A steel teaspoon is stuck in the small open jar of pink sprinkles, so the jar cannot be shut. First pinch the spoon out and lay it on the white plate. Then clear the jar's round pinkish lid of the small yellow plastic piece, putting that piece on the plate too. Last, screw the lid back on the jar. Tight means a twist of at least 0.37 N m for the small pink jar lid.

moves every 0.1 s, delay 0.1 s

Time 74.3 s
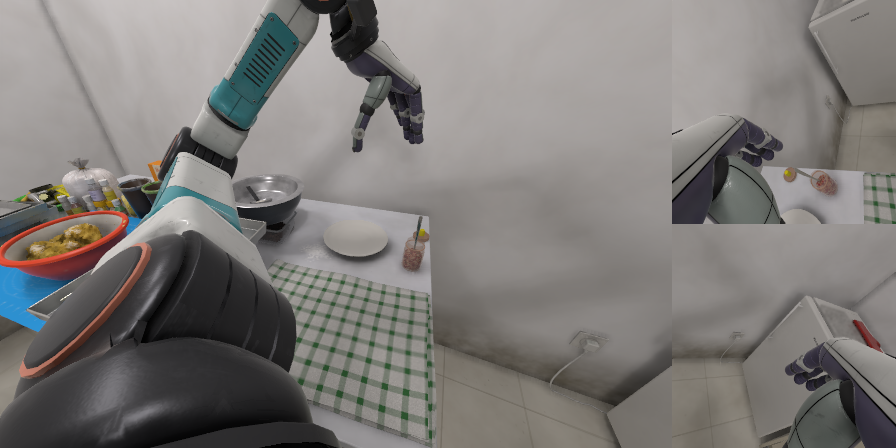C532 R592536281500600500593500538093t515490622i521603619m504605623r487605619l472601598e595502194 L523523352500600500407500462093t515510622i521397619m504395623r487394619l472398598e443533349

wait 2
Li501500500r500508502l500502501
Li502500500m501500500r500536501l501519507
Lm502500500r501558485l504543503
Li502500500r503562465l509561482
Lr504540461l509550468
Lr503518471l507527470
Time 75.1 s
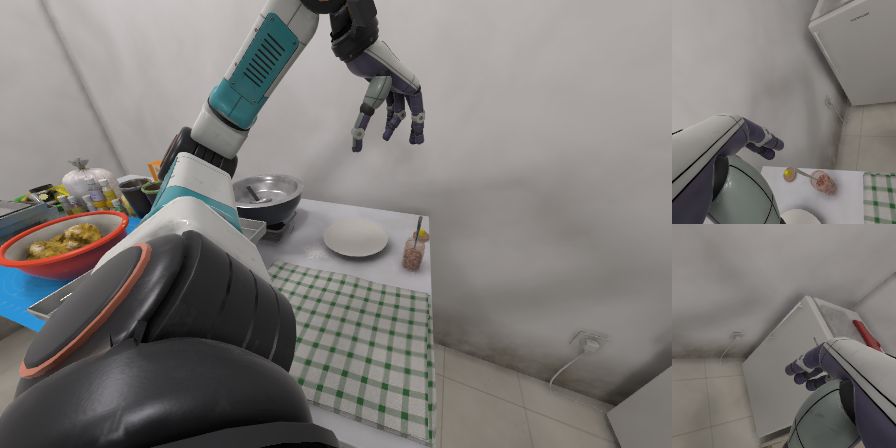C532 R592536281500600500593500538093t515490622i521603619m504605623r487605619l472601598e595502194 L523523352500600500407500462093t515510622i523397619m506395623r488451608l475440603e443533349

Lr501503489l503508483
Lr500501495
Lr500501497
Ri501500500r500493502l500498501 Lr500501497l501500498
Ri502500500m501500500r500464501l501481507
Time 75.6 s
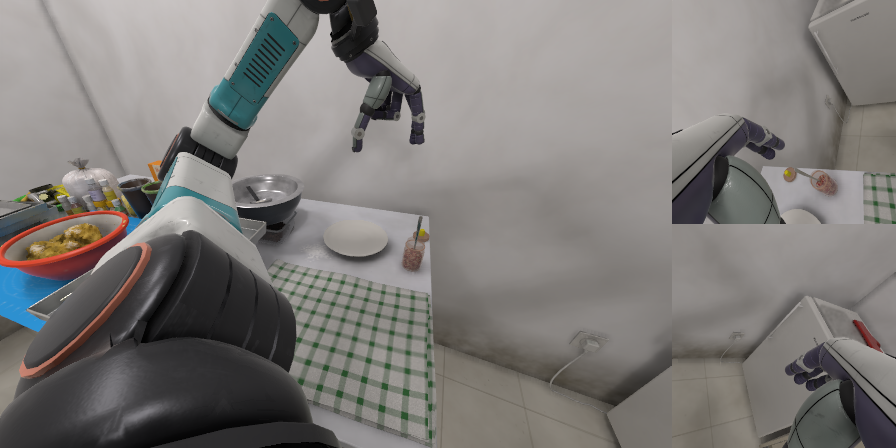C532 R592536281500600500593500538093t515490622i521603619m504605623r487605619l472601598e595502194 L523523352500600500407500462093t515510622i524397619m506395623r491468580l481468572e443533349

Rm502500500r501442485l504457503
Ri502500500m502500500r503438464l509439482
Rr504460461l509450468
Rr503482471l507473470
Rr501495487l503492483
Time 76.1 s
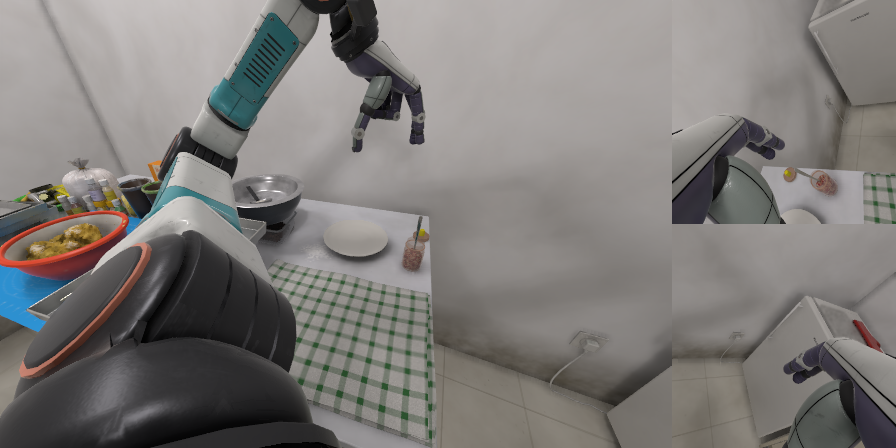C532 R592536281500600500593500538093t515490622i524603619m506605623r491534587l480536582e595502194 L523523352500600500407500462093t515510622i524397619m506395623r491468579l482467570e443533349

Rr500498494
R497506508504499502500t500504500i500497501m500496500l501499497 L501505504497497498500t500496500i500503501m500504500
R493516521510498506500t500505500i500496501m500495500r500500498 L503514510493493494500t500493500i500506502m500507500
R490523529514497508500t500505500m500495500l501500499e504513505 L503520515490490492500t500490500i500509503m500510500e484516492
R490525533515497508500t500505500m500495500e507529507 L504522517489489492500t500489500i500508502m500511500e486518491
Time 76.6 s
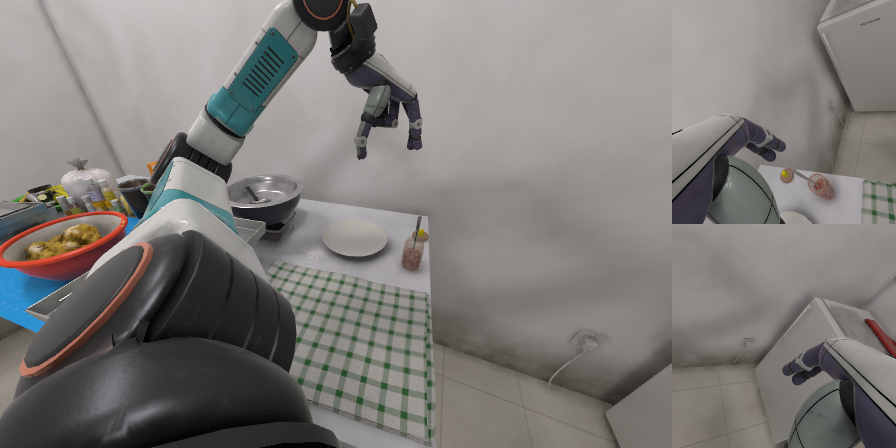C532 R590541288494599510592502540092t515494622i524600620m506601623r491531578l481532571e596506195 L524528355505600493410502456090t515505622i524401620m506400623r491468579l482467570e440535348

R491524533516497508500t500505500m500495500 L505521516490489491500t500489500i500509502m500511500e487519491
R491525532516497509500t500504500i500497501 L506522516490489491500t500488500i500509501m500511500
R490524532516497508500i500496502m500497500 L504521515490489491500t500490500i500510501m500511500
R490524532516497508500 L504521515490489492500t500492500i500511500m500512500
R492525531515497508500 L507522515490489492500t500494500i500511500m500512500
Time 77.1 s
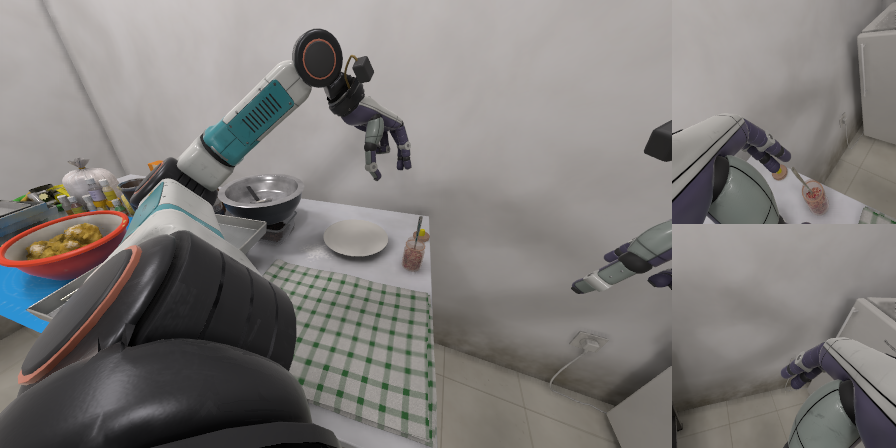C531 R581551307477590536589504546082t515499622i524596621m506596623r491531578l481532571e596519199 L525536363524594476422505438058t515489622i524415623m506417623r491468579l482467570e431541343

R493526531515498508500 L507522514489489491500t500495500i500511500m500505500
R490526531516498508500 L505522514490489491500t500495500i500505500m500505500
R490526532516497508500 L505522515490489492500t500494500i500504500
R492526532516497508500 L505522515490489492500t500503500m500502500
R491526532516497509500 L505522515490489491500t500494498i499507499m500506498r500501497l501501499
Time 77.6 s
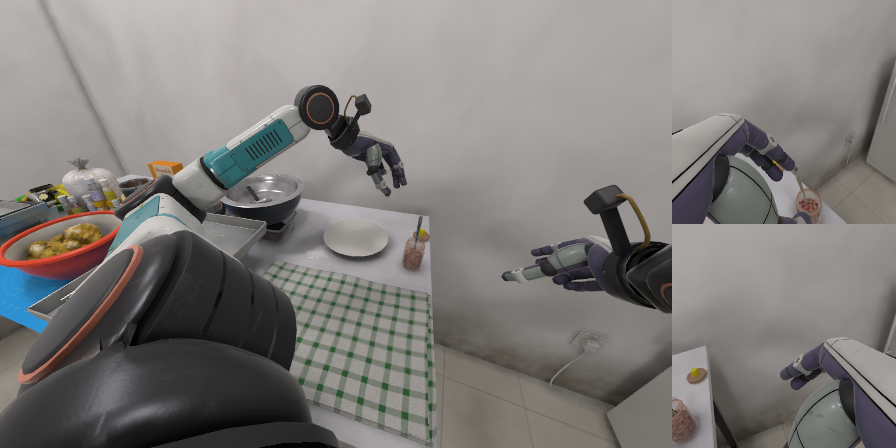C532 R579568326462572558585504552081t515500622i524595622m506595623r491531578l481532571e598543205 L532552371545583465437501422039t515481622i524427623m506427623r491468579l482467570e428550339

R490527532516497509500 L505522514490489491500t500500499i500501500m501501500r500500499l500500501
R491527533516497508500 L505523514489489492500t500495500l500500501e494504494
R491526533515498507500 L505523514489489492500t500492499i500502500m500503500r500500499l501500500
R490526532514498507500 L505522514490489492500t501482496i499509499m499508498r500501496l501501496
R488526530511498506500e476527521 L505522515490489491500t500500501i500499500m500499500r500501500l500500501
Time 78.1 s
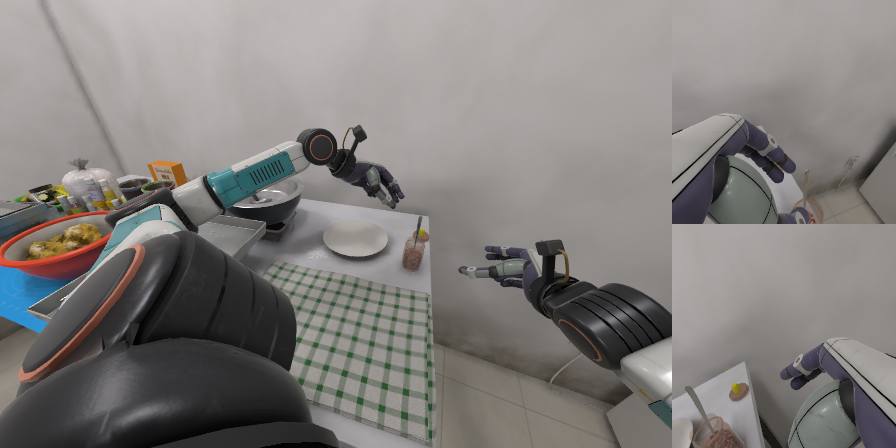C532 R573582344448546572582501558081t515500622i524595622m506595623r491531578l481532571e589565213 L536564379564566461455492411029t515475621i524430623m506431623r491468578l482468570e425554335

R487525527507499504500e478517522 L506523514490489491500r500500501
R485524525504500502500e478514523 L505522513490489492500t499509502l500499502
R484523524 L505522513490490492500l501499501
R488516517 L504516510493492494500m500499500
R495507507 L502507504497496497500
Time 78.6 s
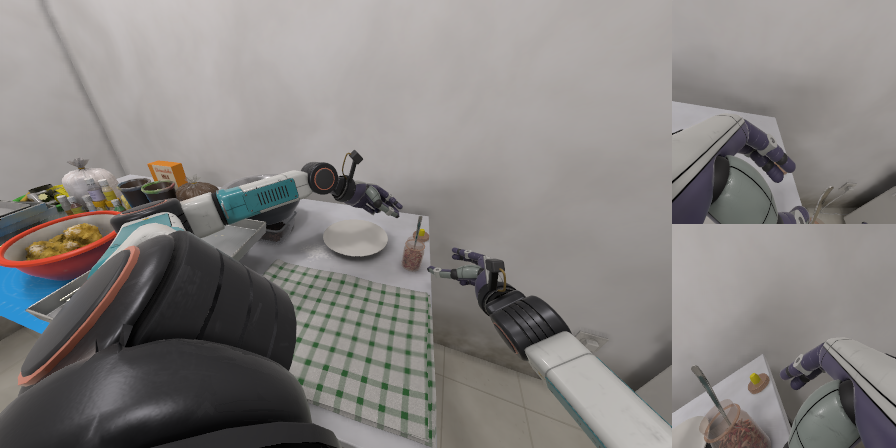C532 R565594359444536575580500559081t515500622i524595622m506595623r491531578l481532571e577575226 L540576387581548465470481406033t515476622i524428623m507429623r491469578l482468570e426557334

hold
hold
R498500501 L501500499i500499500
R492502509t500503500i500496501m500496500 L508502496500503500500t500497500i500503500m500503500
R487506517t500504500i500495501m500495500 L517506493500506500500t500496500i500504500m500504500
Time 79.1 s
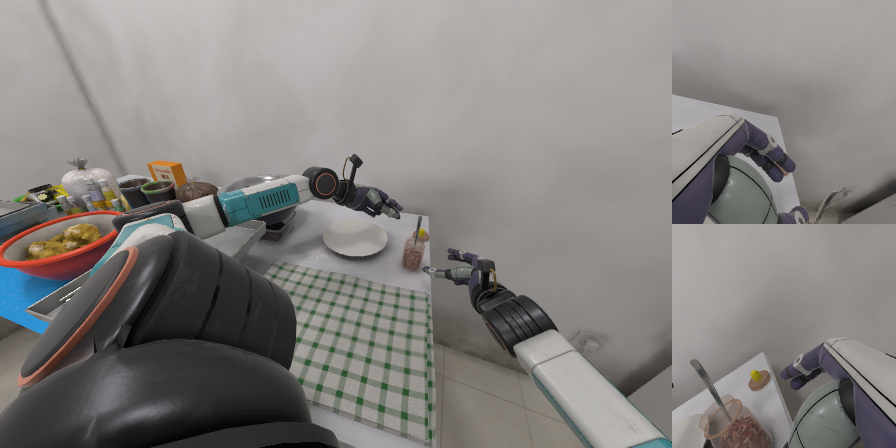C532 R564596360445536575581500559081t515500622i524595622m506595623r491531578l481532571e575576228 L541577387582546465472480406033t515476622i524428623m506428623r491469579l482468570e426558334

R484508521t500504500i500495501m500495500 L521508492501506500500m500504500
R484508521t500504500 L521508491501506500500t500501500i500501500m499500500
R483507521t500503500m500498500 L521507491500506500500t501493498i499503499m500504499r500501498l500500499e514490513
R483507520t500510500i499496501m500495500r500499497l501500498 L518507493500506500500t500500501i500501500m500501500r500500499l500500501e512490511
R490504512t500501500i500499500m501500500r500500499l501500500 L511504495t500500501i500499500m501500500
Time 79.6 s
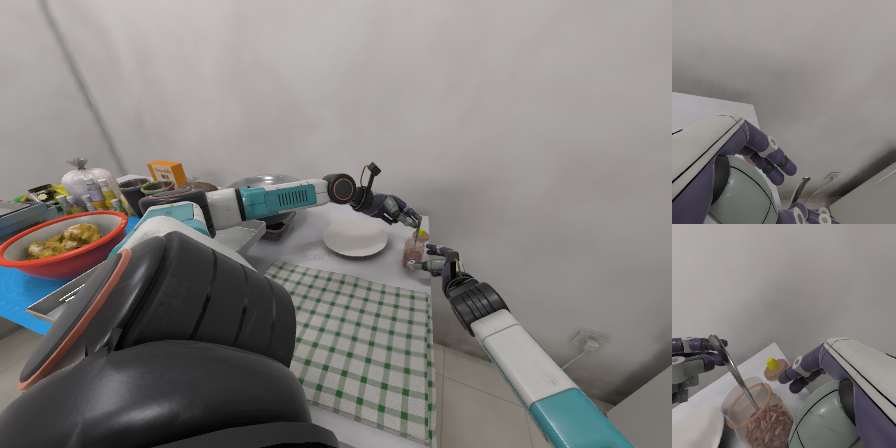C532 R555600372445536575581500559069t515505622i524589623m506589623r491531578l481532571e564576239 L552581382577546456460480410023t515471621i523433622m506433622r491469578l482468570e433554341

Rt500502500i500498500m500498500 L504500498t500492498i500504500m500504499r500500498l501500499
Rt500496500i500502500m500502500r500500501 Lt500499500i500499500m500500501r500500499l500500501
R501500500t500498500 L500499500t500498499m499500500r500501500
L500499499t500504501i500499500m500499501r500500501
R500499499
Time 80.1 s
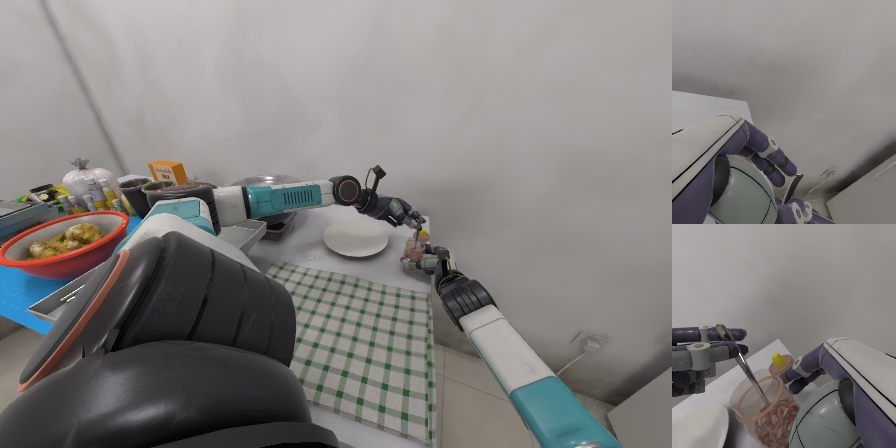C532 R554601374445536575581500559067t515507622i524589623m506588623r491531578l482532570e560575242 L554582381576546454459480411021t515469621i524432623m506434623r491469578l481468570e435553342

Lt500502501
hold
hold
hold
R499499500
R498499500 L499499499
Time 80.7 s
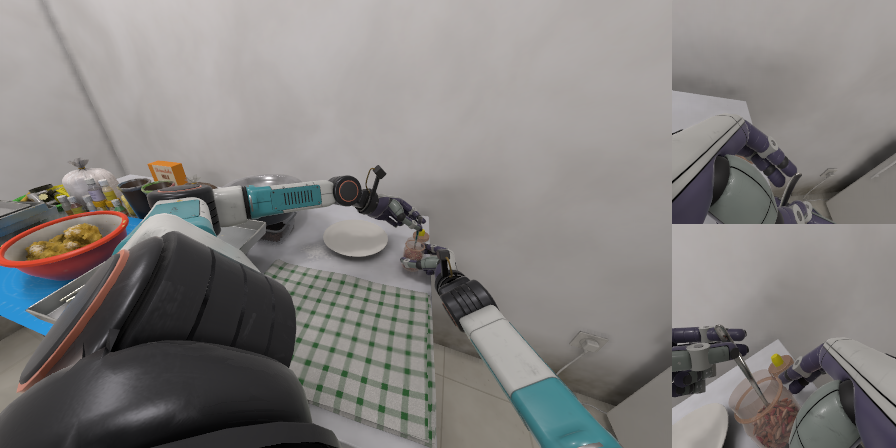C532 R554601374445536575581500559068t515506622i524589623m506589623r491531578l482532570e560575242 L554582381576546454459480411022t515471622i523434623m506434623r491469579l481468571e435553343

hold
hold
hold
Rt500502500m500498500 Lt500498500i500499500m500502500
Rt500505500i500497500m500495500 L499499501t500495500i500502500m500505500
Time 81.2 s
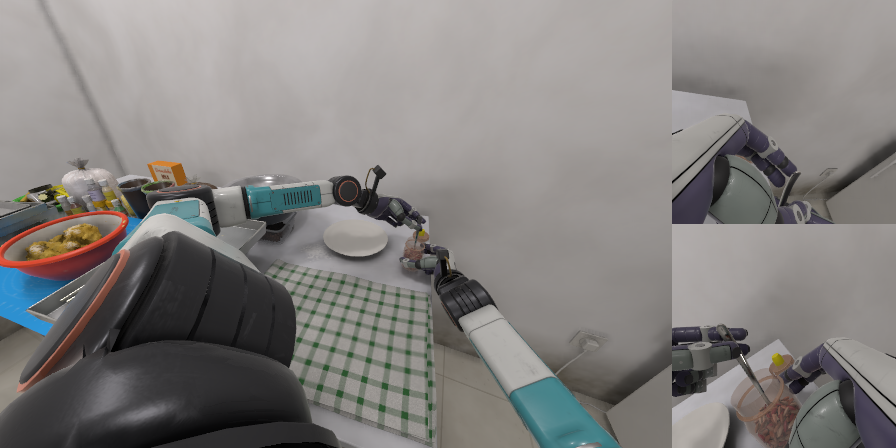C531 R551598373445536576581500558068t515506622i524589623m506589623r491531578l482532570e556572242 L552579381576546454458480411022t515471622i523434623m506434623r491469579l481468571e432550342

Lt500495500m500505500
Rt500504500i500496500m500495500 Lt500495500m500505500
Ri500495500m500495500 Lt500496500i500503500m500505500
Ri500494500m500495500 Lt500496500m500505500
R500499499t500502500i500494500m500495500 Lt500496500i500503500m500505500
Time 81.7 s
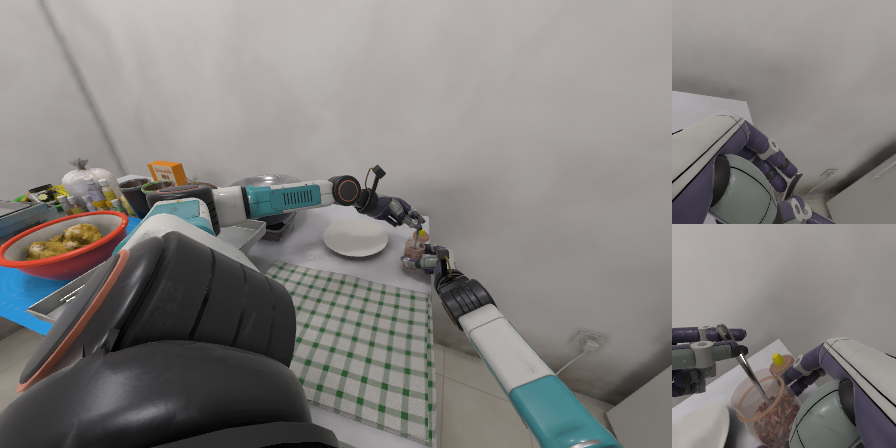C532 R553601374445536575581500559058t515511622i523585623m506582623r491531578l482532570e559575243 L554582382576546455459480411012t515465622i523436623m506441623r491469579l481468571e435553342

Rt500503500i500495500m500495500 Lt500496500i500503500m500505500
Rt500504500i500495500m500495500 Lt500496500i500503500m500505500
Rt500504500i500495500m500495500 Lt500496500i500503500
Rt500499500i500495500m500500499 Lt499500500i500504499m500501500
Rt500501499i501500500m500498499 Li500504499
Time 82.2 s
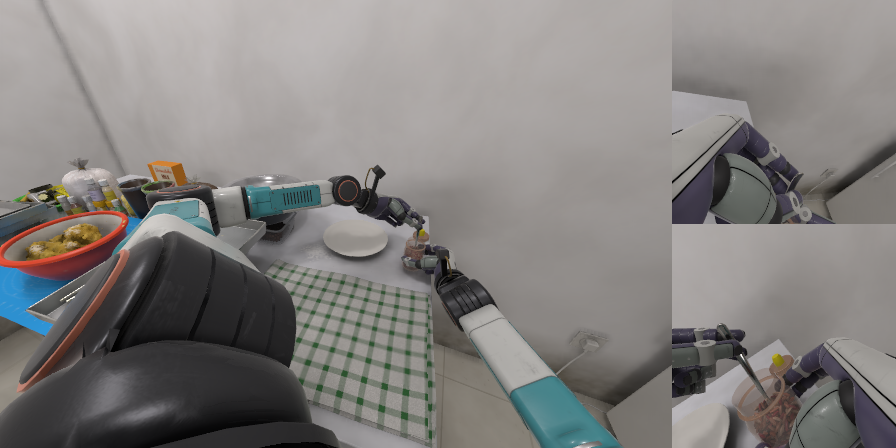C532 R554601374445536575581500559049t515513622i523577623m506577623r491531578l482532570e560575242 L554582381576546455459480411002t516461622i523440622m507447624r491469579l481468571e435553342

Rt500507499i500499500m500497499r500500498l501500499 Li500504499
Rt500510499i500498500m500495500r500499496l501499496 Li501500500
Rl502499496 Li500501500
Ri499496500m500494499r500499496l502499496 Li500503499
Rr500499496l502500496
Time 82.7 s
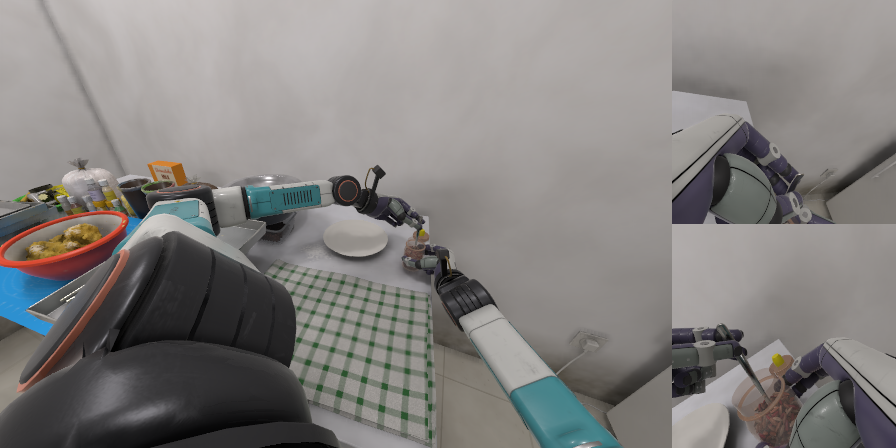C532 R554601374445536575581500559048t515514622i524576623m506576623r492530575l482531567e560575242 L554582381576546455459480411001t515462622i524444622m507447624r491469579l481468571e435553342

Rr500499496l501499496 Li500502499
Rt501510499i500495500m500493499r500499496l501500497 Lt501493498i499500500m500504498r500500498l501500499
Rr500499496l501500497 Lt501490497i499501500m499505498r500501496l502501497
Li499502500l502501496
Rt500511498i500494499m500493498r500499496l500500498 Lt501492497i499503499m499505498r500501496l502501496
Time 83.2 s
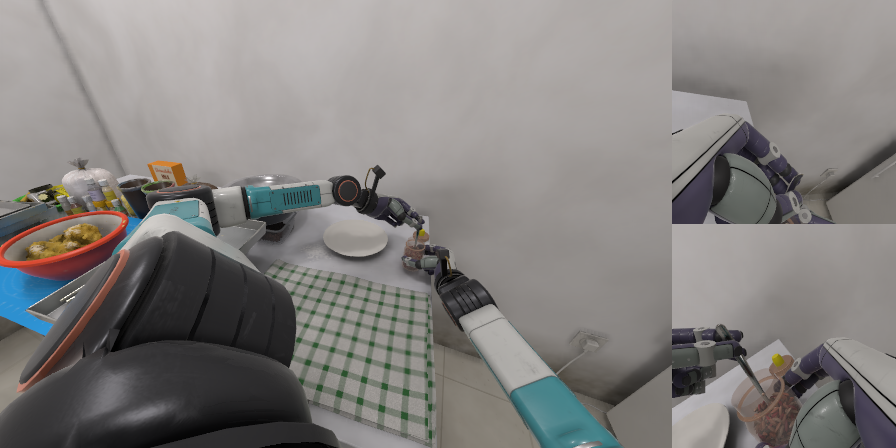C532 R554601374445536575581500559047t515514622i524575623m506576623r492529571l483530562e560575242 L554582381576546455459480411000t515460622i524444621m507448623r491469577l482468570e435553342

Lt500493497i499504499r500501496l502501496
Lr500501496l501501496
Li500503499r500501496l501500497
Rm500493499r500501498 Lr500501496l501500497
Lr500501496
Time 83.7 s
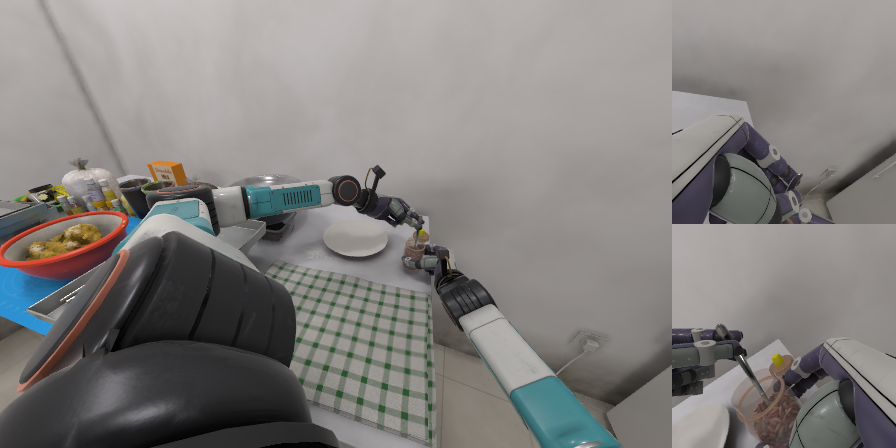C532 R554601374445536575581500559046t515514622i524575623m506575623r492528568l483530559e560575242 L554582381576546455459480411000t515460622i523445621m506448623r492470572l483470563e435553342

L500498499501501500500
L498491496503501499500r500501496l500499499
Rr500500497 L497484493506500497500
L496481491507500496500
L496481492507500496500
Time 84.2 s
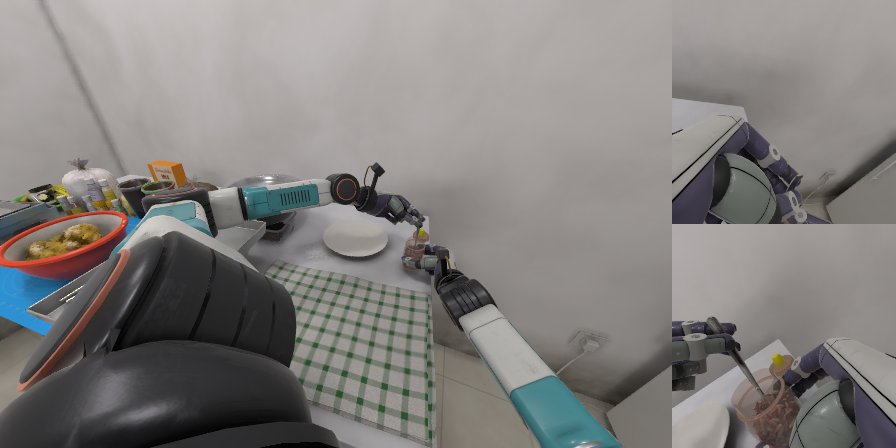C532 R553601374445536575581500559047t515514622i524575623m507576624r492529567l483530559e560575242 L553579380577547456458486410000t515460622i524446621m506448623r492472568l483470560e433554341

L497481492507500497500
L497479492506500497500
L498477494504500498500e495499497
L498474496503500499500e499497500
L499472498e501496502
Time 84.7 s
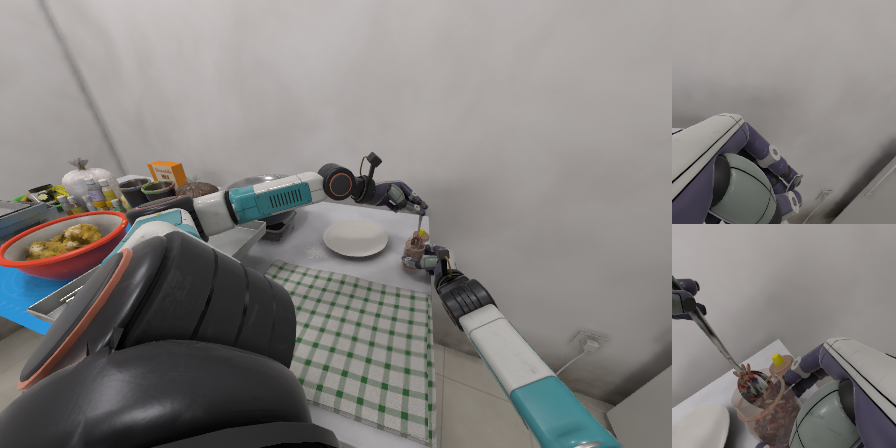C532 R553601374445536575581500559047t515514622i524575623m507576624r492529566l483530559e560575242 L552568376580547462458499409000t515460622i524446621m506448623r492472568l483469560e429556338

L500472499
L500483499
L500494500
L500498500500500499500
hold
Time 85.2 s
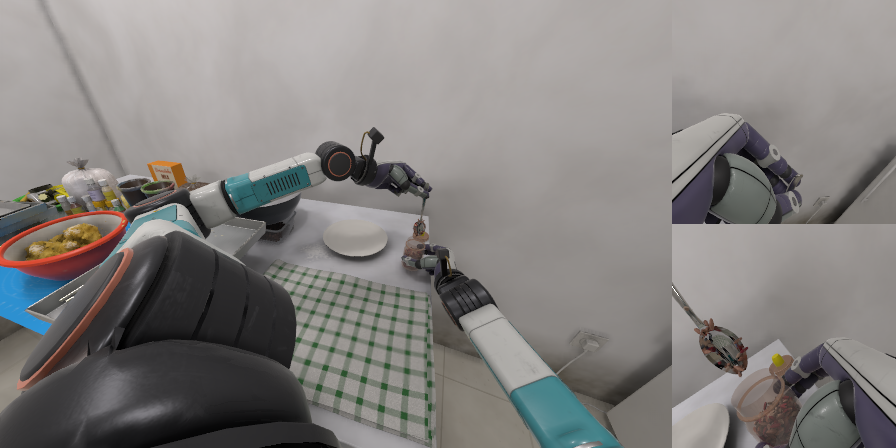C532 R553601374445536575581500559047t515514622i524575623m507576624r492529566l483530559e559575242 L551557376580548463458500409000t515460622i524446621m506448623r492472568l483469560e429555338

L500500499
L501500499
hold
hold
hold
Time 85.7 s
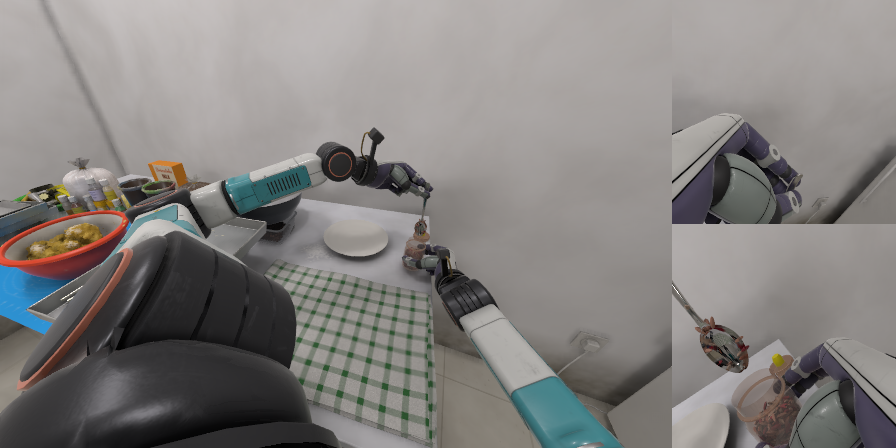C532 R554601374445536575581500559047t515514622i524575623m507576624r492529566l483530559e560575242 L552557376580547463458500409000t515460622i524446621m506448623r492472568l483469560e430555339

hold
R498500500
hold
R499499500 L499499500
hold
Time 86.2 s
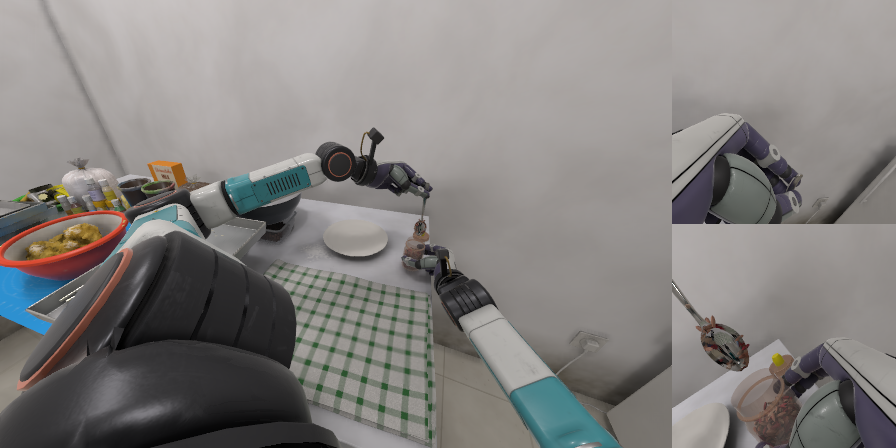C532 R553601374445536575581500559046t515514622i524575623m507576624r492529566l483530559e560575242 L552557376580547463458500409000t515460622i524446621m506448623r492472568l483469560e430555338

hold
hold
hold
hold
hold
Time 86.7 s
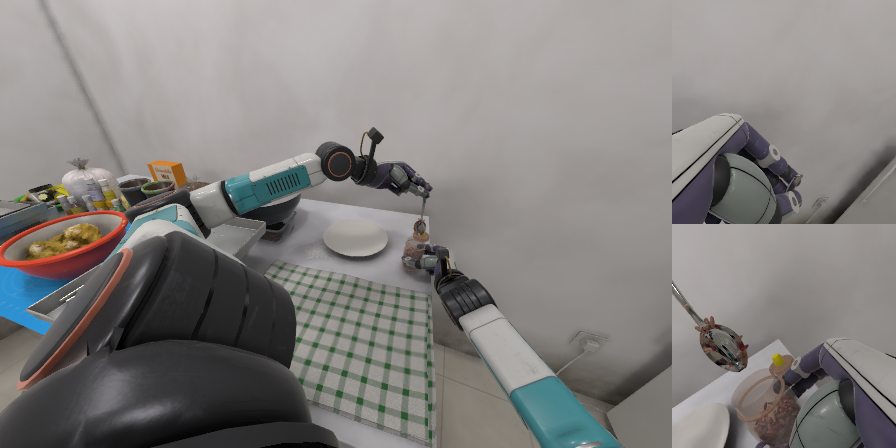C532 R553601374445536575581500559046t515514622i524575623m507576624r492529566l483530559e560575242 L552557376580547463458500409000t515460622i524446621m506448623r492472568l483469560e430555338

hold
hold
hold
hold
hold
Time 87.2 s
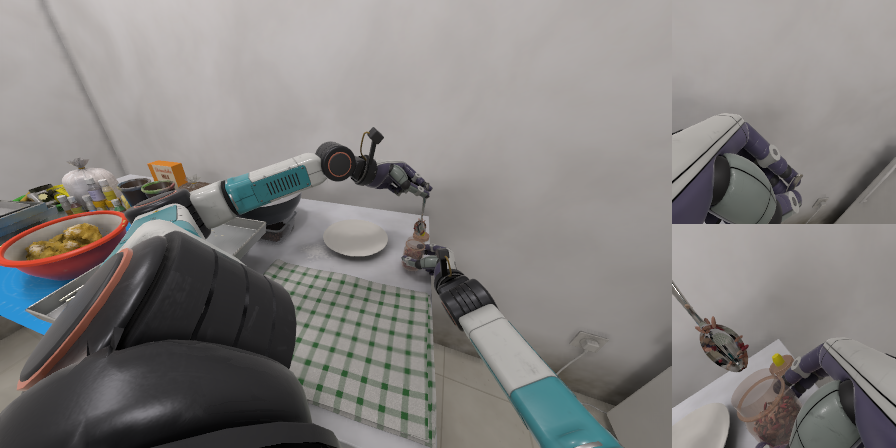C532 R553601374445536575581500559046t515514622i524575623m507576624r492529566l483530559e560575242 L552557376580547463458500409000t515460622i524446621m506448623r492472568l483469560e430555338

hold
hold
hold
hold
R500500500 L500500500
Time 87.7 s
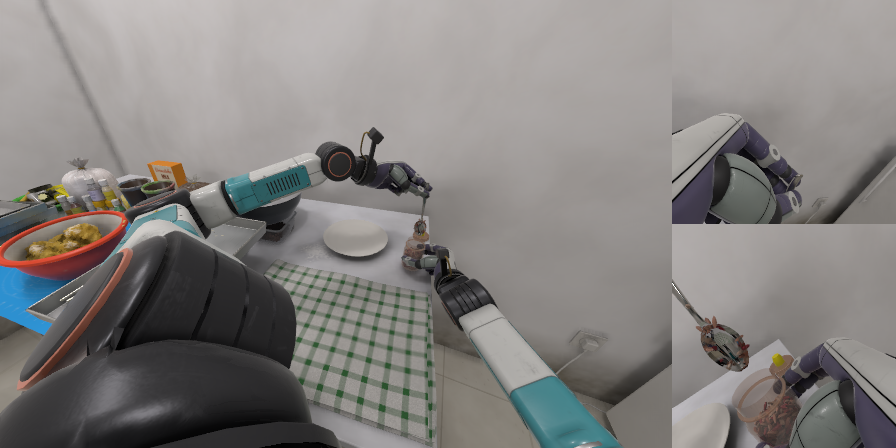C531 R551597373445536576581500558046t515514622i524575623m507576624r492529566l483530559e557572242 L549554375580547462457500410000t515460622i524446621m506448623r492472568l483469560e427552339

hold
hold
hold
hold
hold
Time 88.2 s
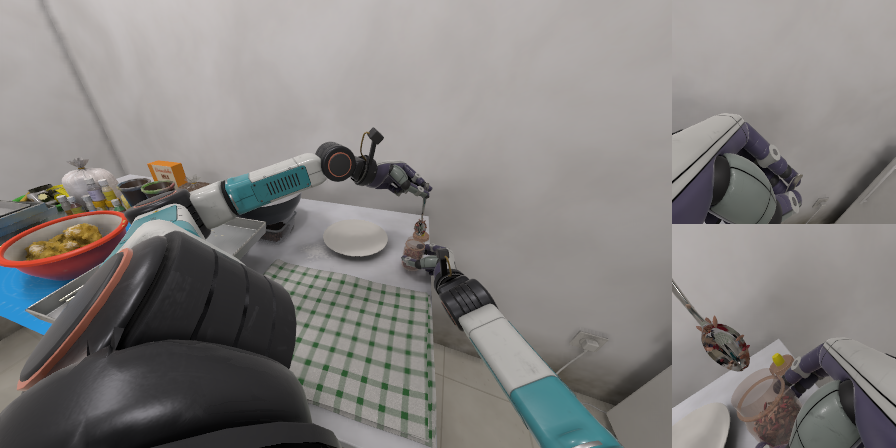C532 R553601374445536575581500559047t515514622i524575623m507576624r492529566l483530559e560575242 L552557376580547463458500409000t515460622i524446621m506448623r492472568l483469560e430555338

hold
hold
hold
hold
hold
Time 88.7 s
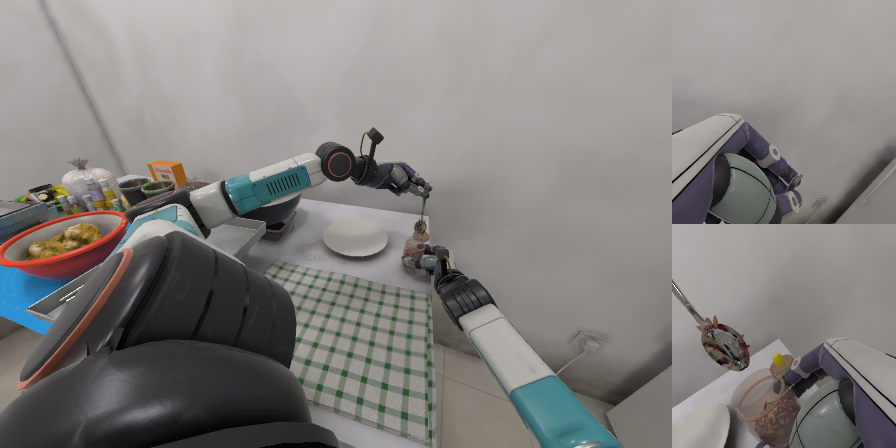C532 R553601374445536575581500559047t515514622i524575623m507576624r492529566l483530559e560575242 L552557376580547463458500409000t515460622i524446621m506448623r492472568l483469560e430555338

hold
hold
hold
hold
hold
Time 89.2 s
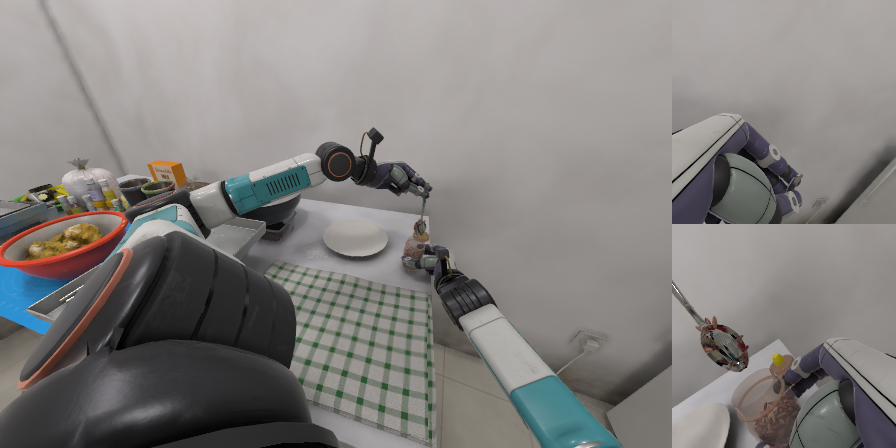C532 R553601374445536575581500559047t515514622i524575623m507576624r492529566l483530559e560575242 L552557376580547463458500409000t515460622i524446621m506448623r492472568l483469560e430555338

hold
hold
hold
hold
hold
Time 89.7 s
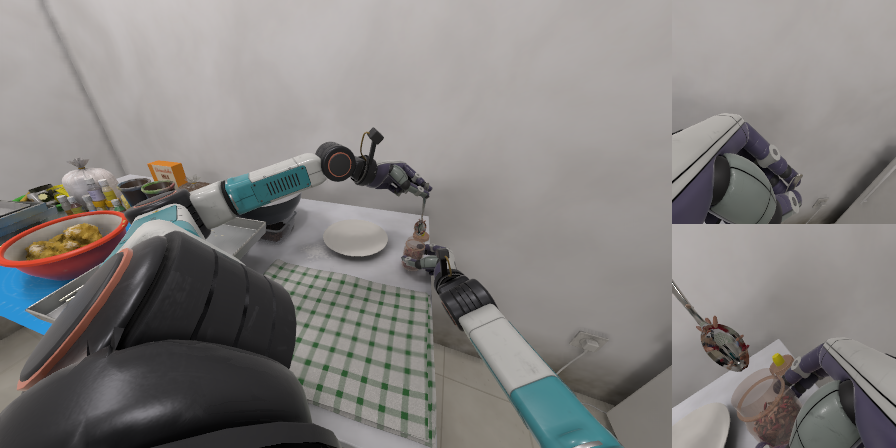C532 R553601374445536575581500559047t515514622i524575623m507576624r492529566l483530559e560575242 L552557376580547463458500409000t515460622i524446621m506448623r492472568l483469560e430555338

hold
hold
hold
hold
hold
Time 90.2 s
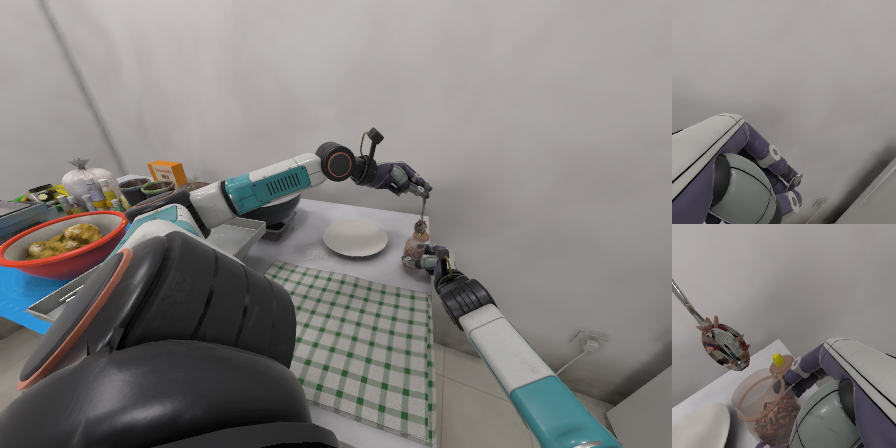C532 R553601374445536575581500559047t515514622i524575623m507576624r492529566l483530559e560575242 L552557376580547463458500409000t515460622i524446621m506448623r492472568l483469560e430555338

Lt499493497m500505497r500499498l501500500
hold
hold
hold
hold
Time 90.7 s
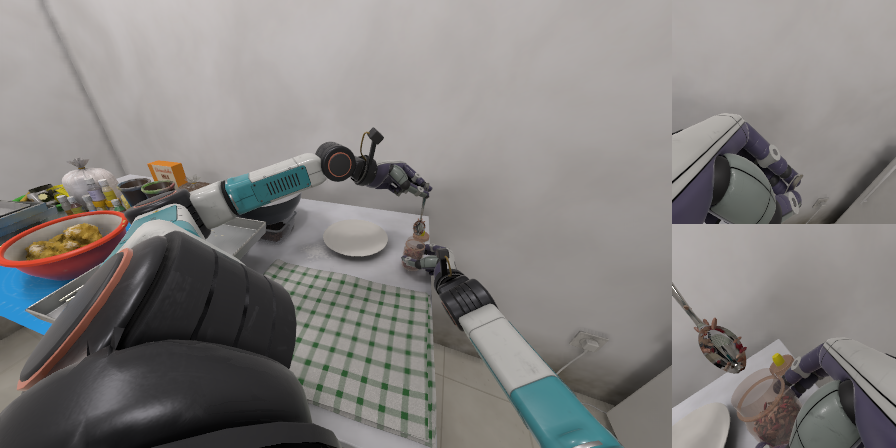C532 R553601374445536575581500559047t515514622i524575623m507576624r492529566l483530559e560575242 L552557376580547463458500409000t514461622i524446621m507448623r492471567l483469559e430555338

hold
hold
hold
hold
hold
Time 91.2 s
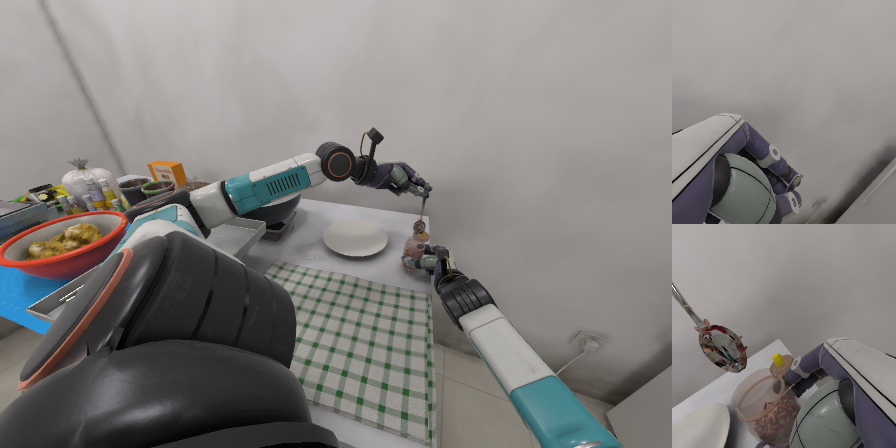C532 R553601374445536575581500559047t515514622i524575623m507576624r492529566l483530559e560575242 L552557376580547463458500409000t514461622i524446621m507448623r492471567l483469559e430555338

hold
hold
hold
hold
hold
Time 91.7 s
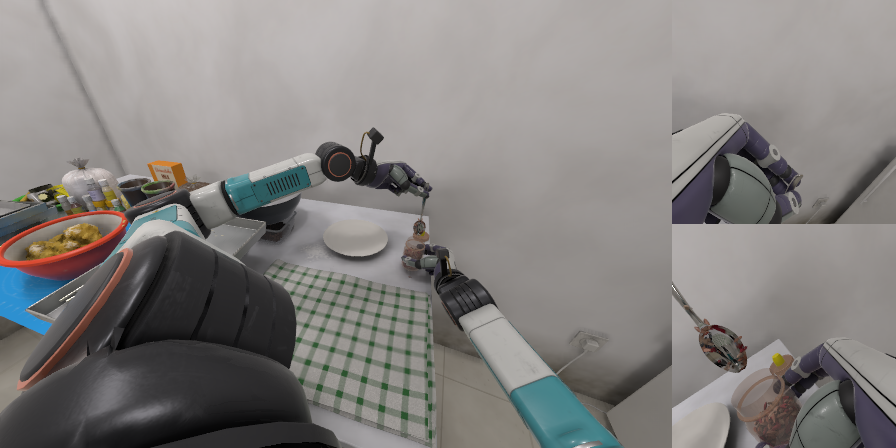C532 R553601374445536575581500559047t515514622i524575623m507576624r492529566l483530559e560575242 L552557376580547463458500409000t514461622i524446621m507448623r492471567l483469559e430555338

Lt501492497i499501500r499500498
hold
hold
hold
hold
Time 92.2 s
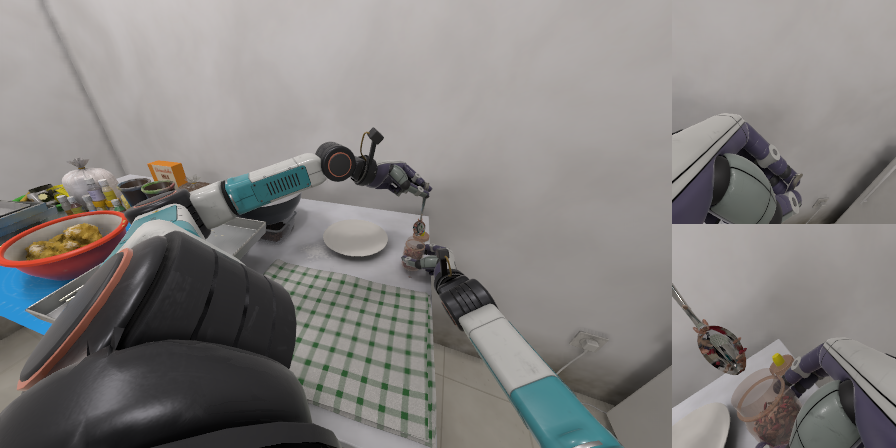C532 R553601374445536575581500559047t515514622i524575623m507576624r492529566l483530559e560575242 L552557376580547463458500409000t515460622i523445621m507448623r492471567l483469559e430555338

hold
hold
hold
hold
hold
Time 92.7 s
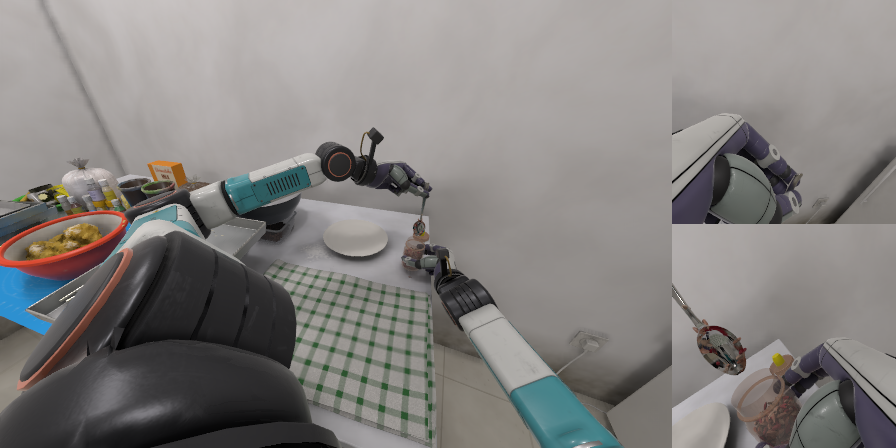C532 R553601374445536575581500559047t515514622i524575623m507576624r492529566l483530559e560575242 L552557376580547463458500409000t515460622i523445621m507448623r492471567l483469559e430555338

hold
hold
L484500516501506502500
L468502531502513504500
L462508536502515503500
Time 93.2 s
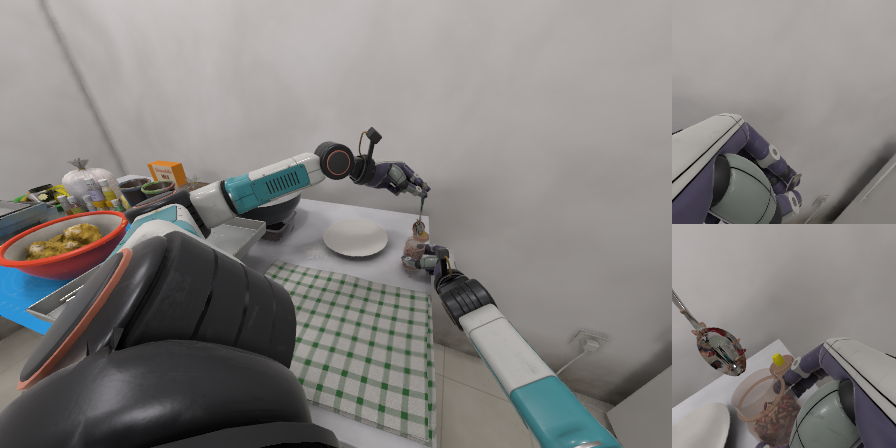C532 R553601374445536575581500559047t515514622i524575623m507576624r492529566l483530559e560575242 L549557379578548460455500411000t515460622i523445621m507448623r492471567l483469559e429555338

L465515534503514502500
L466520532503514503500
L466521532503514503500
L466522532503514503500
L468522530503513504500
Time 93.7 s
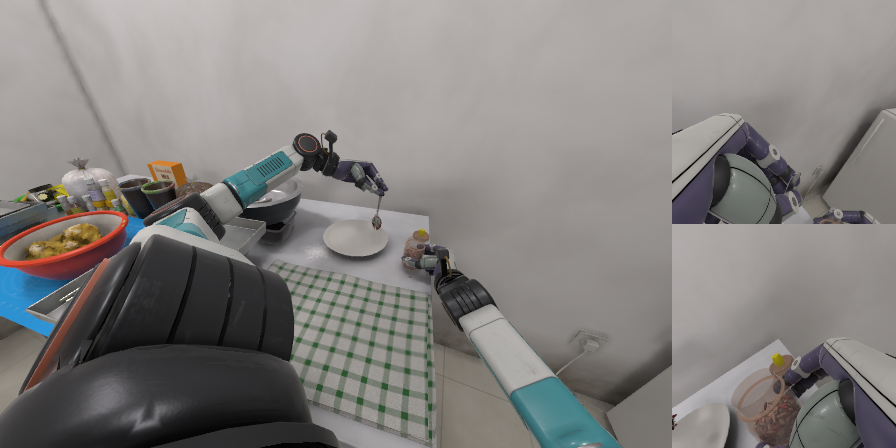C532 R553601374445536575581500559047t515514622i524575623m507576624r492529566l483530559e560575242 L529566397562554443432501427000t515460622i523445621m507448623r492471567l483469559e435558341

L474521524504510504500t500493498e519478516
L482520516506508505500
L494519504507505507500
L504517494509502508500
L509513488511501509500
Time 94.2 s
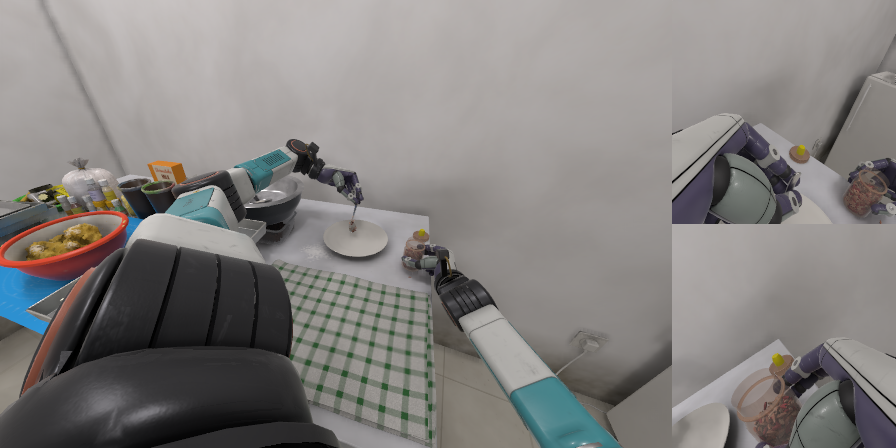C532 R553601374445536575581500559047t515514622i524575623m507576624r492529566l483530559e560575242 L517578407546564438420500440000t515460622i523445621m507448623r492471567l483469559e444550348

L511507486513502511500
L512506484513503512500
L511506484513503512500
L511507485513504512500t498494497m499504498
L511507486512504513500
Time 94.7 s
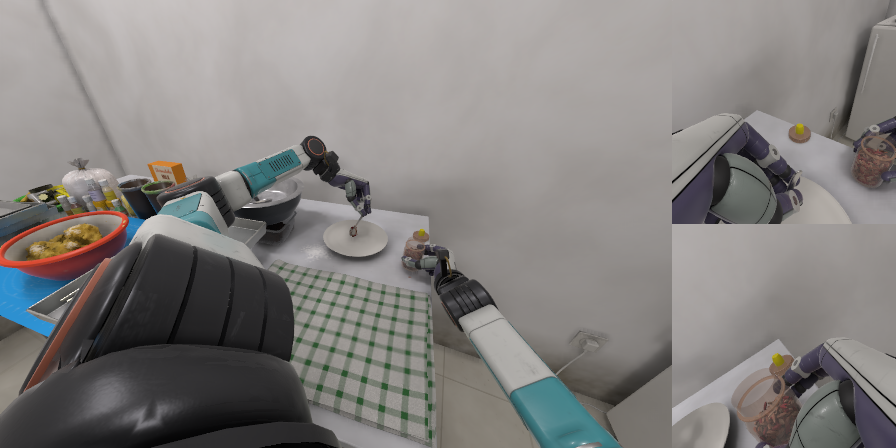C532 R553601374445536575581500559047t515514622i524575623m507576624r492529566l483530559e560575242 L522584400528584454418497444000t516460622i523445621m507448623r492471567l483469559e439552345

L511507487511505513500
L511508488510505513500
L510509489510505514500
L509509490509506515500
L507509491507506515500
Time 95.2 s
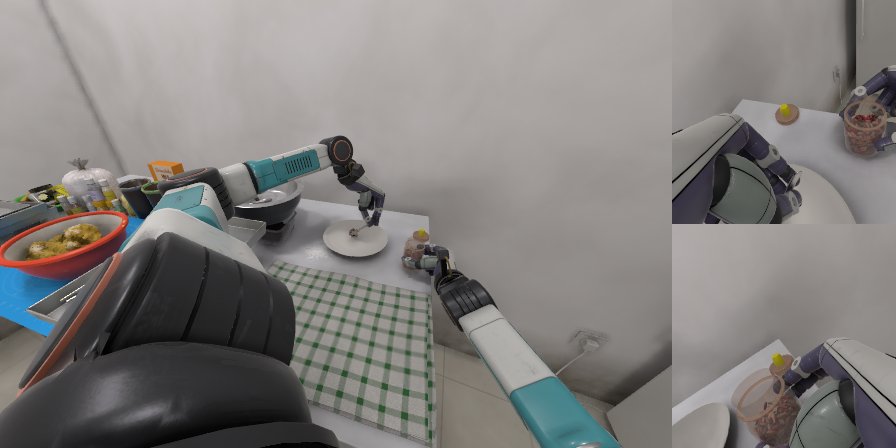C532 R553601374445536575581500559047t515514622i524575623m507576624r492529566l483530559e560575242 L527589394501596472415486450000t515460622i523445621m506449622r492471567l483469559e440547347

L507510493507506516500
L506510494506505516500
L505510495505505516500
L503511497505505516500
L502511500504505517500
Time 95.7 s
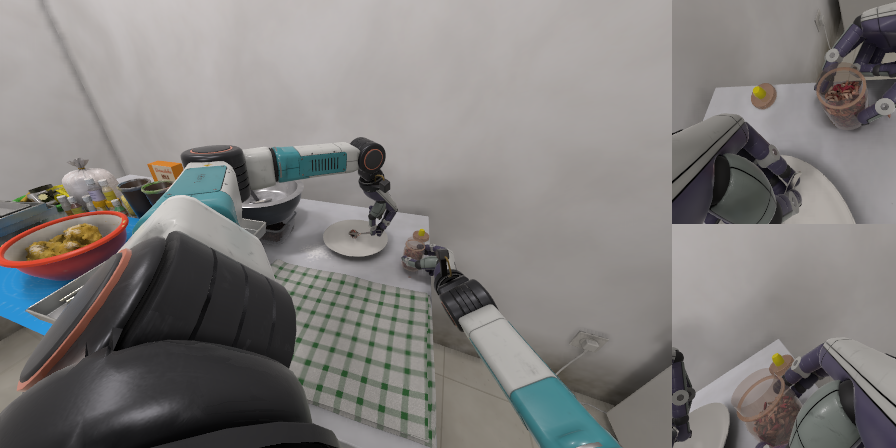C532 R553601374445536575581500559047t515514622i524575623m507576624r492529566l483530559e560575242 L529595391470594485417466456000t515460622i523445621m506449622r492471567l483469559e450537352

L501511502503504517500
L500511504502504517500
L498512505502504518500
R500499500 L497511505502503516500
L498506503501502510500
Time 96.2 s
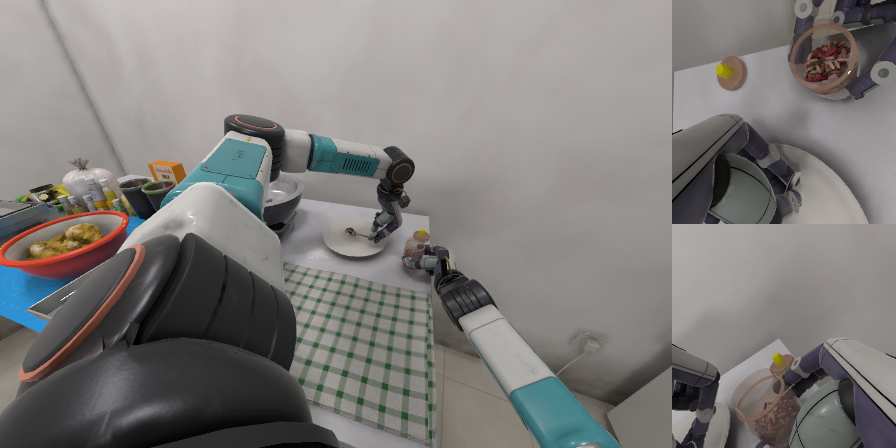C532 R553601374445536575581500559046t515514622i524575623m507576624r492529566l483530559e560575242 L528601392439579494429442460000t515460622i523445621m506449622r492471567l483469559e467527356

L500501501t498493498m500503499
L501499499
hold
hold
hold
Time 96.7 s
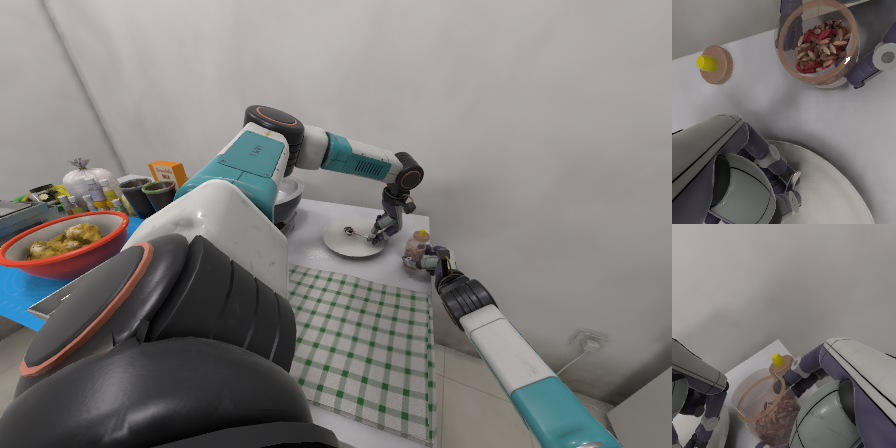C532 R554601374445536575581500559047t515514622i524575623m507576624r492529566l483530559e560575242 L528602393432573496434436461000t515460622i523445621m506448623r492471567l483469559e473525357

hold
L497500501
hold
L499499500
hold
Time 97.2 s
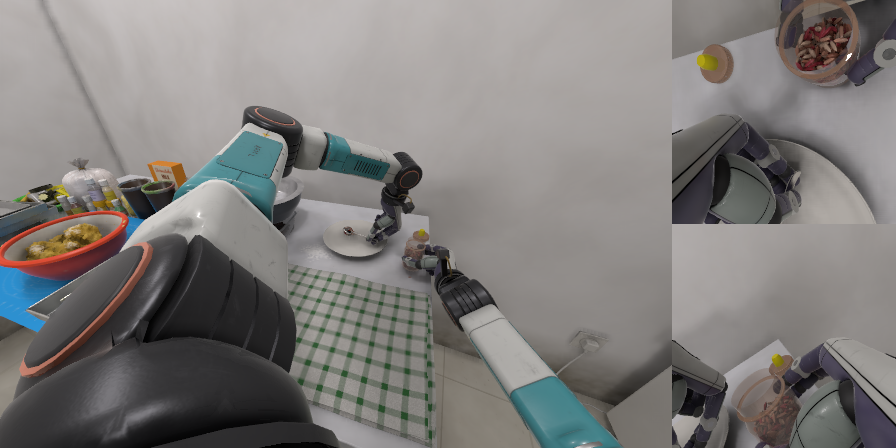C532 R554601374445536575581500559046t515514622i524575623m507576624r492529566l483530559e560575242 L527602394432574495433436461000t515460622i523445621m506448623r492471567l483469559e472525357

hold
hold
hold
hold
hold
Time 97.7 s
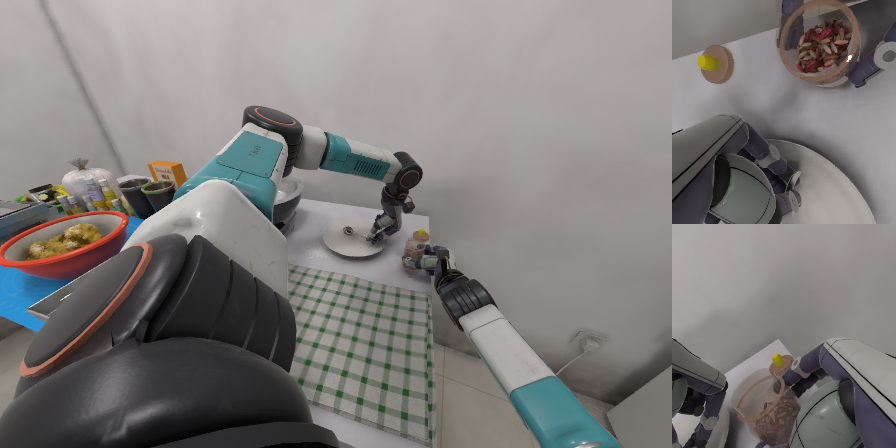C532 R553601374445536575581500559046t515514622i524575623m507576624r492529566l483530559e560575242 L528602394432574495433436461000t515460622i523445621m506448623r492471567l483469559e472525357

L501505499499501508500e523492500
L501509500498501514500e541488500
L502506500499501510500
R500499499
hold
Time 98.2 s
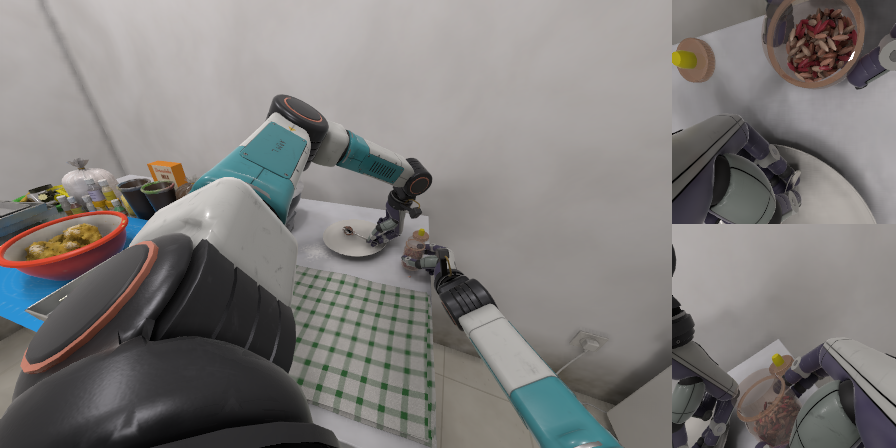C532 R553601374445536575581500559047t515514622i524575623m507576624r492529566l483530559e559575242 L528604393423564495442427463000t515460622i523445621m506448623r492471567l483469559e483522356

L501499500500500500500
L501499499
hold
L499500500
Lt499496498m500502499
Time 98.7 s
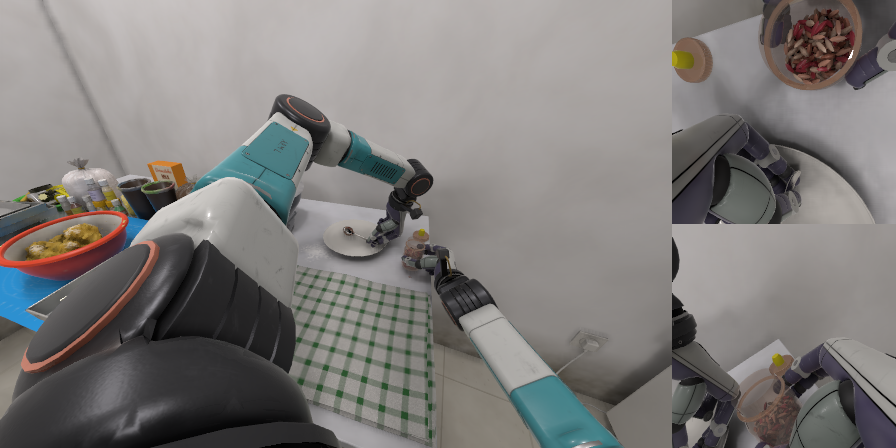C532 R553601374445536575581500559046t515514622i524575623m507576624r492529566l483530559e560575242 L528605393423563495443427463000t515460622i523445621m506448623r492471567l483469559e483522356

L500498500t500499500i500501500m500501500r500500499l501500500
Lt500501500i500499500m500499500r500501500l501500500
L499498500r499500500l500500501
L499498500t500501500i500498501m500498500r500499500l500500501
L500498500r500499500
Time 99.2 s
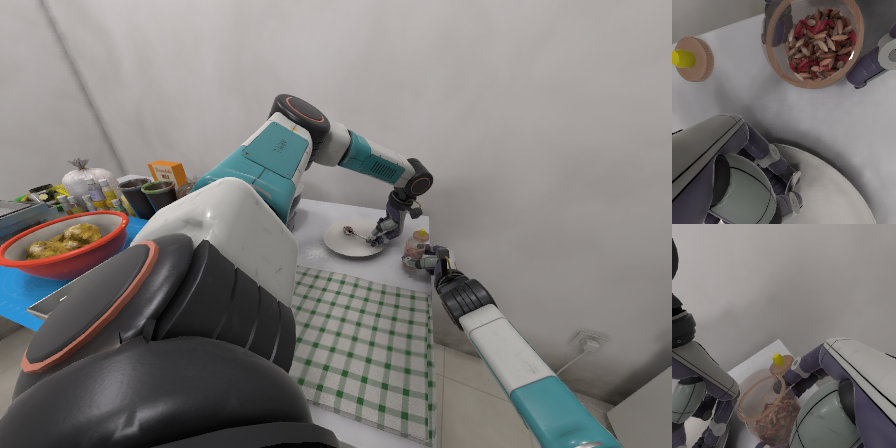C532 R553601374445536575581500559046t515514622i524575623m507576624r492529566l483530559e560575242 L528604394423563495442427463001t515462622i523444621m506447623r492472567l483469559e483522356

L500497499t500504500i500496501m500496500
L500496499t500507500i500492501m500490500r500500503l500500502
L499493500500499498500t500510499i500488501m500487499r499498505l500501505
L499487500501497492500t500509500i501488501m500488500r499498506l500499508
L496482501502495486500r499498505
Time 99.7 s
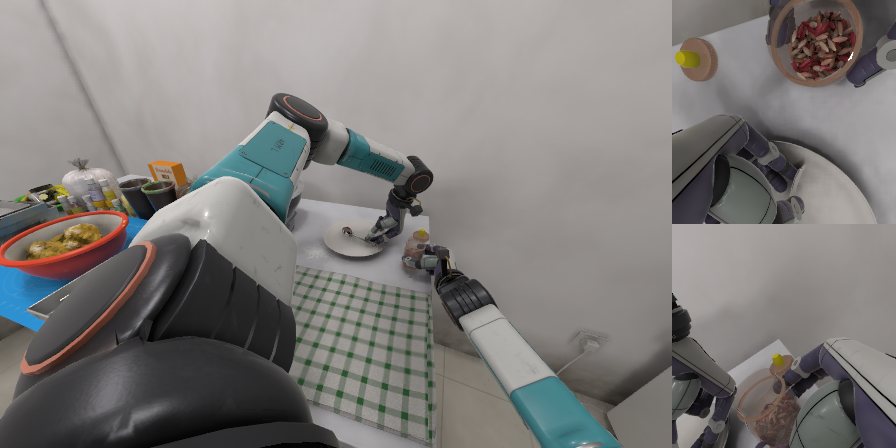C532 R554601374445536575581500559046t515514622i524575623m507576624r492529566l483530559e560575242 L528602394424564495442428463016t515468622i523436623m506438623r492471570l482470561e482522356

L491482505501494485500i500499499m500497500r500499503l500498505
L486486509501494485500r500500502l500499503
R500500500 L479490514502494485500r500500502
L473493517502494485500i500501500l500499502
L471495519501495485500r500500501l500499502
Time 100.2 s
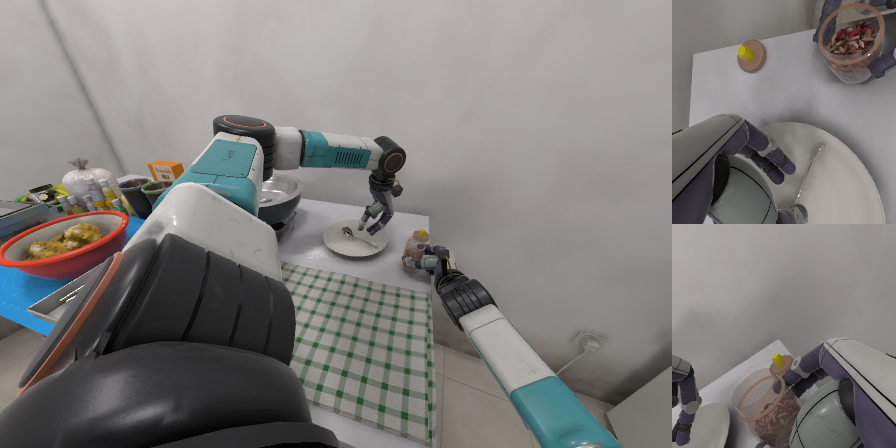C532 R553601374445536575581500559046t515514622i524575623m507576624r492529566l483530559e560575242 L522595397445583490429448453028t515474622i523431623m506431623r491469577l482468568e459530355

L471495520501495486500l500499502
L470495520501494486500e473533485
L470495520502494485500
L470496520502495485500
L475496516501496488500
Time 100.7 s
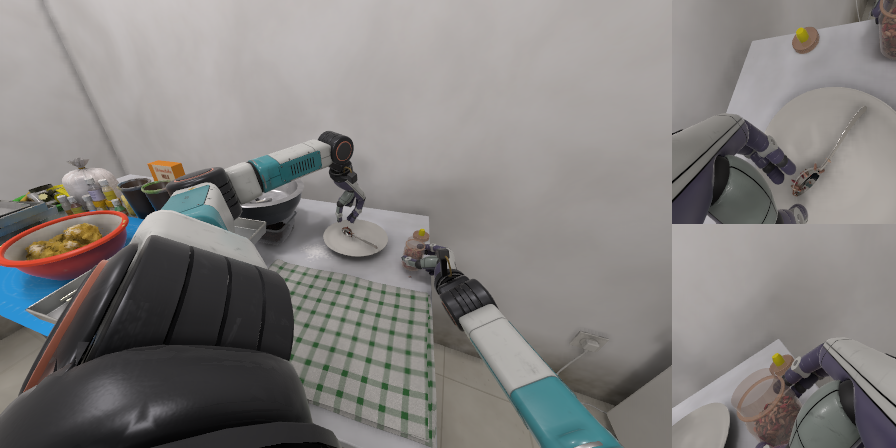C532 R553601374445536575581500559047t515514622i524575623m507576624r492529566l483530559e560575242 L507593408473596488422471444028t515474622i523431623m506431623r491469578l482468570e441550347

L486498508501497494500
hold
L501499499
L500500499
hold
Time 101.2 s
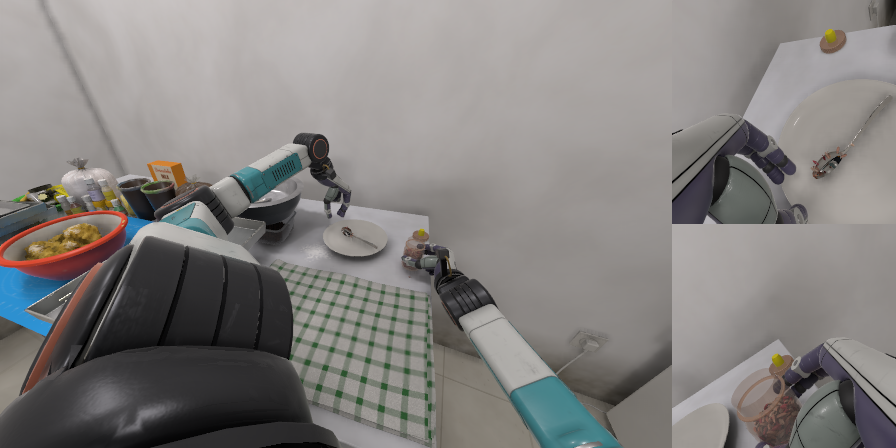C532 R553601374445536575581500559047t515514622i524575623m507576624r492529566l483530559e560575242 L501592413485598489422481440028t515474622i523431623m506431623r491469578l482468570e438556343

hold
hold
hold
hold
hold
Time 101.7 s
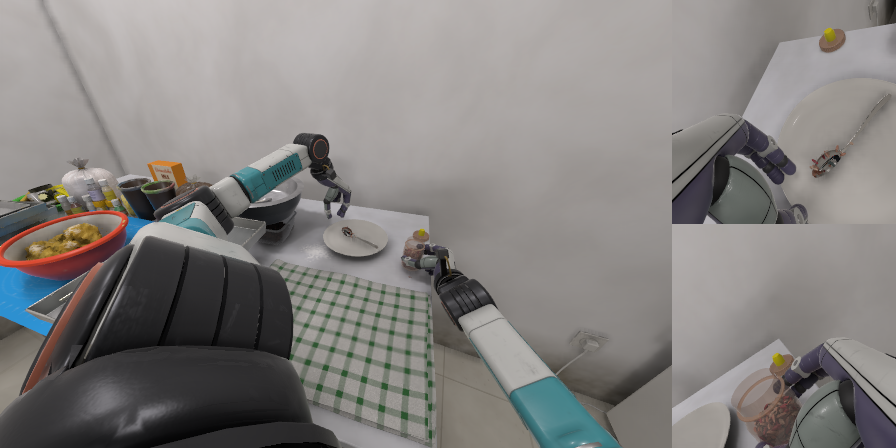C532 R553601374445536575581500559047t515514622i524575623m507576624r492529566l483530559e560575242 L501592413485598489422481440028t515474622i523431623m506431623r491469578l482468570e438556343

hold
hold
hold
hold
hold
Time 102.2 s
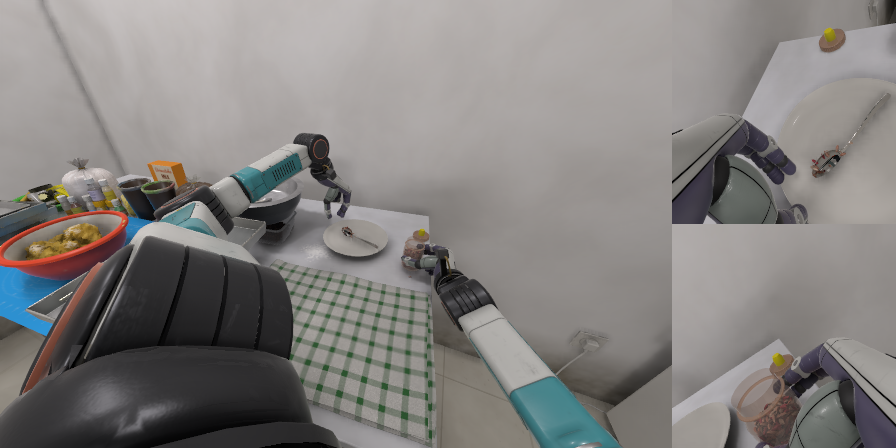C532 R553601374445536575581500559047t515514622i524575623m507576624r492529566l483530559e560575242 L501592413485598489422481440028t515474622i523431623m506431623r491469578l482468570e438556343

hold
hold
hold
hold
hold
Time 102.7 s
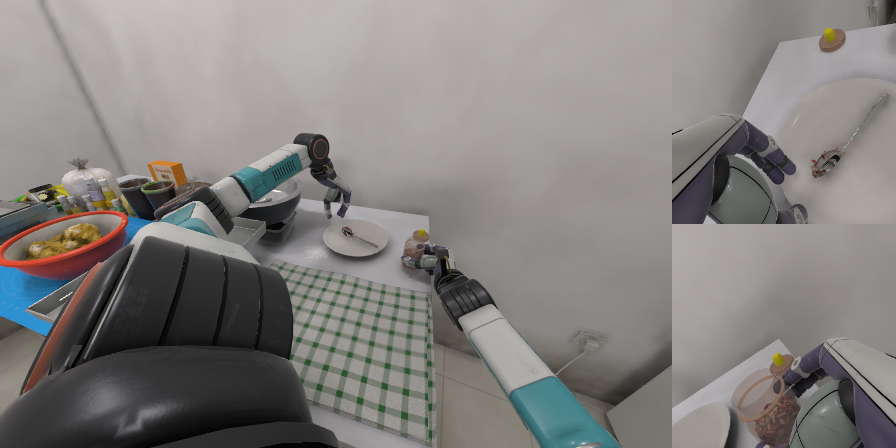C532 R553601374445536575581500559047t515514622i524575623m507576624r492529566l483530559e560575242 L501592413485598489422481440028t515474622i523431623m506431623r491469578l482468570e438556343

hold
hold
hold
hold
hold
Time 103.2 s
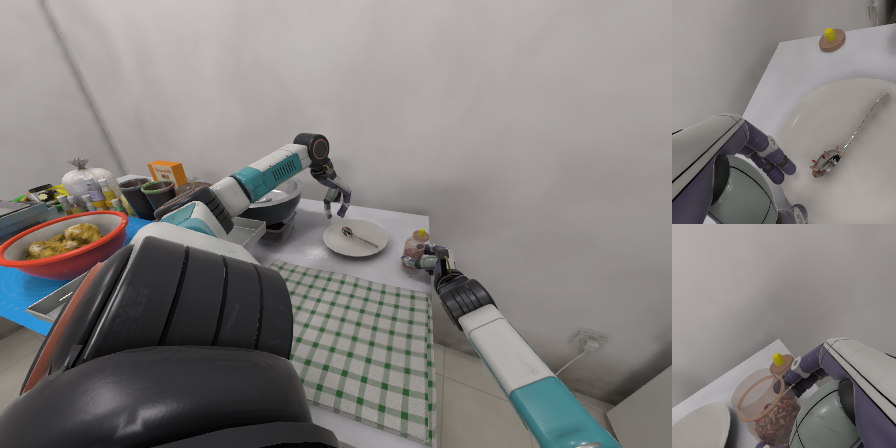C532 R553601374445536575581500559047t515514622i524575623m507576624r492529566l483530559e560575242 L501592413485598489422481440028t515474622i523431623m506431623r491469578l482468570e438556343

hold
hold
hold
hold
hold
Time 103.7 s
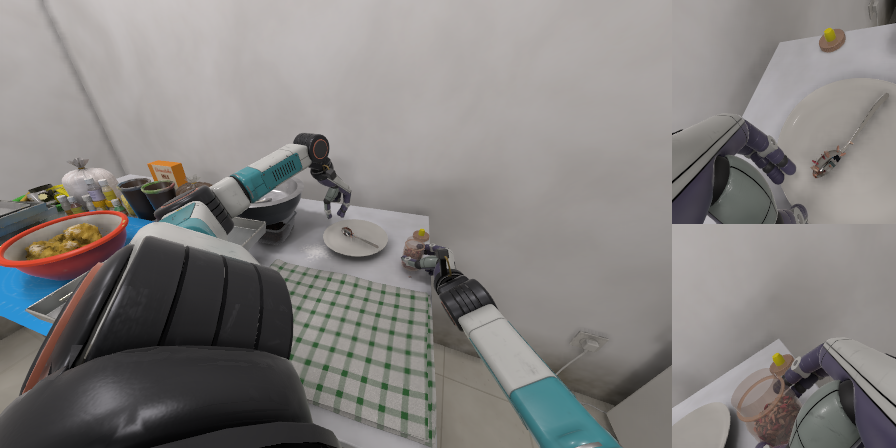C532 R553601374445536575581500559047t515514622i524575623m507576624r492529566l483530559e560575242 L501592413485598489422481440028t515474622i523431623m506431623r491469578l482468570e438556343

hold
hold
hold
hold
hold
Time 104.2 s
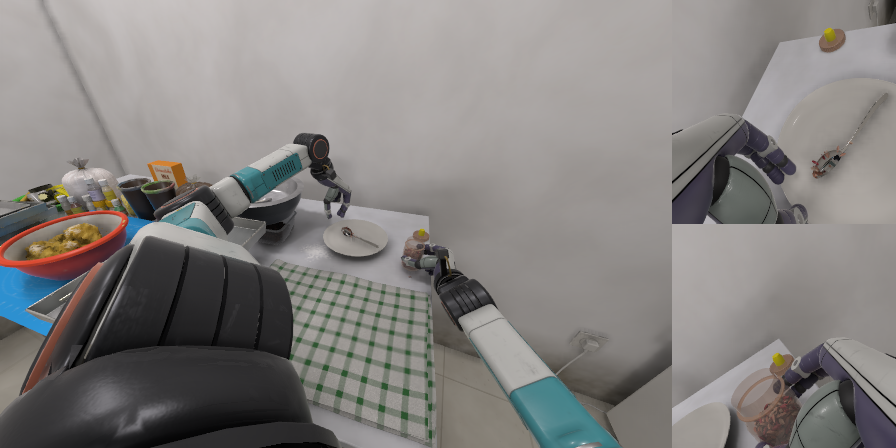C532 R553601374445536575581500559047t515514622i524575623m507576624r492529566l483530559e560575242 L501592413485598489422481440028t515474622i523431623m506431623r491469578l482468570e438556343

hold
hold
hold
hold
hold
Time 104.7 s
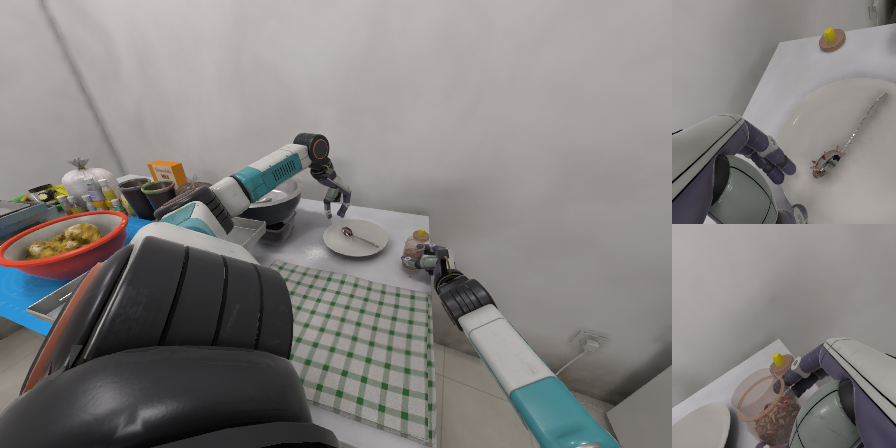C532 R553601374445536575581500559047t515514622i524575623m507576624r492529566l483530559e560575242 L501592413485598489422481440028t515474622i523431623m506431623r491469578l482468570e438556343

hold
hold
hold
Le497490501
Le495483502
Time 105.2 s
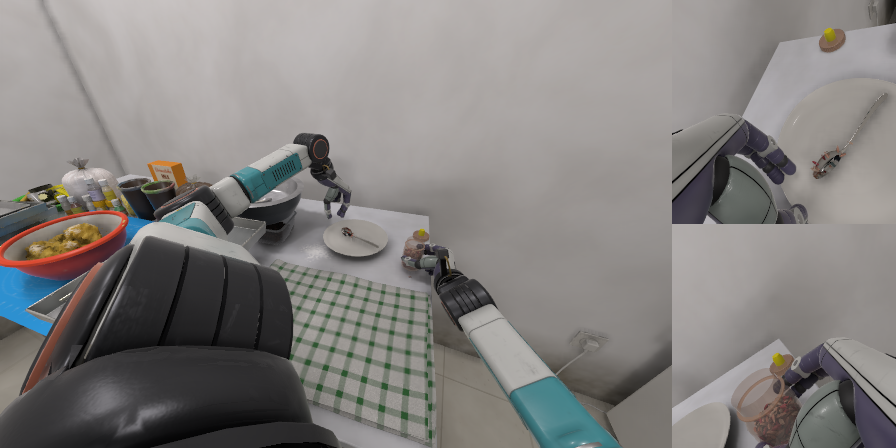C532 R553601374445536575581500559047t515514622i524575623m507576624r492529566l483530559e560575242 L501592413485598489422481440028t515474622i523431623m506431623r491469578l482468570e438556343

Le496485502
Le496486501
Le496484501
Le497486501
L499499500e498489501
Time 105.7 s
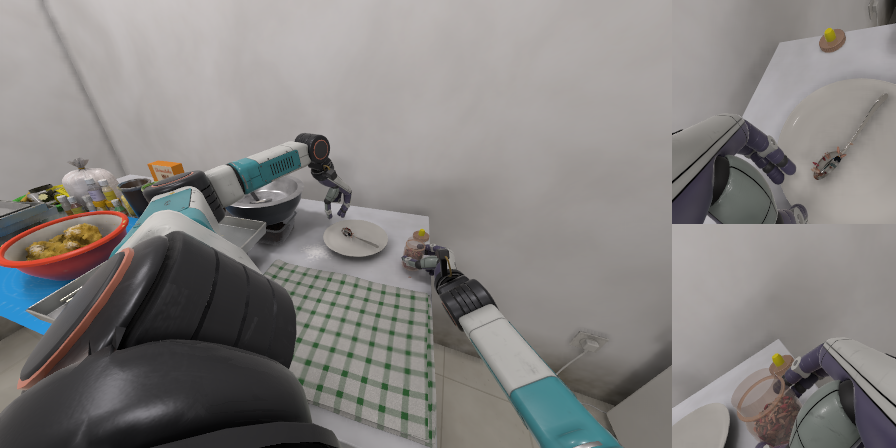C532 R554601374445536575581500559047t515514622i524575623m507576624r492529566l483530559e560575242 L501592413485598489422481440028t515474622i523431623m506431623r491469578l482468570e435548344

Le498488501
Le499487502
hold
hold
hold
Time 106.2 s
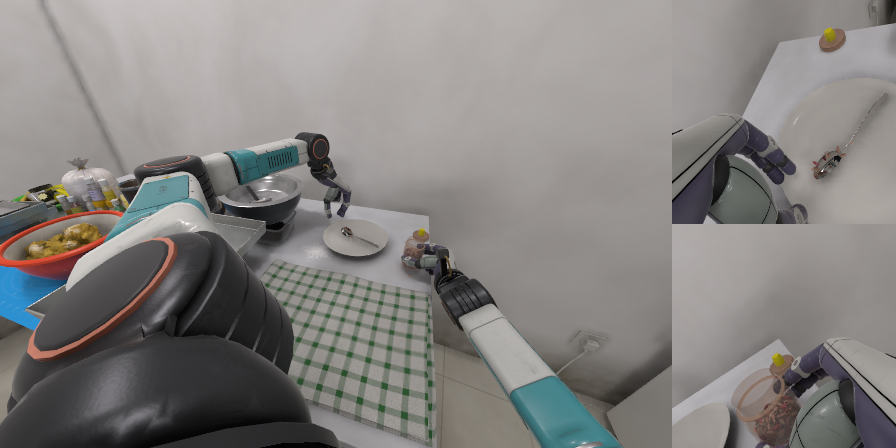C532 R553600374445536575581500559047t515514622i524575623m507576624r492529566l483530559e560575242 L501592413485598489422481441028t515474622i523431623m506431623r491469578l482468570e434541344

hold
L502506488500497500500
L505512478500493500500e489514491
L506514475500492500500e489522489
L506515478500493500500e493522491
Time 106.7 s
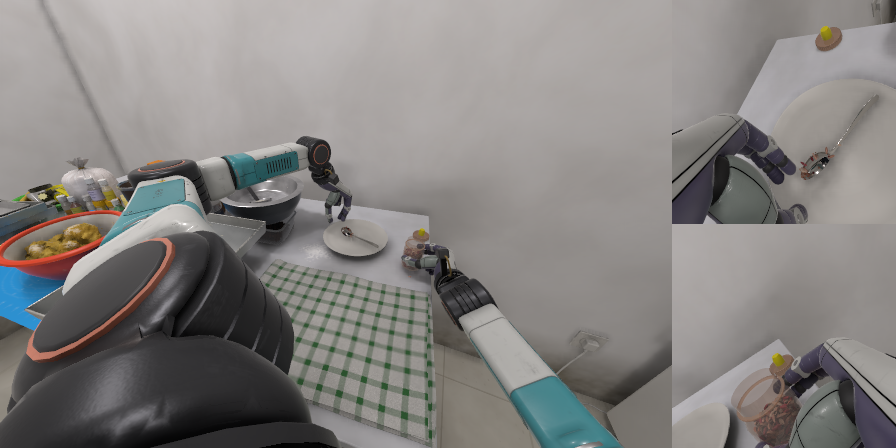C532 R553600374445536575581500559047t515514622i524575623m507576624r492529566l483530559e560575242 L502594408485598488425481437028t515474622i523431623m506431623r491469578l482468570e432544342

L506515489500496500500e499515496
L506513500e505510501
L507508506e508505504
L508503507e509496507
L508501507e508493507
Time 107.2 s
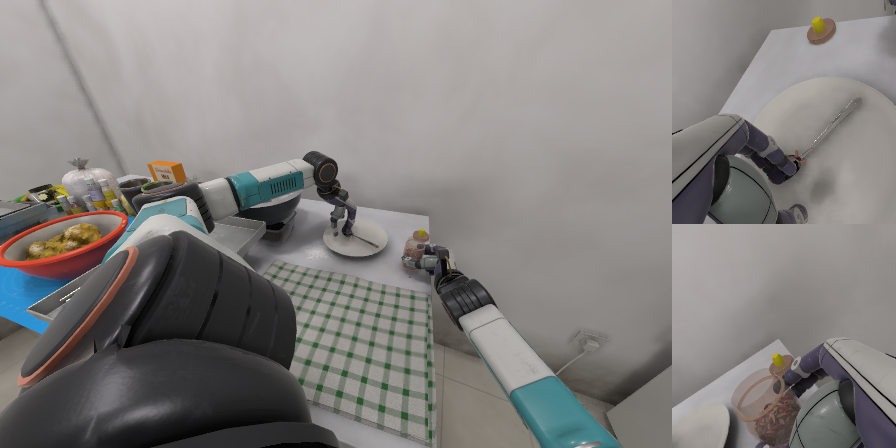C532 R553601374445536575581500559047t515514622i524575623m507576624r492529566l483530559e560575242 L506602404486598487430481432028t515474622i523431623m506431623r491469578l482468570e432552341

L506502506
L503504504
L501506501
L500505500
hold
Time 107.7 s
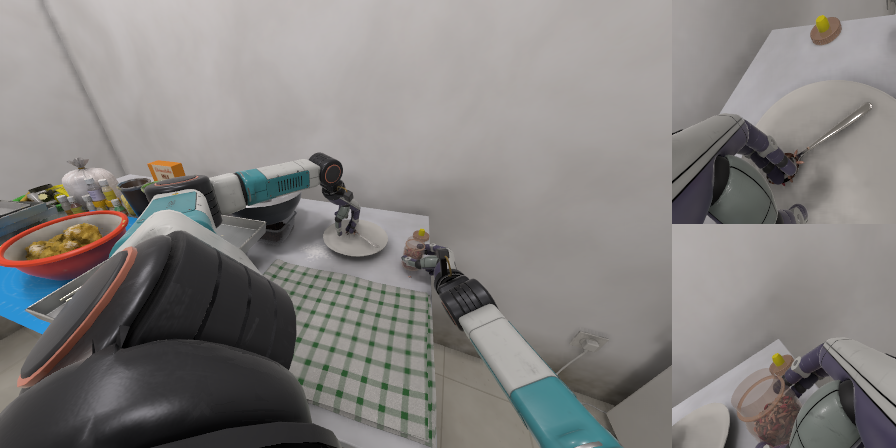C532 R553601374445536575581500559046t515514622i524575623m507576624r492529566l483530559e560575242 L508604407486598487429481432027t515474622i523432623m506431623r491469578l482468570e435550344

L499502499
Li501498500
Li501497501
hold
hold
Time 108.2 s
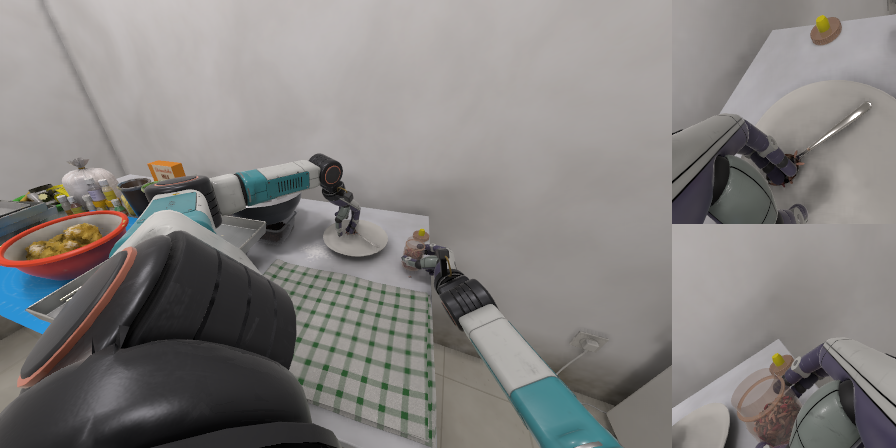C532 R553601374445536575581500559046t515514622i524575623m507576624r492529566l483530559e560575242 L509604407486598487429481432027t515474622i523433623m506431623r491469578l482468570e435550344

Li501496500
hold
hold
Li501496500
hold
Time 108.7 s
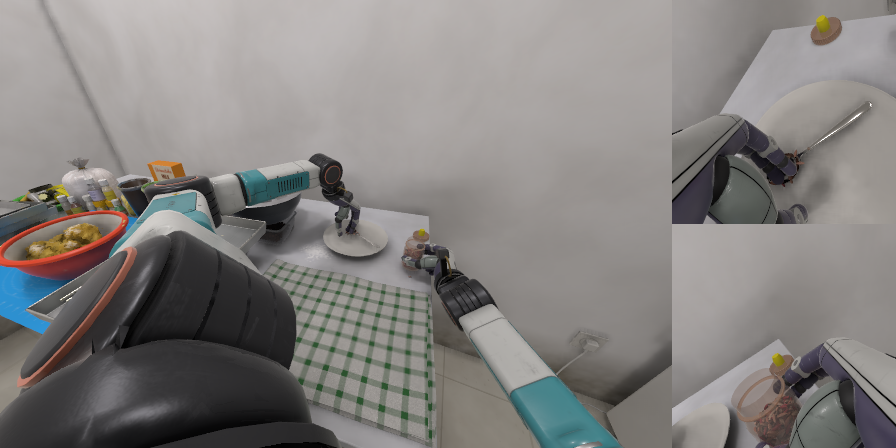C532 R553601374445536575581500559046t515514622i524575623m507576624r492529566l483530559e560575242 L508604407486598487429482432027t515474622i524432623m506431623r491469578l482468570e435550344

Li501496501
Li501496501
Li501495501
hold
hold
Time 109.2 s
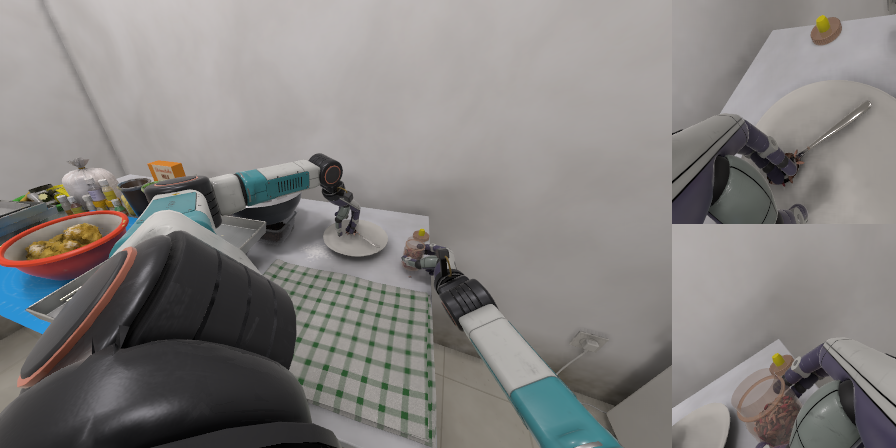C532 R553601374445536575581500559046t515514622i524575623m507576624r492529566l483530559e560575242 L508604407486598487429482432027t515474622i524432623m507431623r491469578l482468570e435550344

hold
hold
hold
Li501494500
hold
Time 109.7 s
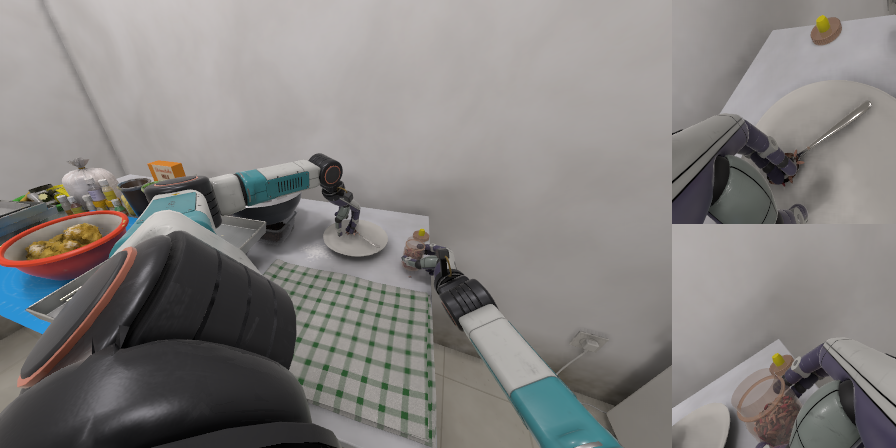C532 R553601374445536575581500559046t515514622i524575623m507576624r492529566l483530559e560575242 L508604407486598487429482432027t515474622i524432623m507431623r491469578l482468570e435550344

hold
hold
hold
Lm499500501
Li500494501
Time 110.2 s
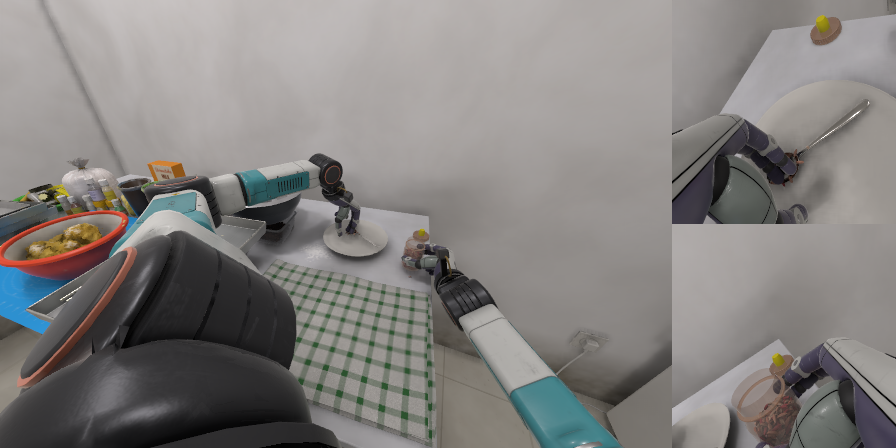C532 R553601374445536575581500559046t515514622i524575623m507576624r492529566l483530559e560575242 L508604407486598487429481432028t515474622i524431622m507431623r491469578l482468570e435550344

hold
hold
Li501495501
hold
Lm501500500
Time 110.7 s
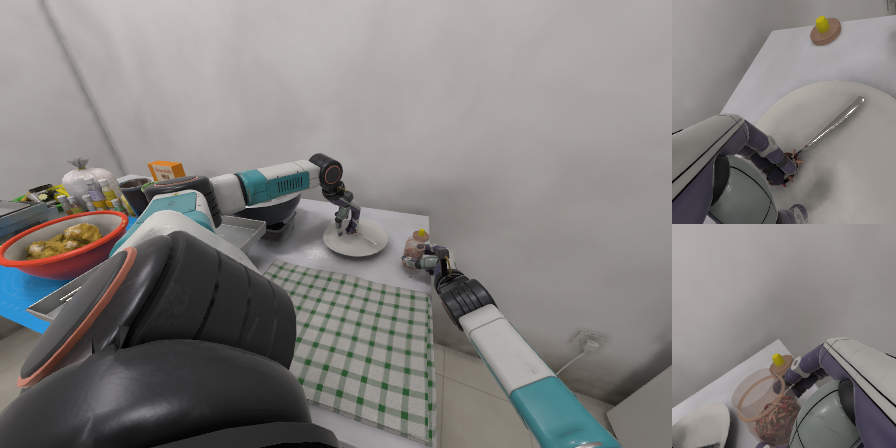C532 R553601374445536575581500559046t515514622i524575623m507576624r492529566l483530559e560575242 L509604407486598488429482432028t515474622i523430623m506431623r491469578l482468570e435550344

Li501495500m501500499
hold
hold
Li501496501
hold
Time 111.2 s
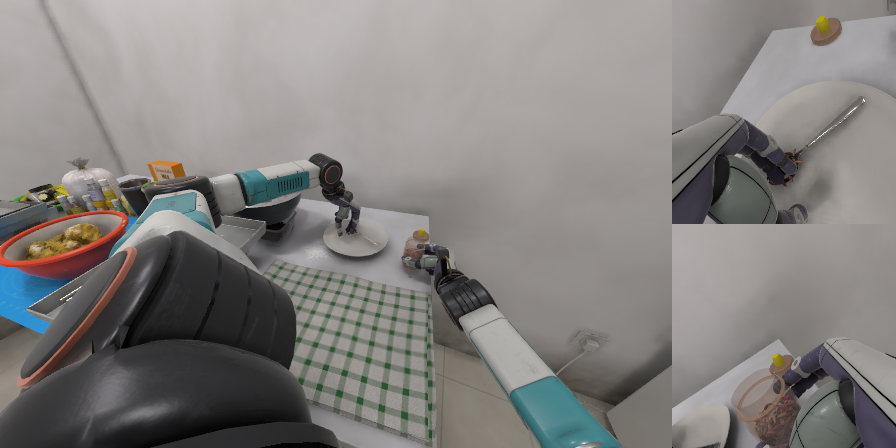C532 R553601374445536575581500559046t515514622i524575623m507576624r492529566l483530559e560575242 L509604407487598487429482432028t515474622i524430623m507431623r491469578l482468570e435550344

hold
hold
Li501494500
Li501493500
Li501494500
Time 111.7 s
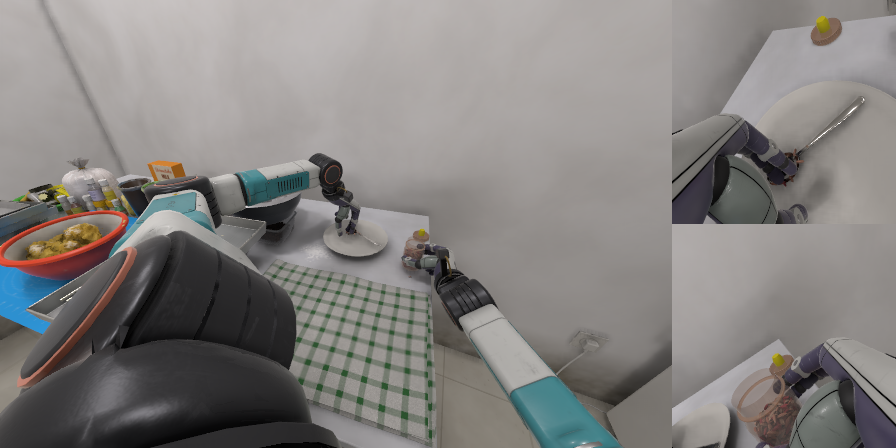C532 R553601374445536575581500559046t515514622i524575623m507576624r492529566l483530559e560575242 L509604407487598487429482432028t515474622i524431624m507431623r491469578l482468570e435550344

Li500495499
hold
Li500496500
hold
hold
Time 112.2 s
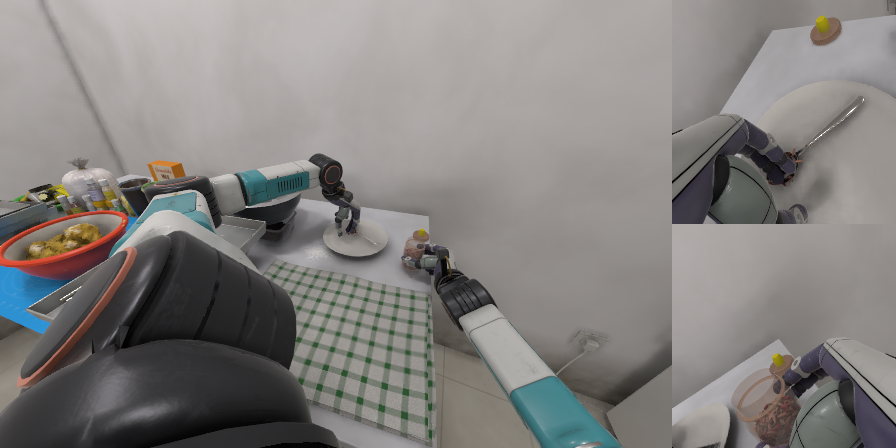C532 R553601374445536575581500559046t515514622i524575623m507576624r492529566l483530559e560575242 L508604407487598487429482432028t515474622i524430622m507431623r491469578l482468570e435550344

hold
Li501497501
hold
hold
hold
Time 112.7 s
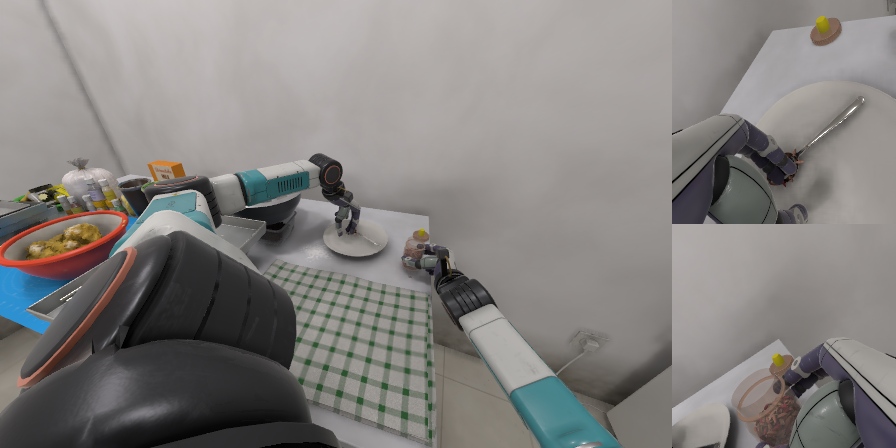C532 R553601374445536575581500559046t515514622i524575623m507576624r492529566l483530559e560575242 L509604407487598487429482432028t515474622i524431623m507431623r491469578l482468570e435550344

hold
hold
hold
hold
hold
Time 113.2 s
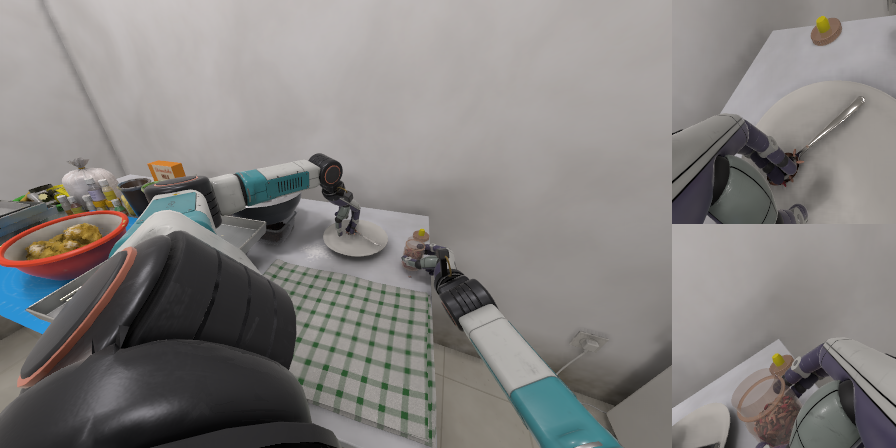C532 R553601374445536575581500559046t515514622i524575623m507576624r492529566l483530559e560575242 L509604407487598487429482432028t515474622i524431623m507431623r491469578l482468570e435550344

Li500497500
hold
hold
hold
hold
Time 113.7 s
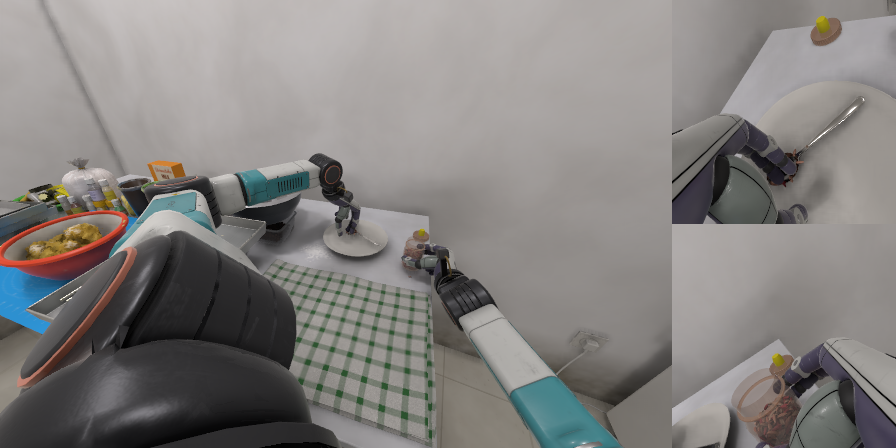C532 R553601374445536575581500559046t515514622i524575623m507576624r492529566l483530559e560575242 L509604407487598487429482432028t515474622i524431623m507431623r491469578l482468570e435550344

hold
hold
hold
hold
hold
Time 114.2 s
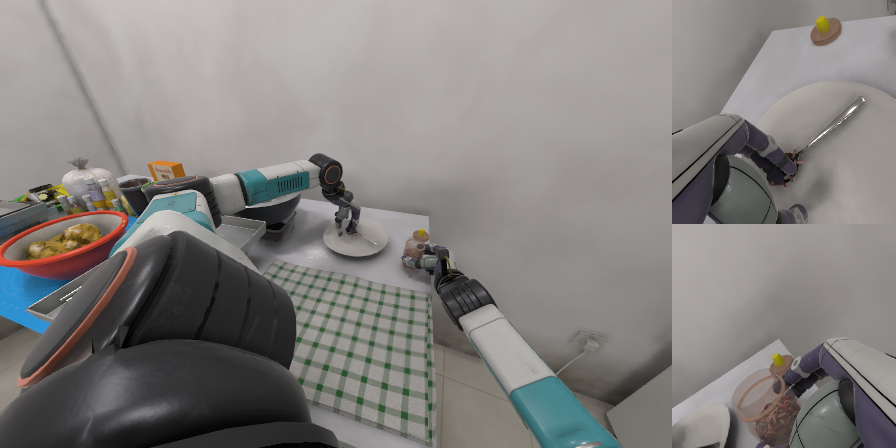C532 R553601374445536575581500559046t515514622i524575623m507576624r492529566l483530559e560575242 L509604407487598487429482432028t515474622i524431623m507431623r491469578l482468570e435550344

hold
hold
hold
hold
Li501498501
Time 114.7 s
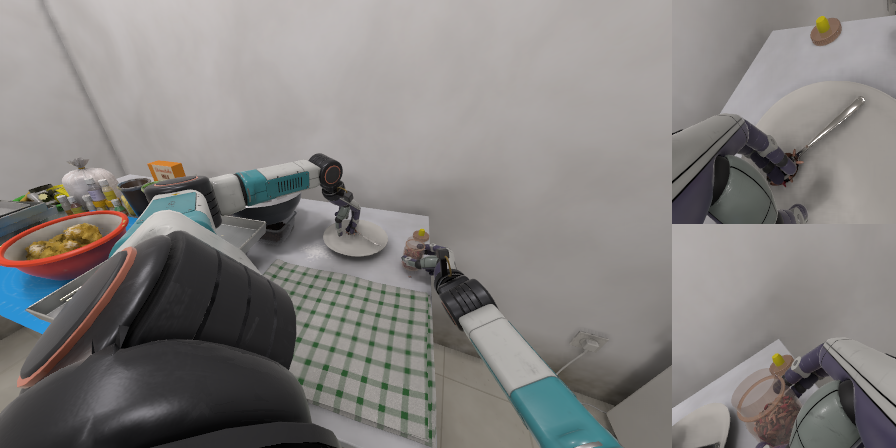C532 R553601374445536575581500559046t515514622i524575623m507576624r492529566l483530559e560575242 L509604407487598487429482432028t515474622i524431623m507431623r491469578l482468570e435550344

hold
hold
hold
hold
Li500496500
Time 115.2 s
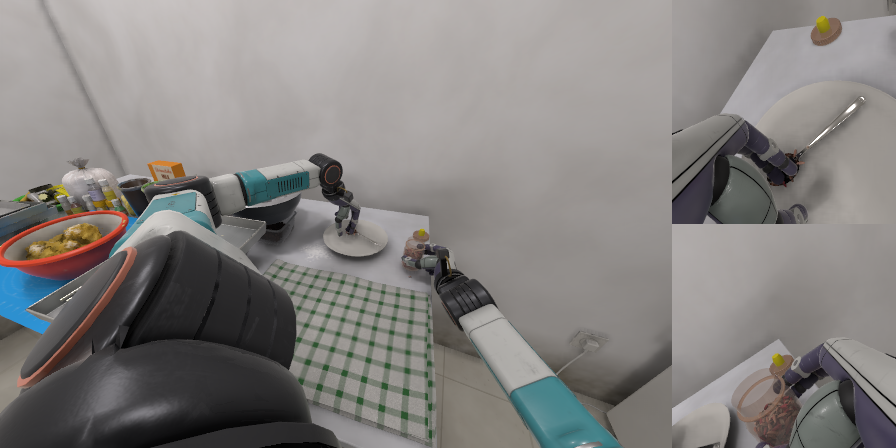C532 R553601374445536575581500559046t515514622i524575623m507576624r492529566l483530559e560575242 L509604407487598487429482432027t515474622i524432624m507431623r491469578l482468570e435550344

hold
Li500496499
hold
hold
hold
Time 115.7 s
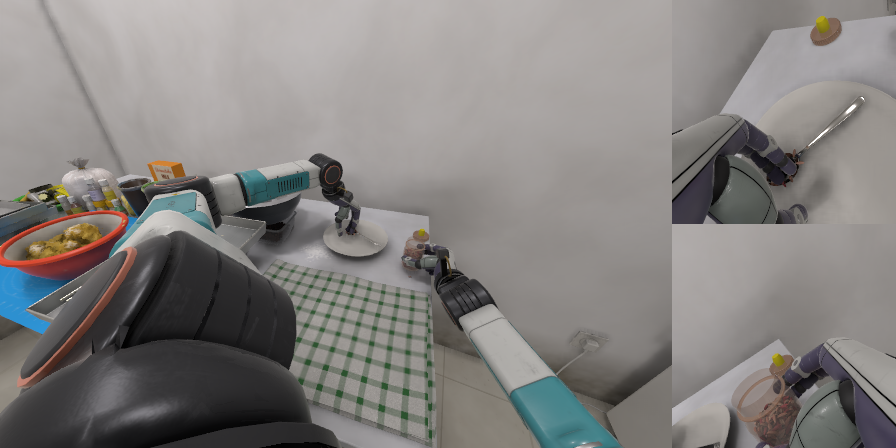C532 R553601374445536575581500559046t515514622i524575623m507576624r492529566l483530559e560575242 L509604407487598487429482432028t515474622i524431622m507431623r491469578l482468570e435550344

hold
hold
hold
Li501498501
hold
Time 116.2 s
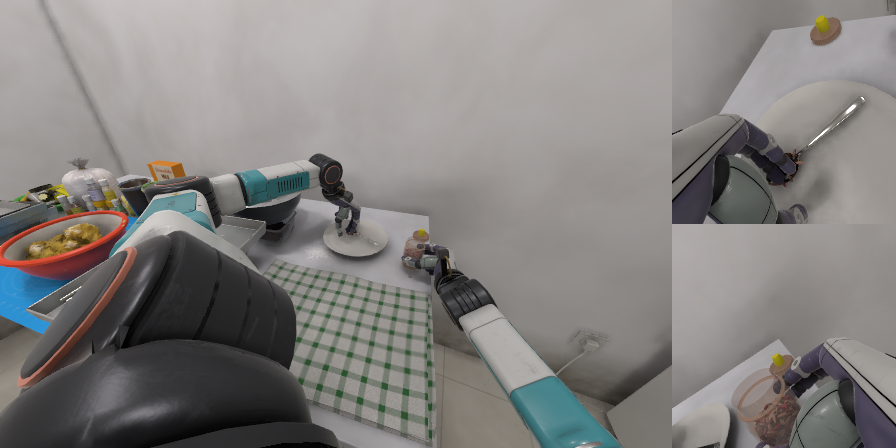C532 R553601374445536575581500559046t515514622i524575623m507576624r492529566l483530559e560575242 L509604407487598487429481432028t515474622i524430622m507431623r491469578l482468570e435550344

hold
hold
hold
Li500497501
hold
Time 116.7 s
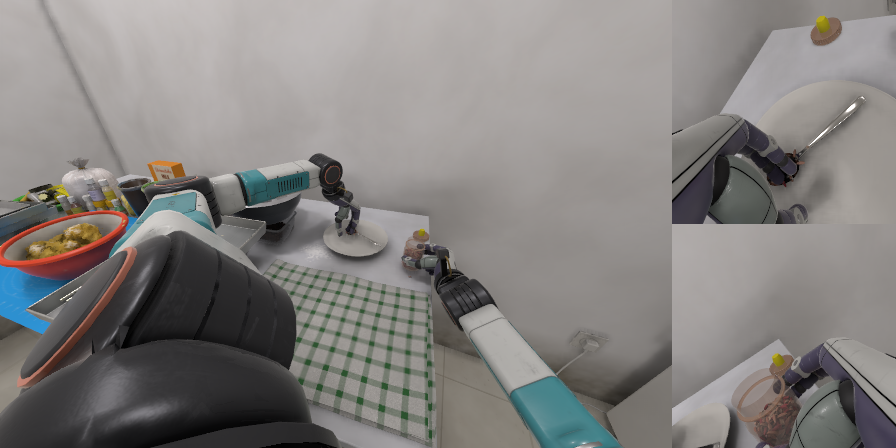C532 R553601374445536575581500559046t515514622i524575623m507576624r492529566l483530559e560575242 L509604407487598487429482432028t515474622i524431623m507431623r491469578l482468570e435550344

hold
Li500497500
hold
hold
L499490499i500496500
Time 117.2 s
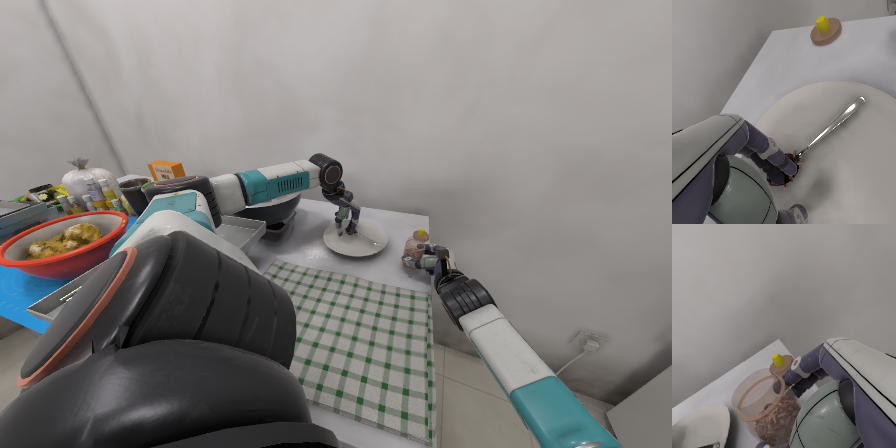C532 R553601374445536575581500559046t515514622i524575623m507576624r492529566l483530559e560575242 L509604407487598487429482432028t515474622i524431623m507431623r491469578l482468570e435550344

Rt501511498r499501498 L500479499t500504500i500493500m500496501
L505475500500497500500i500497500
L511478500501494500500i500499500m500497500
L522485500502490499500i500502500
L531491500503487499500
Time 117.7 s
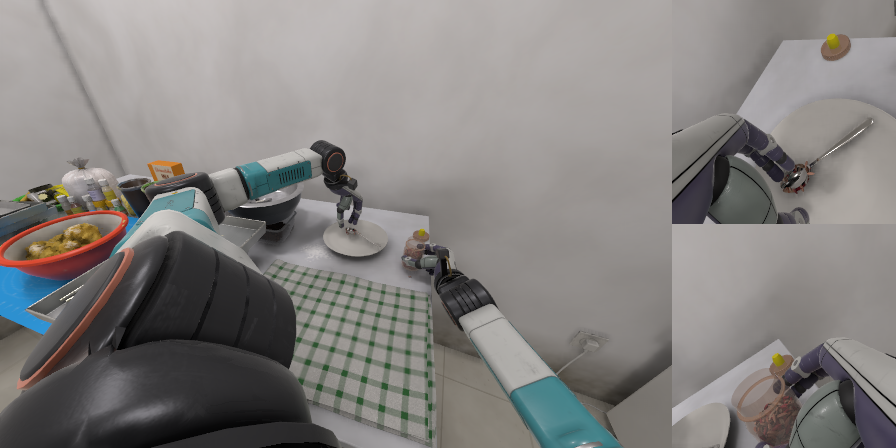C532 R553601374445536575581500559046t515514622i524575623m507576624r492529566l483530559e560575242 L511595406487598487433482428036t514477622i524426623m507427623r491469578l482468570e436549344

L536494500504484499500
L538495500504483498500
L538495500504483498500
L538496500504482498500
L538496500504482498500
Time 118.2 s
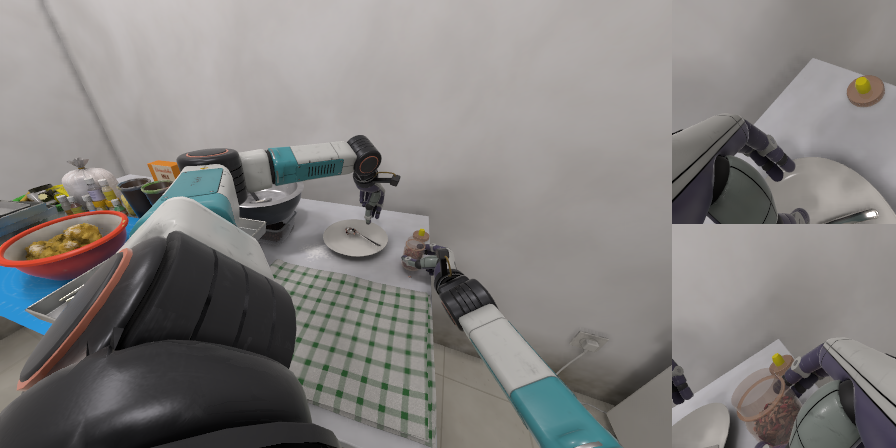C532 R553601374445536575581500559046t515514622i524575623m507576624r492529565l483530559e560575242 L530591407493599491456488411035t514478622i524428623m507427623r491469578l482468570e449538352

L538495500504483498500
L538495500504483498500
L538496500504483498500
L538496500504482498500
L536495500504483498500
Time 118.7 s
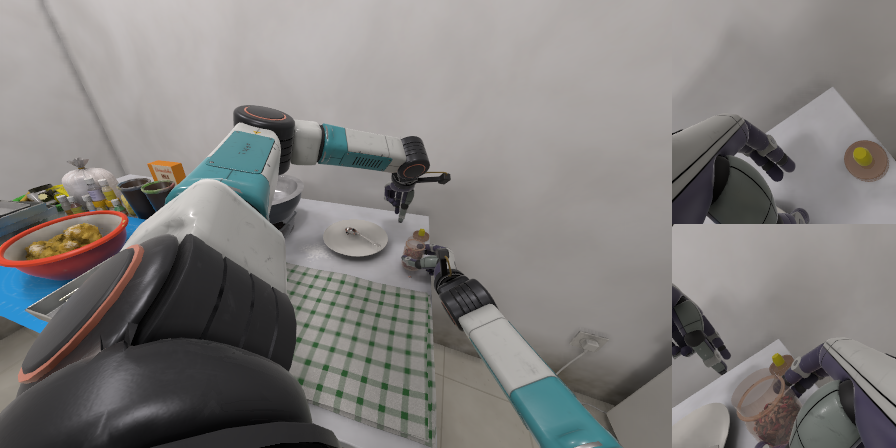C532 R553601374445536575581500559046t515514622i524575623m507576624r492529565l483530559e560575242 L552589407498600497488496401035t514478622i524428623m507427623r491469578l482468570e473523356

L522497500502490499500
L507498500
L499499500
hold
L500500499
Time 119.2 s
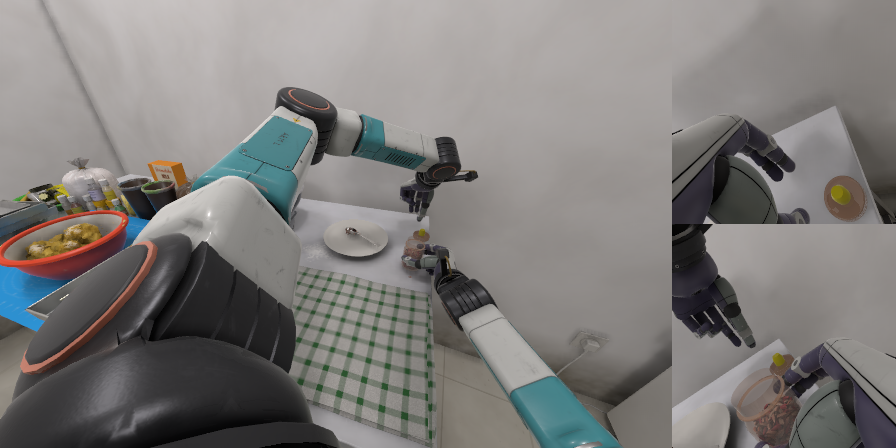C532 R553601374445536575581500559046t516514622i524575623m507576624r492529565l483530559e560575242 L562588408500600500504500400035t514478622i524428623m507427623r491469578l482468570e487519356

hold
L501499499
hold
hold
L499500500
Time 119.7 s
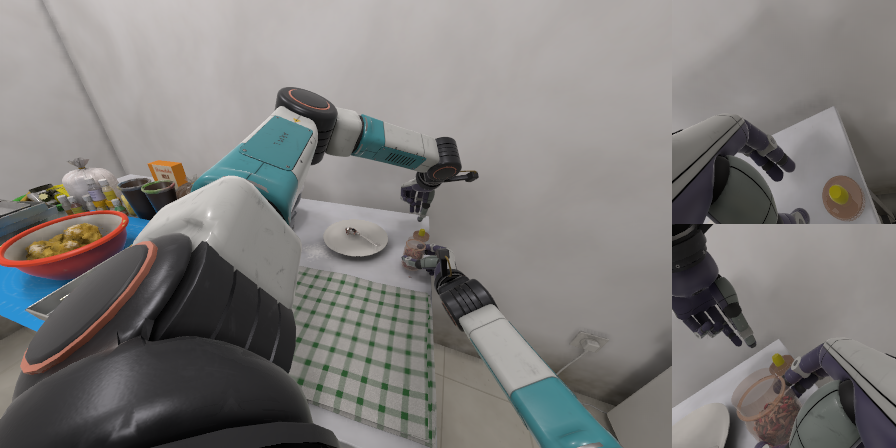C532 R554601374445536575581500559046t516514622i524575623m507576624r492529565l483530559e560575242 L563588407500600500504500400035t514478622i524428623m507427623r491469578l482468570e487519356

hold
hold
hold
hold
hold
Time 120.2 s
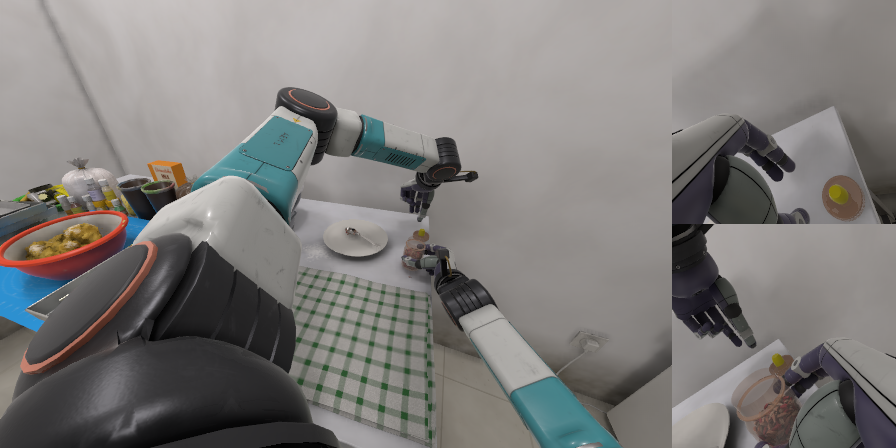C532 R553601374445536575581500559046t516514622i524575623m507576624r492529565l483530559e560575242 L562588408500600500504500400035t514478622i524428623m507427623r491469578l482468570e487519356

hold
L500499500
hold
hold
hold
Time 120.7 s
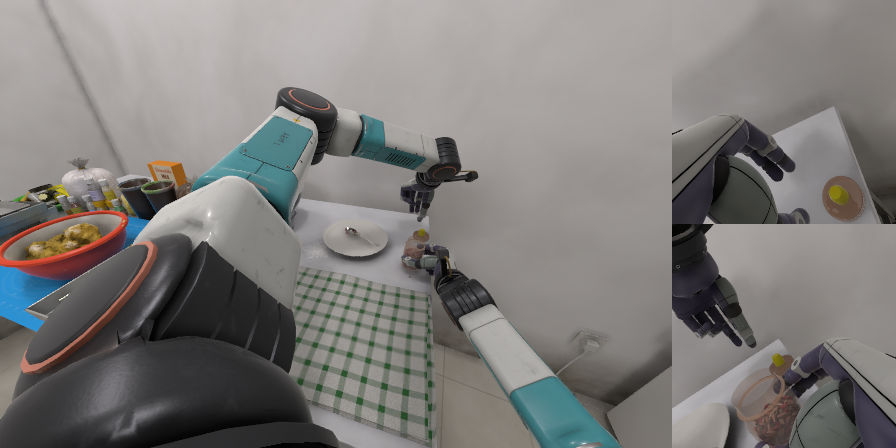C532 R553601374445536575581500559046t516514622i524575623m507576624r492529565l483530559e560575242 L562588408500600500504500400035t514478622i524428623m507427623r491469578l482468570e487519356

hold
hold
L500500500
hold
hold
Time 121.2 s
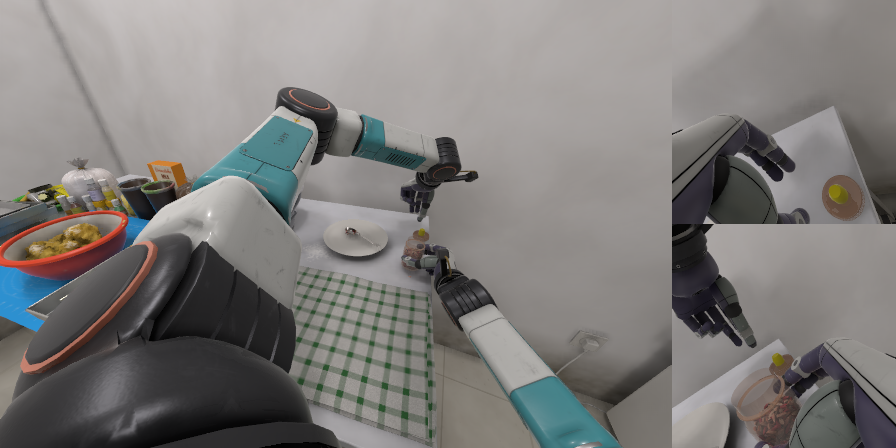C532 R553601374445536575581500559046t516514622i524575623m507576624r492529565l483530559e560575242 L562588408500600500504500400035t514478622i524428623m507427623r491469578l482468570e487519356

hold
hold
hold
hold
hold
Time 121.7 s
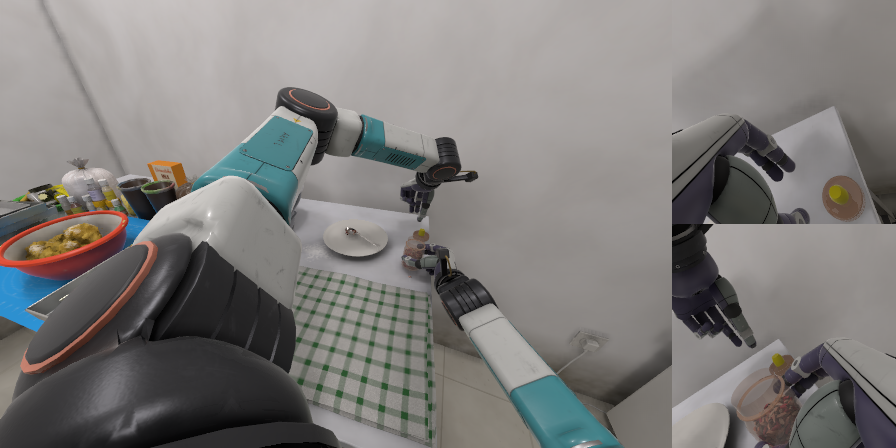C532 R553601374445536575581500559046t516514622i524575623m507576624r492529565l483530559e560575242 L562588408500600500504500400035t514478622i524428623m507427623r491469578l482468570e487519356

hold
hold
hold
hold
hold
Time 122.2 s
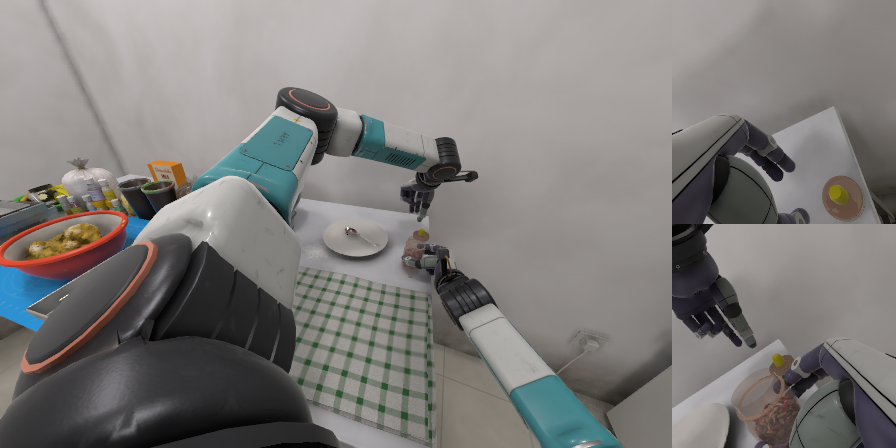C532 R553601374445536575581500559046t516514622i524575623m507576624r492529565l483530559e560575242 L562588408500600500504500400035t514478622i524428623m507427623r491469578l482468570e487519356

hold
hold
hold
hold
hold
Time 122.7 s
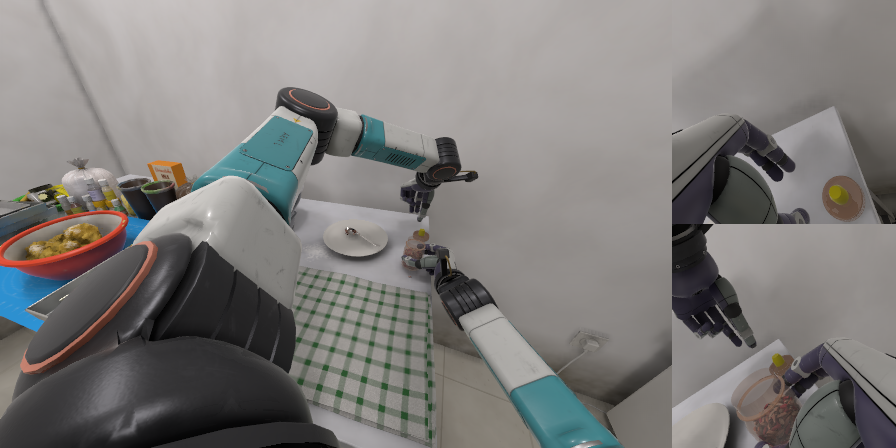C532 R553601374445536575581500559046t516514622i524575623m507576624r492529565l483530559e560575242 L562588408500600500504500400035t514478622i524428623m507427623r491469578l482468570e487519356

hold
hold
hold
hold
hold
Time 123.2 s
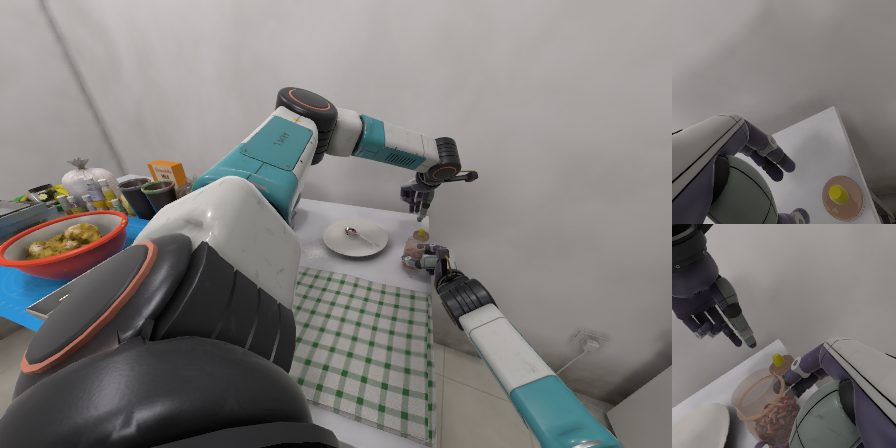C532 R553601374445536575581500559046t516514622i524575623m507576624r492529565l483530559e560575242 L562588408500600500504500400035t514478622i524428623m507427623r491469578l482468570e487519356

hold
hold
hold
L508512499e515497498
L516524499e527495495
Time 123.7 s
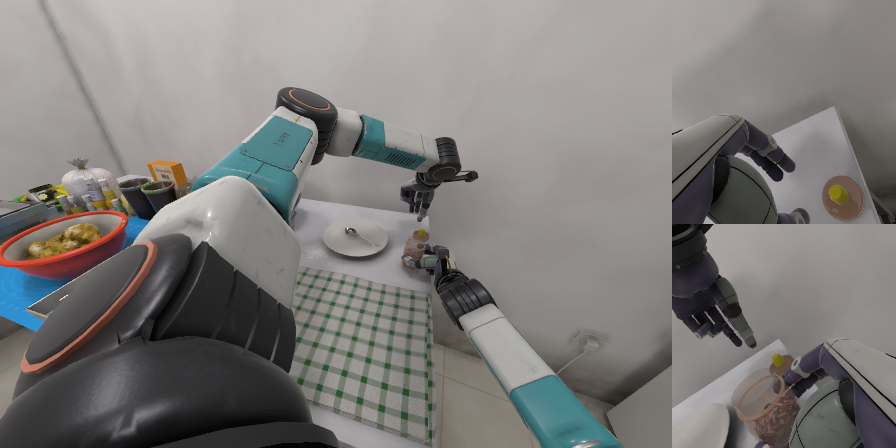C532 R553601374445536575581500559046t516514622i524575623m507576624r492529565l483530559e560575242 L562588408500600500504500400035t514478622i524428623m507427623r491469578l482468570e487519356

L516525500e529498495
L510523500e521502496
L504520500e516502497
L501518500e511501497
L500510500e506500498
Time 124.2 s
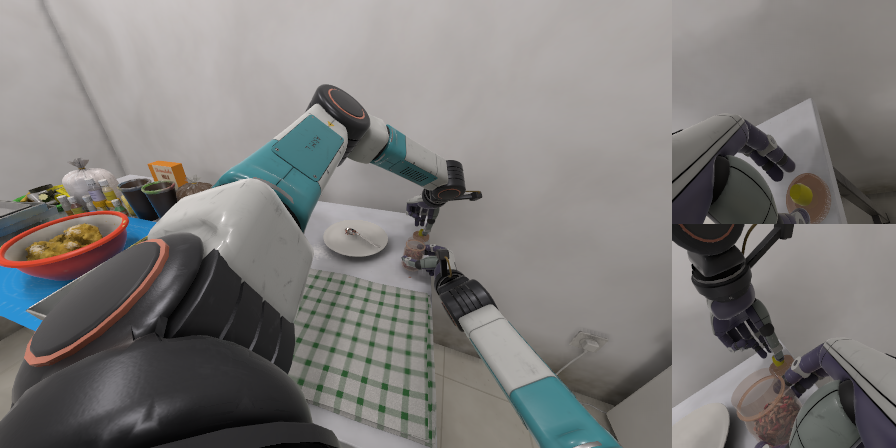C532 R554601374445536575581500559046t516514622i524575623m507576624r492529565l483530559e559575242 L569602408500600499504499400035t514478622i524428623m507427623r491469578l482468570e500519353

hold
hold
hold
hold
hold
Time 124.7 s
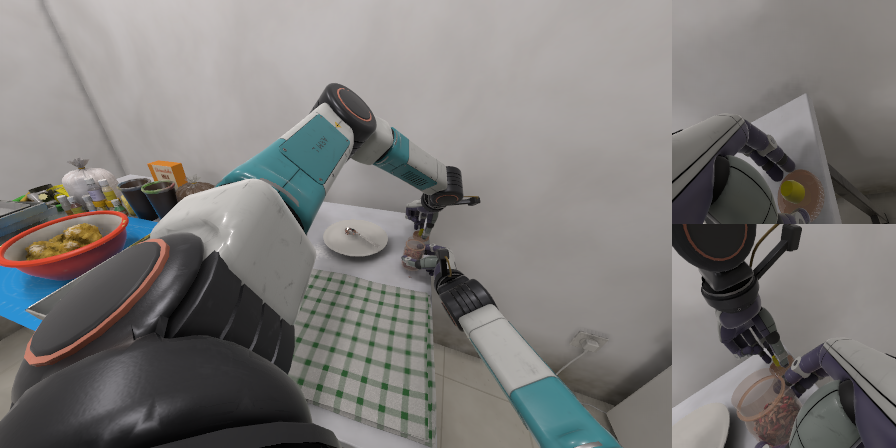C532 R553601374445536575581500559046t516514622i524575623m507576624r492529565l483530559e560575242 L569604408500600500504500400035t514478622i524428623m507427623r491469578l482468570e502519353

hold
L499499500
hold
hold
hold
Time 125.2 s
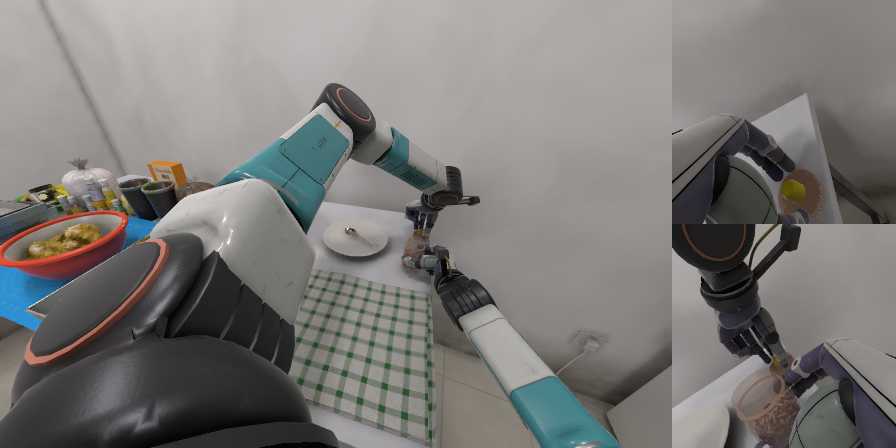C532 R553601374445536575581500559046t516514622i524575623m507576624r492529565l483530559e560575242 L569604408500600500504500400035t514478622i524428623m507427623r491469578l482468570e501519353

hold
Lt501498500i500503500m500501500
Lt501494500i500506500m500504500
Li500507500m500505500
Lt500494500i500507500m500505500
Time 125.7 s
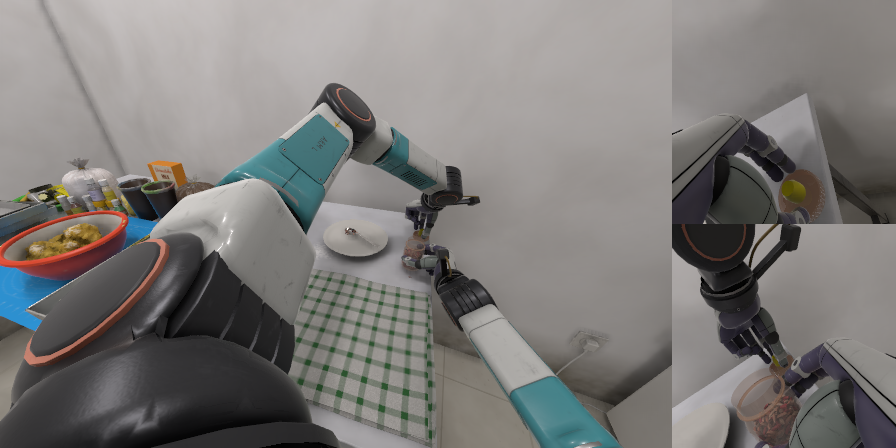C532 R553601374445536575581500559046t516514622i524575623m507576624r492529565l483530559e560575242 L569604408500600500504500400031t515476622i524430623m507428623r491469578l482468570e501519353

Lt500495500i500507499m500505500
Lt500495500i500507499m500505500
Lt500495500m500505500
Lt500500499i500498500m500505500
Lt500500499m500505500
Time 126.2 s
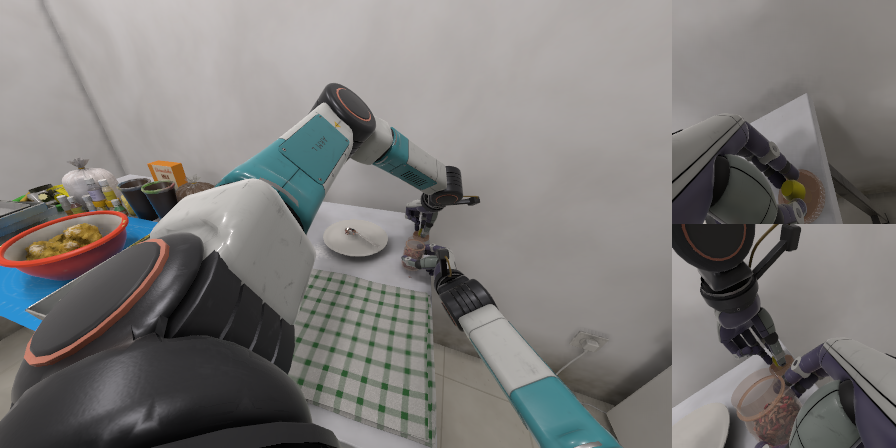C532 R553601374445536575581500559046t516514622i524575623m507576624r492529565l483530559e560575242 L569604408500600500504500400016t515469623i524439623m507437623r491469578l482468570e501519353

Lm500505500
Lm500505500
Lt500498500i500502500m500501500
Lt500493498i499504499m500501499r500501498l501500499
Lr500501496l501501497
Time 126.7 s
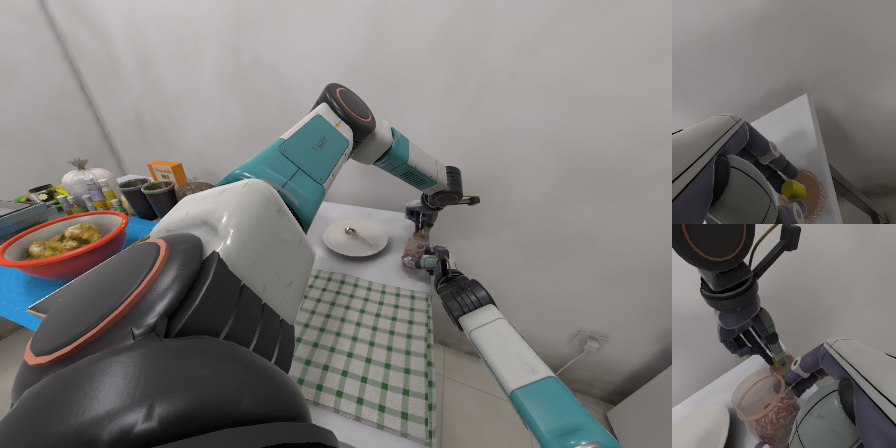C532 R553601374445536575581500559046t516514622i524575623m507576624r492529565l483530559e560575242 L569604408500600500504500400015t515470622i524437623m507442623r491469578l482468570e501519353

Lt500493498i500504499m499503498l501501496
Lt501493498i500504499m499504498r500501496l501501496
Lt501492498i500505499m499505498r500501496l501500496
Lr500501496l502500496
Li499505499m500503499r500501496l501500496
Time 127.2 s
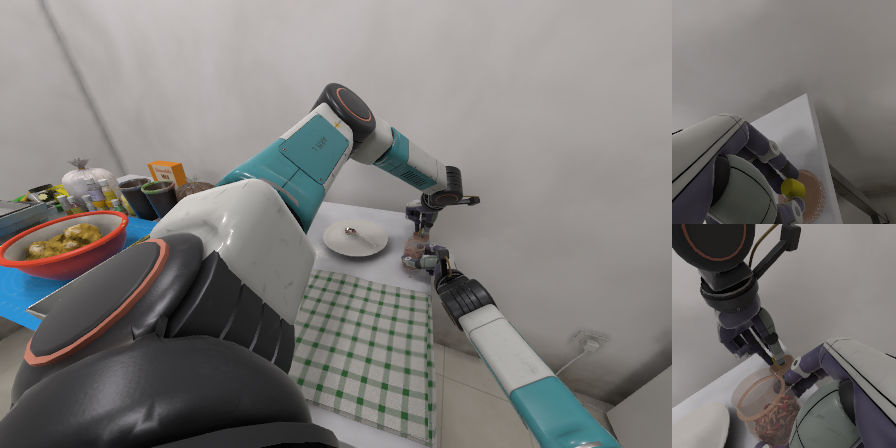C532 R553601374445536575581500559046t516514622i524575623m507576624r492529565l483530559e560575242 L569604408500600500504500400012t515467621i524439622m506442622r491470573l483469565e501519353

Lr500501496l501500496
hold
Lr500501496l500500497
Lr500500496
hold
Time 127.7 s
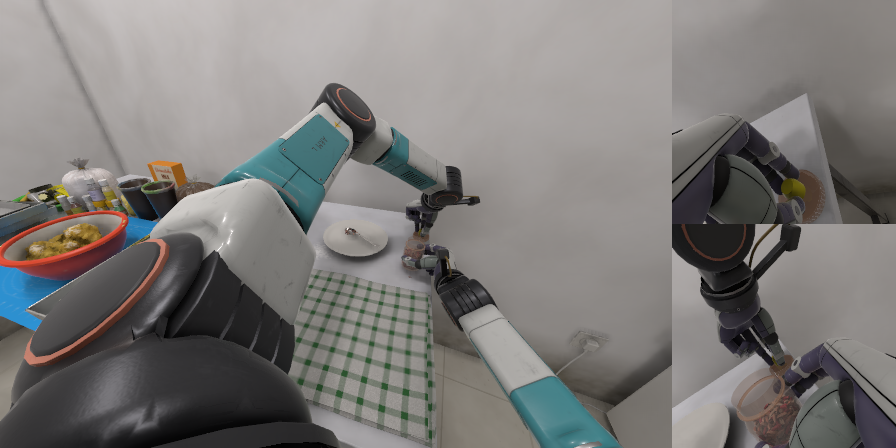C532 R553601374445536575581500559046t516514622i524575623m507576624r492529565l483530559e560575242 L569604408500600500504500400011t515467622i524439623m506443622r492471568l483469559e501519353

hold
Lr500500497
hold
hold
hold
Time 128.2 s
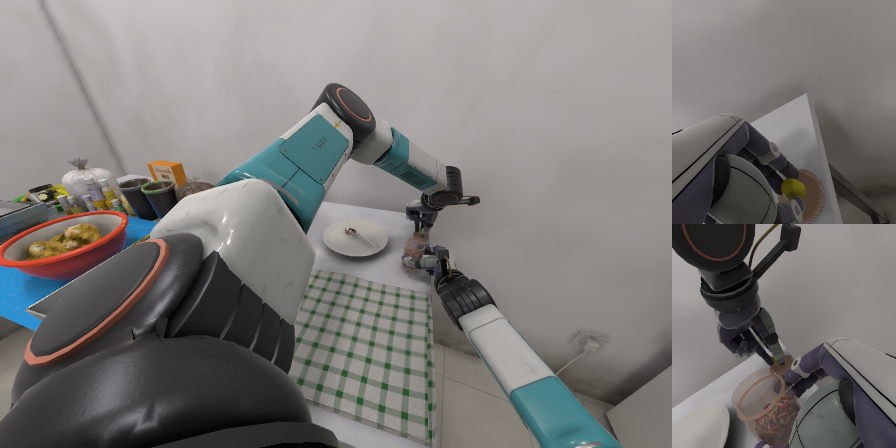C532 R553601374445536575581500559046t516514622i524575623m507576624r492529565l483530559e560575242 L569604408500600500504500400011t515467622i524439623m506443622r492471565l483469557e501519353

hold
hold
hold
hold
hold
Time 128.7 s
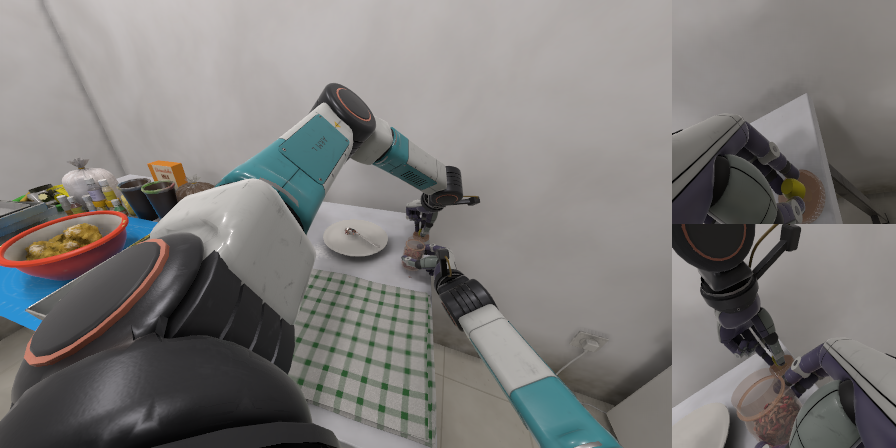C532 R553601374445536575581500559046t516514622i524575623m507576624r492529565l483530559e560575242 L569604408500600500504500400011t515467622i524439623m506443622r492471565l483469557e501519353

hold
hold
hold
hold
Li498506499m500502500l501500501
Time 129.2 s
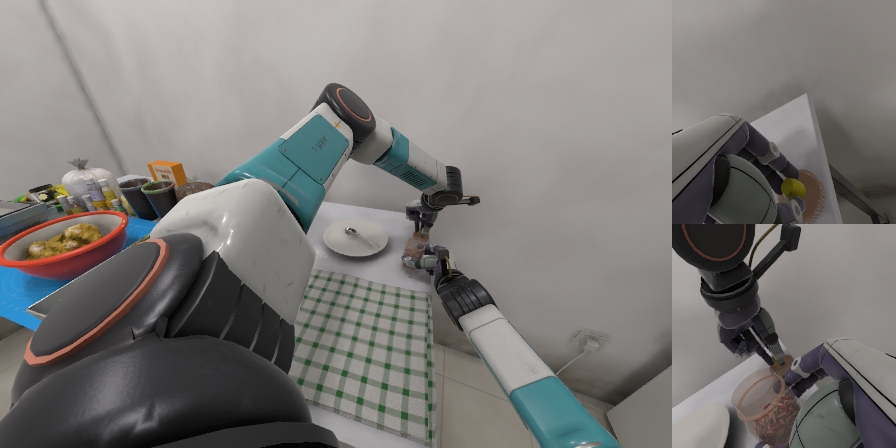C532 R553601374445536575581500559046t516514622i524575623m507576624r492529565l483530559e560575242 L569604408500600500504500400011t515467622i524439623m506443622r492471565l483469557e501519353

hold
hold
hold
hold
hold
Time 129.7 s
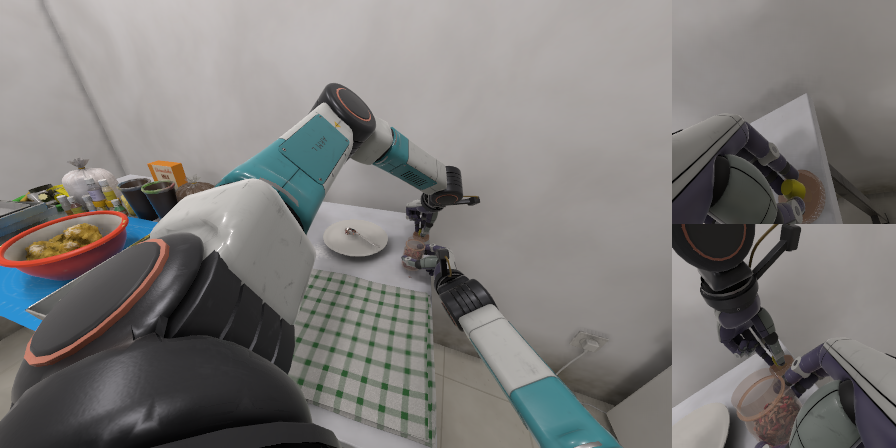C532 R553601374445536575581500559046t516514622i524575623m507576624r492529565l483530559e560575242 L569604408500600500504500400011t515467622i523439623m506443623r492471565l483469557e501519353

hold
hold
hold
hold
hold
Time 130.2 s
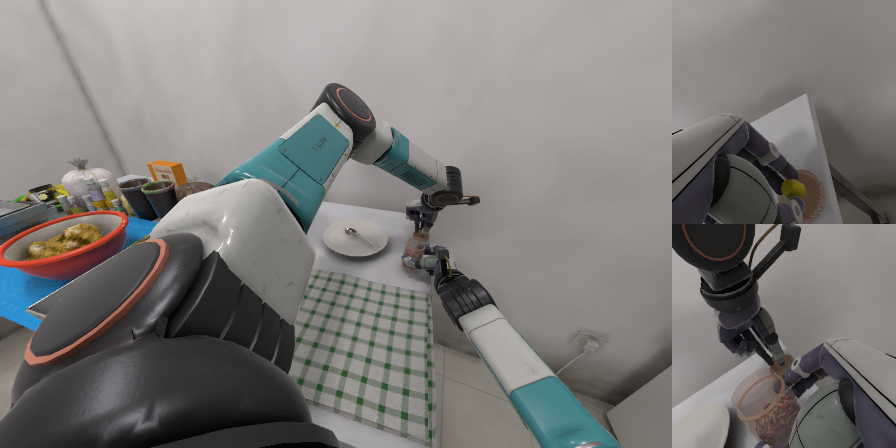C532 R553601374445536575581500559046t516514622i524575623m507576624r492529565l483530559e560575242 L569604408500600500504500400011t515467622i523439623m506443623r492471565l483469557e501519353

hold
hold
hold
hold
hold
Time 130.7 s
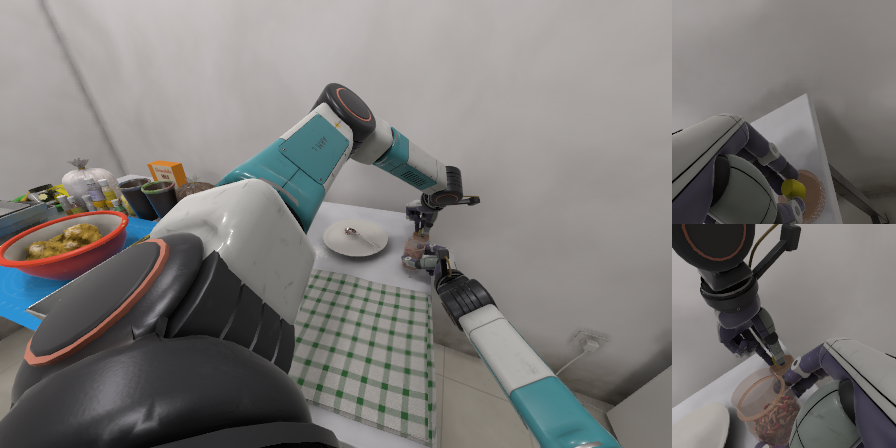C532 R553601374445536575581500559046t516514622i524575623m507576624r492529565l483530559e560575242 L569604408500600500504500400011t515467622i523439623m506443623r492471565l483469557e501519353

hold
L500486500
L499474500
L491473500501499500500
L481480501500497500500t500492498
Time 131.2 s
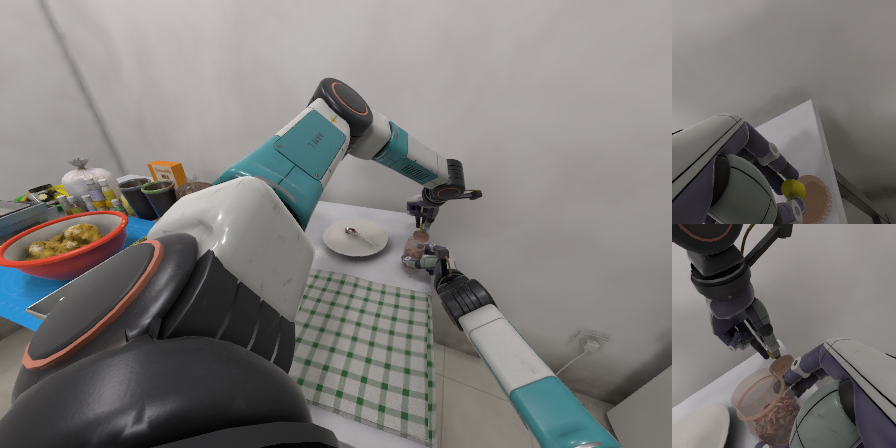C532 R553601374445536575581500559046t516514622i524575623m507576624r492529565l483530559e559575242 L568599408500600500504500400011t515467622i523439623m506443623r492471565l483469557e499516353

L467489502500495500500
L456497503500494500500
L451501503500494500500t501491497m500502499
L450501503500493500500t501490496m500503498
L450501503500493500500t501488496i499506499
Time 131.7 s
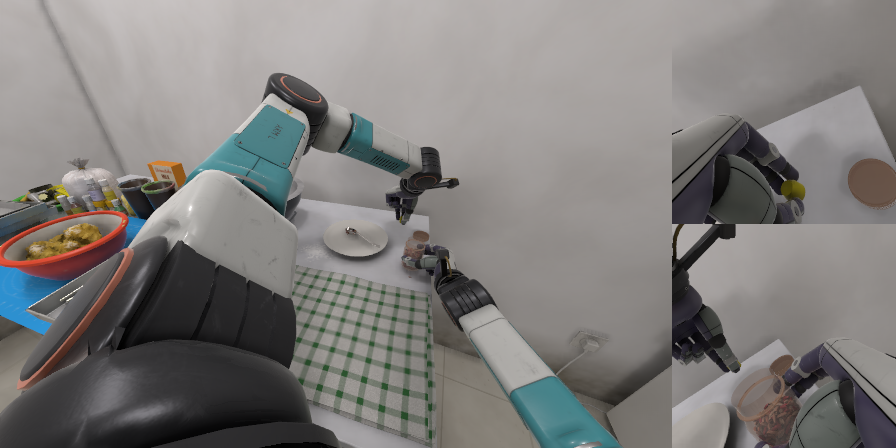C532 R553601374445536575581500559046t516514622i524575623m507576624r492529565l483530559e560575242 L549594409500600500513500401011t514468622i523440622m506443623r492471565l483469557e480515355

L452502502499493501500t502488496m500504498r500500498
L461506502499494501500l501500500
L471510501500496501500
L483514501
L493518500t502490497m500503499
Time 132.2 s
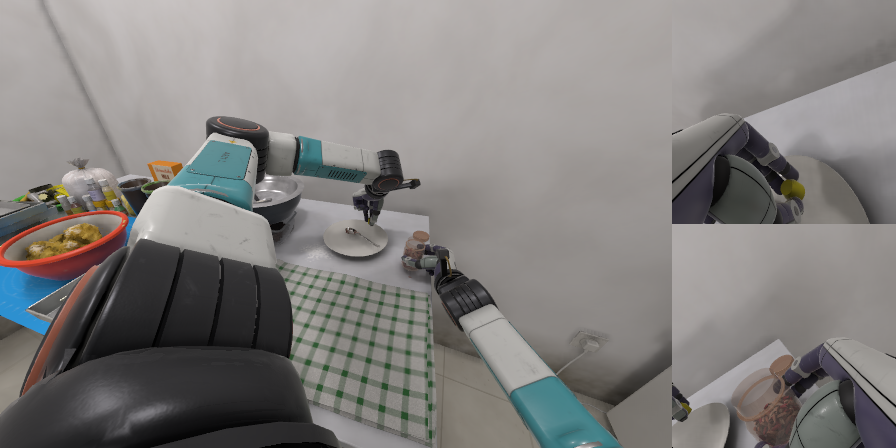C532 R553601374445536575581500559046t516514622i524575623m507576624r492529565l483530559e560575242 L527596410500600500524500403011t514467622i523440622m506443622r492472565l483469557e457530354

L499520500t502492497i500504499m500502499l500500501
L500518500
L500511500i499505499
hold
Lt502492498
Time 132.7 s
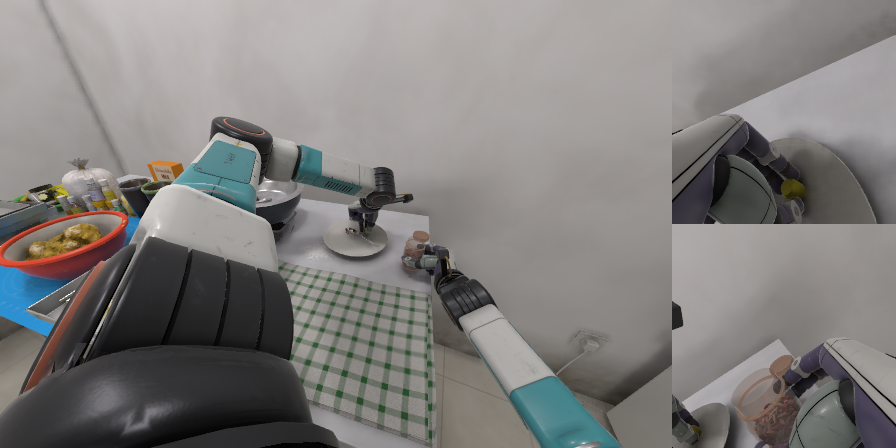C532 R553601374445536575581500559046t516514622i524575623m507576624r492529565l483530559e560575242 L525606410500600500524500403011t514467621i524440622m506442622r492472564l483469557e459529355

hold
hold
hold
hold
hold
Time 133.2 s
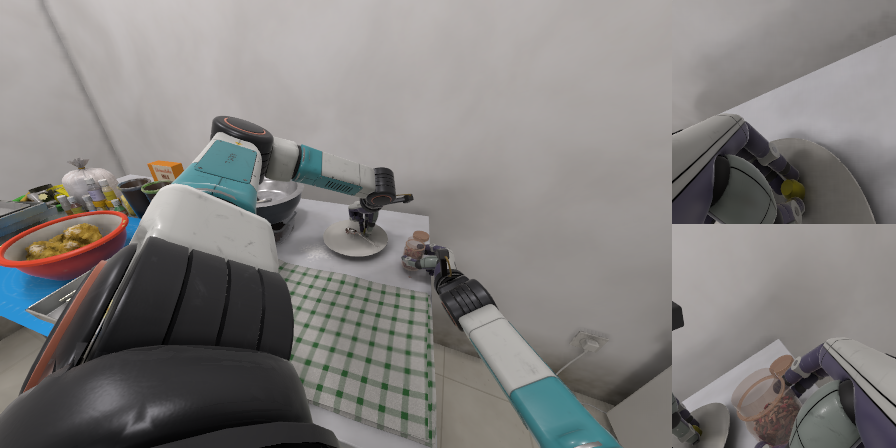C532 R553601374445536575581500559046t516514622i524575623m507576624r492529565l483530559e560575242 L525606410500600500524500403011t514467622i523440622m506442622r492472564l483469557e459529355

hold
hold
hold
hold
hold
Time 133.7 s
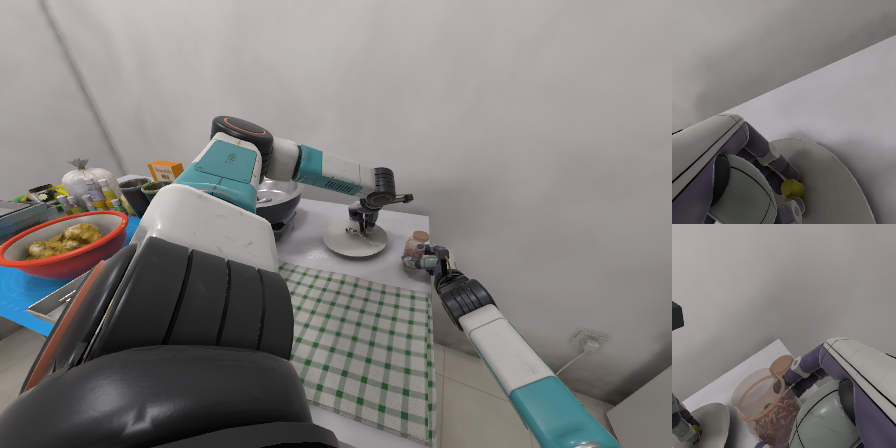C532 R553601374445536575581500559046t516514622i524575623m507576624r492529565l483530559e560575242 L525606410500600500524500403011t514467622i523440622m506442622r492472564l483469557e459529355

hold
hold
hold
hold
hold
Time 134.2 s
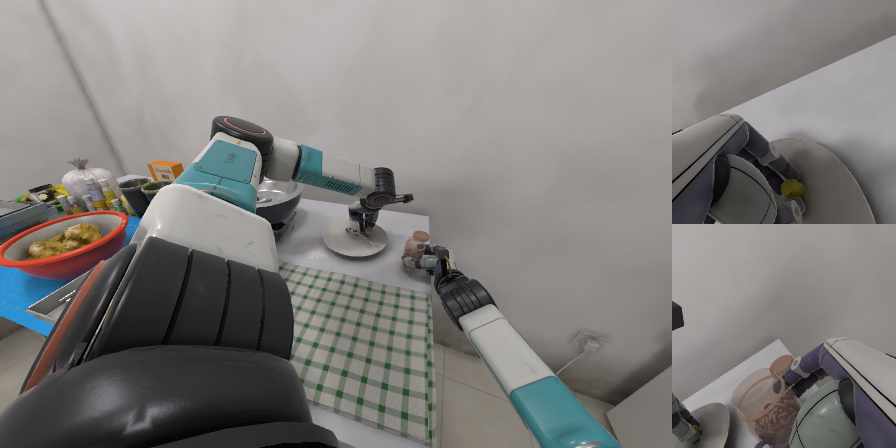C532 R553601374445536575581500559046t516514622i524575623m507576624r492529565l483530559e560575242 L525606410500600500524500403011t514467622i523440622m506442622r492472564l483469557e459529355

hold
hold
hold
hold
hold
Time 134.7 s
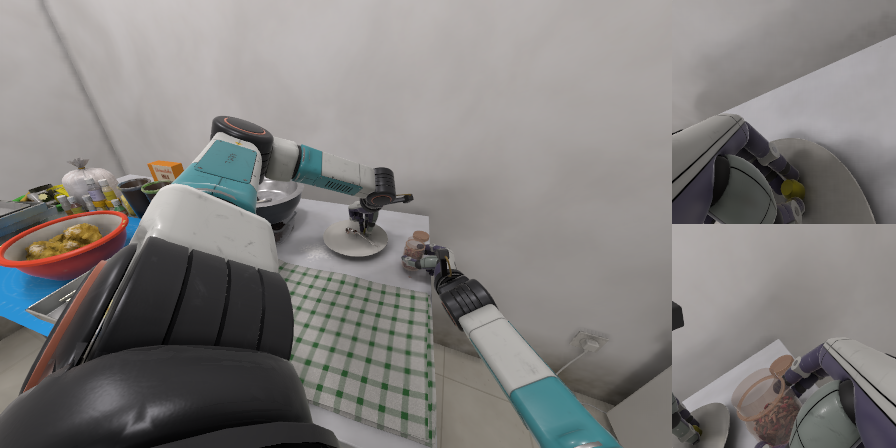C532 R553601374445536575581500559046t516514622i524575623m507576624r492529565l483530559e560575242 L525606410500600500524500403011t514467622i523440622m506442622r492472564l483469557e459529355

hold
hold
hold
hold
hold
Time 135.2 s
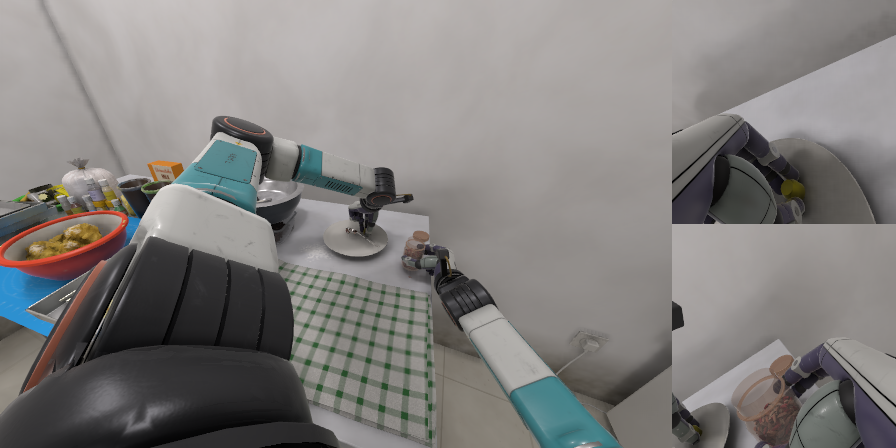C532 R553601374445536575581500559046t516514622i524575623m507576624r492529565l483530559e560575242 L525606410500600500524500403011t514467622i523440622m506442622r492472564l483469557e459529355

hold
hold
hold
hold
hold
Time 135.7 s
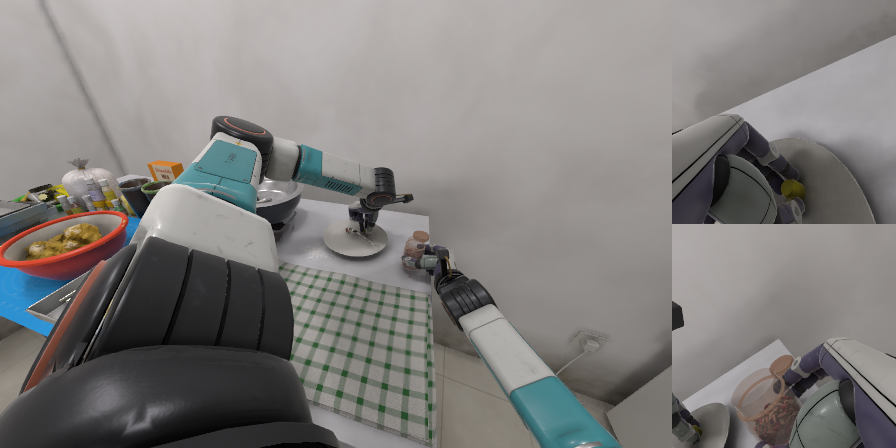C532 R553601374445536575581500559046t516514622i524575623m507576624r492529565l483530559e560575242 L525606410500600500524500403011t514467622i523440622m506442622r492472564l483469557e459529355

hold
hold
hold
hold
hold
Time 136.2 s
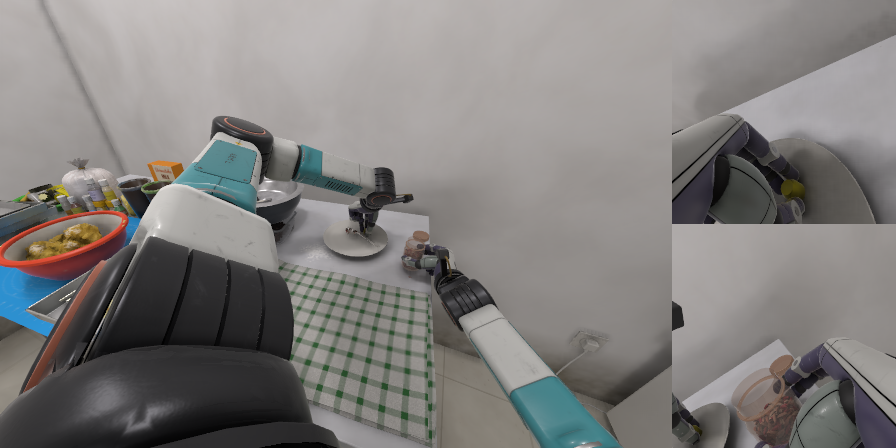C532 R553601374445536575581500559046t516514622i524575623m507576624r492529565l483530559e560575242 L525606410500600500524500403011t514467622i523440622m506442622r492472564l483469557e459529355

hold
hold
hold
Lt502493498i499504499m500501500
L500498499t501498499i500501500r500500499
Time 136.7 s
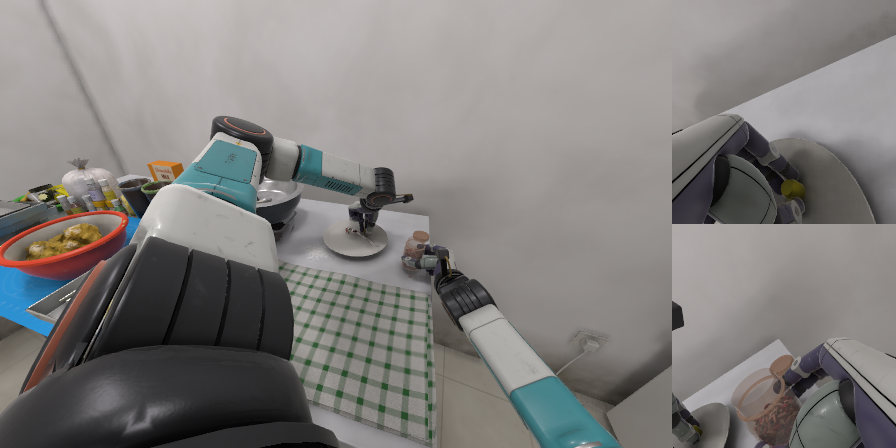C532 R553601374445536575581500559046t516514622i524575623m507576624r492529565l483530559e560575242 L525606410500600500524500403011t514467622i523440622m506442622r492472564l483469557e459529355

L500497499t500501500i500499500m500499500r500500499l500500499
L500497500r500500499l500500499
L499495500t500501500i500499500m500499500r499500500l500500501
L499492500500501500500t500501500i500499500m500498500r500500501l500500501
L500486500500507500500t500503500i500497500m500497500
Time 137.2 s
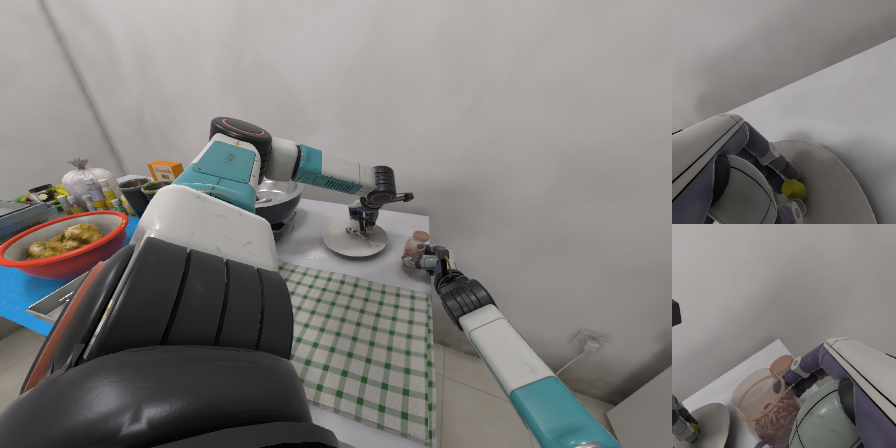C532 R553601374445536575581500559046t516514622i524575623m507576624r492529565l483530559e560575242 L525604410500600500524500403014t514469622i523438623m506441622r492472564l483469556e459530355

L501482499500513500500t500506500i500493500m500491500r500500503l500500502
L509482498500513499500t500509500i500488500m500488500r500500505l500501506
L519484498500510500500t501510500i500488500m500486500r499498509l500500510
L532487497500506500500t501511500i500489500m500487500l500500505e530457508
L541491497500502500500t501511500i500490500m500488500r500499505l500498507e548449507
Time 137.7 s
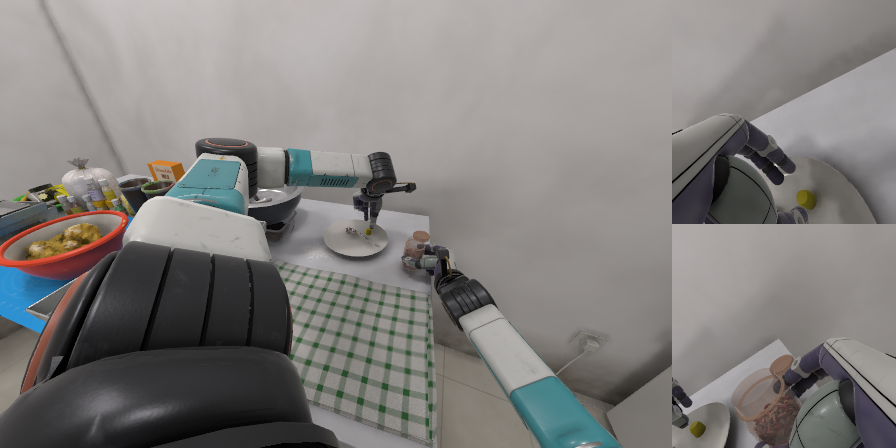C531 R551597373445536576581500559046t516514622i524575623m507576624r492529565l483530559e557572242 L527593409500600500505500400035t514478622i523427623m506429623r492471570l482470562e452531354

L547493496t500512500i500490500m500489500r500499503l500498506
L549493495t500511500i500490500m500490500r500499503l500499502
L548493495t500506500l500499502
L545494495r500499501l500500502
L528496496
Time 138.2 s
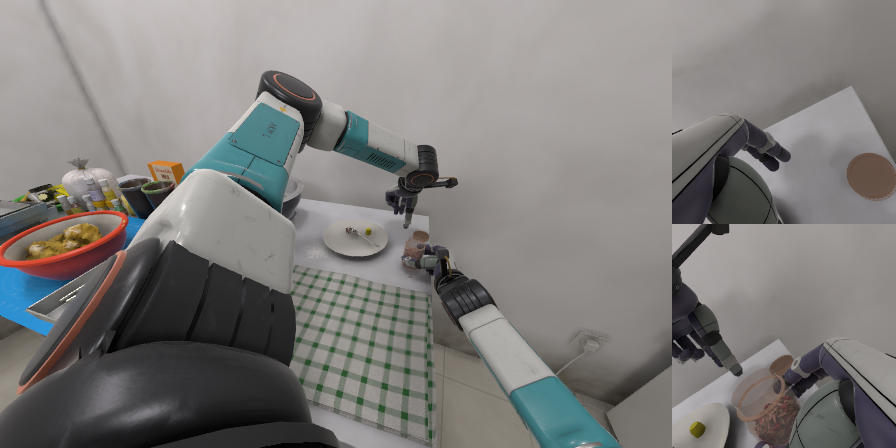C532 R553601374445536575581500559046t516514622i524575623m507576624r492529565l483530559e560575242 L554592408499600500504500400066t515493622i524412623m506412623r492469577l482468568e483513355

L509498499
hold
hold
hold
hold
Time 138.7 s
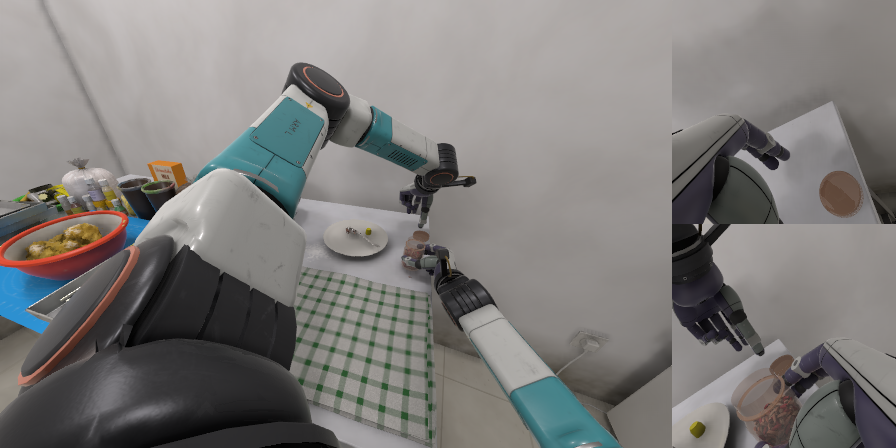C532 R553601374445536575581500559046t516514622i524575623m507576624r492529565l483530559e560575242 L562591407500600500504500400067t515493622i524411623m506411623r492468578l482468570e491512354

hold
hold
hold
L508512501
L517524502
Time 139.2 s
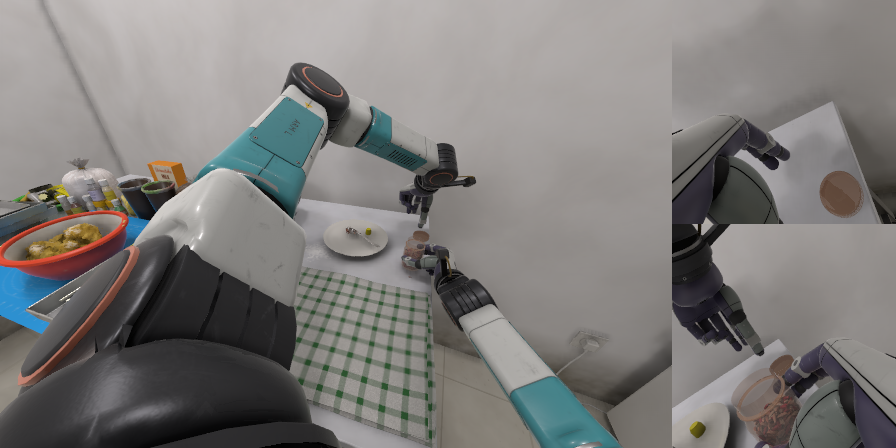C532 R553601374445536575581500559046t516514622i524575623m507576624r492529565l483530559e560575242 L562591407500600500504500400067t515493622i524411623m506411623r492468578l482468570e491512354

L517527502
L511523502
L505520501
L502518500
L500511499
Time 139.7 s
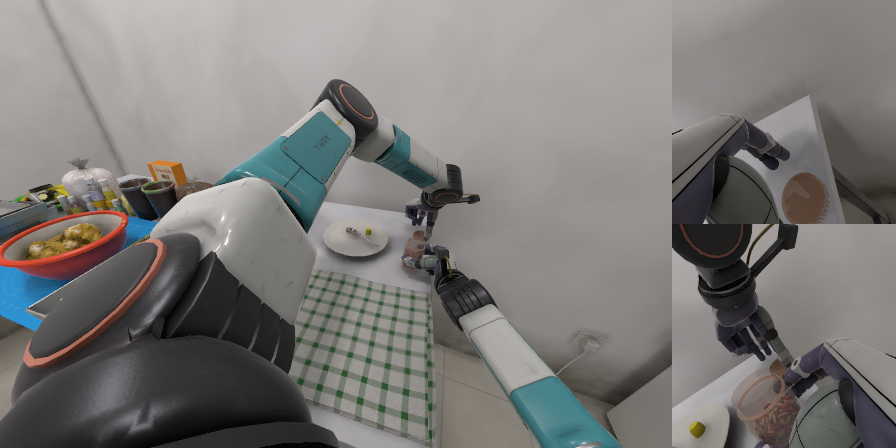C532 R554601374445536575581500559046t516514622i524575623m507576624r492529565l483530559e560575242 L569604408500600500504500400067t515494622i524411623m506411623r492468578l482468570e503518353

hold
hold
hold
hold
hold
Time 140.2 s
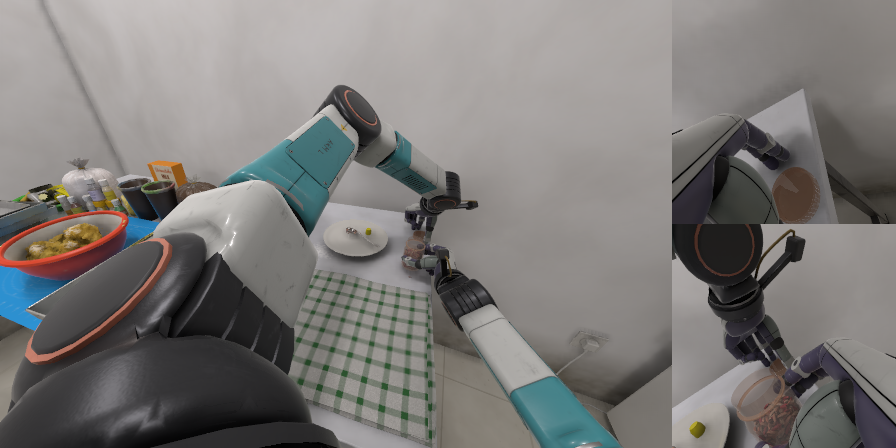C532 R553601374445536575581500559046t516514622i524575623m507576624r492529565l483530559e560575242 L569607408500600500504500400067t515494622i524411623m506411623r492468578l482468570e504519353

Lt500498500m500503500
Lt500495500i500503500m500505500
hold
Li500504500m500505500
Lt500498500i500504500m500505500
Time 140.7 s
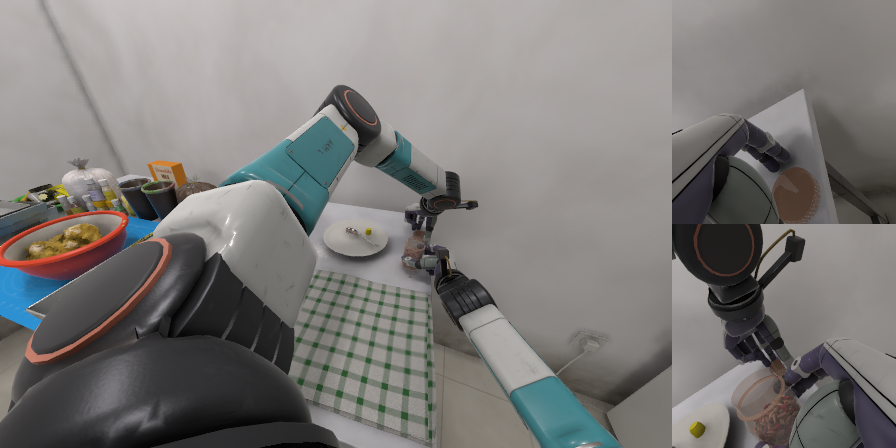C532 R553601374445536575581500559046t516514622i524575623m507576624r492529565l483530559e560575242 L569607408500600500504500400061t515490622i523414623m506415623r492468578l482468570e504519353

Lt500498500i500505500m500505500
Lt500498500i500505500m500505500
Lt500497500i500504500m500505500
Lt500497500i500505500m500505500
Lt500496500i500505500m500505500
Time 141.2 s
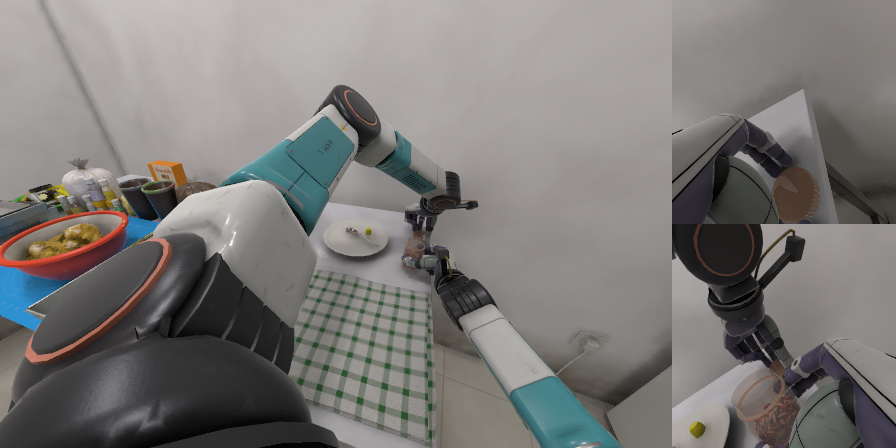C532 R553601374445536575581500559046t516514622i524575623m507576624r492529565l483530559e560575242 L569607408500600500504500400050t515487622i523420623m506423623r492468578l482468570e504519353

Lt500496500i500505500m500504500
Lt500501500i500505500m501500500
Lt500499500i500501500m501500500
Lt500493499i500503500m500503499r500501499l501500499
Lt501486497i500505499m500507498r500501496l501501497
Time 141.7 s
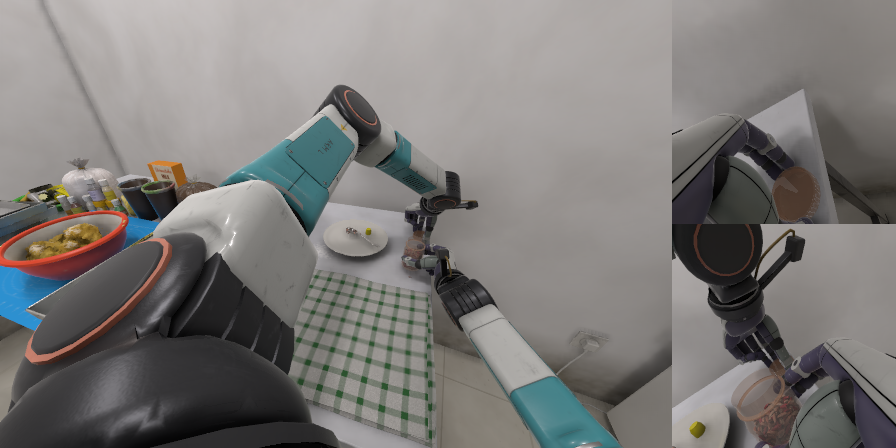C532 R553601374445536575581500559046t516514622i524575623m507576624r492529565l483530559e560575242 L569607408500600500504500400046t515486622i524425623m507426623r492468578l482468570e504519353

Lt501483497i499507499m499508498l502501496
Lt501485497i499508499r500501496l502501496
Lt501484497i499509499m500509498r500501496l502500496
Lr500501496l501501496
Lr500501496l501501496
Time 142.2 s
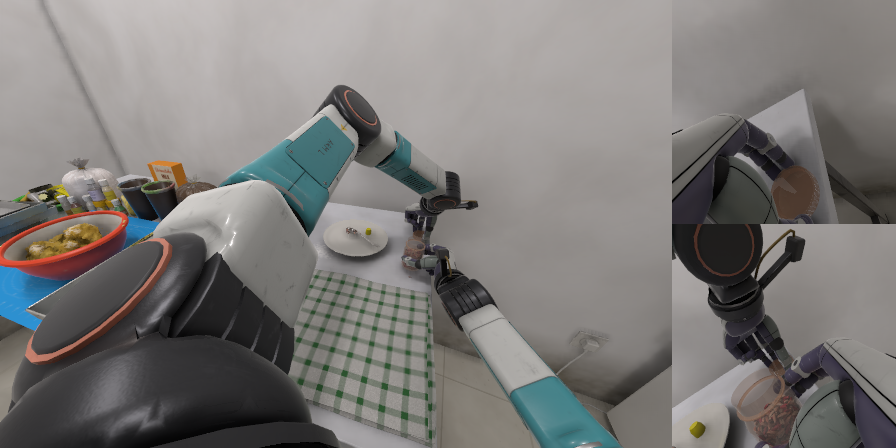C532 R553601374445536575581500559046t516514622i524575623m507576624r492529565l483530559e560575242 L569607408500600500504500400042t515484622i524425623m506427623r492470574l483469565e504519353

Lr500501496l501501496
Lr500501496
Lr500501496
L499491498r500501496l500499499
L497475495500498500500
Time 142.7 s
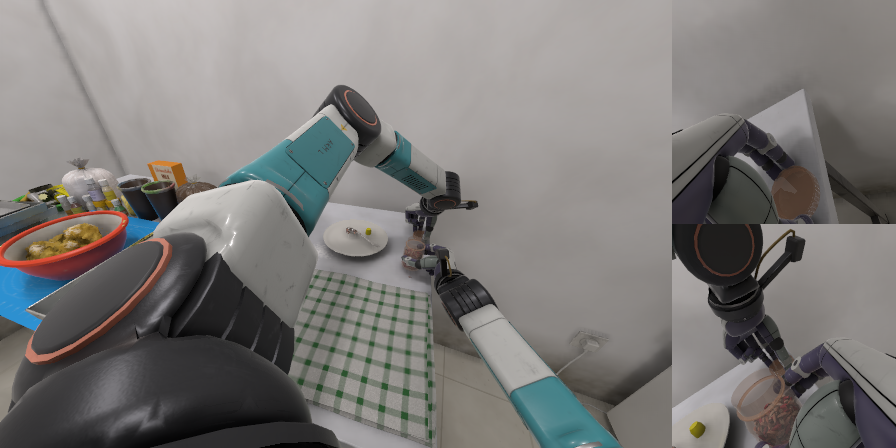C532 R553601374445536575581500559046t516514622i524575623m507576624r492529565l483530559e560575242 L569607408500600500504500400042t515484622i524426623m507427623r492471569l484470559e504519353

L496463493500496500500r500500496l500499499
L495461492500496500500
L493466488500495500500
L491473482500492500500
L488480475500488501500r499500497l500500499
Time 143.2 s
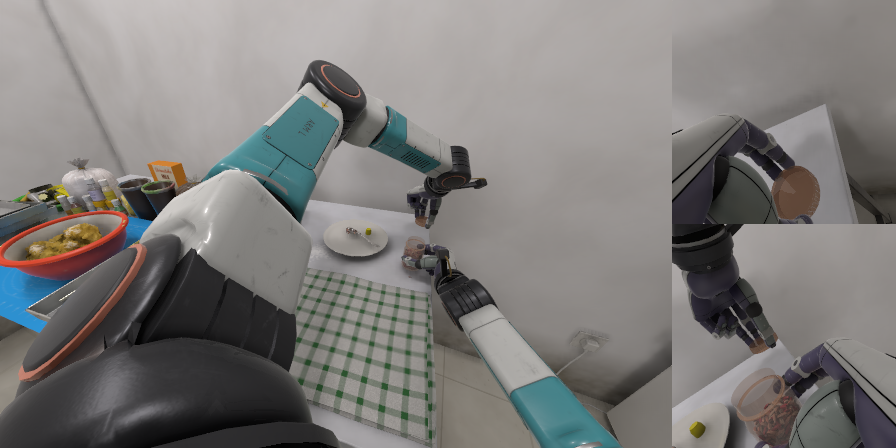C532 R553601374445536575581500559046t516514622i524575623m507576624r492529565l483530559e560575242 L566590404501600500510500401042t515484622i524426623m507427623r492472565l483469557e496510352

L485487469499485501500
L483490466499484500500
L482491465500483500500
L483493467500484501500
L485497470499486501500
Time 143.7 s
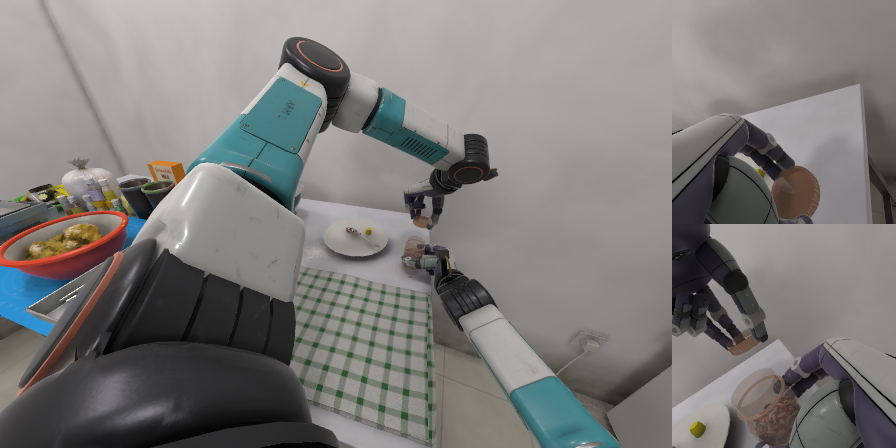C532 R553601374445536575581500559046t516514622i524575623m507576624r492529565l483530559e560575242 L558582388501600501537500407042t515484622i524426623m507427623r492472564l483469556e491504351

L488503475499487501500
L490509481499489501500
L494509488499493500500
L497504495
hold
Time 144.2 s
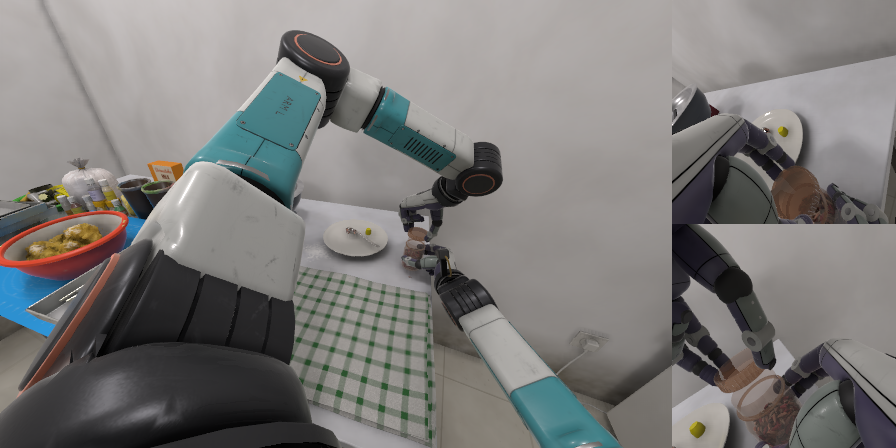C532 R553601374445536575581500559046t516514622i524575623m507576624r492529565l483530559e560575242 L552584376500600500556500417042t515484622i524426623m507427623r492472564l483469556e491503351

L500500499500500501500
hold
L500499500
hold
hold
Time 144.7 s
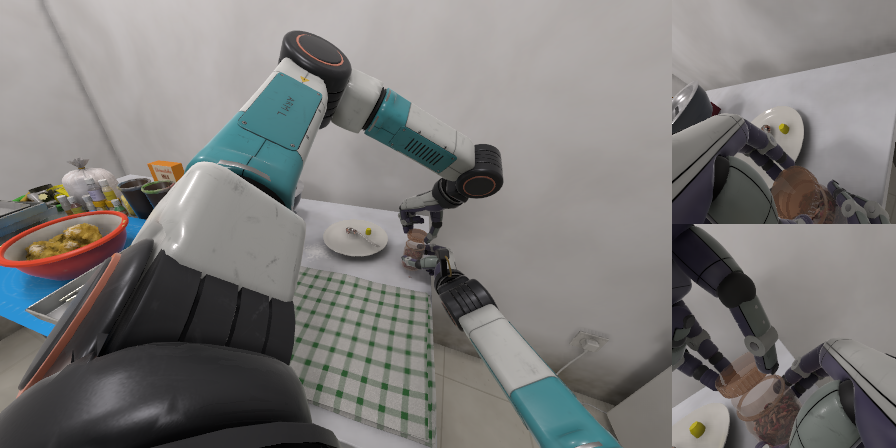C532 R553601374445536575581500559046t516514622i524575623m507576624r492529565l483530559e560575242 L552585375500600500556500417042t515484622i524426623m507427623r492472564l483469556e492503351

hold
hold
hold
hold
hold
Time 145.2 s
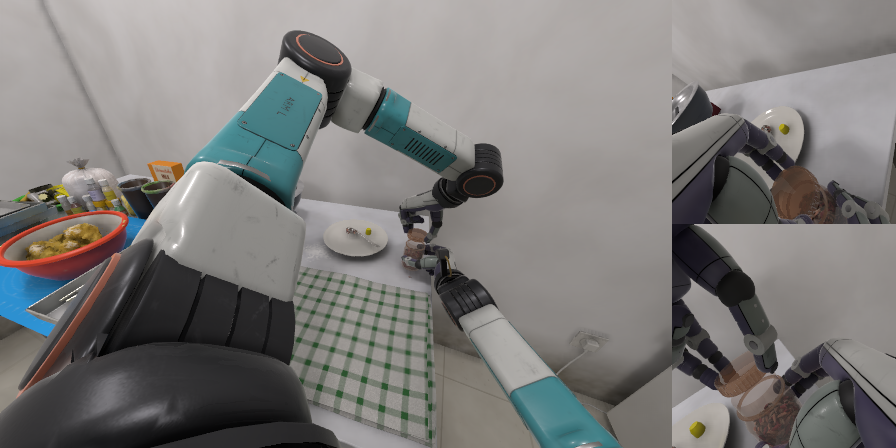C532 R553601374445536575581500559046t516514622i524575623m507576624r492529565l483530559e560575242 L552584375500600500556500417042t515484622i524426623m507427623r492472564l483469556e492503351

hold
hold
hold
hold
hold
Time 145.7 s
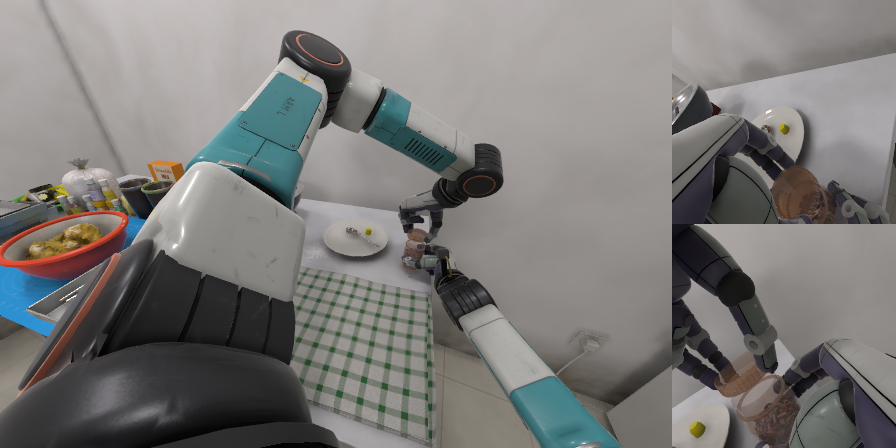C532 R553601374445536575581500559046t516514622i524575623m507576624r492529565l483530559e560575242 L552584375500600500556500417042t515484622i524426623m507427623r492472564l483469556e492503351

hold
hold
hold
hold
hold
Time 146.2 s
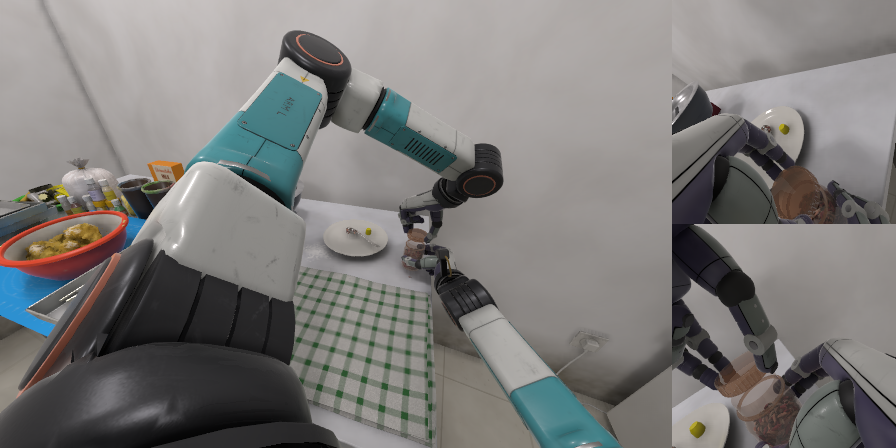C532 R553601374445536575581500559046t516514622i524575623m507576624r492529565l483530559e560575242 L552584375500600500556500417042t515484622i524426623m507427623r492472564l483469556e492503351

hold
hold
hold
hold
hold
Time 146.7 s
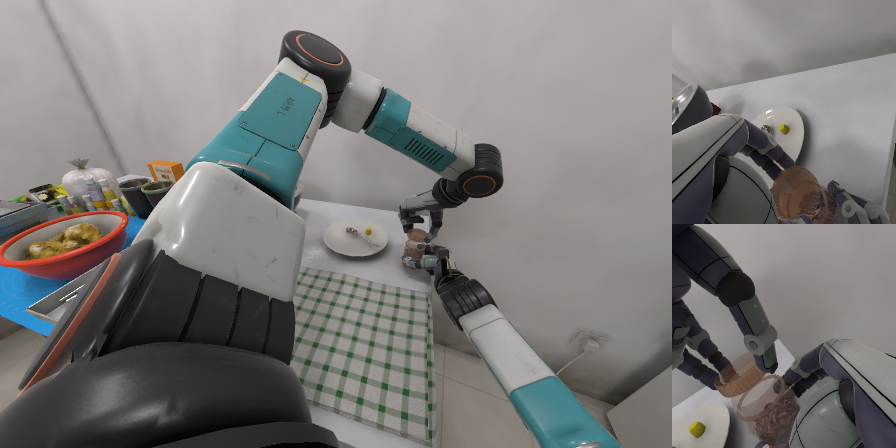C532 R553601374445536575581500559046t516514622i524575623m507576624r492529565l483530559e560575242 L552584375500600500556500417042t515484622i524426623m507427623r492472564l483469556e492503351

hold
hold
hold
hold
hold
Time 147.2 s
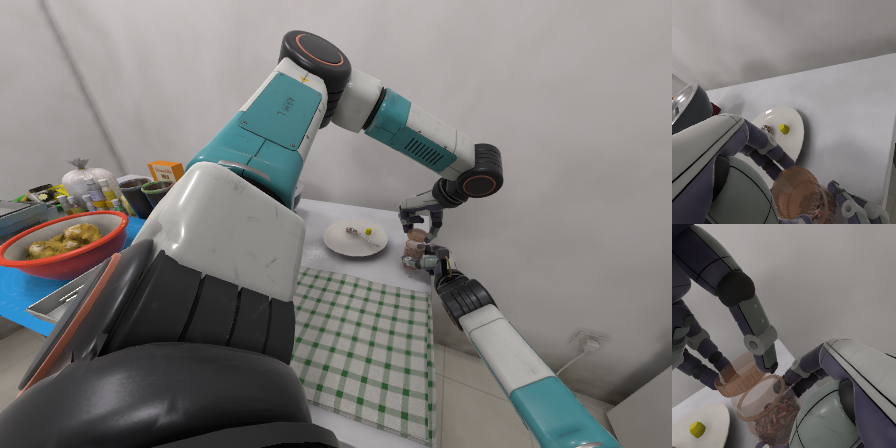C532 R553601374445536575581500559046t516514622i524575623m507576624r492529565l483530559e560575242 L552584375500600500556500417042t515484622i524426623m507427623r492472564l483469556e492503351

hold
hold
hold
hold
hold
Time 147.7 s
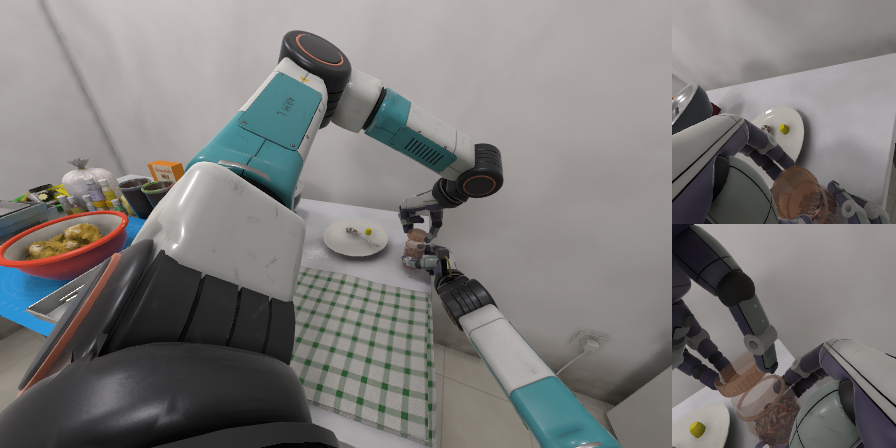C532 R553601374445536575581500559046t516514622i524575623m507576624r492529565l483530559e560575242 L552584375500600500556500417042t515484622i524426623m507427623r492472564l483469556e492503351

hold
hold
hold
hold
L499501497
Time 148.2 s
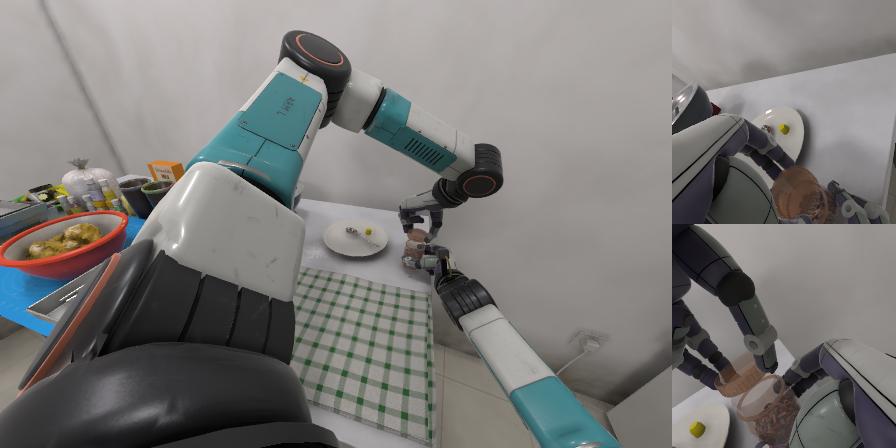C532 R553601374445536575581500559046t516514622i524575623m507576624r492529565l483530559e560575242 L552584375500600500556500417042t515484622i524426623m507427623r492472564l483469556e492503351

L498503496
L498503497t502484497i498509499l501500501
L499502499
L500501499
hold
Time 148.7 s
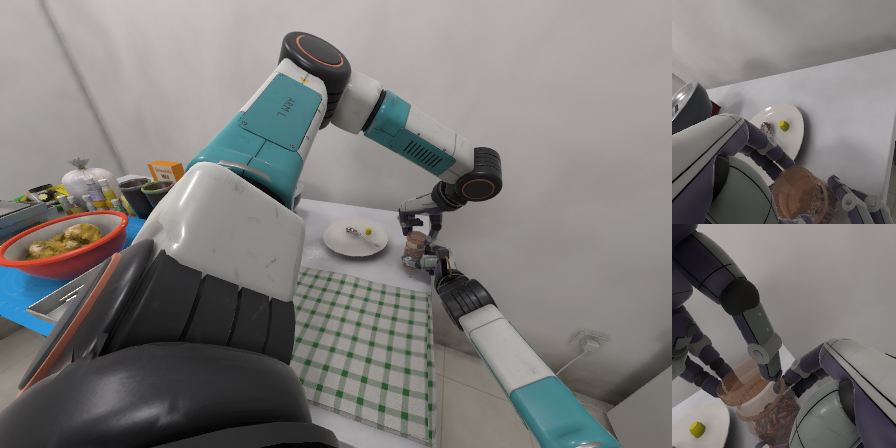C532 R553601374445536575581500559046t516514622i524575623m507576624r492529565l483530559e560575242 L552586374500600500556500417042t516484622i523426623m507427623r492472564l483469556e492503351

hold
hold
hold
L500500500
L500501500
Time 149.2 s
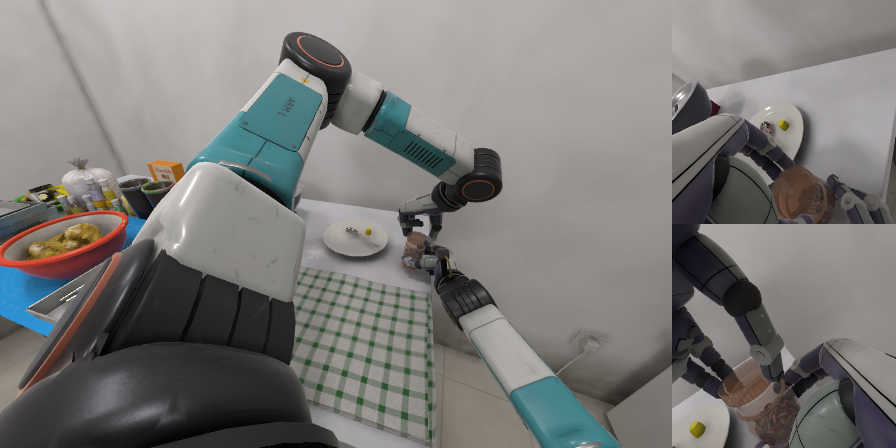C532 R553601374445536575581500559046t516514622i524575623m507576624r492529565l483530559e560575242 L552586374500600500556500417042t516484622i523426623m506428623r492472564l483469556e492503351

L500502500
L499503500
L499504500
L500504500
L500502500t500484497
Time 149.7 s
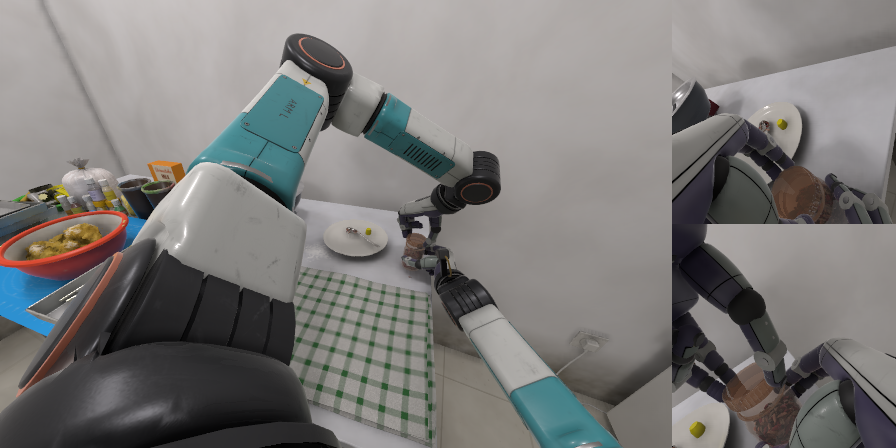C532 R553601374445536575581500559046t516514622i524575623m507576624r492529565l483530559e560575242 L552588374500600500556500417042t516484622i523426623m506428623r492472564l483469556e492504351

hold
hold
hold
hold
hold
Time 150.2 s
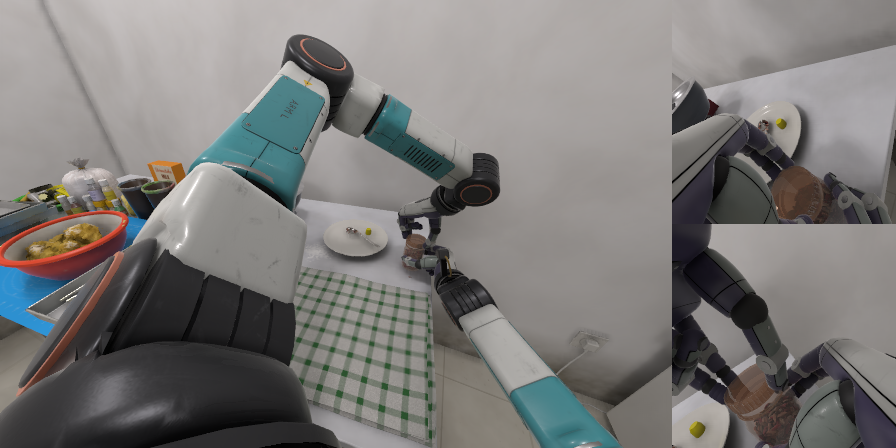C532 R553601374445536575581500559046t516514622i524575623m507576624r492529565l483530559e560575242 L552588374500600500556500417042t516484622i523426623m506428623r492472564l483469556e492504351

hold
hold
hold
hold
hold
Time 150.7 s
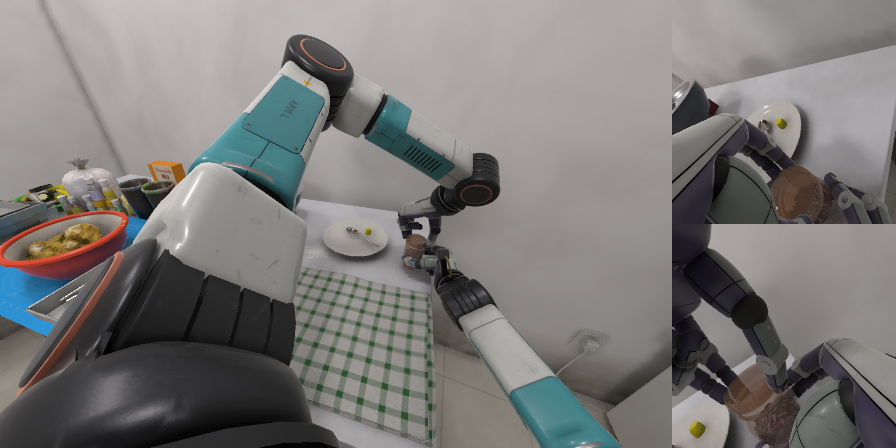C532 R553601374445536575581500559046t516514622i524575623m507576624r492529565l483530559e560575242 L552588374500600500556500417042t516484622i523426623m506428623r492472564l483469556e492504351

hold
hold
hold
hold
hold
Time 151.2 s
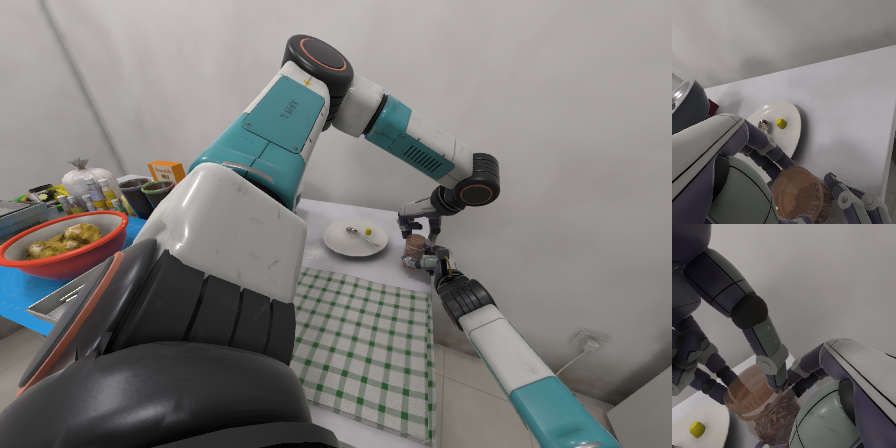C532 R553601374445536575581500559046t516514622i524575623m507576624r492529565l483530559e560575242 L552588374500600500556500417042t516484622i523426623m506428623r492472564l483469556e492504351

hold
hold
hold
hold
hold
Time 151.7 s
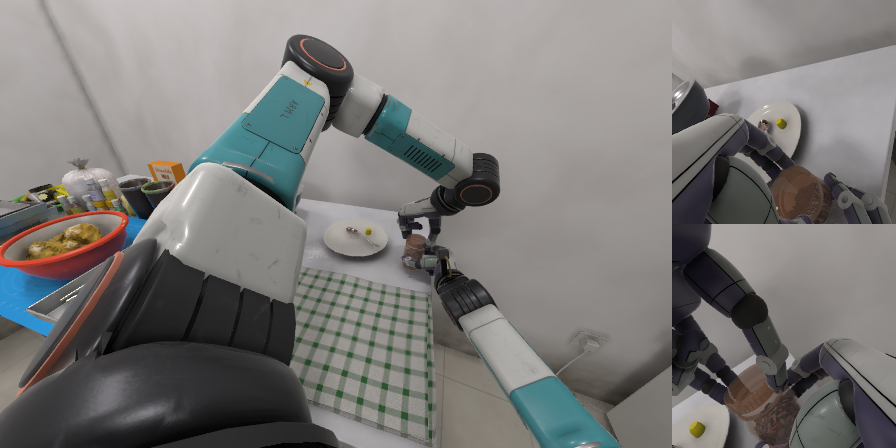C532 R553601374445536575581500559046t516514622i524575623m507576624r492529565l483530559e560575242 L552588374500600500556500417042t516484622i523426623m506428623r492472564l483469556e492504351

hold
Lt499484497
hold
hold
hold
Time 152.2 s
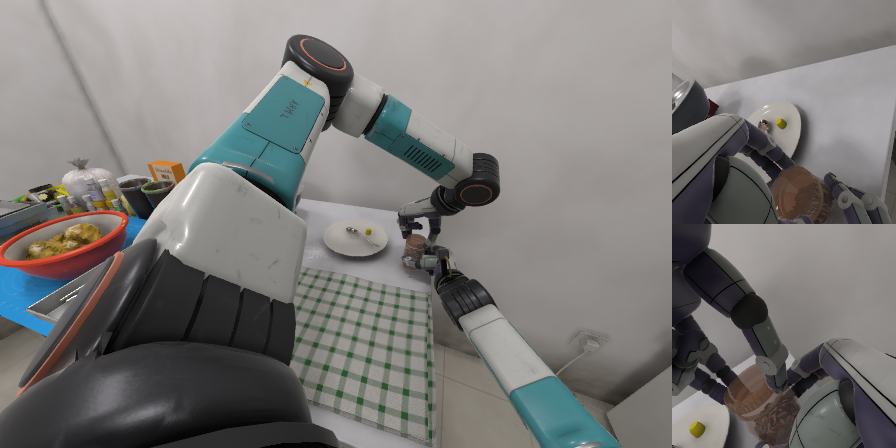C532 R553601374445536575581500559046t516514622i524575623m507576624r492529565l483530559e560575242 L552588374500600500556500417042t515484622i523426623m506428623r492472564l483469556e492504351

hold
hold
hold
hold
hold
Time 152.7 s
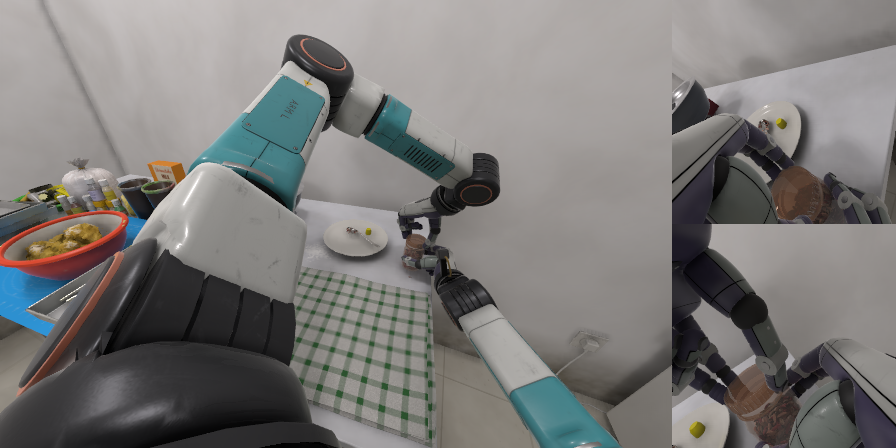C532 R553601374445536575581500559046t516514622i524575623m507576624r492529565l483530559e560575242 L552588374500600500556500417042t515484622i523426623m506427623r492472564l483469556e492504351

hold
hold
hold
hold
hold
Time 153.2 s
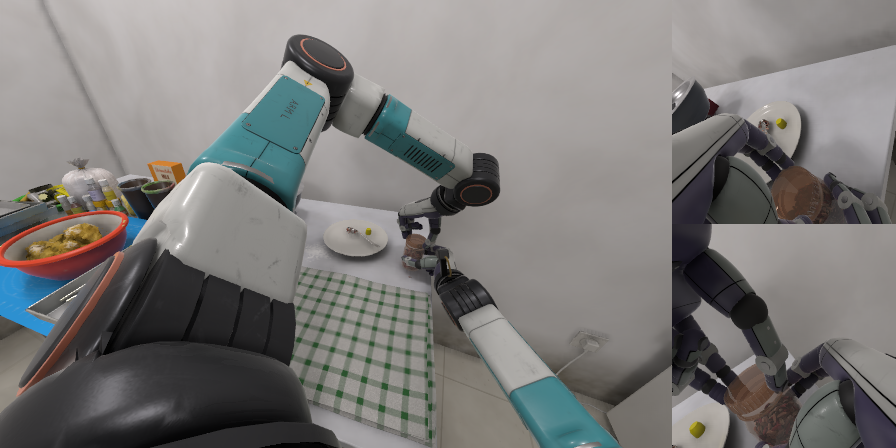C532 R553601374445536575581500559046t516514622i524575623m507576624r492529565l483530559e560575242 L552588374500600500556500417042t515484622i523426623m506427623r492472564l483469556e492504351

hold
hold
L500500500500521499500
L501500500500541500500
L500500499500547500500e452517508
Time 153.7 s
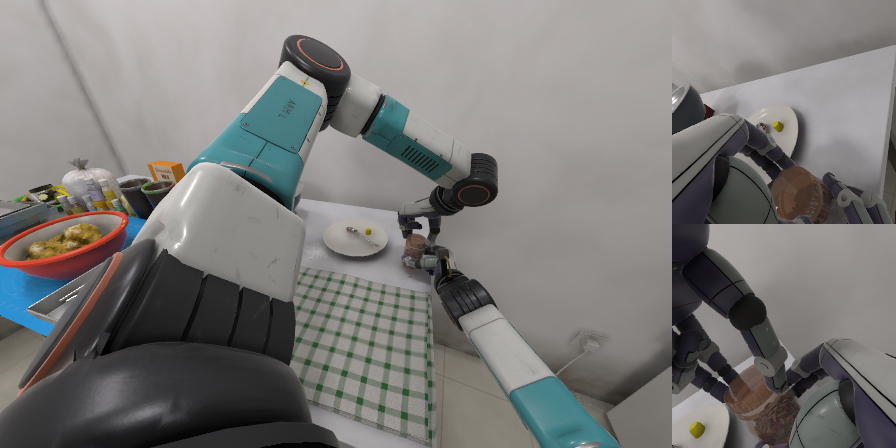C532 R553601374445536575581500559047t516514622i524575623m507576624r492529565l483530559e559575242 L552588375500600500545500411042t515484622i523426623m506428623r492472564l483469556e489504352

L501501499500548500500
L501501499500547499500
L500500498500546499500
L500500498500542500500t501484497
L501501498500539500500e466576494
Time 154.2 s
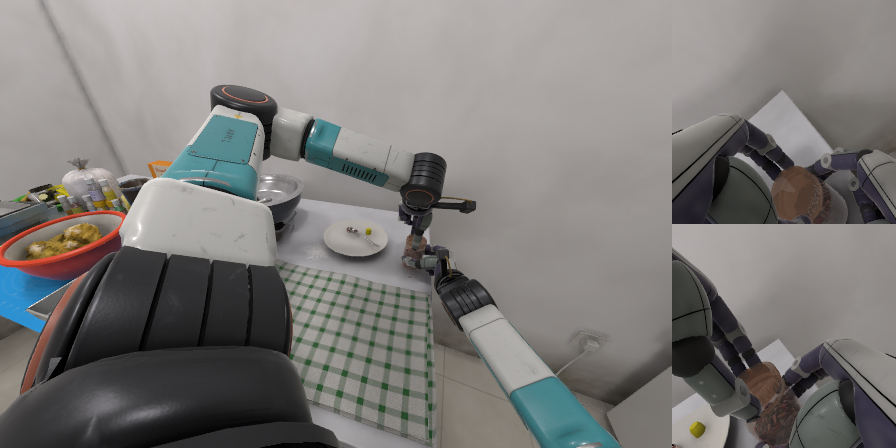C532 R553601374445536575581500559046t516514622i524575623m507576624r492529565l483530559e560575242 L552588375500600500459500409042t515484622i523426623m506427623r492472564l483469556e461521354

L502501498500539500500
L500502499499541500500e486534492
L499501499499542500500e491507496
L499501498500543500500
L499501498500543500500
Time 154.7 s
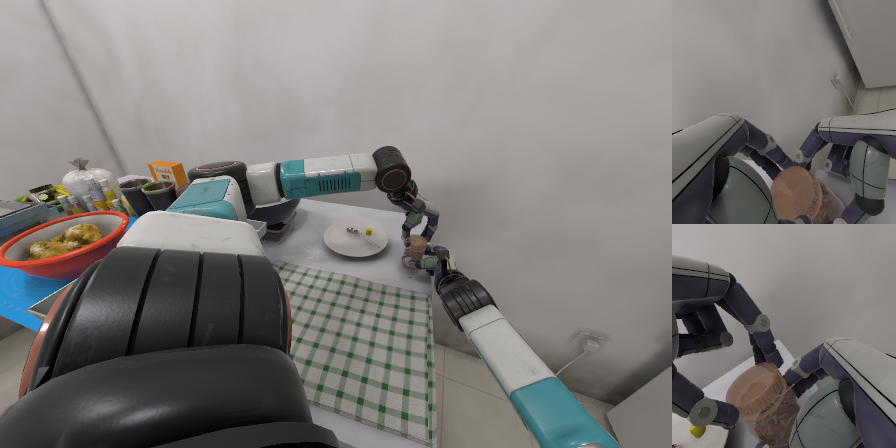C531 R551598373446536576581500558046t516514622i524574623m507575624r492529565l483530559e556572242 L550585373500600500407500464042t515484622i523426623m506427623r492472564l483469556e447542351

L499501499500542500500
L498501499499540501500
L498500499499531501500
L500500500500515500500
hold
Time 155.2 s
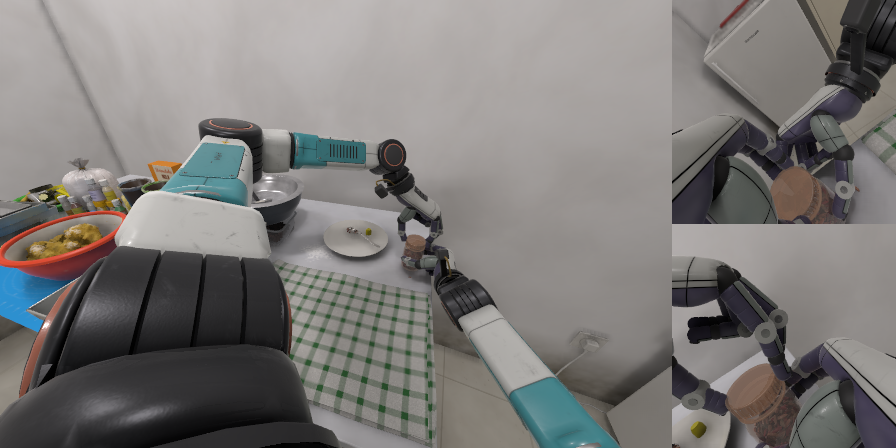C532 R553601374445536575581500559046t515513622i524574623m507575623r492529565l483530559e559576242 L553589373500600500406500535042t514484622i523426623m506427623r492472564l483469556e458527354

hold
L499500499
hold
Lt503484498
hold
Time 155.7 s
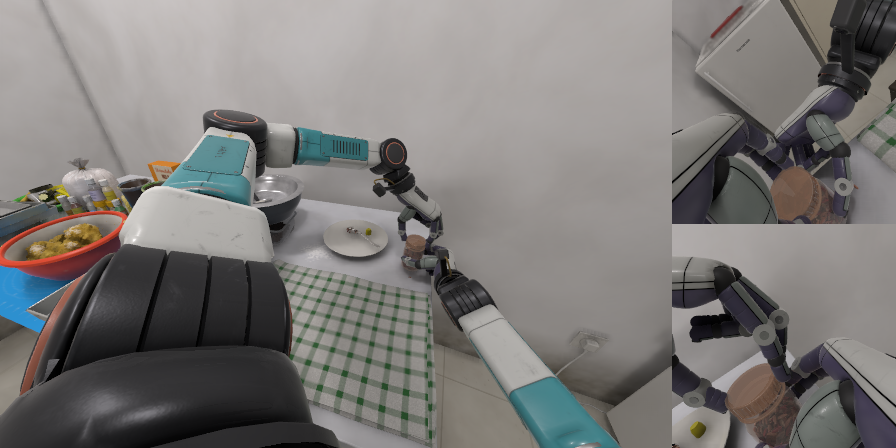C532 R553601374445536575581500559046t515513622i524574623m507575623r492529565l483530559e559576242 L553589373500600500408500539042t514484622i523426623m506427623r492472564l483469556e459526354

hold
hold
Lt501490499i500505500m500505499r500500499
Lt500498500i500501500m500501500r500500499l500500501
Lt500501500i500499500m500499500r499500500l499500500
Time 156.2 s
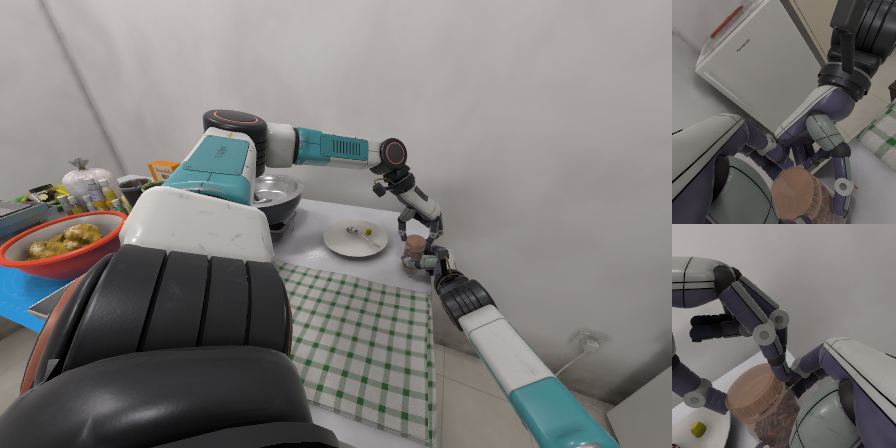C532 R553601374445536575581500559046t515514622i524574623m507575623r492529565l483530559e559576242 L553589373500600500408500539042t515484622i523426623m506427623r492472564l483469556e459526355

Lr499500500l501500500
Rt502512498 Lt500501500i500499500m500499500r500500499l501500500
Lt500501500i500499500m500499500r501500500l501500500
Lt500504500i500496500m500496500
Lt500506500i500492500m500490500r500500503l500500506
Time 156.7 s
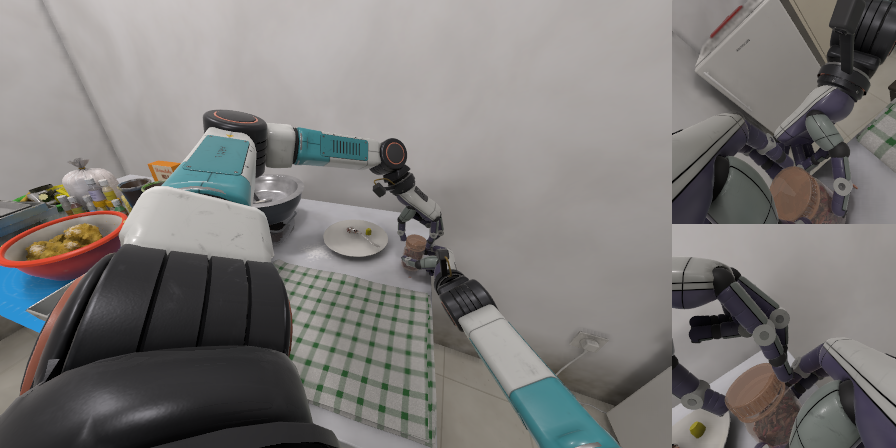C532 R554601374445536575581500559046t516513622i524574623m507575623r492529565l483530559e559575242 L553589373500600500408500539046t514486622i523424623m506425623r492472564l483469556e459526354

Lm501488499r499498509l500500505
Lt500501500m500493500l500499510
Lm500499500r500499505l500499505
Li501499500r500498506l500499507
Lr500499503l499499504
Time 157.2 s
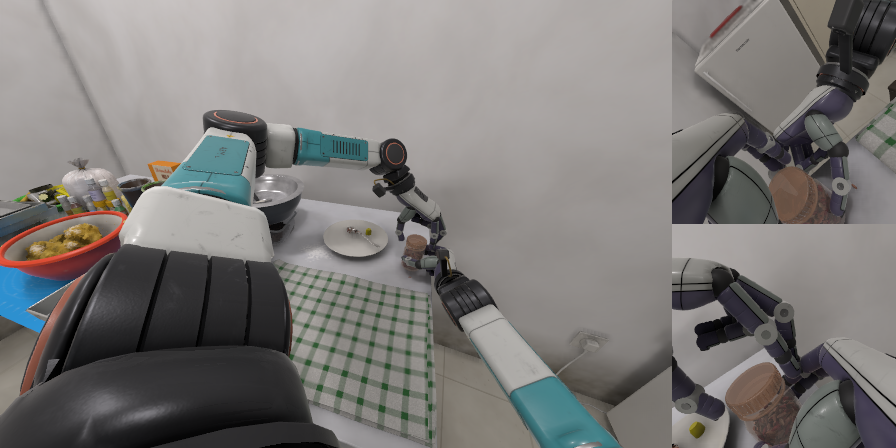C532 R554601374445536575581500559046t517514622i524575623m507575624r492529565l483530559e560575242 L553589373500600500408500539060t514490622i523416623m506414623r492470573l483469564e459526354

Lr500499503
L500500500500494500500r500500502l500499502
L499500500500480500500l500499503
L500499500500469500500e477552494
L502499500500462499500l500500502
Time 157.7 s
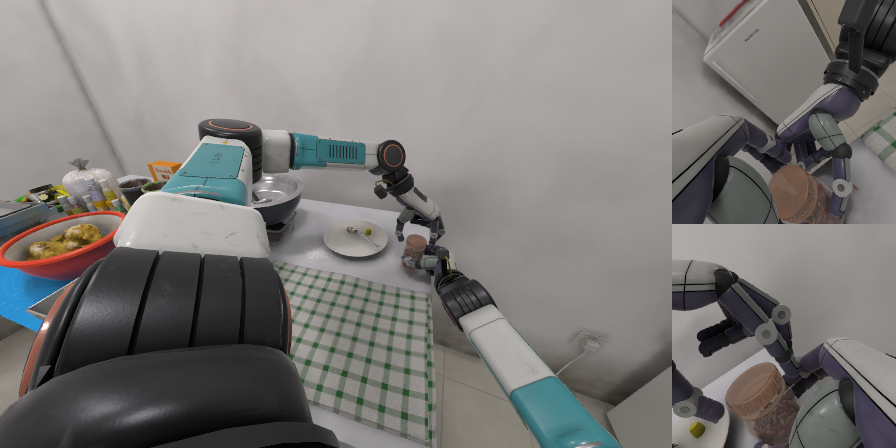C532 R553601374445536575581500559046t516514622i524575623m507575624r492529565l483530559e559575242 L552589374499600500403499525059t514490622i524415623m506415623r492469578l482468569e454532354

Rt499512498 L500500501500458500500
L500498501500457500500e494507497
L500498500501458500500
L500499500501458500500
R500500500 L499500501500457500500
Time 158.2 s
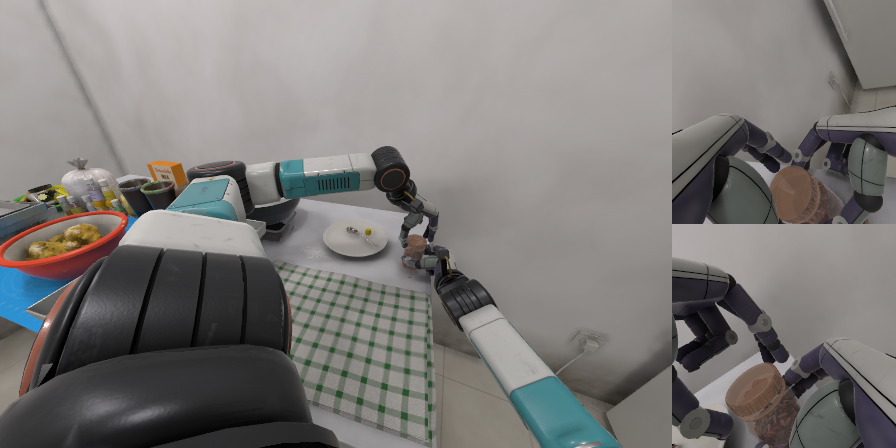C532 R554601374445536575581500559046t516514622i524575623m507575624r492529565l483530559e560575242 L553589374500600500413500451059t514490622i524415623m506415623r492469578l482468571e450545351

L499499501500456500500e528443510
L499499500500455500500
L499500499500453500500
R500499499 L499499500500452500500
L500499500500452500500
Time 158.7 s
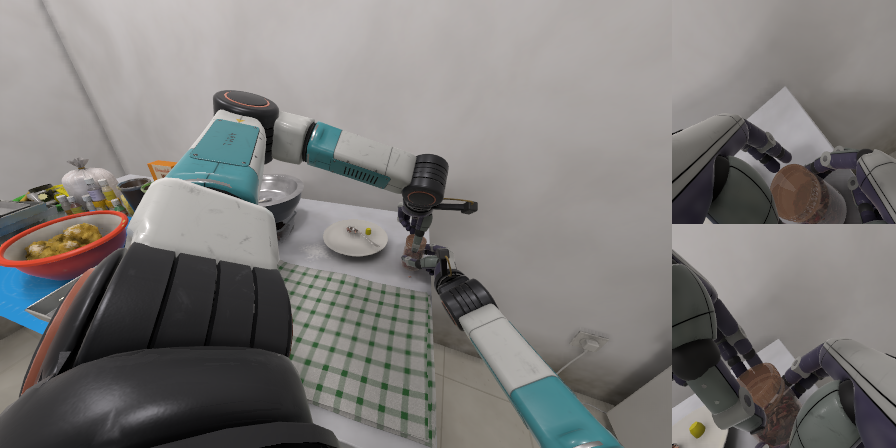C532 R553601374445536575581500559046t516514622i524575623m507575624r492529565l483530559e560575242 L552589374500600500480500402059t514490622i524415623m506415623r492469578l482468571e467516355

L499499500500452500500
L499499499500455500500
R499500500 L500499499500473500500
L500499500500491500500
hold
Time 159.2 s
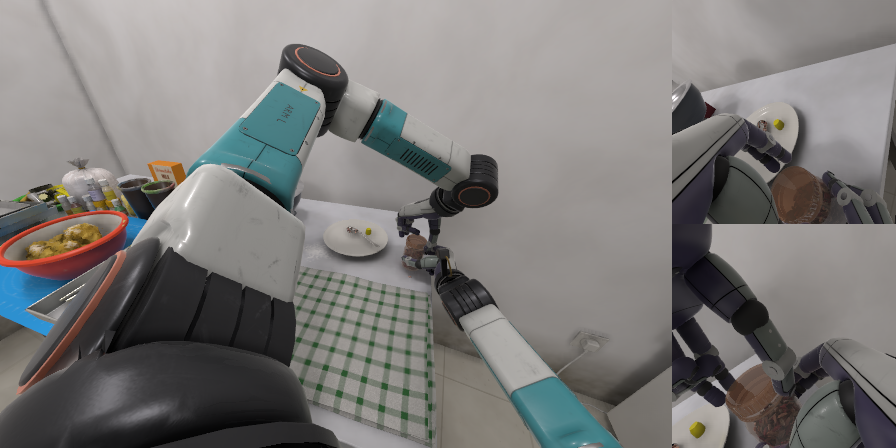C532 R553601374445536575581500559046t515514622i524575623m507575624r492529565l483530559e560575242 L552589374500600500555500417059t514490622i524415623m506415623r492469578l482468571e491506352

hold
R500499500
Rt501514498m499492498r500500499 Lt501499500i500499500m500501500
Rt502524495i498489499m499487497r500500501l501501502 Lt501495500i500502500m500505500
Rt503535489i498483497m499481494r500500499 L500500499
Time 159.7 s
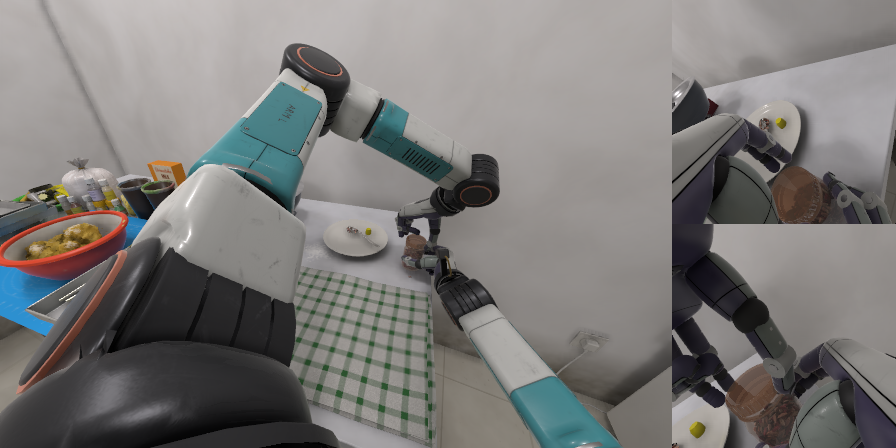C532 R553601374445536575581500559046t515514622i524575623m507575624r492529565l483530559e560575242 L551588374500600500556500417059t515489622i524415623m506415623r492469578l482468571e491506352

Rt504539487i498481496m499479493r500500498l501500500 Lm500505500
Rl501500499 Li500502500m500506500
Rr500500497l501500498 Lt500503500i500502500m500506500
Lm500506500
Li500502500m500506500
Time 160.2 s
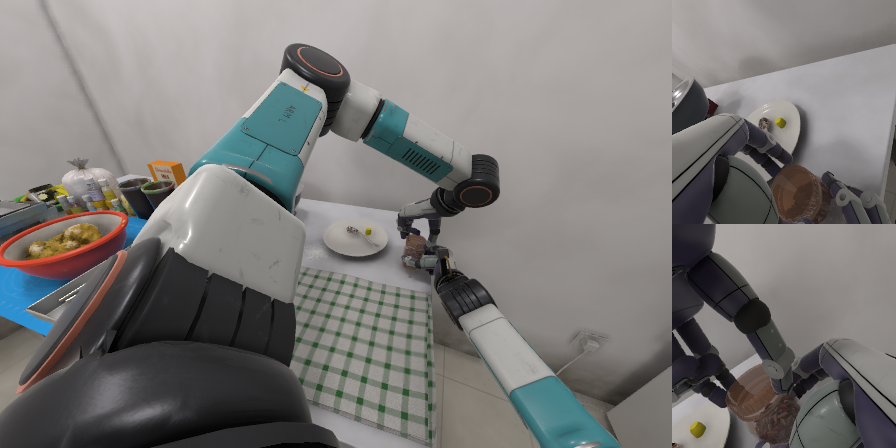C532 R553601374445536575581500559044t516515622i524574623m506575623r492529565l483531558e560575242 L552589374500600500556500417050t515486623i524418623m506424623r492469578l482468571e491506352

Li500502500m500506500
Lm500501500
Li500502500
hold
hold
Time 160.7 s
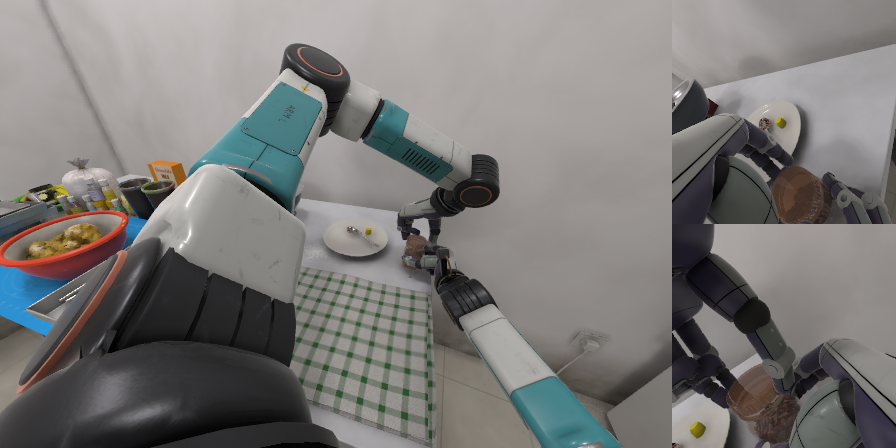C532 R553600374445536575581500559044t516515622i524574623m506575623r492529564l483531557e560575242 L551589374500600500556500417050t515489623i524420623m506427624r492469578l482468571e491506352

Li500502500
hold
L500499500
Li500504500
Li500507500
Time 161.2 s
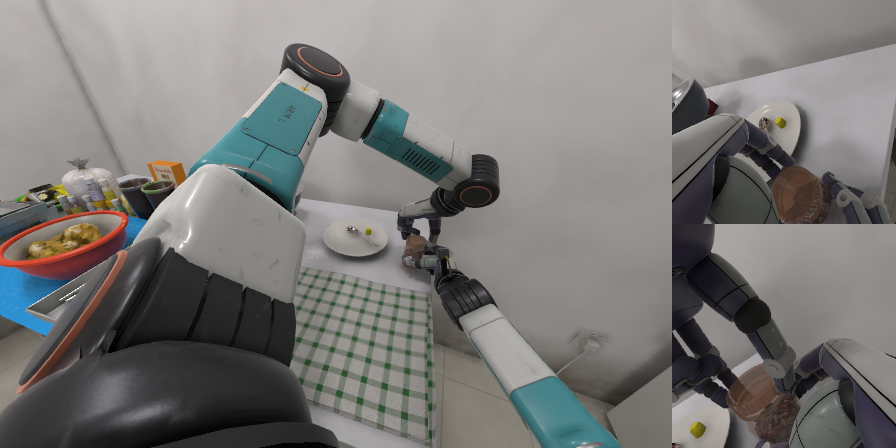C532 R553600374445536575581500559044t516515622i524574623m506575623r492529564l483531557e560575242 L552589374500600500556500417049t515489623i524423623m506427623r492469578l482468571e491506352

Li500508500
hold
Lt500487498i499508499m500507498r500500498l501500499
Lt501473494i498513497m500513496r500501496l501501496
R500500500t502538487m500480493 Lt503462488i497519495m499518493l502501496
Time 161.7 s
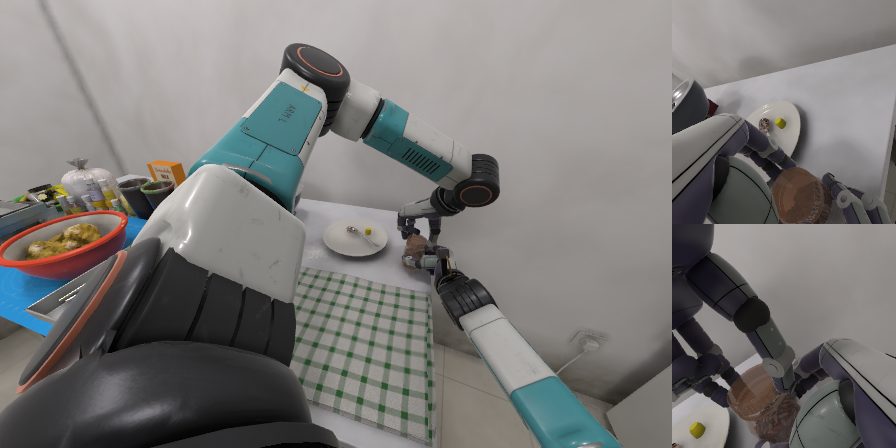C532 R553600374445536575581500559044t516515622i524574623m506575623r492529564l483531557e560575242 L551588374500600500556500417045t515488622i524429624m506428623r492469578l482468570e491506352

R500500500 Lt502471492i498517496m500514495r500501496l502501496
Lt501476494i498515497m500512496r500501496l502500496
Lr500501496l501501496
Lt501474493i498516496m500513495r500501496l501501496
Lt502471492i498518496m500515495r500501496l501501496
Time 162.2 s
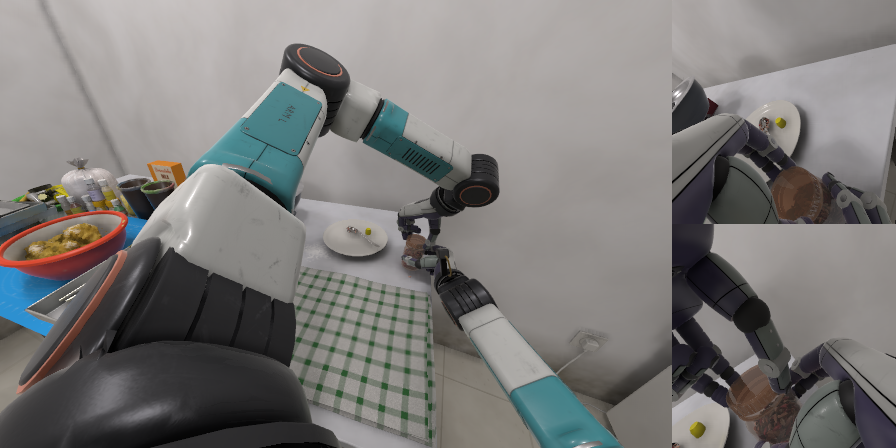C532 R553601374445536575581500559044t516515622i524574623m506575623r492529564l483531557e560575242 L551589374500600500556500417041t515485622i524429623m506429623r492471573l484469564e491506352

Lt502467490i498519495m500516494r500501496
Lt502466489i497520495m499517494r500501496l500500498
Lr500501496l500499498
Lr500500496
Lt502472492i498517496m501513495l500499498
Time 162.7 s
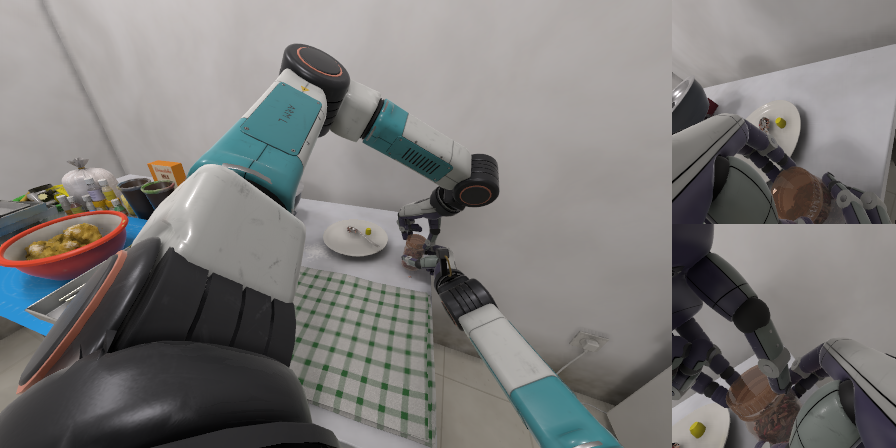C532 R553600374445536575581500559044t516515622i524574623m506575623r492529564l483531557e560575242 L551589374500600500556500417041t515485622i524429623m505430623r492472568l484470559e491506352

Lt502476494i498515497m501511496r500500497
Lr500500497
Lt502474493m500513496
Lt501476494m500512496r499499498
hold
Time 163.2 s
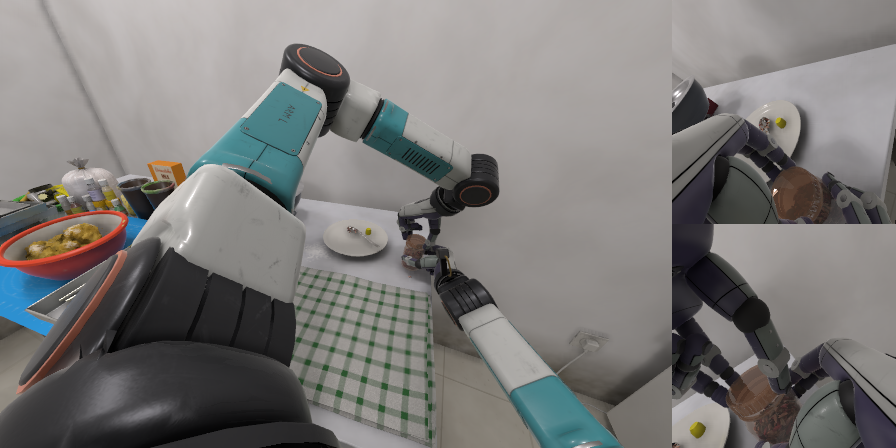C532 R553601374445536575581500559044t516515622i524574623m506575623r492529564l483531557e560575242 L551589374500600500556500417041t515485622i524429623m506429623r492472564l483469556e491506352

hold
hold
L500500499500519500500
L501500500500537500500
L500500500500543500500t502472492i498517496m500514495
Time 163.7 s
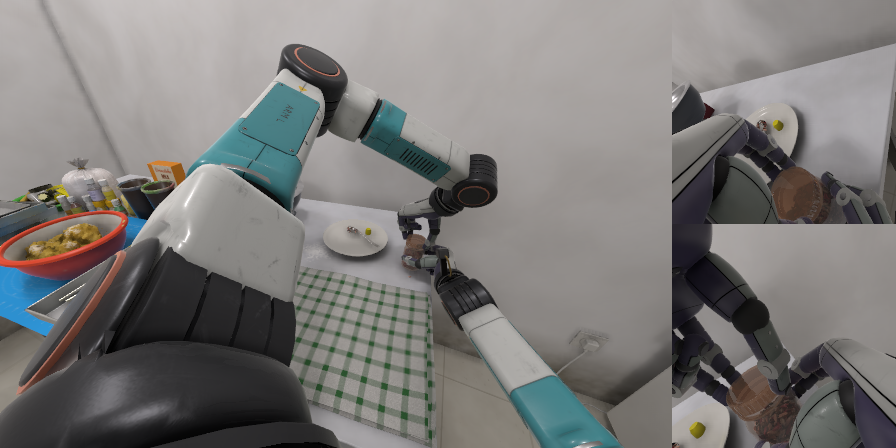C532 R553601374445536575581500559044t516515622i524574623m506575623r492529564l483531557e560575242 L552589374500600500546500411041t515485622i524429623m506429623r492471564l483469556e488507352

L501500499500543500500t502469491i498519496m500516494
L501500499500544499500t502466489i498520495m500517493
L501500499500544499500
L501501499500543500500
L501501498500542500500e460567495
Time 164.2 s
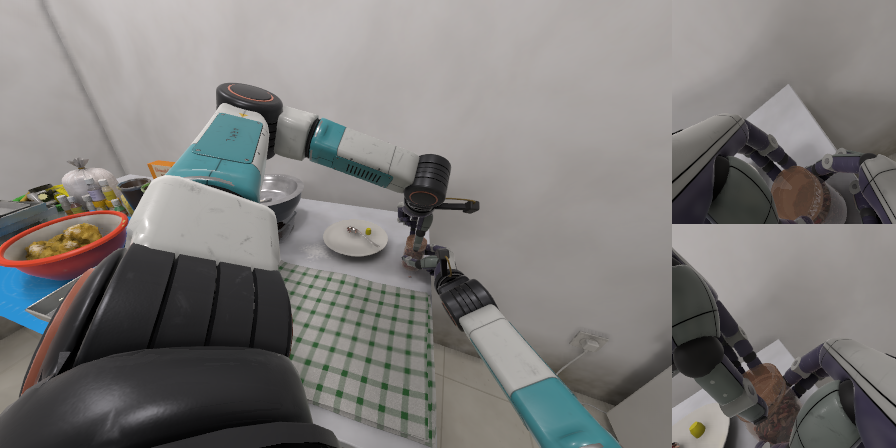C532 R553600374445536575581500559044t515515622i524573623m506575623r492529564l483531557e560576242 L552589375500600500467500406041t516485622i525429623m507429623r492471564l483469556e463519355

L501501498500541499500e469567491
L500501499500541499500
L500501499500534500500
L500501499500524500500
L500501499500520499500
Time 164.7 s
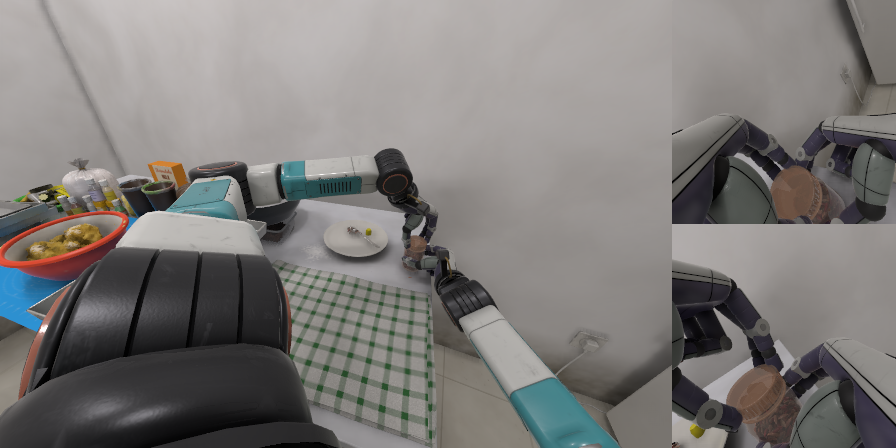C531 R551598373446536576581500558044t515515622i524573623m506574623r492529564l483531557e557572242 L550586374499600500411500454041t515484622i525428623m507429623r492471564l483469556e447543351

L499500499500519499500
L499500499499519500500
L500501498499519500500i496522494
L500501498500519500500
L499500498500519500500
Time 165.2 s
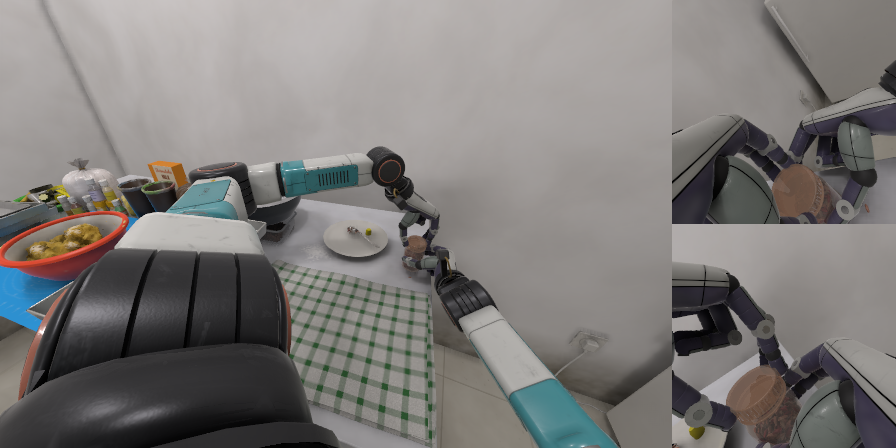C532 R554601374446536576581500558044t515514623i524572623m506574623r492529564l483531557e559576242 L553589374500600500401500488040t520484622i524427623m506429622r492471564l483469556e450546351

L499500498499520500500t495468489
Ri498485497m499482494 L499501498499520500500t493468490i499523495
L499500498500513501500t491468490m500515495
L498500498500505501500
Lt489468489
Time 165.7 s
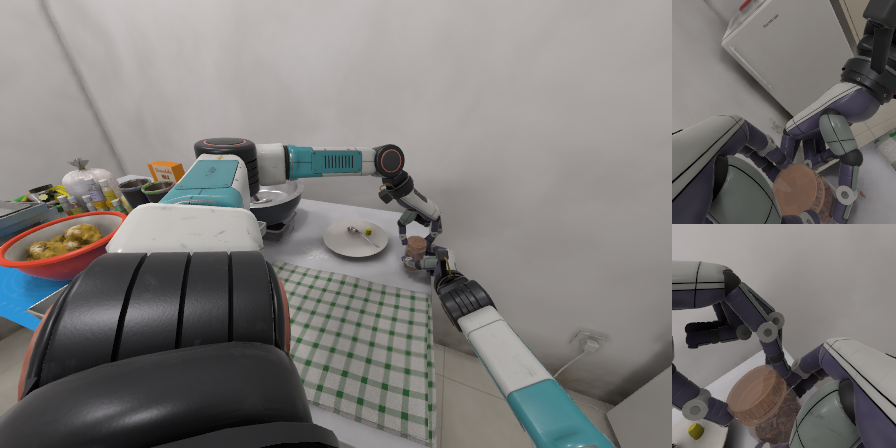C532 R554601374446536576581500558044t516513623i524571622m506573622r492529564l483531557e559576242 L553589374500600501402500519040t523484622i522427623m506431622r492471564l483469556e454535354

hold
hold
L498500498499503501500t489468489i500523494m500516494
Rt502540486m500484496 L498500499499507501500e503488501
L498500499500510501500
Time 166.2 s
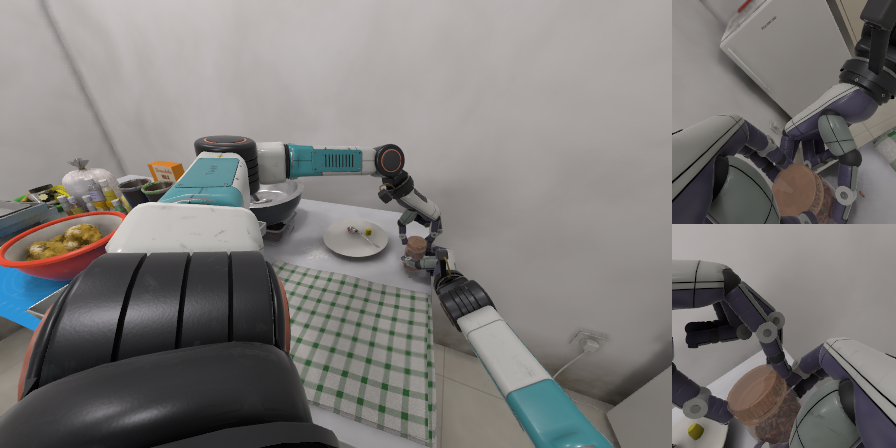C532 R554601374446536576582500558044t516513623i524571622m506573622r492529564l483531557e559577242 L553589374500600500402500520040t520483622i523427623m505430623r492471564l483469556e454534354

hold
Lt489469489i498522495
hold
hold
hold
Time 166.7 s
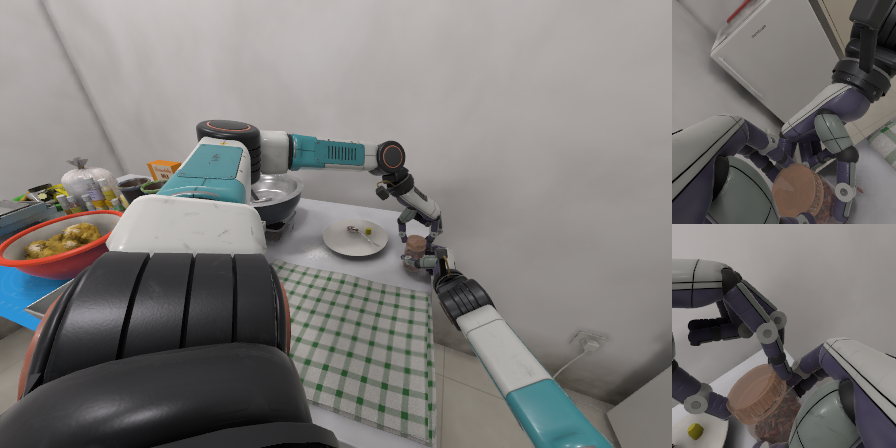C532 R553601374446536576582500558044t517513623i524571622m507572623r492529564l483531557e559577242 L553589374500600500404500527040t518483622i524427623m505430623r492471564l483469556e456529354

Rt500540485
hold
hold
Lt489469490
hold
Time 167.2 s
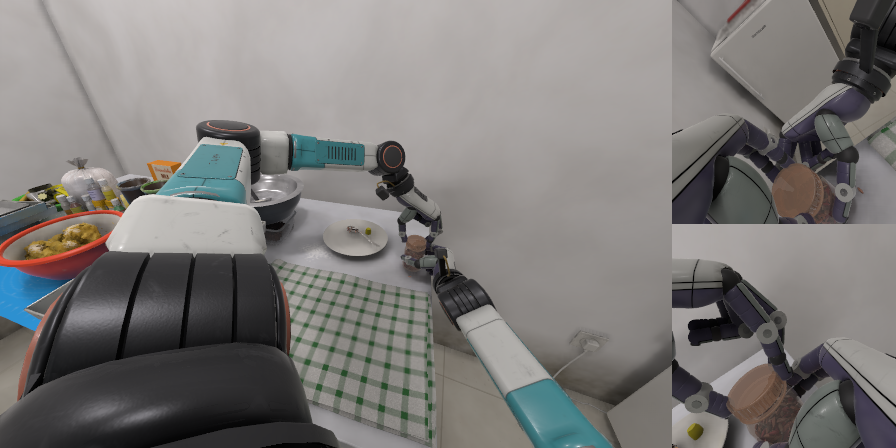C532 R553600374446536576582500557043t517514623i524571623m507572623r492529564l483531557e559577242 L553589374501600500404500527040t517483622i524427623m505430623r492471564l483469556e456529354

Rt499527493i499491498m499490497 Lt496480495i499515497m501511496r500500499
Rt500507499i500498499m500498499l501500500 Lt500495499i500503499m500502499r500500499
Rt500499500i500501500m500501500r500500499l500500499 Lt502500500i500499500m500499500r499500500
R501499499r500500501l500500501 Lt501501500i500499500r499500500
Rt500500499i500501500m500501500r500500501l500500501 Lt500501500m500499500r500500499
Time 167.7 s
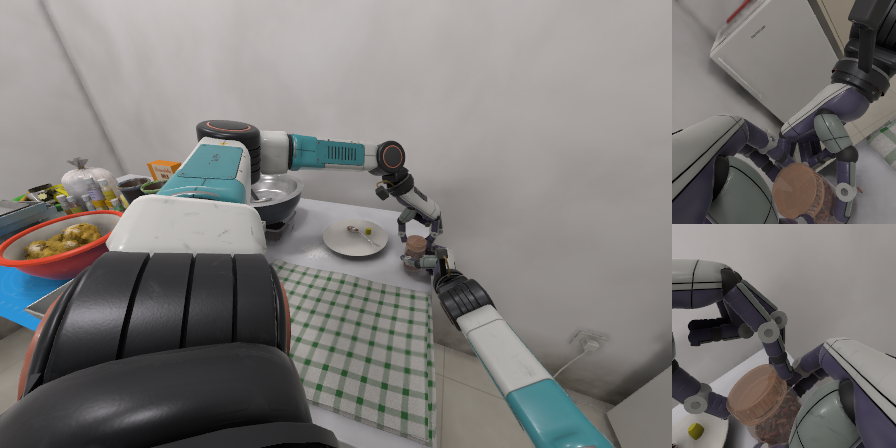C532 R553600374446536576582500558046t517512623i524572622m507573623r492529564l483531557e559576242 L553589374500600500404500527042t517484622i525425623m505428623r492472564l483469556e456529354

Rt500500499i500501500m500501500r500500501 Lt500501500i500501500r500500499
Rt500498499i500504500m500504500r500500499 L499500499500501500500t500504500i500498500m500497500
Rt500497499i500508501m500508500r499500503l500500502 Lt499505500i499493500m500491500r500500503l500500506
Rt499497499i500512501m500510500r499501507l500501508 Lt498506500i499489500m500488500r500498509l500500505
Rt498496500m500511500r499501506l500500506 Lt498506500i499488499m501488500l500500507
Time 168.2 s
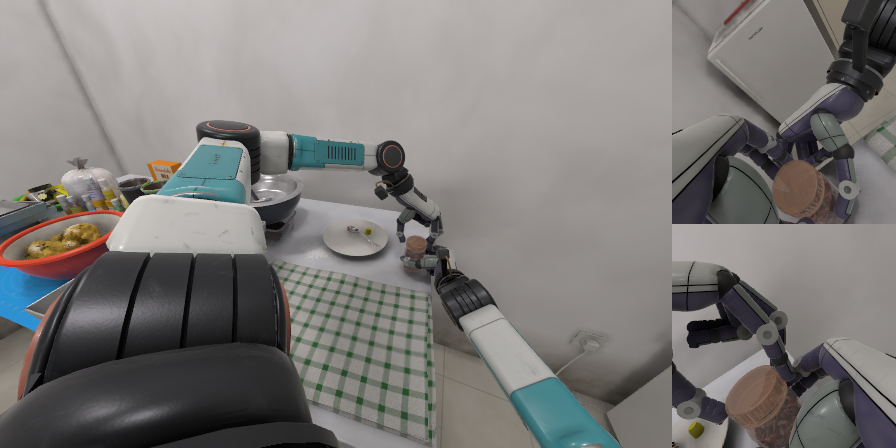C532 R554600374445536575581500559054t517508622i524576623m507577623r492529565l482531558e560575242 L552589373500600500404500529050t517488622i524421623m505424623r492472565l483469557e456529354

Rt498495500i500513499m500511500l501500506 Lt499503500i500494500r500499505l500499509
Rt499493500i500512498m500511500r500501503l500501506 Li500499500r499499506l500499509
Rt500492500i500512498m500511500r500501503l500501506 Lr500499503
Ri500506499r500501503l500502505 Lr500499503l500499502
Rt500497500r499501503 Li500501500l500499502
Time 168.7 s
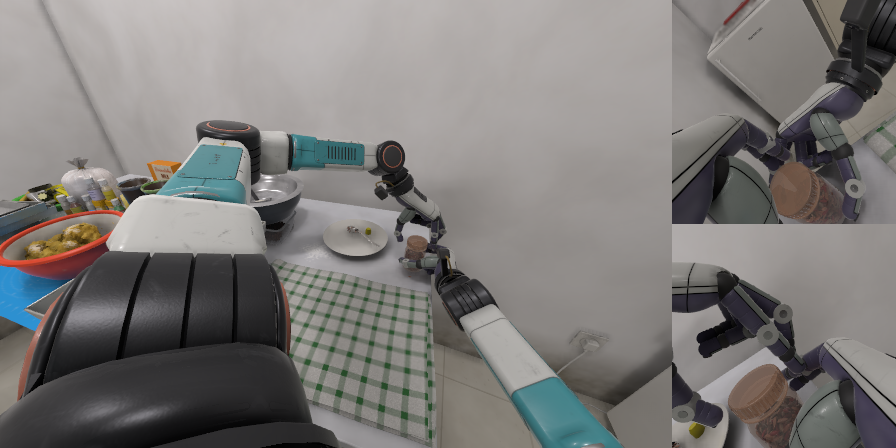C532 R554600374445536575581500559080t515500622i524595622m507594623r492531574l482531567e560575242 L552589373500600500404500529066t515493622i524412623m506412623r491469577l482468569e456529354

hold
R501498498 L500497500
R505496492r500499501l501500501 L500489500
R509493486 L500480499
R512491483 L500474499
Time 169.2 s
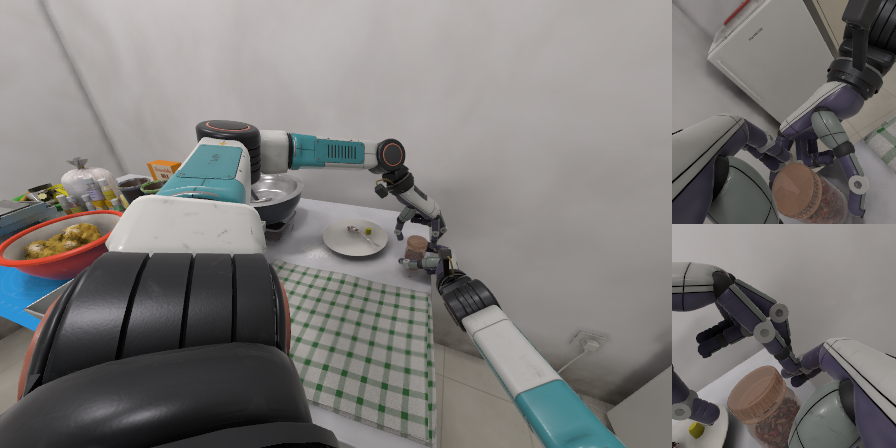C532 R554600372445536575581500559086t515497622i524597621m507598623r491532578l481532570e562576240 L553587374500600500404500529065t515493622i524413623m506412623r492469578l482468570e456529354

R514490480 L499470499
R517488475 L499464500
R520486472e527494472 L500459499
R522485470e528491471 L500456499e503481499
R519487473e524492473 L499462499e504484499
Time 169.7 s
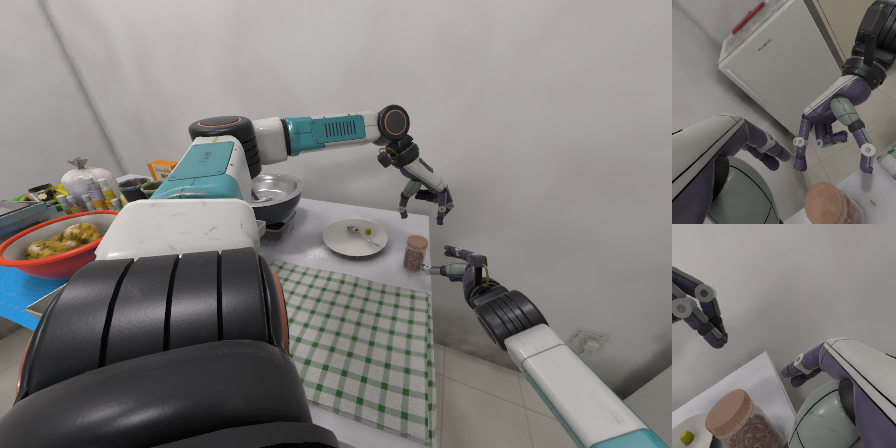C532 R563594360445536576581500559086t515497622i524597621m507598623r491531578l482532570e574576228 L553569373500600500404500529065t515493622i524413623m506412623r492469578l482468570e455526353

R510494485 L500480500e504490500
R502497496
hold
L500500500
R501500499 L502499499
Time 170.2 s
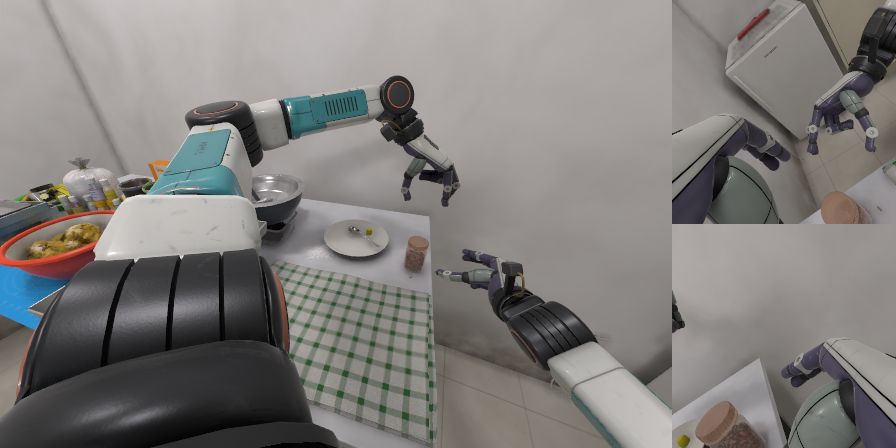C531 R566588352445536576581500558086t515497622i524597621m507598623r491531578l482532570e578571220 L550556373500600500404500529065t515493622i524413623m506412623r492469578l482468570e454519353

hold
hold
R500499500
hold
R499499500
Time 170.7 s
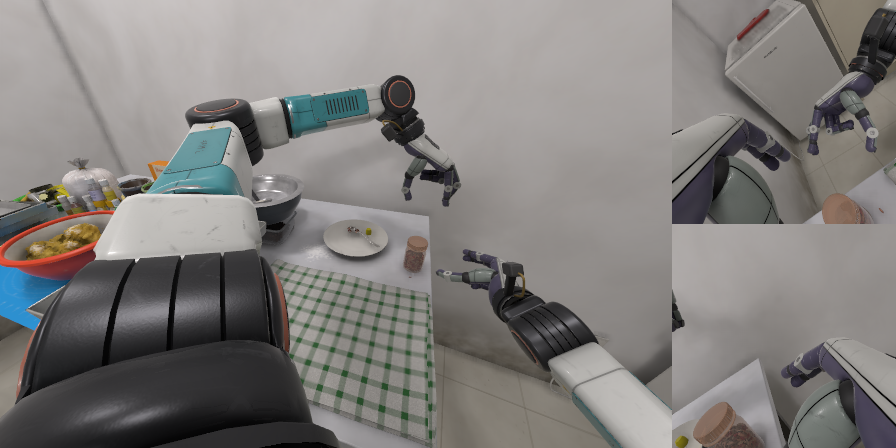C532 R569591353445536575581500559086t515497622i524597621m507598623r491531578l482532570e581575221 L553559373500600500404500529065t515493622i524413623m506412623r492469578l482468570e456522353

hold
hold
hold
hold
hold
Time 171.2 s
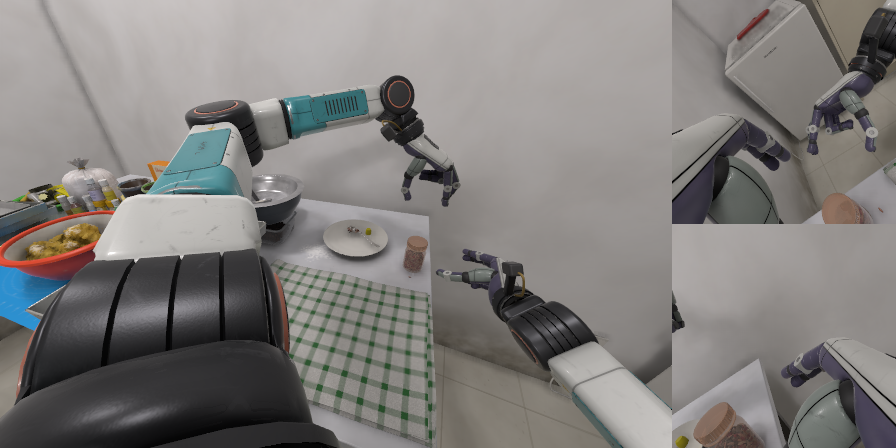C532 R569591353445536575581500559086t515497622i524597621m507598623r491531578l482532570e581574221 L553559373500600500404500529065t515493622i524413623m506412623r492469578l482468570e456522353

hold
hold
hold
hold
hold
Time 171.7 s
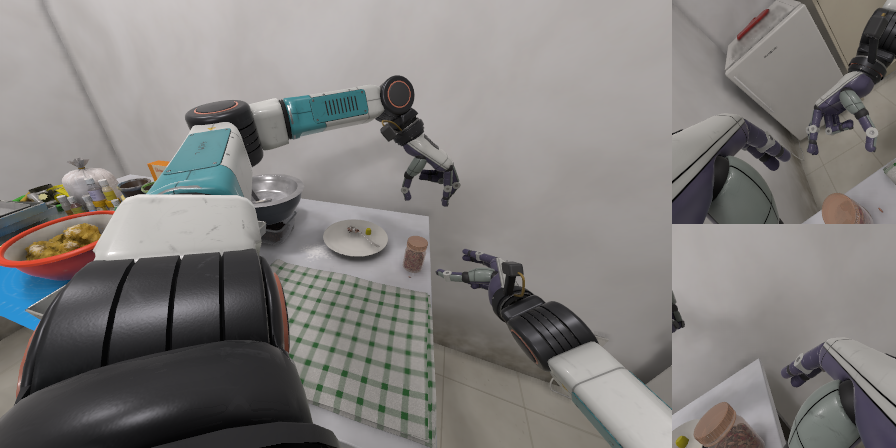C532 R569591353445536575581500559086t515497622i524597621m507598623r491531578l482532570e581575221 L553559373500600500404500529065t515493622i524413623m506412623r492469578l482468570e456522353

hold
hold
hold
hold
hold
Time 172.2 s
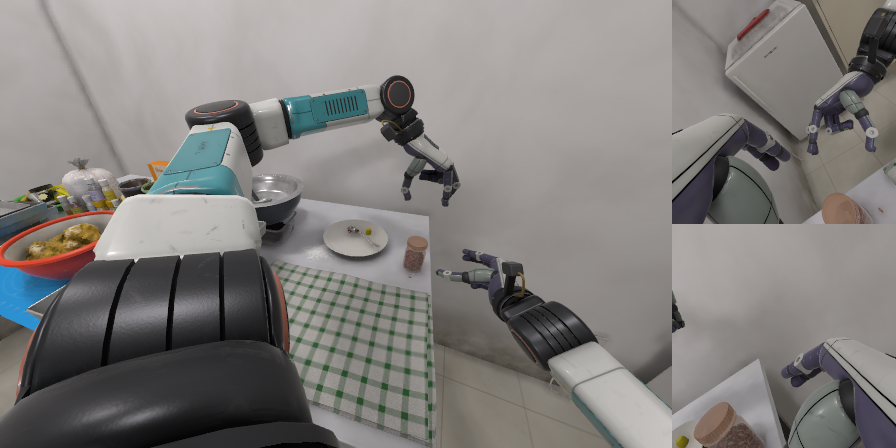C532 R569591353445536575581500559086t515497622i524597621m507598623r491531578l482532570e581575221 L553559373500600500404500529065t515493622i524413623m506412623r492469578l482468570e456522353

hold
hold
hold
hold
hold
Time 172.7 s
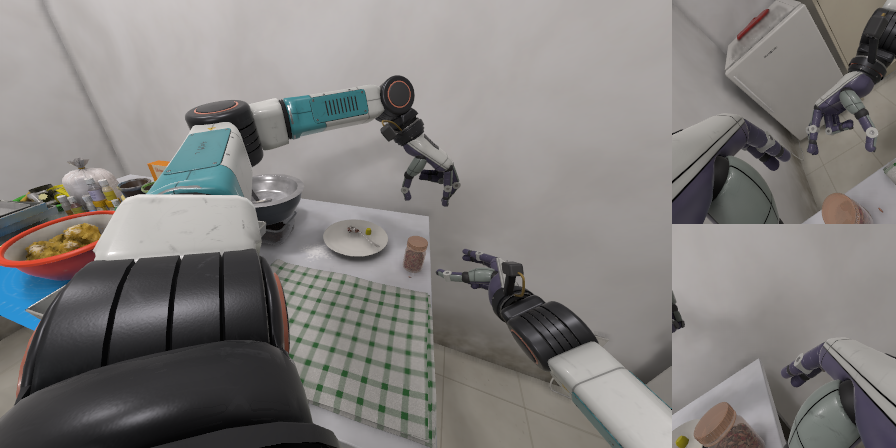C532 R569591353445536575581500559086t515497622i524597621m507598623r491531578l482532570e581575221 L553559373500600500404500529065t515493622i524413623m506412623r492469578l482468570e456522353

hold
hold
hold
hold
hold
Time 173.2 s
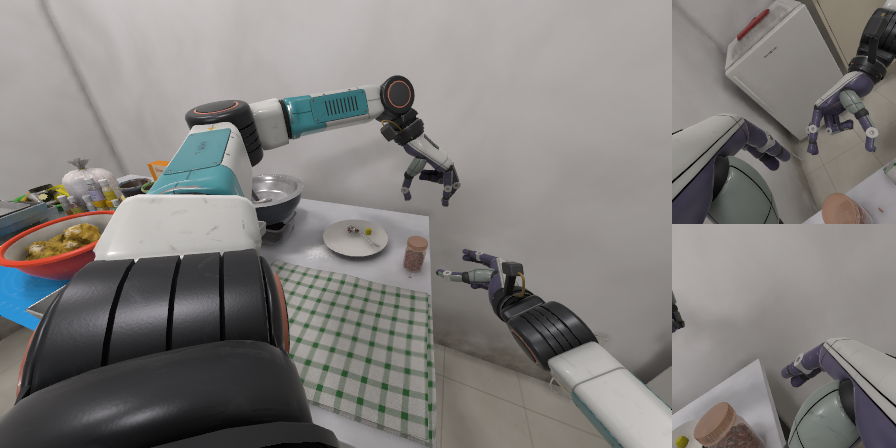C532 R569591353445536575581500559086t515497622i524597621m507598623r491531578l482532570e581575221 L553559373500600500404500529065t515493622i524413623m506412623r492469578l482468570e456522353

hold
hold
hold
R499500500
hold
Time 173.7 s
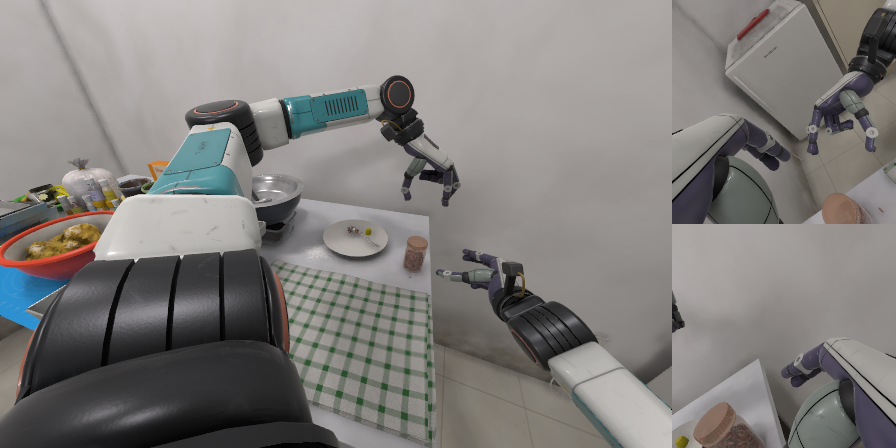C532 R569591353445536575581500559086t515497622i524597621m507598623r491531578l482532570e581575221 L553559374500600500404500529065t515493622i524413623m506412623r492469578l482468570e456522353

R499499500
L500500500
hold
hold
hold
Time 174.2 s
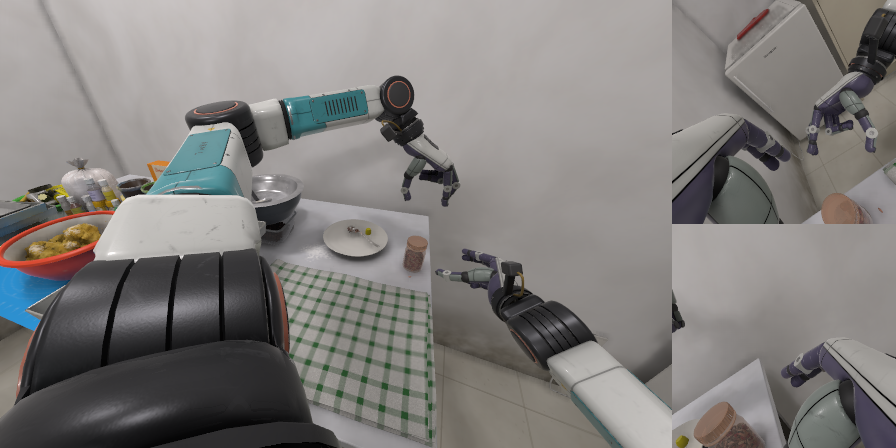C532 R569591353445536575581500559086t515497622i524597621m507598623r491531578l482532570e581574221 L553559374500600500404500529065t515493622i524413623m506412623r492469578l482468570e456522353

hold
hold
hold
hold
hold
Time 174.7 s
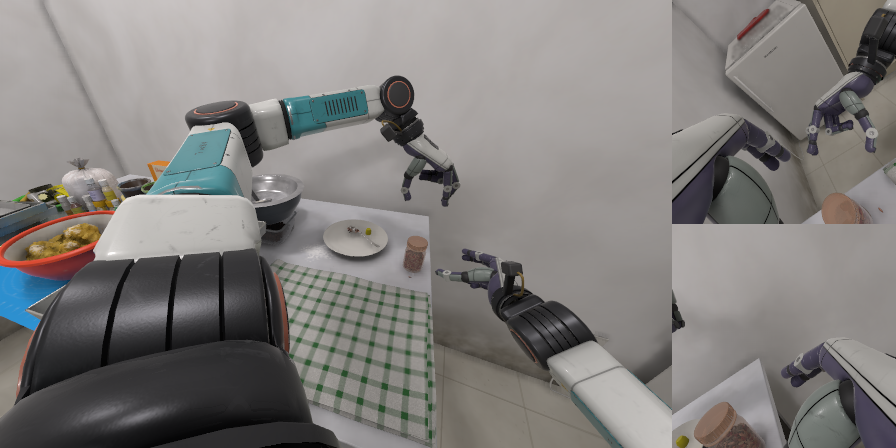C532 R569591353445536575581500559086t515497622i524597621m507598623r491531578l482532570e581574221 L553559374500600500404500529065t515493622i524413623m506412623r492469578l482468570e456522353

hold
hold
hold
hold
hold
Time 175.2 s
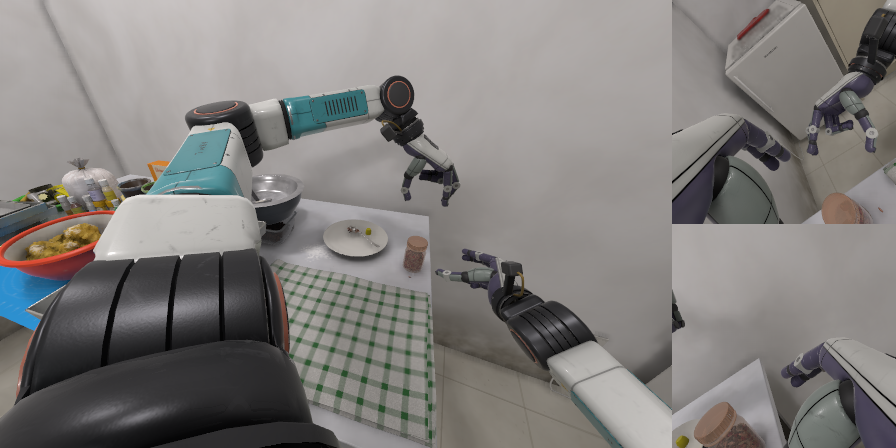C532 R569591353445536575581500559086t515497622i524597621m507598623r491531578l482532570e581574221 L553559374500600500404500529065t515493622i524413623m506412623r492469578l482468570e456522353

hold
hold
hold
hold
hold
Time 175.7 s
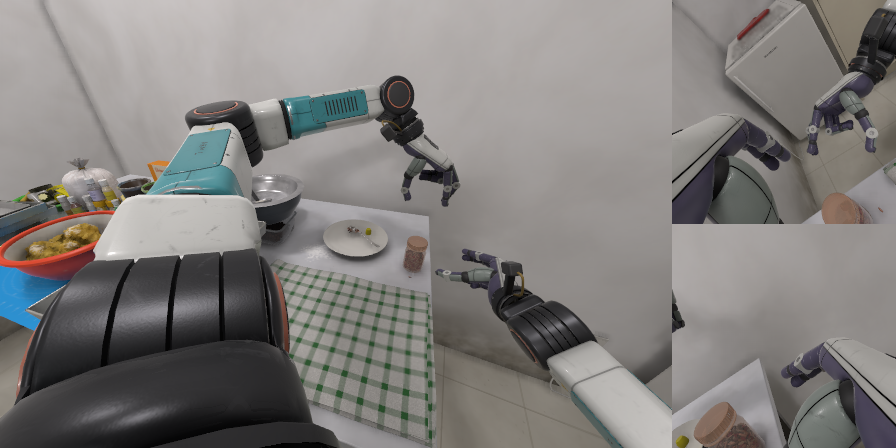C532 R569591353445536575581500559086t515497622i524597621m507598623r491531578l482532570e581574221 L553559374500600500404500529065t515493622i524413623m506412623r492469578l482468570e456522353

hold
hold
hold
hold
hold
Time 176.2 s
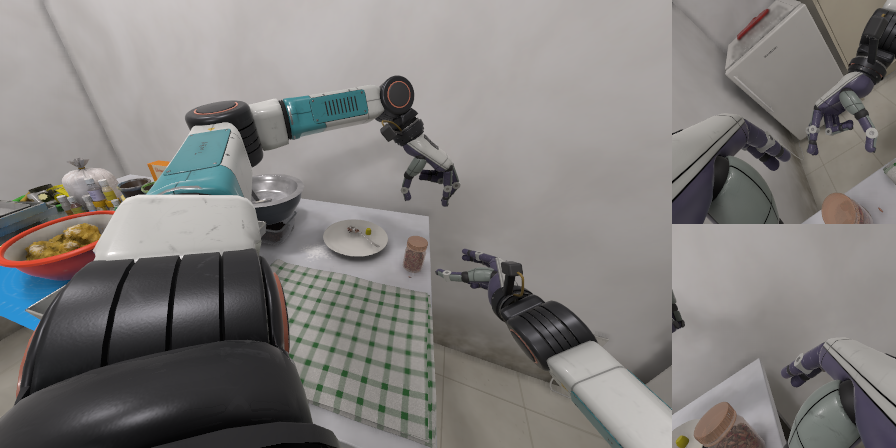C532 R569591353445536575581500559086t515497622i524597621m507598623r491531578l482532570e581574221 L553559374500600500404500529065t515493622i524413623m506412623r492469578l482468570e456522353

hold
hold
hold
hold
hold
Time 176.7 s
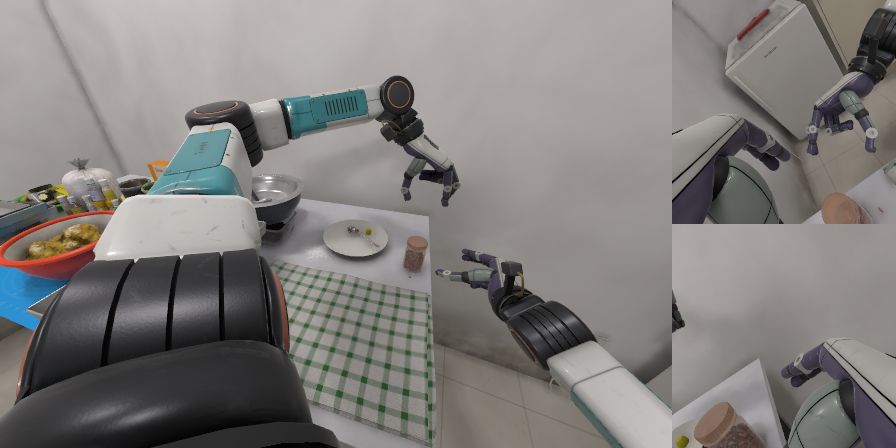C532 R569591353445536575581500559086t515497622i524597621m507598623r491531578l482532570e581574221 L553559374500600500404500529065t515493622i524413623m506412623r492469578l482468570e456522353

hold
hold
hold
hold
hold
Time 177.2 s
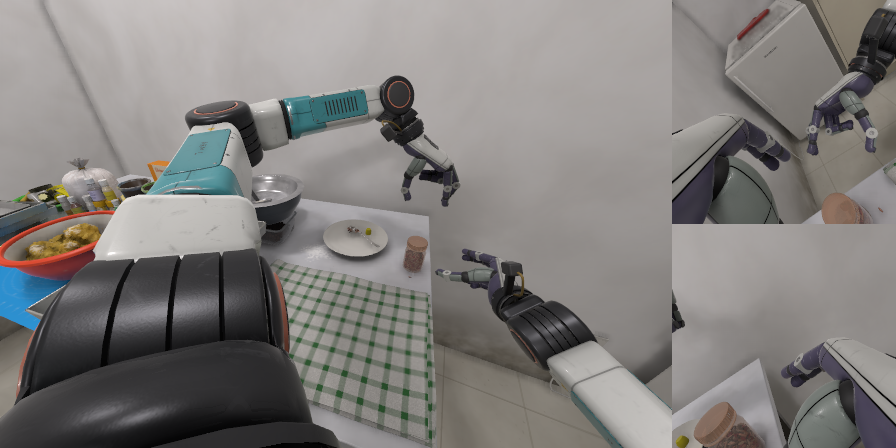C532 R569591353445536575581500559086t515497622i524597621m507598623r491531578l482532570e581574221 L553559374500600500404500529065t515493622i524413623m506412623r492469578l482468570e456522353

hold
hold
hold
hold
hold
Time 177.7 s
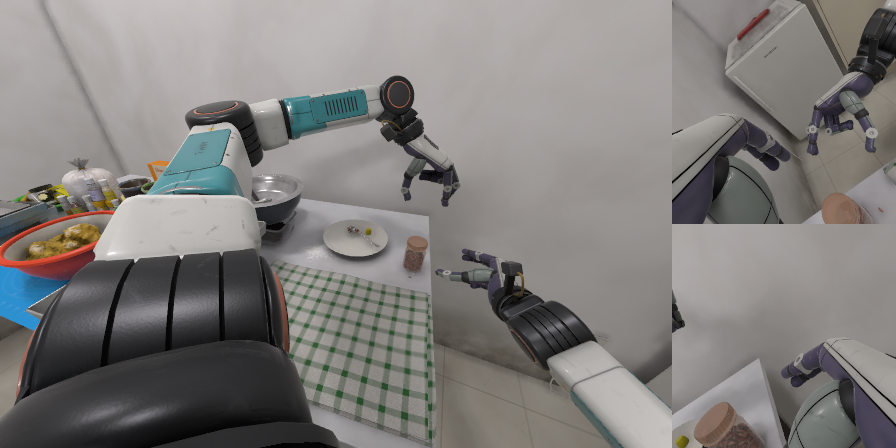C532 R569591353445536575581500559086t515497622i524597621m507598623r491531578l482532570e581574221 L553559374500600500404500529065t515493622i524413623m506412623r492469578l482468570e456522353

hold
hold
hold
hold
hold
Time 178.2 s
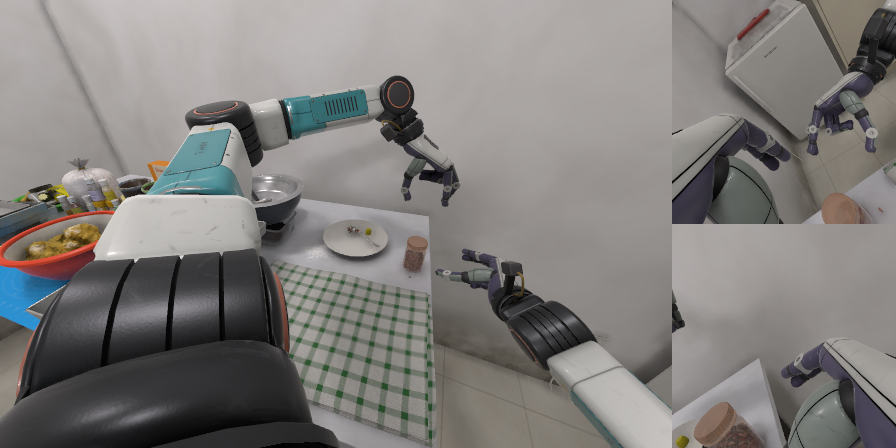C532 R569591353445536575581500559086t515497622i524597621m507598623r491531578l482532570e581574221 L553559374500600500404500529065t515493622i524413623m506412623r492469578l482468570e456522353

hold
hold
hold
hold
hold
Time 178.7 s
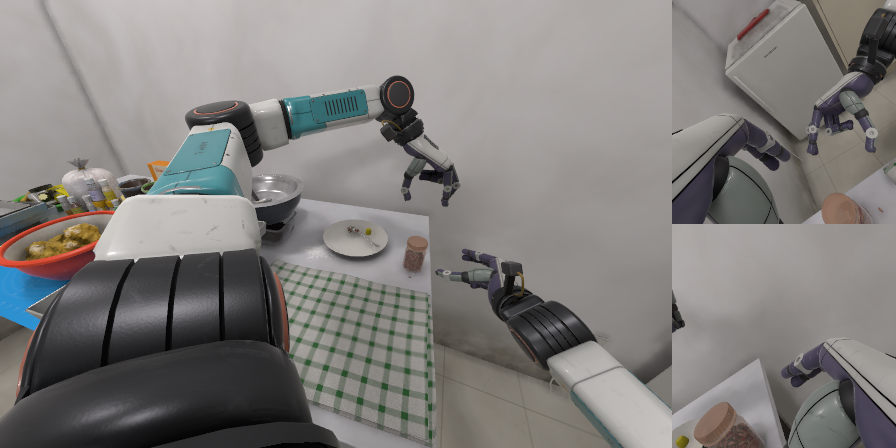C532 R569591353445536575581500559086t515497622i524597621m507598623r491531578l482532570e581574221 L553559374500600500404500529065t515493622i524413623m506412623r492469578l482468570e456522353

hold
hold
hold
hold
hold
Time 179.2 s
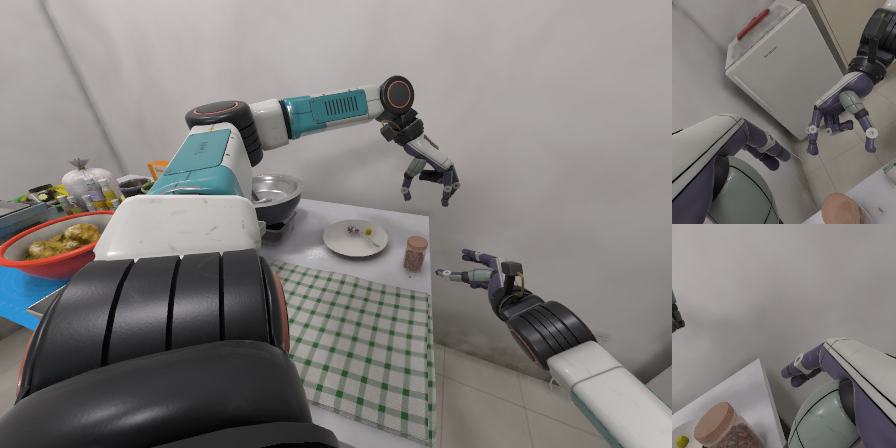C532 R569591353445536575581500559086t515497622i524597621m507598623r491531578l482532570e581574221 L553559374500600500404500529065t515493622i524413623m506412623r492469578l482468570e456522353

hold
hold
hold
hold
hold
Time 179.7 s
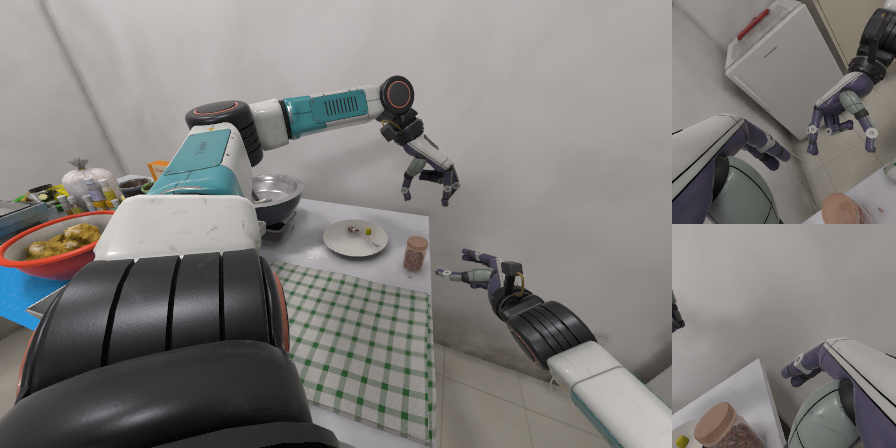C532 R569591353445536575581500559086t515497622i524597621m507598623r491531578l482532570e581574221 L553559374500600500404500529065t515493622i524413623m506412623r492469578l482468570e456522353

hold
hold
hold
hold
hold
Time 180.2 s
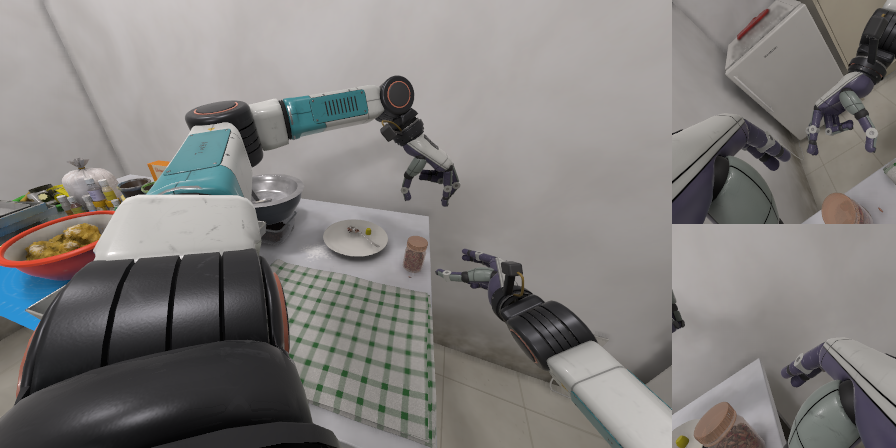C532 R569591353445536575581500559086t515497622i524597621m507598623r491531578l482532570e581574221 L553559374500600500404500529065t515493622i524413623m506412623r492469578l482468570e456522353

hold
hold
hold
hold
hold
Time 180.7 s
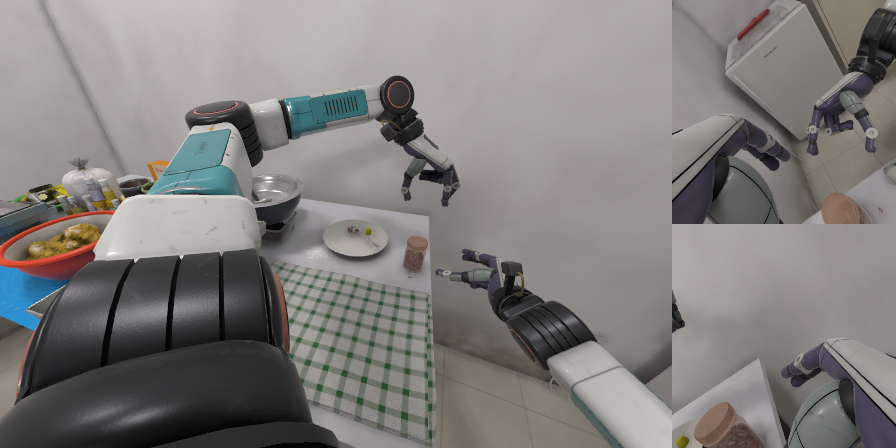C532 R569591353445536575581500559086t515497622i524597621m507598623r491531578l482532570e581574221 L553559374500600500404500529065t515493622i524413623m506412623r492469578l482468570e456522353

hold
hold
hold
hold
hold
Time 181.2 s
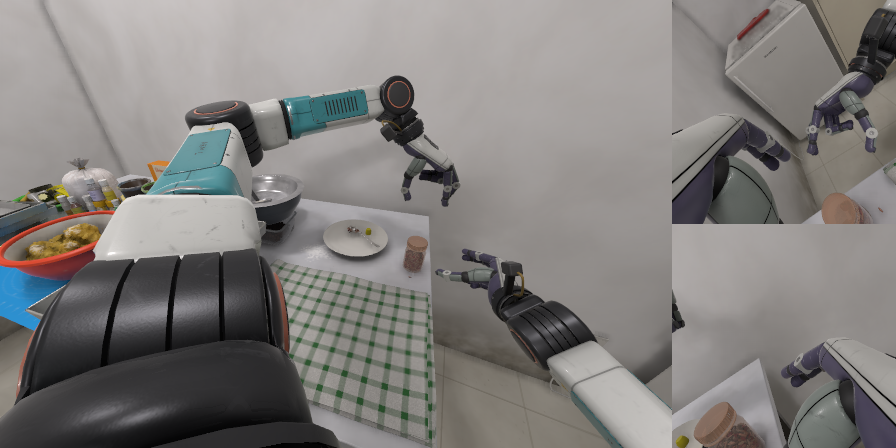C532 R569591353445536575581500559086t515497622i524597621m507598623r491531578l482532570e581574221 L553559374500600500404500529065t515493622i524413623m506412623r492469578l482468570e456522353

hold
hold
hold
hold
hold
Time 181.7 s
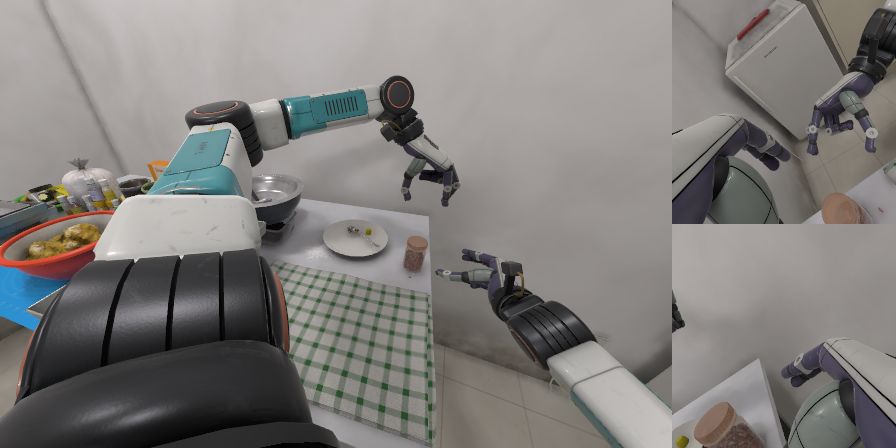C532 R569591353445536575581500559086t515497622i524597621m507598623r491531578l482532570e581574221 L553559374500600500404500529065t515493622i524413623m506412623r492469578l482468570e456522353

hold
hold
hold
hold
hold
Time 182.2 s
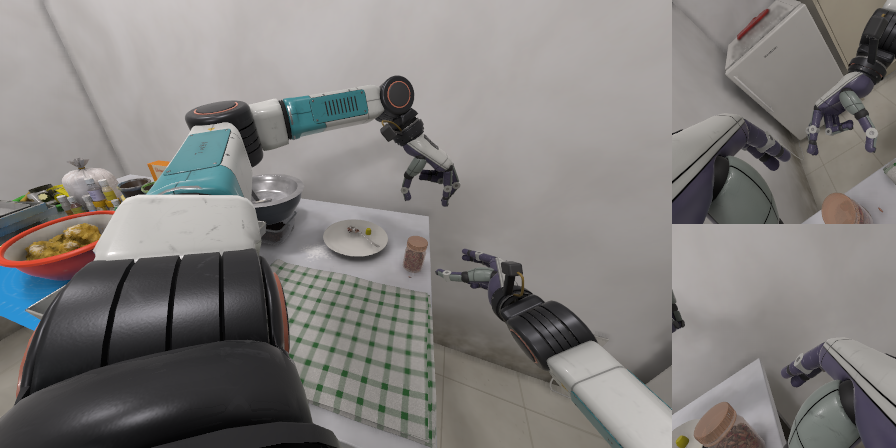C532 R569591353445536575581500559086t515497622i524597621m507598623r491531578l482532570e581574221 L553559374500600500404500529065t515493622i524413623m506412623r492469578l482468570e456522353

hold
hold
hold
hold
hold
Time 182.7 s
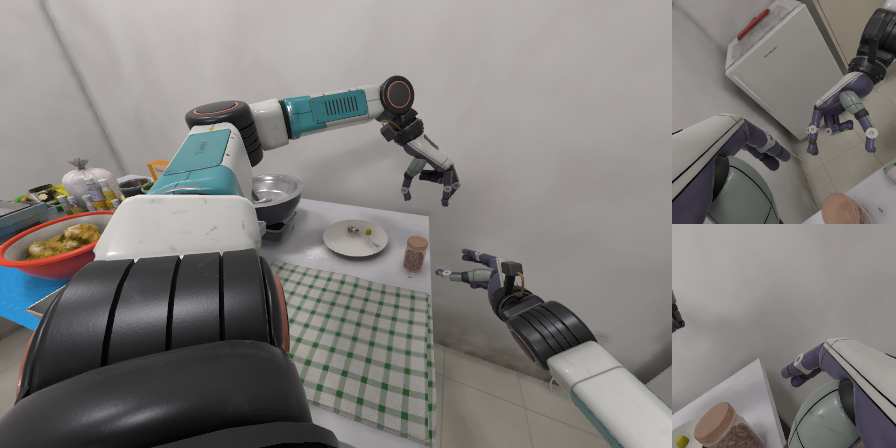C532 R569591353445536575581500559086t515497622i524597621m507598623r491531578l482532570e581574221 L553559374500600500404500529065t515493622i524413623m506412623r492469578l482468570e456522353

hold
hold
hold
hold
hold
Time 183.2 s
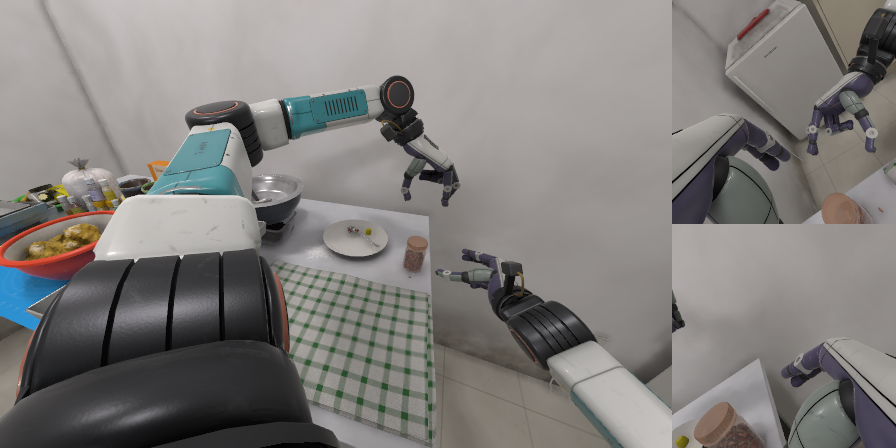C532 R569591353445536575581500559086t515497622i524597621m507598623r491531578l482532570e581574221 L553559374500600500404500529065t515493622i524413623m506412623r492469578l482468570e456522353

hold
hold
hold
hold
hold
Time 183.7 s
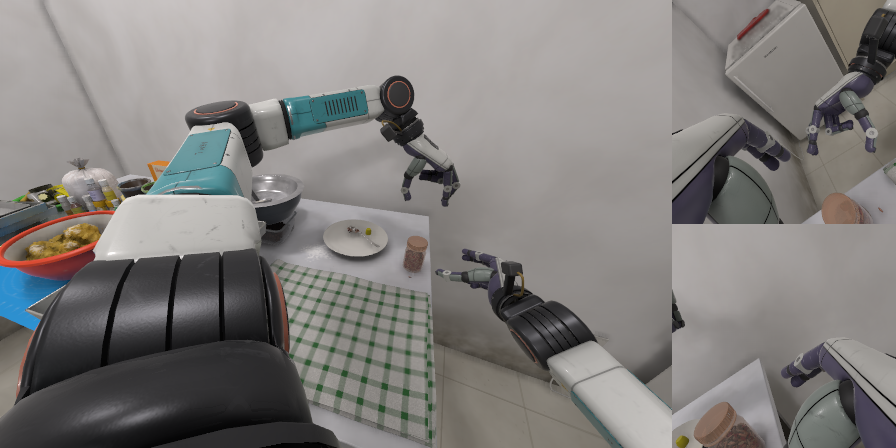C532 R569591353445536575581500559086t515497622i524597621m507598623r491531578l482532570e581574221 L553559374500600500404500529065t515493622i524413623m506412623r492469578l482468570e456522353

hold
hold
hold
hold
hold
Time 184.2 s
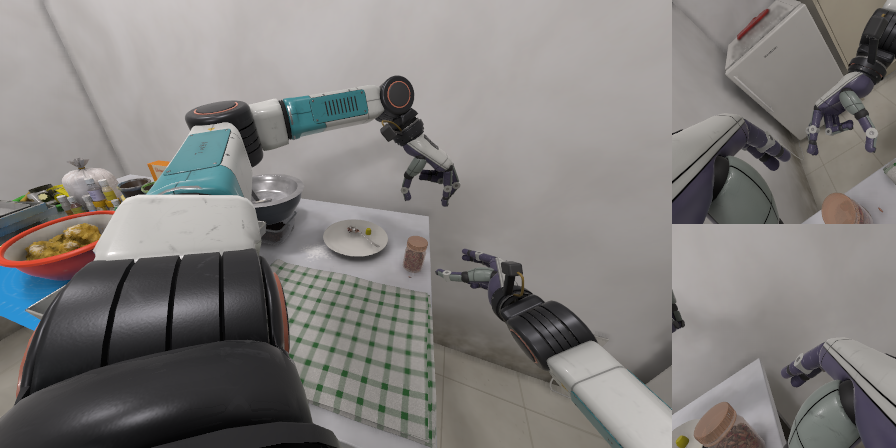C532 R569591353445536575581500559086t515497622i524597621m507598623r491531578l482532570e581574221 L553559374500600500404500529065t515493622i524413623m506412623r492469578l482468570e456522353

hold
hold
hold
hold
hold
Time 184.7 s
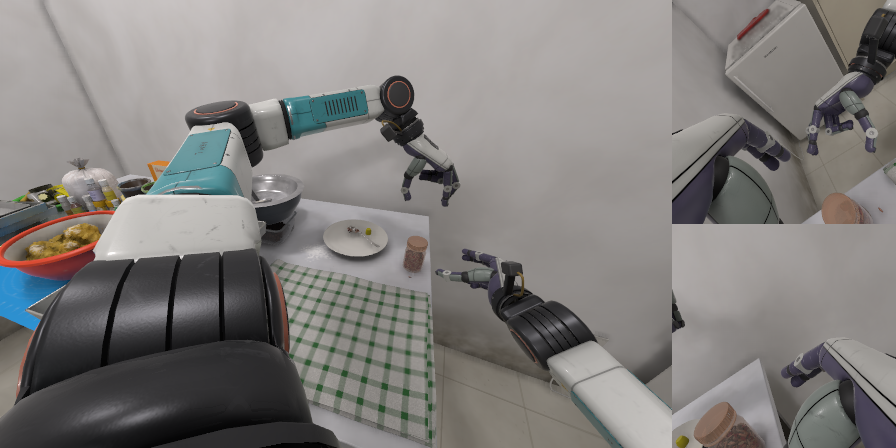C532 R569591353445536575581500559086t515497622i524597621m507598623r491531578l482532570e581574221 L553559374500600500404500529065t515493622i524413623m506412623r492469578l482468570e456522353

hold
hold
hold
hold
hold
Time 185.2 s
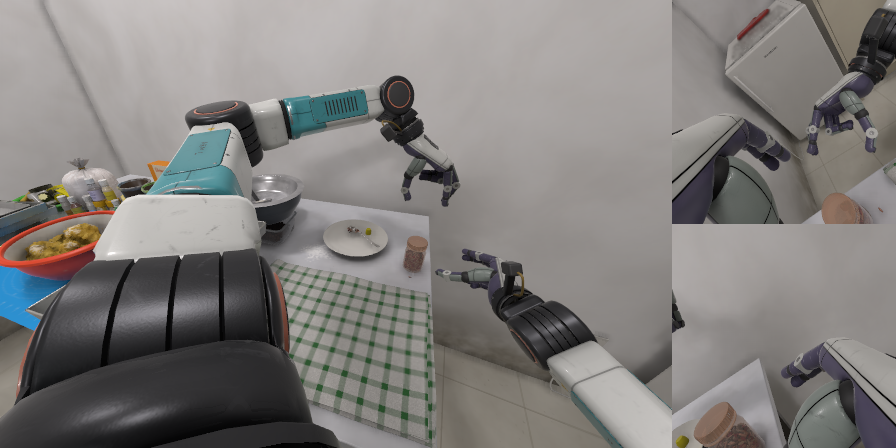C532 R569591353445536575581500559086t515497622i524597621m507598623r491531578l482532570e581574221 L553559374500600500404500529065t515493622i524413623m506412623r492469578l482468570e456522353

hold
hold
hold
hold
hold
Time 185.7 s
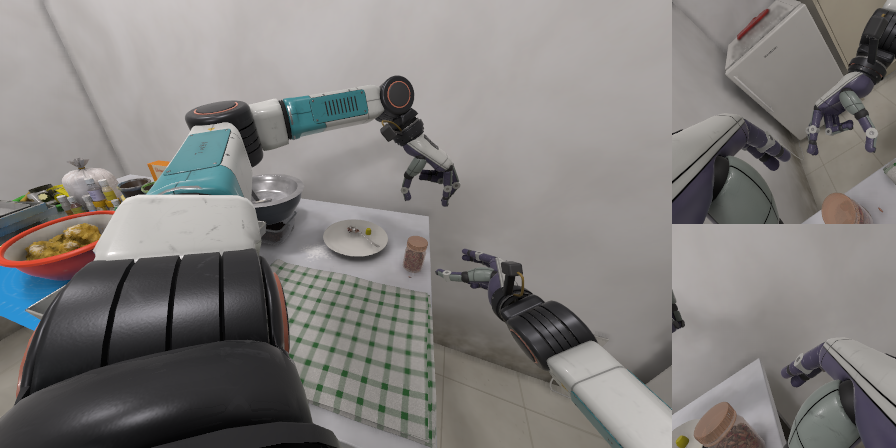C532 R569591353445536575581500559086t515497622i524597621m507598623r491531578l482532570e581574221 L553559374500600500404500529065t515493622i524413623m506412623r492469578l482468570e456522353

hold
hold
hold
hold
hold
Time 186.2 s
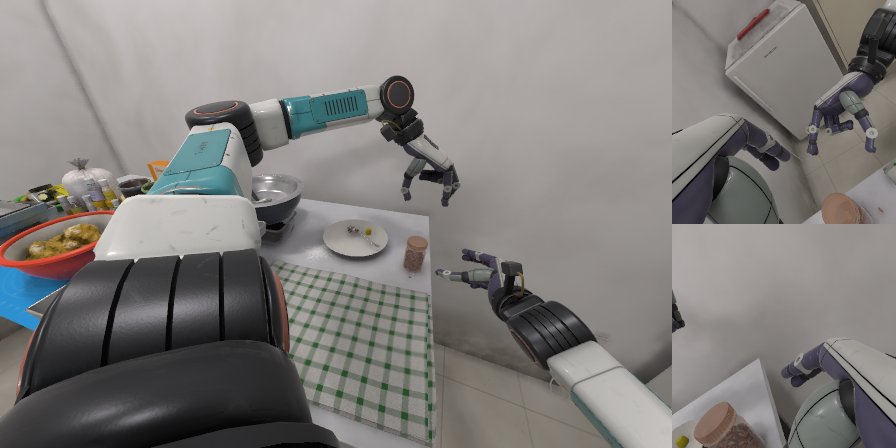C532 R569591353445536575581500559086t515497622i524597621m507598623r491531578l482532570e581574221 L553559374500600500404500529065t515493622i524413623m506412623r492469578l482468570e456522353

hold
hold
hold
hold
hold
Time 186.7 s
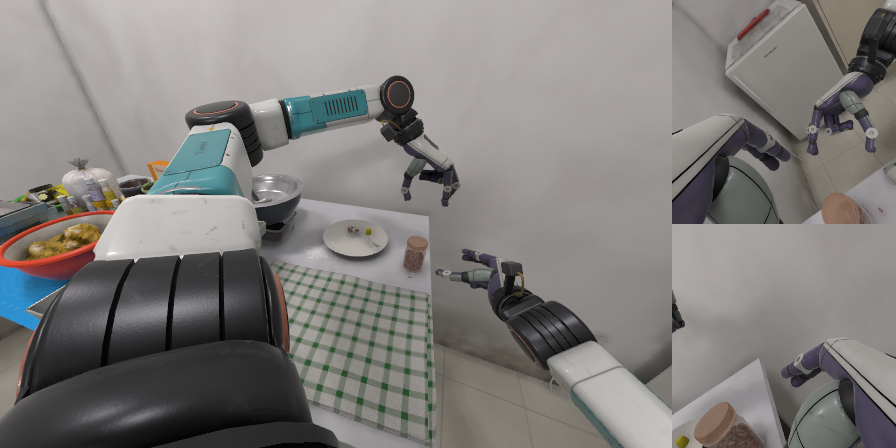C532 R569591353445536575581500559086t515497622i524597621m507598623r491531578l482532570e581574221 L553559374500600500404500529065t515493622i524413623m506412623r492469578l482468570e456522353

hold
hold
hold
hold
hold
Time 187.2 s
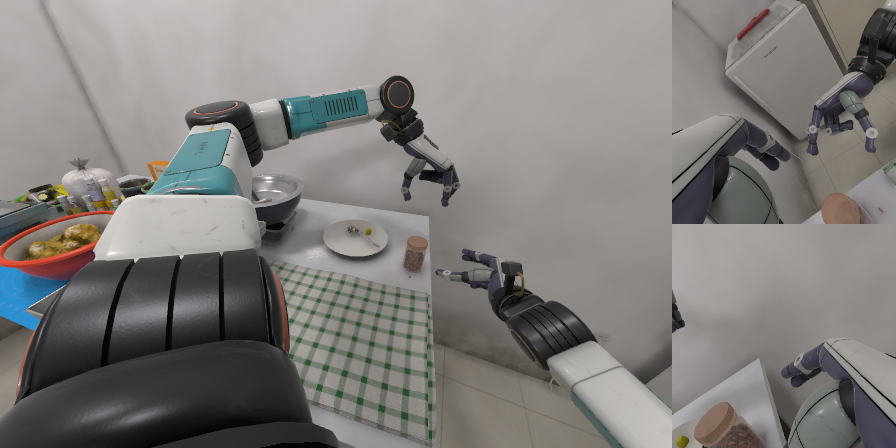C532 R569591353445536575581500559086t515497622i524597621m507598623r491531578l482532570e581574221 L553559374500600500404500529065t515493622i524413623m506412623r492469578l482468570e456522353

done
